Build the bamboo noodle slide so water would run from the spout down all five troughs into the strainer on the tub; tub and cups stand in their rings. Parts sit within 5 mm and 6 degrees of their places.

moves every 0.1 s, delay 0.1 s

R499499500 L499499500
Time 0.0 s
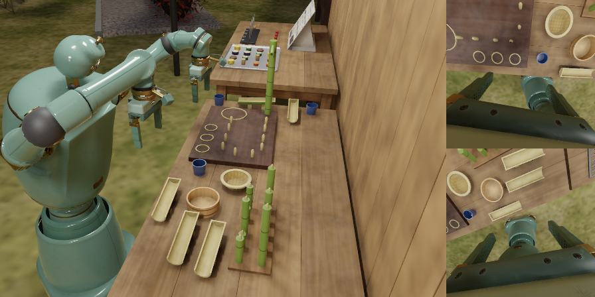C533 R445645484500600500467500406110e398606432 L478659586499600499467499406110e442624646

R499497500 L499497500
R498492500e496491502 L499492500e498492500
R498485501500500499500e493483504 L498485501500500499500e496485500
R497477501e492477506 L497478501e494478500
R497473501e492475508 L497473501e494475498
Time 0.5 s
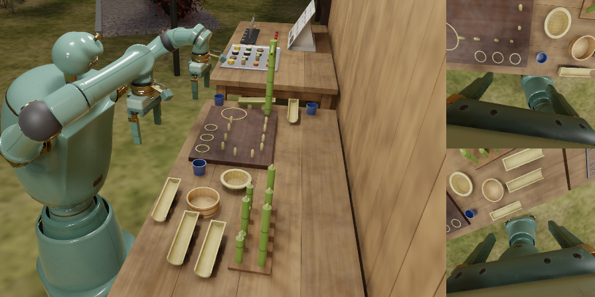C533 R445639484500600500467500406110e396600433 L477653586500600499467499406110e440619645

R499476500e493476507 L499475500e495476498
R500478500e493476507 L500477500e495476498
R500480500e494478506 L499480500e495477499
R499479500e495479506 L499480500e495478499
R499480500e495480505 L499481500e496479499
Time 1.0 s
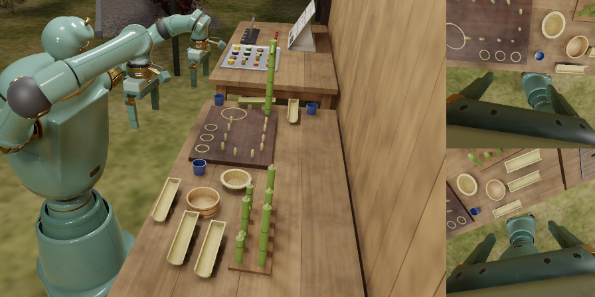C533 R445627484500600500467500406110e392588437 L477641586500600499467499406110e438606644

R500480500e495479505 L500480500e496478499
R500479500e495477506 L500478500e496477499
R499477501e495476507 L499477500e496475498
R499479500e495477506 L499478500e496476498
R500479500e495477506 L500478500e496476498
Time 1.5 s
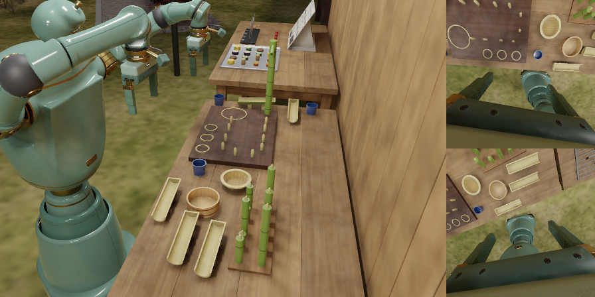C533 R445616484500600500467500406110e389576440 L477630586500600499467499406110e436594643

R501479500e496478506 L501478500e496476498
R500479500e496478506 L500479500e497477498
R500482500e497480505 L500482500500500500500e498479498
R501486499e498482503 L500487499e498481499
R501493499500500501500e499489502 L501494500500500501500
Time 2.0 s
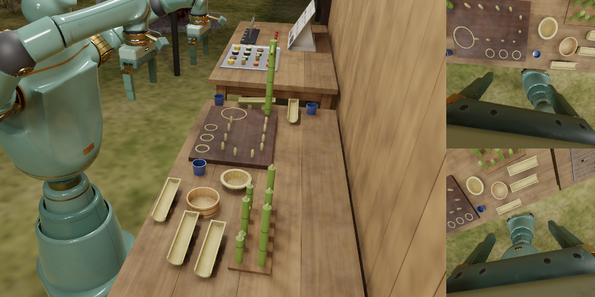C533 R445607484500600500467500406110e387565442 L478620586500600499467499406110e434582642

hold
R500501500500500500500 L500500500
R500499500
hold
hold
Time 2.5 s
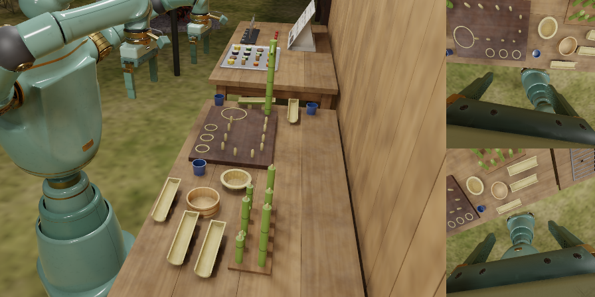C533 R446606484500600500467500406110e388564443 L478620586499600499467499406110e434581642

R497501497500502500500
R495505492500506500500
R490510485500511500500
R486514479500515500500
R484516475500518500500
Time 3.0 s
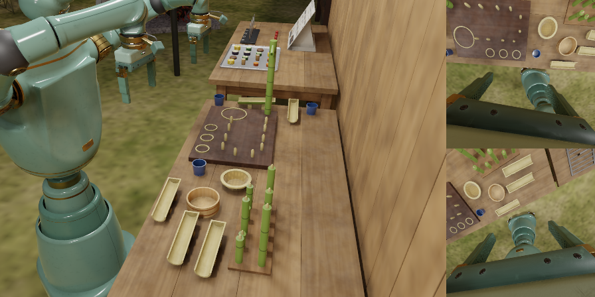C533 R442610478500600500454500411110e384567436 L478620586499600499467499406110e434581642

R483517474500519500500
R482517474500520500500
R482518474500520500500
R482518474500519500500
R483518474500519500500
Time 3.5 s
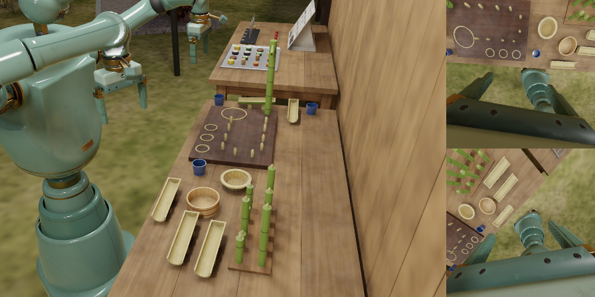C533 R433620465500600500426500433110e374573423 L478620586499600499467499406110e434581642

R483517474500519501500
R483517473500520501500
R483518473500520500500
R482518474500519500500
R482518474500519500500
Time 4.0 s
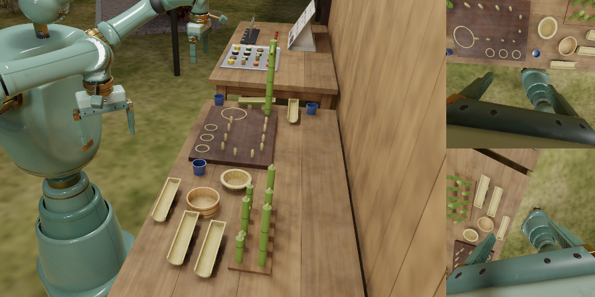C533 R424629451500600500407500463110e362582413 L478620586499600499467499406110e434581642

R483518474499519500500
R483517474499519500500
R483517474500519501500
R483518473500520501500
R483518473500520500500
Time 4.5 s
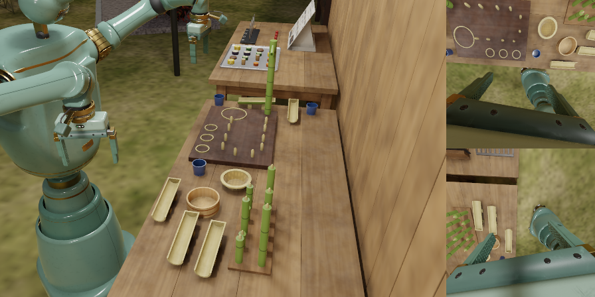C533 R416638439500600500400500494110e352588408 L478620586499600499467499406110e434581642

R483518474500519500500
R483517476500518500500
R486514479499515500500
R489510484499512500500
R493506491500507500500
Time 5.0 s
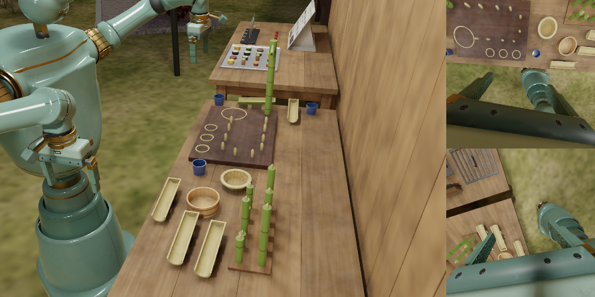C533 R408647425500600500404500527110e339598404 L478620586499600499467499406110e434581642

R497502497500503500500
hold
hold
hold
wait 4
B503505499
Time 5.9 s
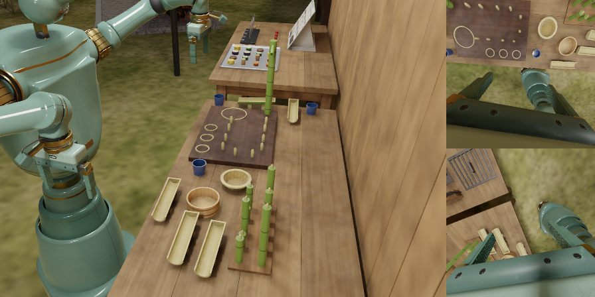C533 R407648425500600500405500530110e338599404 L478620586499600499467499406110e434581642

R499499500 B509512497
B515520495
B519527494
B522533492
R500499501 B525536491
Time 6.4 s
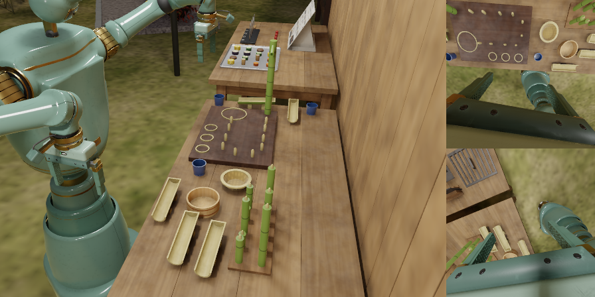C533 R415648430500600500405500531110e346599412 L488620590499600499466499406110e447581648

B526537491
B525536491
B523533492
B520528493
B515521495
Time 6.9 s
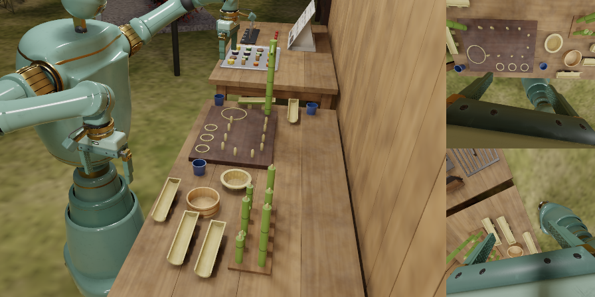C533 R429648441500600500406500534110e360599425 L507620599499600499463499407110e468581657

B509513497
R498500499500500500500
hold
hold
hold
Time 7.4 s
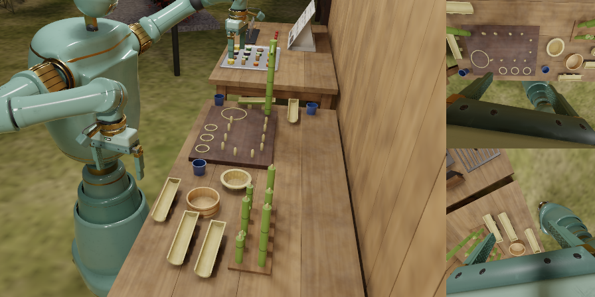C533 R432648443500600500406500535110e362599427 L512620601499600499462499407110e472581659

L501500501
hold
hold
hold
hold
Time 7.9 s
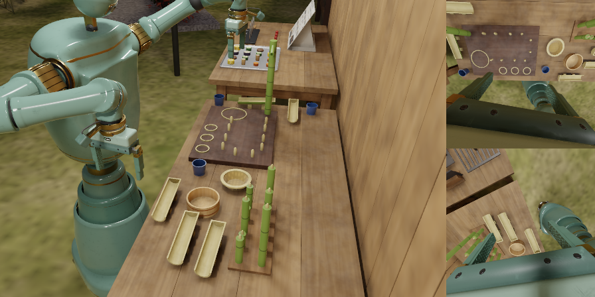C533 R433648443500600500406500535110e362599427 L512620601499600499462499407110e471581659

L497506492500500500460
L494514482500500500460
L492523471500500500460
L490528464500500500460
L488532460500500500465
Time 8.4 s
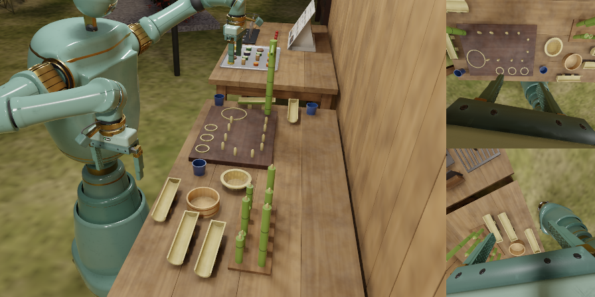C533 R433648443500600500406500535110e362599427 L509627592499600500462499407051e475582654

L487533457
L486534456
L487534456
L487535457
L487534457499500499500
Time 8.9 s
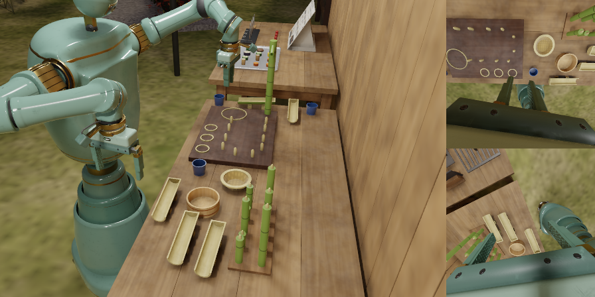C533 R433648443500600500406500535110e362599427 L503644570499600500462500407030e484586637

L487534457
L487534456
L487534456
L487534456
L487534457
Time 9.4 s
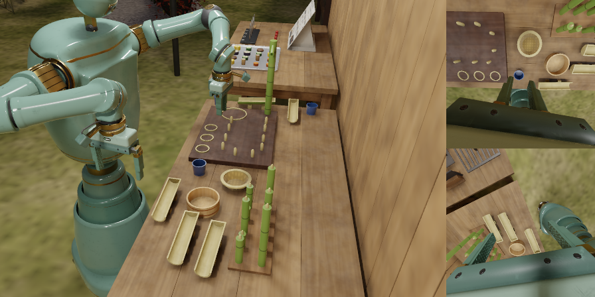C533 R433648443500600500406500535110e362599427 L497661550499600500462500407030e489592620

L487535458
L488536460
L489537463
L491539469
L493540476500500499500
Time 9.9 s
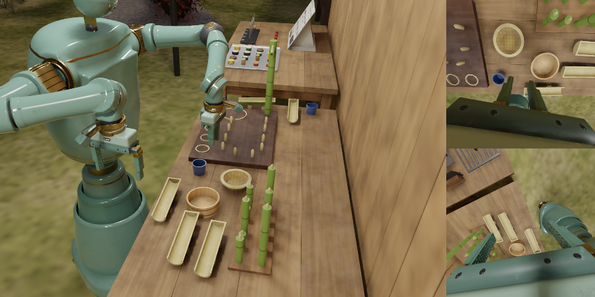C533 R433648443500600500406500535110e362599427 L490681527499600500462500408030e488606595

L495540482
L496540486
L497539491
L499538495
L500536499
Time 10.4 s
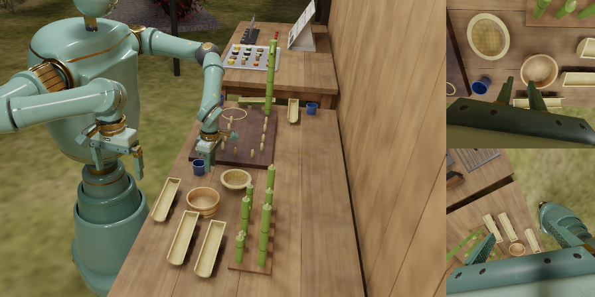C533 R433648443500600500406500535110e362599427 L488702519499600501462500408030e485621585

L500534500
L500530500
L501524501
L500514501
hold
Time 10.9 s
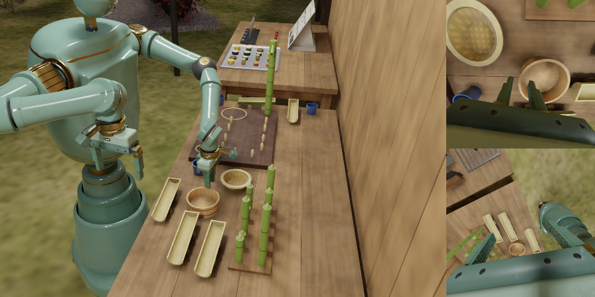C533 R433648443500600500406500535110e362599427 L488718519500600500462500408030e482631583

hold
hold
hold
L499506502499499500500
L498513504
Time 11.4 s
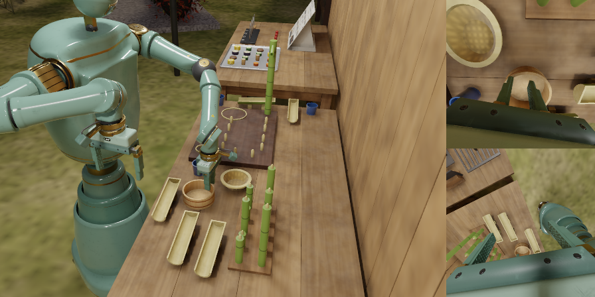C533 R433648443500600500406500535110e362599427 L488718519500600500462500408030e482631584

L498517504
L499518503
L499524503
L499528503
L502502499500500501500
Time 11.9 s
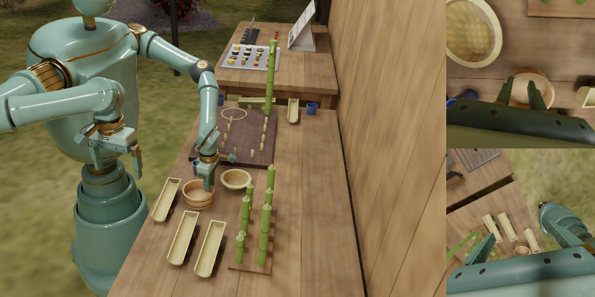C533 R432647444500600500406500535110e362599427 L487721519502600500463501407031e481633582

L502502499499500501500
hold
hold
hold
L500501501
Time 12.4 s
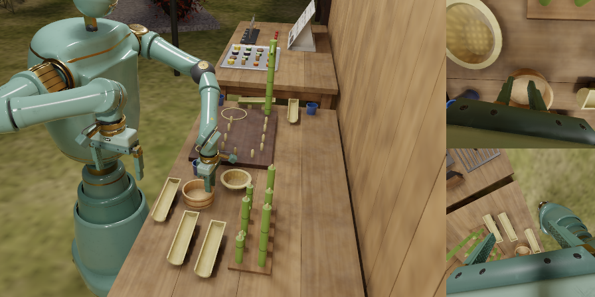C533 R432648443500600500406500535110e362599427 L488721519502600500462501407030e481633583

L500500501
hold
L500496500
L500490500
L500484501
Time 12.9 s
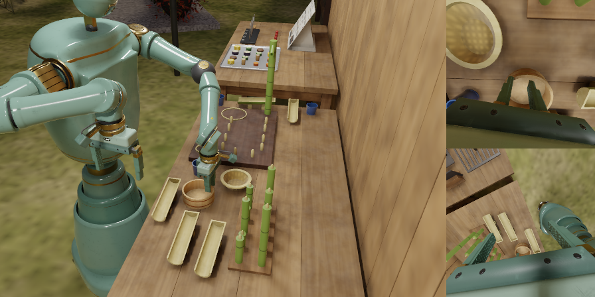C533 R433648443500600500406500535110e362599427 L488720519501600500462500407030e482631584

L498482505
L495485510
L493491515500500501500
L492498518499501501500
L492503519499501501500
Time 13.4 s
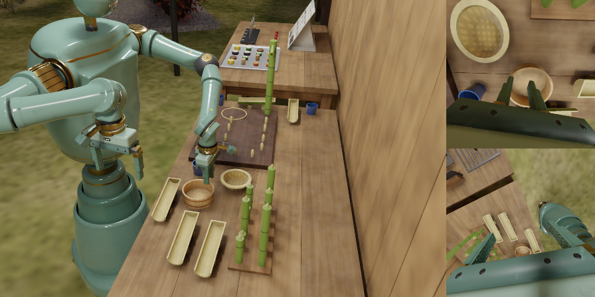C533 R433648443500600500406500535110e362599427 L486713523501600500463500407030e485627588

L492507517
L494512514500500501500
L496512510500500501500
hold
L499501501
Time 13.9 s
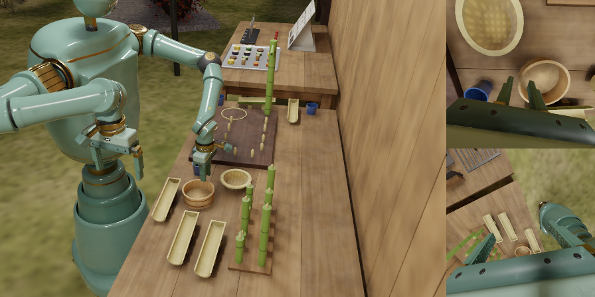C533 R433648443500600500406500535110e362599427 L483718531499600499462498408030e487628595

hold
hold
hold
L499507500
L499514500
L499518501
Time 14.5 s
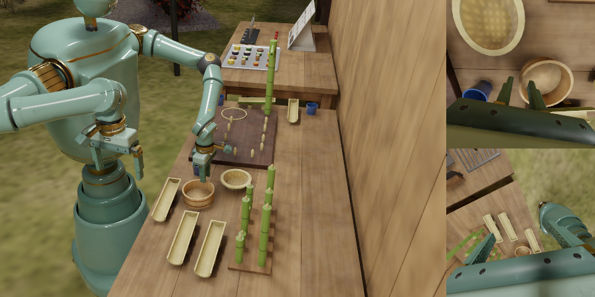C533 R433648443500600500406500535110e362599427 L482721531499600499462498408030e486631595

L499517501
L499516501
L499513500
L499507500
L500502500
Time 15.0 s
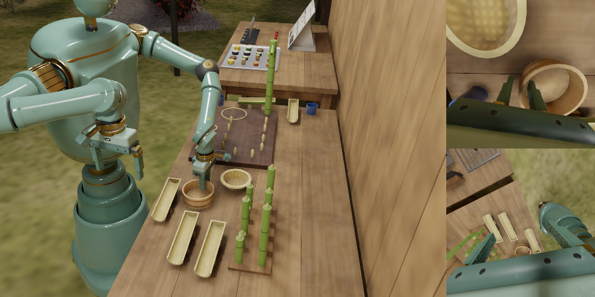C533 R433648443500600500406500535110e362599427 L482728531499600499462498408030e484636594

hold
L500500501500500500470
hold
hold
hold
hold
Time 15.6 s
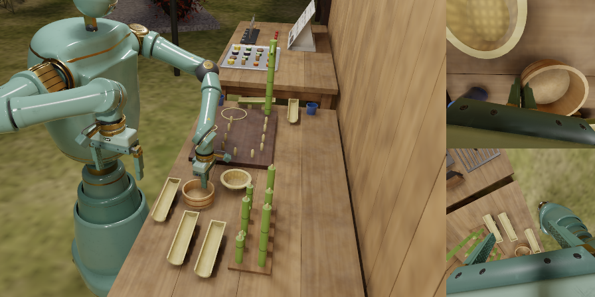C533 R433648443500600500406500535110e362599427 L482728531499600499462498408005e484636594

hold
L500493500e501492498
L500485500e504486500
L501473503
L503466510
L509462523500499500500
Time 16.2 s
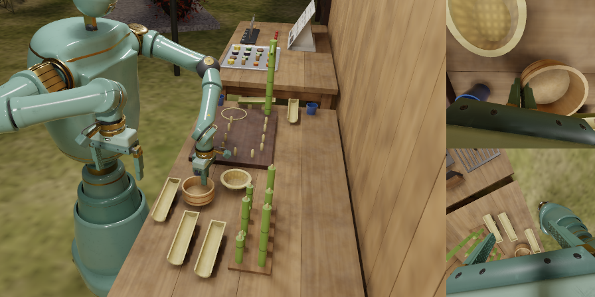C533 R433648443500600500406500535110e362599427 L483720532499600498462498408005e487628596

L512466536501498500500
L516476547501498500500
L519487554501498500500
L520495557501497500500
L520499557501497500500
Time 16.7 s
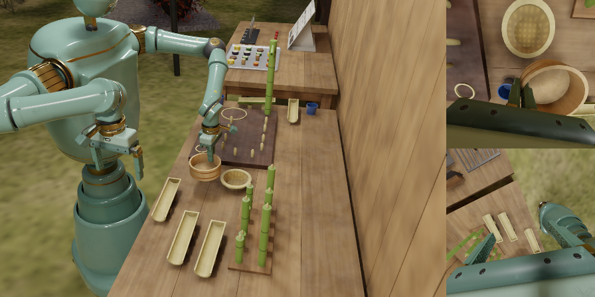C533 R433648443500600500406500535110e362599427 L490708553500600499465499406005e491618620

L519500558500497500500
L519500557500497500500
L519499557501497500500
L519499556501497501500
L519500556501497500500
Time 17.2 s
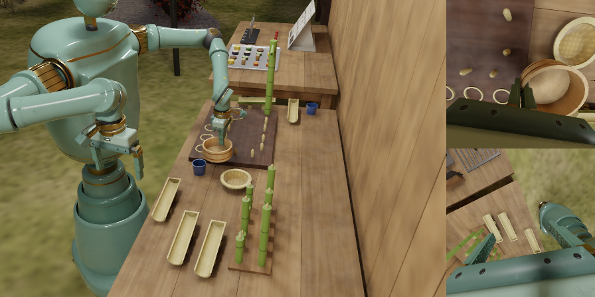C533 R433648443500600500406500535110e362599427 L500708582500600499470499405005e485617647

L518500557501497500500e481495538
L517499557
L517499557500497500500
L516500557500497500500
L515500558500497500500
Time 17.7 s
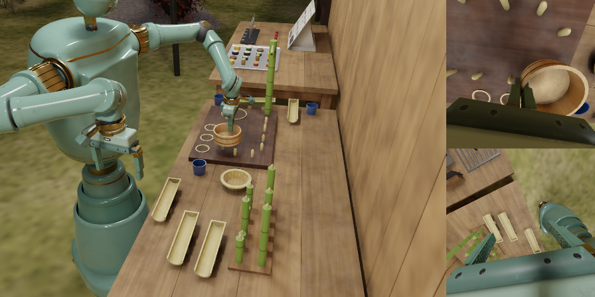C533 R433648443500600500406500535110e362599427 L510708611500600499474499403005e474616665

L514499557501497500500
L513499557501497500500
L512499558501497500500
L510500557500497500500
L508500558500497500500
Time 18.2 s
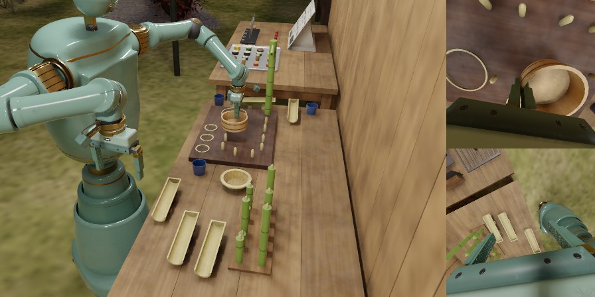C533 R433648443500600500406500535110e362599427 L518708641500600500479500402005e464616676

L506499558500497500500
L503499558
L501499557500498500500
L497499553501497500500
L495499545
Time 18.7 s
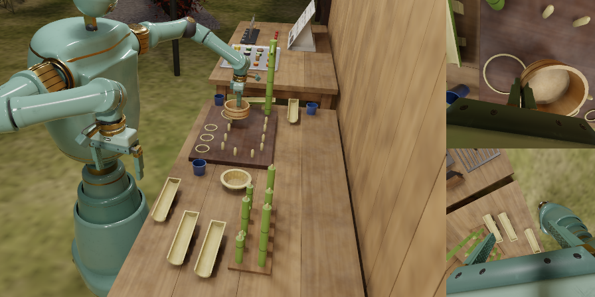C533 R433648443500600500406500535110e362599427 L520708672500600500483500401005e457617680

L494499534500498499500
L495501524
L493508522500499500500
L492516523
L495522517e509505493
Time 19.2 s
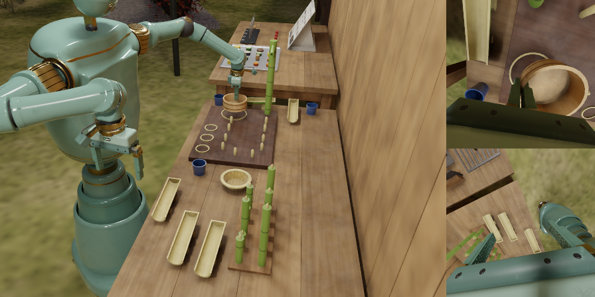C533 R433648443500600500406500535110e362599427 L517709686500600500486500401005e455617682

L498522509
L500513503
hold
L499499500500499500500
hold
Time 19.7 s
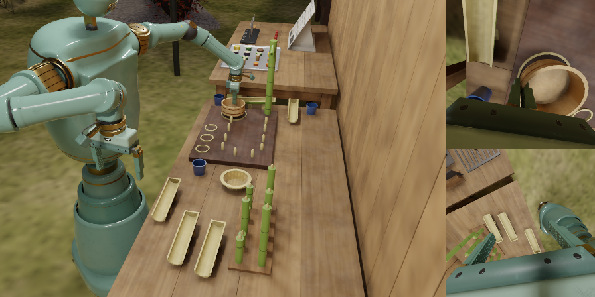C533 R433648443500600500406500535110e362598427 L516718692500600500486500401005e459620679

hold
hold
L500500500
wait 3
L502500499499500499500
L504500498
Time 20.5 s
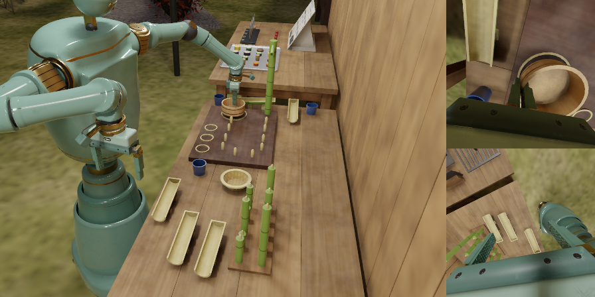C533 R433648443500600500406500535110e362598427 L516718691501600500487500401005e459620679

L503501498
L501502499
L500504500
L500506500
L500507500
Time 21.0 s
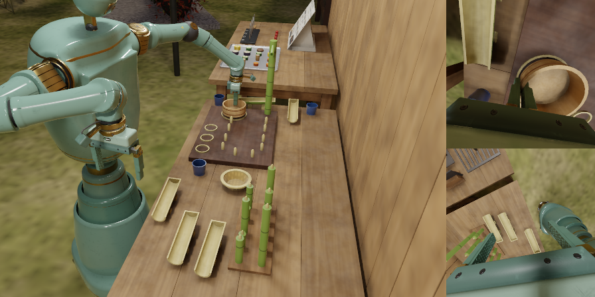C533 R433648443500600500406500535110e362598427 L517720691501600500487500401005e461621677

L500507500
L500505500
L500504500
hold
hold
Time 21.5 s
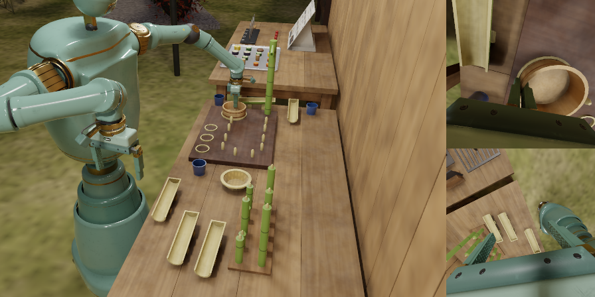C533 R433648443500600500406500535110e362598427 L517722691501600500487500401005e462623676

hold
L500501500500500500521
hold
L500500500
hold
hold
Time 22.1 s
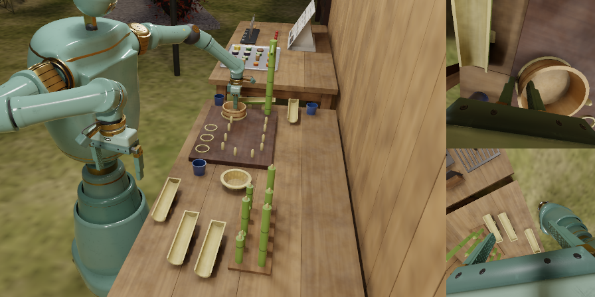C533 R433648443500600500406500535110e362598427 L517723691501600500487500401026e462623676

hold
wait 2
L499489500
L499480500
L499477501
L499480502500499500500
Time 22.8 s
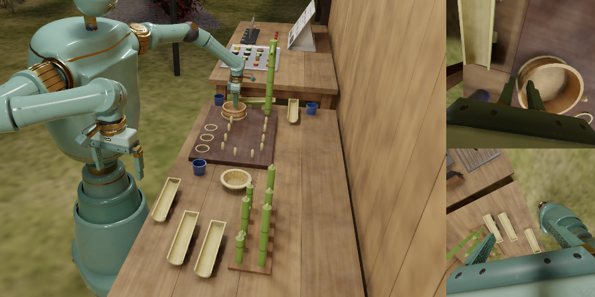C533 R433648443500600500406500535110e362598427 L517717691501600500487500401026e459619679

L496483506500496499500
L491486511500491498500
L487491517500486497500
L484496520500483496540
L483500523500482496540
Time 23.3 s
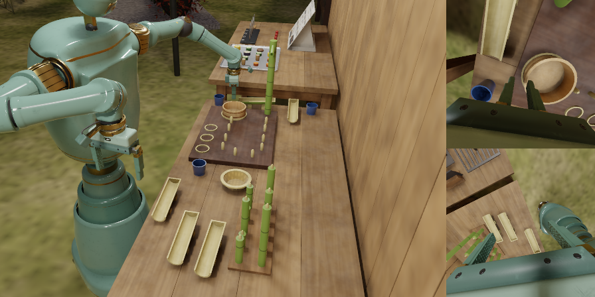C533 R433648443500600500406500535110e362598427 L514710695504600500499500400026e452616684

L483503524500482496537
L483504524501481496500
L483504523501481496500
L482504524502482496500
L483504524502482496500e486500505
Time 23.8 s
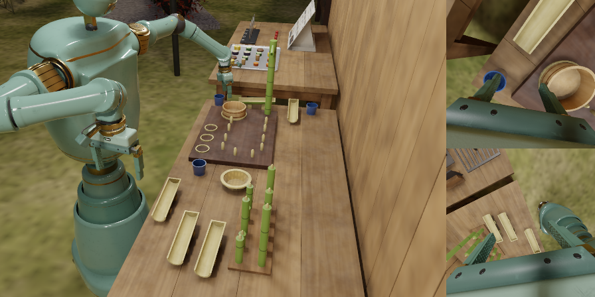C533 R433648443500600500406500535110e362598427 L505712709511599504535499406080e443614688

L484505522502483496500e489501504
L486507519502484497500e493501502
L488509516502488498500
L492511511501492498500
L496507506501496499500
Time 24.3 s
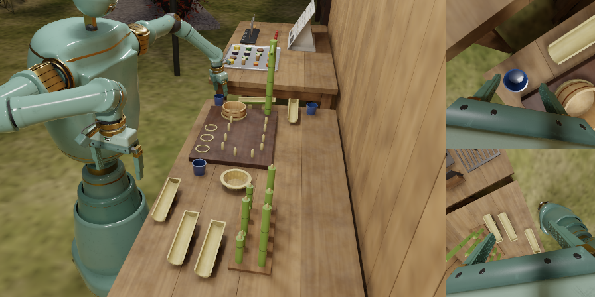C533 R433648443500600500406500535110e362599427 L497716719514598510559500419080e440615689

hold
L499500500500500500500
hold
L500500500
hold
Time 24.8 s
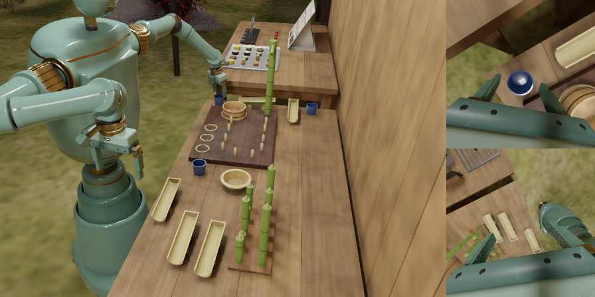C533 R433648443500600500406500535110e362599427 L497717720515598511561500421080e440615689

hold
hold
L500506500
L501514499499500500500
R500500500 L501519499
L501519499
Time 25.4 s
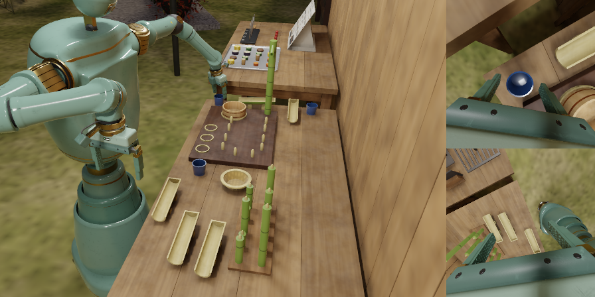C533 R433648443500600500406500535110e362599427 L497721719515598510561499421080e445617687

L500516500
L500513500
L500507500
L500503500
hold
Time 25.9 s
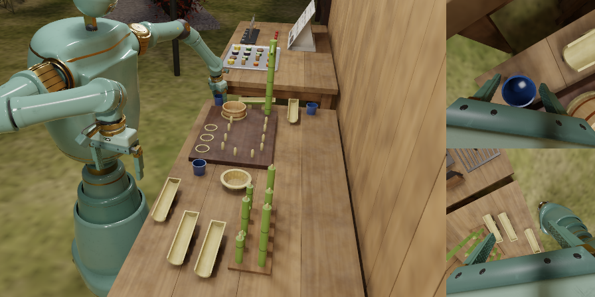C533 R433648443500600500406500535110e362599427 L497728719514598511561500421080e450620684

hold
hold
L500499500500500500466
hold
hold
hold
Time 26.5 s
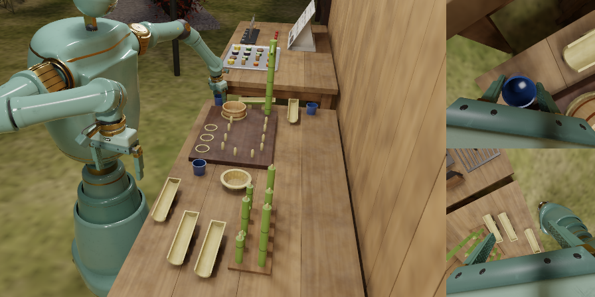C533 R433648443500600500406500535110e362599427 L497728720515598511561500421056e450620684

hold
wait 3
L499494500
L498486499
L496477497
Re500500501 L494471493500501500500e471483514
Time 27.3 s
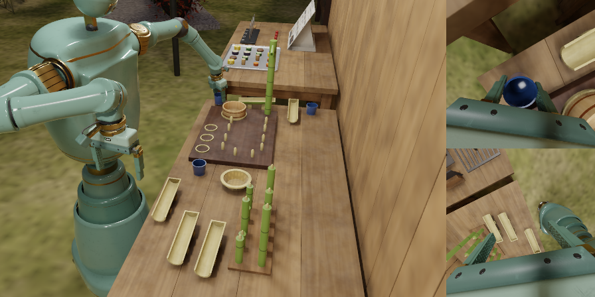C533 R433648443500600500406500535110e362599427 L497724719515598511561500421056e448618686

Re500500501 L490473486500503500500e469482513
L487479480500504501500
L488489479500504501500
L489496480500504500500
L486500474499506500500
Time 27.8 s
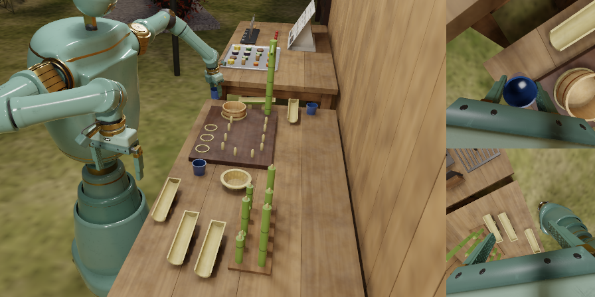C533 R433648443500600500406500535110e362599427 L492714710515598510556500417056e434610692

L483500465499507500500
L482500456500509500500
L482500449500510500500
L486500445500511500500e494497501
L491500445500511500500e500503500
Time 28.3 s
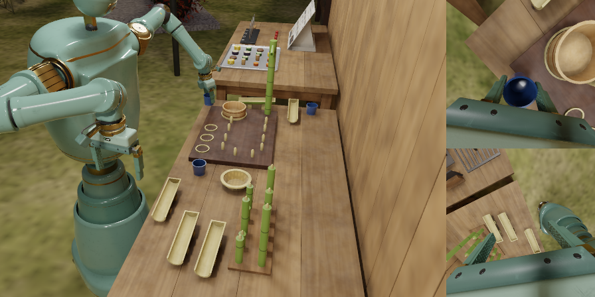C533 R433648443500600500406500535110e362599427 L483714686517598507541499409056e427605693

L496500444500511500500e507505499
L500501443500510501500e514509498
L505501445500510501500
L508500450499509500500
L507500461499507500500
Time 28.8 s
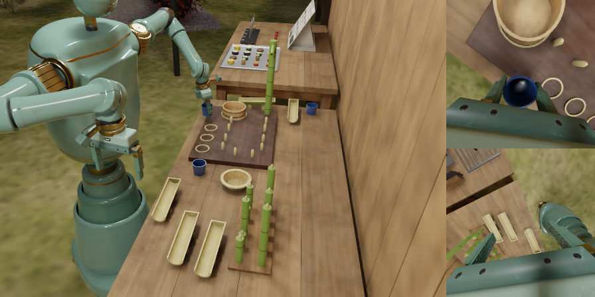C533 R433648443500600500406500535110e362599427 L483714657517598504524499403056e435610691

L507500471499506500500
L507500474500505500500
L508502474500505500500
L507507477500504500500
L506510482500503500500
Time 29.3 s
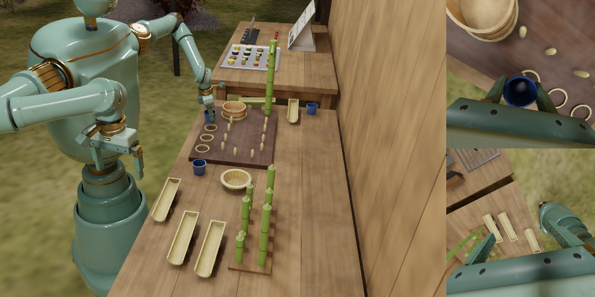C533 R433648443500600500406500535110e362599427 L487716643517599502515499401056e445615687

L503508490
hold
hold
hold
hold
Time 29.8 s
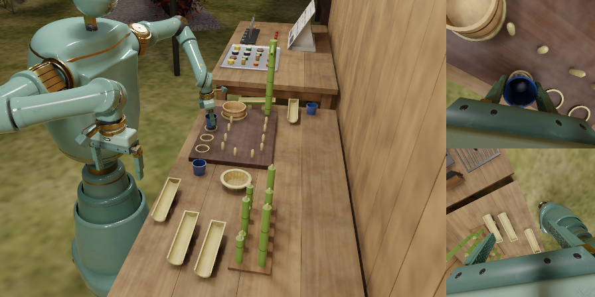C533 R433648443500600500406500535110e362599427 L488718641517599502514499401056e448617686

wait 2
L499501498498500500500
L498502496
L498504497498500500500
L499506499
L500506501
L500505500
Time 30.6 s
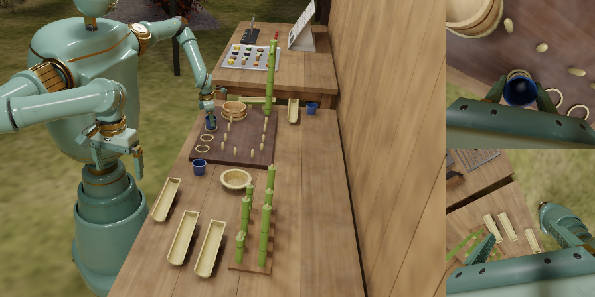C533 R433648443500600500406500535110e362599427 L487720640517599499514497401056e449617685

L500504500
L500504500
hold
hold
hold
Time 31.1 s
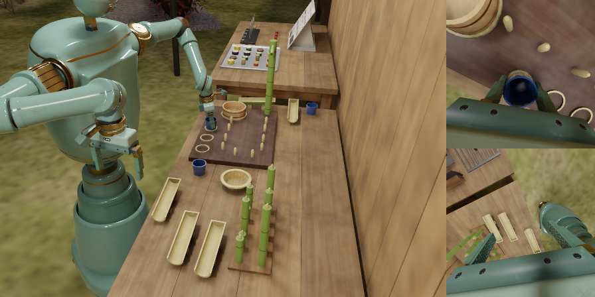C533 R433648443500600500406500535110e362599427 L487722640517599499514497401056e449618685

L499501500500500500518
L499500500
hold
hold
L500499500
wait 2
L500489500
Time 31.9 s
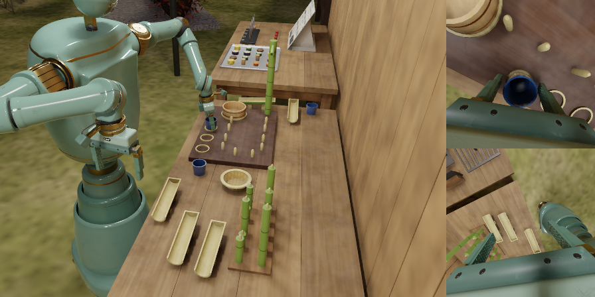C533 R433648443500600500406500535110e362599427 L487722640517599499514497401074e449618685

L500478500
L499475500
L499479497500501500500
L498483486500503501500
L497486472500505502500
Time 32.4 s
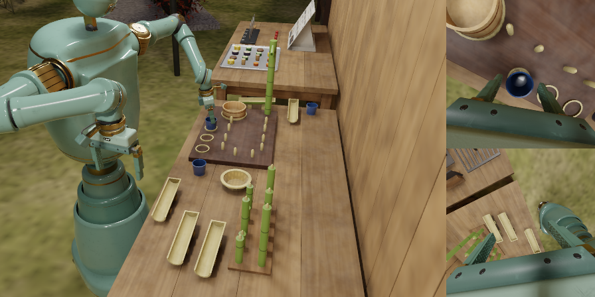C533 R433648443500600500406500535110e362599427 L487713639517598499513497401074e445615687

L495492457500508503500
L493497447500510503506
L492501442500511503500e541517472
L492503441500511503500
L493504442501510503500
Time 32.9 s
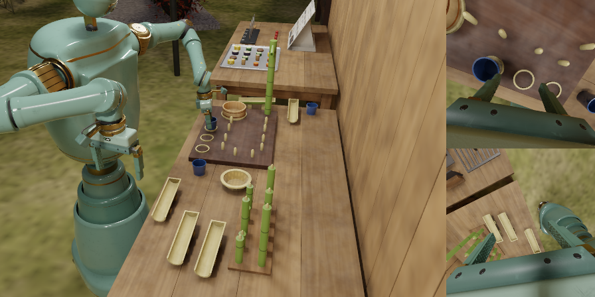C533 R433648443500600500406500535110e362599427 L484709617512599497499497400080e458620680

L492504442500510504500
L492504441500511504500
L492504442500511503500
L492504443501511503500
L492504443501511503500
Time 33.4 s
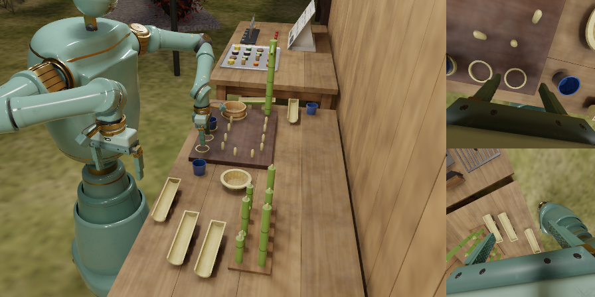C533 R433648443500600500406500535110e362599427 L479712584505600497478498402080e481631651

L492505446500510503500e519509446
L492507452500509503500
L494509464500507502500
L496510475500505501500
L498507488500502501500
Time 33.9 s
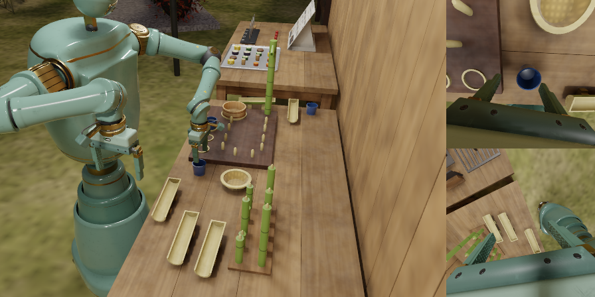C533 R433648443500600500406500535110e362599427 L476716561500600499463499407080e487636628

hold
L500500500
hold
hold
hold
L499507501
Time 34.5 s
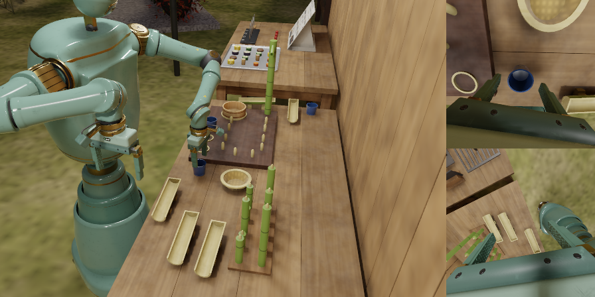C533 R433648443500600500406500535110e362599427 L476717558499600499462498408080e487637626

L499514501
L498518501
L499519501
L499517500
L499513500
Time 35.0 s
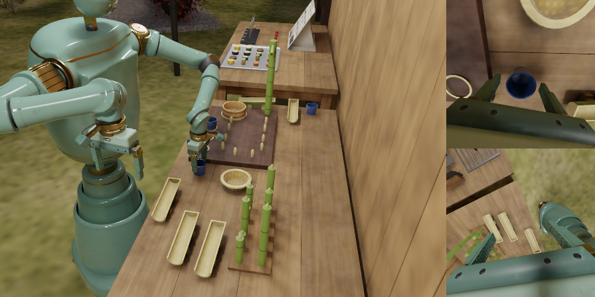C533 R433648443500600500406500535110e362599427 L475725559499600499462499408080e485642625

L499507500
hold
hold
L500499500500500500466
hold
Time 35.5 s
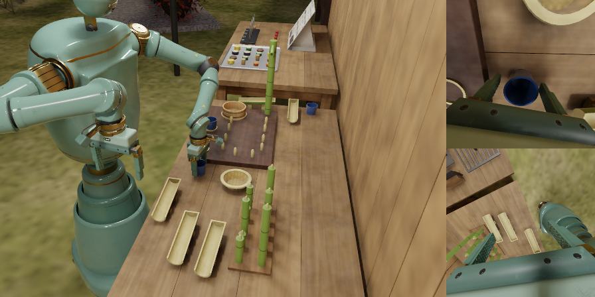C533 R433648443500600500406500535110e362599427 L475728559499600499462498408079e484643625

hold
hold
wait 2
L500493500
L500487501
L501479506500501500500
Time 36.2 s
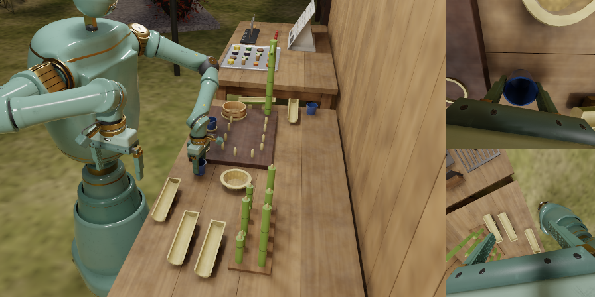C533 R433648443500600500406500535110e362599427 L475725559499600498462498408057e485642626

L501475513500502500500
L503474527500503500500
L504479540500505500500
L504487549501506501500
L505493553501507501500
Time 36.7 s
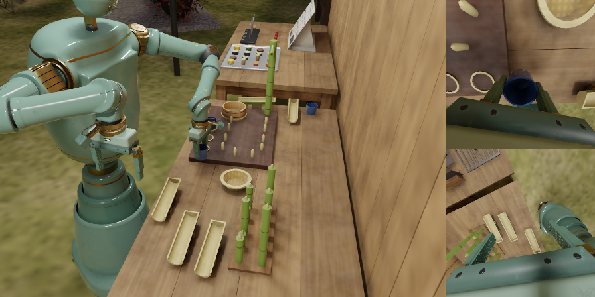C533 R433648443500600500406500535110e362599427 L477714574499600498455498411057e484633643

L505498554501507501500
L505500555501507500500
L505500554501507500500
L505500552501506500500
L504502548501506500500
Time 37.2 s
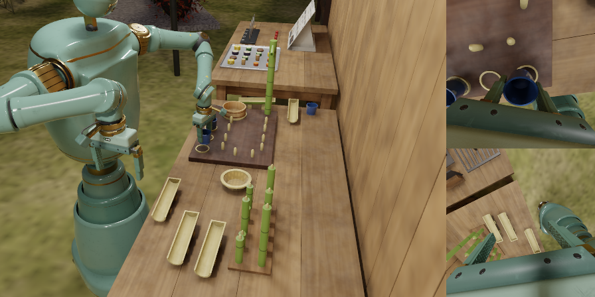C533 R433648443500600500406500535110e362599427 L480714602499600498445498417057e471627667

L504504544500505501500
L503507534500504501500
L502508524500503500500
L501506512
hold
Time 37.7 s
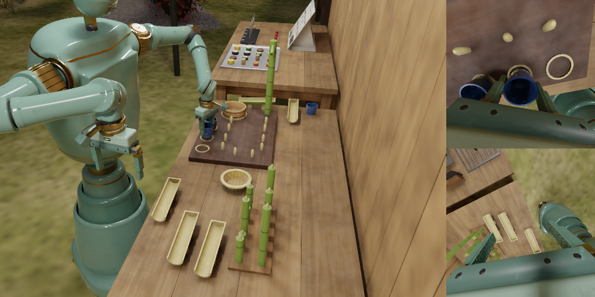C533 R433648443500600500406500535110e362599427 L482717617499600498439498421057e462624676

L499500500501500500500
L499499500
hold
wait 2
L499501499499500499500
L499503498
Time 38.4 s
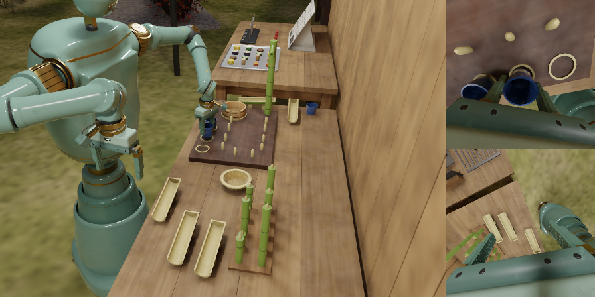C533 R433648443500600500406500535110e362599427 L482717617499600499439499421057e462624676

L499505498499500499500
L500507499
L499508500
L499507500
L500505501
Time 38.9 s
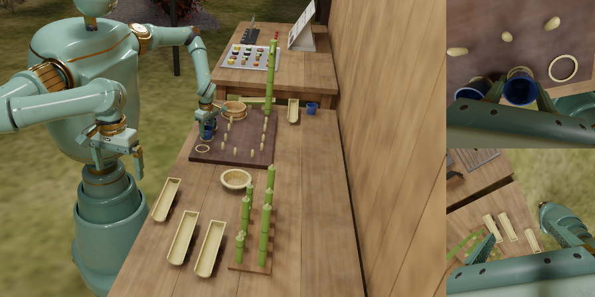C533 R433648443500600500406500535110e362599427 L481720616500600498439498421057e463625675

L500504501
hold
hold
hold
L499501500500500500517
L499500500
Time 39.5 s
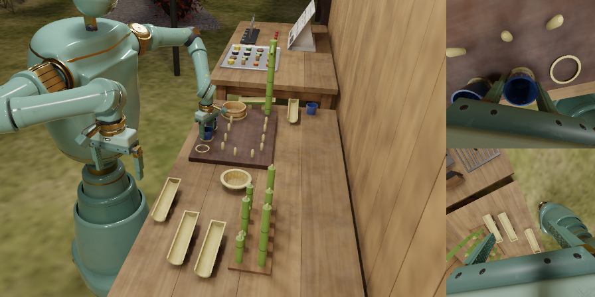C533 R433648443500600500406500535110e362599427 L481722616500600498439499421057e463626675

hold
hold
hold
hold
L500488500
L500478500
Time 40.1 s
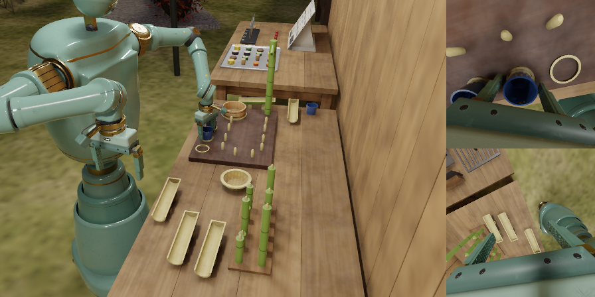C533 R433648443500600500406500535110e362599427 L481720616500600498439499421074e463625675

L500475500
L500479497
L503483486501504499500e509496493
L506487473502508498500
L510493459503512498500
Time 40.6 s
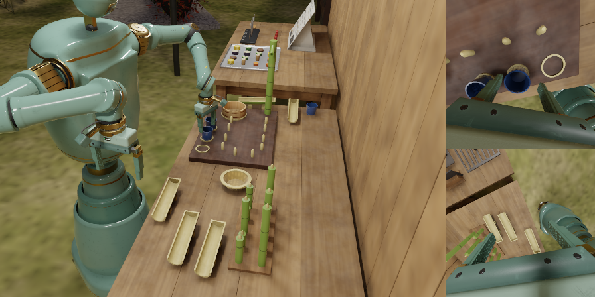C533 R433648443500600500406500535110e362599427 L482711613502600499436500423074e462622676

L512499449504514497460
L513503444504515496460
L512505443504516496468
L512506443503516496500
L512506444503516496500
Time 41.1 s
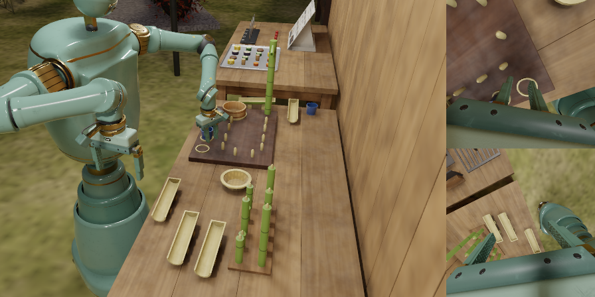C533 R433648443500600500406500535110e362599427 L489712583508600505417510445031e483630647

L512506444502516495500
L513506444502516495500
L512506444502515495500
L512507445502515495500
L511508448501515495500e499507450
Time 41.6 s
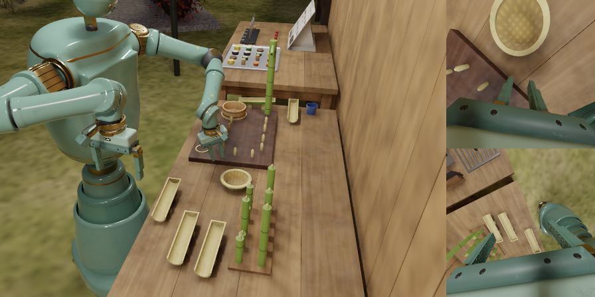C533 R433648443500600500406500535110e362599427 L495716554518598506406519471031e488635618

L510509453501514495500
L508511465500511496500
L505512477500507497500
L504508489
hold
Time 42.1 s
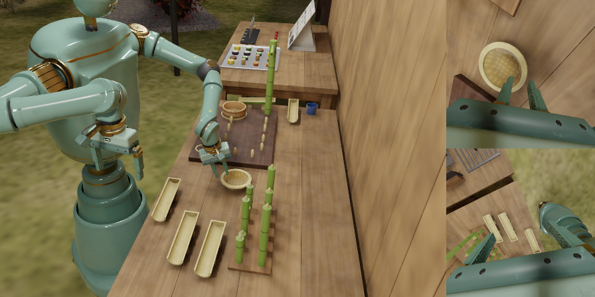C533 R433648443500600500406500535110e362599427 L499721537525597504404525487031e485639602

L500500501499500500500
hold
L500500501
hold
hold
hold
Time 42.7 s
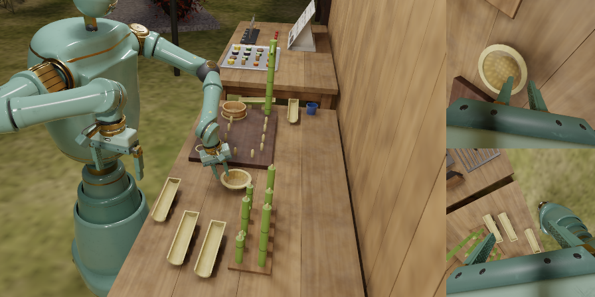C533 R433648443500600500406500535110e362599427 L499721537525597503404525487031e485639602

L499505499
L499511499499500499500
L500514499
L500512500
L499507500
L499502500
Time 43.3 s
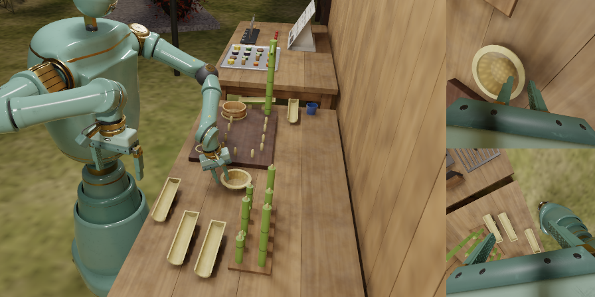C533 R433648443500600500406500535110e362599427 L499726537526597503404526487031e484642601

hold
L500500500500500500470
hold
hold
hold
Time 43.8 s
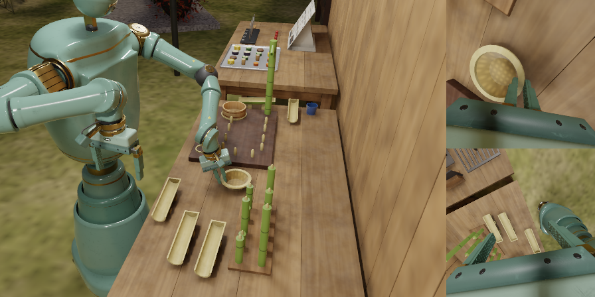C533 R433648443500600500406500535110e362599427 L499727537526597503404526487013e483643601

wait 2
L500493500
L500486501
L500476504
L500469509500499500500
L502464520500497500500
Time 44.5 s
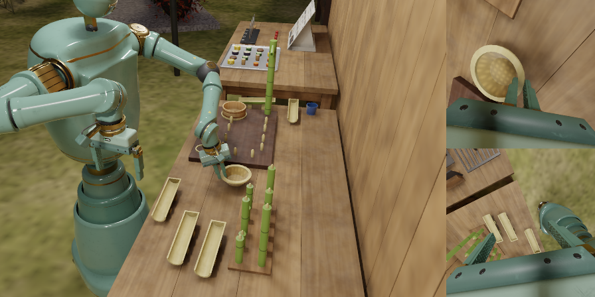C533 R433648443500600500406500535110e362599427 L499718538526597502404526486013e486638605

L503464533500494500500
L503472545500492500500
L503483553500491500500
L504492557501490500500
L504496557501490501500
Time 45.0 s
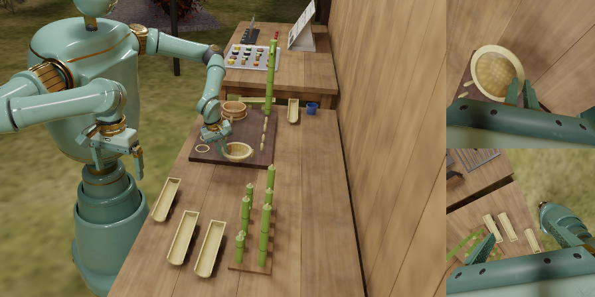C533 R433648443500600500406500535110e362599427 L501706561526597505407526473013e489629627

L503497558501490501500
L503498558501490500500e488489548
L503498559501489500500
L503498558500489500500
L503498558500490500500
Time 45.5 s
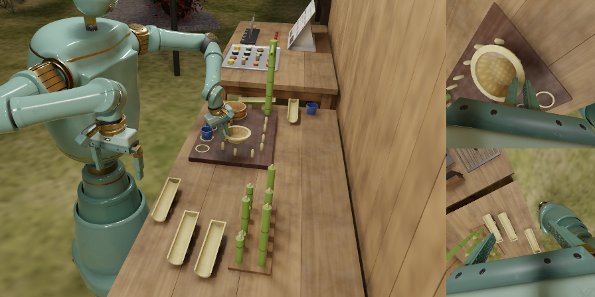C533 R433648443500600500406500535110e362599427 L502705591523597510413525457013e482624652

L503498558501490500500
L502498557501490500500
L502498557501490500500
L503497557500490500500
L503497557500490500500
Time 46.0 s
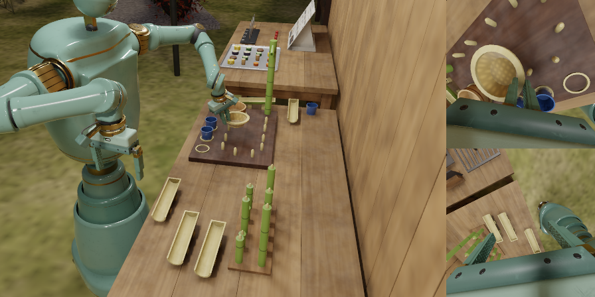C533 R433648443500600500406500535110e362599427 L504704617521597514421525444013e470621669

L502498557500490500500
L502498557501490500500
L502498556501490500500
L502498556501490500500
L501500552500491500500
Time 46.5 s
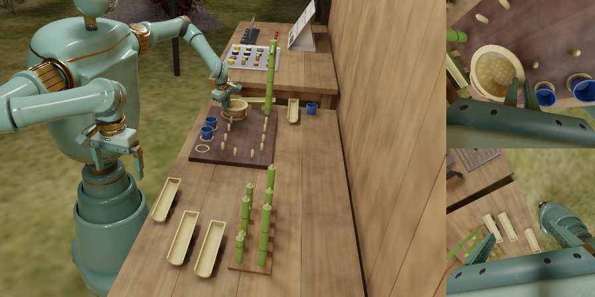C533 R433648443500600500406500535110e362599427 L506703650518597518434525429013e450615685

L501502547500492500500
L501505536500494500500
L501507524500496500500
L500505513
hold
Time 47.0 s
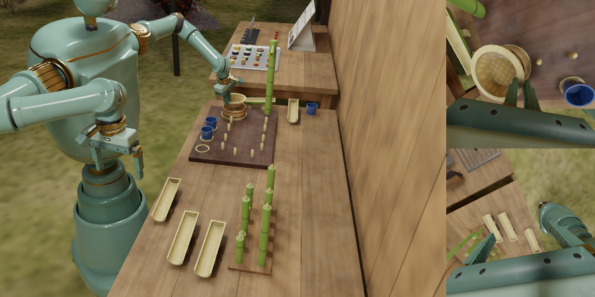C533 R433648443500600500406500535110e362599427 L507706666516597519441525423012e445614687

hold
hold
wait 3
L501500498501500500500
L502501497502500500500
L502501498
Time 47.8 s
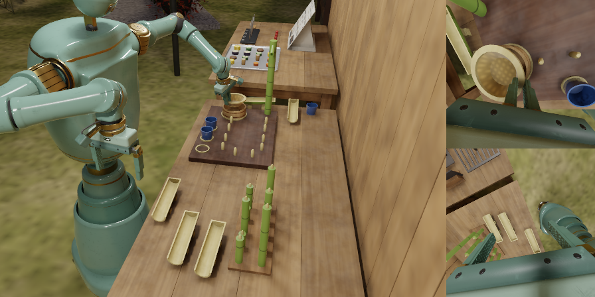C533 R433648443500600500406500535110e362599427 L507706666516597520441526423012e446614687

L501502499
L500506500
L499510500501500499500
L499512500
L500511500
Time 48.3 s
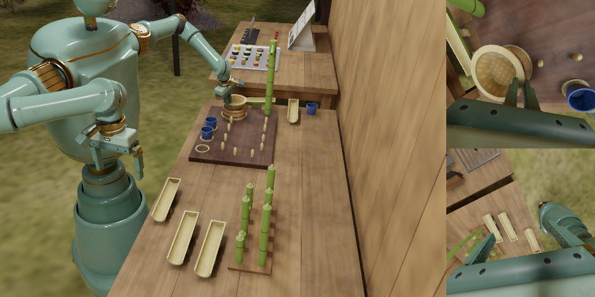C533 R433648443500600500406500535110e362599427 L507709665517596522441527424012e448615686

L500510500
L500510500
L499509500
L500508500
L500506500
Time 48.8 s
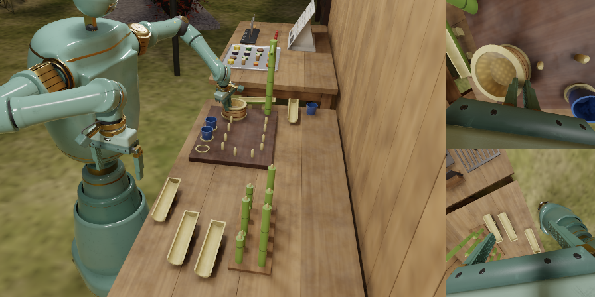C533 R433648443500600500406500535110e362599427 L507714665517596522441528424012e450617685

L500508501
L500508501
hold
hold
L500501502
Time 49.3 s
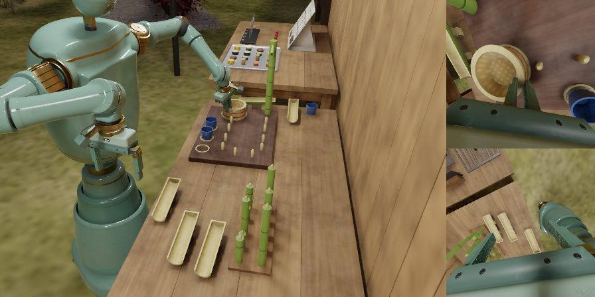C533 R432648443500600500406500535110e362599427 L507714665517596522441528424012e451617685

L500495502
L501488501
L499481500
L499481500
L500485500
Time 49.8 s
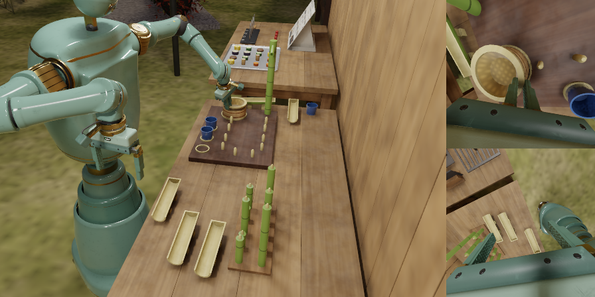C533 R433648443500600500406500535110e362599427 L507709665517596522441528424012e447615686

L500492500
hold
hold
L500499500
hold
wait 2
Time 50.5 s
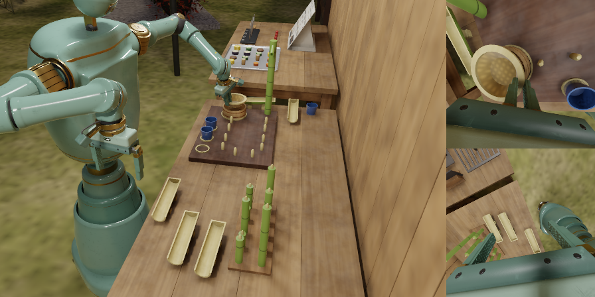C533 R433648443500600500406500535110e362599427 L507706665517596522441528424012e447614687

L499501500
L499503501499500501500
L499507501
L499510500
L500510500
L500510500
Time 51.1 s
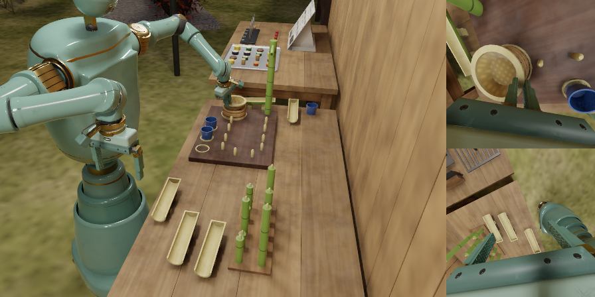C533 R433648443500600500406500535110e362599427 L507710665516597521441526424012e448615686

L500510500
L499509500
L499508500
L500507500
L500506500
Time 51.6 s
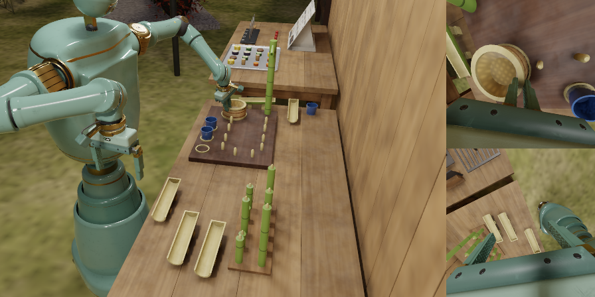C533 R433648443500600500406500535110e362599427 L507715666516596521441526424012e450617685

L500505500
hold
hold
hold
L499501500500500500514
L499500500
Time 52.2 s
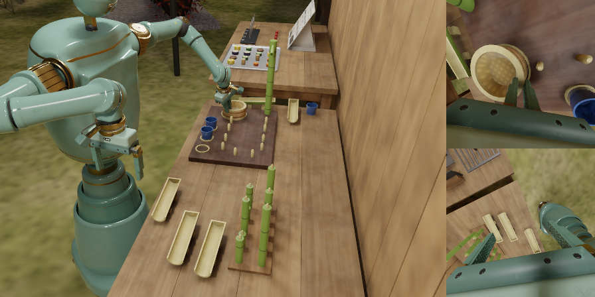C533 R433648443500600500406500535110e362599427 L507716665516596521441527424015e451617684

hold
hold
hold
hold
L500493501
L500485501
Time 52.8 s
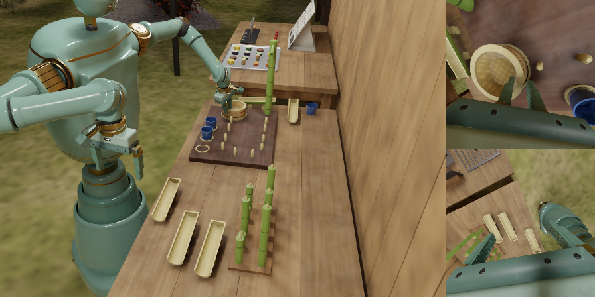C533 R433648443500600500406500535110e362599427 L507715666516596521441527424027e450617685

L500478500500499500500
L500473502
L501464507499497500500
L502455514498494499500
L503452521497491499500
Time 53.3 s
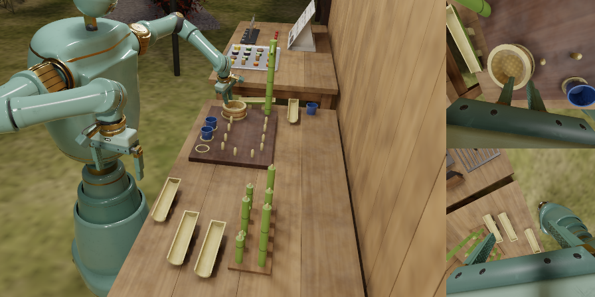C533 R433648443500600500406500535110e362599427 L507701668516597521444526422027e445613687

L504453528496488499500
L506456534495485498500
L507459538494483498500e484498505
L507462540495483497500
L508463541495483497500
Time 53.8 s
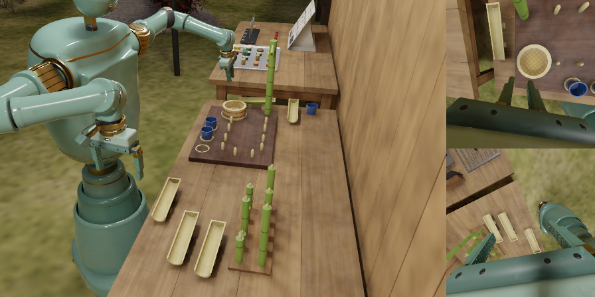C533 R433648443500600500406500535110e362599427 L511676686515598516469520407027e433609692

L508464541495482496500
L508463541496482496500
L507465540497483496500
L507467537497484496500
L506474529497487496500
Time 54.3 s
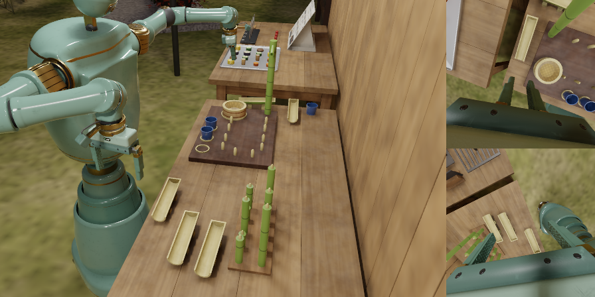C533 R433648443500600500406500535110e362599427 L515658707517598513500513401027e434608691

L505482521499491497500
L502490511500495498500
L501496504
hold
hold
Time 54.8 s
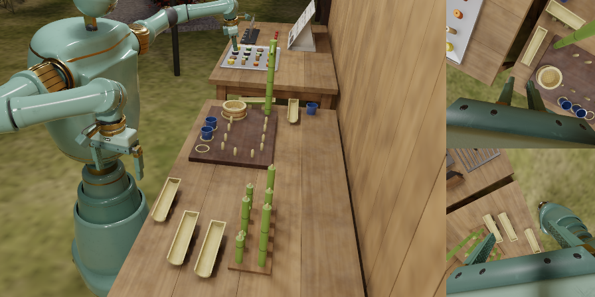C533 R433648443500600500406500535110e362599427 L517653713519597513509511401027e436608691

hold
B499503498
B498507494
B497512489
B496517484
B495523479
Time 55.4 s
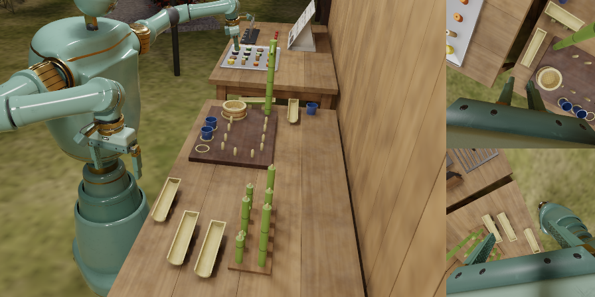C533 R430648446500600500407500537110e359599432 L520652713519597513507512401027e440608694

B494527475
B493532472
B492535469
B491540465
B491543462
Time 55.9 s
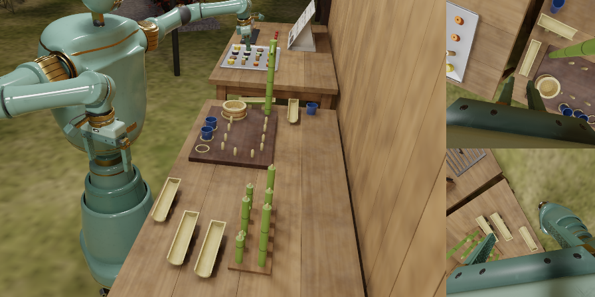C533 R421648457500600500411500546110e348599452 L538653714520597511497512401027e457608703

B490545459
B490548457
B490549456
B490550455
B489551454
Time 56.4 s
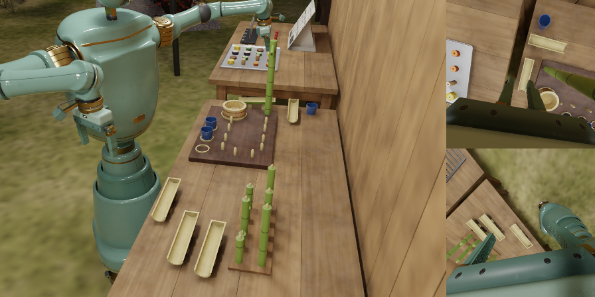C533 R409648475500600500419500559110e336599482 L563653712522597508482512402027e483608713

B489551455
B489551455
B490550456
B490548457
B490545459
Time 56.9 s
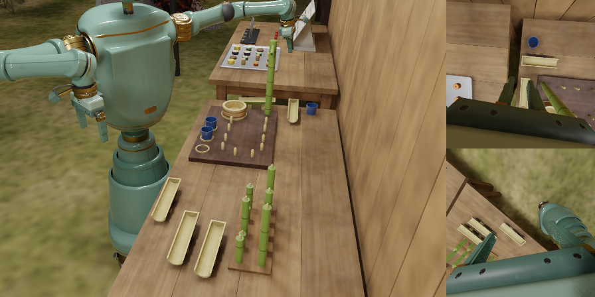C533 R401648495500600500429500570110e330599509 L588653707523597504467512406027e505608719

B491542462
B492539465
B492536468
B493532472
B494527476
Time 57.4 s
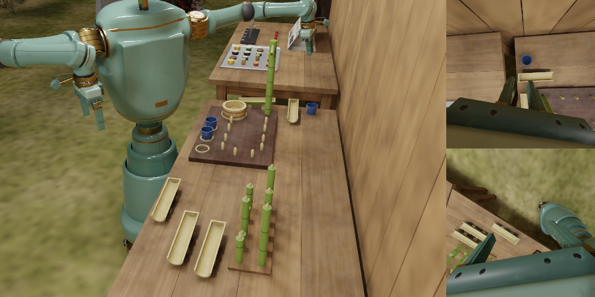C533 R396648515500600500440500580110e327599541 L612653697523597501454512412027e533608722

B495522480
B495517485
B497512489
B498507494
hold
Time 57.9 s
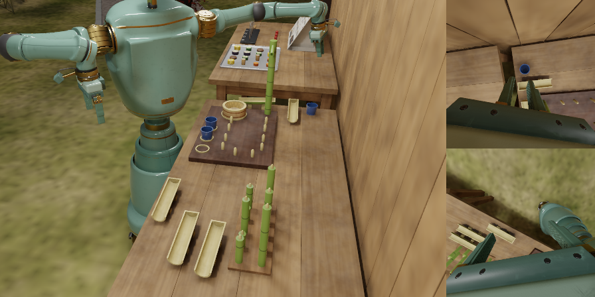C533 R394648524500600500445500583110e327599552 L620653693523597499449512415027e542608722

hold
hold
hold
hold
L500499500498497499540
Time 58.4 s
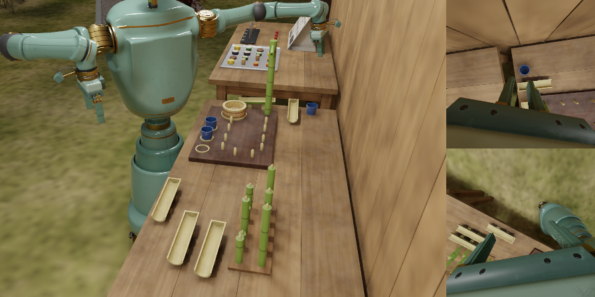C533 R394648524500600500445500583110e327599552 L621653693523597500449512415027e542608722

L500498499496493498540
L501499499494490497540
L501502499493487496524
L501512499492486496500
L502523499493488495500
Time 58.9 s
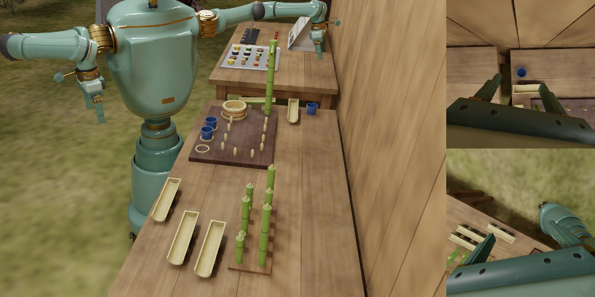C533 R394648524500600500445500583110e327599552 L621653692528596495464505407080e539607725

L502532500495491496500
L501537500497494497500
L500537500498497499500
L500536500499499499500
L500535500
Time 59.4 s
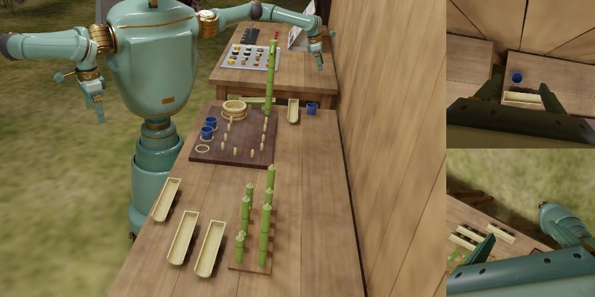C533 R394648524500600500445500583110e327599552 L622671692533594492476500403080e539608726

L500535501
L499535500
L499534500
L500534500
L500534500
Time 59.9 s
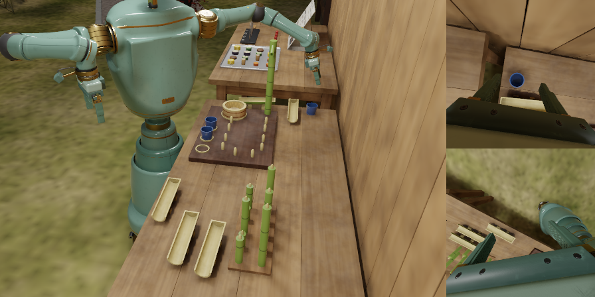C533 R394648524500600500445500583110e327599552 L622690692534594492476500403080e542610722

L500534500
L500534500
L499533500
L499533500
L500529500
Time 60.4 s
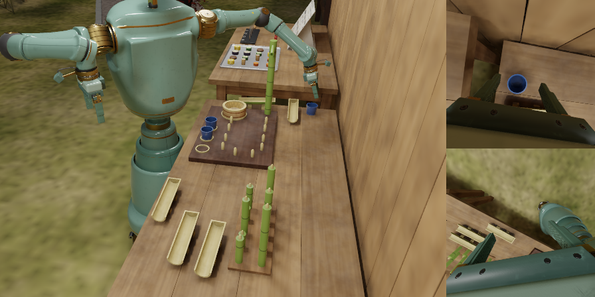C533 R394648524500600500445500583110e327599552 L622708692534594492476500403080e547615714

L500524500
L500514501
hold
L500500500
hold
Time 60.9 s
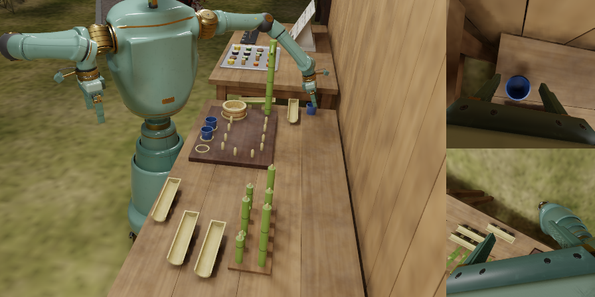C533 R394648524500600500445500583110e327599552 L622716692534594492476500403080e549618710

hold
hold
L498507501499500500500
L497514502
L498519501499500500500
L499520500
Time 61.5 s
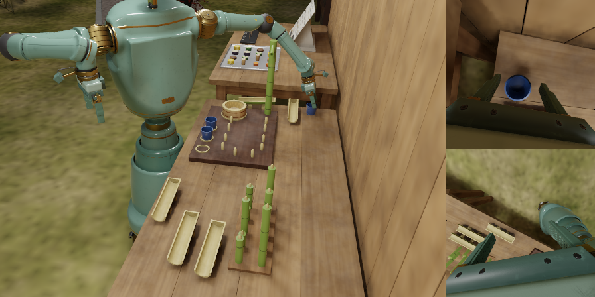C533 R394648524500600500445500583110e327599552 L621720692534594491477499403080e550620707

L499518500
L500514500
L500508500
hold
hold
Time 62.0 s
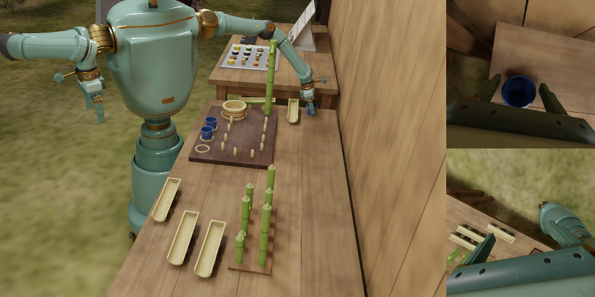C533 R394648524500600500445500583110e327599552 L621728692534594491477499403080e551625704

L500499500500501500466
hold
L500499500500500500500
L499500500
hold
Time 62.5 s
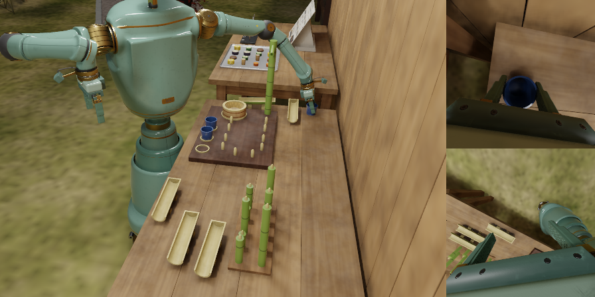C533 R394648524500600500445500583110e327599552 L621727692534594491476499403057e551625704

hold
L500493501
L500485500
L499474499
L497465495500501500500
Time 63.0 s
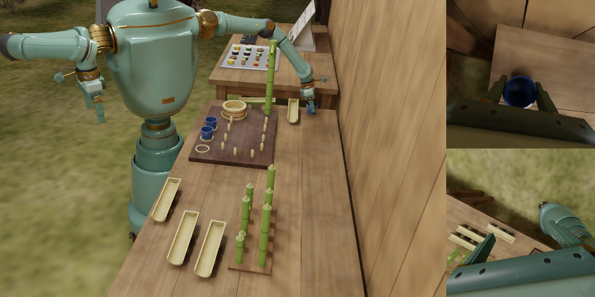C533 R394648524500600500445500583110e327599552 L621725692534594491476499403057e551623705

L494456490500502500500
L492449484500503500500
Re500500499 L491446480500504500500e483486528
L490447478500504500500e484492523
L489448475500504500500
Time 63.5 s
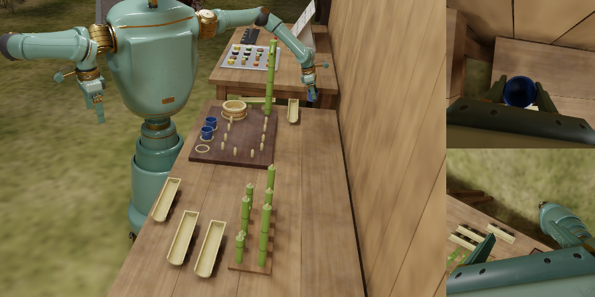C533 R394648524500600500445500583110e328599552 L618702686534594489472499404057e544612719

L488449475500505501500
L487449472500506501500
L485451471500506501500
L482454469500507501500
L480455467500508500500
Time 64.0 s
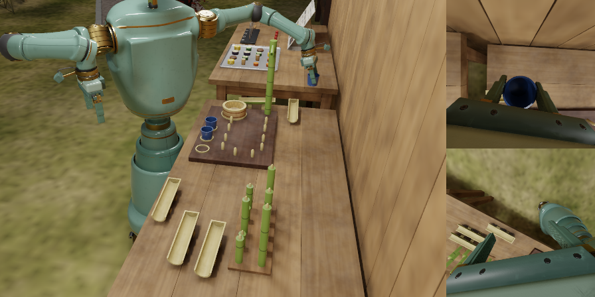C533 R394648524500600500445500583110e327599552 L610673671532594486463499407057e539608726

L478458465500509500500e503502497
L476460464500510501500
L474462462500511501500
L471466460500511501500
L468469458500512501500
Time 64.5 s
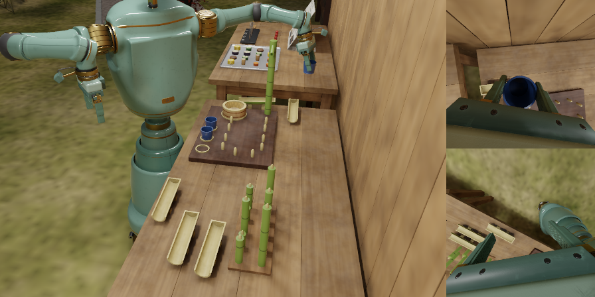C533 R394648524500600500444500583110e327599552 L598652653530594481448500415057e542608722

L466473458500513501500
L463478457500514501500
L462482456500515501500
L460486456500515501500
L459490456499515501500
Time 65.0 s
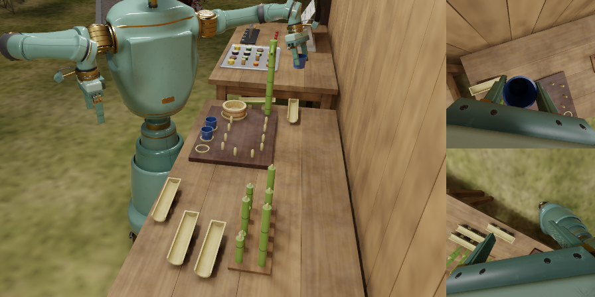C533 R394648524500600500445500583110e327599552 L580640631525594476429500429057e549609711

L458494457499515501500
L458497458500516500500
L458501458500516500500
L457504458500516500500e511501462
L457507460500515501500
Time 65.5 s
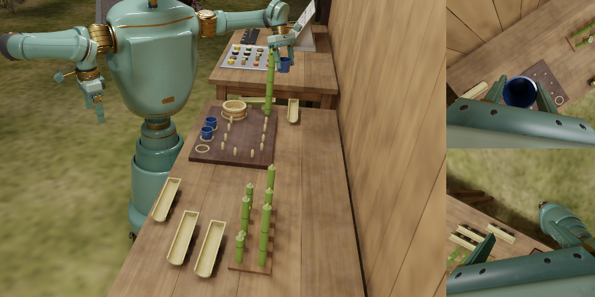C533 R394648524500600500445500583110e328599552 L558639609517594470413500451057e556610692

L457509461500516501500
L457511462499516500500
L456513462499516500500
L456515464500516500500
L456517465500516501500
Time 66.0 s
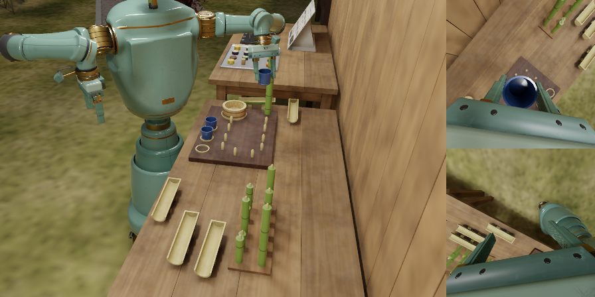C533 R394648524500600500445500583110e328599552 L538644591509594467403500475057e558611675

L455520467500517501500
L454522469499517500500
L454525472499518500500
L454528475500518500500
L456532480500519500500
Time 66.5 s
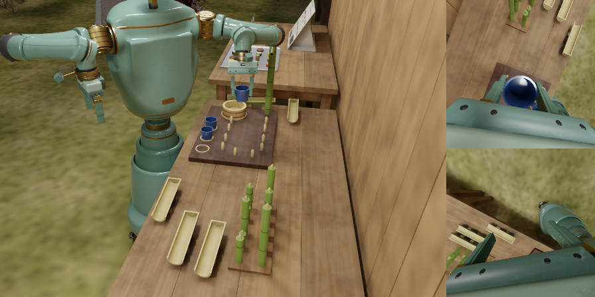C533 R394648524500600500445500583110e328599552 L514655574498594466400500505057e554618652

L456535485499519501500
L459540493499519501500e483534483
L462543500500518500500e483536489
L466546508500517500500
L470549515500516500500
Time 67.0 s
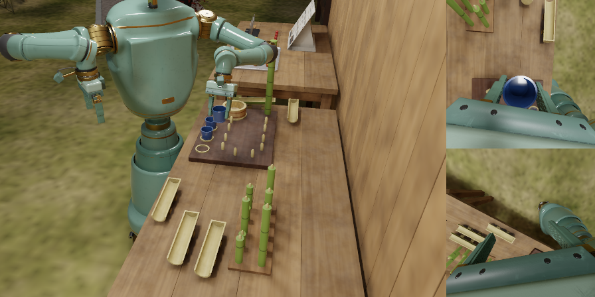C533 R394648524500600500444500583110e327599552 L492673568487594469408500538057e546633640

L476549522500514500500
L481546526500513500500
L487538525500510500500
L491529521500507500500
L495522517500504500500
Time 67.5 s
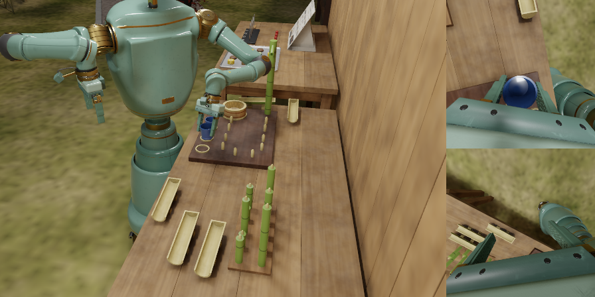C533 R394648524500600500445500583110e327599552 L480698579479594473420500560057e541650647

L496520516500504500500
L495525520500505500500
L494532523500506500500
L495531520500505500500
L497524514501503500500
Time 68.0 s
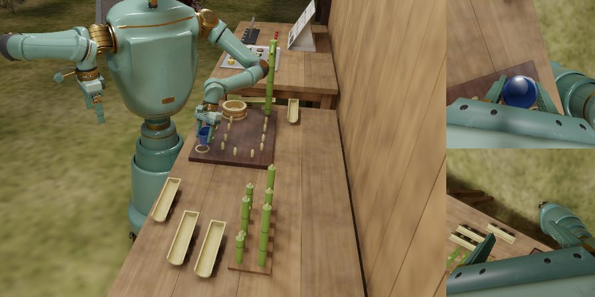C533 R394648524500600500445500583110e327599552 L477712589477594475426500567057e540657656

L499513507
L499504503500501500500
L500500501
hold
hold
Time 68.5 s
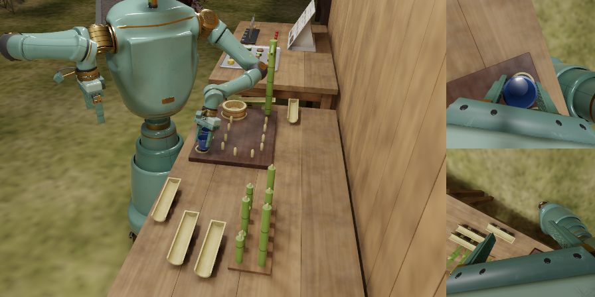C533 R394648524500600500445500583110e327599552 L476717592476594475428500569057e539658657

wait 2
L496500502500500501500
L492500503500500502500
L493501503
L497502502
L499504501
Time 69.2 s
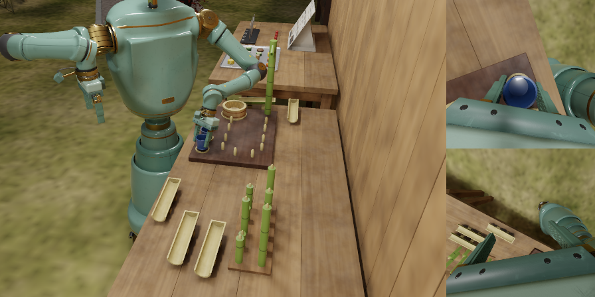C533 R394648524500600500445500583110e327599552 L474718593474594475428498569057e539659657

L500505500
L500505500
L500505500
L500504501
L500503501
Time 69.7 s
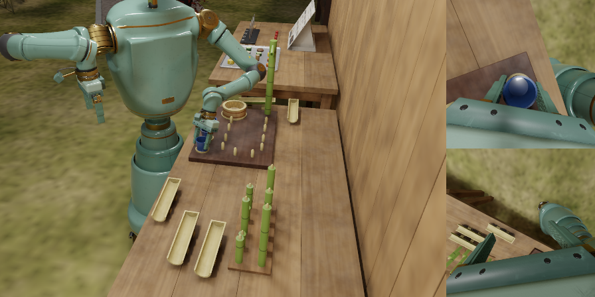C533 R394648524500600500445500583110e327599552 L474720592474593475428498569057e538661658

hold
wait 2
L500501500500500500517
L500500500
hold
hold
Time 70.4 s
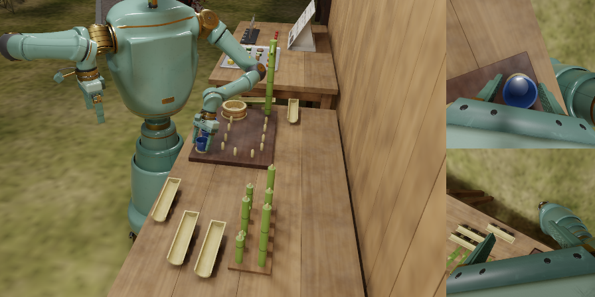C533 R394648524500600500445500583110e327599552 L474721592474593475428498569074e538661658

hold
L500490501
L500480500
L500476500
L500478499
L501478493500498500500
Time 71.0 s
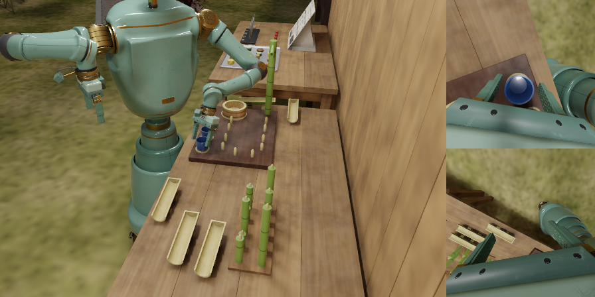C533 R394648524500600500445500583110e327599552 L474713593474593475428498569074e540657656

L503476485499497500500
L505473474499495501500
L506470464498493502500
L508470457498491502500
L509471455498491501500
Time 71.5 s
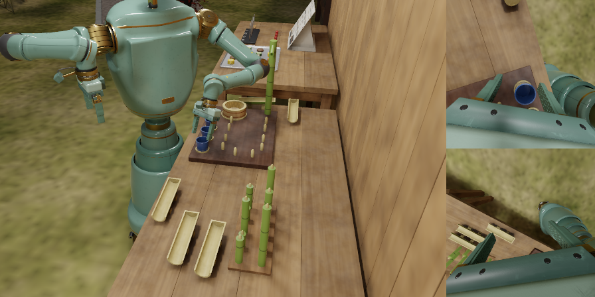C533 R394648524500600500445500583110e327599552 L476700580475593471422498563074e541651646

L509472453497490501500
L509472453496490501500
L509473453497490502500
L510472453497490502500
L510473453497490501500
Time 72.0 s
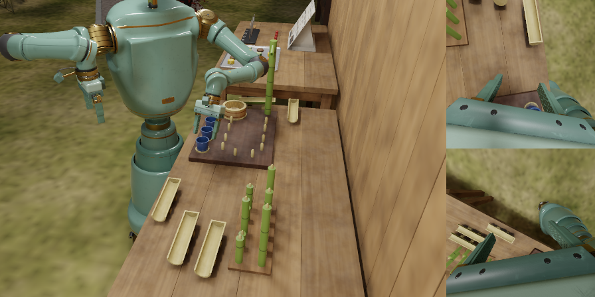C533 R394648524500600500445500583110e327599552 L481687558478591464413499549074e537645634

L510473453496490500500
L509473454496491500500
L509473454496491501500
L509474455496490501500
L509476459497491500500
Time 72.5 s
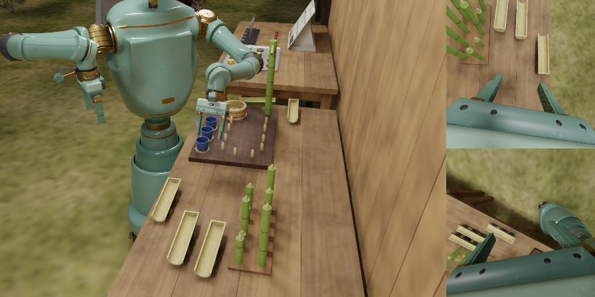C533 R394648524500600500445500583110e327599552 L486672531484588456405499533074e527634617

L507480468497493500500
L505486477498495500500
L504493488
hold
hold
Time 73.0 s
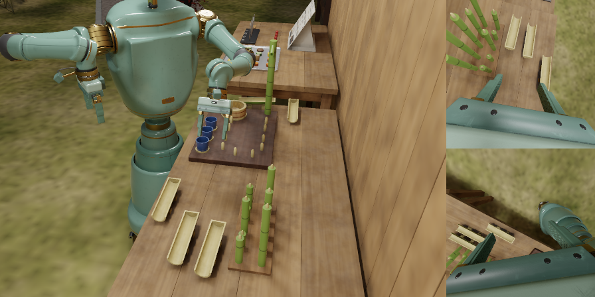C533 R394648524500600500445500583110e327599552 L489664518488587452403499524074e521629611

L500500501
hold
hold
hold
B502497502
B504493505
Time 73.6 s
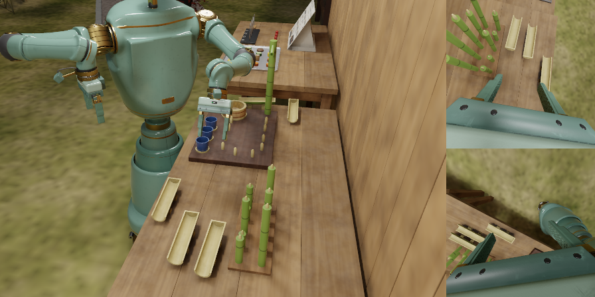C533 R394648524500600500444500583110e327599551 L489664518488587452403500523074e521629611

B506489508
B508485510
B511481512
B513477515
B515474518
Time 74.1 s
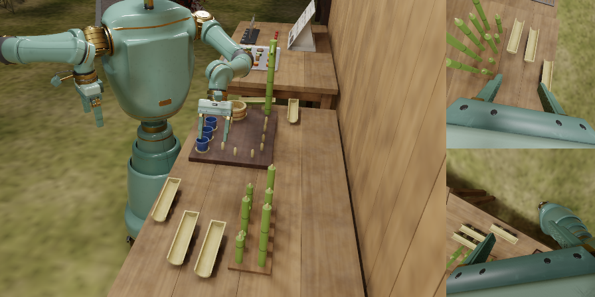C533 R395648514500600500441500581110e327599539 L490664512490587451402500520074e518629606

B517471520
B519468522
B521465524
B523462526
B524459527
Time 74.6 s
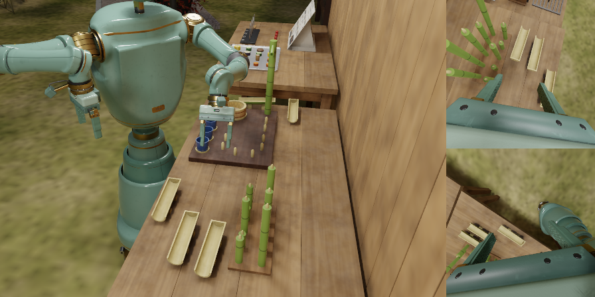C533 R397648497500600500435500576110e328599520 L493664502494587451401500512074e514629599

B525458528
B526456530
B527454532
B528452533
B530451533
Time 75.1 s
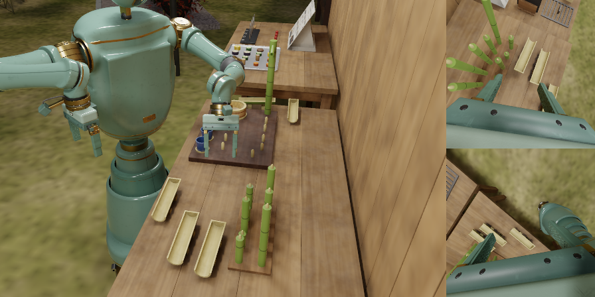C533 R404648469500600500427500568110e333599480 L498664485500587450400500500074e507629583

B530451533
B530450534
B530449535
B530450534
B530451534
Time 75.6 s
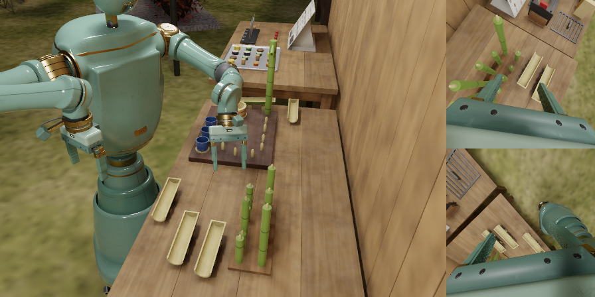C533 R414648441500600500419500558110e342599444 L505664468506587451401500488074e503629567

B530450534
B528452533
B528453532
B527455531
B526457529
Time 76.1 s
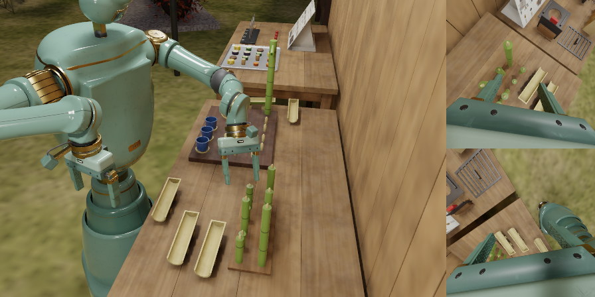C533 R427648415500600500413500548110e355599410 L515664454512587452403500476074e500629551

B524458528
B523461526
B522463525
B520467523
B518469521
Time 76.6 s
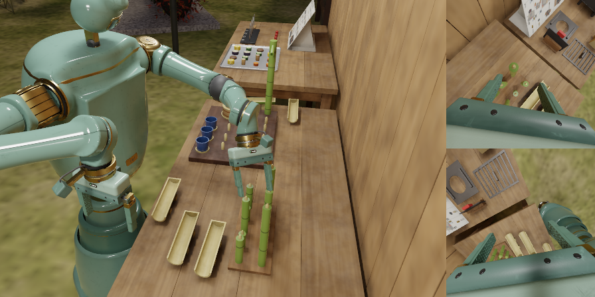C533 R439648398500600500409500541110e366599389 L522664444516587453405500468074e500629541

B515473518
B514476516
B512480514
B510483511
B507487509
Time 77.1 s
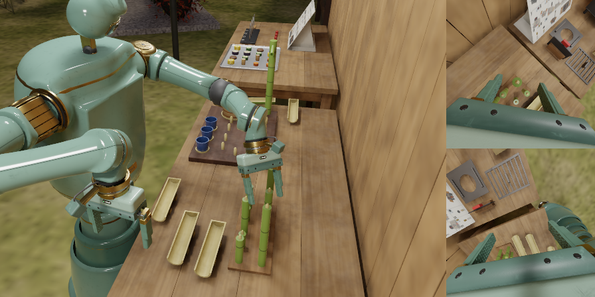C533 R448648386500600500406500535110e377599372 L529664437518587454407500462074e500629532

B505491506
B503495503
hold
hold
hold
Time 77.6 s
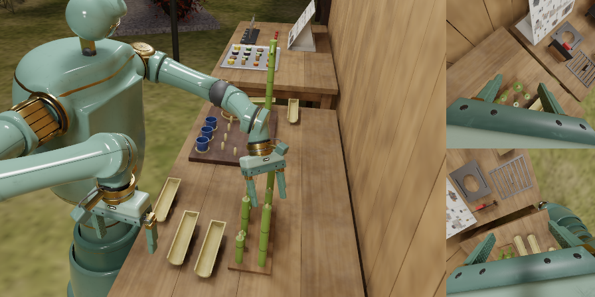C533 R450648384500600500406500534110e380599366 L530664435519587454408500461074e500629529

hold
hold
L501496498500499500470
L502493497499499499500
L502497497
L501503498
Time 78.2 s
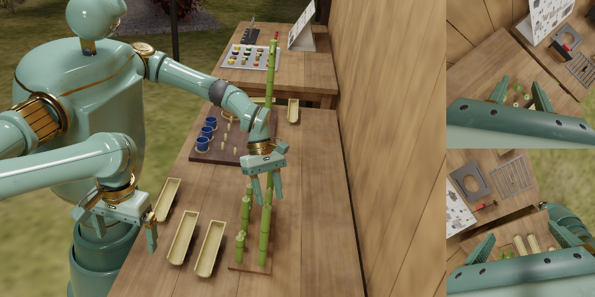C533 R450648384500600500406500534110e380599367 L531663435520586454408500460044e500629529

L500504499
hold
L500500500
hold
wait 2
L499507501
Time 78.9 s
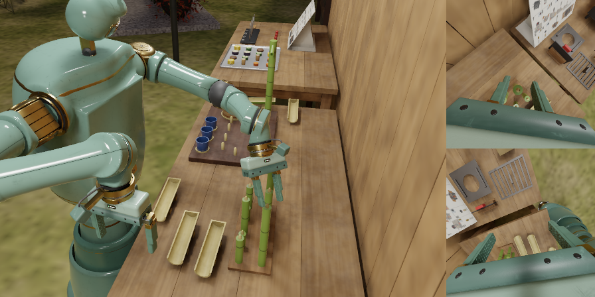C533 R450648384500600500406500534110e380599367 L531664434520586454408500460044e499629528

L500515501
L500523500499499500500
L500526500
L500525500
L500522500
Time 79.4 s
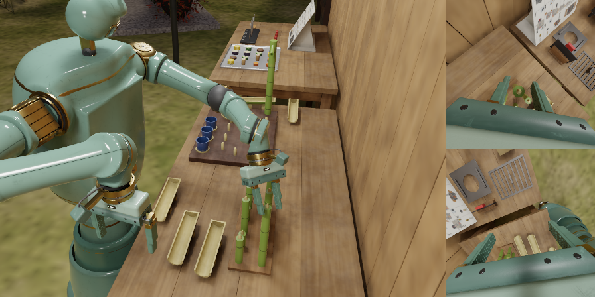C533 R450648384500600500406500534110e380599367 L531674434520586453409500460044e498635529

L499518500
L500513501
L500508501
hold
hold
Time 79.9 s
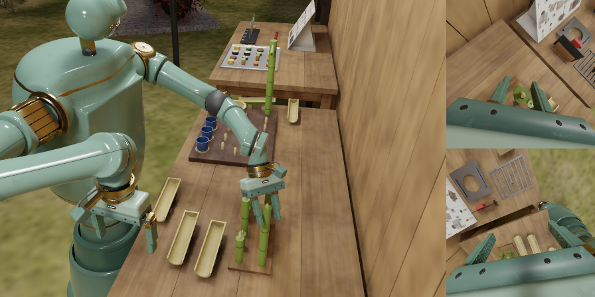C533 R450648384500600500406500534110e380599367 L531682434521586453409500459044e497638528

L499499500500500499468
hold
L500499501500500500500
hold
hold
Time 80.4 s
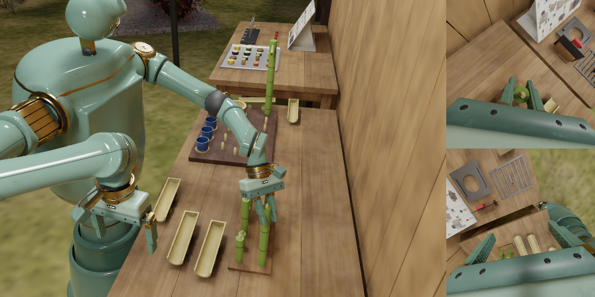C533 R450648384500600500406500534110e380599367 L531681434521586453409500460023e497638529

hold
hold
hold
L499498500
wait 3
L500488500
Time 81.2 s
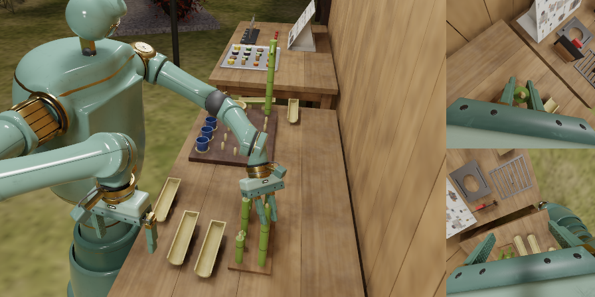C533 R450648384500600500406500534110e380599367 L531681434521586453409500460023e497638529

L500476500
L500463500
L499455500
L499447500
L499443500
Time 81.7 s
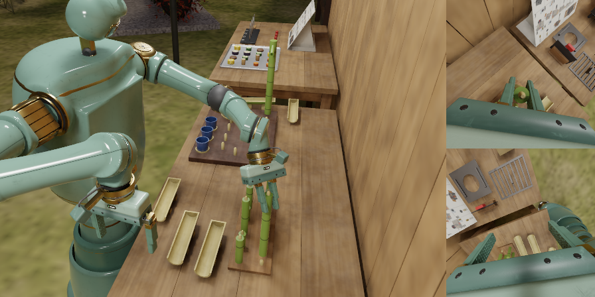C533 R450648384500600500406500534110e380599367 L531668434521586453409500459023e499632528

L499440500
L499440501
L499442505500499500500
L497444511500497500500
L495456520500495500500e506472515
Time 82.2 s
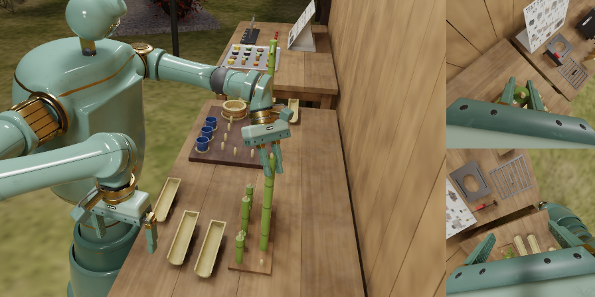C533 R450648384500600500406500534110e380599367 L531635435521586453409500458023e501612527

L494470526500494500500
L495486526500494500500
L495496523500494500500
L495503529500492500500
L494505540500489500500
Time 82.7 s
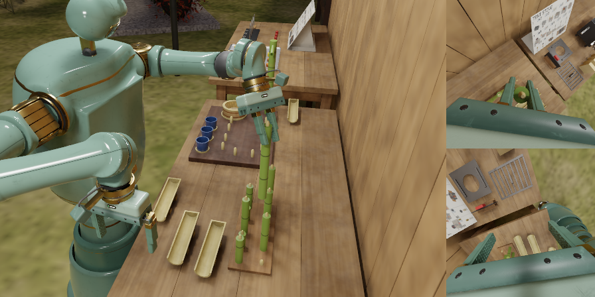C533 R450648384500600500406500534110e380599367 L528624447527586456414500449023e505607539

L495506551500487500500
L496506558501485500500
L498507560501484501500
L500508561501484501500
L501509560501484501500
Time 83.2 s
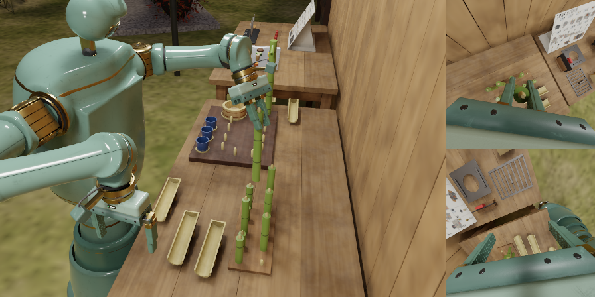C533 R450648384500600500406500534110e380599367 L526628475537585464430500429023e506606566

L503508560501484501500e490501550
L505508561500484501500e487504547
L506508561500484500500
L507509561501483500500
L507508561501483501500
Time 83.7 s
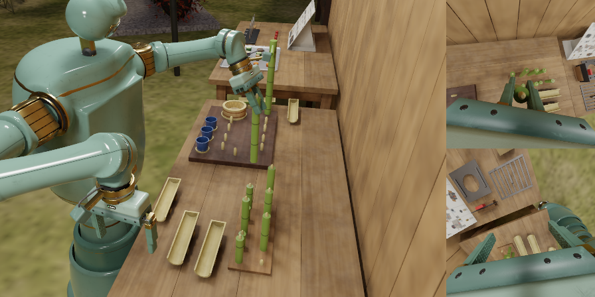C533 R450648384500600500406500534110e380599367 L529632506545586475452500412023e499607591

L508508561501483501500
L509508561501484501500
L510509561501484500500
L510508561500483500500
L511508561500483500500
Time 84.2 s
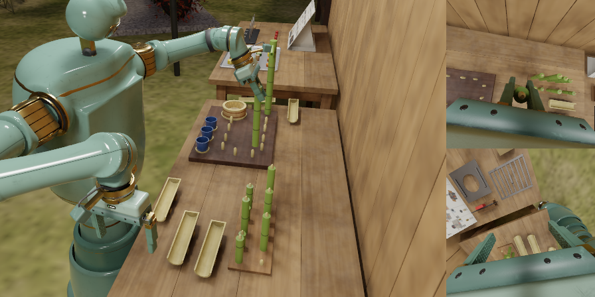C533 R450648384500600500406500534110e380599367 L534636537550586490480500402023e484609611

L511507561500484501500
L511507560501484501500
L511507560501483500500
L511508560501483500500
L511507559500484500500
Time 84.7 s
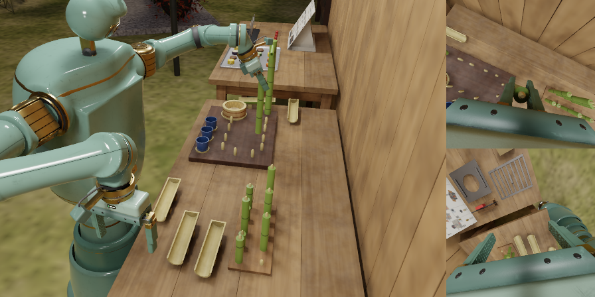C533 R450648384500600500406500534110e380599367 L540640568550586505509500400023e469610623

L511506559500484500500
L510506558500484500500
L510507558501484500500
L510507559501484500500
L510507558500484500500
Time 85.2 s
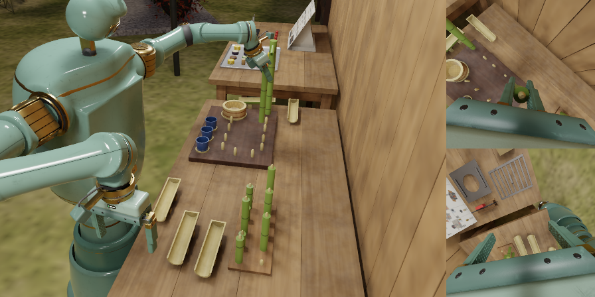C533 R450648384500600500406500534110e380599367 L546643596547587517535500406023e462609627

L511506558500484500500
L511507558500484500500
L510507557500484500500
L510508557501484500500
L510509556501485500500
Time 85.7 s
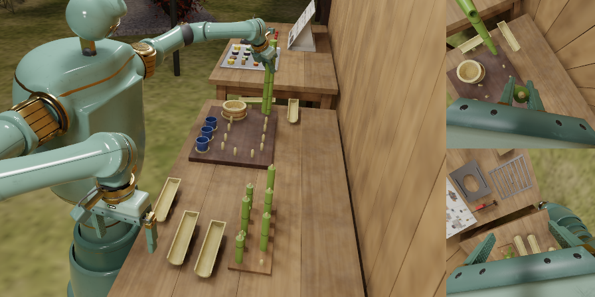C533 R450648384500600500406500534110e380599367 L552648630538587530563500422023e461610627

L509514551500486500500
L508520545500487499500
L507527535501490499500
L505532526501493500500
L503530515501496500500
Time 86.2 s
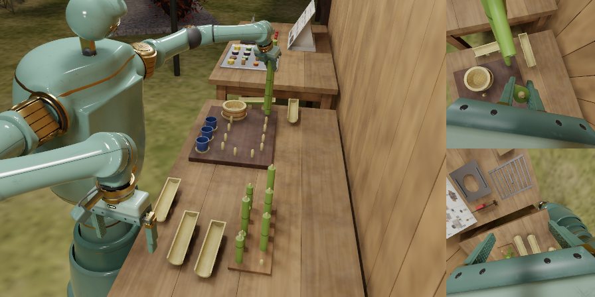C533 R450648384500600500406500534110e380599367 L557658653531587539578500438023e468612624

L502526506500498500500
L501515501
L500505499
hold
hold
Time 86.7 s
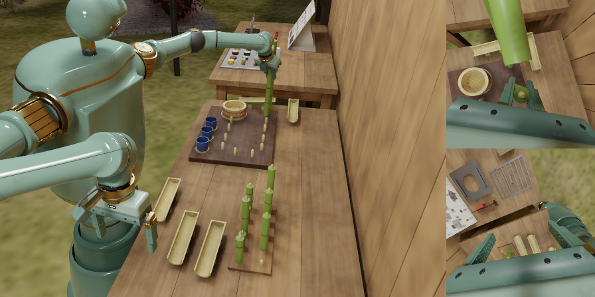C533 R450648384500600500406500534110e380599367 L557667657529587540580500440023e470614623

hold
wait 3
L500500501501500498500
L501502502501500497500
L500507502
L500510501
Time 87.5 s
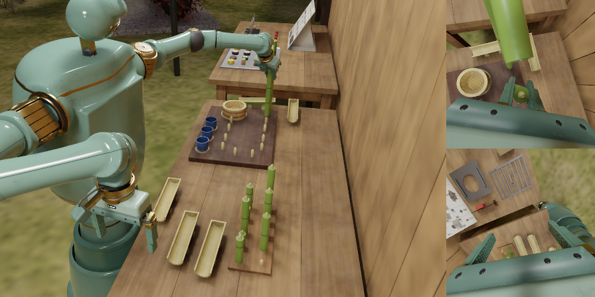C533 R450648384500600500406500534110e380599367 L558668657532586540580499440023e469614623

L499511501
L499511500
L500511500
L500510500
L500509500
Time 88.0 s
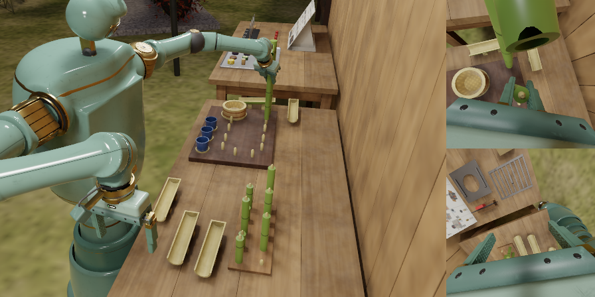C533 R450648384500600500406500534110e380599367 L558674657531586540580499440023e470615623

L500509500
L500509500
L500507500
L500506500
L499504500
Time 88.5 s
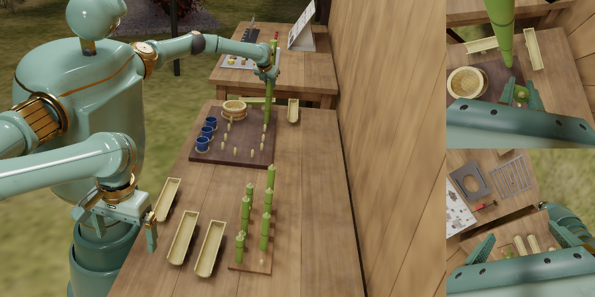C533 R450648384500600500406500534110e380599367 L558679657531586540580499440023e471617622

L499502500
hold
L500501500
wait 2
L500501500500500500517
L500500500
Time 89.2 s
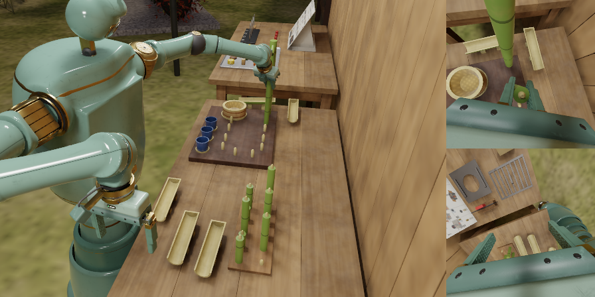C533 R450648384500600500406500534110e380599367 L558679657532586540580499440028e471617622

hold
hold
hold
hold
hold
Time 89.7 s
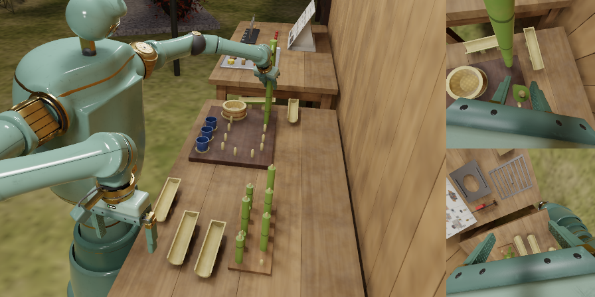C533 R450648384500600500406500534110e380599367 L558679657532586540580499440040e471617622

hold
hold
L499488500
L499477500
L500469500
L500467499
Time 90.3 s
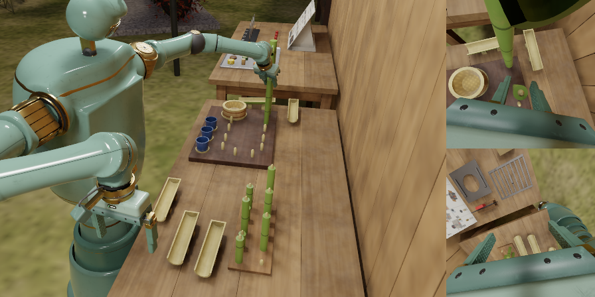C533 R450648384500600500406500534110e380599367 L557673657532586540580499440040e469615623

L500472498500501500500
L499478495
L498483481499504501500
L498487465498508501500
L497491452498511502500
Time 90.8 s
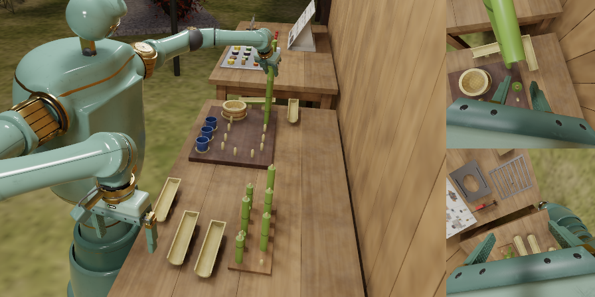C533 R450648384500600500406500534110e380599367 L557661652533586538577499437040e466612625

L495495444498512502500
L495499440497512503500
L495501440497513503504
L496502439497513503500
L495502439498513503500
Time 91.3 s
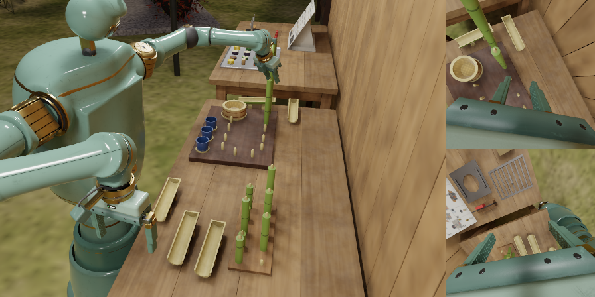C533 R450648384500600500406500534110e380599367 L554659622537589528562499421044e465611626

L495502438498513504500
L494502439498513504500
L494501438498513504500
L494501439498513504500e519504488
L495501439498513504500
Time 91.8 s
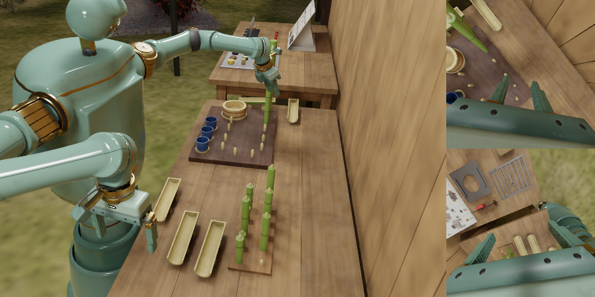C533 R450648384500600500406500534110e380599367 L551660591536592517542500409044e472614621

L495501440498513503500
L494501440498513503500
L494501440499513504500
L494501440499513504500
L494501440499513504500
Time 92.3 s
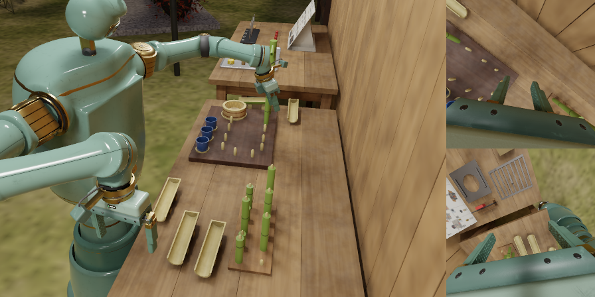C533 R450648384500600500406500534110e380599367 L549660562534594507522500403044e483617613

L493500440499513503500
L493500440499513503500e525501466
L493501440500513504500
L493500440500513504500
L493501441500513503500
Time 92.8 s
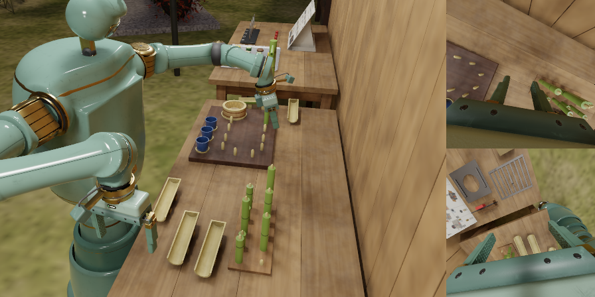C533 R450648384500600500406500534110e380599367 L545661531528596500499500400044e496618595

L493501441500513503500
L493500441500513503500
L493501442500513503500
L493503446500512503500
L493505450500511503500
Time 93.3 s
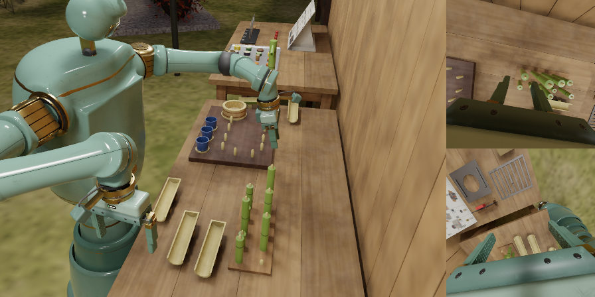C533 R450648384500600500406500534110e380599367 L541662498520598495474500403044e506619566

L495507462500508502500
L497509474500506501500
L499507488
hold
hold
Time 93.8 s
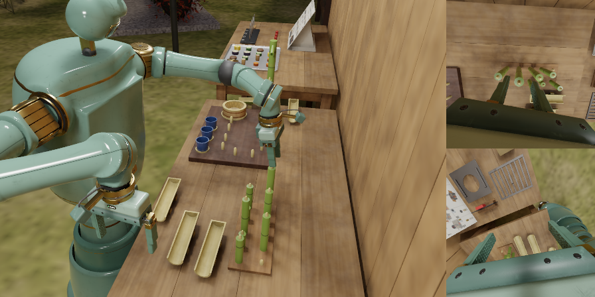C533 R450648384500600500406500534110e380599367 L539665483517598493463500407044e506621554

L499499501
hold
hold
hold
L500507501
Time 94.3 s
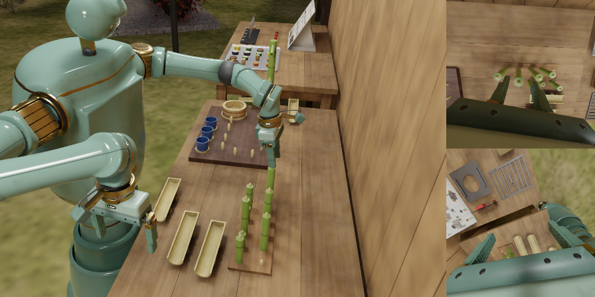C533 R450648384500600500406500534110e380599367 L539665483517598493463500407044e506621555

L500516501500500501500
L499523502
L499526501
L499525502
L499522501
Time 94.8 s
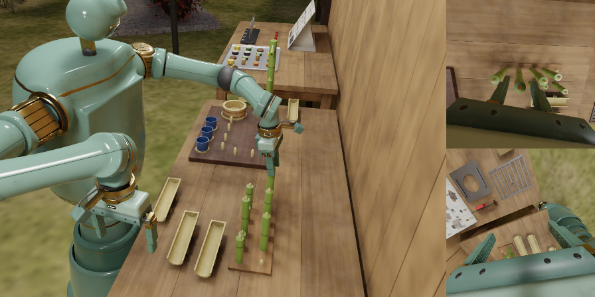C533 R450648384500600500406500534110e380599367 L539675483516598493463500407044e506626555

L499518501499501500500
L499514501
L499507501500500500500
hold
hold
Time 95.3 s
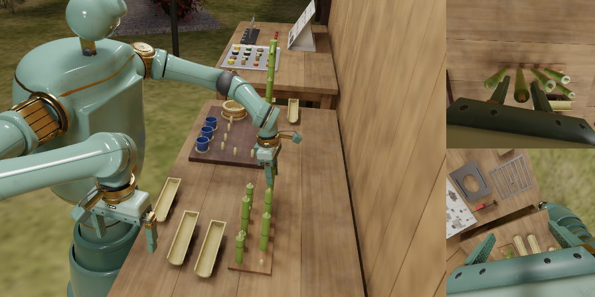C533 R450648384500600500406500534110e380599367 L539683484516598493463499407044e504631556

hold
L500499500500500500468
hold
hold
hold
hold
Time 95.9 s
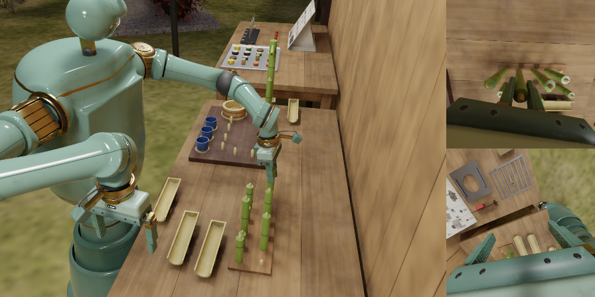C533 R450648384500600500406500534110e380599367 L539682483516598493463499407023e504631555

hold
L500489500
L500479500
L500476501
L502480502
L510481508500499501500
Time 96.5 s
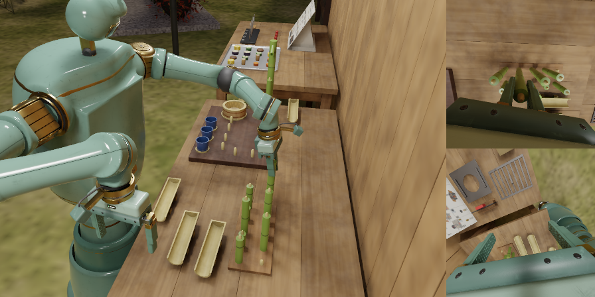C533 R450648384500600500406500534110e380599367 L539674484516598493463499407023e505626556

L519482514
L522488516500498500500
L520494515
L521498516500498499500
L523499520500498500500
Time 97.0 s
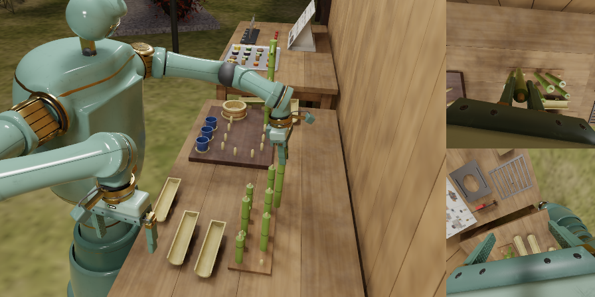C533 R450648384500600500406500534110e380599367 L550669491516598493466499406023e506623558

L527499530500497500500
L529498540500496500500
L527498548500495500500
L523498551500494500500
L518497555500494499500
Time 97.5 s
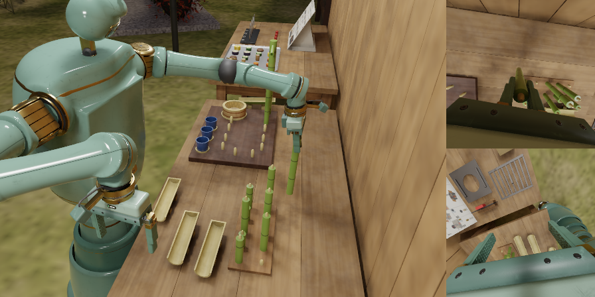C533 R450648384500600500406500534110e380599367 L563669509516599494472499404023e506623564

L513497556500494499500
L508497557500494500500
L505498558500495500500
L502498558500495500500
L499497558500494500500
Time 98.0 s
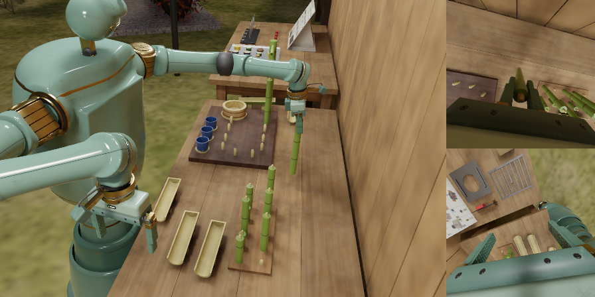C533 R450648384500600500406500534110e380599367 L569668538517598495481498402023e502622582

L496497558501494501500
L494497557501494500500
L493497557500495500500
L491498558500495500500
L490498557500494500500
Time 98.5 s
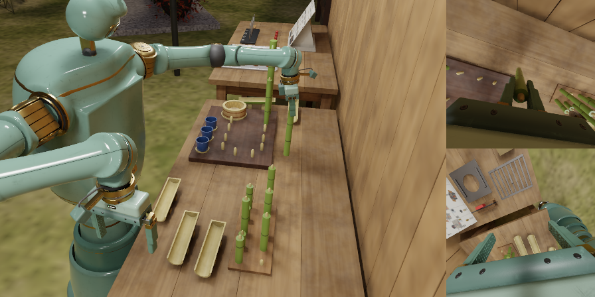C533 R450648384500600500406500534110e380599367 L566667572518598497492499400023e491621603

L488497556500494500500
L487497556500495501500
L487497557500495501500
L488498556500494500500
L488498556501494500500
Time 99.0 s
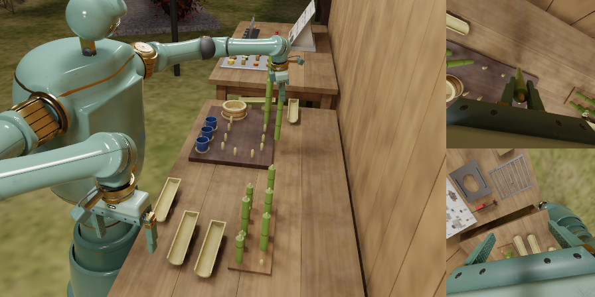C533 R450648384500600500406500534110e380599367 L560666601517598499503498400023e480618615

L487498556501495500500
L487498555500495500500
L488500552500495500500
L489502548500495500500
L491505537501496500500
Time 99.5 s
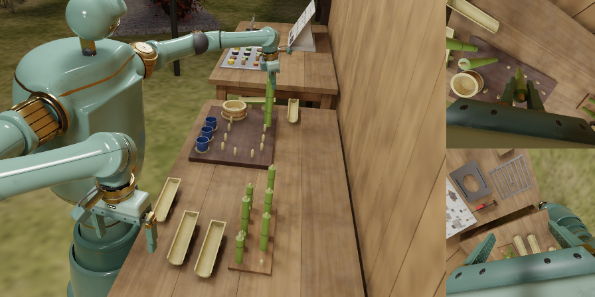C533 R450648384500600500406500534110e380599367 L555666627517598500511498401023e474615620

L494507525501497500500
L497505512
L499502504
hold
hold
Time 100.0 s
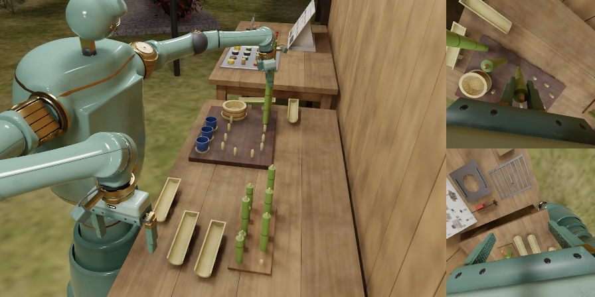C533 R450648384500600500406500534110e380599367 L553668636517598502514499401023e472615621

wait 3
L499501499500500499500
L499503499
L499507500
L500510500
L500512500
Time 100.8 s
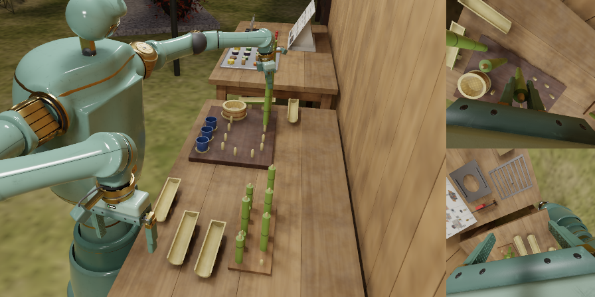C533 R450648384500600500406500534110e380599367 L553671636518598502514499401023e472616621

L499512500501500500500
L499511499
L499510500
L500509500
L500508500
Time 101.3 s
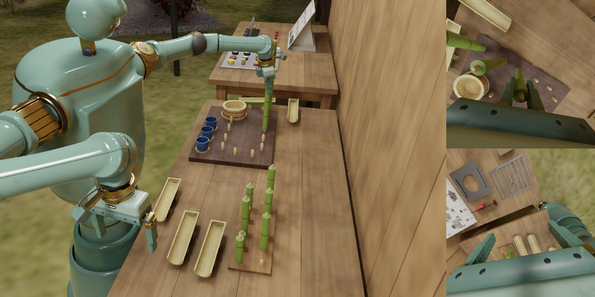C533 R450648384500600500406500534110e380599367 L553677636518598502514500401023e472617621

L500507500
L499505500
L499503500
hold
hold
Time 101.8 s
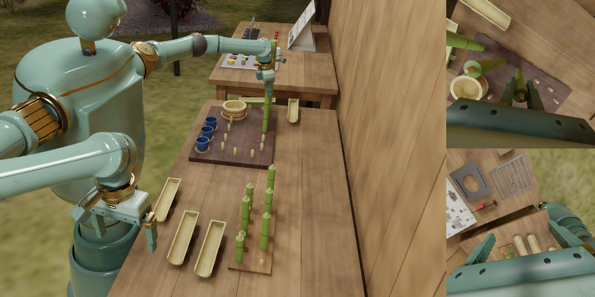C533 R450648384500600500406500534110e380599367 L553680636518598502514500401023e472618621

hold
L500500500500500500517
hold
hold
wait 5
L499489500
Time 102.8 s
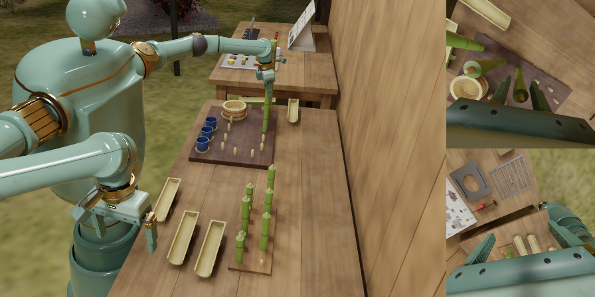C533 R450648384500600500406500534110e380599367 L553680636518598502514500401040e472618621

L499478500
L500469500
L500468500
L500473499
L499479497
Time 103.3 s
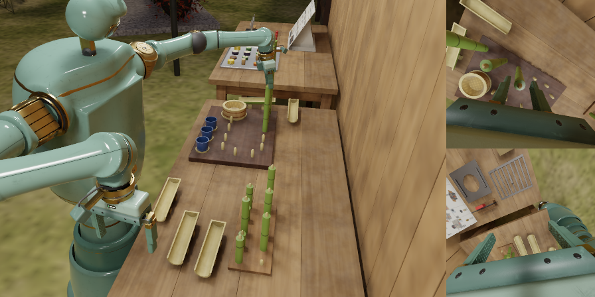C533 R450648384500600500406500534110e380599367 L553666635518598502514500401040e471615622

L499484486500503500500
L498487472500505501500
L497493458500507502500
L496498449499508502500
L495503445499509502500
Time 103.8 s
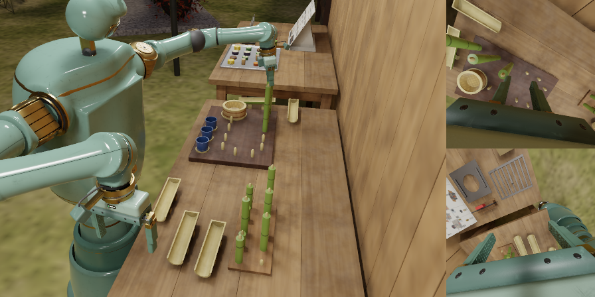C533 R450648384500600500406500534110e380599367 L552661619517599501505500400040e470614622

L495505445500509502504
L495506444500509503500
L495506444499509503500
L496506443499510502500e515505489
L495506444500510502500e517504487
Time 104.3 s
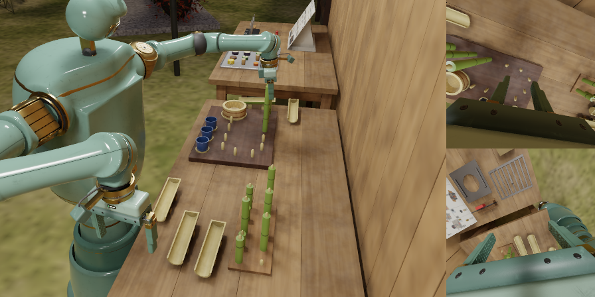C533 R450648384500600500406500534110e380599367 L549664590513599498489500401044e475616619

L495505444500509502500
L495505444500509502500
L496505445500509502500
L496505445500509502500
L495505445500509502500
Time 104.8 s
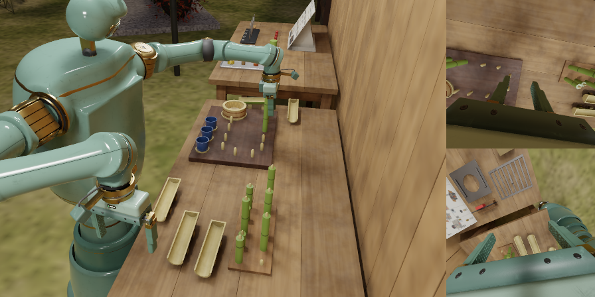C533 R450648384500600500406500534110e380599367 L546667561509600497473500404044e486620609

L495505444500510502500
L495505445500509502500
L495505445500509502500
L495506445500509502500
L495505444501509502500
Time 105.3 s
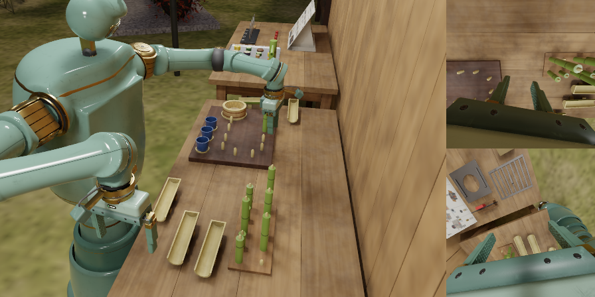C533 R450648384500600500406500534110e380599367 L544670532504600497457499410044e498624591

L495505445501509502500
L495506446500509501500
L495507450500509501500
L495508455500508501500
L497510466500506501500
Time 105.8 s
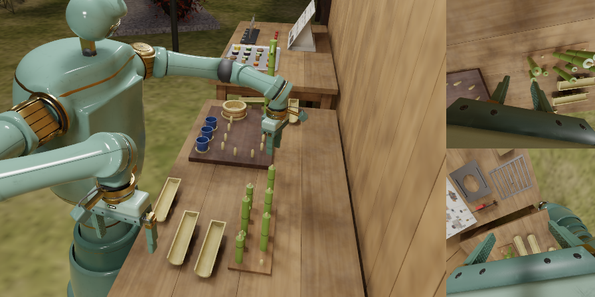C533 R450648384500600500406500534110e380599367 L542673507501600498444499417044e504626572

L498511477500503500500
L499508490500502500500
L499503497
hold
hold
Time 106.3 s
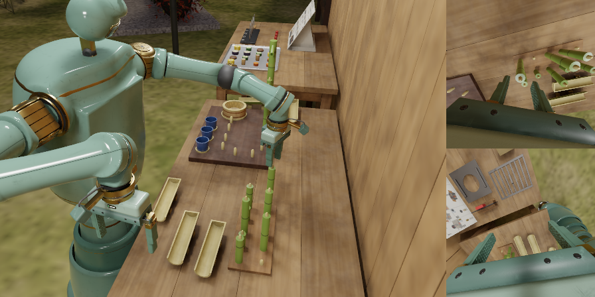C533 R450648384500600500406500534110e380599367 L541676499500600498440499420044e505628562

hold
L500507501
L499515501
L499523501
L499526501e495518498
L499525501
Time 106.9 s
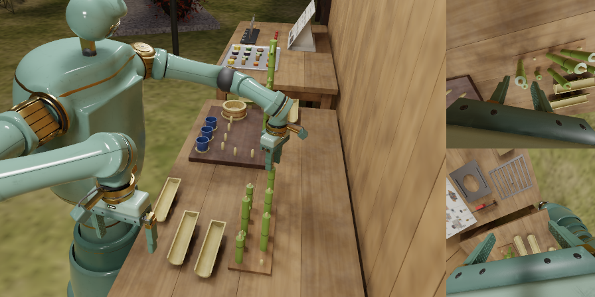C533 R450648384500600500406500534110e380599367 L541684499500600498440499420044e504633562

L499522500
L499518501
L500513501
L500507501
hold
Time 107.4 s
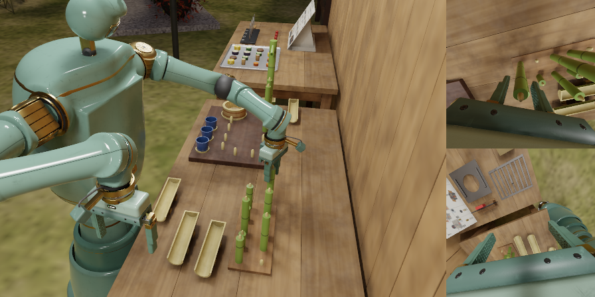C533 R450648384500600500406500534110e380599367 L541693499500600498440499420044e502638562

hold
L499499500500499500468
hold
hold
hold
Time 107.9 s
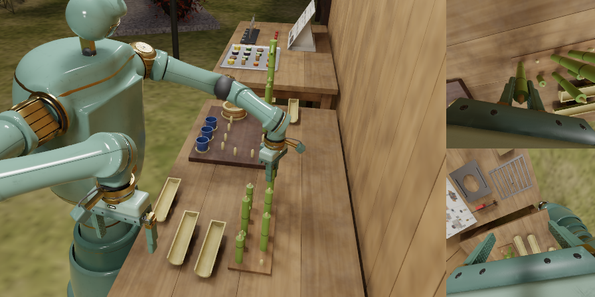C533 R450648384500600500406500534110e380599367 L541694499500600498441499419023e502638562

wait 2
L500490500
L500480500
L500477501
L500480504
L501482514500501500500
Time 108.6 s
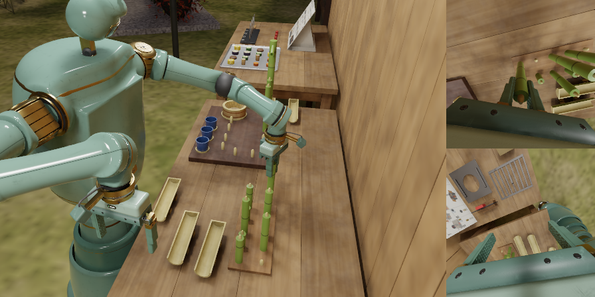C533 R450648384500600500406500534110e380599367 L541687499500600498441499419023e503634563

L502483526500502500500
L502486541500503500500
L502491550500504500500
L503494555500504500500
L503496556501504501500
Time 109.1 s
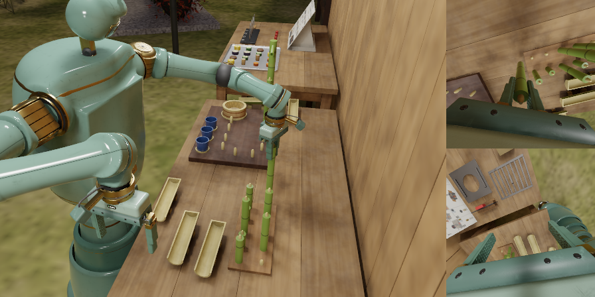C533 R450648384500600500406500534110e380599367 L542680517501600498437499422023e500630581

L503497556501503501500
L503498556501503500500
L503497556500504500500
L502497556500504500500
L502497556500504500500
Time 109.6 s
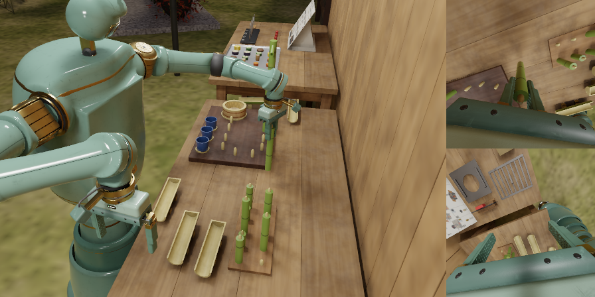C533 R450648384500600500406500534110e380599367 L544679547501600498432499427023e491627601

L502497556501503500500
L503496556501503500500
L503497555501504500500
L503497555500504500500
L502497555500504501500
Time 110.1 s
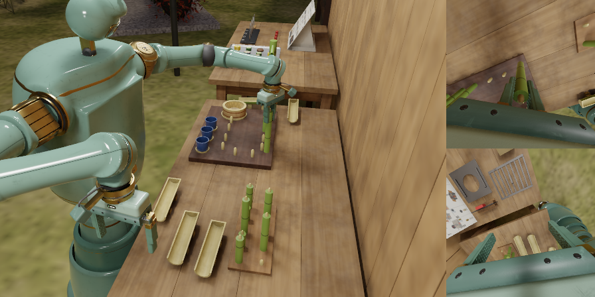C533 R450648384500600500406500534110e380599367 L545677573501600499427500431023e483624611

L502497555500503500500
L502498554501503500500
L502499551501503500500
L502501546500503500500
L502505535
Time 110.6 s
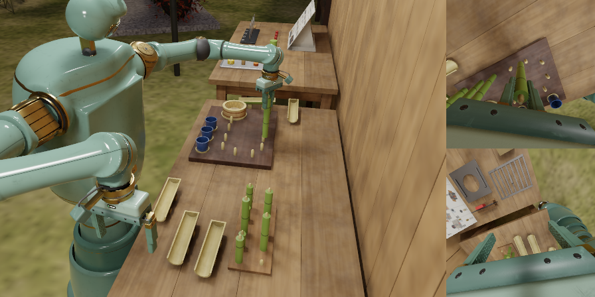C533 R450648384500600500406500534110e380599367 L547677603500600499423499436023e476620618

L501508524501502500500
L500506512
hold
hold
hold
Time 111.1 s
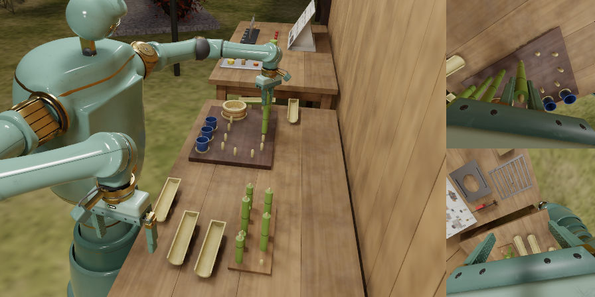C533 R450648384500600500406500534110e380599367 L548679612500600499421500438023e475621618

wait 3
L498501500499500499500
L497503499
L498507500
L499511500
L500513500
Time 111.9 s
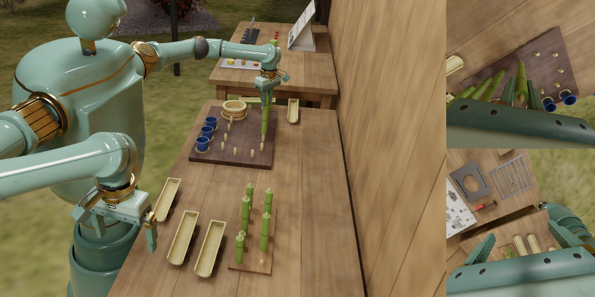C533 R450648384500600500406500534110e380599367 L547682612501600498421500438023e475621619

L499512500
L500511500
L500511500
L500511500
L499509500
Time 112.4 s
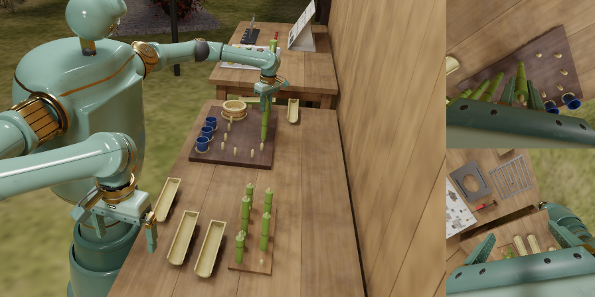C533 R450648384500600500406500534110e380599367 L547688612501600498421500438023e475623618

L499507500
L499505500
L500503500
L500501500
hold
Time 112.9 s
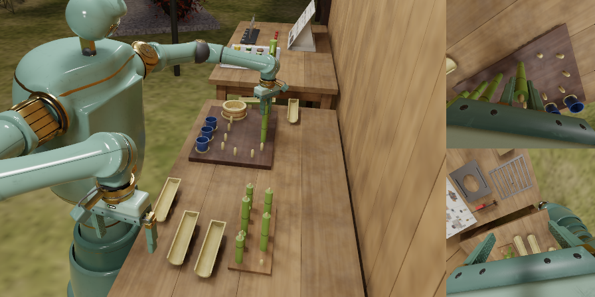C533 R450648384500600500406500534110e380599367 L547691612501600499421500438023e475624618

hold
L500501500500500500517
L500500500
hold
hold
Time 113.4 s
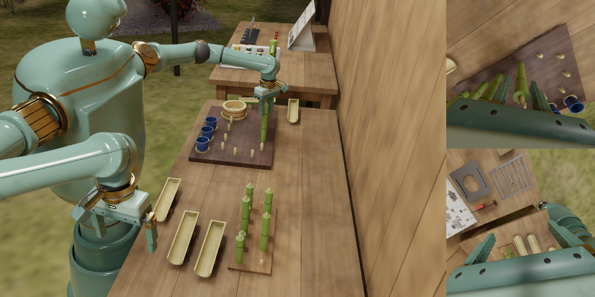C533 R450648384500600500406500534110e380599367 L547691612501600499421500438040e475624618

hold
hold
L499489500
L499477500
L500468500
L500467500
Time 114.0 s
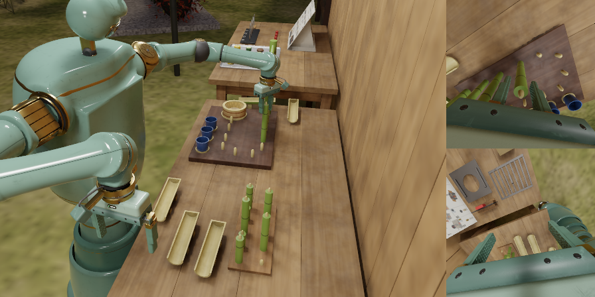C533 R450648384500600500406500534110e380599367 L547687612501600499421500438040e475622619

L500472499
L499479495499500500500
L499483482
L498486468499500499500
L497491454
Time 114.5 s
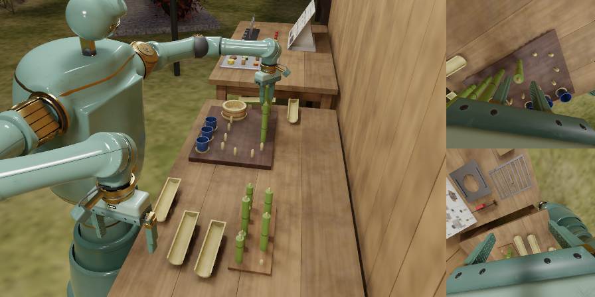C533 R450648384500600500406500534110e380599367 L547673607502600498421500438040e474619619

L496495446499500499500
L496499443498500499500
L496500443498500499504
L496501442498500499500
L496501442498500499500
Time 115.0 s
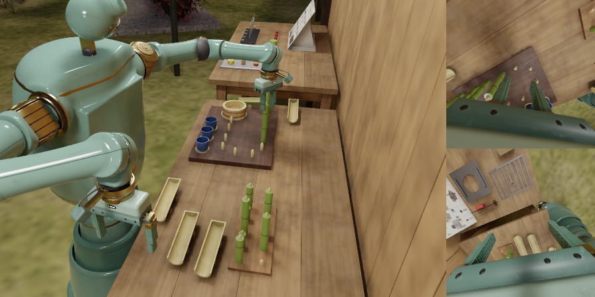C533 R450648384500600500406500534110e380599367 L545671579504600496421500438044e480622614

L495501442498500499500
L495501441498500499500
L496500442498500499500
L496501442498500499500
L496500442498500498500
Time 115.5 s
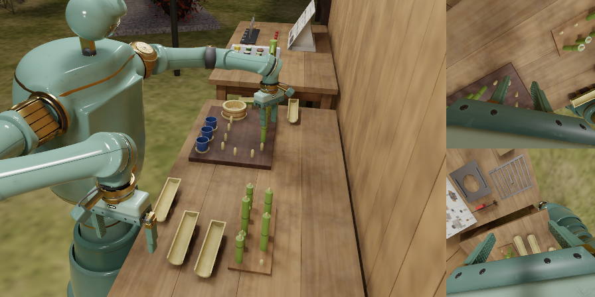C533 R450648384500600500406500534110e380599367 L542672548505600493422500438044e490627602

L495501442498500498500
L495500442498500498500
L495501442498500499500
L496500442498500499500
L495500442498500499500
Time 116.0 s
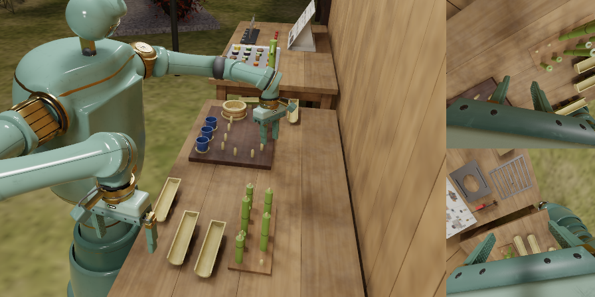C533 R450648384500600500406500534110e380599367 L540672518507599490422500438044e500630582

L495501442498500498500
L495501442498500498500
L495501443498500499500
L495501444498500499500
L496502447498500498500
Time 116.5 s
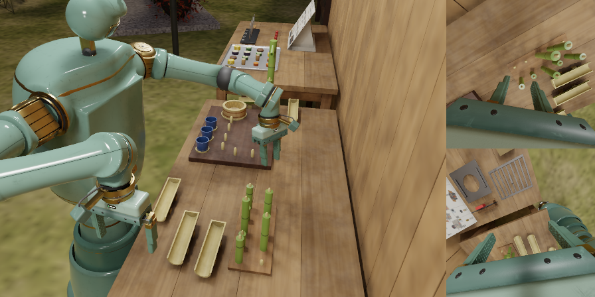C533 R450648384500600500406500534110e380599367 L537673488509599488422500438044e504630558

L496504451498500498500
L497508463498500499500
L498510476
L499507489
L499502497499500499500
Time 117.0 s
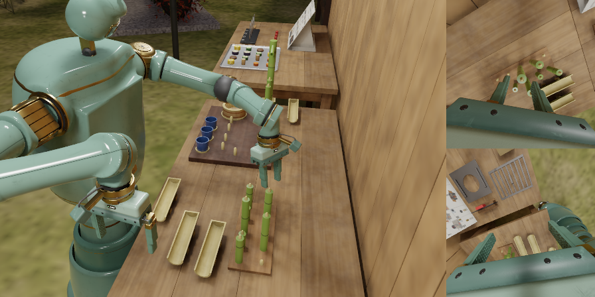C533 R450648384500600500406500534110e380599367 L536676468510598486422499437044e503631543

hold
L500500501
hold
hold
hold
L500507500
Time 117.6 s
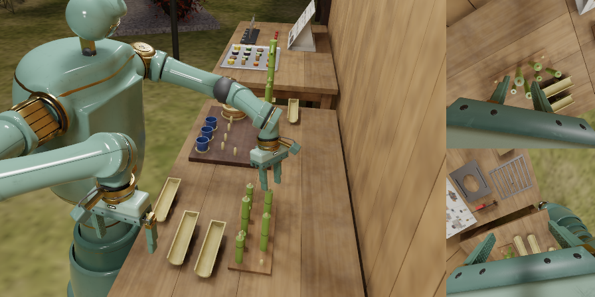C533 R450648384500600500406500534110e380599367 L536676467511598485422499437044e503632542

L500515500
L500522501
L501525501500501500500
L500525501
L500522500
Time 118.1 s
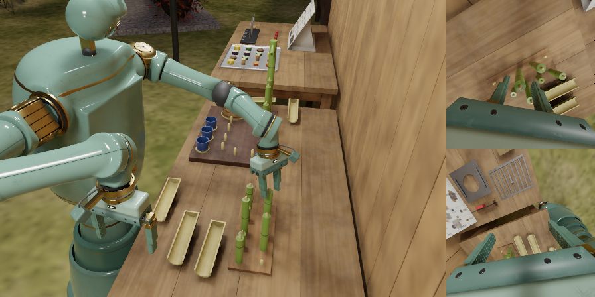C533 R450648384500600500406500534110e380599367 L536686467511598485421499438044e501638542

L500518500500500500500
L499513500
L499507501
hold
hold
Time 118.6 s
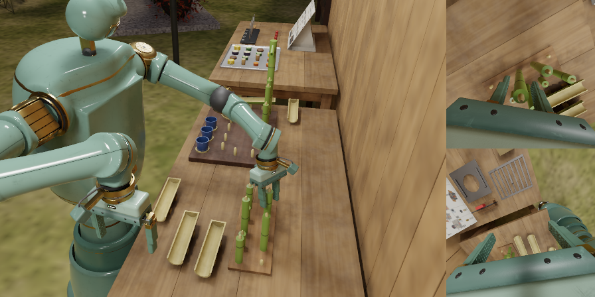C533 R450648384500600500406500534110e380599367 L536693467511598485421499438044e500640541

hold
L500499500500500500468
hold
hold
hold
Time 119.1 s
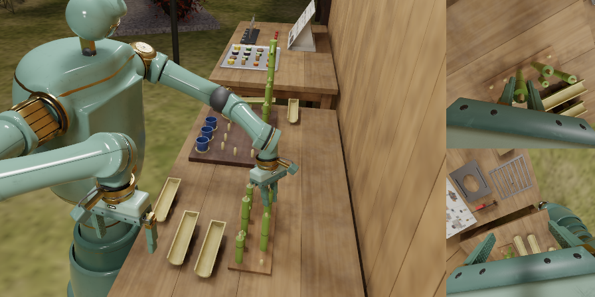C533 R450648384500600500406500534110e380599367 L536693467511598485421499438023e500640541

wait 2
L500489500
L500480500
L500477501
L499481504
L501481514500499500500
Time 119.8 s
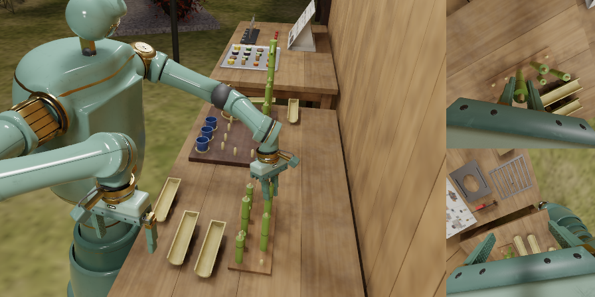C533 R450648384500600500406500534110e380599367 L536685468511598485421499438023e501637543

L502483527500498500500
L503487541500497500500
L503491551500497500500
L504495555500497501500
L504497556500497501500
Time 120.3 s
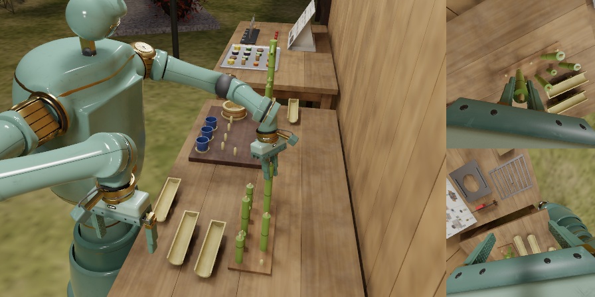C533 R450648384500600500406500534110e380599367 L537680486512598485424500435023e503635558

L503498557501497500500
L503497557501496500500
L504497557501496501500
L504498558500497501500
L503498558500497500500
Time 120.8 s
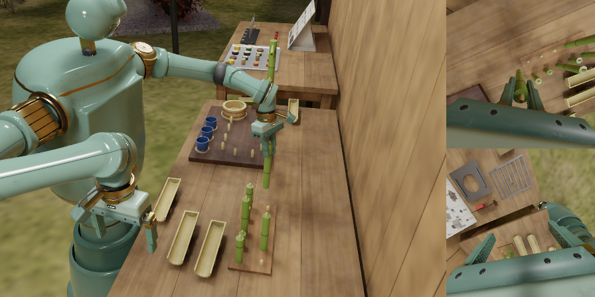C533 R450648384500600500406500534110e380599367 L540678518512598486428499430023e497632588

L503498557500496500500
L503498556501496500500
L504497556501497500500
L503497556500497501500
L503497557500496500500
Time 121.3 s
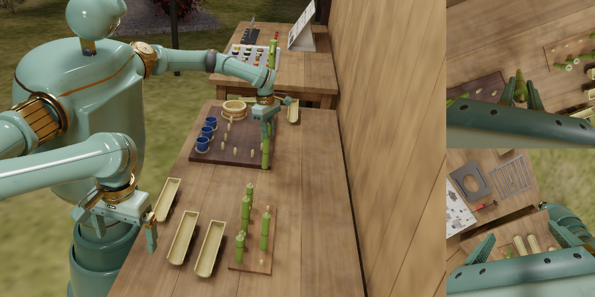C533 R450648384500600500406500534110e380599367 L542677547513598487433499426023e485627608

L503498556501496500500
L503497556501497500500
L503497555500497500500
L503498554500496500500
L503500552
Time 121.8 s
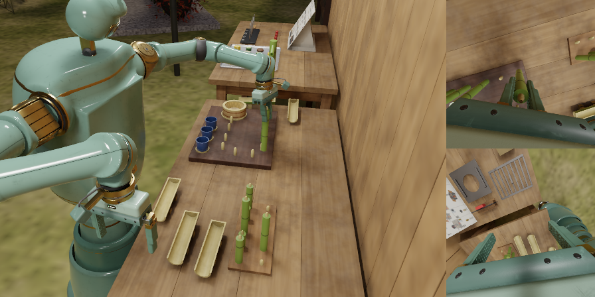C533 R450648384500600500406500534110e380599367 L544677576514598488438500422023e474620620

L502502546501497500500
L502505536
L501507524500498500500
L500505512
L500502505
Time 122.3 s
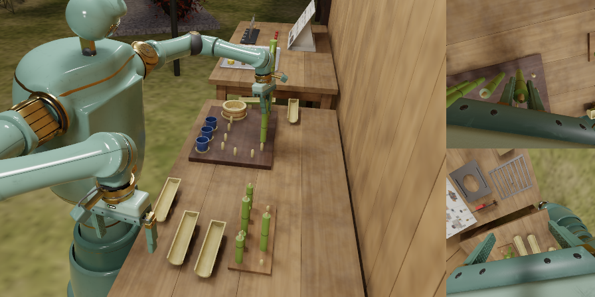C533 R450648384500600500406500534110e380599367 L545679592515598489441500419023e469617623

hold
hold
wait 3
L499500498
L498503497
L498508498
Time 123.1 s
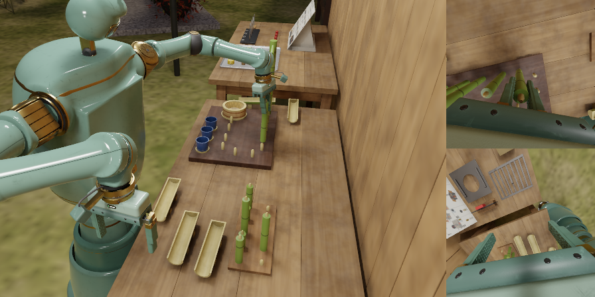C533 R450648384500600500406500534110e380599367 L545680592515598489441500419023e469617623

L499511499
L499513500
L499512500
L499512500
L500511500
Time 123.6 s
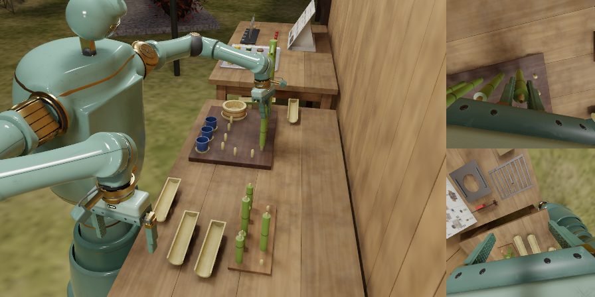C533 R450648384500600500406500534110e380599367 L545686592515598489441500419023e470619622

L500510500
L500509500
L500507500
L499506500
hold
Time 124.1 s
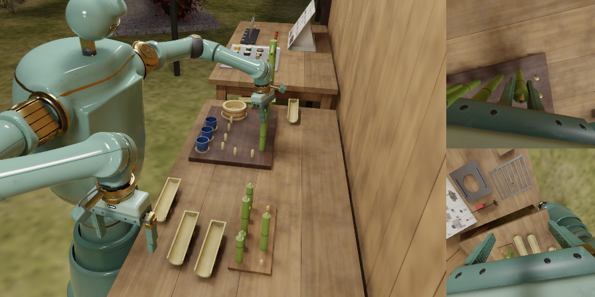C533 R450648384500600500406500534110e380599367 L545691592515598489441500419023e470620622

hold
hold
L500501500500500501517
L500500500
hold
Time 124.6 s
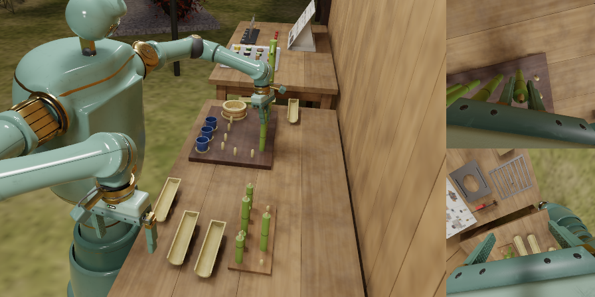C533 R450648384500600500406500534110e380599367 L545691592514598489441500419039e470620622

hold
hold
hold
L500489500
L499478500
L499469500
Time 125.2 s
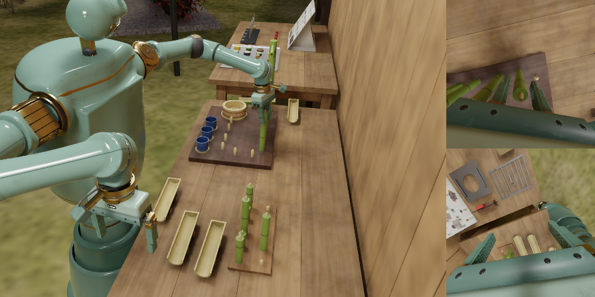C533 R450648384500600500406500534110e380599367 L545687592514598489441500419040e470619622

L500467499
L500472499
L500479495500501500500
L499484483500502499500
L498488469499503499500
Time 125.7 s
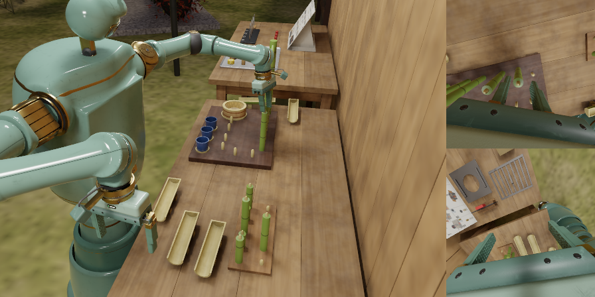C533 R450648384500600500406500534110e380599367 L545674589515598489440500420040e469616623

L496494456499505499500
L496499447499506499500
L496503443498506498500
L496504443498506498504
L496505444498506498500
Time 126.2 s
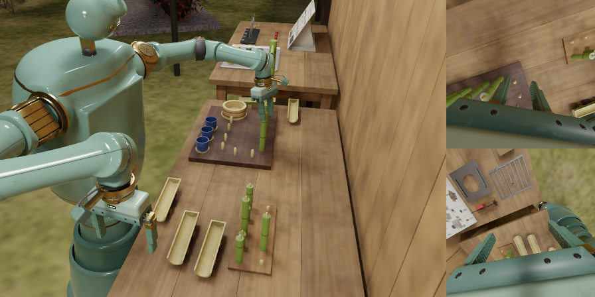C533 R450648384500600500406500534110e380599367 L542673562516598485432500426044e477623616

L496505443498506499500
L495505442498506499500
L496505442498506498500
L495505443498506498500
L495505444498506499500
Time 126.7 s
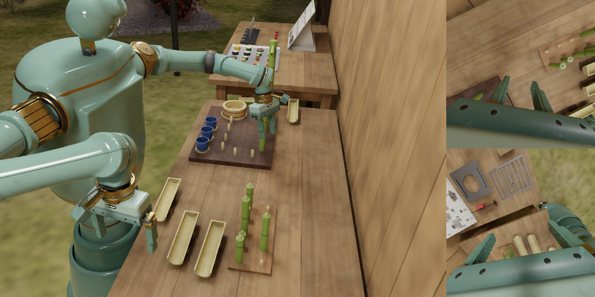C533 R450648384500600500406500534110e380599367 L540676532517597481425500434044e489631602

L495504444498507499500
L496505443498507498500
L495505443498506498500
L495505444498506498500
L495504444498506498500
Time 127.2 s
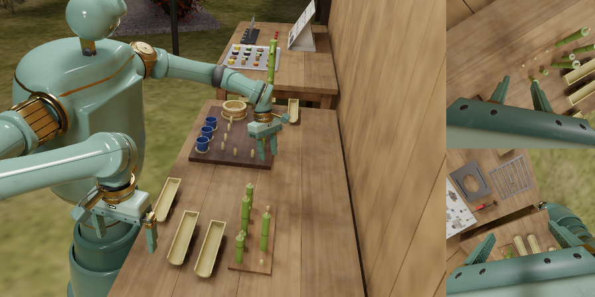C533 R450648384500600500406500534110e380599367 L538679503516596476417500444044e498638581

L495504443498506499500
L495505443498506499500
L495505444498506499500
L495505444497506499500
L495506446497506499500
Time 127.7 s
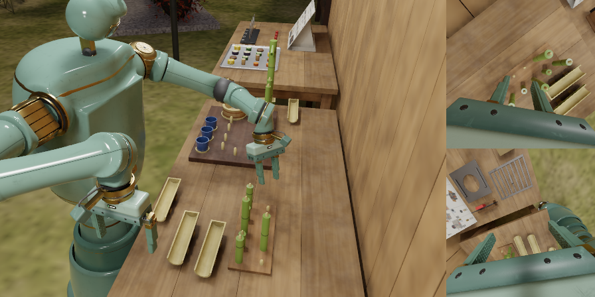C533 R450648384500600500406500534110e380599367 L535681473514595471412499453044e501641556

L495507448498506498500
L495508453498505498500
L496510464498503499500
L498511477498502499500
L499508490
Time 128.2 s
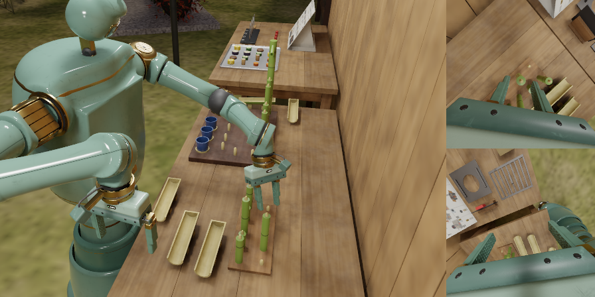C533 R450648384500600500406500534110e380599367 L533686451514594468408500460044e498641536

L500503498
L500500501500500500500
L500500501
L500500500
hold
hold
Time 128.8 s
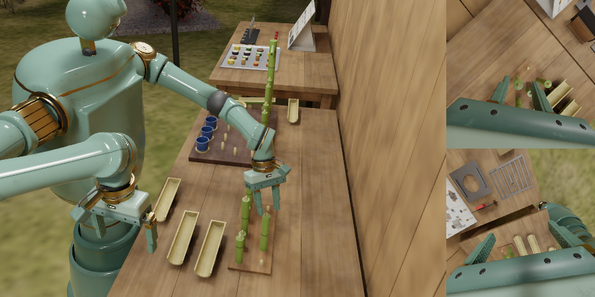C533 R450648384500600500406500534110e380599367 L533687451514593467408500460044e498642535

L500511501
L500522500
L501531500
L501532500499500500500
L500528501
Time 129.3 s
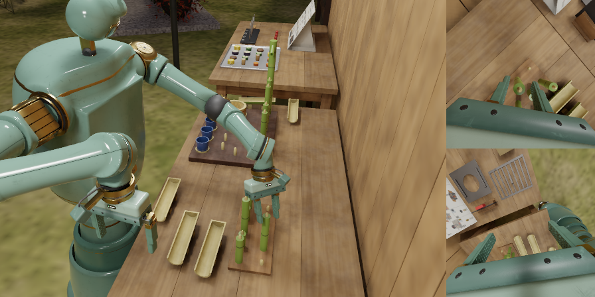C533 R450648384500600500406500534110e380599367 L534697450514593467408500460044e496645535

L499520501
L499510500
hold
L500499500
L500499501500500500468
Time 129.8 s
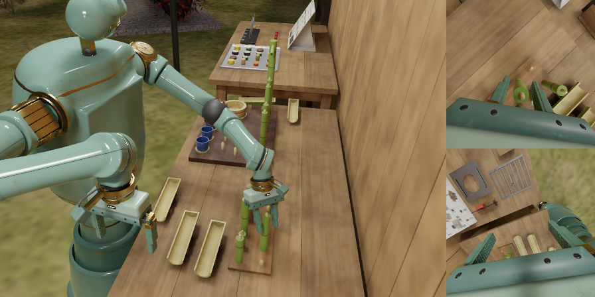C533 R450648384500600500406500534110e380599367 L533704450514593467408500460044e494649534

hold
hold
hold
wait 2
L500489500
L500480500
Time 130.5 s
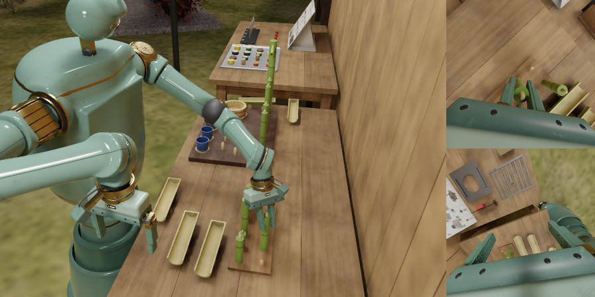C533 R450648384500600500406500534110e380599367 L534702450514593466408500460023e494648534

L500477500
L500480503500501500500
L502481514500503500500
L503482526500506500500
L503487533500507501500
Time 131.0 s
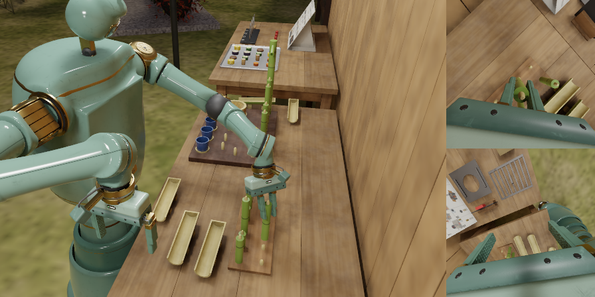C533 R450648384500600500406500534110e380599367 L534692456513593466407500464023e497645541

L503493534500508501500
L502497529500507501500
L502498524500506500500
L502499529500507500500
L502499540501508500500
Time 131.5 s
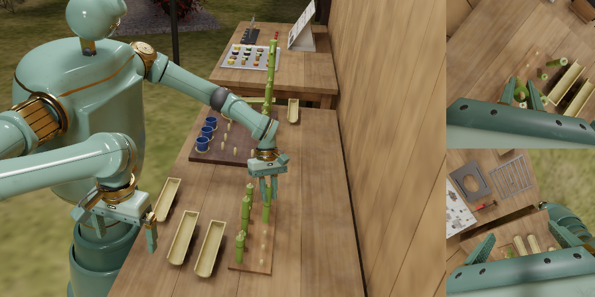C533 R450648384500600500406500534110e380599367 L536690471509593464403500476023e499646555

L502498549500510501500
L501498554500512501500
L499498557500513501500
L497498557500513500500
L495498557501513500500
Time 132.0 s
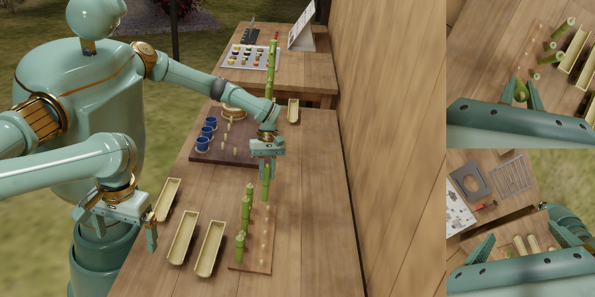C533 R450648384500600500406500534110e380599367 L536689498501593463400500496023e495645579

L493498557501514501500
L492497557500514501500
L491498557500513501500
L489498556500513501500
L487498556500513501500
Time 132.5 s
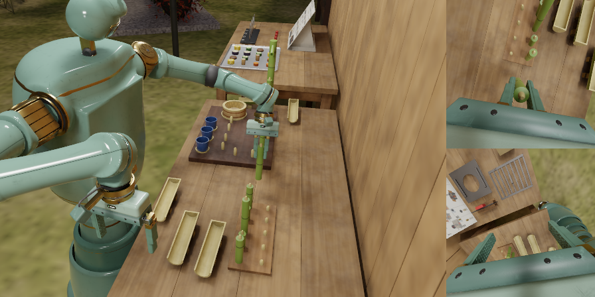C533 R450648384500600500406500534110e380599367 L532688528493593465402500520023e487639601

L485497555500513500500
L484497556500513500500
L482498555501513501500
L481498553501513501500
L482498546500511501500
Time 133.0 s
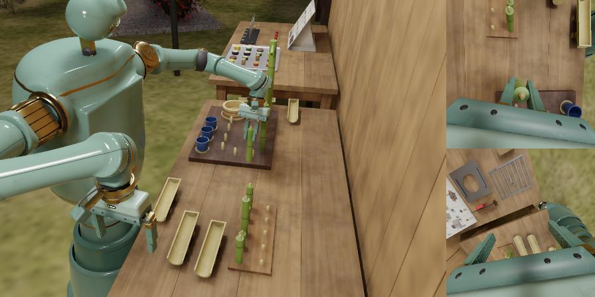C533 R450648384500600500406500534110e380599367 L523687556485593468409500542023e474628618

L485498537500509501500
L488498528500507500500
L490499523500505500500
L488500526500506500500
L485502532501508500500
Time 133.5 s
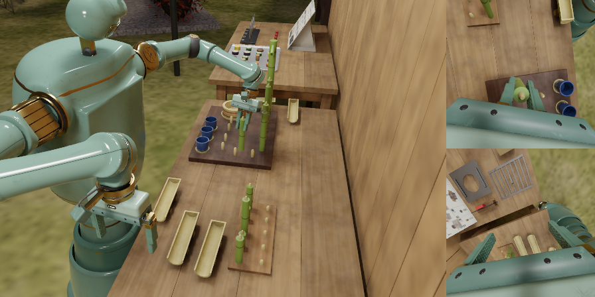C533 R450648384500600500406500534110e380599367 L517687572481593470415500553023e467618624

L486505530500507500500
L490509523500505501500
L495506511
L498502504501501500500
hold
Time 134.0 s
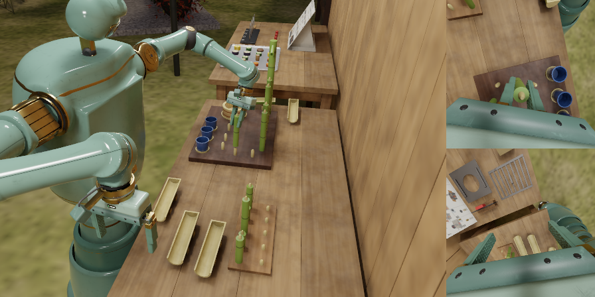C533 R450648384500600500406500534110e380599367 L513690581478593472420499559023e463613626

hold
L500500500
hold
hold
hold
L499501499499500499500
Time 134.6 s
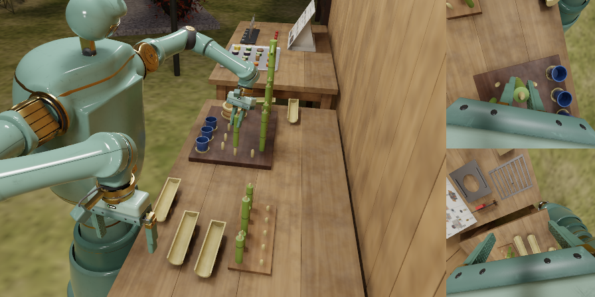C533 R450648384500600500406500534110e380599367 L513690581479594472420499560023e463613626

L498503499499500498500
L498507500
L499511500
L499514500
L499513500
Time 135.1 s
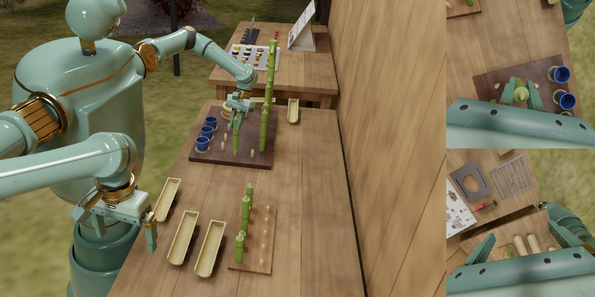C533 R450648384500600500406500534110e380599367 L512694581480594471420501560023e463614626

L499512500
L500511500
L500511500
L500509500
L500508500
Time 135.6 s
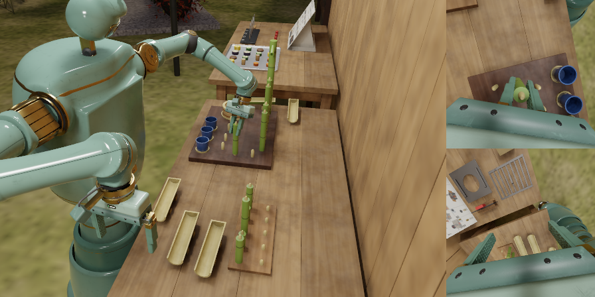C533 R450648384500600500406500534110e380599367 L512700581480594471420501560023e464617626

L500506500
hold
hold
hold
L499501501499500500517
L499500501
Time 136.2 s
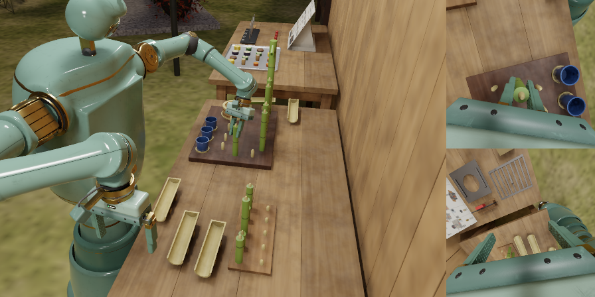C533 R450648384500600500406500534110e380599367 L512702581480594471420502560023e465618625

hold
hold
hold
L500489500
L500478500
L500470500
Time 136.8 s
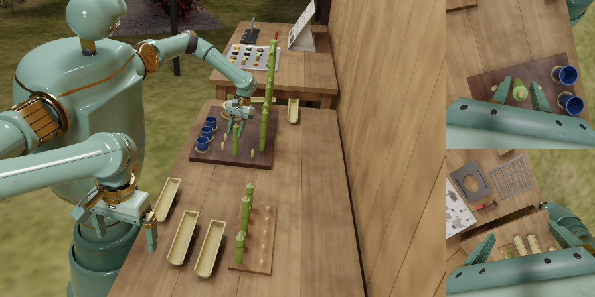C533 R450648384500600500406500534110e380599367 L512698581480594470420502560040e464615626

L500468500
L500473499
L500479497500500500500
L500484487501499500500
L502485474502498499500
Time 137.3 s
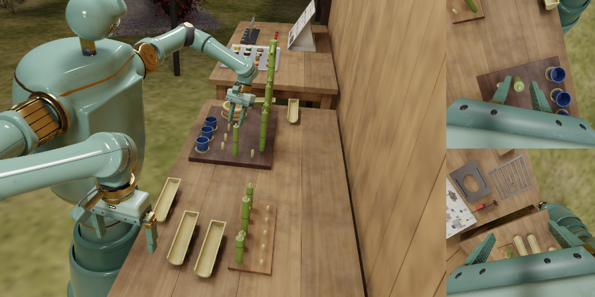C533 R450648384500600500406500534110e380599367 L512685579481594471419502559040e462609627

L503490460503497498500
L503494451504497497500
L503498447504496497500
L504500446504496497504e527538477
L504502446504496498500e530534472
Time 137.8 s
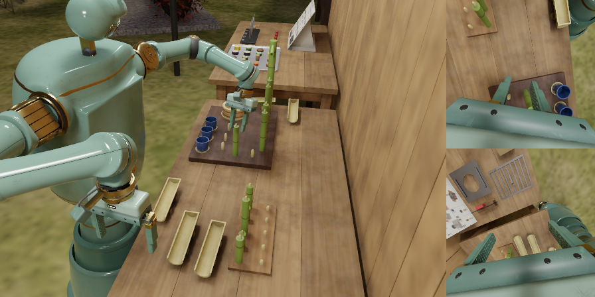C533 R450648384500600500406500534110e380599367 L514682555486596477416501554040e471625620

L504501445504496497500e532531466
L503501445504496497500
L503501446504496497500
L503501446504496498500
L503501445505496498500
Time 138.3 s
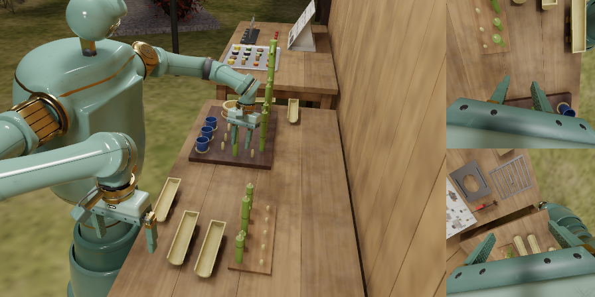C533 R450648384500600500406500534110e380599367 L515683526491598483413500549044e488638600

L503501445504496497500
L503501445504496497500
L502501446504496498500
L502501447504496498500
L502501447504497498500e510501443
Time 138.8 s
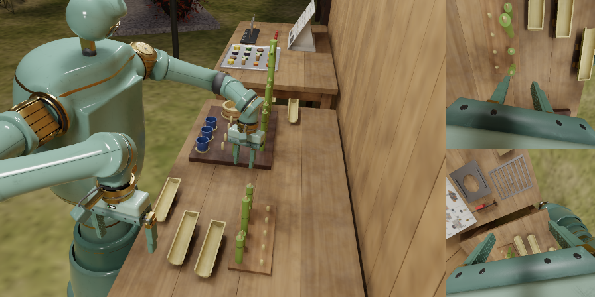C533 R450648384500600500406500534110e380599367 L517683498495600492409499543044e500640572

L502501448504497498500e506500443
L502503451504497498500
L502505456503497498500
L501508466502497498500
L501510478501498499500
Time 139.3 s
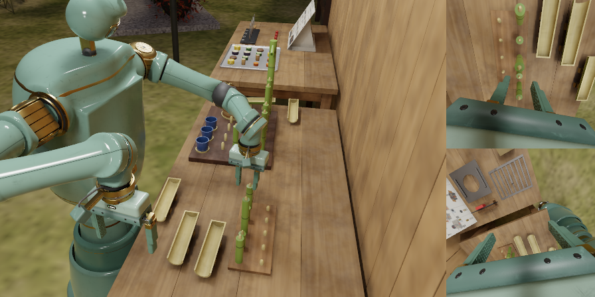C533 R450648384500600500406500534110e380599367 L518685474499600499407499538044e501639545

L500507490
hold
hold
hold
L500500500
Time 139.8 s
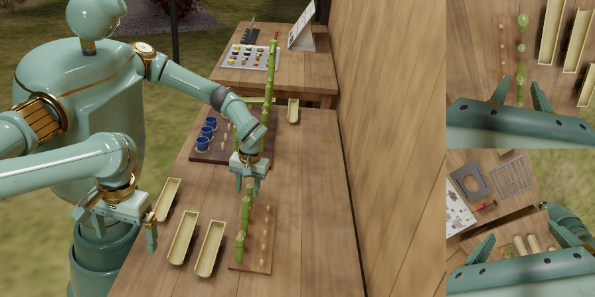C533 R450648384500600500406500534110e380599367 L518687471499600499407499537044e500640542

hold
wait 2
L499507501
L499516501
L499523501500500499500
L498526501
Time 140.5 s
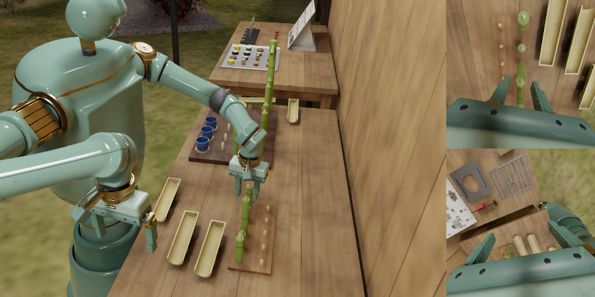C533 R450648384500600500406500534110e380599367 L518692471499600499407500537044e499642542

L498525501
L498523501
L499518501
L500513501
L500507501
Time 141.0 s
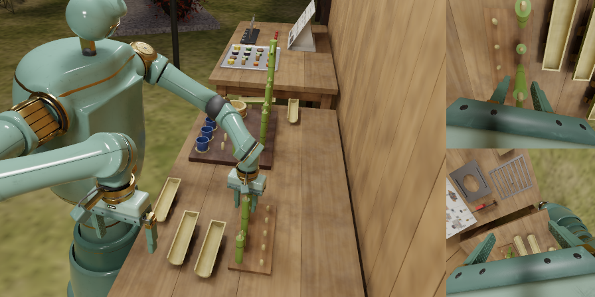C533 R450648384500600500406500534110e380599367 L518703472500600499407500537044e496648541

hold
hold
hold
L500499500500499500468
hold
L500500500500500500500
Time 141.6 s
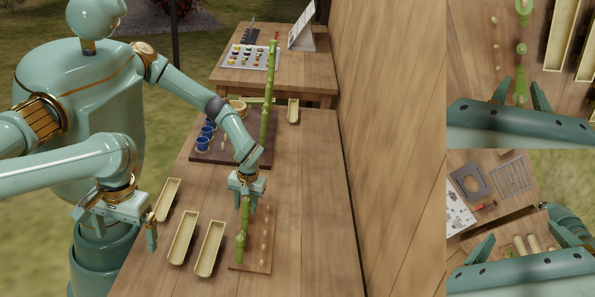C533 R450648384500600500406500534110e380599367 L518705472500600499407500536027e496649542

hold
hold
L499500500
hold
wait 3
L500489500
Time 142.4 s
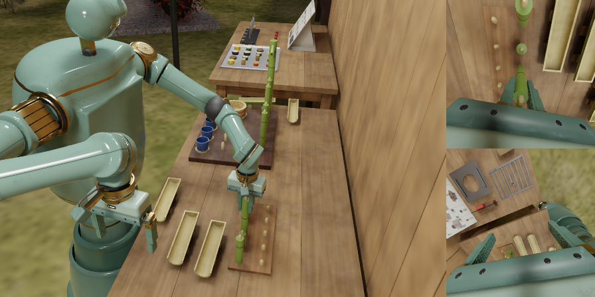C533 R450648384500600500406500534110e380599367 L518705472500600499407501537023e496649541

L500478500
L500466500
L500459500
L501452501500500500500
L501448504
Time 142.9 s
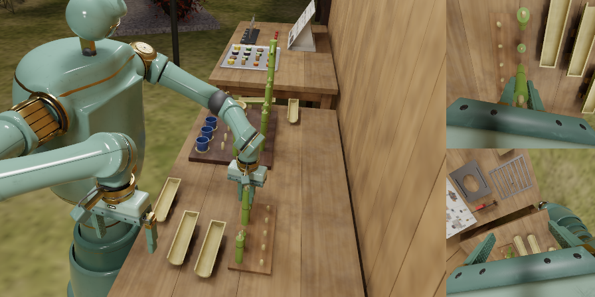C533 R450648384500600500406500534110e380599367 L518692472500600499407501537023e499643542

L502449514500499500500
L503455525500498500500e511474523
L505469538500497501500e508483535
L507484548501497501500e504491544
L507497553501497501500
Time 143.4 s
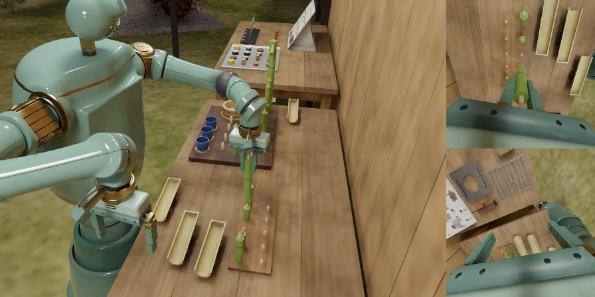C533 R450648384500600500406500534110e380599366 L519669484500600498406501534023e505629557

L507506555501496500500
L507510555500496500500
L507511555500496501500
L507511555501496501500
L507511555501496500500e481506544
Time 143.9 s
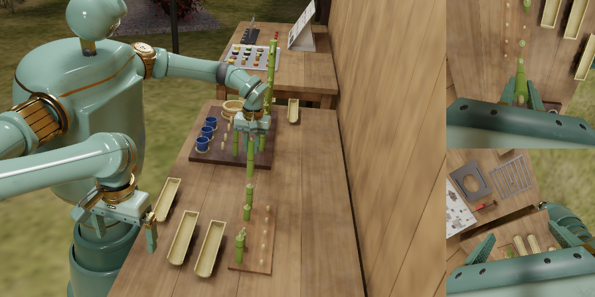C533 R450648384500600500406500534110e380599367 L523673512500600498404501527023e500631583

L506511554501496500500
L506511555501496500500
L506511555501497500500
L506511554500497501500
L506511554500496500500
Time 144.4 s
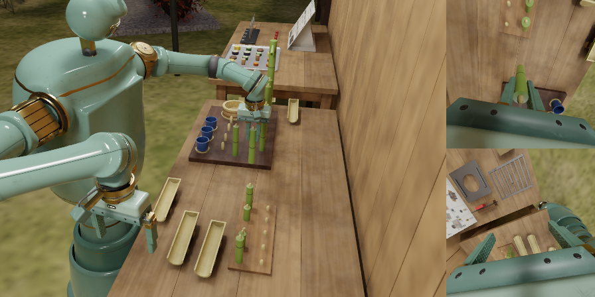C533 R450648384500600500406500534110e380599367 L527679540500600499402500521023e488631604

L506510554500496500500
L506510553501496500500
L506511551501496500500
L506512548500497500500
L505512544500497500500
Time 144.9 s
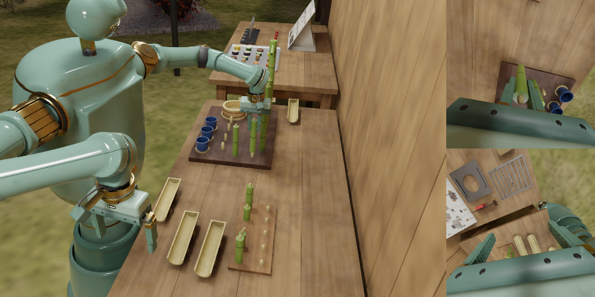C533 R450648384500600500406500534110e380599367 L531685567500600499401500514023e476625617

L504513534
L502513522501498500500
L501508511
hold
hold
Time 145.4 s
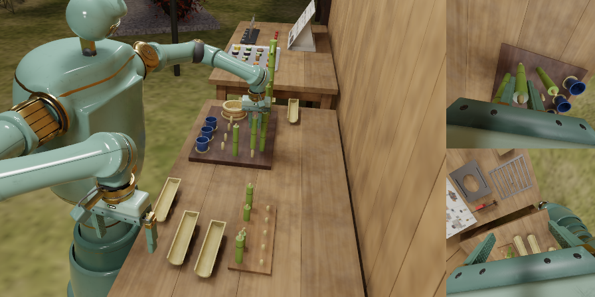C533 R450648384500600500406500534110e380599366 L532690580500600499401500511023e473624620

hold
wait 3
L499501500499500500500
L499503499499500499500
L499508500
L499512500
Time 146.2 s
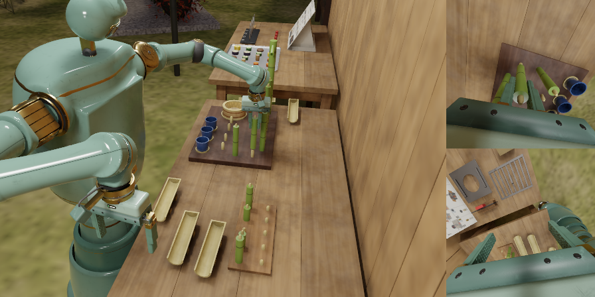C533 R450648384500600500406500534110e380599367 L532691580501600498401501511023e472624620

L499513500
L499512500
L499512500
L500511500
L500510500
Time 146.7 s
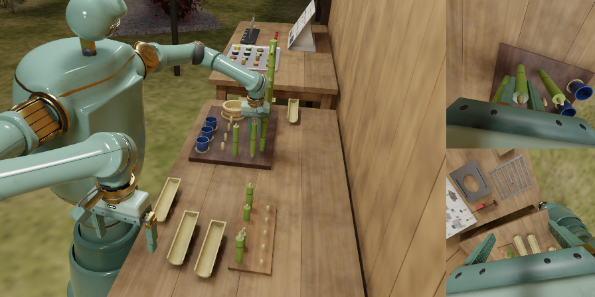C533 R450648384500600500406500534110e380599367 L532698580501600499401501511023e473627619

L499509500
L499508500
L500506500
L500503500
hold
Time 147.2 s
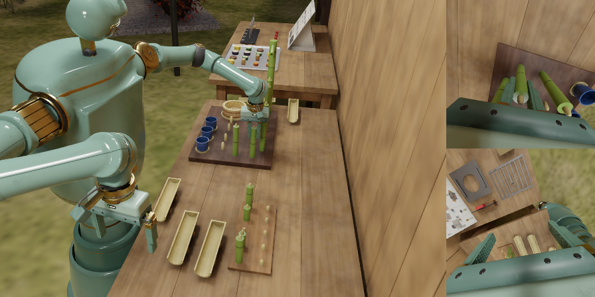C533 R450648384500600500406500534110e380599367 L532702580501600499401501511023e473628619

hold
L500501500500500500517
L500500500
hold
hold
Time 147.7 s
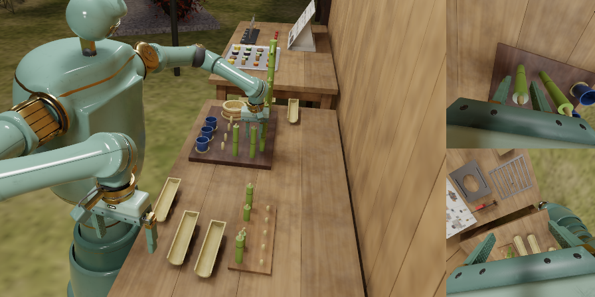C533 R450648384500600500406500534110e380599366 L532702580501600499401501511040e473628618

hold
L500489500
L500478500
L500469500
L499467500
L499472499
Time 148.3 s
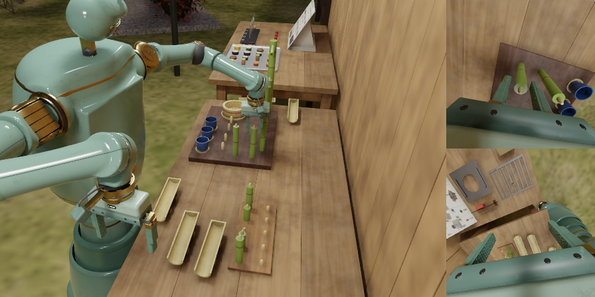C533 R450648384500600500406500534110e380599367 L532693580501600499401501511040e472624620

L500479496
L498486484500499501500
L497490471500497500500
L496497458500496500500
L495502449500495500500
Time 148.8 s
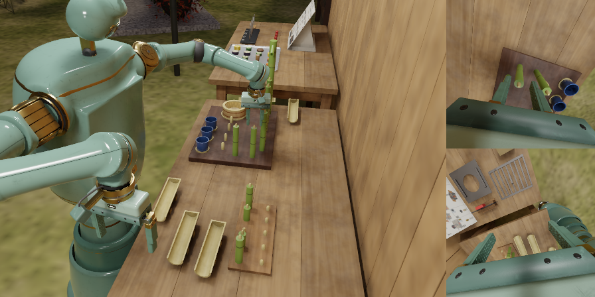C533 R450648384500600500406500534110e380599367 L531684571501600499400501508040e476626617

L494507445500495500500
L494509445500495500504
L494509445499495500500
L494509445499495500500
L494509445500495500500
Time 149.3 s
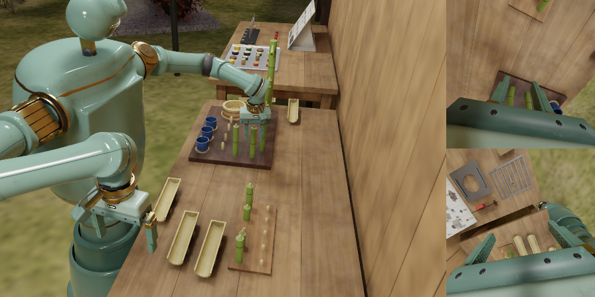C533 R450648384500600500406500534110e380599367 L528688543500600498400500499044e488636602

L494509445500495500500
L494509446499495500500
L494509448499495500500
L494510450499495500500
L495512455500496500500
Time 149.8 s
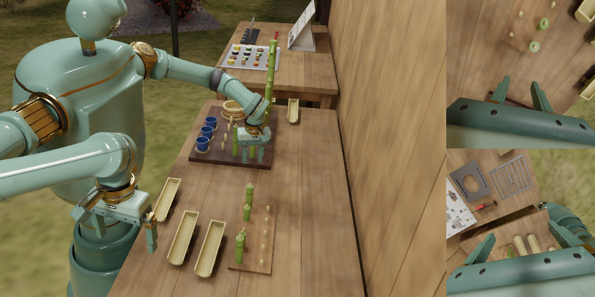C533 R450648384500600500406500534110e380599367 L525692518500600499400499491044e495641585

L496513466500497500500
L497512478
L498508490499499499500
hold
hold
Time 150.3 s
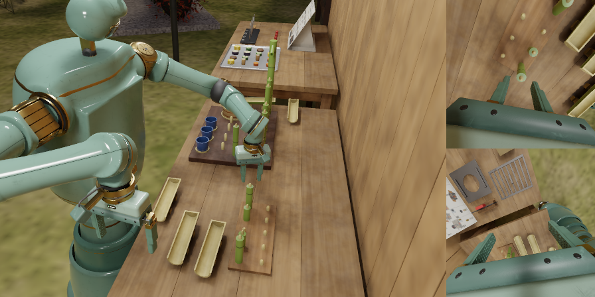C533 R450648384500600500406500534110e380599367 L524698502500600499401500486044e498646571

hold
hold
L499507500
L499515500
L499522501
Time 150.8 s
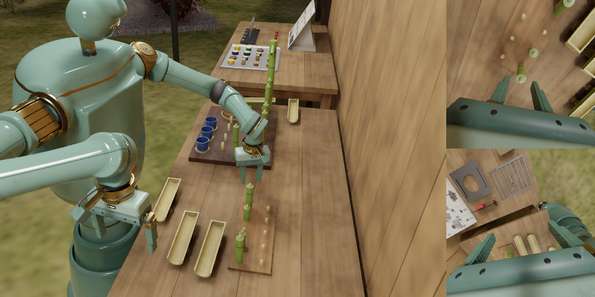C533 R450648384500600500406500534110e380599367 L523701502500600498401500486044e497647570

L498526501
L498525501500499500500
L499522500
L500517500
L499513500
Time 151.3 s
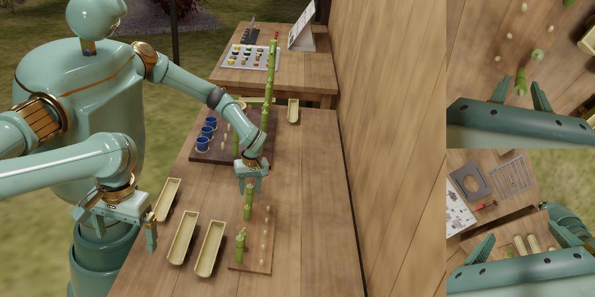C533 R450648384500600500406500534110e380599367 L523714502500600498401500485044e494653569

L499507501
hold
hold
hold
L500500500500500500468
hold
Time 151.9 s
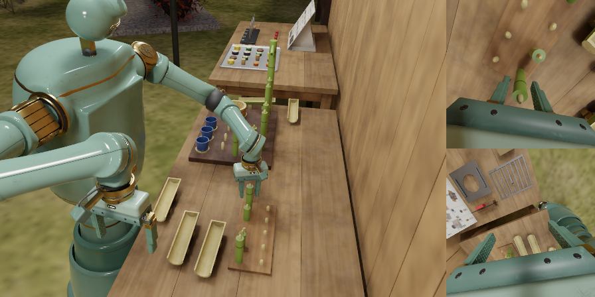C533 R450648384500600500406500534110e380599367 L523716502500600498401500485042e493654569

hold
hold
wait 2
L500489500
L500479500
L500477501e504493503
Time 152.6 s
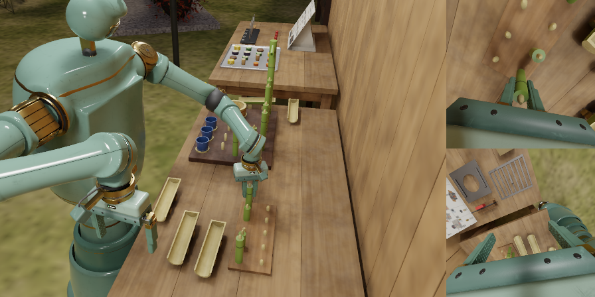C533 R450648384500600500406500534110e380599367 L523713502500600498401500485023e494652570

L499480503
L497480513500498501500
L494478524500496500500
L491478538500494500500
L489480547500492500500
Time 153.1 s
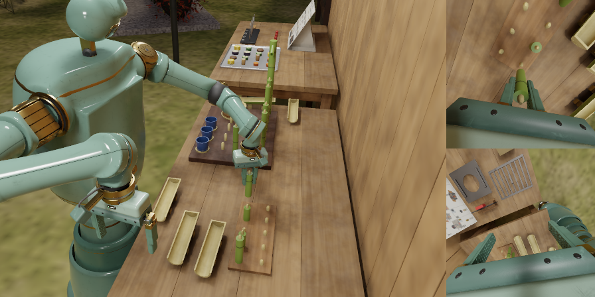C533 R450648384500600500406500534110e380599367 L521702509501600498402500481023e494647580

L488483552500492501500
L487485554500492501500
L486485554501491501500
L486485554501491500500
L487486554501491500500
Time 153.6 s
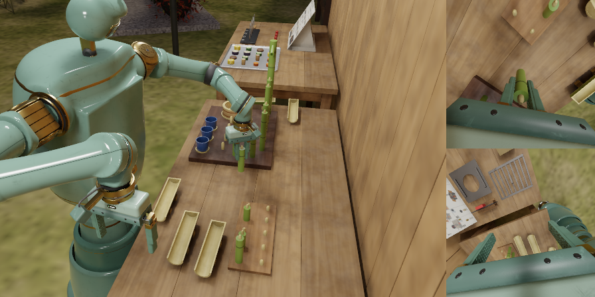C533 R450648384500600500406500534110e380599367 L515693536501600498406500467023e484635606

L487486554500491501500
L486485554500492501500
L486485554500492501500
L487485554501492500500
L487486554501491500500
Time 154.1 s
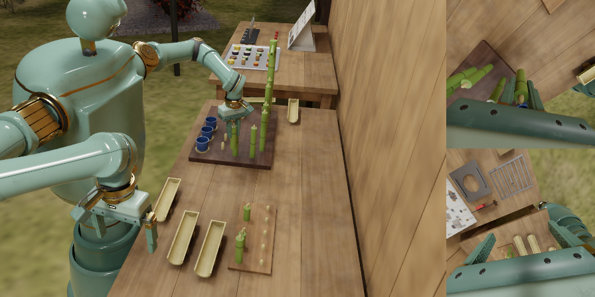C533 R450648384500600500406500534110e380599366 L509687561501600498411500454023e470620622

L486490553500491501500
L487497550500492501500
L489509545500493500500
L491521537501494500500
L494530525501496500500
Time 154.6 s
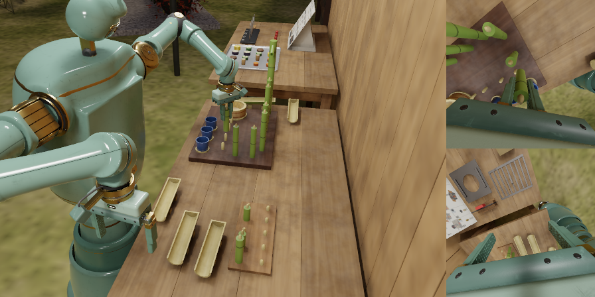C533 R450648384500600500406500534110e380599367 L502686589501600498420500440023e451598630

L496534515
L498531507500499500500
L499525503
L499514501
hold
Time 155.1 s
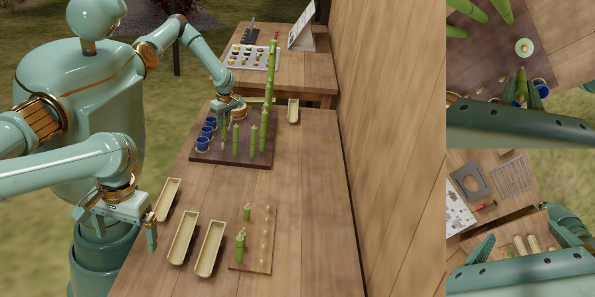C533 R450648384500600500406500534110e380599366 L501701595500600499422499438023e454603630

hold
L500499500
hold
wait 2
L499501500
L498503499
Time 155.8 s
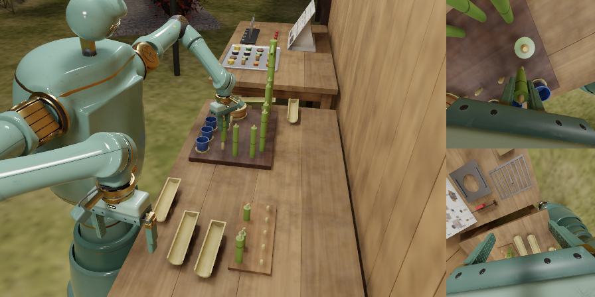C533 R450648384500600500406500534110e380599367 L501701595501600499422500438023e454603630

L498507499499500500500
L499511500
L499513501
L499513500
L500512500
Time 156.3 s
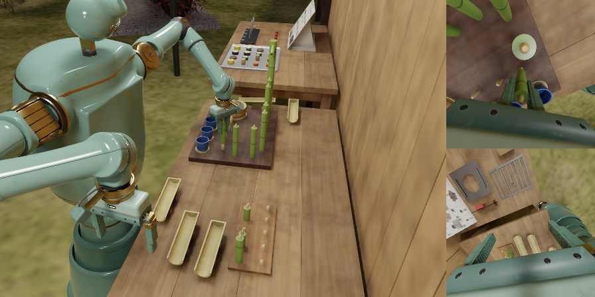C533 R450648384500600500406500534110e380599367 L500706594500600498422499438023e456605629

L500511500
L500510500
L500509500
L500508500
L500506500
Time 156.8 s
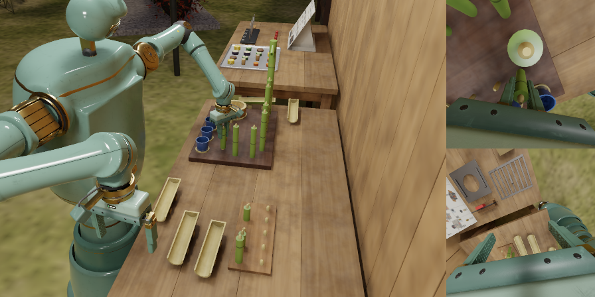C533 R450648384500600500406500534110e380599366 L500712594500600498422499438023e458609629

hold
hold
hold
L500501500500500500517
hold
L500500500
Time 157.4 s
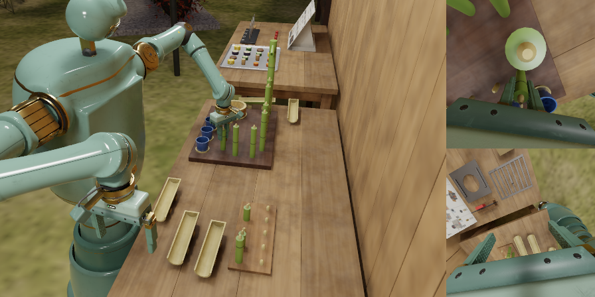C533 R450648384500600500406500534110e380599366 L500713594500600498422499438039e458609629

hold
hold
hold
hold
hold
L499489500
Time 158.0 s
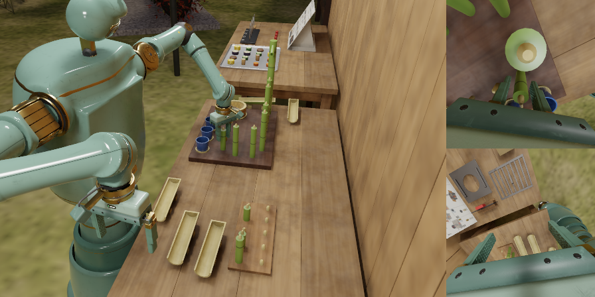C533 R450648384500600500406500534110e380599367 L500713594500600498422499438040e458609629

L499478500
L500470500
L500468500
L500472500500500500500
L500477499e490491502
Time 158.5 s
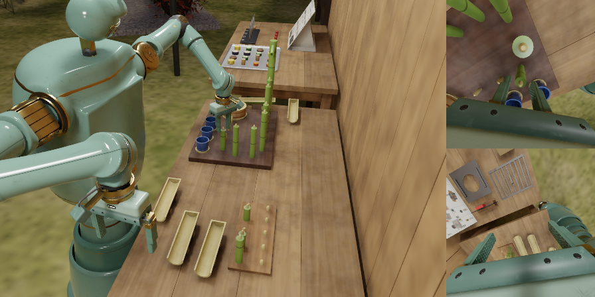C533 R450648384500600500406500534110e380599367 L500699594501600498422500438040e453601630

L500474495e490492502
L501468490499501500500e490490502
L502467477499503499500e497495500
L503471463498504498504
L505483451497505498500
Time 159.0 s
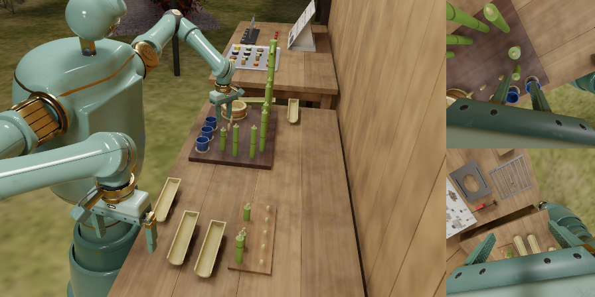C533 R450648384500600500406500534110e380599367 L501684585503600497419500441040e450598630

L505493445497505498500
L505501443497505498500
L505504442497505498500
L505506442497505498500
L505506443496506498500
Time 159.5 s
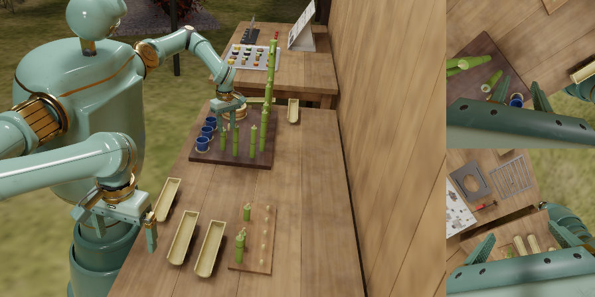C533 R450648384500600500406500534110e380599367 L503683559505600492415500448044e463612626

L505506443496506498500e535540469
L505505443496505498500
L505505442497505498500
L504505442497506498500
L504505442496506498500
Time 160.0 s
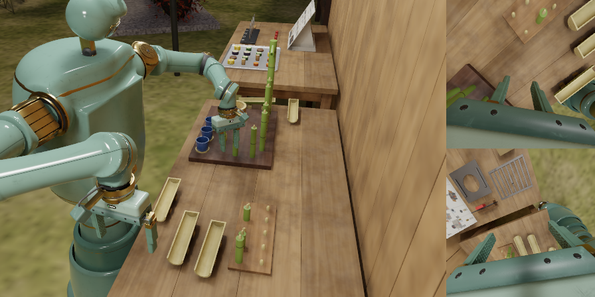C533 R450648384500600500406500534110e380599367 L506687526507599485409500458044e485637604

L504505443496505498500
L504505443496505498500
L504505443496506498500
L504505443496506498500
L504505444496505499500
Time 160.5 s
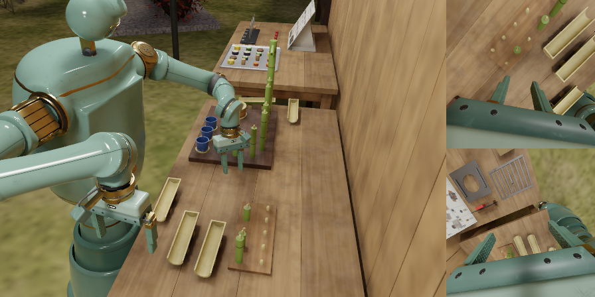C533 R450648384500600500406500534110e380599367 L508689496507597479406500467044e495647579

L504504444496505499500
L504505444496506499500
L504506444496506498500
L504505444495505498500e495510452
L503505445495505499500
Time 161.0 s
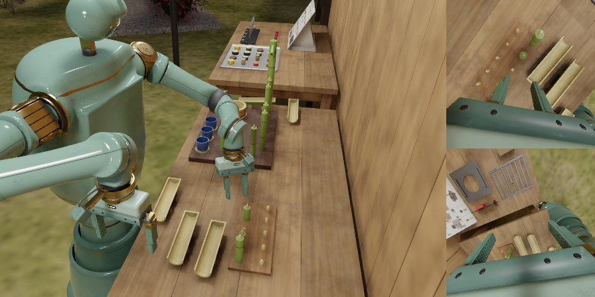C533 R450648384500600500406500534110e380599367 L510692466507596472403500477044e496651553

L503506446496505499500
L504508449496505499500
L504509454496505499500
L503511465
L502511477497502499500
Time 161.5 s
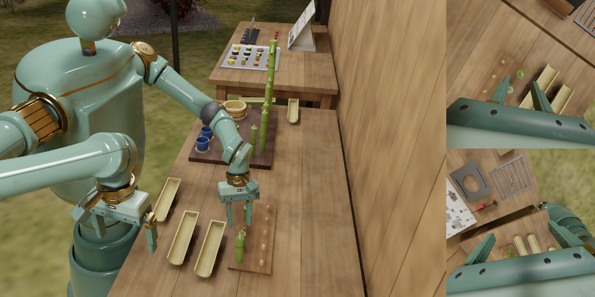C533 R450648384500600500406500534110e380599367 L512696441505594466401500485044e491651530

L501508490
hold
L501501501
hold
hold
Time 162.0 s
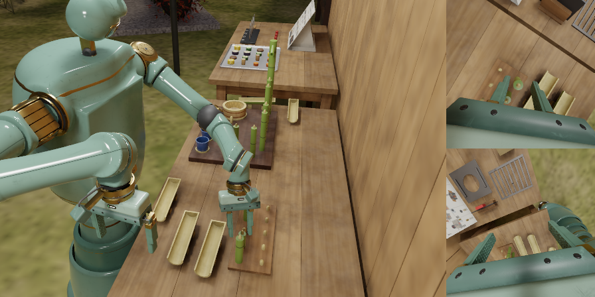C533 R450648384500600500406500534110e380599367 L512698438505593465401500486044e490651528

hold
hold
L500510500
L500522500
L500530500
L500531501
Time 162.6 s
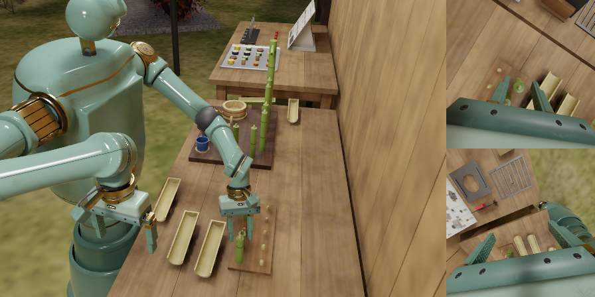C533 R450648384500600500406500534110e380599367 L513706438505593464401500486044e488654527

L500526501
L499519501
L500510500
hold
hold
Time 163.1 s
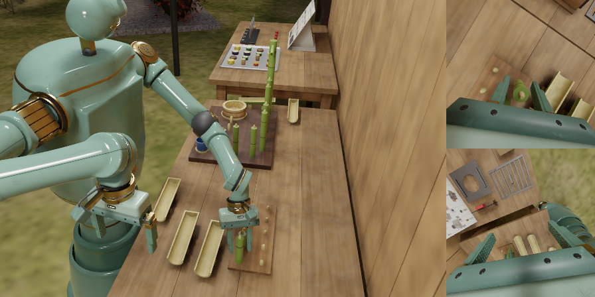C533 R450648384500600500406500534110e380599367 L513714438506593464401500486044e485656526

hold
L500499501500500500468
hold
hold
hold
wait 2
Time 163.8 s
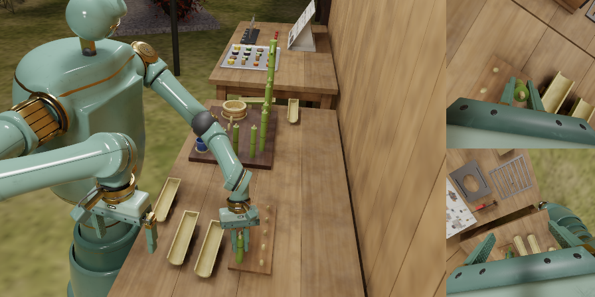C533 R450648384500600500406500534110e380599367 L513714438506593464401500486023e485656526

L499489500
L499480500
L500477500
L499479502
L495479509500503500500
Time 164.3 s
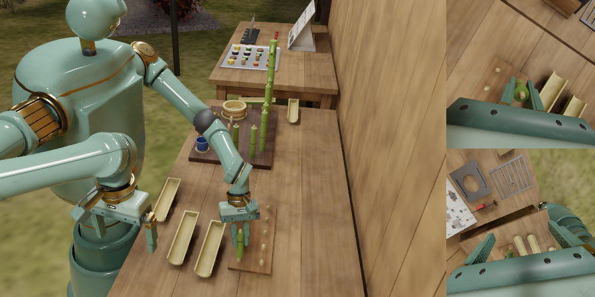C533 R450648384500600500406500534110e380599367 L513706438506593464401500486023e487654527

L490479517500505500500
L488485520500505501500
L488492520500505501500
L488495522500506501500
L486494528500508500500
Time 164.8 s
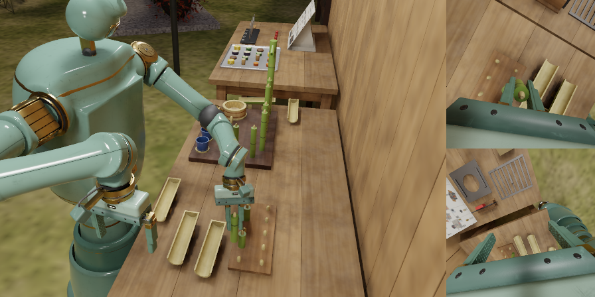C533 R450648384500600500406500534110e380599367 L507700447503593463400500493023e490655536

L485492539501511500500
L483491548501513501500
L485490553500515501500
L487490556500515501500
L490490556501515501500
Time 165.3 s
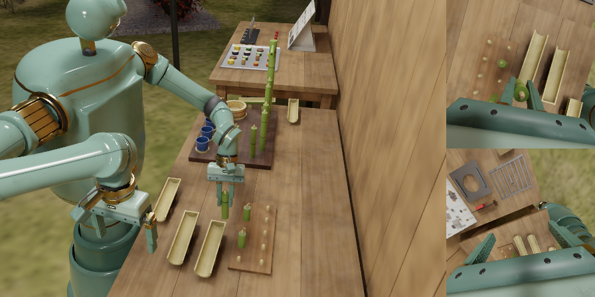C533 R450648384500600500406500534110e380599367 L499694473495593464401501517023e493656564

L492489556501515501500
L493489557501515501500
L494490558501515501500
L496490558501516501500
L497489558501516501500
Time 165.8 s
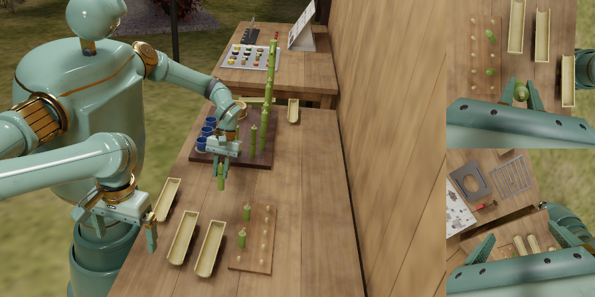C533 R450648384500600500406500534110e380599367 L496690499486593467408501539023e491650585

L498489558500515501500
L499489557500515501500
L500489558501515501500
L501489558501515500500
L501489558500515500500
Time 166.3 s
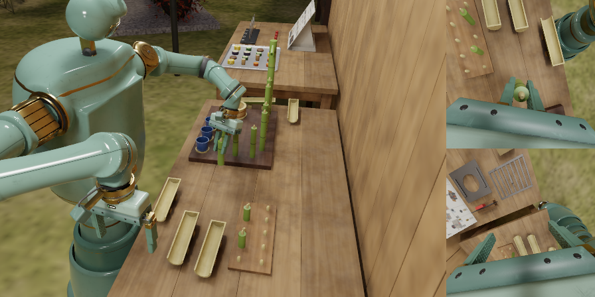C533 R450648384500600500406500534110e380599367 L496684528478593472422500562023e481636609

L502489558500515501500
L503488559501515501500
L503489558501515501500
L503489558500515501500
L503488558500515501500
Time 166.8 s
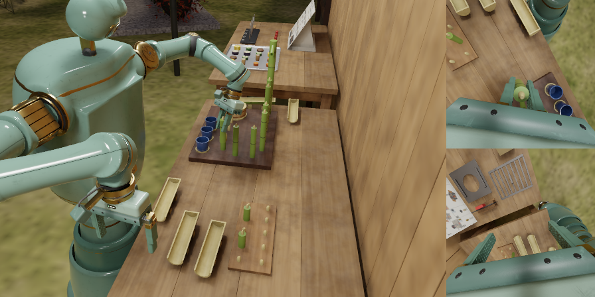C533 R450648384500600500406500534110e380599367 L498678561471593479443500582023e465615625

L503488559500515500500
L502489558501515500500
L503489558501515500500
L503490557501515500500
L503497556500514501500
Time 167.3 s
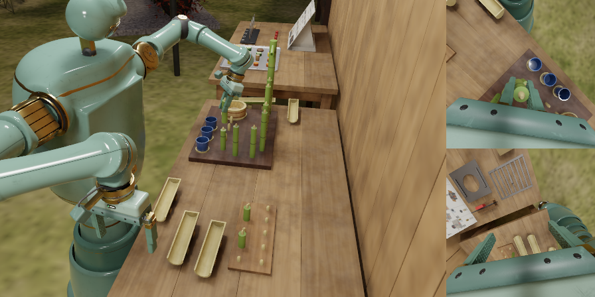C533 R450648384500600500406500534110e380599367 L500673591467594488467500594023e456601629

L503505551500513501500
L502517543501511500500
L502528533501509499500
L501535521501505500500
L501537512500503500500
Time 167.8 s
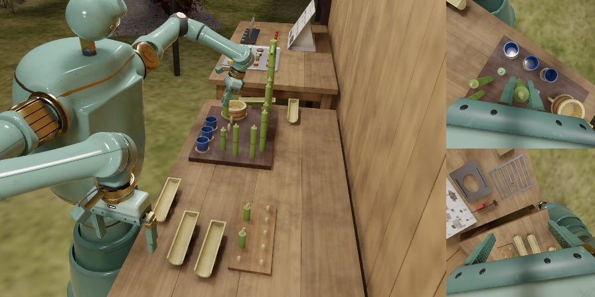C533 R450648384500600500406500534110e380599367 L501681610465593494483501599023e455600629

L500537505
L500535501
L500530500501500499500
L500525500
L499514500
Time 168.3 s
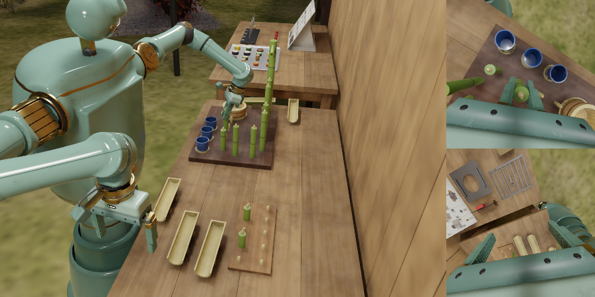C533 R450648384500600500406500534110e380599367 L501700612465593495485500599023e460610628

L500505500
hold
hold
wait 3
L499501500499500499500
L500503500499500498500
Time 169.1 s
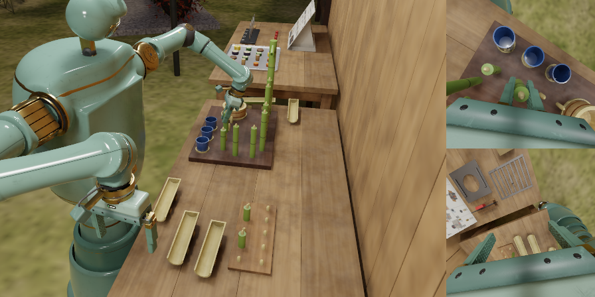C533 R450648384500600500406500534110e380599367 L501701612466594494485501599023e460610628

L500507500
L499511500
L499513500
L500513500
L500512501
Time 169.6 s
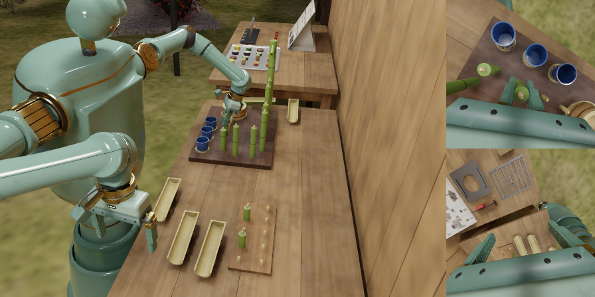C533 R450648384500600500406500534110e380599367 L501707612467594494485501599023e461613627

L500511500
L500510500
L500509500
L499508500
L499506500
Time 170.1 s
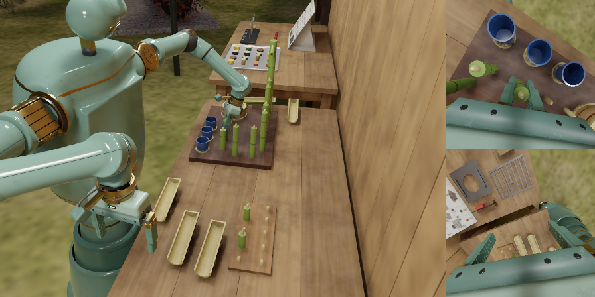C533 R450648384500600500406500534110e380599367 L501712613467594494485501599023e463616626

L500503500
L500501500
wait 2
L500501500500500500517
L500500500
hold
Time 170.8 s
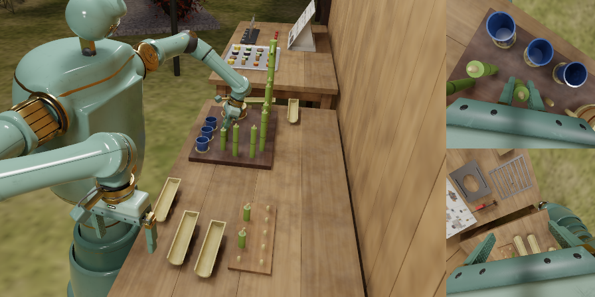C533 R450648384500600500406500534110e380599367 L501713612467594494485501599039e463616626

hold
hold
L500489500
L500478500
L500469500
L499467500
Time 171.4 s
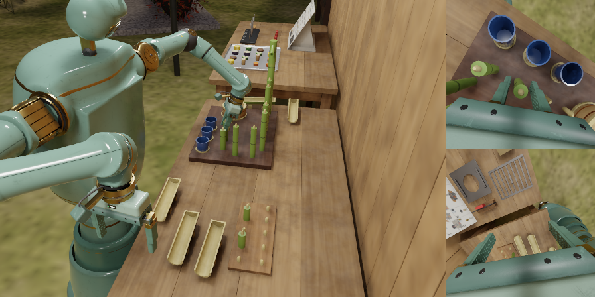C533 R450648384500600500406500534110e380599367 L501707613467594494485501599040e461612627

L500471500
L500477499
L500475496499500500500
L501469491500499499500
L504469477500498498500
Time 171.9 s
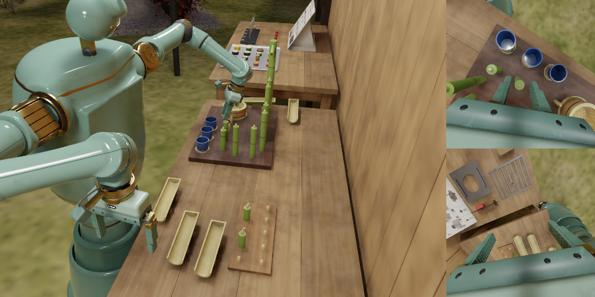C533 R450648384500600500406500534110e380599367 L501692611468594494485501599040e457604629

L506475464500498498504
L507487454501497497500
L508499448501497496500
L508507445501497496500
L509510445500497496500
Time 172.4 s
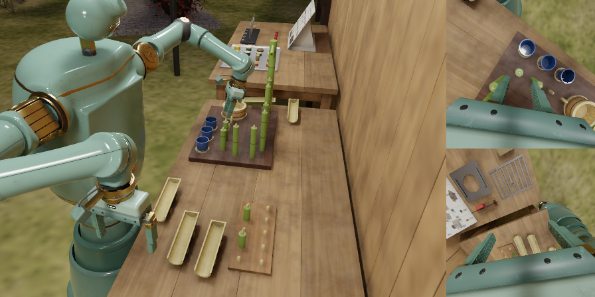C533 R450648384500600500406500534110e380599367 L504684593473596494481501598044e459606628

L509512445500496496500
L509512446501496496500
L508511446501497496500e526533479
L508511445501497495500
L508511446501497495500
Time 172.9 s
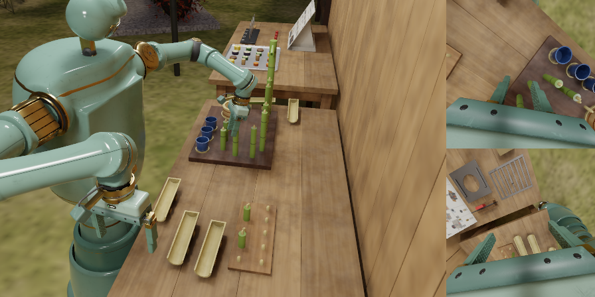C533 R450648384500600500406500534110e380599367 L509690561480598494475500597044e475627617

L508512446501497496500
L509511446500497496500
L509511445500496495500
L508511446501496495500
L508511446501497496500
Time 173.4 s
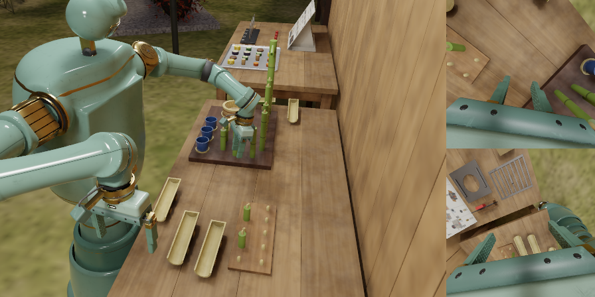C533 R450648384500600500406500534110e380599367 L513696533487599495469501595044e488642598

L508511446501497496500
L508511446501497496500
L507511447501497496500
L507512448501497496500
L507513452501497496500
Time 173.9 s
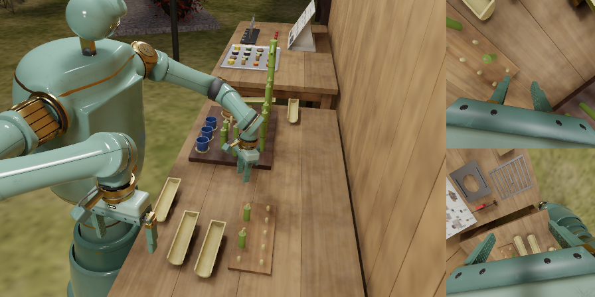C533 R450648384500600500406500534110e380599367 L517702508493600497465500594044e495648577

L506513457501497496500
L504514468501498497500
L503514479500499498500
L502509490
hold
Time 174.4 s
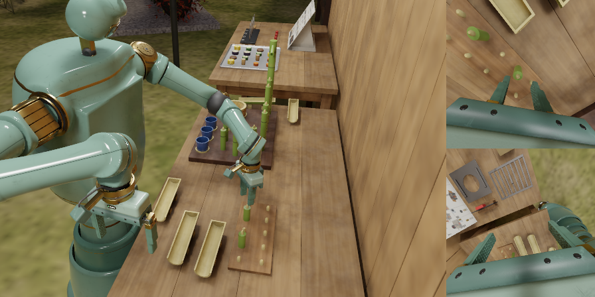C533 R450648384500600500406500534110e380599367 L520709487498600499461500592044e495652555

L500500501500500499500
hold
hold
L500500501
hold
hold
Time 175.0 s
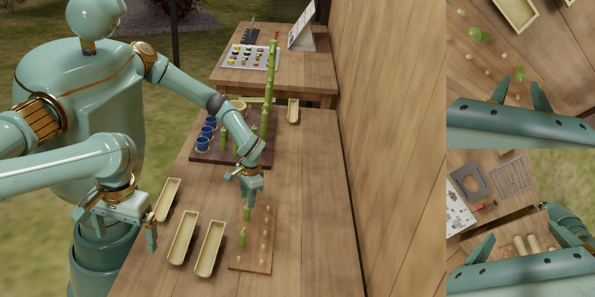C533 R450648384500600500406500534110e380599367 L520709487499600499461500592044e495652555

L500507500
L499515500
L499523501499499500500
L499526501
L499525501
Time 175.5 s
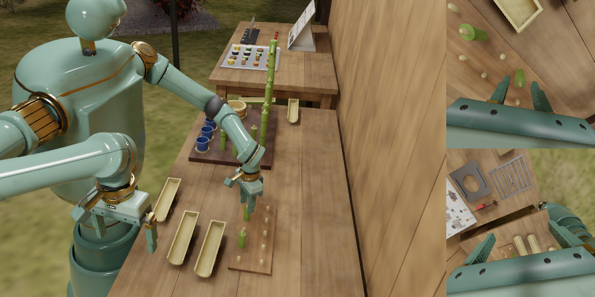C533 R450648384500600500406500534110e380599367 L520718487499600499460501592044e493656554

L499522500
L500517500
L500513501
L499507500
L499503500
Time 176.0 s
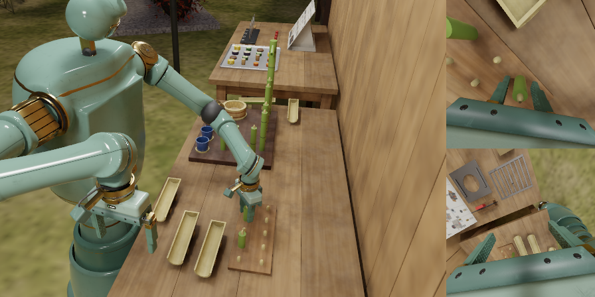C533 R450648384500600500406500534110e380599367 L520726487499600498460501592044e491659553

hold
hold
L500499501500500499468
hold
L500499500500500500500
hold
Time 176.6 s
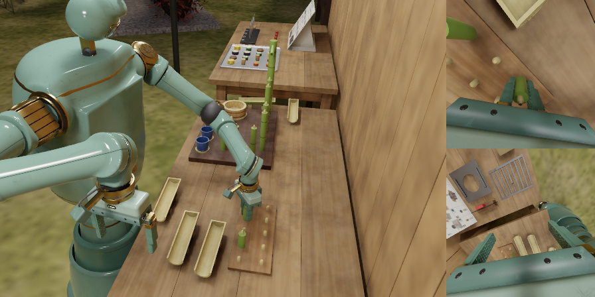C533 R450648384500600500406500534110e380599367 L520727487500600498460502592024e490659553

hold
hold
L499489500
L500477500
L501465500
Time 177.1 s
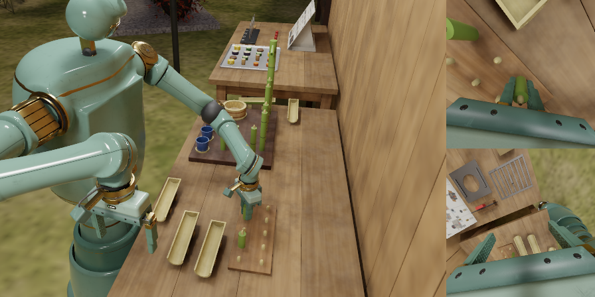C533 R450648384500600500406500534110e380599367 L520722487500600498460502592023e492658554

L501457500
L500450500
L500445500500500500500
L500444504
L500444510500499501500
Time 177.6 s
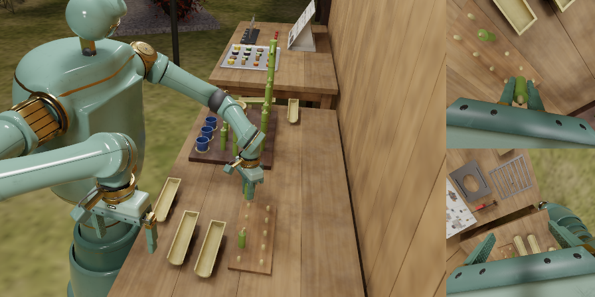C533 R450648384500600500406500534110e380599367 L520697487501600498460502592023e499646558

L499449521500497501500
L499458533500495500500
L498471545501494500500
L497483553501493501500e493488549
L497493557501492501500e487494552
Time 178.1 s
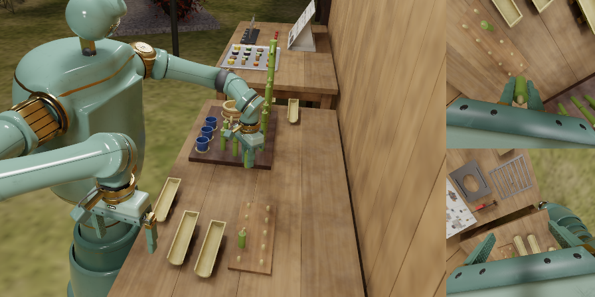C533 R450648384500600500406500534110e380599367 L519679503501600498454502589023e502635571

L497498559500492501500
L496501559501492501500
L496501559501492501500
L496501559501492501500
L496500558500493501500
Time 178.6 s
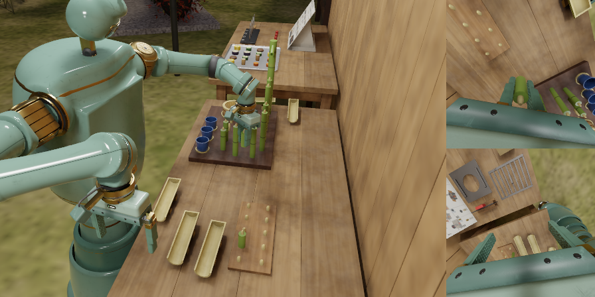C533 R450648384500600500406500534110e380599367 L518678535500600498440501580023e489630603

L497500558500493500500
L496501558501492500500
L496501557501492501500
L496500557500492501500
L496500557500492500500
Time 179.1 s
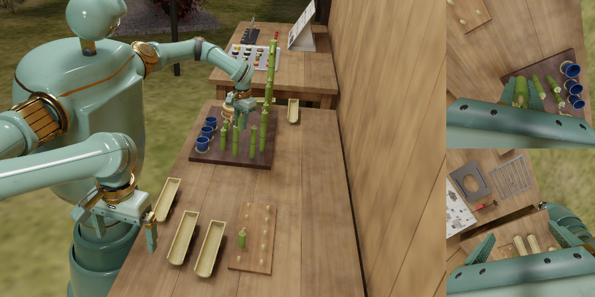C533 R450648384500600500406500534110e380599367 L516679562500600498431501572023e474621619

L496500558501493500500
L496500557501493500500
L496500557500492500500
L496500557500492500500
L496500557500493500500
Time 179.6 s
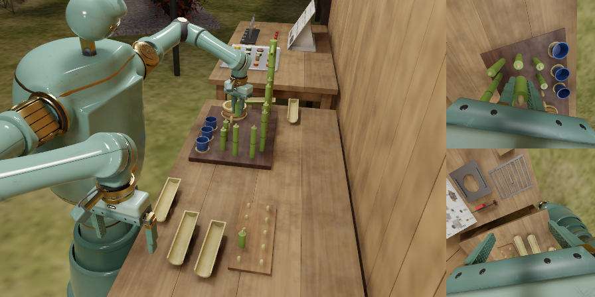C533 R450648384500600500406500534110e380599367 L515679595500600498421501561023e454603630

L496500557500493500500
L496500556500492500500
L496500556501492500500e488493502
L496500556501492500500e490498502
L496501556500493500500
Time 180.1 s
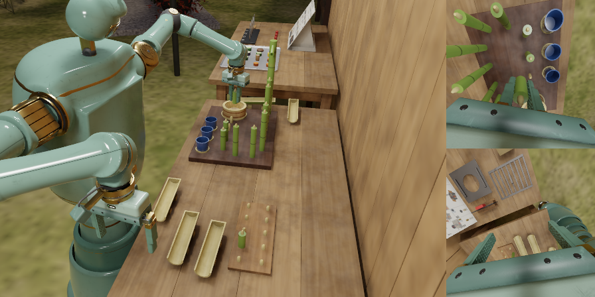C533 R450648384500600500406500534110e380599367 L513680625500600499413501549023e446597631

L496504554500493500500
L496510551501493500500
L497517546501494500500
L498526536501495500500
L499533527500496500500
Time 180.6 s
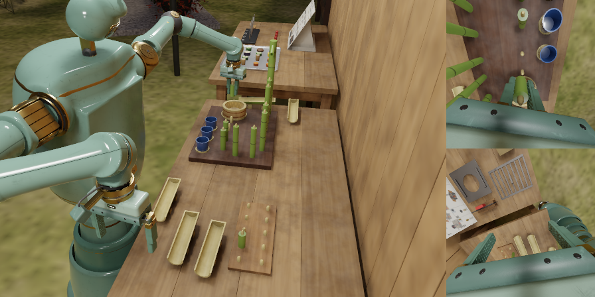C533 R450648384500600500406500534110e380599367 L511687650500600498408501539023e449601631

L499537516
L499537509501499500500
L500536503
L500535500
L500531499
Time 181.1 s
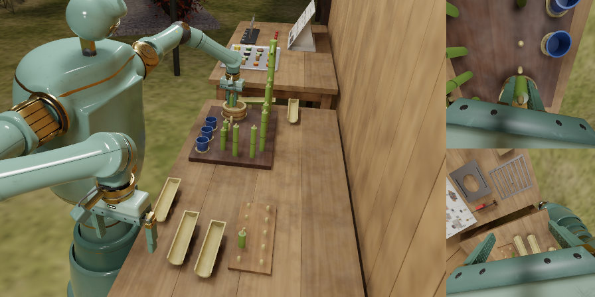C533 R450648384500600500406500534110e380599367 L511706655500600499407500537023e457611629

L500525499
L500514499
hold
hold
hold
hold
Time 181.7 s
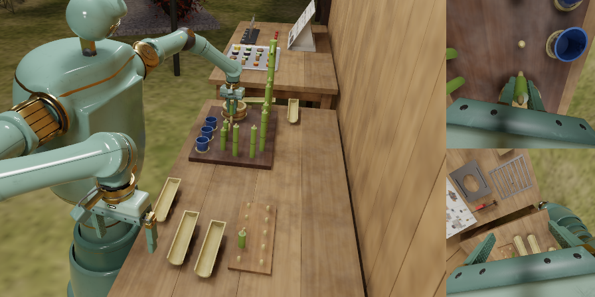C533 R450648384500600500406500534110e380599367 L511712655500600499407500537023e460614628

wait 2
L500501501
L500503502500500499500
L499507502
L499510501
L500512500
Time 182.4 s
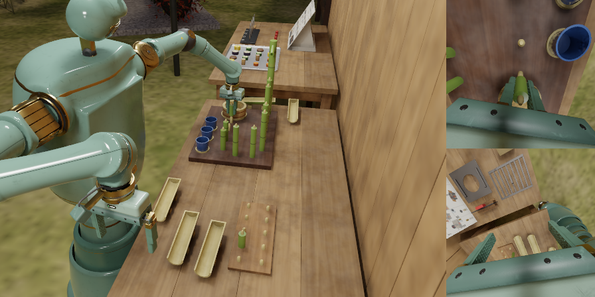C533 R450648384500600500406500534110e380599367 L511715655501600499407501537023e461616627

L501511500
L500511500
L499510500
L500510500
L500509500
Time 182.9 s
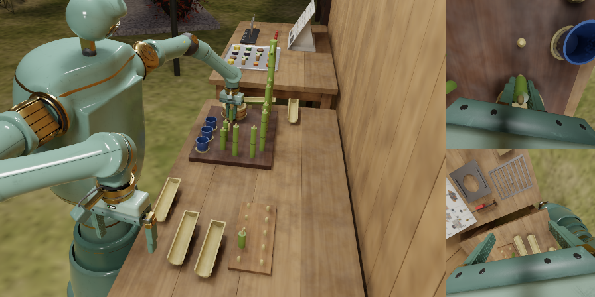C533 R450648384500600500406500534110e380599367 L511721655501600499407501537023e463620626

L500509500
L500508500
L500506499
L500504500
hold
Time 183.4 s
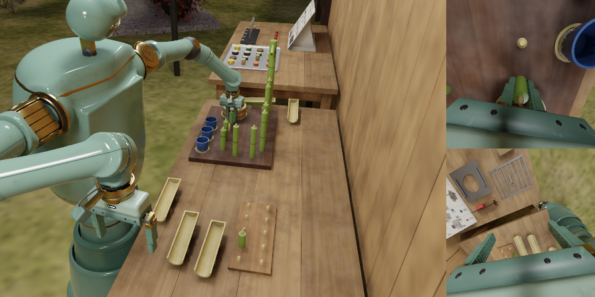C533 R450648384500600500406500534110e380599367 L511725655501600499407501537023e465623625

L500502500
hold
hold
L500501500500500500517
L500500500
hold
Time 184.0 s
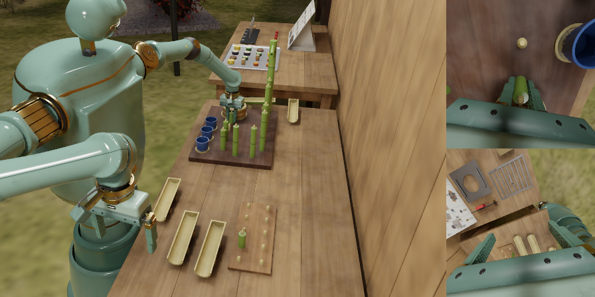C533 R450648384500600500406500534110e380599366 L511725655501600500407501537040e465623625

hold
hold
L499488500
L499477500
L500467501
L499463500
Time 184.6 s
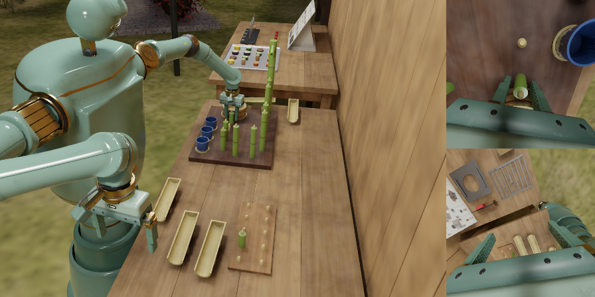C533 R450648384500600500406500534110e380599367 L511719655501600500407501537040e461617627

L500458500
L499454500
L499449498
L499446493499499501500e478479506
L500449481499498501500
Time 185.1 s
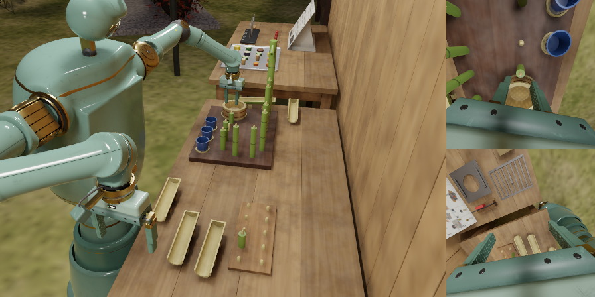C533 R450648384500600500406500534110e380599367 L511695655501600500407501537040e451604631

L501458469499497501500
L501472455499497501500
L501486446498496501504
L501498442498496501500
L501505442498496501500
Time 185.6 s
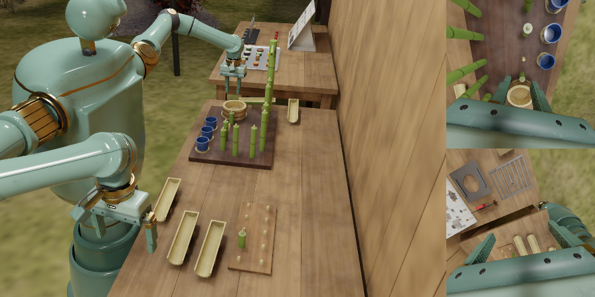C533 R450648384500600500406500534110e380599367 L512679634500600498405501531044e445596631

L501508441498496501500
L501507441498495500500
L502507441498495500500
L501507441497496501500
L501507442497496501500
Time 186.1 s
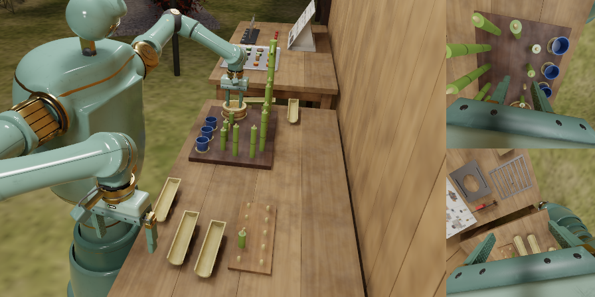C533 R450648384500600500406500534110e380599367 L512682603500600496403501524044e452599630

L501507443498496500500
L502507442498495500500
L502507441498495500500
L502506442498495500500
L501506442498496500500
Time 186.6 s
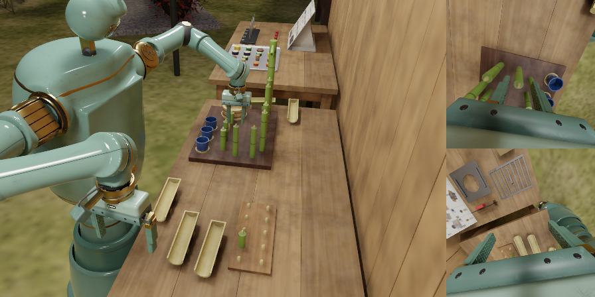C533 R450648384500600500406500534110e380599367 L513686576499600492401500517044e462610627

L501506442498496500500e532536476
L501507442499496500500e533532472
L502507441499495499500
L501507442498495500500
L501506442498496500500
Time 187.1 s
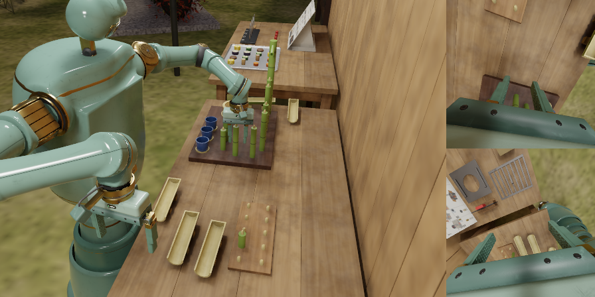C533 R450648384500600500406500534110e380599367 L513689542500599490400500508044e482632610

L501506442498496500500
L501506441498496499500
L501506442498495499500
L501506442498495500500
L500506442498496500500
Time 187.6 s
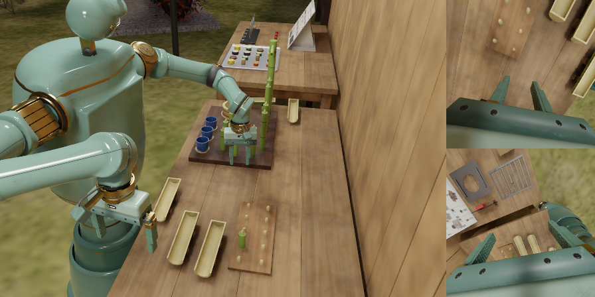C533 R450648384500600500406500534110e380599367 L514693512500599487400500500044e494642586

L501506442497496499500
L501506443497496499500
L501507443498496500500
L501507443498495500500
L501508444498495499500
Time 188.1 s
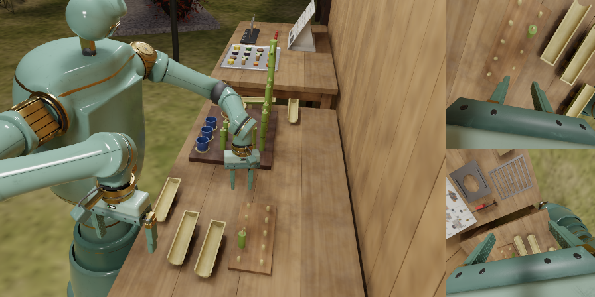C533 R450648384500600500406500534110e380599367 L514696485501599485400500494044e498646564

L500511447498496499500
L500516453498497499500
L500520461498497500500
L500523474
L501523486
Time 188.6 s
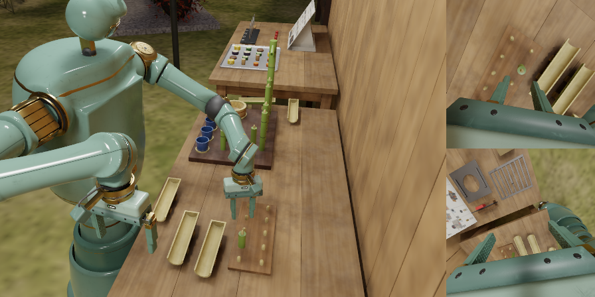C533 R450648384500600500406500534110e380599367 L515704457502598483401499486044e494649535

L501515496499499499500
hold
hold
hold
hold
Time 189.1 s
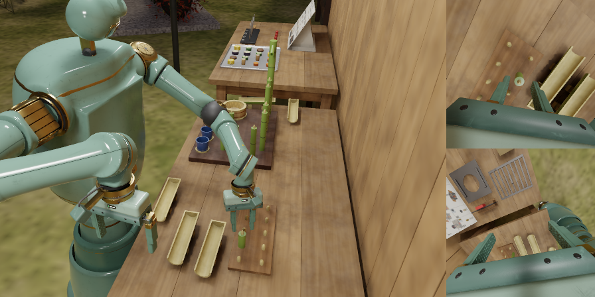C533 R450648384500600500406500534110e380599367 L515709455503598482401500485044e493650534

hold
hold
L499508500
L499516500
L499523501
L500526501499501500500
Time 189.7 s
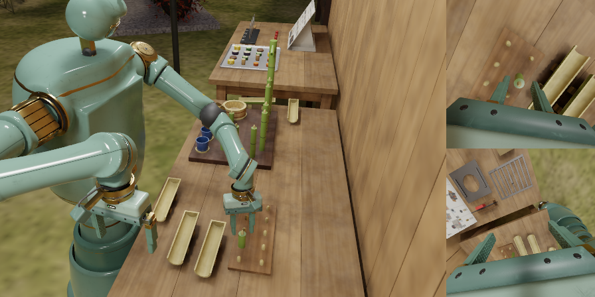C533 R450648384500600500406500534110e380599367 L515715455503598482401500485044e491653533

L500526501
L500522501
L499517501
L499513501
L500507501
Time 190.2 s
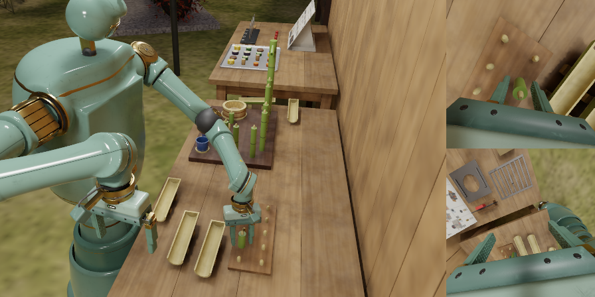C533 R450648384500600500406500534110e380599367 L515726455503598481401500486044e487657531

L500502500
hold
hold
L500499500500500500468
hold
hold
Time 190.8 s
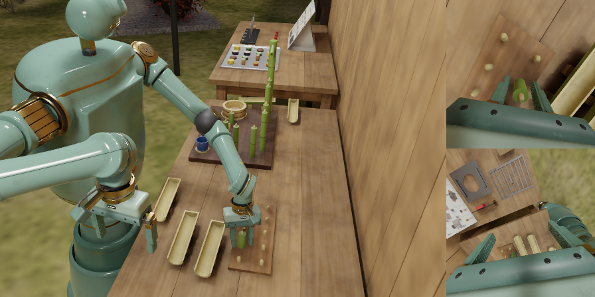C533 R450648384500600500406500534110e380599367 L515726455503598481401500486027e487657531

hold
hold
hold
L499489500
L500480500
L501477502
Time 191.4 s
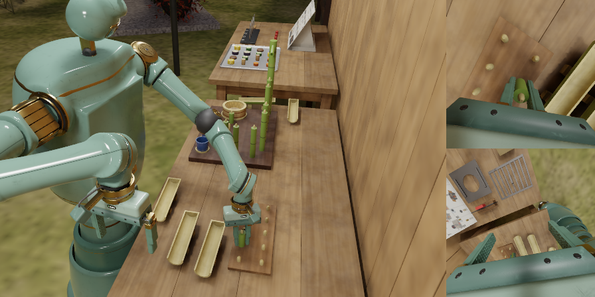C533 R450648384500600500406500534110e380599367 L515722455503598481401500486023e488656532

L501480506
L500481517
L502481529
L502483537
L502486538
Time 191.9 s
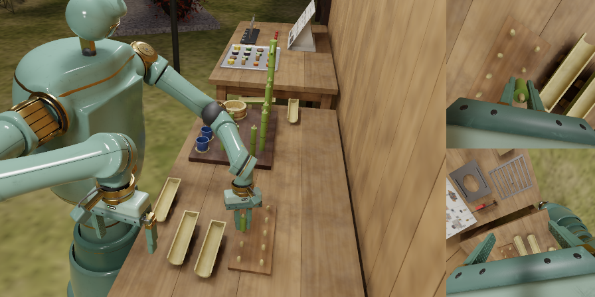C533 R450648384500600500406500534110e380599367 L516712465503598481401500486023e493654545

L501489532
L501492525
L501492528501501500500
L502489536
L503485546500501500500
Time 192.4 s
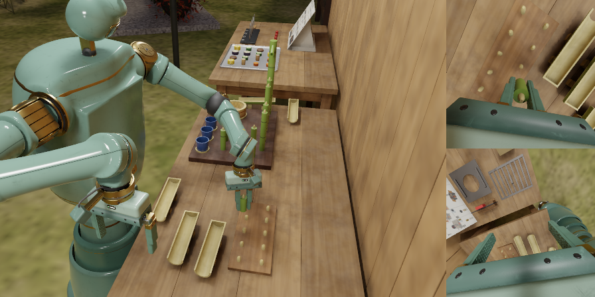C533 R450648384500600500406500534110e380599367 L517707482503598481401501487023e495652562

L503483553
L503482556500502501500
L503482555
L503483555501502501500
L503483556501503500500
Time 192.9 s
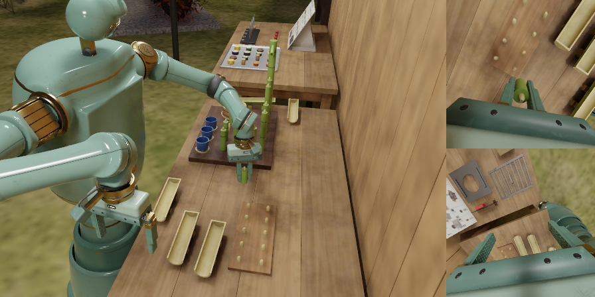C533 R450648384500600500406500534110e380599367 L518698509502598481401500489023e492644588

L503482556501504500500
L503482556501504501500
L503482556500505501500
L504482556500505501500
L504483556500506500500
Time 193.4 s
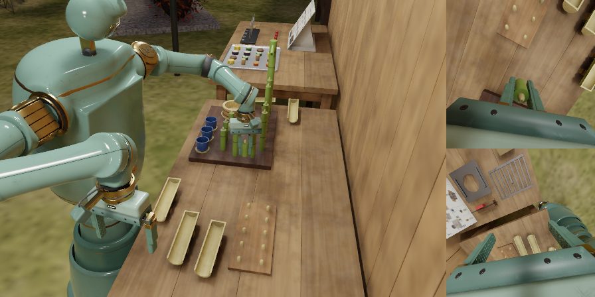C533 R450648384500600500406500534110e380599367 L520690535501598481400500496023e484634606

L504483555501507500500
L504484550501508500500
L504486544500508501500
L503490534500506501500
L502493525500505500500
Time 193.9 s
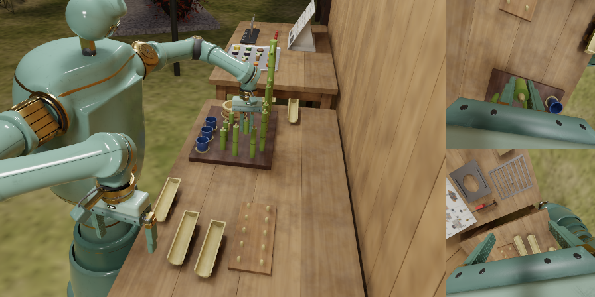C533 R450648384500600500406500534110e380599367 L522682562498598481400500510023e471619622

L501493527501506500500
L501493535501508500500
L499496546500510500500
L497501553500512501500
L494507556500512501500
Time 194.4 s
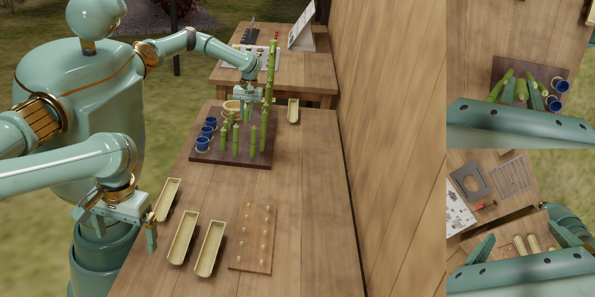C533 R450648384500600500406500534110e380599367 L523680583496598482403500525023e463611627

L491512555500512500500
L488517554500512500500
L487522552501511500500
L486526549501510500500
L484528546500510500500
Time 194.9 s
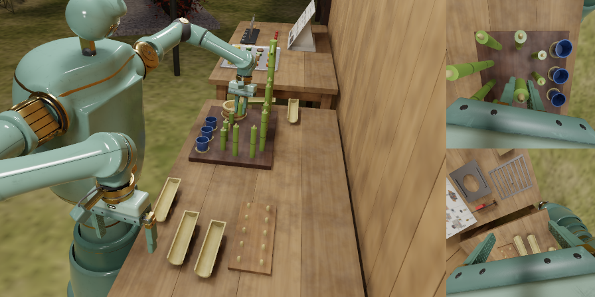C533 R450648384500600500406500534110e380599367 L518689608492598484410500543023e457605629

L485526541500509499500
L487524534500507499500
L490518524501505500500
L492515518501504500500
L491518519500504500500
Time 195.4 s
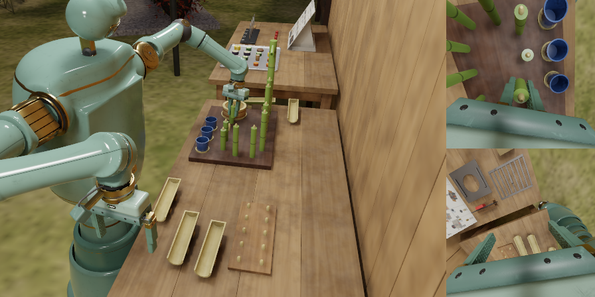C533 R450648384500600500406500534110e380599367 L511702627491598485416500554023e457607629

L489523523500505500500
L491523521500504500500
L494520515
L496512507501501499500
L498504502501501499500
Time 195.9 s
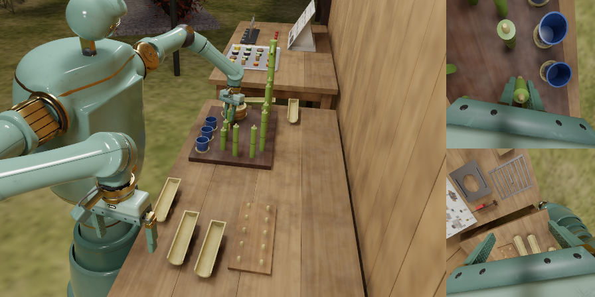C533 R450648384500600500406500534110e380599367 L507713635490598486419500559023e459612628

hold
hold
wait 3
L501501501499500500500
L502503501
L501508500
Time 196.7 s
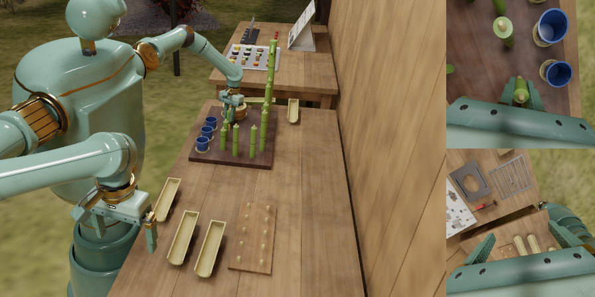C533 R450648384500600500406500534110e380599367 L507713636490598486420501559023e460612628

L500512500
L499513500500500499500
L499513500
L499512500
L500512500
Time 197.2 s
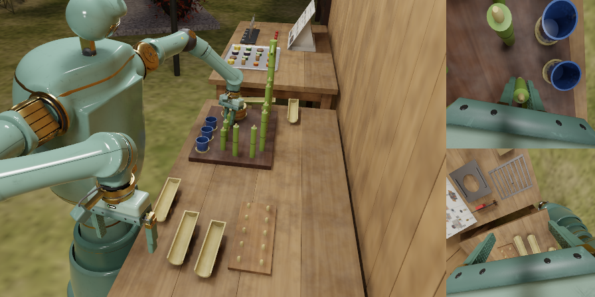C533 R450648384500600500406500534110e380599367 L507719636491598485420501559023e462616627

L500511500
L500509500
L500507500
L500506500
L500504500
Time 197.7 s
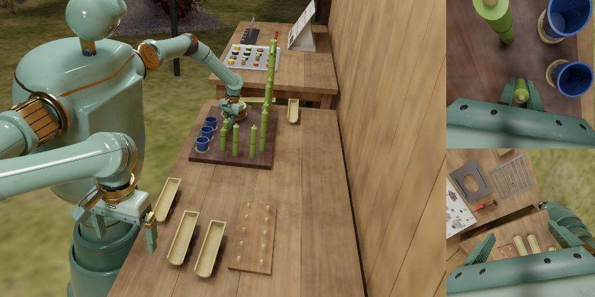C533 R450648384500600500406500534110e380599367 L507724636491598485420501560023e463620626

hold
hold
hold
L500500500500500500517
hold
hold
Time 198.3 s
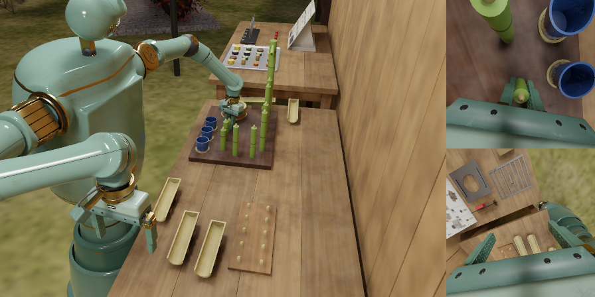C533 R450648384500600500406500534110e380599367 L507724636491599486420501559040e463620626

L500499500
hold
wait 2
L500489500
L500477500
L499467500
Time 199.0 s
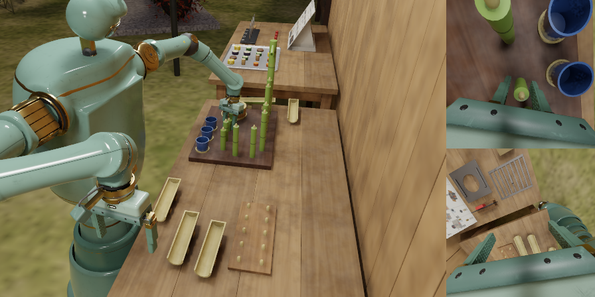C533 R450648384500600500406500534110e380599367 L508720636491599486420501559040e462617627

L499464500
L500459500
L500454500
L499449497e481474505
L499445493e478474504
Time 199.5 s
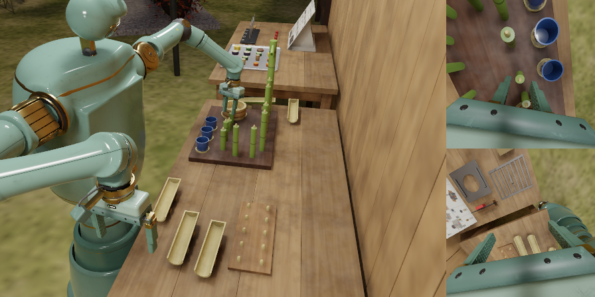C533 R450648384500600500406500534110e380599367 L508701636491599486420501559040e456606629

L498449482499499501500
L497456470499498501500
L496471456498497502500
L495484447498497502534
L495496443498496502500
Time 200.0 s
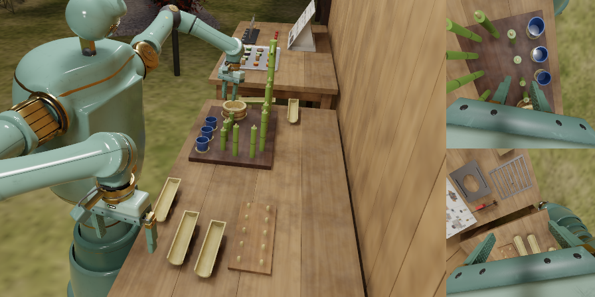C533 R450648384500600500406500534110e380599367 L506679618490598484417501556048e447592630

L495502442498496501500
L495505441498496501500
L495505441498497501500
L495505442498497501500
L495506442498496501500
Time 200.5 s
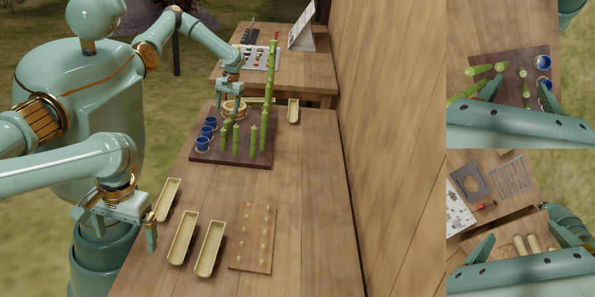C533 R450648384500600500406500534110e380599367 L503680588489598481414500551074e452595629

L495506442498496501500
L496505442498496501500
L496505443498496500500
L496505442498496500500
L495505441498496500500
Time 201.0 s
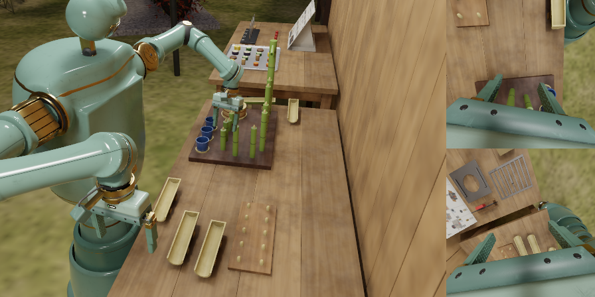C533 R450648384500600500406500534110e380599367 L500683557489597478411500545074e464613626

L495505442498496501500e530549477
L495505442498496501500
L496505442498496500500
L495505442498496500500
L495505442498496500500
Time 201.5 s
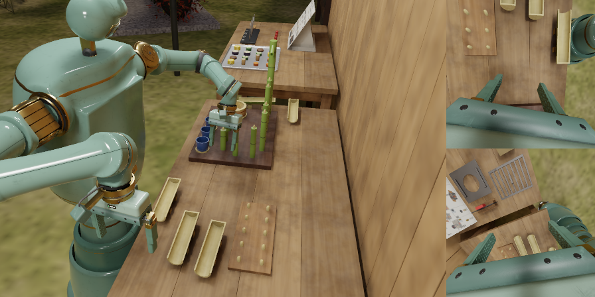C533 R450648384500600500406500534110e380599367 L498686530489596474408500539074e477633614

L495504442498496500500
L495504442498497501500
L494505442498497501500
L494505443498496500500
L495504443497496500500
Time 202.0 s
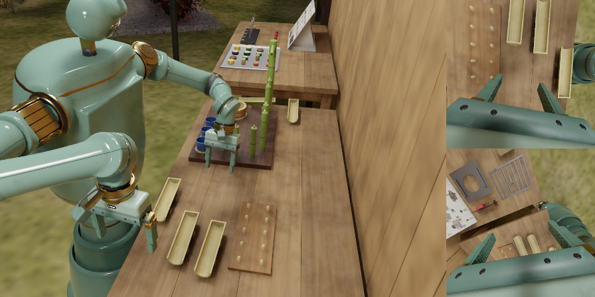C533 R450648384500600500406500534110e380599367 L495688500489595471406499534074e490647589

L495504443497496500500e507516448
L495505442498496500500e503515447
L494507444498496501500
L495512447498496501500
L495518452498497500500
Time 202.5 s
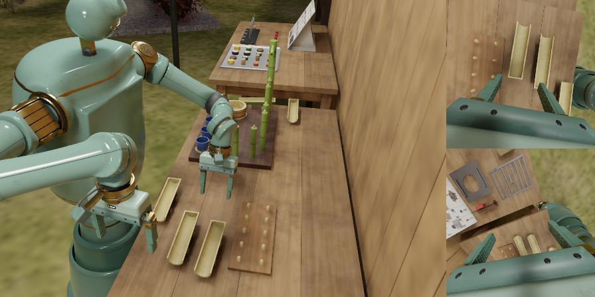C533 R450648384500600500406500534110e380599367 L493691470490594468404499527074e494654561

L496526461498497500500
L497533470
L498538481
L499538489499499500500
L499534496
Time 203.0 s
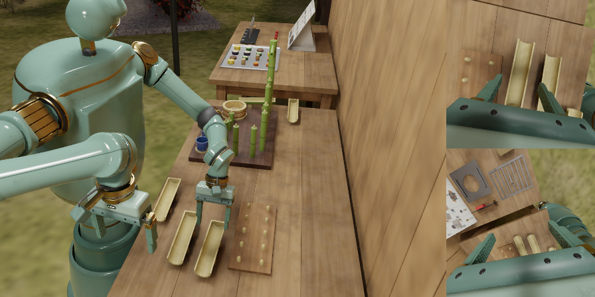C533 R450648384500600500406500534110e380599367 L491708452491594466403499524074e487662543

L500528500
L500517502
hold
hold
hold
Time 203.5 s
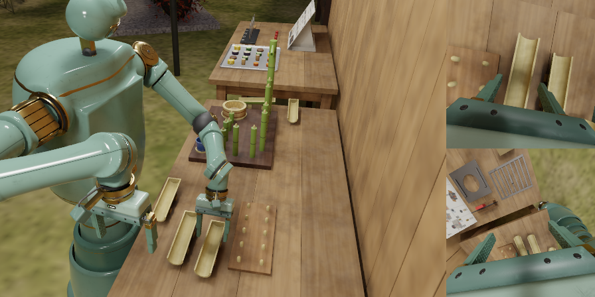C533 R450648384500600500406500534110e380599367 L491715452491593465403500524074e484665542

hold
L500509500499500499500
L500519500
L499522500
L499518501
L500510501
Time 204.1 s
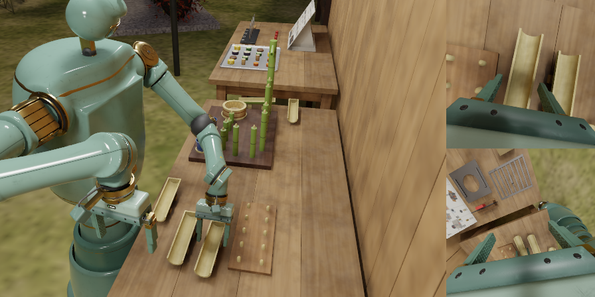C533 R450648384500600500406500534110e380599367 L491723452492593465403501524074e481668542

hold
hold
L499499500500499500466
hold
hold
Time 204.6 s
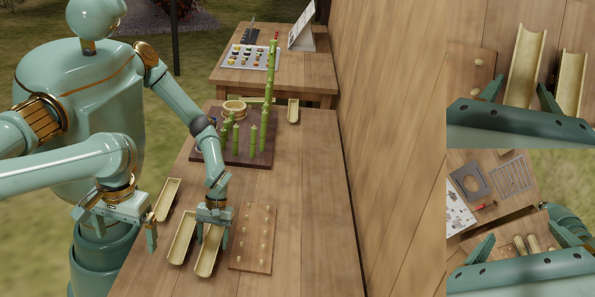C533 R450648384500600500406500534110e380599367 L491724452492593464403501523054e481668542

hold
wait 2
L501493501
L502486504500499500500
L504480514500494500500
L507478524500489500500
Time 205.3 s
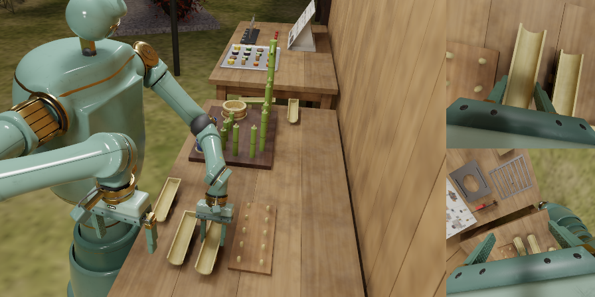C533 R450648384500600500406500534110e380599367 L492719454494593464402501519051e483667545

L511476535500484500500
L513476541500481500500e504498541
L513476544500480500500
L513476545500480500500
L513476546501480500500
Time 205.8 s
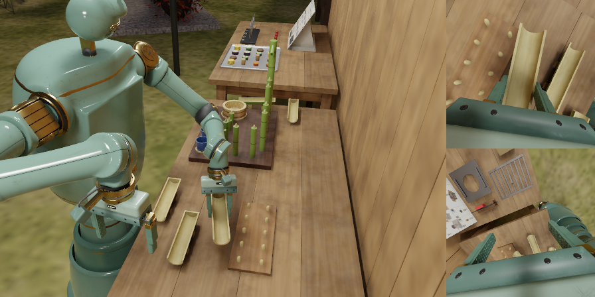C533 R450648384500600500406500534110e380599367 L498707475505593463401501487051e485665566

L513477546501480500500
L514477546501480500500
L514477545500480500500
L513477546500480500500
L513477547500479500500
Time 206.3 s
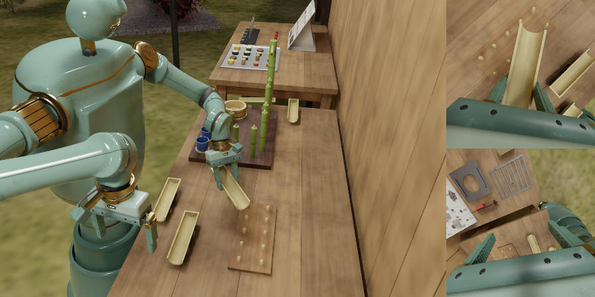C533 R450648384500600500406500534110e380599367 L505695498518593468412500453051e485656587

L513476546501479500500
L513476546501480500500
L513477546500480500500
L512477546500480500500
L511477546500480500500
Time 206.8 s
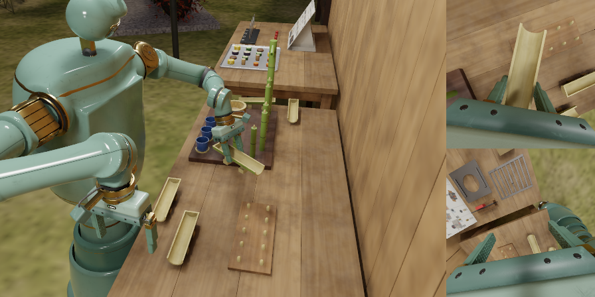C533 R450648384500600500406500534110e380599367 L511685520527593475432500427051e483645602

L511477546500480500500
L511478546500480500500
L510478545500480500500
L510479545501479500500
L509480545501479500500
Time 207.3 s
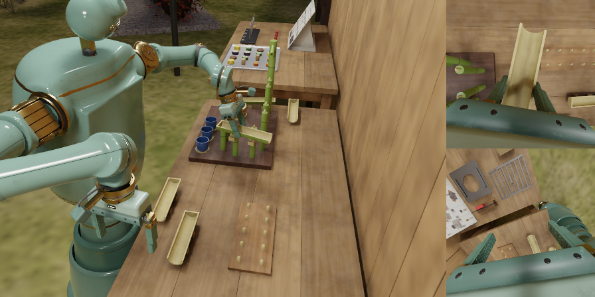C533 R450648384500600500406500534110e380599367 L517672546534593488466500406051e472624620

L508480545500480500500
L507481544500480500500
L505483543500480500500
L504485540500481500500
L502488536500482500500
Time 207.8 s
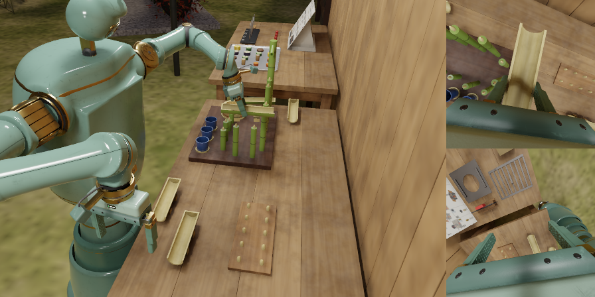C533 R450648384500600500406500534110e380599367 L521664568535593500502500400051e460607628

L499491530501485500500
L497495522501488499500
L497499517500490499500
L496504521500488500500
L494507528500485500500
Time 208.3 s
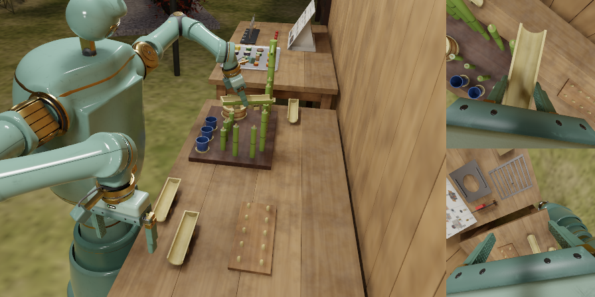C533 R450648384500600500406500534110e380599367 L520662579535593508522500403051e455600629

L493511533500482500500
L493514537500481500500
L493517538500481500500
L493518539501480500500
L493519539501480500500
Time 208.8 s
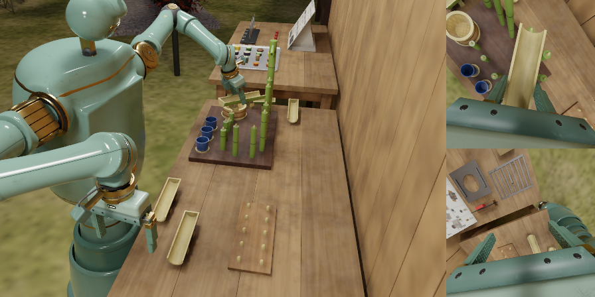C533 R450648384500600500406500534110e380599367 L517670599529594520556500417051e448591629

L493520539500480500500
L493521540500480499500
L493522540500480499500
L493522540500480500500
L494521538500481500500
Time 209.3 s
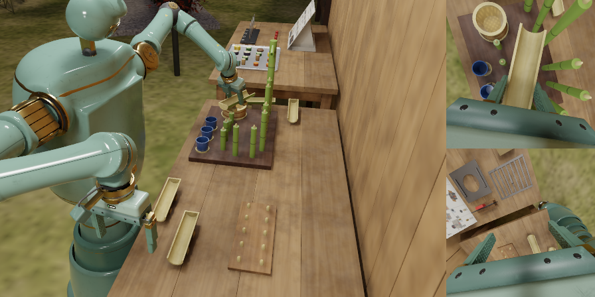C533 R450648384500600500406500534110e380599367 L513682620520594529582500443051e447591629

L495519532500484500500
L495515526501487500500
L496512521501490500500
L497511519500491499500
L496515523500488499500
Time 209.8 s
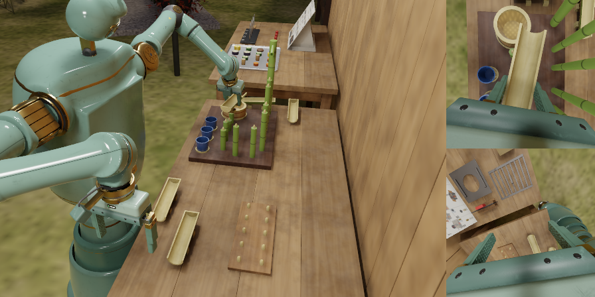C533 R450648384500600500406500534110e380599367 L512690634513594533593500464051e450594629

L495520528500486500500
L496521524500488500500
L497519518500491500500
L498511509
hold
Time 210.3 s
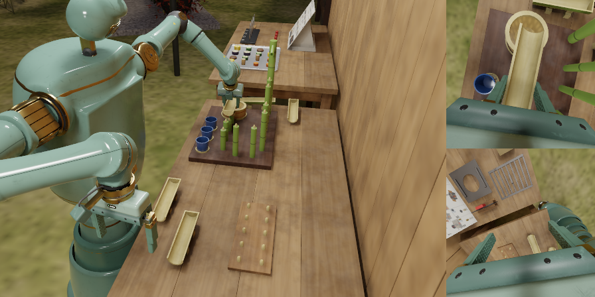C533 R450648384500600500406500534110e380599367 L510700645506594534598500482051e453599629

hold
hold
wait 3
L498500498499499499500
L496500497498499499500
L497501498
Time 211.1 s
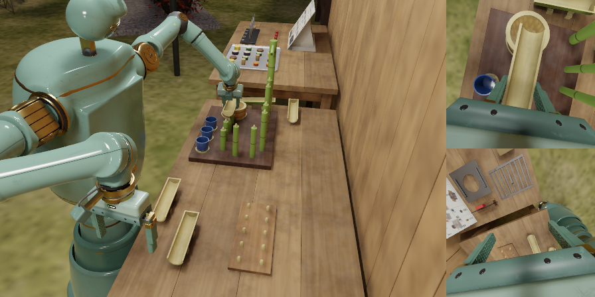C533 R450648384500600500406500534110e380599367 L510700644507594533598499482051e453599629

L499502500
L500505500
L500507500
L499508500
L499508500
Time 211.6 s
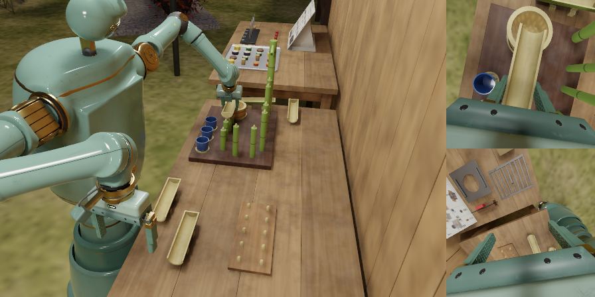C533 R450648384500600500406500534110e380599367 L509703644507594533598499482051e454600629

L500507500
L500507500
L500506500
L500504500
hold
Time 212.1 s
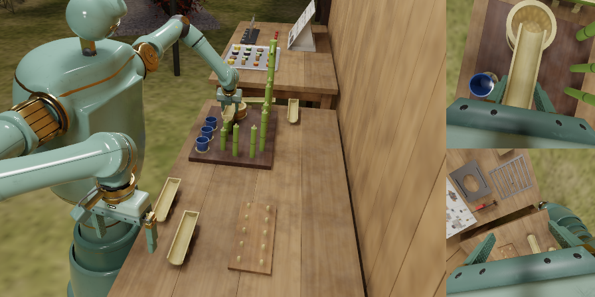C533 R450648384500600500406500534110e380599367 L509706644507594533598499482051e455602629

hold
hold
L499501500500500500517
L499500500
hold
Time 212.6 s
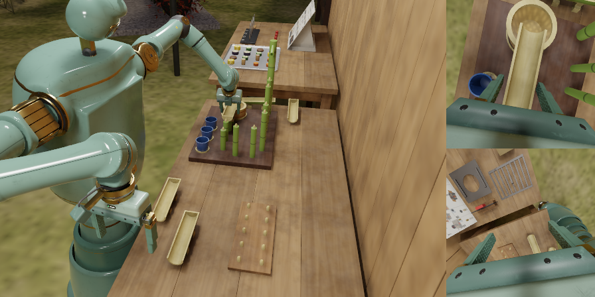C533 R450648384500600500406500534110e380599367 L509707644507594533598499482068e455602629

hold
hold
L500492500
L500484500e492493502
L500476500
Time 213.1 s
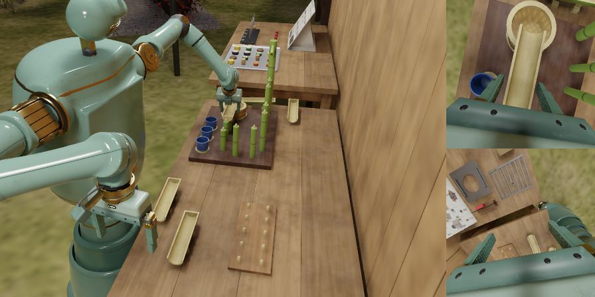C533 R450648384500600500406500534110e380599367 L509703644507594533598499482068e454601630

L500473500
L500476501
L500482500
L500490500
hold
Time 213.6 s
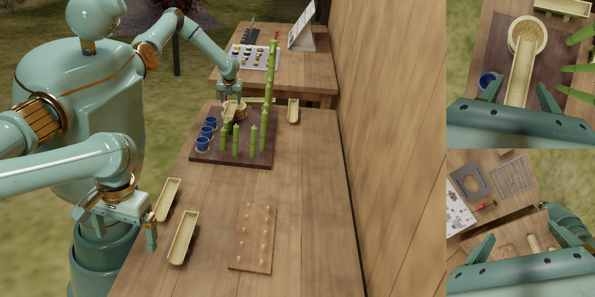C533 R450648384500600500406500534110e380599367 L509693644507594533598499482068e450595630

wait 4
L499500500
hold
hold
hold
B500501500
L500500500 B498504500
B496508500
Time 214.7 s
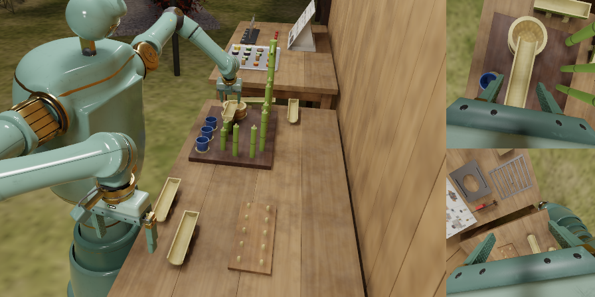C533 R450648384500600500406500534110e380599367 L509693644507594533598499482068e450595630

B494512500
B492517500
B490521499
B488525499
B486529499
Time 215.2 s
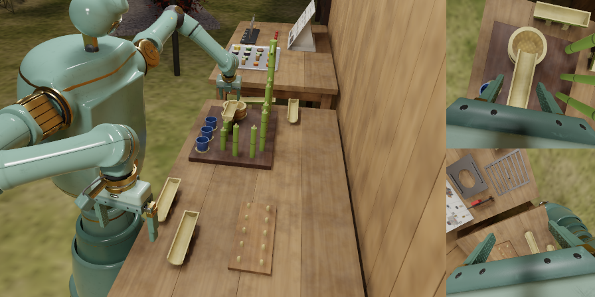C533 R449648395500600500406500534110e379599378 L509693654507594533598499482068e449595641

B485532499
B484535499
B482538500
B480541499
B480543499
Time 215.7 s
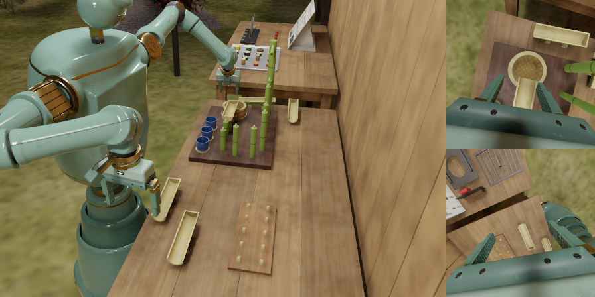C533 R447648415500600500406500534110e377599398 L508693675507594533598499482068e448595661

B479545499
B479545499
B478546499
B478547499
B478546499
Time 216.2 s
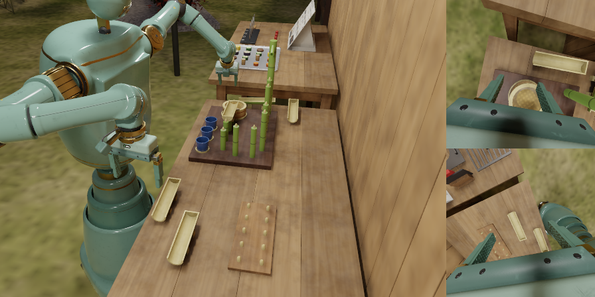C533 R446648439500600500406500534110e376599419 L507693698507594533598499482068e447595682

B478546499
B478545499
B479544499
B481542499
B482539499
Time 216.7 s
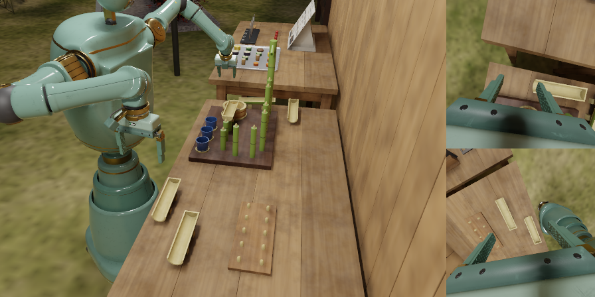C533 R443648467500600500406500535110e373599450 L506693726507594533598499481068e446595713

B482537499
B484534499
B485531499
B487527500
B489524500
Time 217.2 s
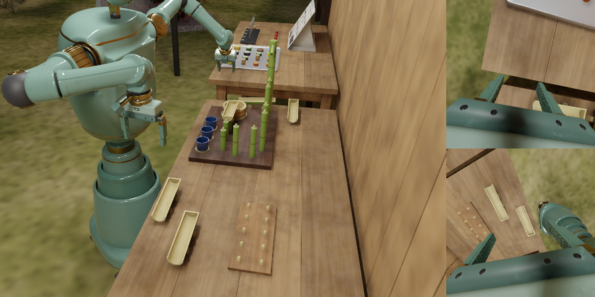C533 R442648486500600500406500535110e372599469 L505693745507594533598499481068e445595732

B491519499
B493515499
B495511500
B497506500
hold
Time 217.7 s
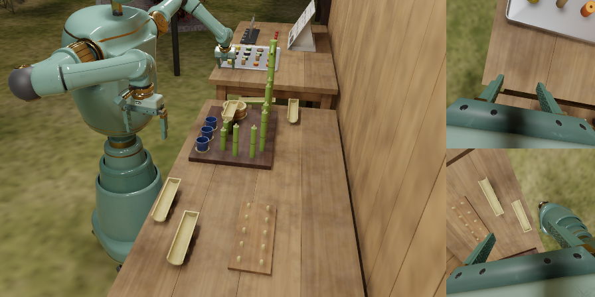C533 R442648494500600500406500535110e371599477 L505693753507594532598499481068e445595739

hold
hold
hold
hold
hold
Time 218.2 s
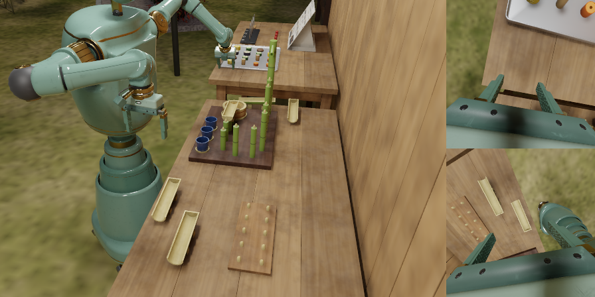C533 R442648494500600500406500535110e371599477 L505693752507594533598499481068e445595739

hold
L503500496499504500506
L507501492498508501500
L512502487497513501500
L515503484497516501500
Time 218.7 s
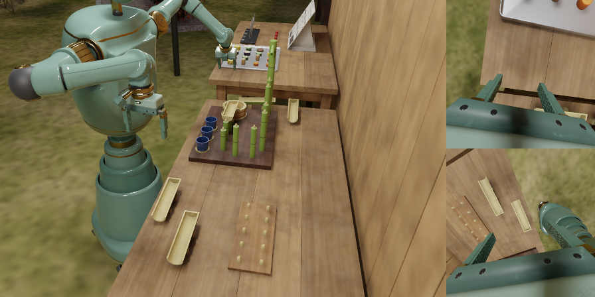C533 R442648493500600500406500535110e371599477 L508694749510595529595499470074e446596739

L516503482496518502500
L517503481496519502500
L517503481496519502500
L517503481496519503500
L516503481496519503500
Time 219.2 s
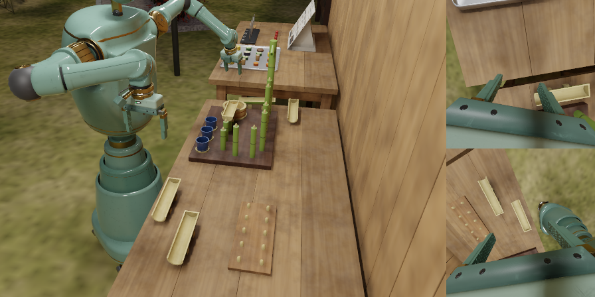C533 R442648493500600500406500535110e371599477 L516695740515597520582499443074e449600739

L516503481496519503500
L516503481497519503500
L516503481497519503500
L516503481497519503500
L516503481498519504500
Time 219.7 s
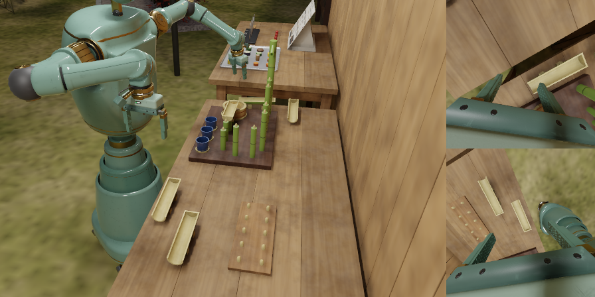C533 R442648493500600500406500535110e371599477 L525697729514599508555499416074e455609738

L515503481498519504500
L515502481498519504500
L515502482498519504500
L516503482499519504500
L515504482499519504500
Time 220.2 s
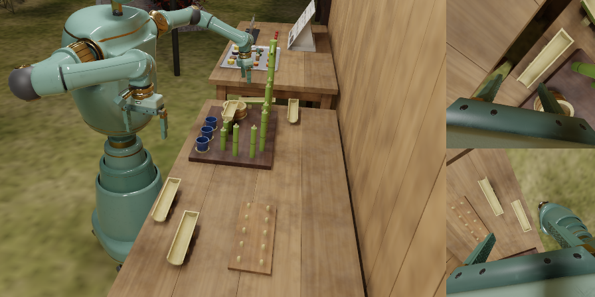C533 R442648493500600500406500535110e371599477 L534698720508600501522500403074e463618733

L515505482499519504500
L514509483500518504500
L513515483500517504500
L511525486500515503500
L509532490501511502500
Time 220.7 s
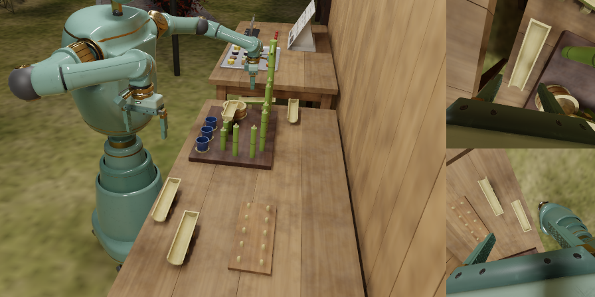C533 R442648493500600500406500535110e371599477 L541705711501600499490499400074e472629724

L505532495501506501500
L502526498
L500515500500501500500
L499505500
hold
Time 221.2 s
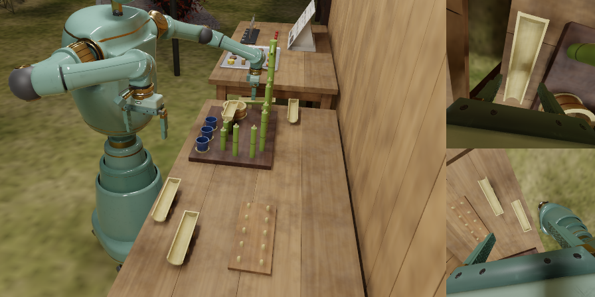C533 R442648493500600500406500535110e371599477 L543716709500600500484500401074e475636719

hold
hold
L499506503500499499500
L499513505
L498517504e502505496
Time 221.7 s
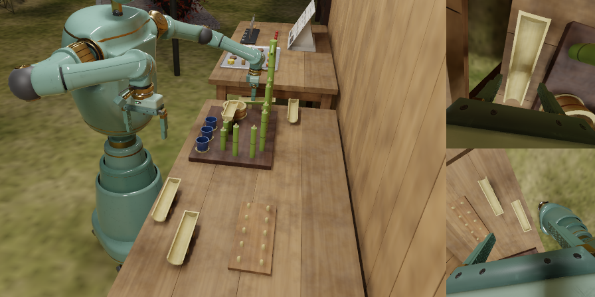C533 R442648493500600500406500535110e371599477 L542719710501600500485500401074e475637719

L499518502
L500516500
L499513499
L499507500
hold
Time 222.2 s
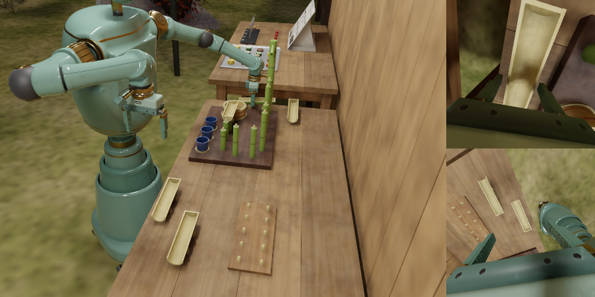C533 R442648493500600500406500535110e371599477 L542726711501600500485500401074e476640716

hold
L500499501500500500466
hold
hold
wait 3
L499493500
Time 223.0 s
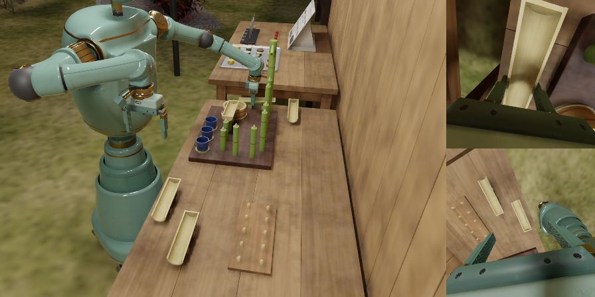C533 R442648493500600500406500535110e371599477 L542726711501600500485500401051e476640716

L498486499
L494479498500504499500
L489475497500507500500
L488477497500508500500
L488481496499507500500
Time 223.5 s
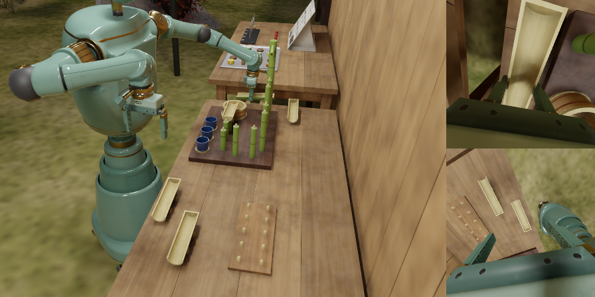C533 R442648493500600500406500535110e371599477 L539718710501600500479501402051e473635721

L485480494499509501500
L480474492500512501500
L475468488500516500500
L472465483500519500500
L472466477500520501500
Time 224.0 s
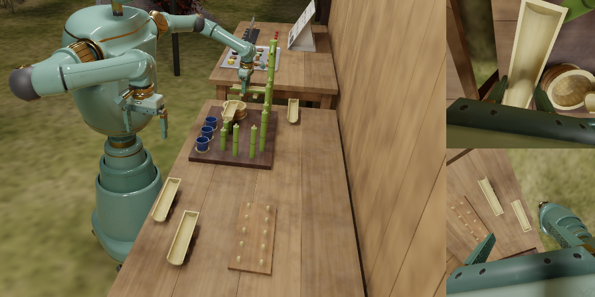C533 R442648493500600500406500535110e371599477 L527703704502600500455501411051e465622732

L474469473500519501500
L478475472499517501500
L482481474499514501500
L487487478500510501500
L491491479500508501500
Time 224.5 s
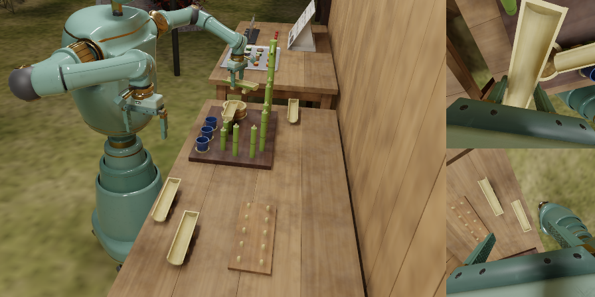C533 R442648493500600500406500535110e371599477 L517691691501600500432500426051e461616734

L491492473500510500500
L489491464500514500500
L488492454500517500500
L489494449500518500500
L490495445500519500500
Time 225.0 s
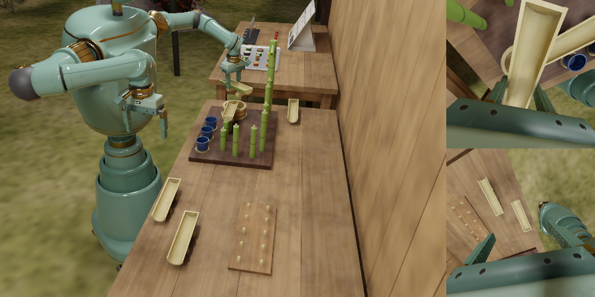C533 R442648493500600500406500535110e371599477 L511687671501600500416501446051e468623729

L491496444499519501500e528523472
L492498444499520501500e530521466
L492499444500519500500
L493500444500519499500
L493500444499519500500
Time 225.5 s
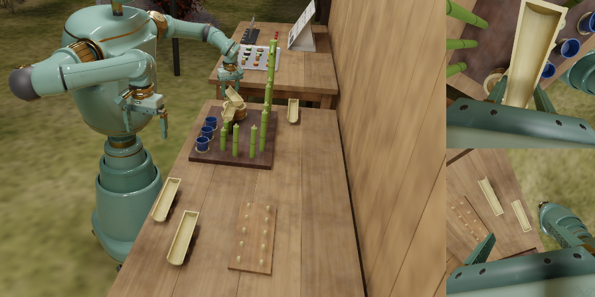C533 R442648493500600500406500535110e371599477 L507686642500600500402500479051e483634711

L494500451499516500500
L495500460500513500500
L497500470500510500500
L497500475499509500500
L497501472499510500500
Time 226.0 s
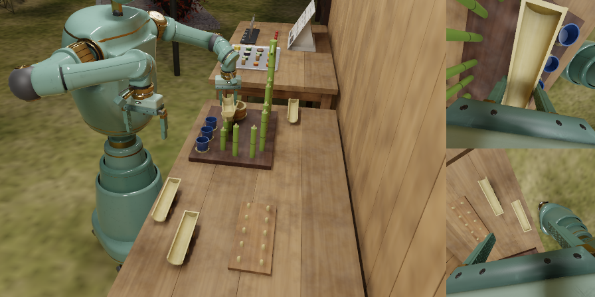C533 R442648493500600500406500535110e371599477 L504687622500600500400500502051e491639694

L496503466500511500500
L496507468500510500500e504512469
L497509477499508499500
L498506489
hold
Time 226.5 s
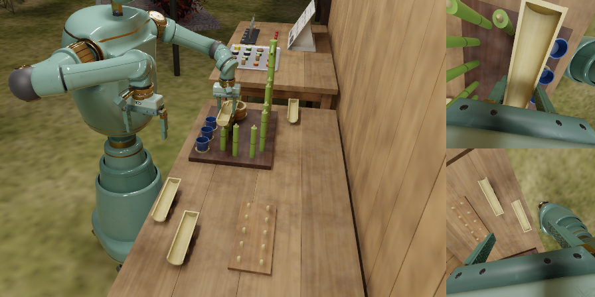C533 R442648493500600500406500535110e371599477 L503690609500600499401500517051e493644681

L500499500500500500500
hold
hold
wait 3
L498500501
L496501501
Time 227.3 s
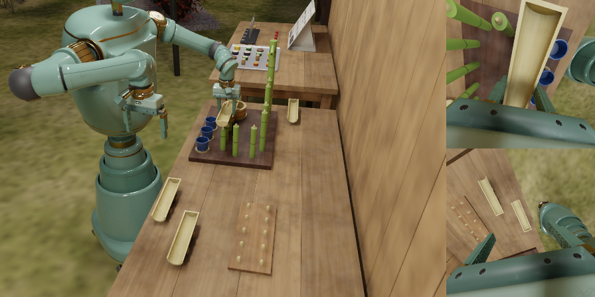C533 R442648493500600500406500535110e371599477 L503690609500600499402500517051e493644681

L496502501
L498502501
L499505501
L500508500
L499510500
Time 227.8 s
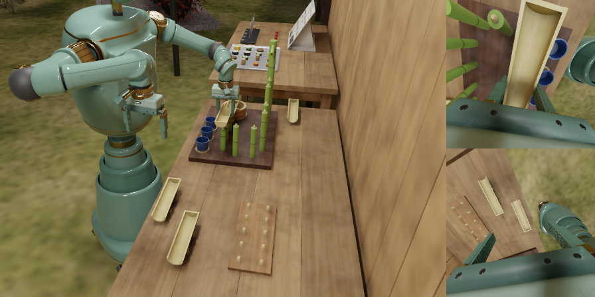C533 R442648493500600500406500535110e371599477 L502692610500600499402500517051e492645681

L500509500
L500507500
L499505500
hold
L499501501
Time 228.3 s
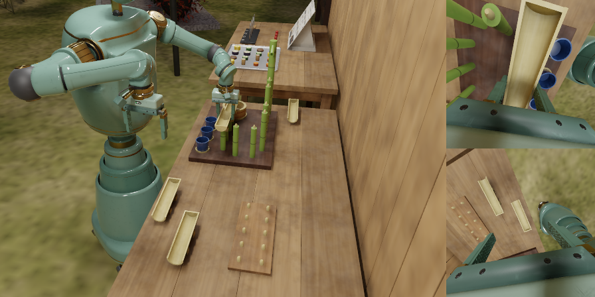C533 R442648493500600500406500535110e371599477 L502696609500600499401500517051e491647681

hold
hold
L500501500500501501517
hold
L500500500500500500500
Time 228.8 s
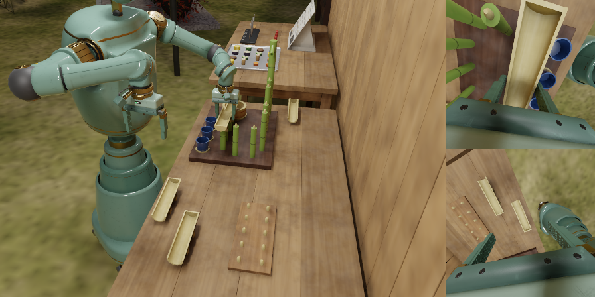C533 R442648493500600500406500535110e371599477 L502696609500600499402500518068e491647681

hold
hold
hold
L499489501
L499477500
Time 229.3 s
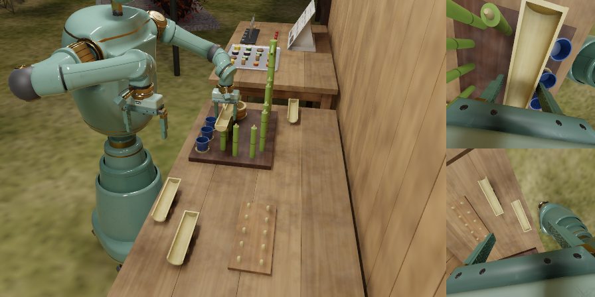C533 R442648493500600500406500535110e371599477 L502694609500600499402500518068e492646681

L500464500
L500458499
L500462500e509476498
L500472500
L500485500
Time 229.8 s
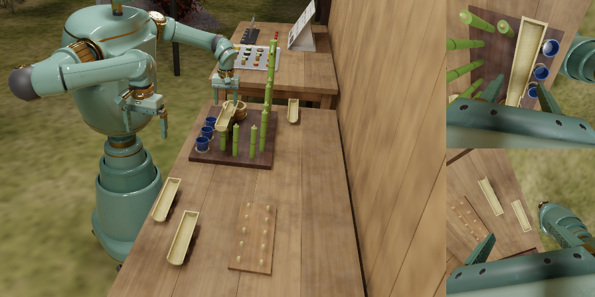C533 R442648493500600500406500535110e371599477 L502678609500600500402500518068e496636681

hold
hold
L499499500
hold
B502494494
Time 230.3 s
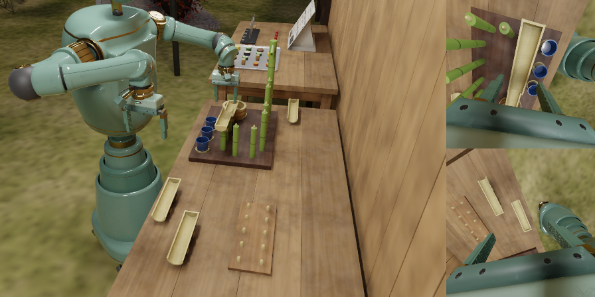C533 R442648493500600500406500535110e371599477 L502675609500600500402500518068e497633681

B507484484
B512472473
B516462462
B519453454
B521446447
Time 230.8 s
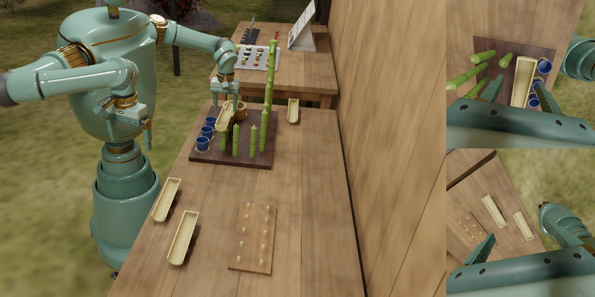C533 R428648471500600500411500545110e356599463 L500675580500600500404500528068e502634651

B522441443
B523439441
B523440442
B522445446
B519451452
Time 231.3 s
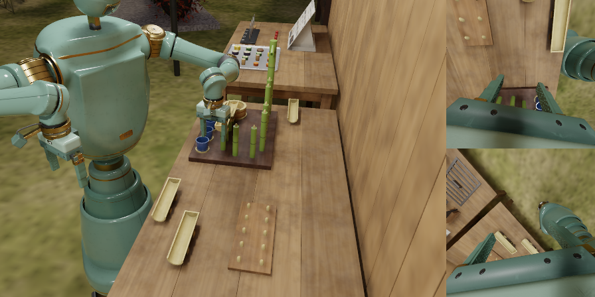C533 R394648432500600500422500562110e323599440 L487675524500600500412500547068e505633594

B516459460
B512470470
B508481481
L502500503
hold
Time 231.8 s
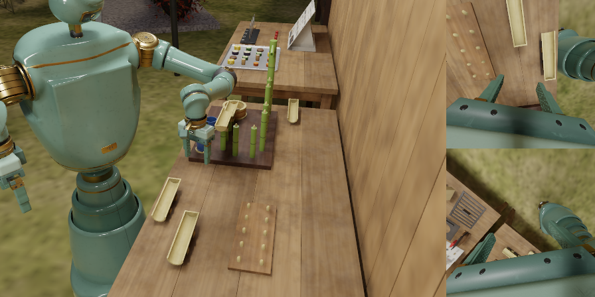C533 R376648418500600500428500569110e306599431 L478675500500600500417500555068e501633568

hold
hold
hold
hold
hold
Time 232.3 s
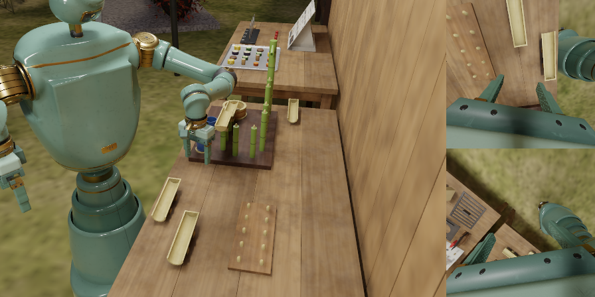C533 R377648418500600500428500569110e306599431 L478676501500600500417500555068e501634569

L498507493500497500506
L495516482500494500500
L491526471500491500500
L489533465500489500500
L488537461500487500500
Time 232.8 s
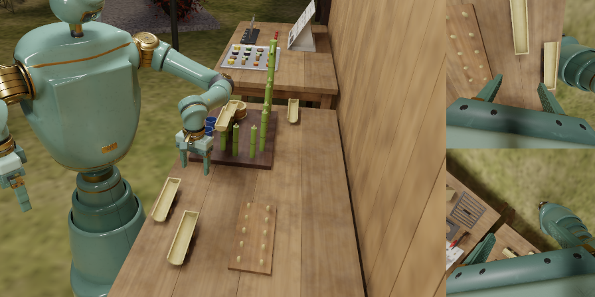C533 R377648418500600500428500569110e306599431 L475685490499600500411499545074e497639559

L488538460499487500500
L488538461499487499500
L489538466499489499500
L490539471499490500500
L493538477499492500500
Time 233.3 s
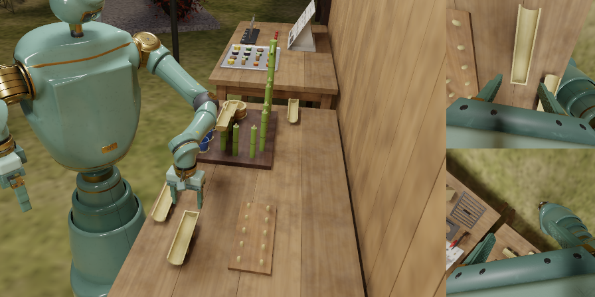C533 R377648418500600500428500569110e306599431 L470705471499600501403499525074e482649543

L495533485499495499500
L497526492
L499515497498499499500
hold
hold
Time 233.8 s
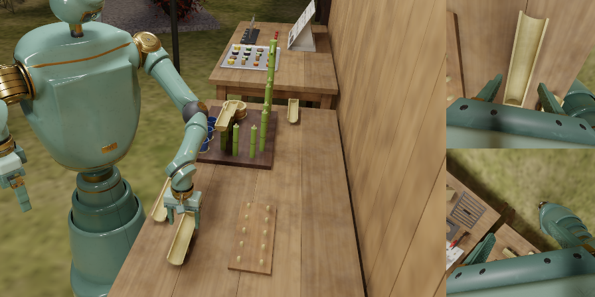C533 R377648418500600500428500569110e306599431 L469716467500600499402500520074e476653539

L500500501500500500500
hold
hold
hold
L501505499
L502511498499500501500
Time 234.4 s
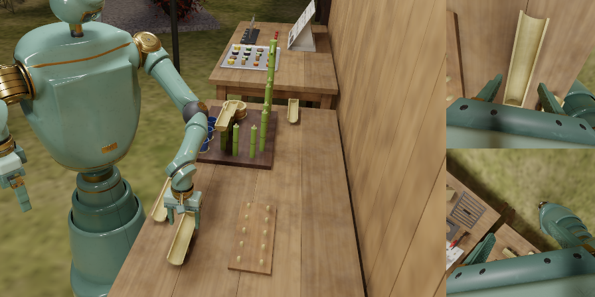C533 R377648418500600500428500569110e306599431 L469717467500600499402500520074e476653539

L501515498
L501515499
L500514500
L499511501
L499506501
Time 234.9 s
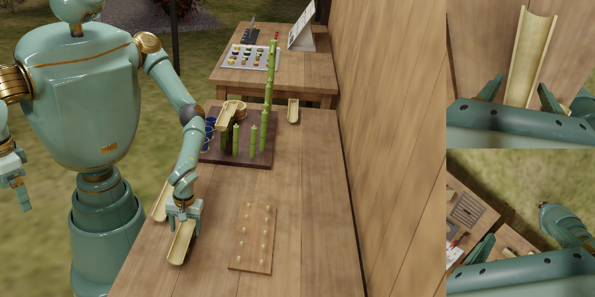C533 R377648418500600500428500569110e306599431 L469725466499600499402499520074e473656538

L500502500
hold
hold
L500499501500500500466
hold
hold
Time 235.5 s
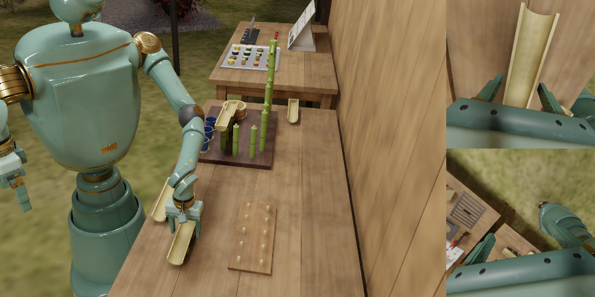C533 R377648418500600500428500569110e306599431 L469725466499600498402499520063e472656538

hold
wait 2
L500493500
L501486502500501500500
L506479510500504500500
L510476521500508500500
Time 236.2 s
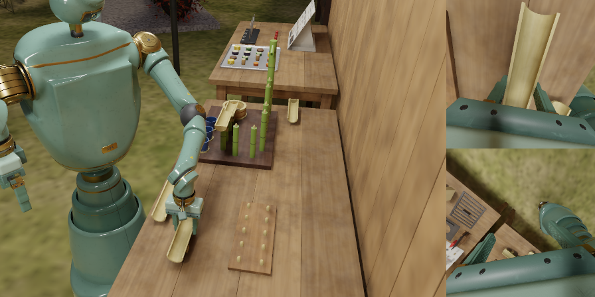C533 R377648418500600500428500569110e306599431 L470720467499600498403500522051e476655540

L516475532500512500500
L521475541501516500500
L524476547501518501500
L524478548501518501500
L524479549501519500500
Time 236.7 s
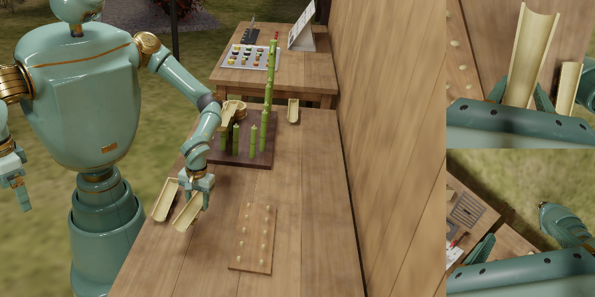C533 R377648418500600500428500569110e306599431 L480708488499600498412500548051e491651561

L523479549501519500500
L524479549501519500500e516488548
L524480549501518501500
L524479549501519501500
L524479549501519500500
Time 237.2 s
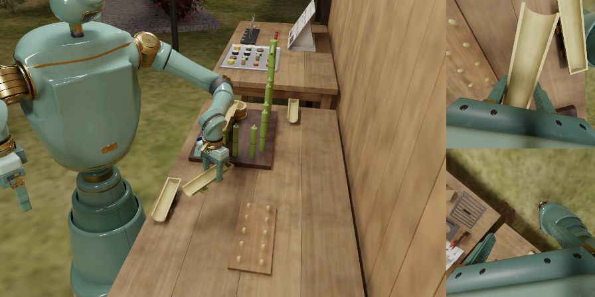C533 R377648418500600500428500569110e306599431 L492698511499600498430501572051e498646581

L523479549501519500500
L523479549501518500500
L524479549501518500500
L524479549501519501500
L524478549501519501500
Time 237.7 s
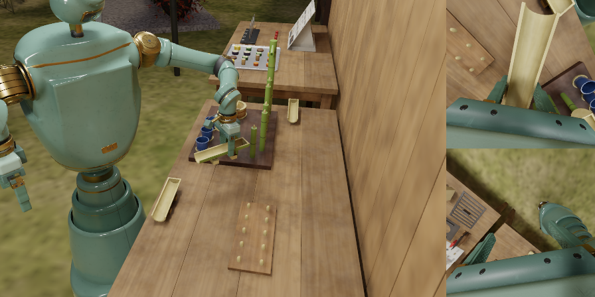C533 R377648418500600500428500569110e306599431 L505687538499600499462500592051e499632611

L523479549501518500500
L523479549501518500500
L523479549501518500500
L523480548500518500500
L523482547500518500500
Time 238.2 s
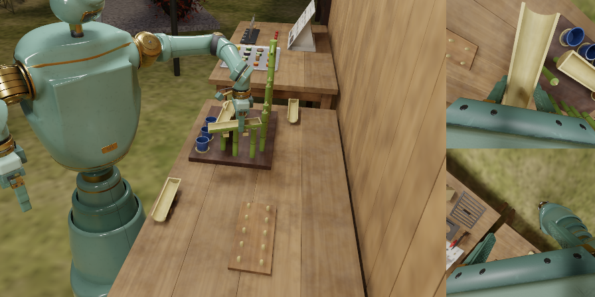C533 R377648418500600500428500569110e306599431 L517676563500600500494500600051e491615631

L522489545500517500500
L519497541501516501500
L513508529501511500500
L508515516500506500500
L503512507
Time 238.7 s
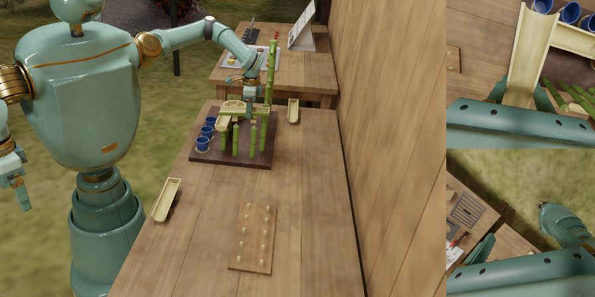C533 R377648418500600500428500569110e306599431 L526677581500600500517500599051e485606638

L500504502500501500500
hold
hold
hold
hold
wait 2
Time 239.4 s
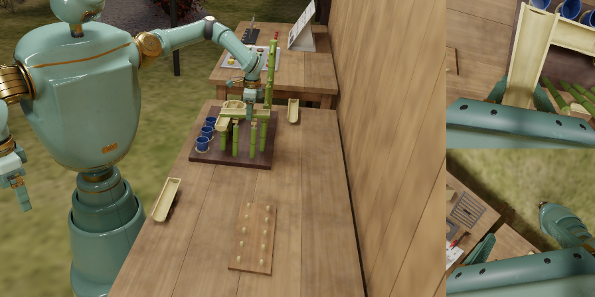C533 R377648418500600500428500569110e306599431 L526678581500600500517500598051e485606638

hold
L500499499
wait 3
L500501500
L501503500499501499500
L501506500
L500507501
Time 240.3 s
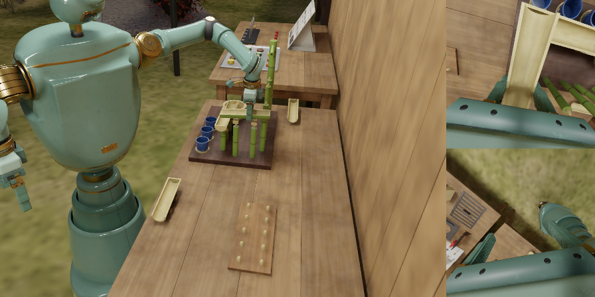C533 R377648418500600500428500569110e306599431 L527679581500600499518501598051e485606638

L499508501
L499508501
L500507500
L500506500
L500505500
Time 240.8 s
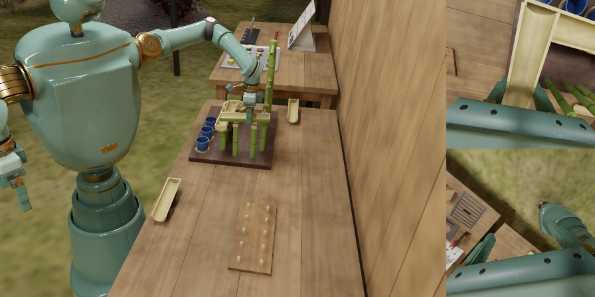C533 R377648418500600500428500569110e306599431 L527683581500600499518501598051e486607637

L499504500
L499502500
hold
L500501500
hold
hold
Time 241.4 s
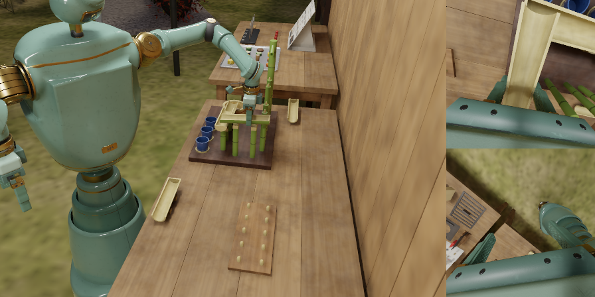C533 R377648418500600500428500569110e306599431 L527684581500600499518501598051e486607637

L500501500500500500517
L500500500
hold
hold
hold
L499489500
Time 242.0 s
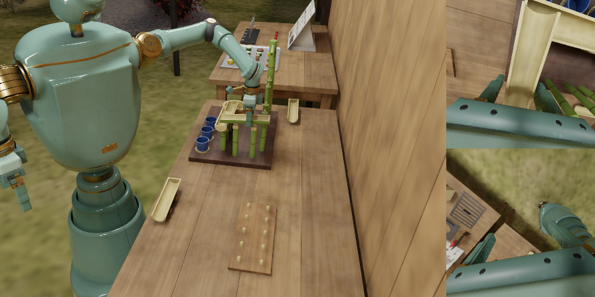C533 R377648418500600500428500569110e306599431 L527685581500600499518501598068e486608637

L499480500
L500477500
L499480499500499500500
L494479495500496500500
L487478489500492500500
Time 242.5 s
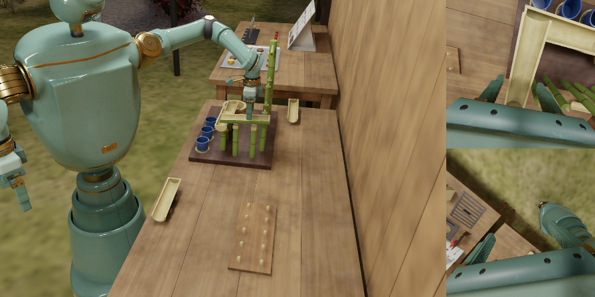C533 R377648418500600500428500569110e306599431 L526674580501600499516501599068e484605638

L479486481500488500500
L472498475500484500506
L468508472500481500500
L468514471500481500500
L468517471500481500500
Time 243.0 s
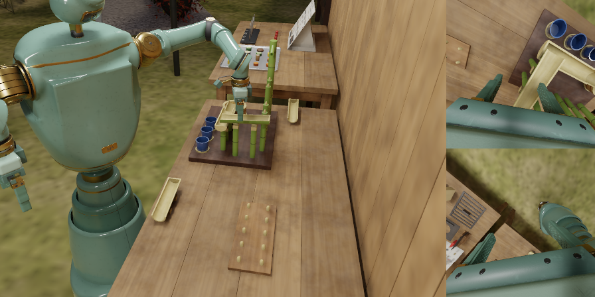C533 R377648418500600500428500569110e306599431 L511674567501600500487500599074e487609635

L468517471499481500500
L467517471499480500500
L467517470500480500500
L467517470500480500500
L467518470499481500500e511529471
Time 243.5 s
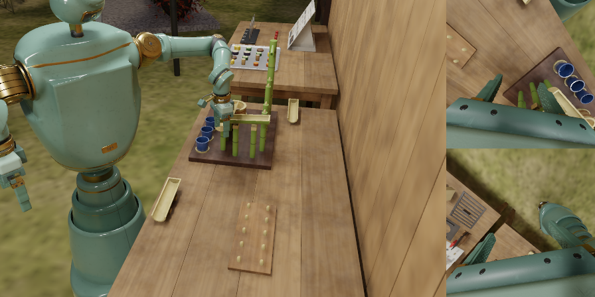C533 R377648418500600500428500569110e306599431 L494683552500600500454500589074e494625625

L467518471499481500500
L467517471499481500500
L467517470499480501500
L467517470499480500500
L467517470500480500500
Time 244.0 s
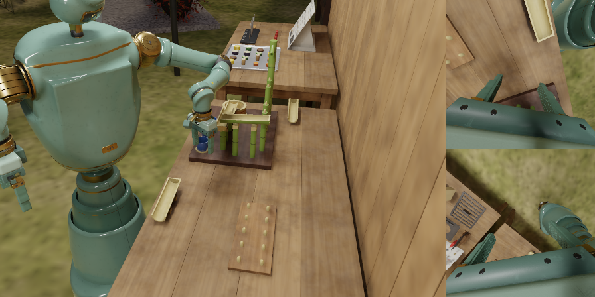C533 R377648418500600500428500569110e306599431 L477692537500600499426500567074e498640607

L467517471499481500500
L467517471499481500500
L466518471499481500500
L467519471499481500500e488525462
L469521473499482500500e484525466
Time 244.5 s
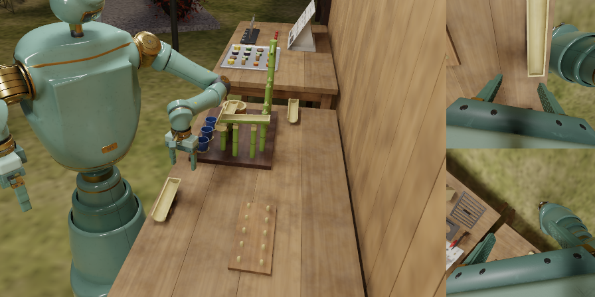C533 R377648418500600500428500569110e306599431 L461700523500600500409500542074e496649589

L472525476499484500500
L477528481499486500500
L484528488499491501500
L492523494499495501500
L498514499
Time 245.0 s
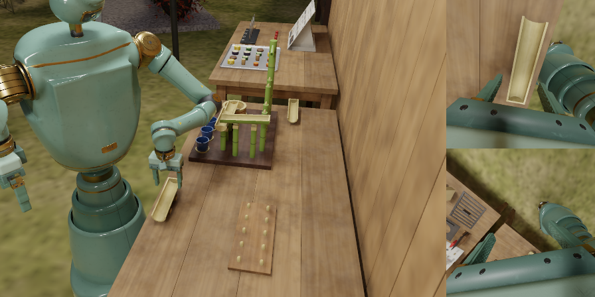C533 R377648418500600500428500569110e306599431 L450715513500600499402500518074e486662576

hold
hold
L500499500500500500500
hold
hold
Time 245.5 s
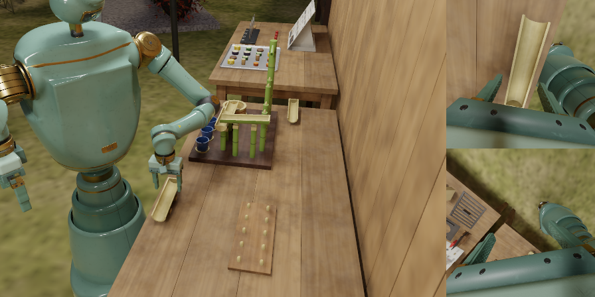C533 R377648418500600500428500569110e306599431 L450716513499600499402500518074e486663576

hold
L500506501
L499513501
L499516501
L500515501500501499500
L500514501
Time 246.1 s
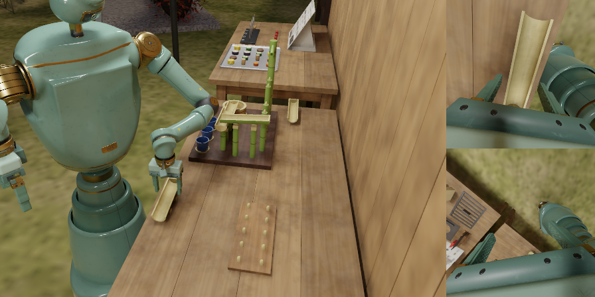C533 R377648418500600500428500569110e306599431 L449721513500600499402500518074e484665577

L500512501
hold
hold
hold
L499500500500500500466
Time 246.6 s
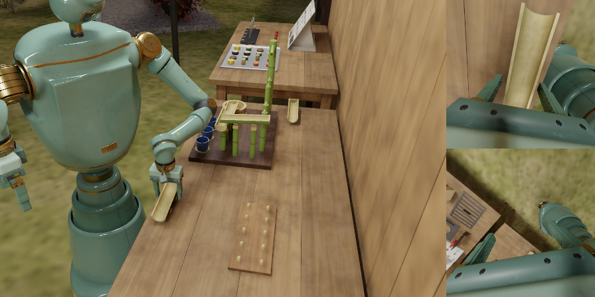C533 R377648418500600500428500569110e306599431 L449725513500600499402500519074e483667578

hold
hold
hold
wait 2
L500489500
L500476500
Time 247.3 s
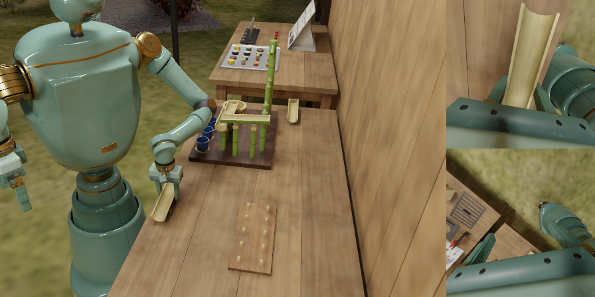C533 R377648418500600500428500569110e306599431 L449725513500600499402500519051e483666577

L501462499
L501452499
L501446500500500500500
L502444502e521469487
L507445507e522465493
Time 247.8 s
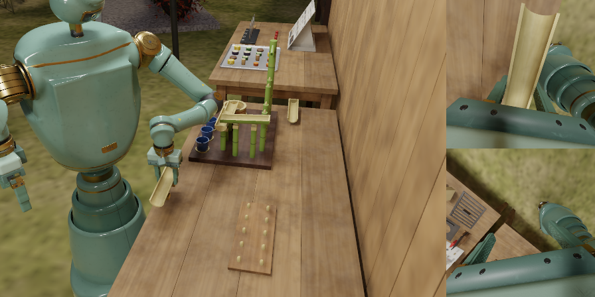C533 R377648418500600500428500569110e306599431 L450703513500600498402501519051e492654572

L513447513
L521454521
L528462528
L534472534e512476547
L538479537
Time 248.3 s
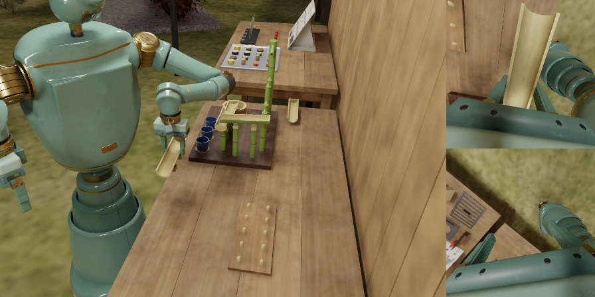C533 R377648418500600500428500569110e306599431 L458681521500600499402501519051e501639579

L539485540
L540486540501499500500
L540487540
L539487540
L539487540
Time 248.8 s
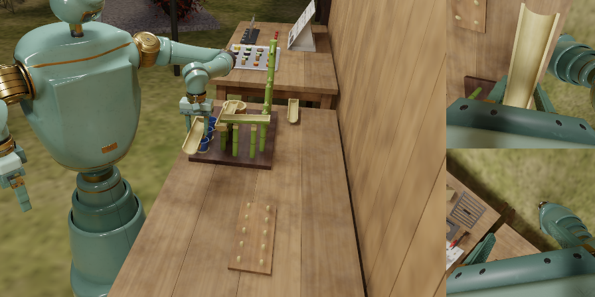C533 R377648418500600500428500569110e306599431 L480672543500600499402500518051e499625615

L539487540
L539487540501500500500
L539486540
L538487540
L538487539
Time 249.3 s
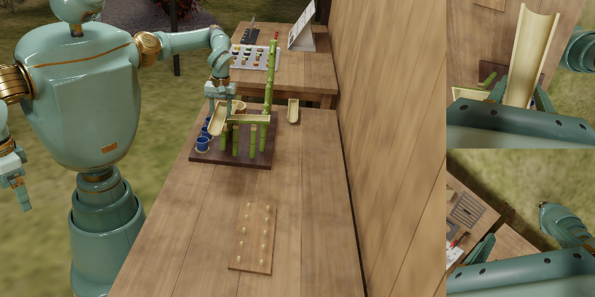C533 R377648418500600500428500569110e306599431 L499666561500600499402500518051e489611633

L538487539
L538487539
L538487539
L538487539
L538487539501499500500
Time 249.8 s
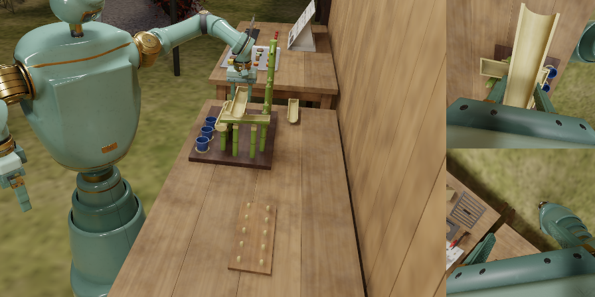C533 R377648418500600500428500569110e306599431 L521659583500600499402500518051e479600643

L537489538e500504501
L536495537
L535502535
L529514529
L521524521
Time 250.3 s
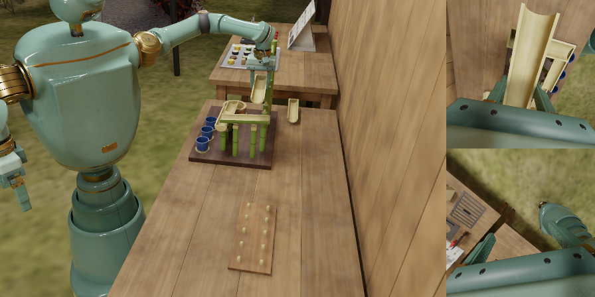C533 R377648418500600500428500569110e306599431 L540657602500600499401500517051e480602642

L512527512
L505524505
L501515501
hold
hold
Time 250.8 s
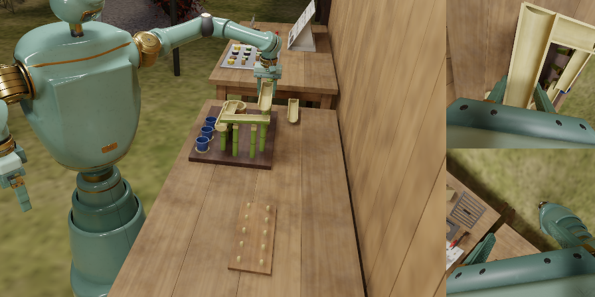C533 R377648418500600500428500569110e306599431 L545667607501600500401501517051e481604641

hold
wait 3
L501501499499501500500
L502503499499501499500
L501505500
L500507500499500499500
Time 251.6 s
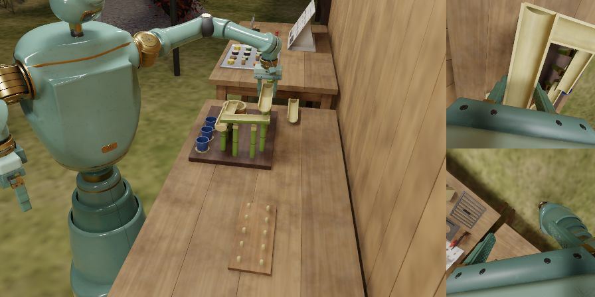C533 R377648418500600500428500569110e306599431 L546669607502600499402502518051e481604641

L500508500
L500508500
L500507500
L499506500
L499505500
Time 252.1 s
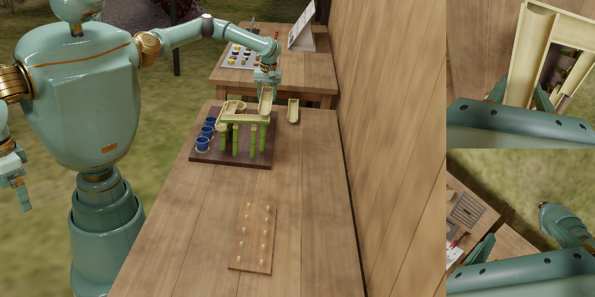C533 R377648418500600500428500569110e306599431 L546673606502600498402502518051e482604641

L500504500
hold
hold
hold
L499501501500500500517
L499500501
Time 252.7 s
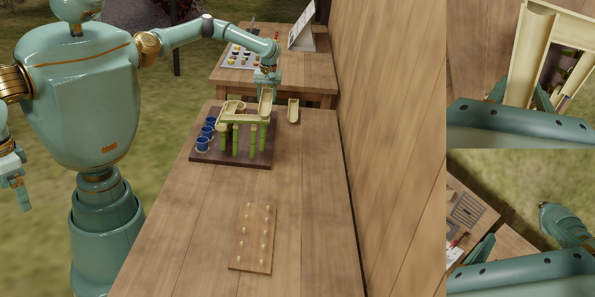C533 R377648418500600500428500569110e306599431 L546674606502600498402502518059e482605641

hold
L500499500
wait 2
L500491500
L500480500
L499468500
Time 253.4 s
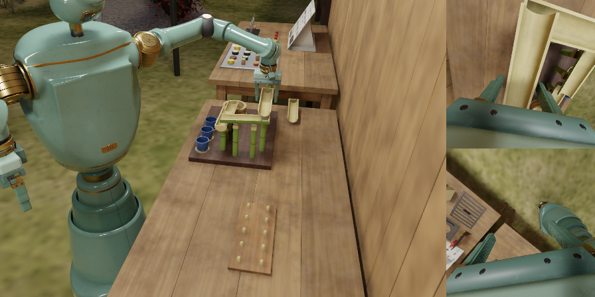C533 R377648418500600500428500569110e306599431 L546671607502600498402502518068e481604641

L499460500
L500456500
L500458500
L500467500
L500477500
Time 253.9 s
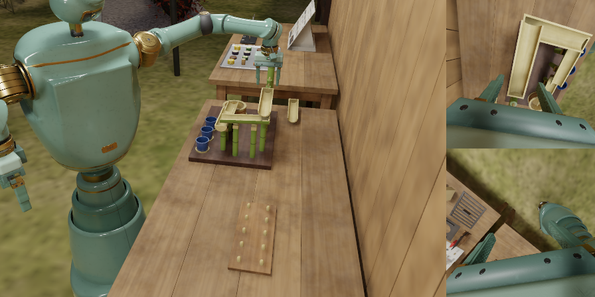C533 R377648418500600500428500569110e306599431 L546651606502600498402503518068e481602642

L500488500
hold
hold
hold
hold
B498503498
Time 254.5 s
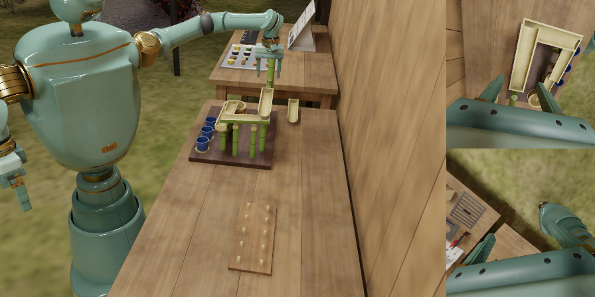C533 R377648418500600500428500569110e306599431 L546647607502600498402502518068e481602641

B496508497
B494512496
B492516495
B489520494
B487524492
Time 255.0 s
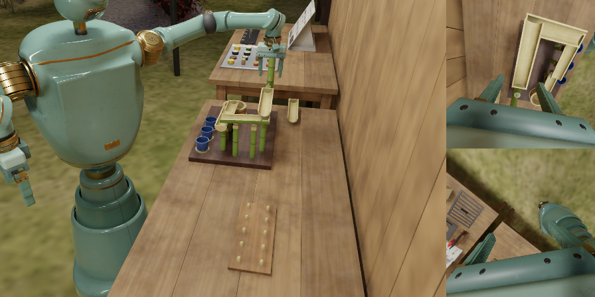C533 R377648425500600500429500570110e306599440 L549647611502600499402502520068e485602647

B486527491
B484531490
B482534489
B481537488
B480540487
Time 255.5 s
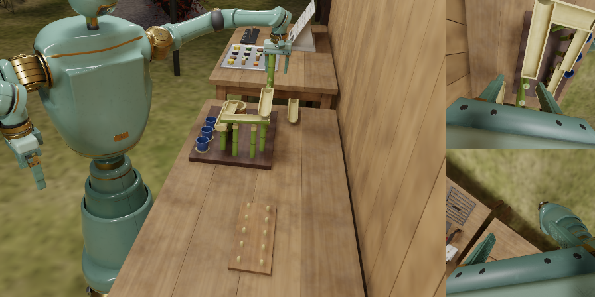C533 R378648441500600500431500573110e308599455 L556647620502600499403502523068e492602657

B479541487
B478543486
B477544486
B476546485
B477546485
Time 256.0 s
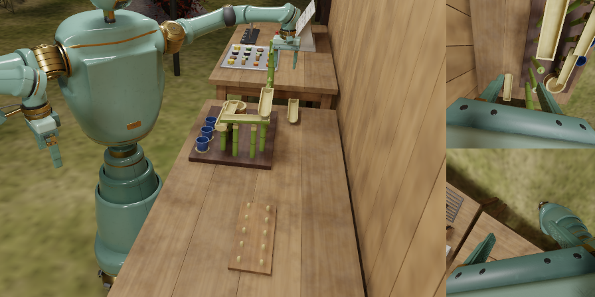C533 R381648464500600500435500576110e311599482 L567647635502600498404502528068e505602674

B477546485
L500499500 B476545485
B477544486
B477545486
B478543486
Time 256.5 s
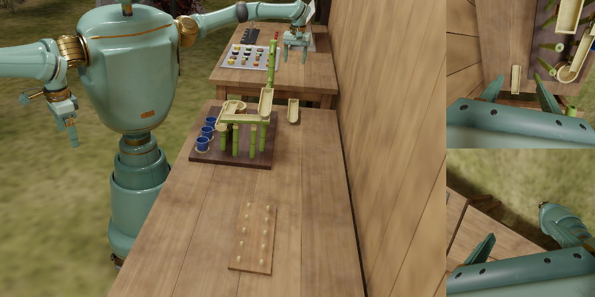C533 R385648492500600500440500580110e317599516 L581646651502600498406502533068e523602695

B479541486
B480538487
B482536489
B483533490
B485530490
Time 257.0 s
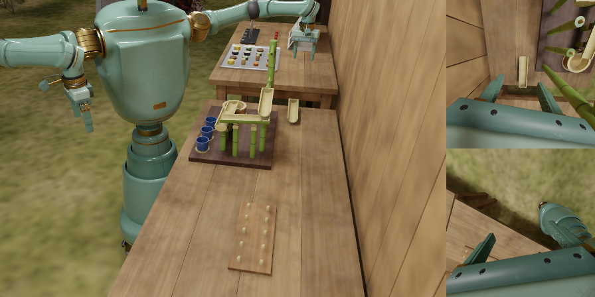C533 R389648510500600500443500582110e322599535 L592646662502600498407502537068e535602707

B486526491
L499499499 B488522493
B490518494
B492515495
B495511497
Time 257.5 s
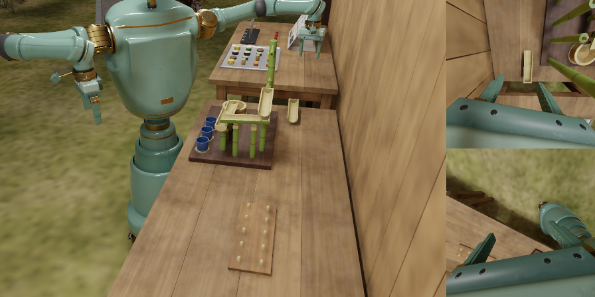C533 R392648523500600500445500584110e326599551 L599647668502600498408502540068e544602716

B497506498
hold
hold
hold
hold
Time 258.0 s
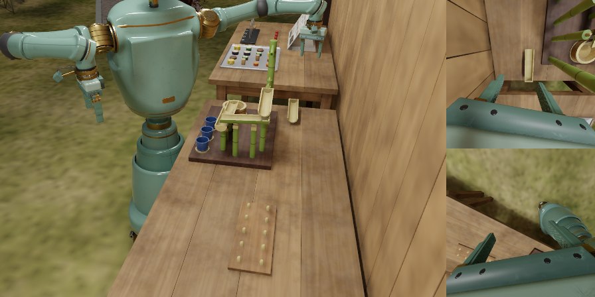C533 R393648525500600500446500584110e327599554 L601646669502600498408502540068e546602718

L497507509502497499506
L493514519504494499500
L489523528506492499500
L488530533507490498500
L489536533507490498500
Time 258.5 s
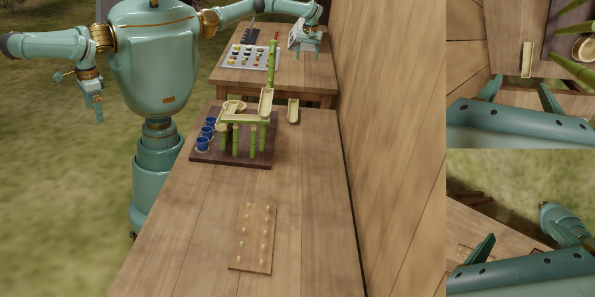C533 R393648525500600500446500584110e327599554 L597656680504600506405502530074e541597724

L490538529506491499500
L492540522505493500500
L494540516504495500500
L496539511503497500500
L497538507
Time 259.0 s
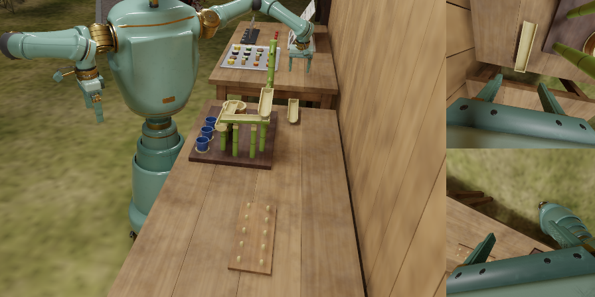C533 R393648525500600500446500584110e327599554 L593677691503599515402500519074e539597725

L498535504500499499500
L499534502500499499500
L500534500
L500534500
L500534500
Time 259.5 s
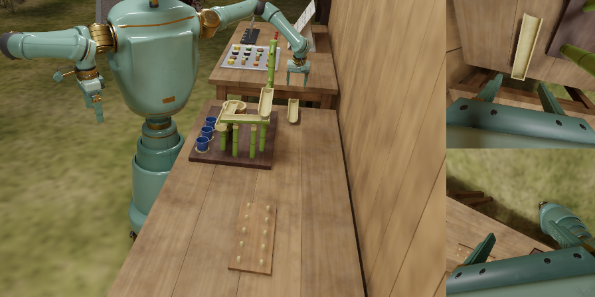C533 R393648525500600500446500584110e327599554 L593696691503599515402501518074e543602721

L499534500
L500534500
L500533500
L500530500
L500524500
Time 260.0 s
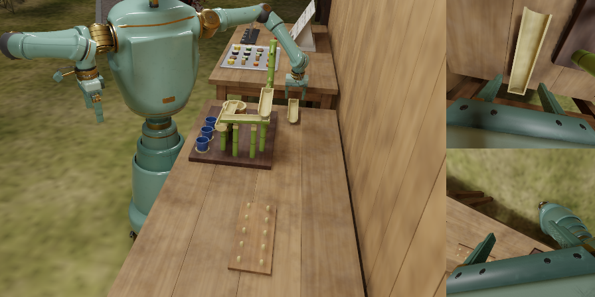C533 R393648525500600500446500584110e327599554 L593713691503599515402500518074e548610715

L500513500
hold
L499500500500500500500
hold
hold
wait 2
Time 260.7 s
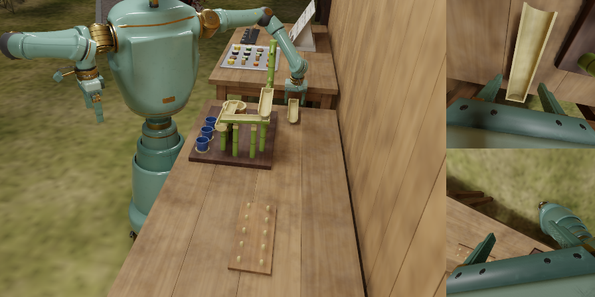C533 R393648525500600500446500584110e327599554 L593717691503599515402501518074e549612714

hold
L501499501
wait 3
L500506501
L500513501
L499517500
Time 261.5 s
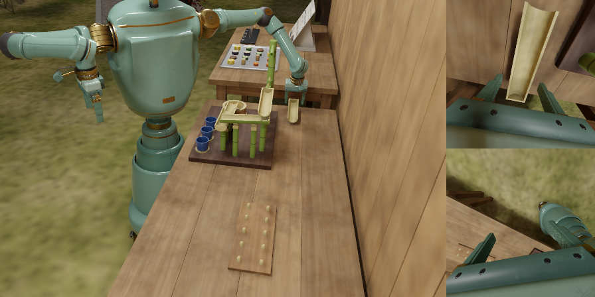C533 R393648525500600500446500584110e327599554 L593718692503599515402501518074e549614713

L499516500
L499514501
L500511501
L500506500
L500502500
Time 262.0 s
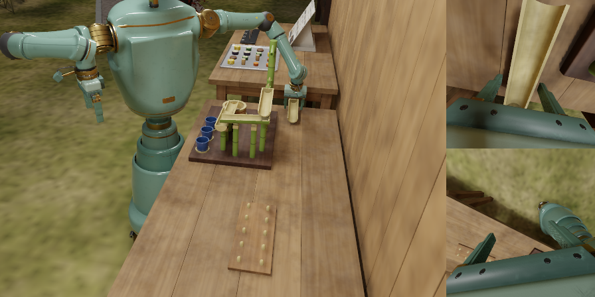C533 R393648525500600500446500584110e327599554 L593726692503599515402500518074e551618710

hold
L500500500500500500466
hold
L500499500
hold
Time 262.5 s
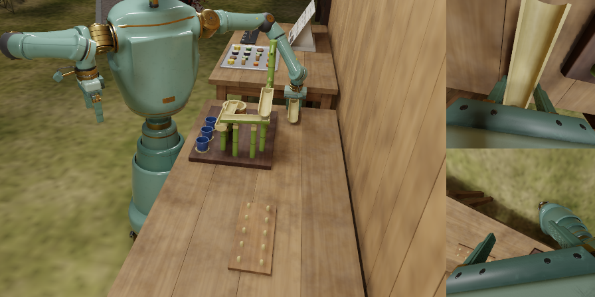C533 R393648525500600500446500584110e327599554 L593726692503599515402500518051e551618710

hold
hold
L500488500
L500475500
L499460499
L499450494
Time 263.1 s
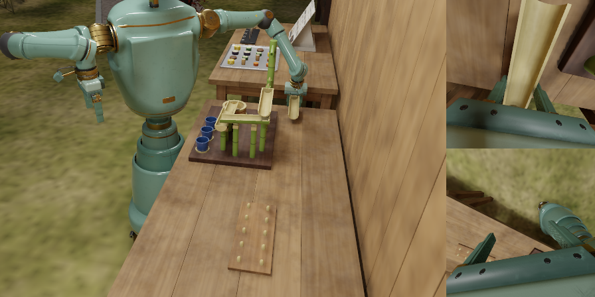C533 R393648525500600500446500584110e327599554 L593717691504599515402501518051e549612714

L499445487e489481518
L498448481
L497456475
L497466473
L498477475
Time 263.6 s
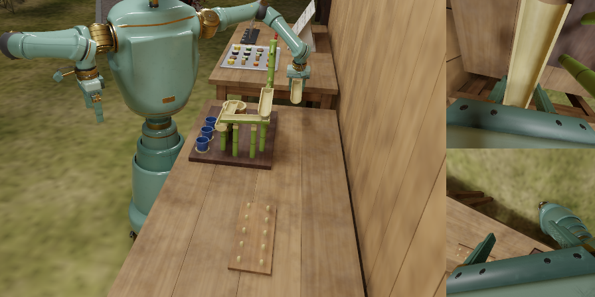C533 R393648525500600500446500584110e327598554 L592693681504599515402501518051e545605719

L498485479
L497484475
L495479467
L493473459
L490469455
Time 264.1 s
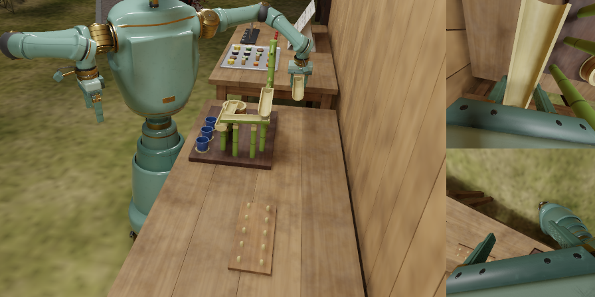C533 R393648525500600500446500584110e327598554 L590682666503599515402500518051e548608715

L486467455
L481466457
L474465462
L467465469500501500500
L460468482
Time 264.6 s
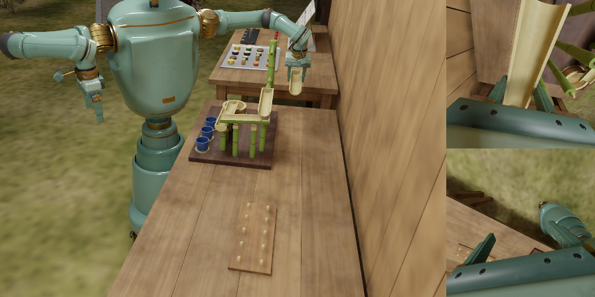C533 R393648525500600500446500584110e327598554 L578664645503599516402501518051e553612705

L456473495
L461481504
L468488509
L474494511
L477497512
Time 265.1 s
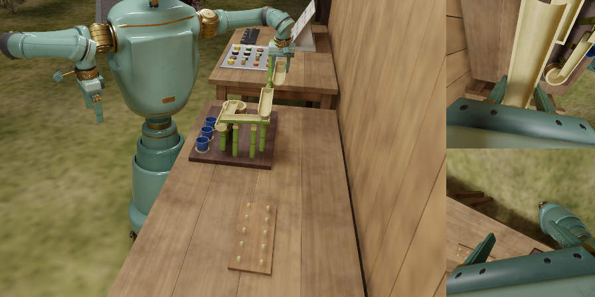C533 R393648525500600500446500584110e327598554 L560655646504599516402501518051e551609709

L478502511
L481506510
L489506506
L496502502
L499500501500500500500
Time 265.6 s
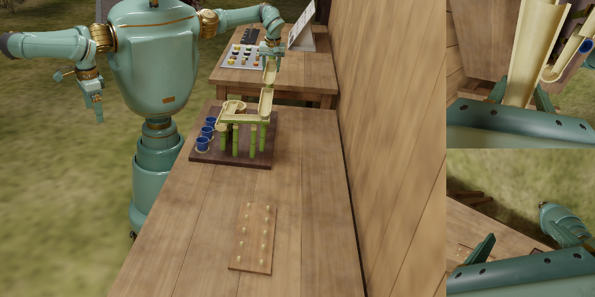C533 R393648525500600500446500584110e327599554 L553657650503599516402500518051e549607713

hold
hold
hold
hold
L499501501500499500500
L498503503
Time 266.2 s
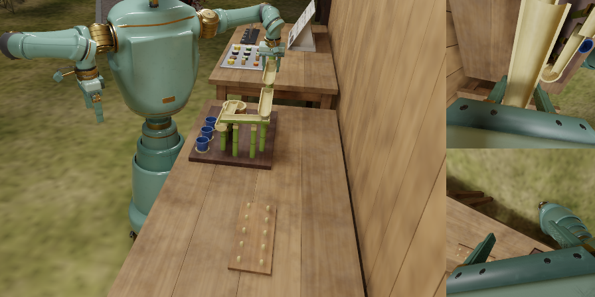C533 R393648525500600500446500584110e327598554 L552657650503599516402500518051e549607714

L499506503
L500509501
L500510500
L500509500
L499507500
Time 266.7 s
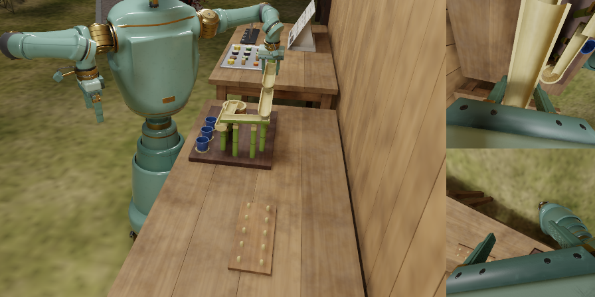C533 R393648525500600500446500584110e327599554 L552661651503599516402500517051e549607714

L499506500
hold
hold
hold
L500501501500499500517
L500500501
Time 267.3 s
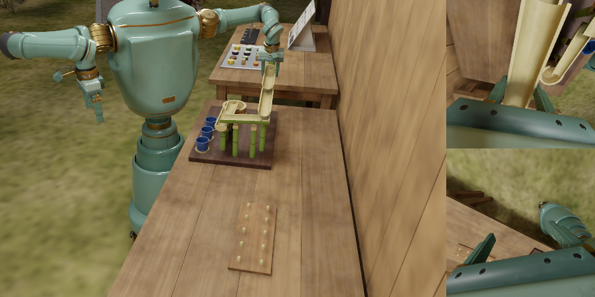C533 R393648525500600500446500584110e327599554 L552662651503599516401500517052e549607714

hold
hold
hold
L500492500500500500540
L500485500500500500540
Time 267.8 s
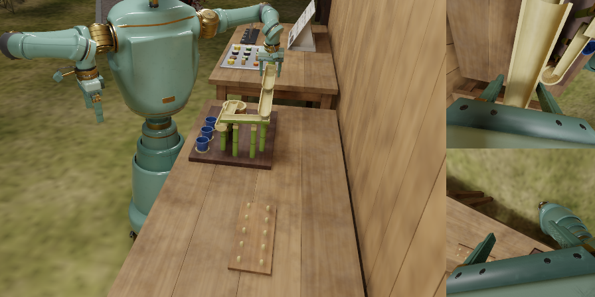C533 R393648525500600500446500584110e327599554 L552662651502599516401500516098e549607714

L500482500500500500512
L500482500
L500482500
L500482500
L500483500
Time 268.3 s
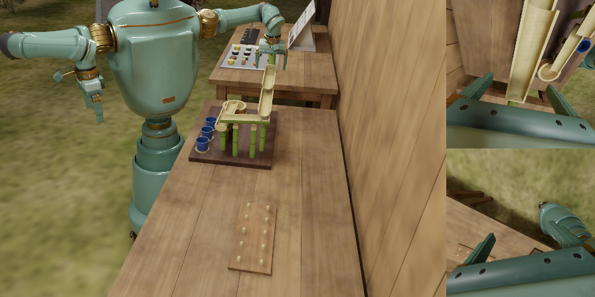C533 R393648525500600500446500584110e327598554 L552653651502599516401500516110e549607714

L499484500499500500500
L500490500
hold
hold
hold
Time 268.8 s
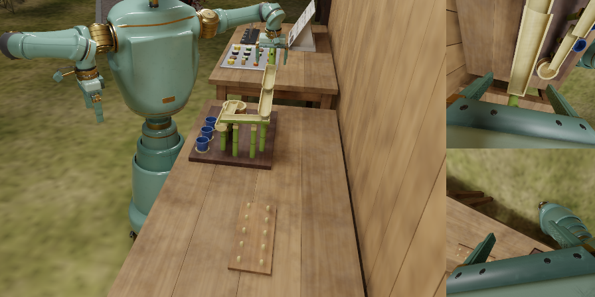C533 R393648525500600500446500584110e327598554 L552648651502599515401500516110e549606714

B498499500
B494494500
B489486500
B483479500
B477474500
L498499501 B472469499
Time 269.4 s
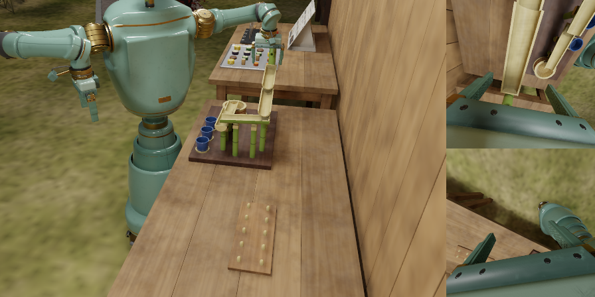C533 R387648526500600500446500584110e320598555 L546648652502599516401500516110e542606715

B470465499
B468463500
B467463500
B468464500
B471467500
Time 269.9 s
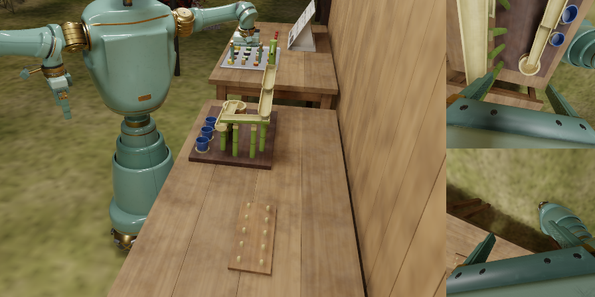C533 R360648531500600500446500584110e292598561 L519648656503599516401500517110e514606720

B475471500
B480476500
B485483500
B491490500
hold
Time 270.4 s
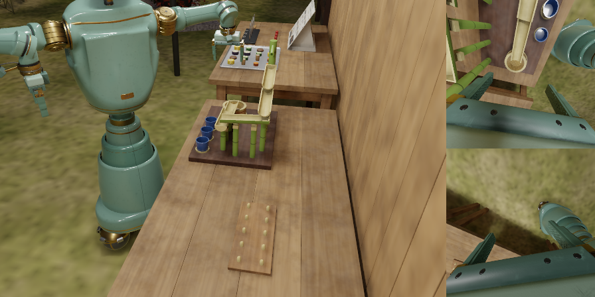C533 R344648534500600500446500584110e278599563 L503648660503599516401500517110e500606722

hold
hold
hold
hold
hold
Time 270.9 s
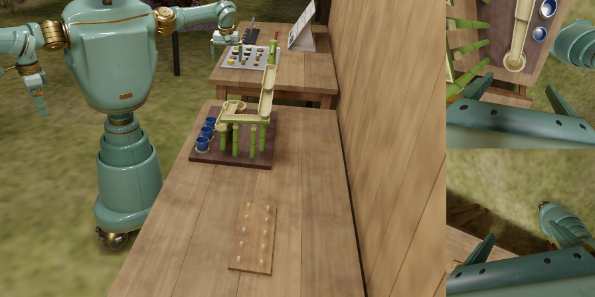C533 R343648534500600500446500584110e277598563 L503648660503599515401500517110e500606722

hold
hold
hold
hold
hold
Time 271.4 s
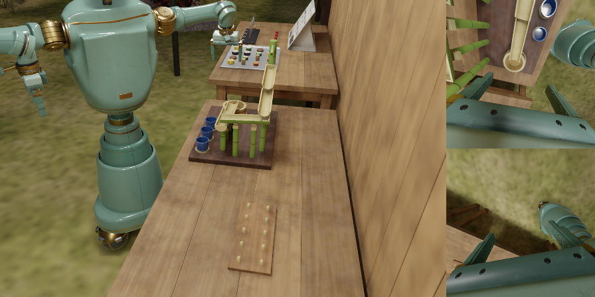C533 R344648534500600500446500584110e278598563 L503648660502599515401500517110e500606722

hold
hold
hold
hold
hold
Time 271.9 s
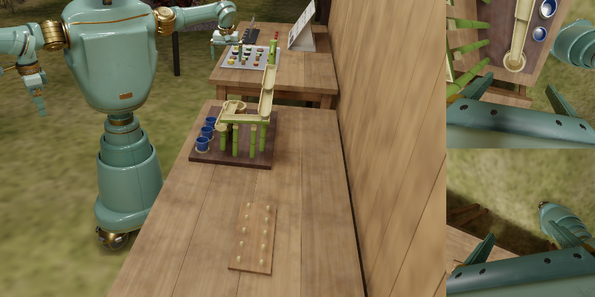C533 R344648534500600500446500584110e278598563 L503648660502599515401500517110e500606722

done
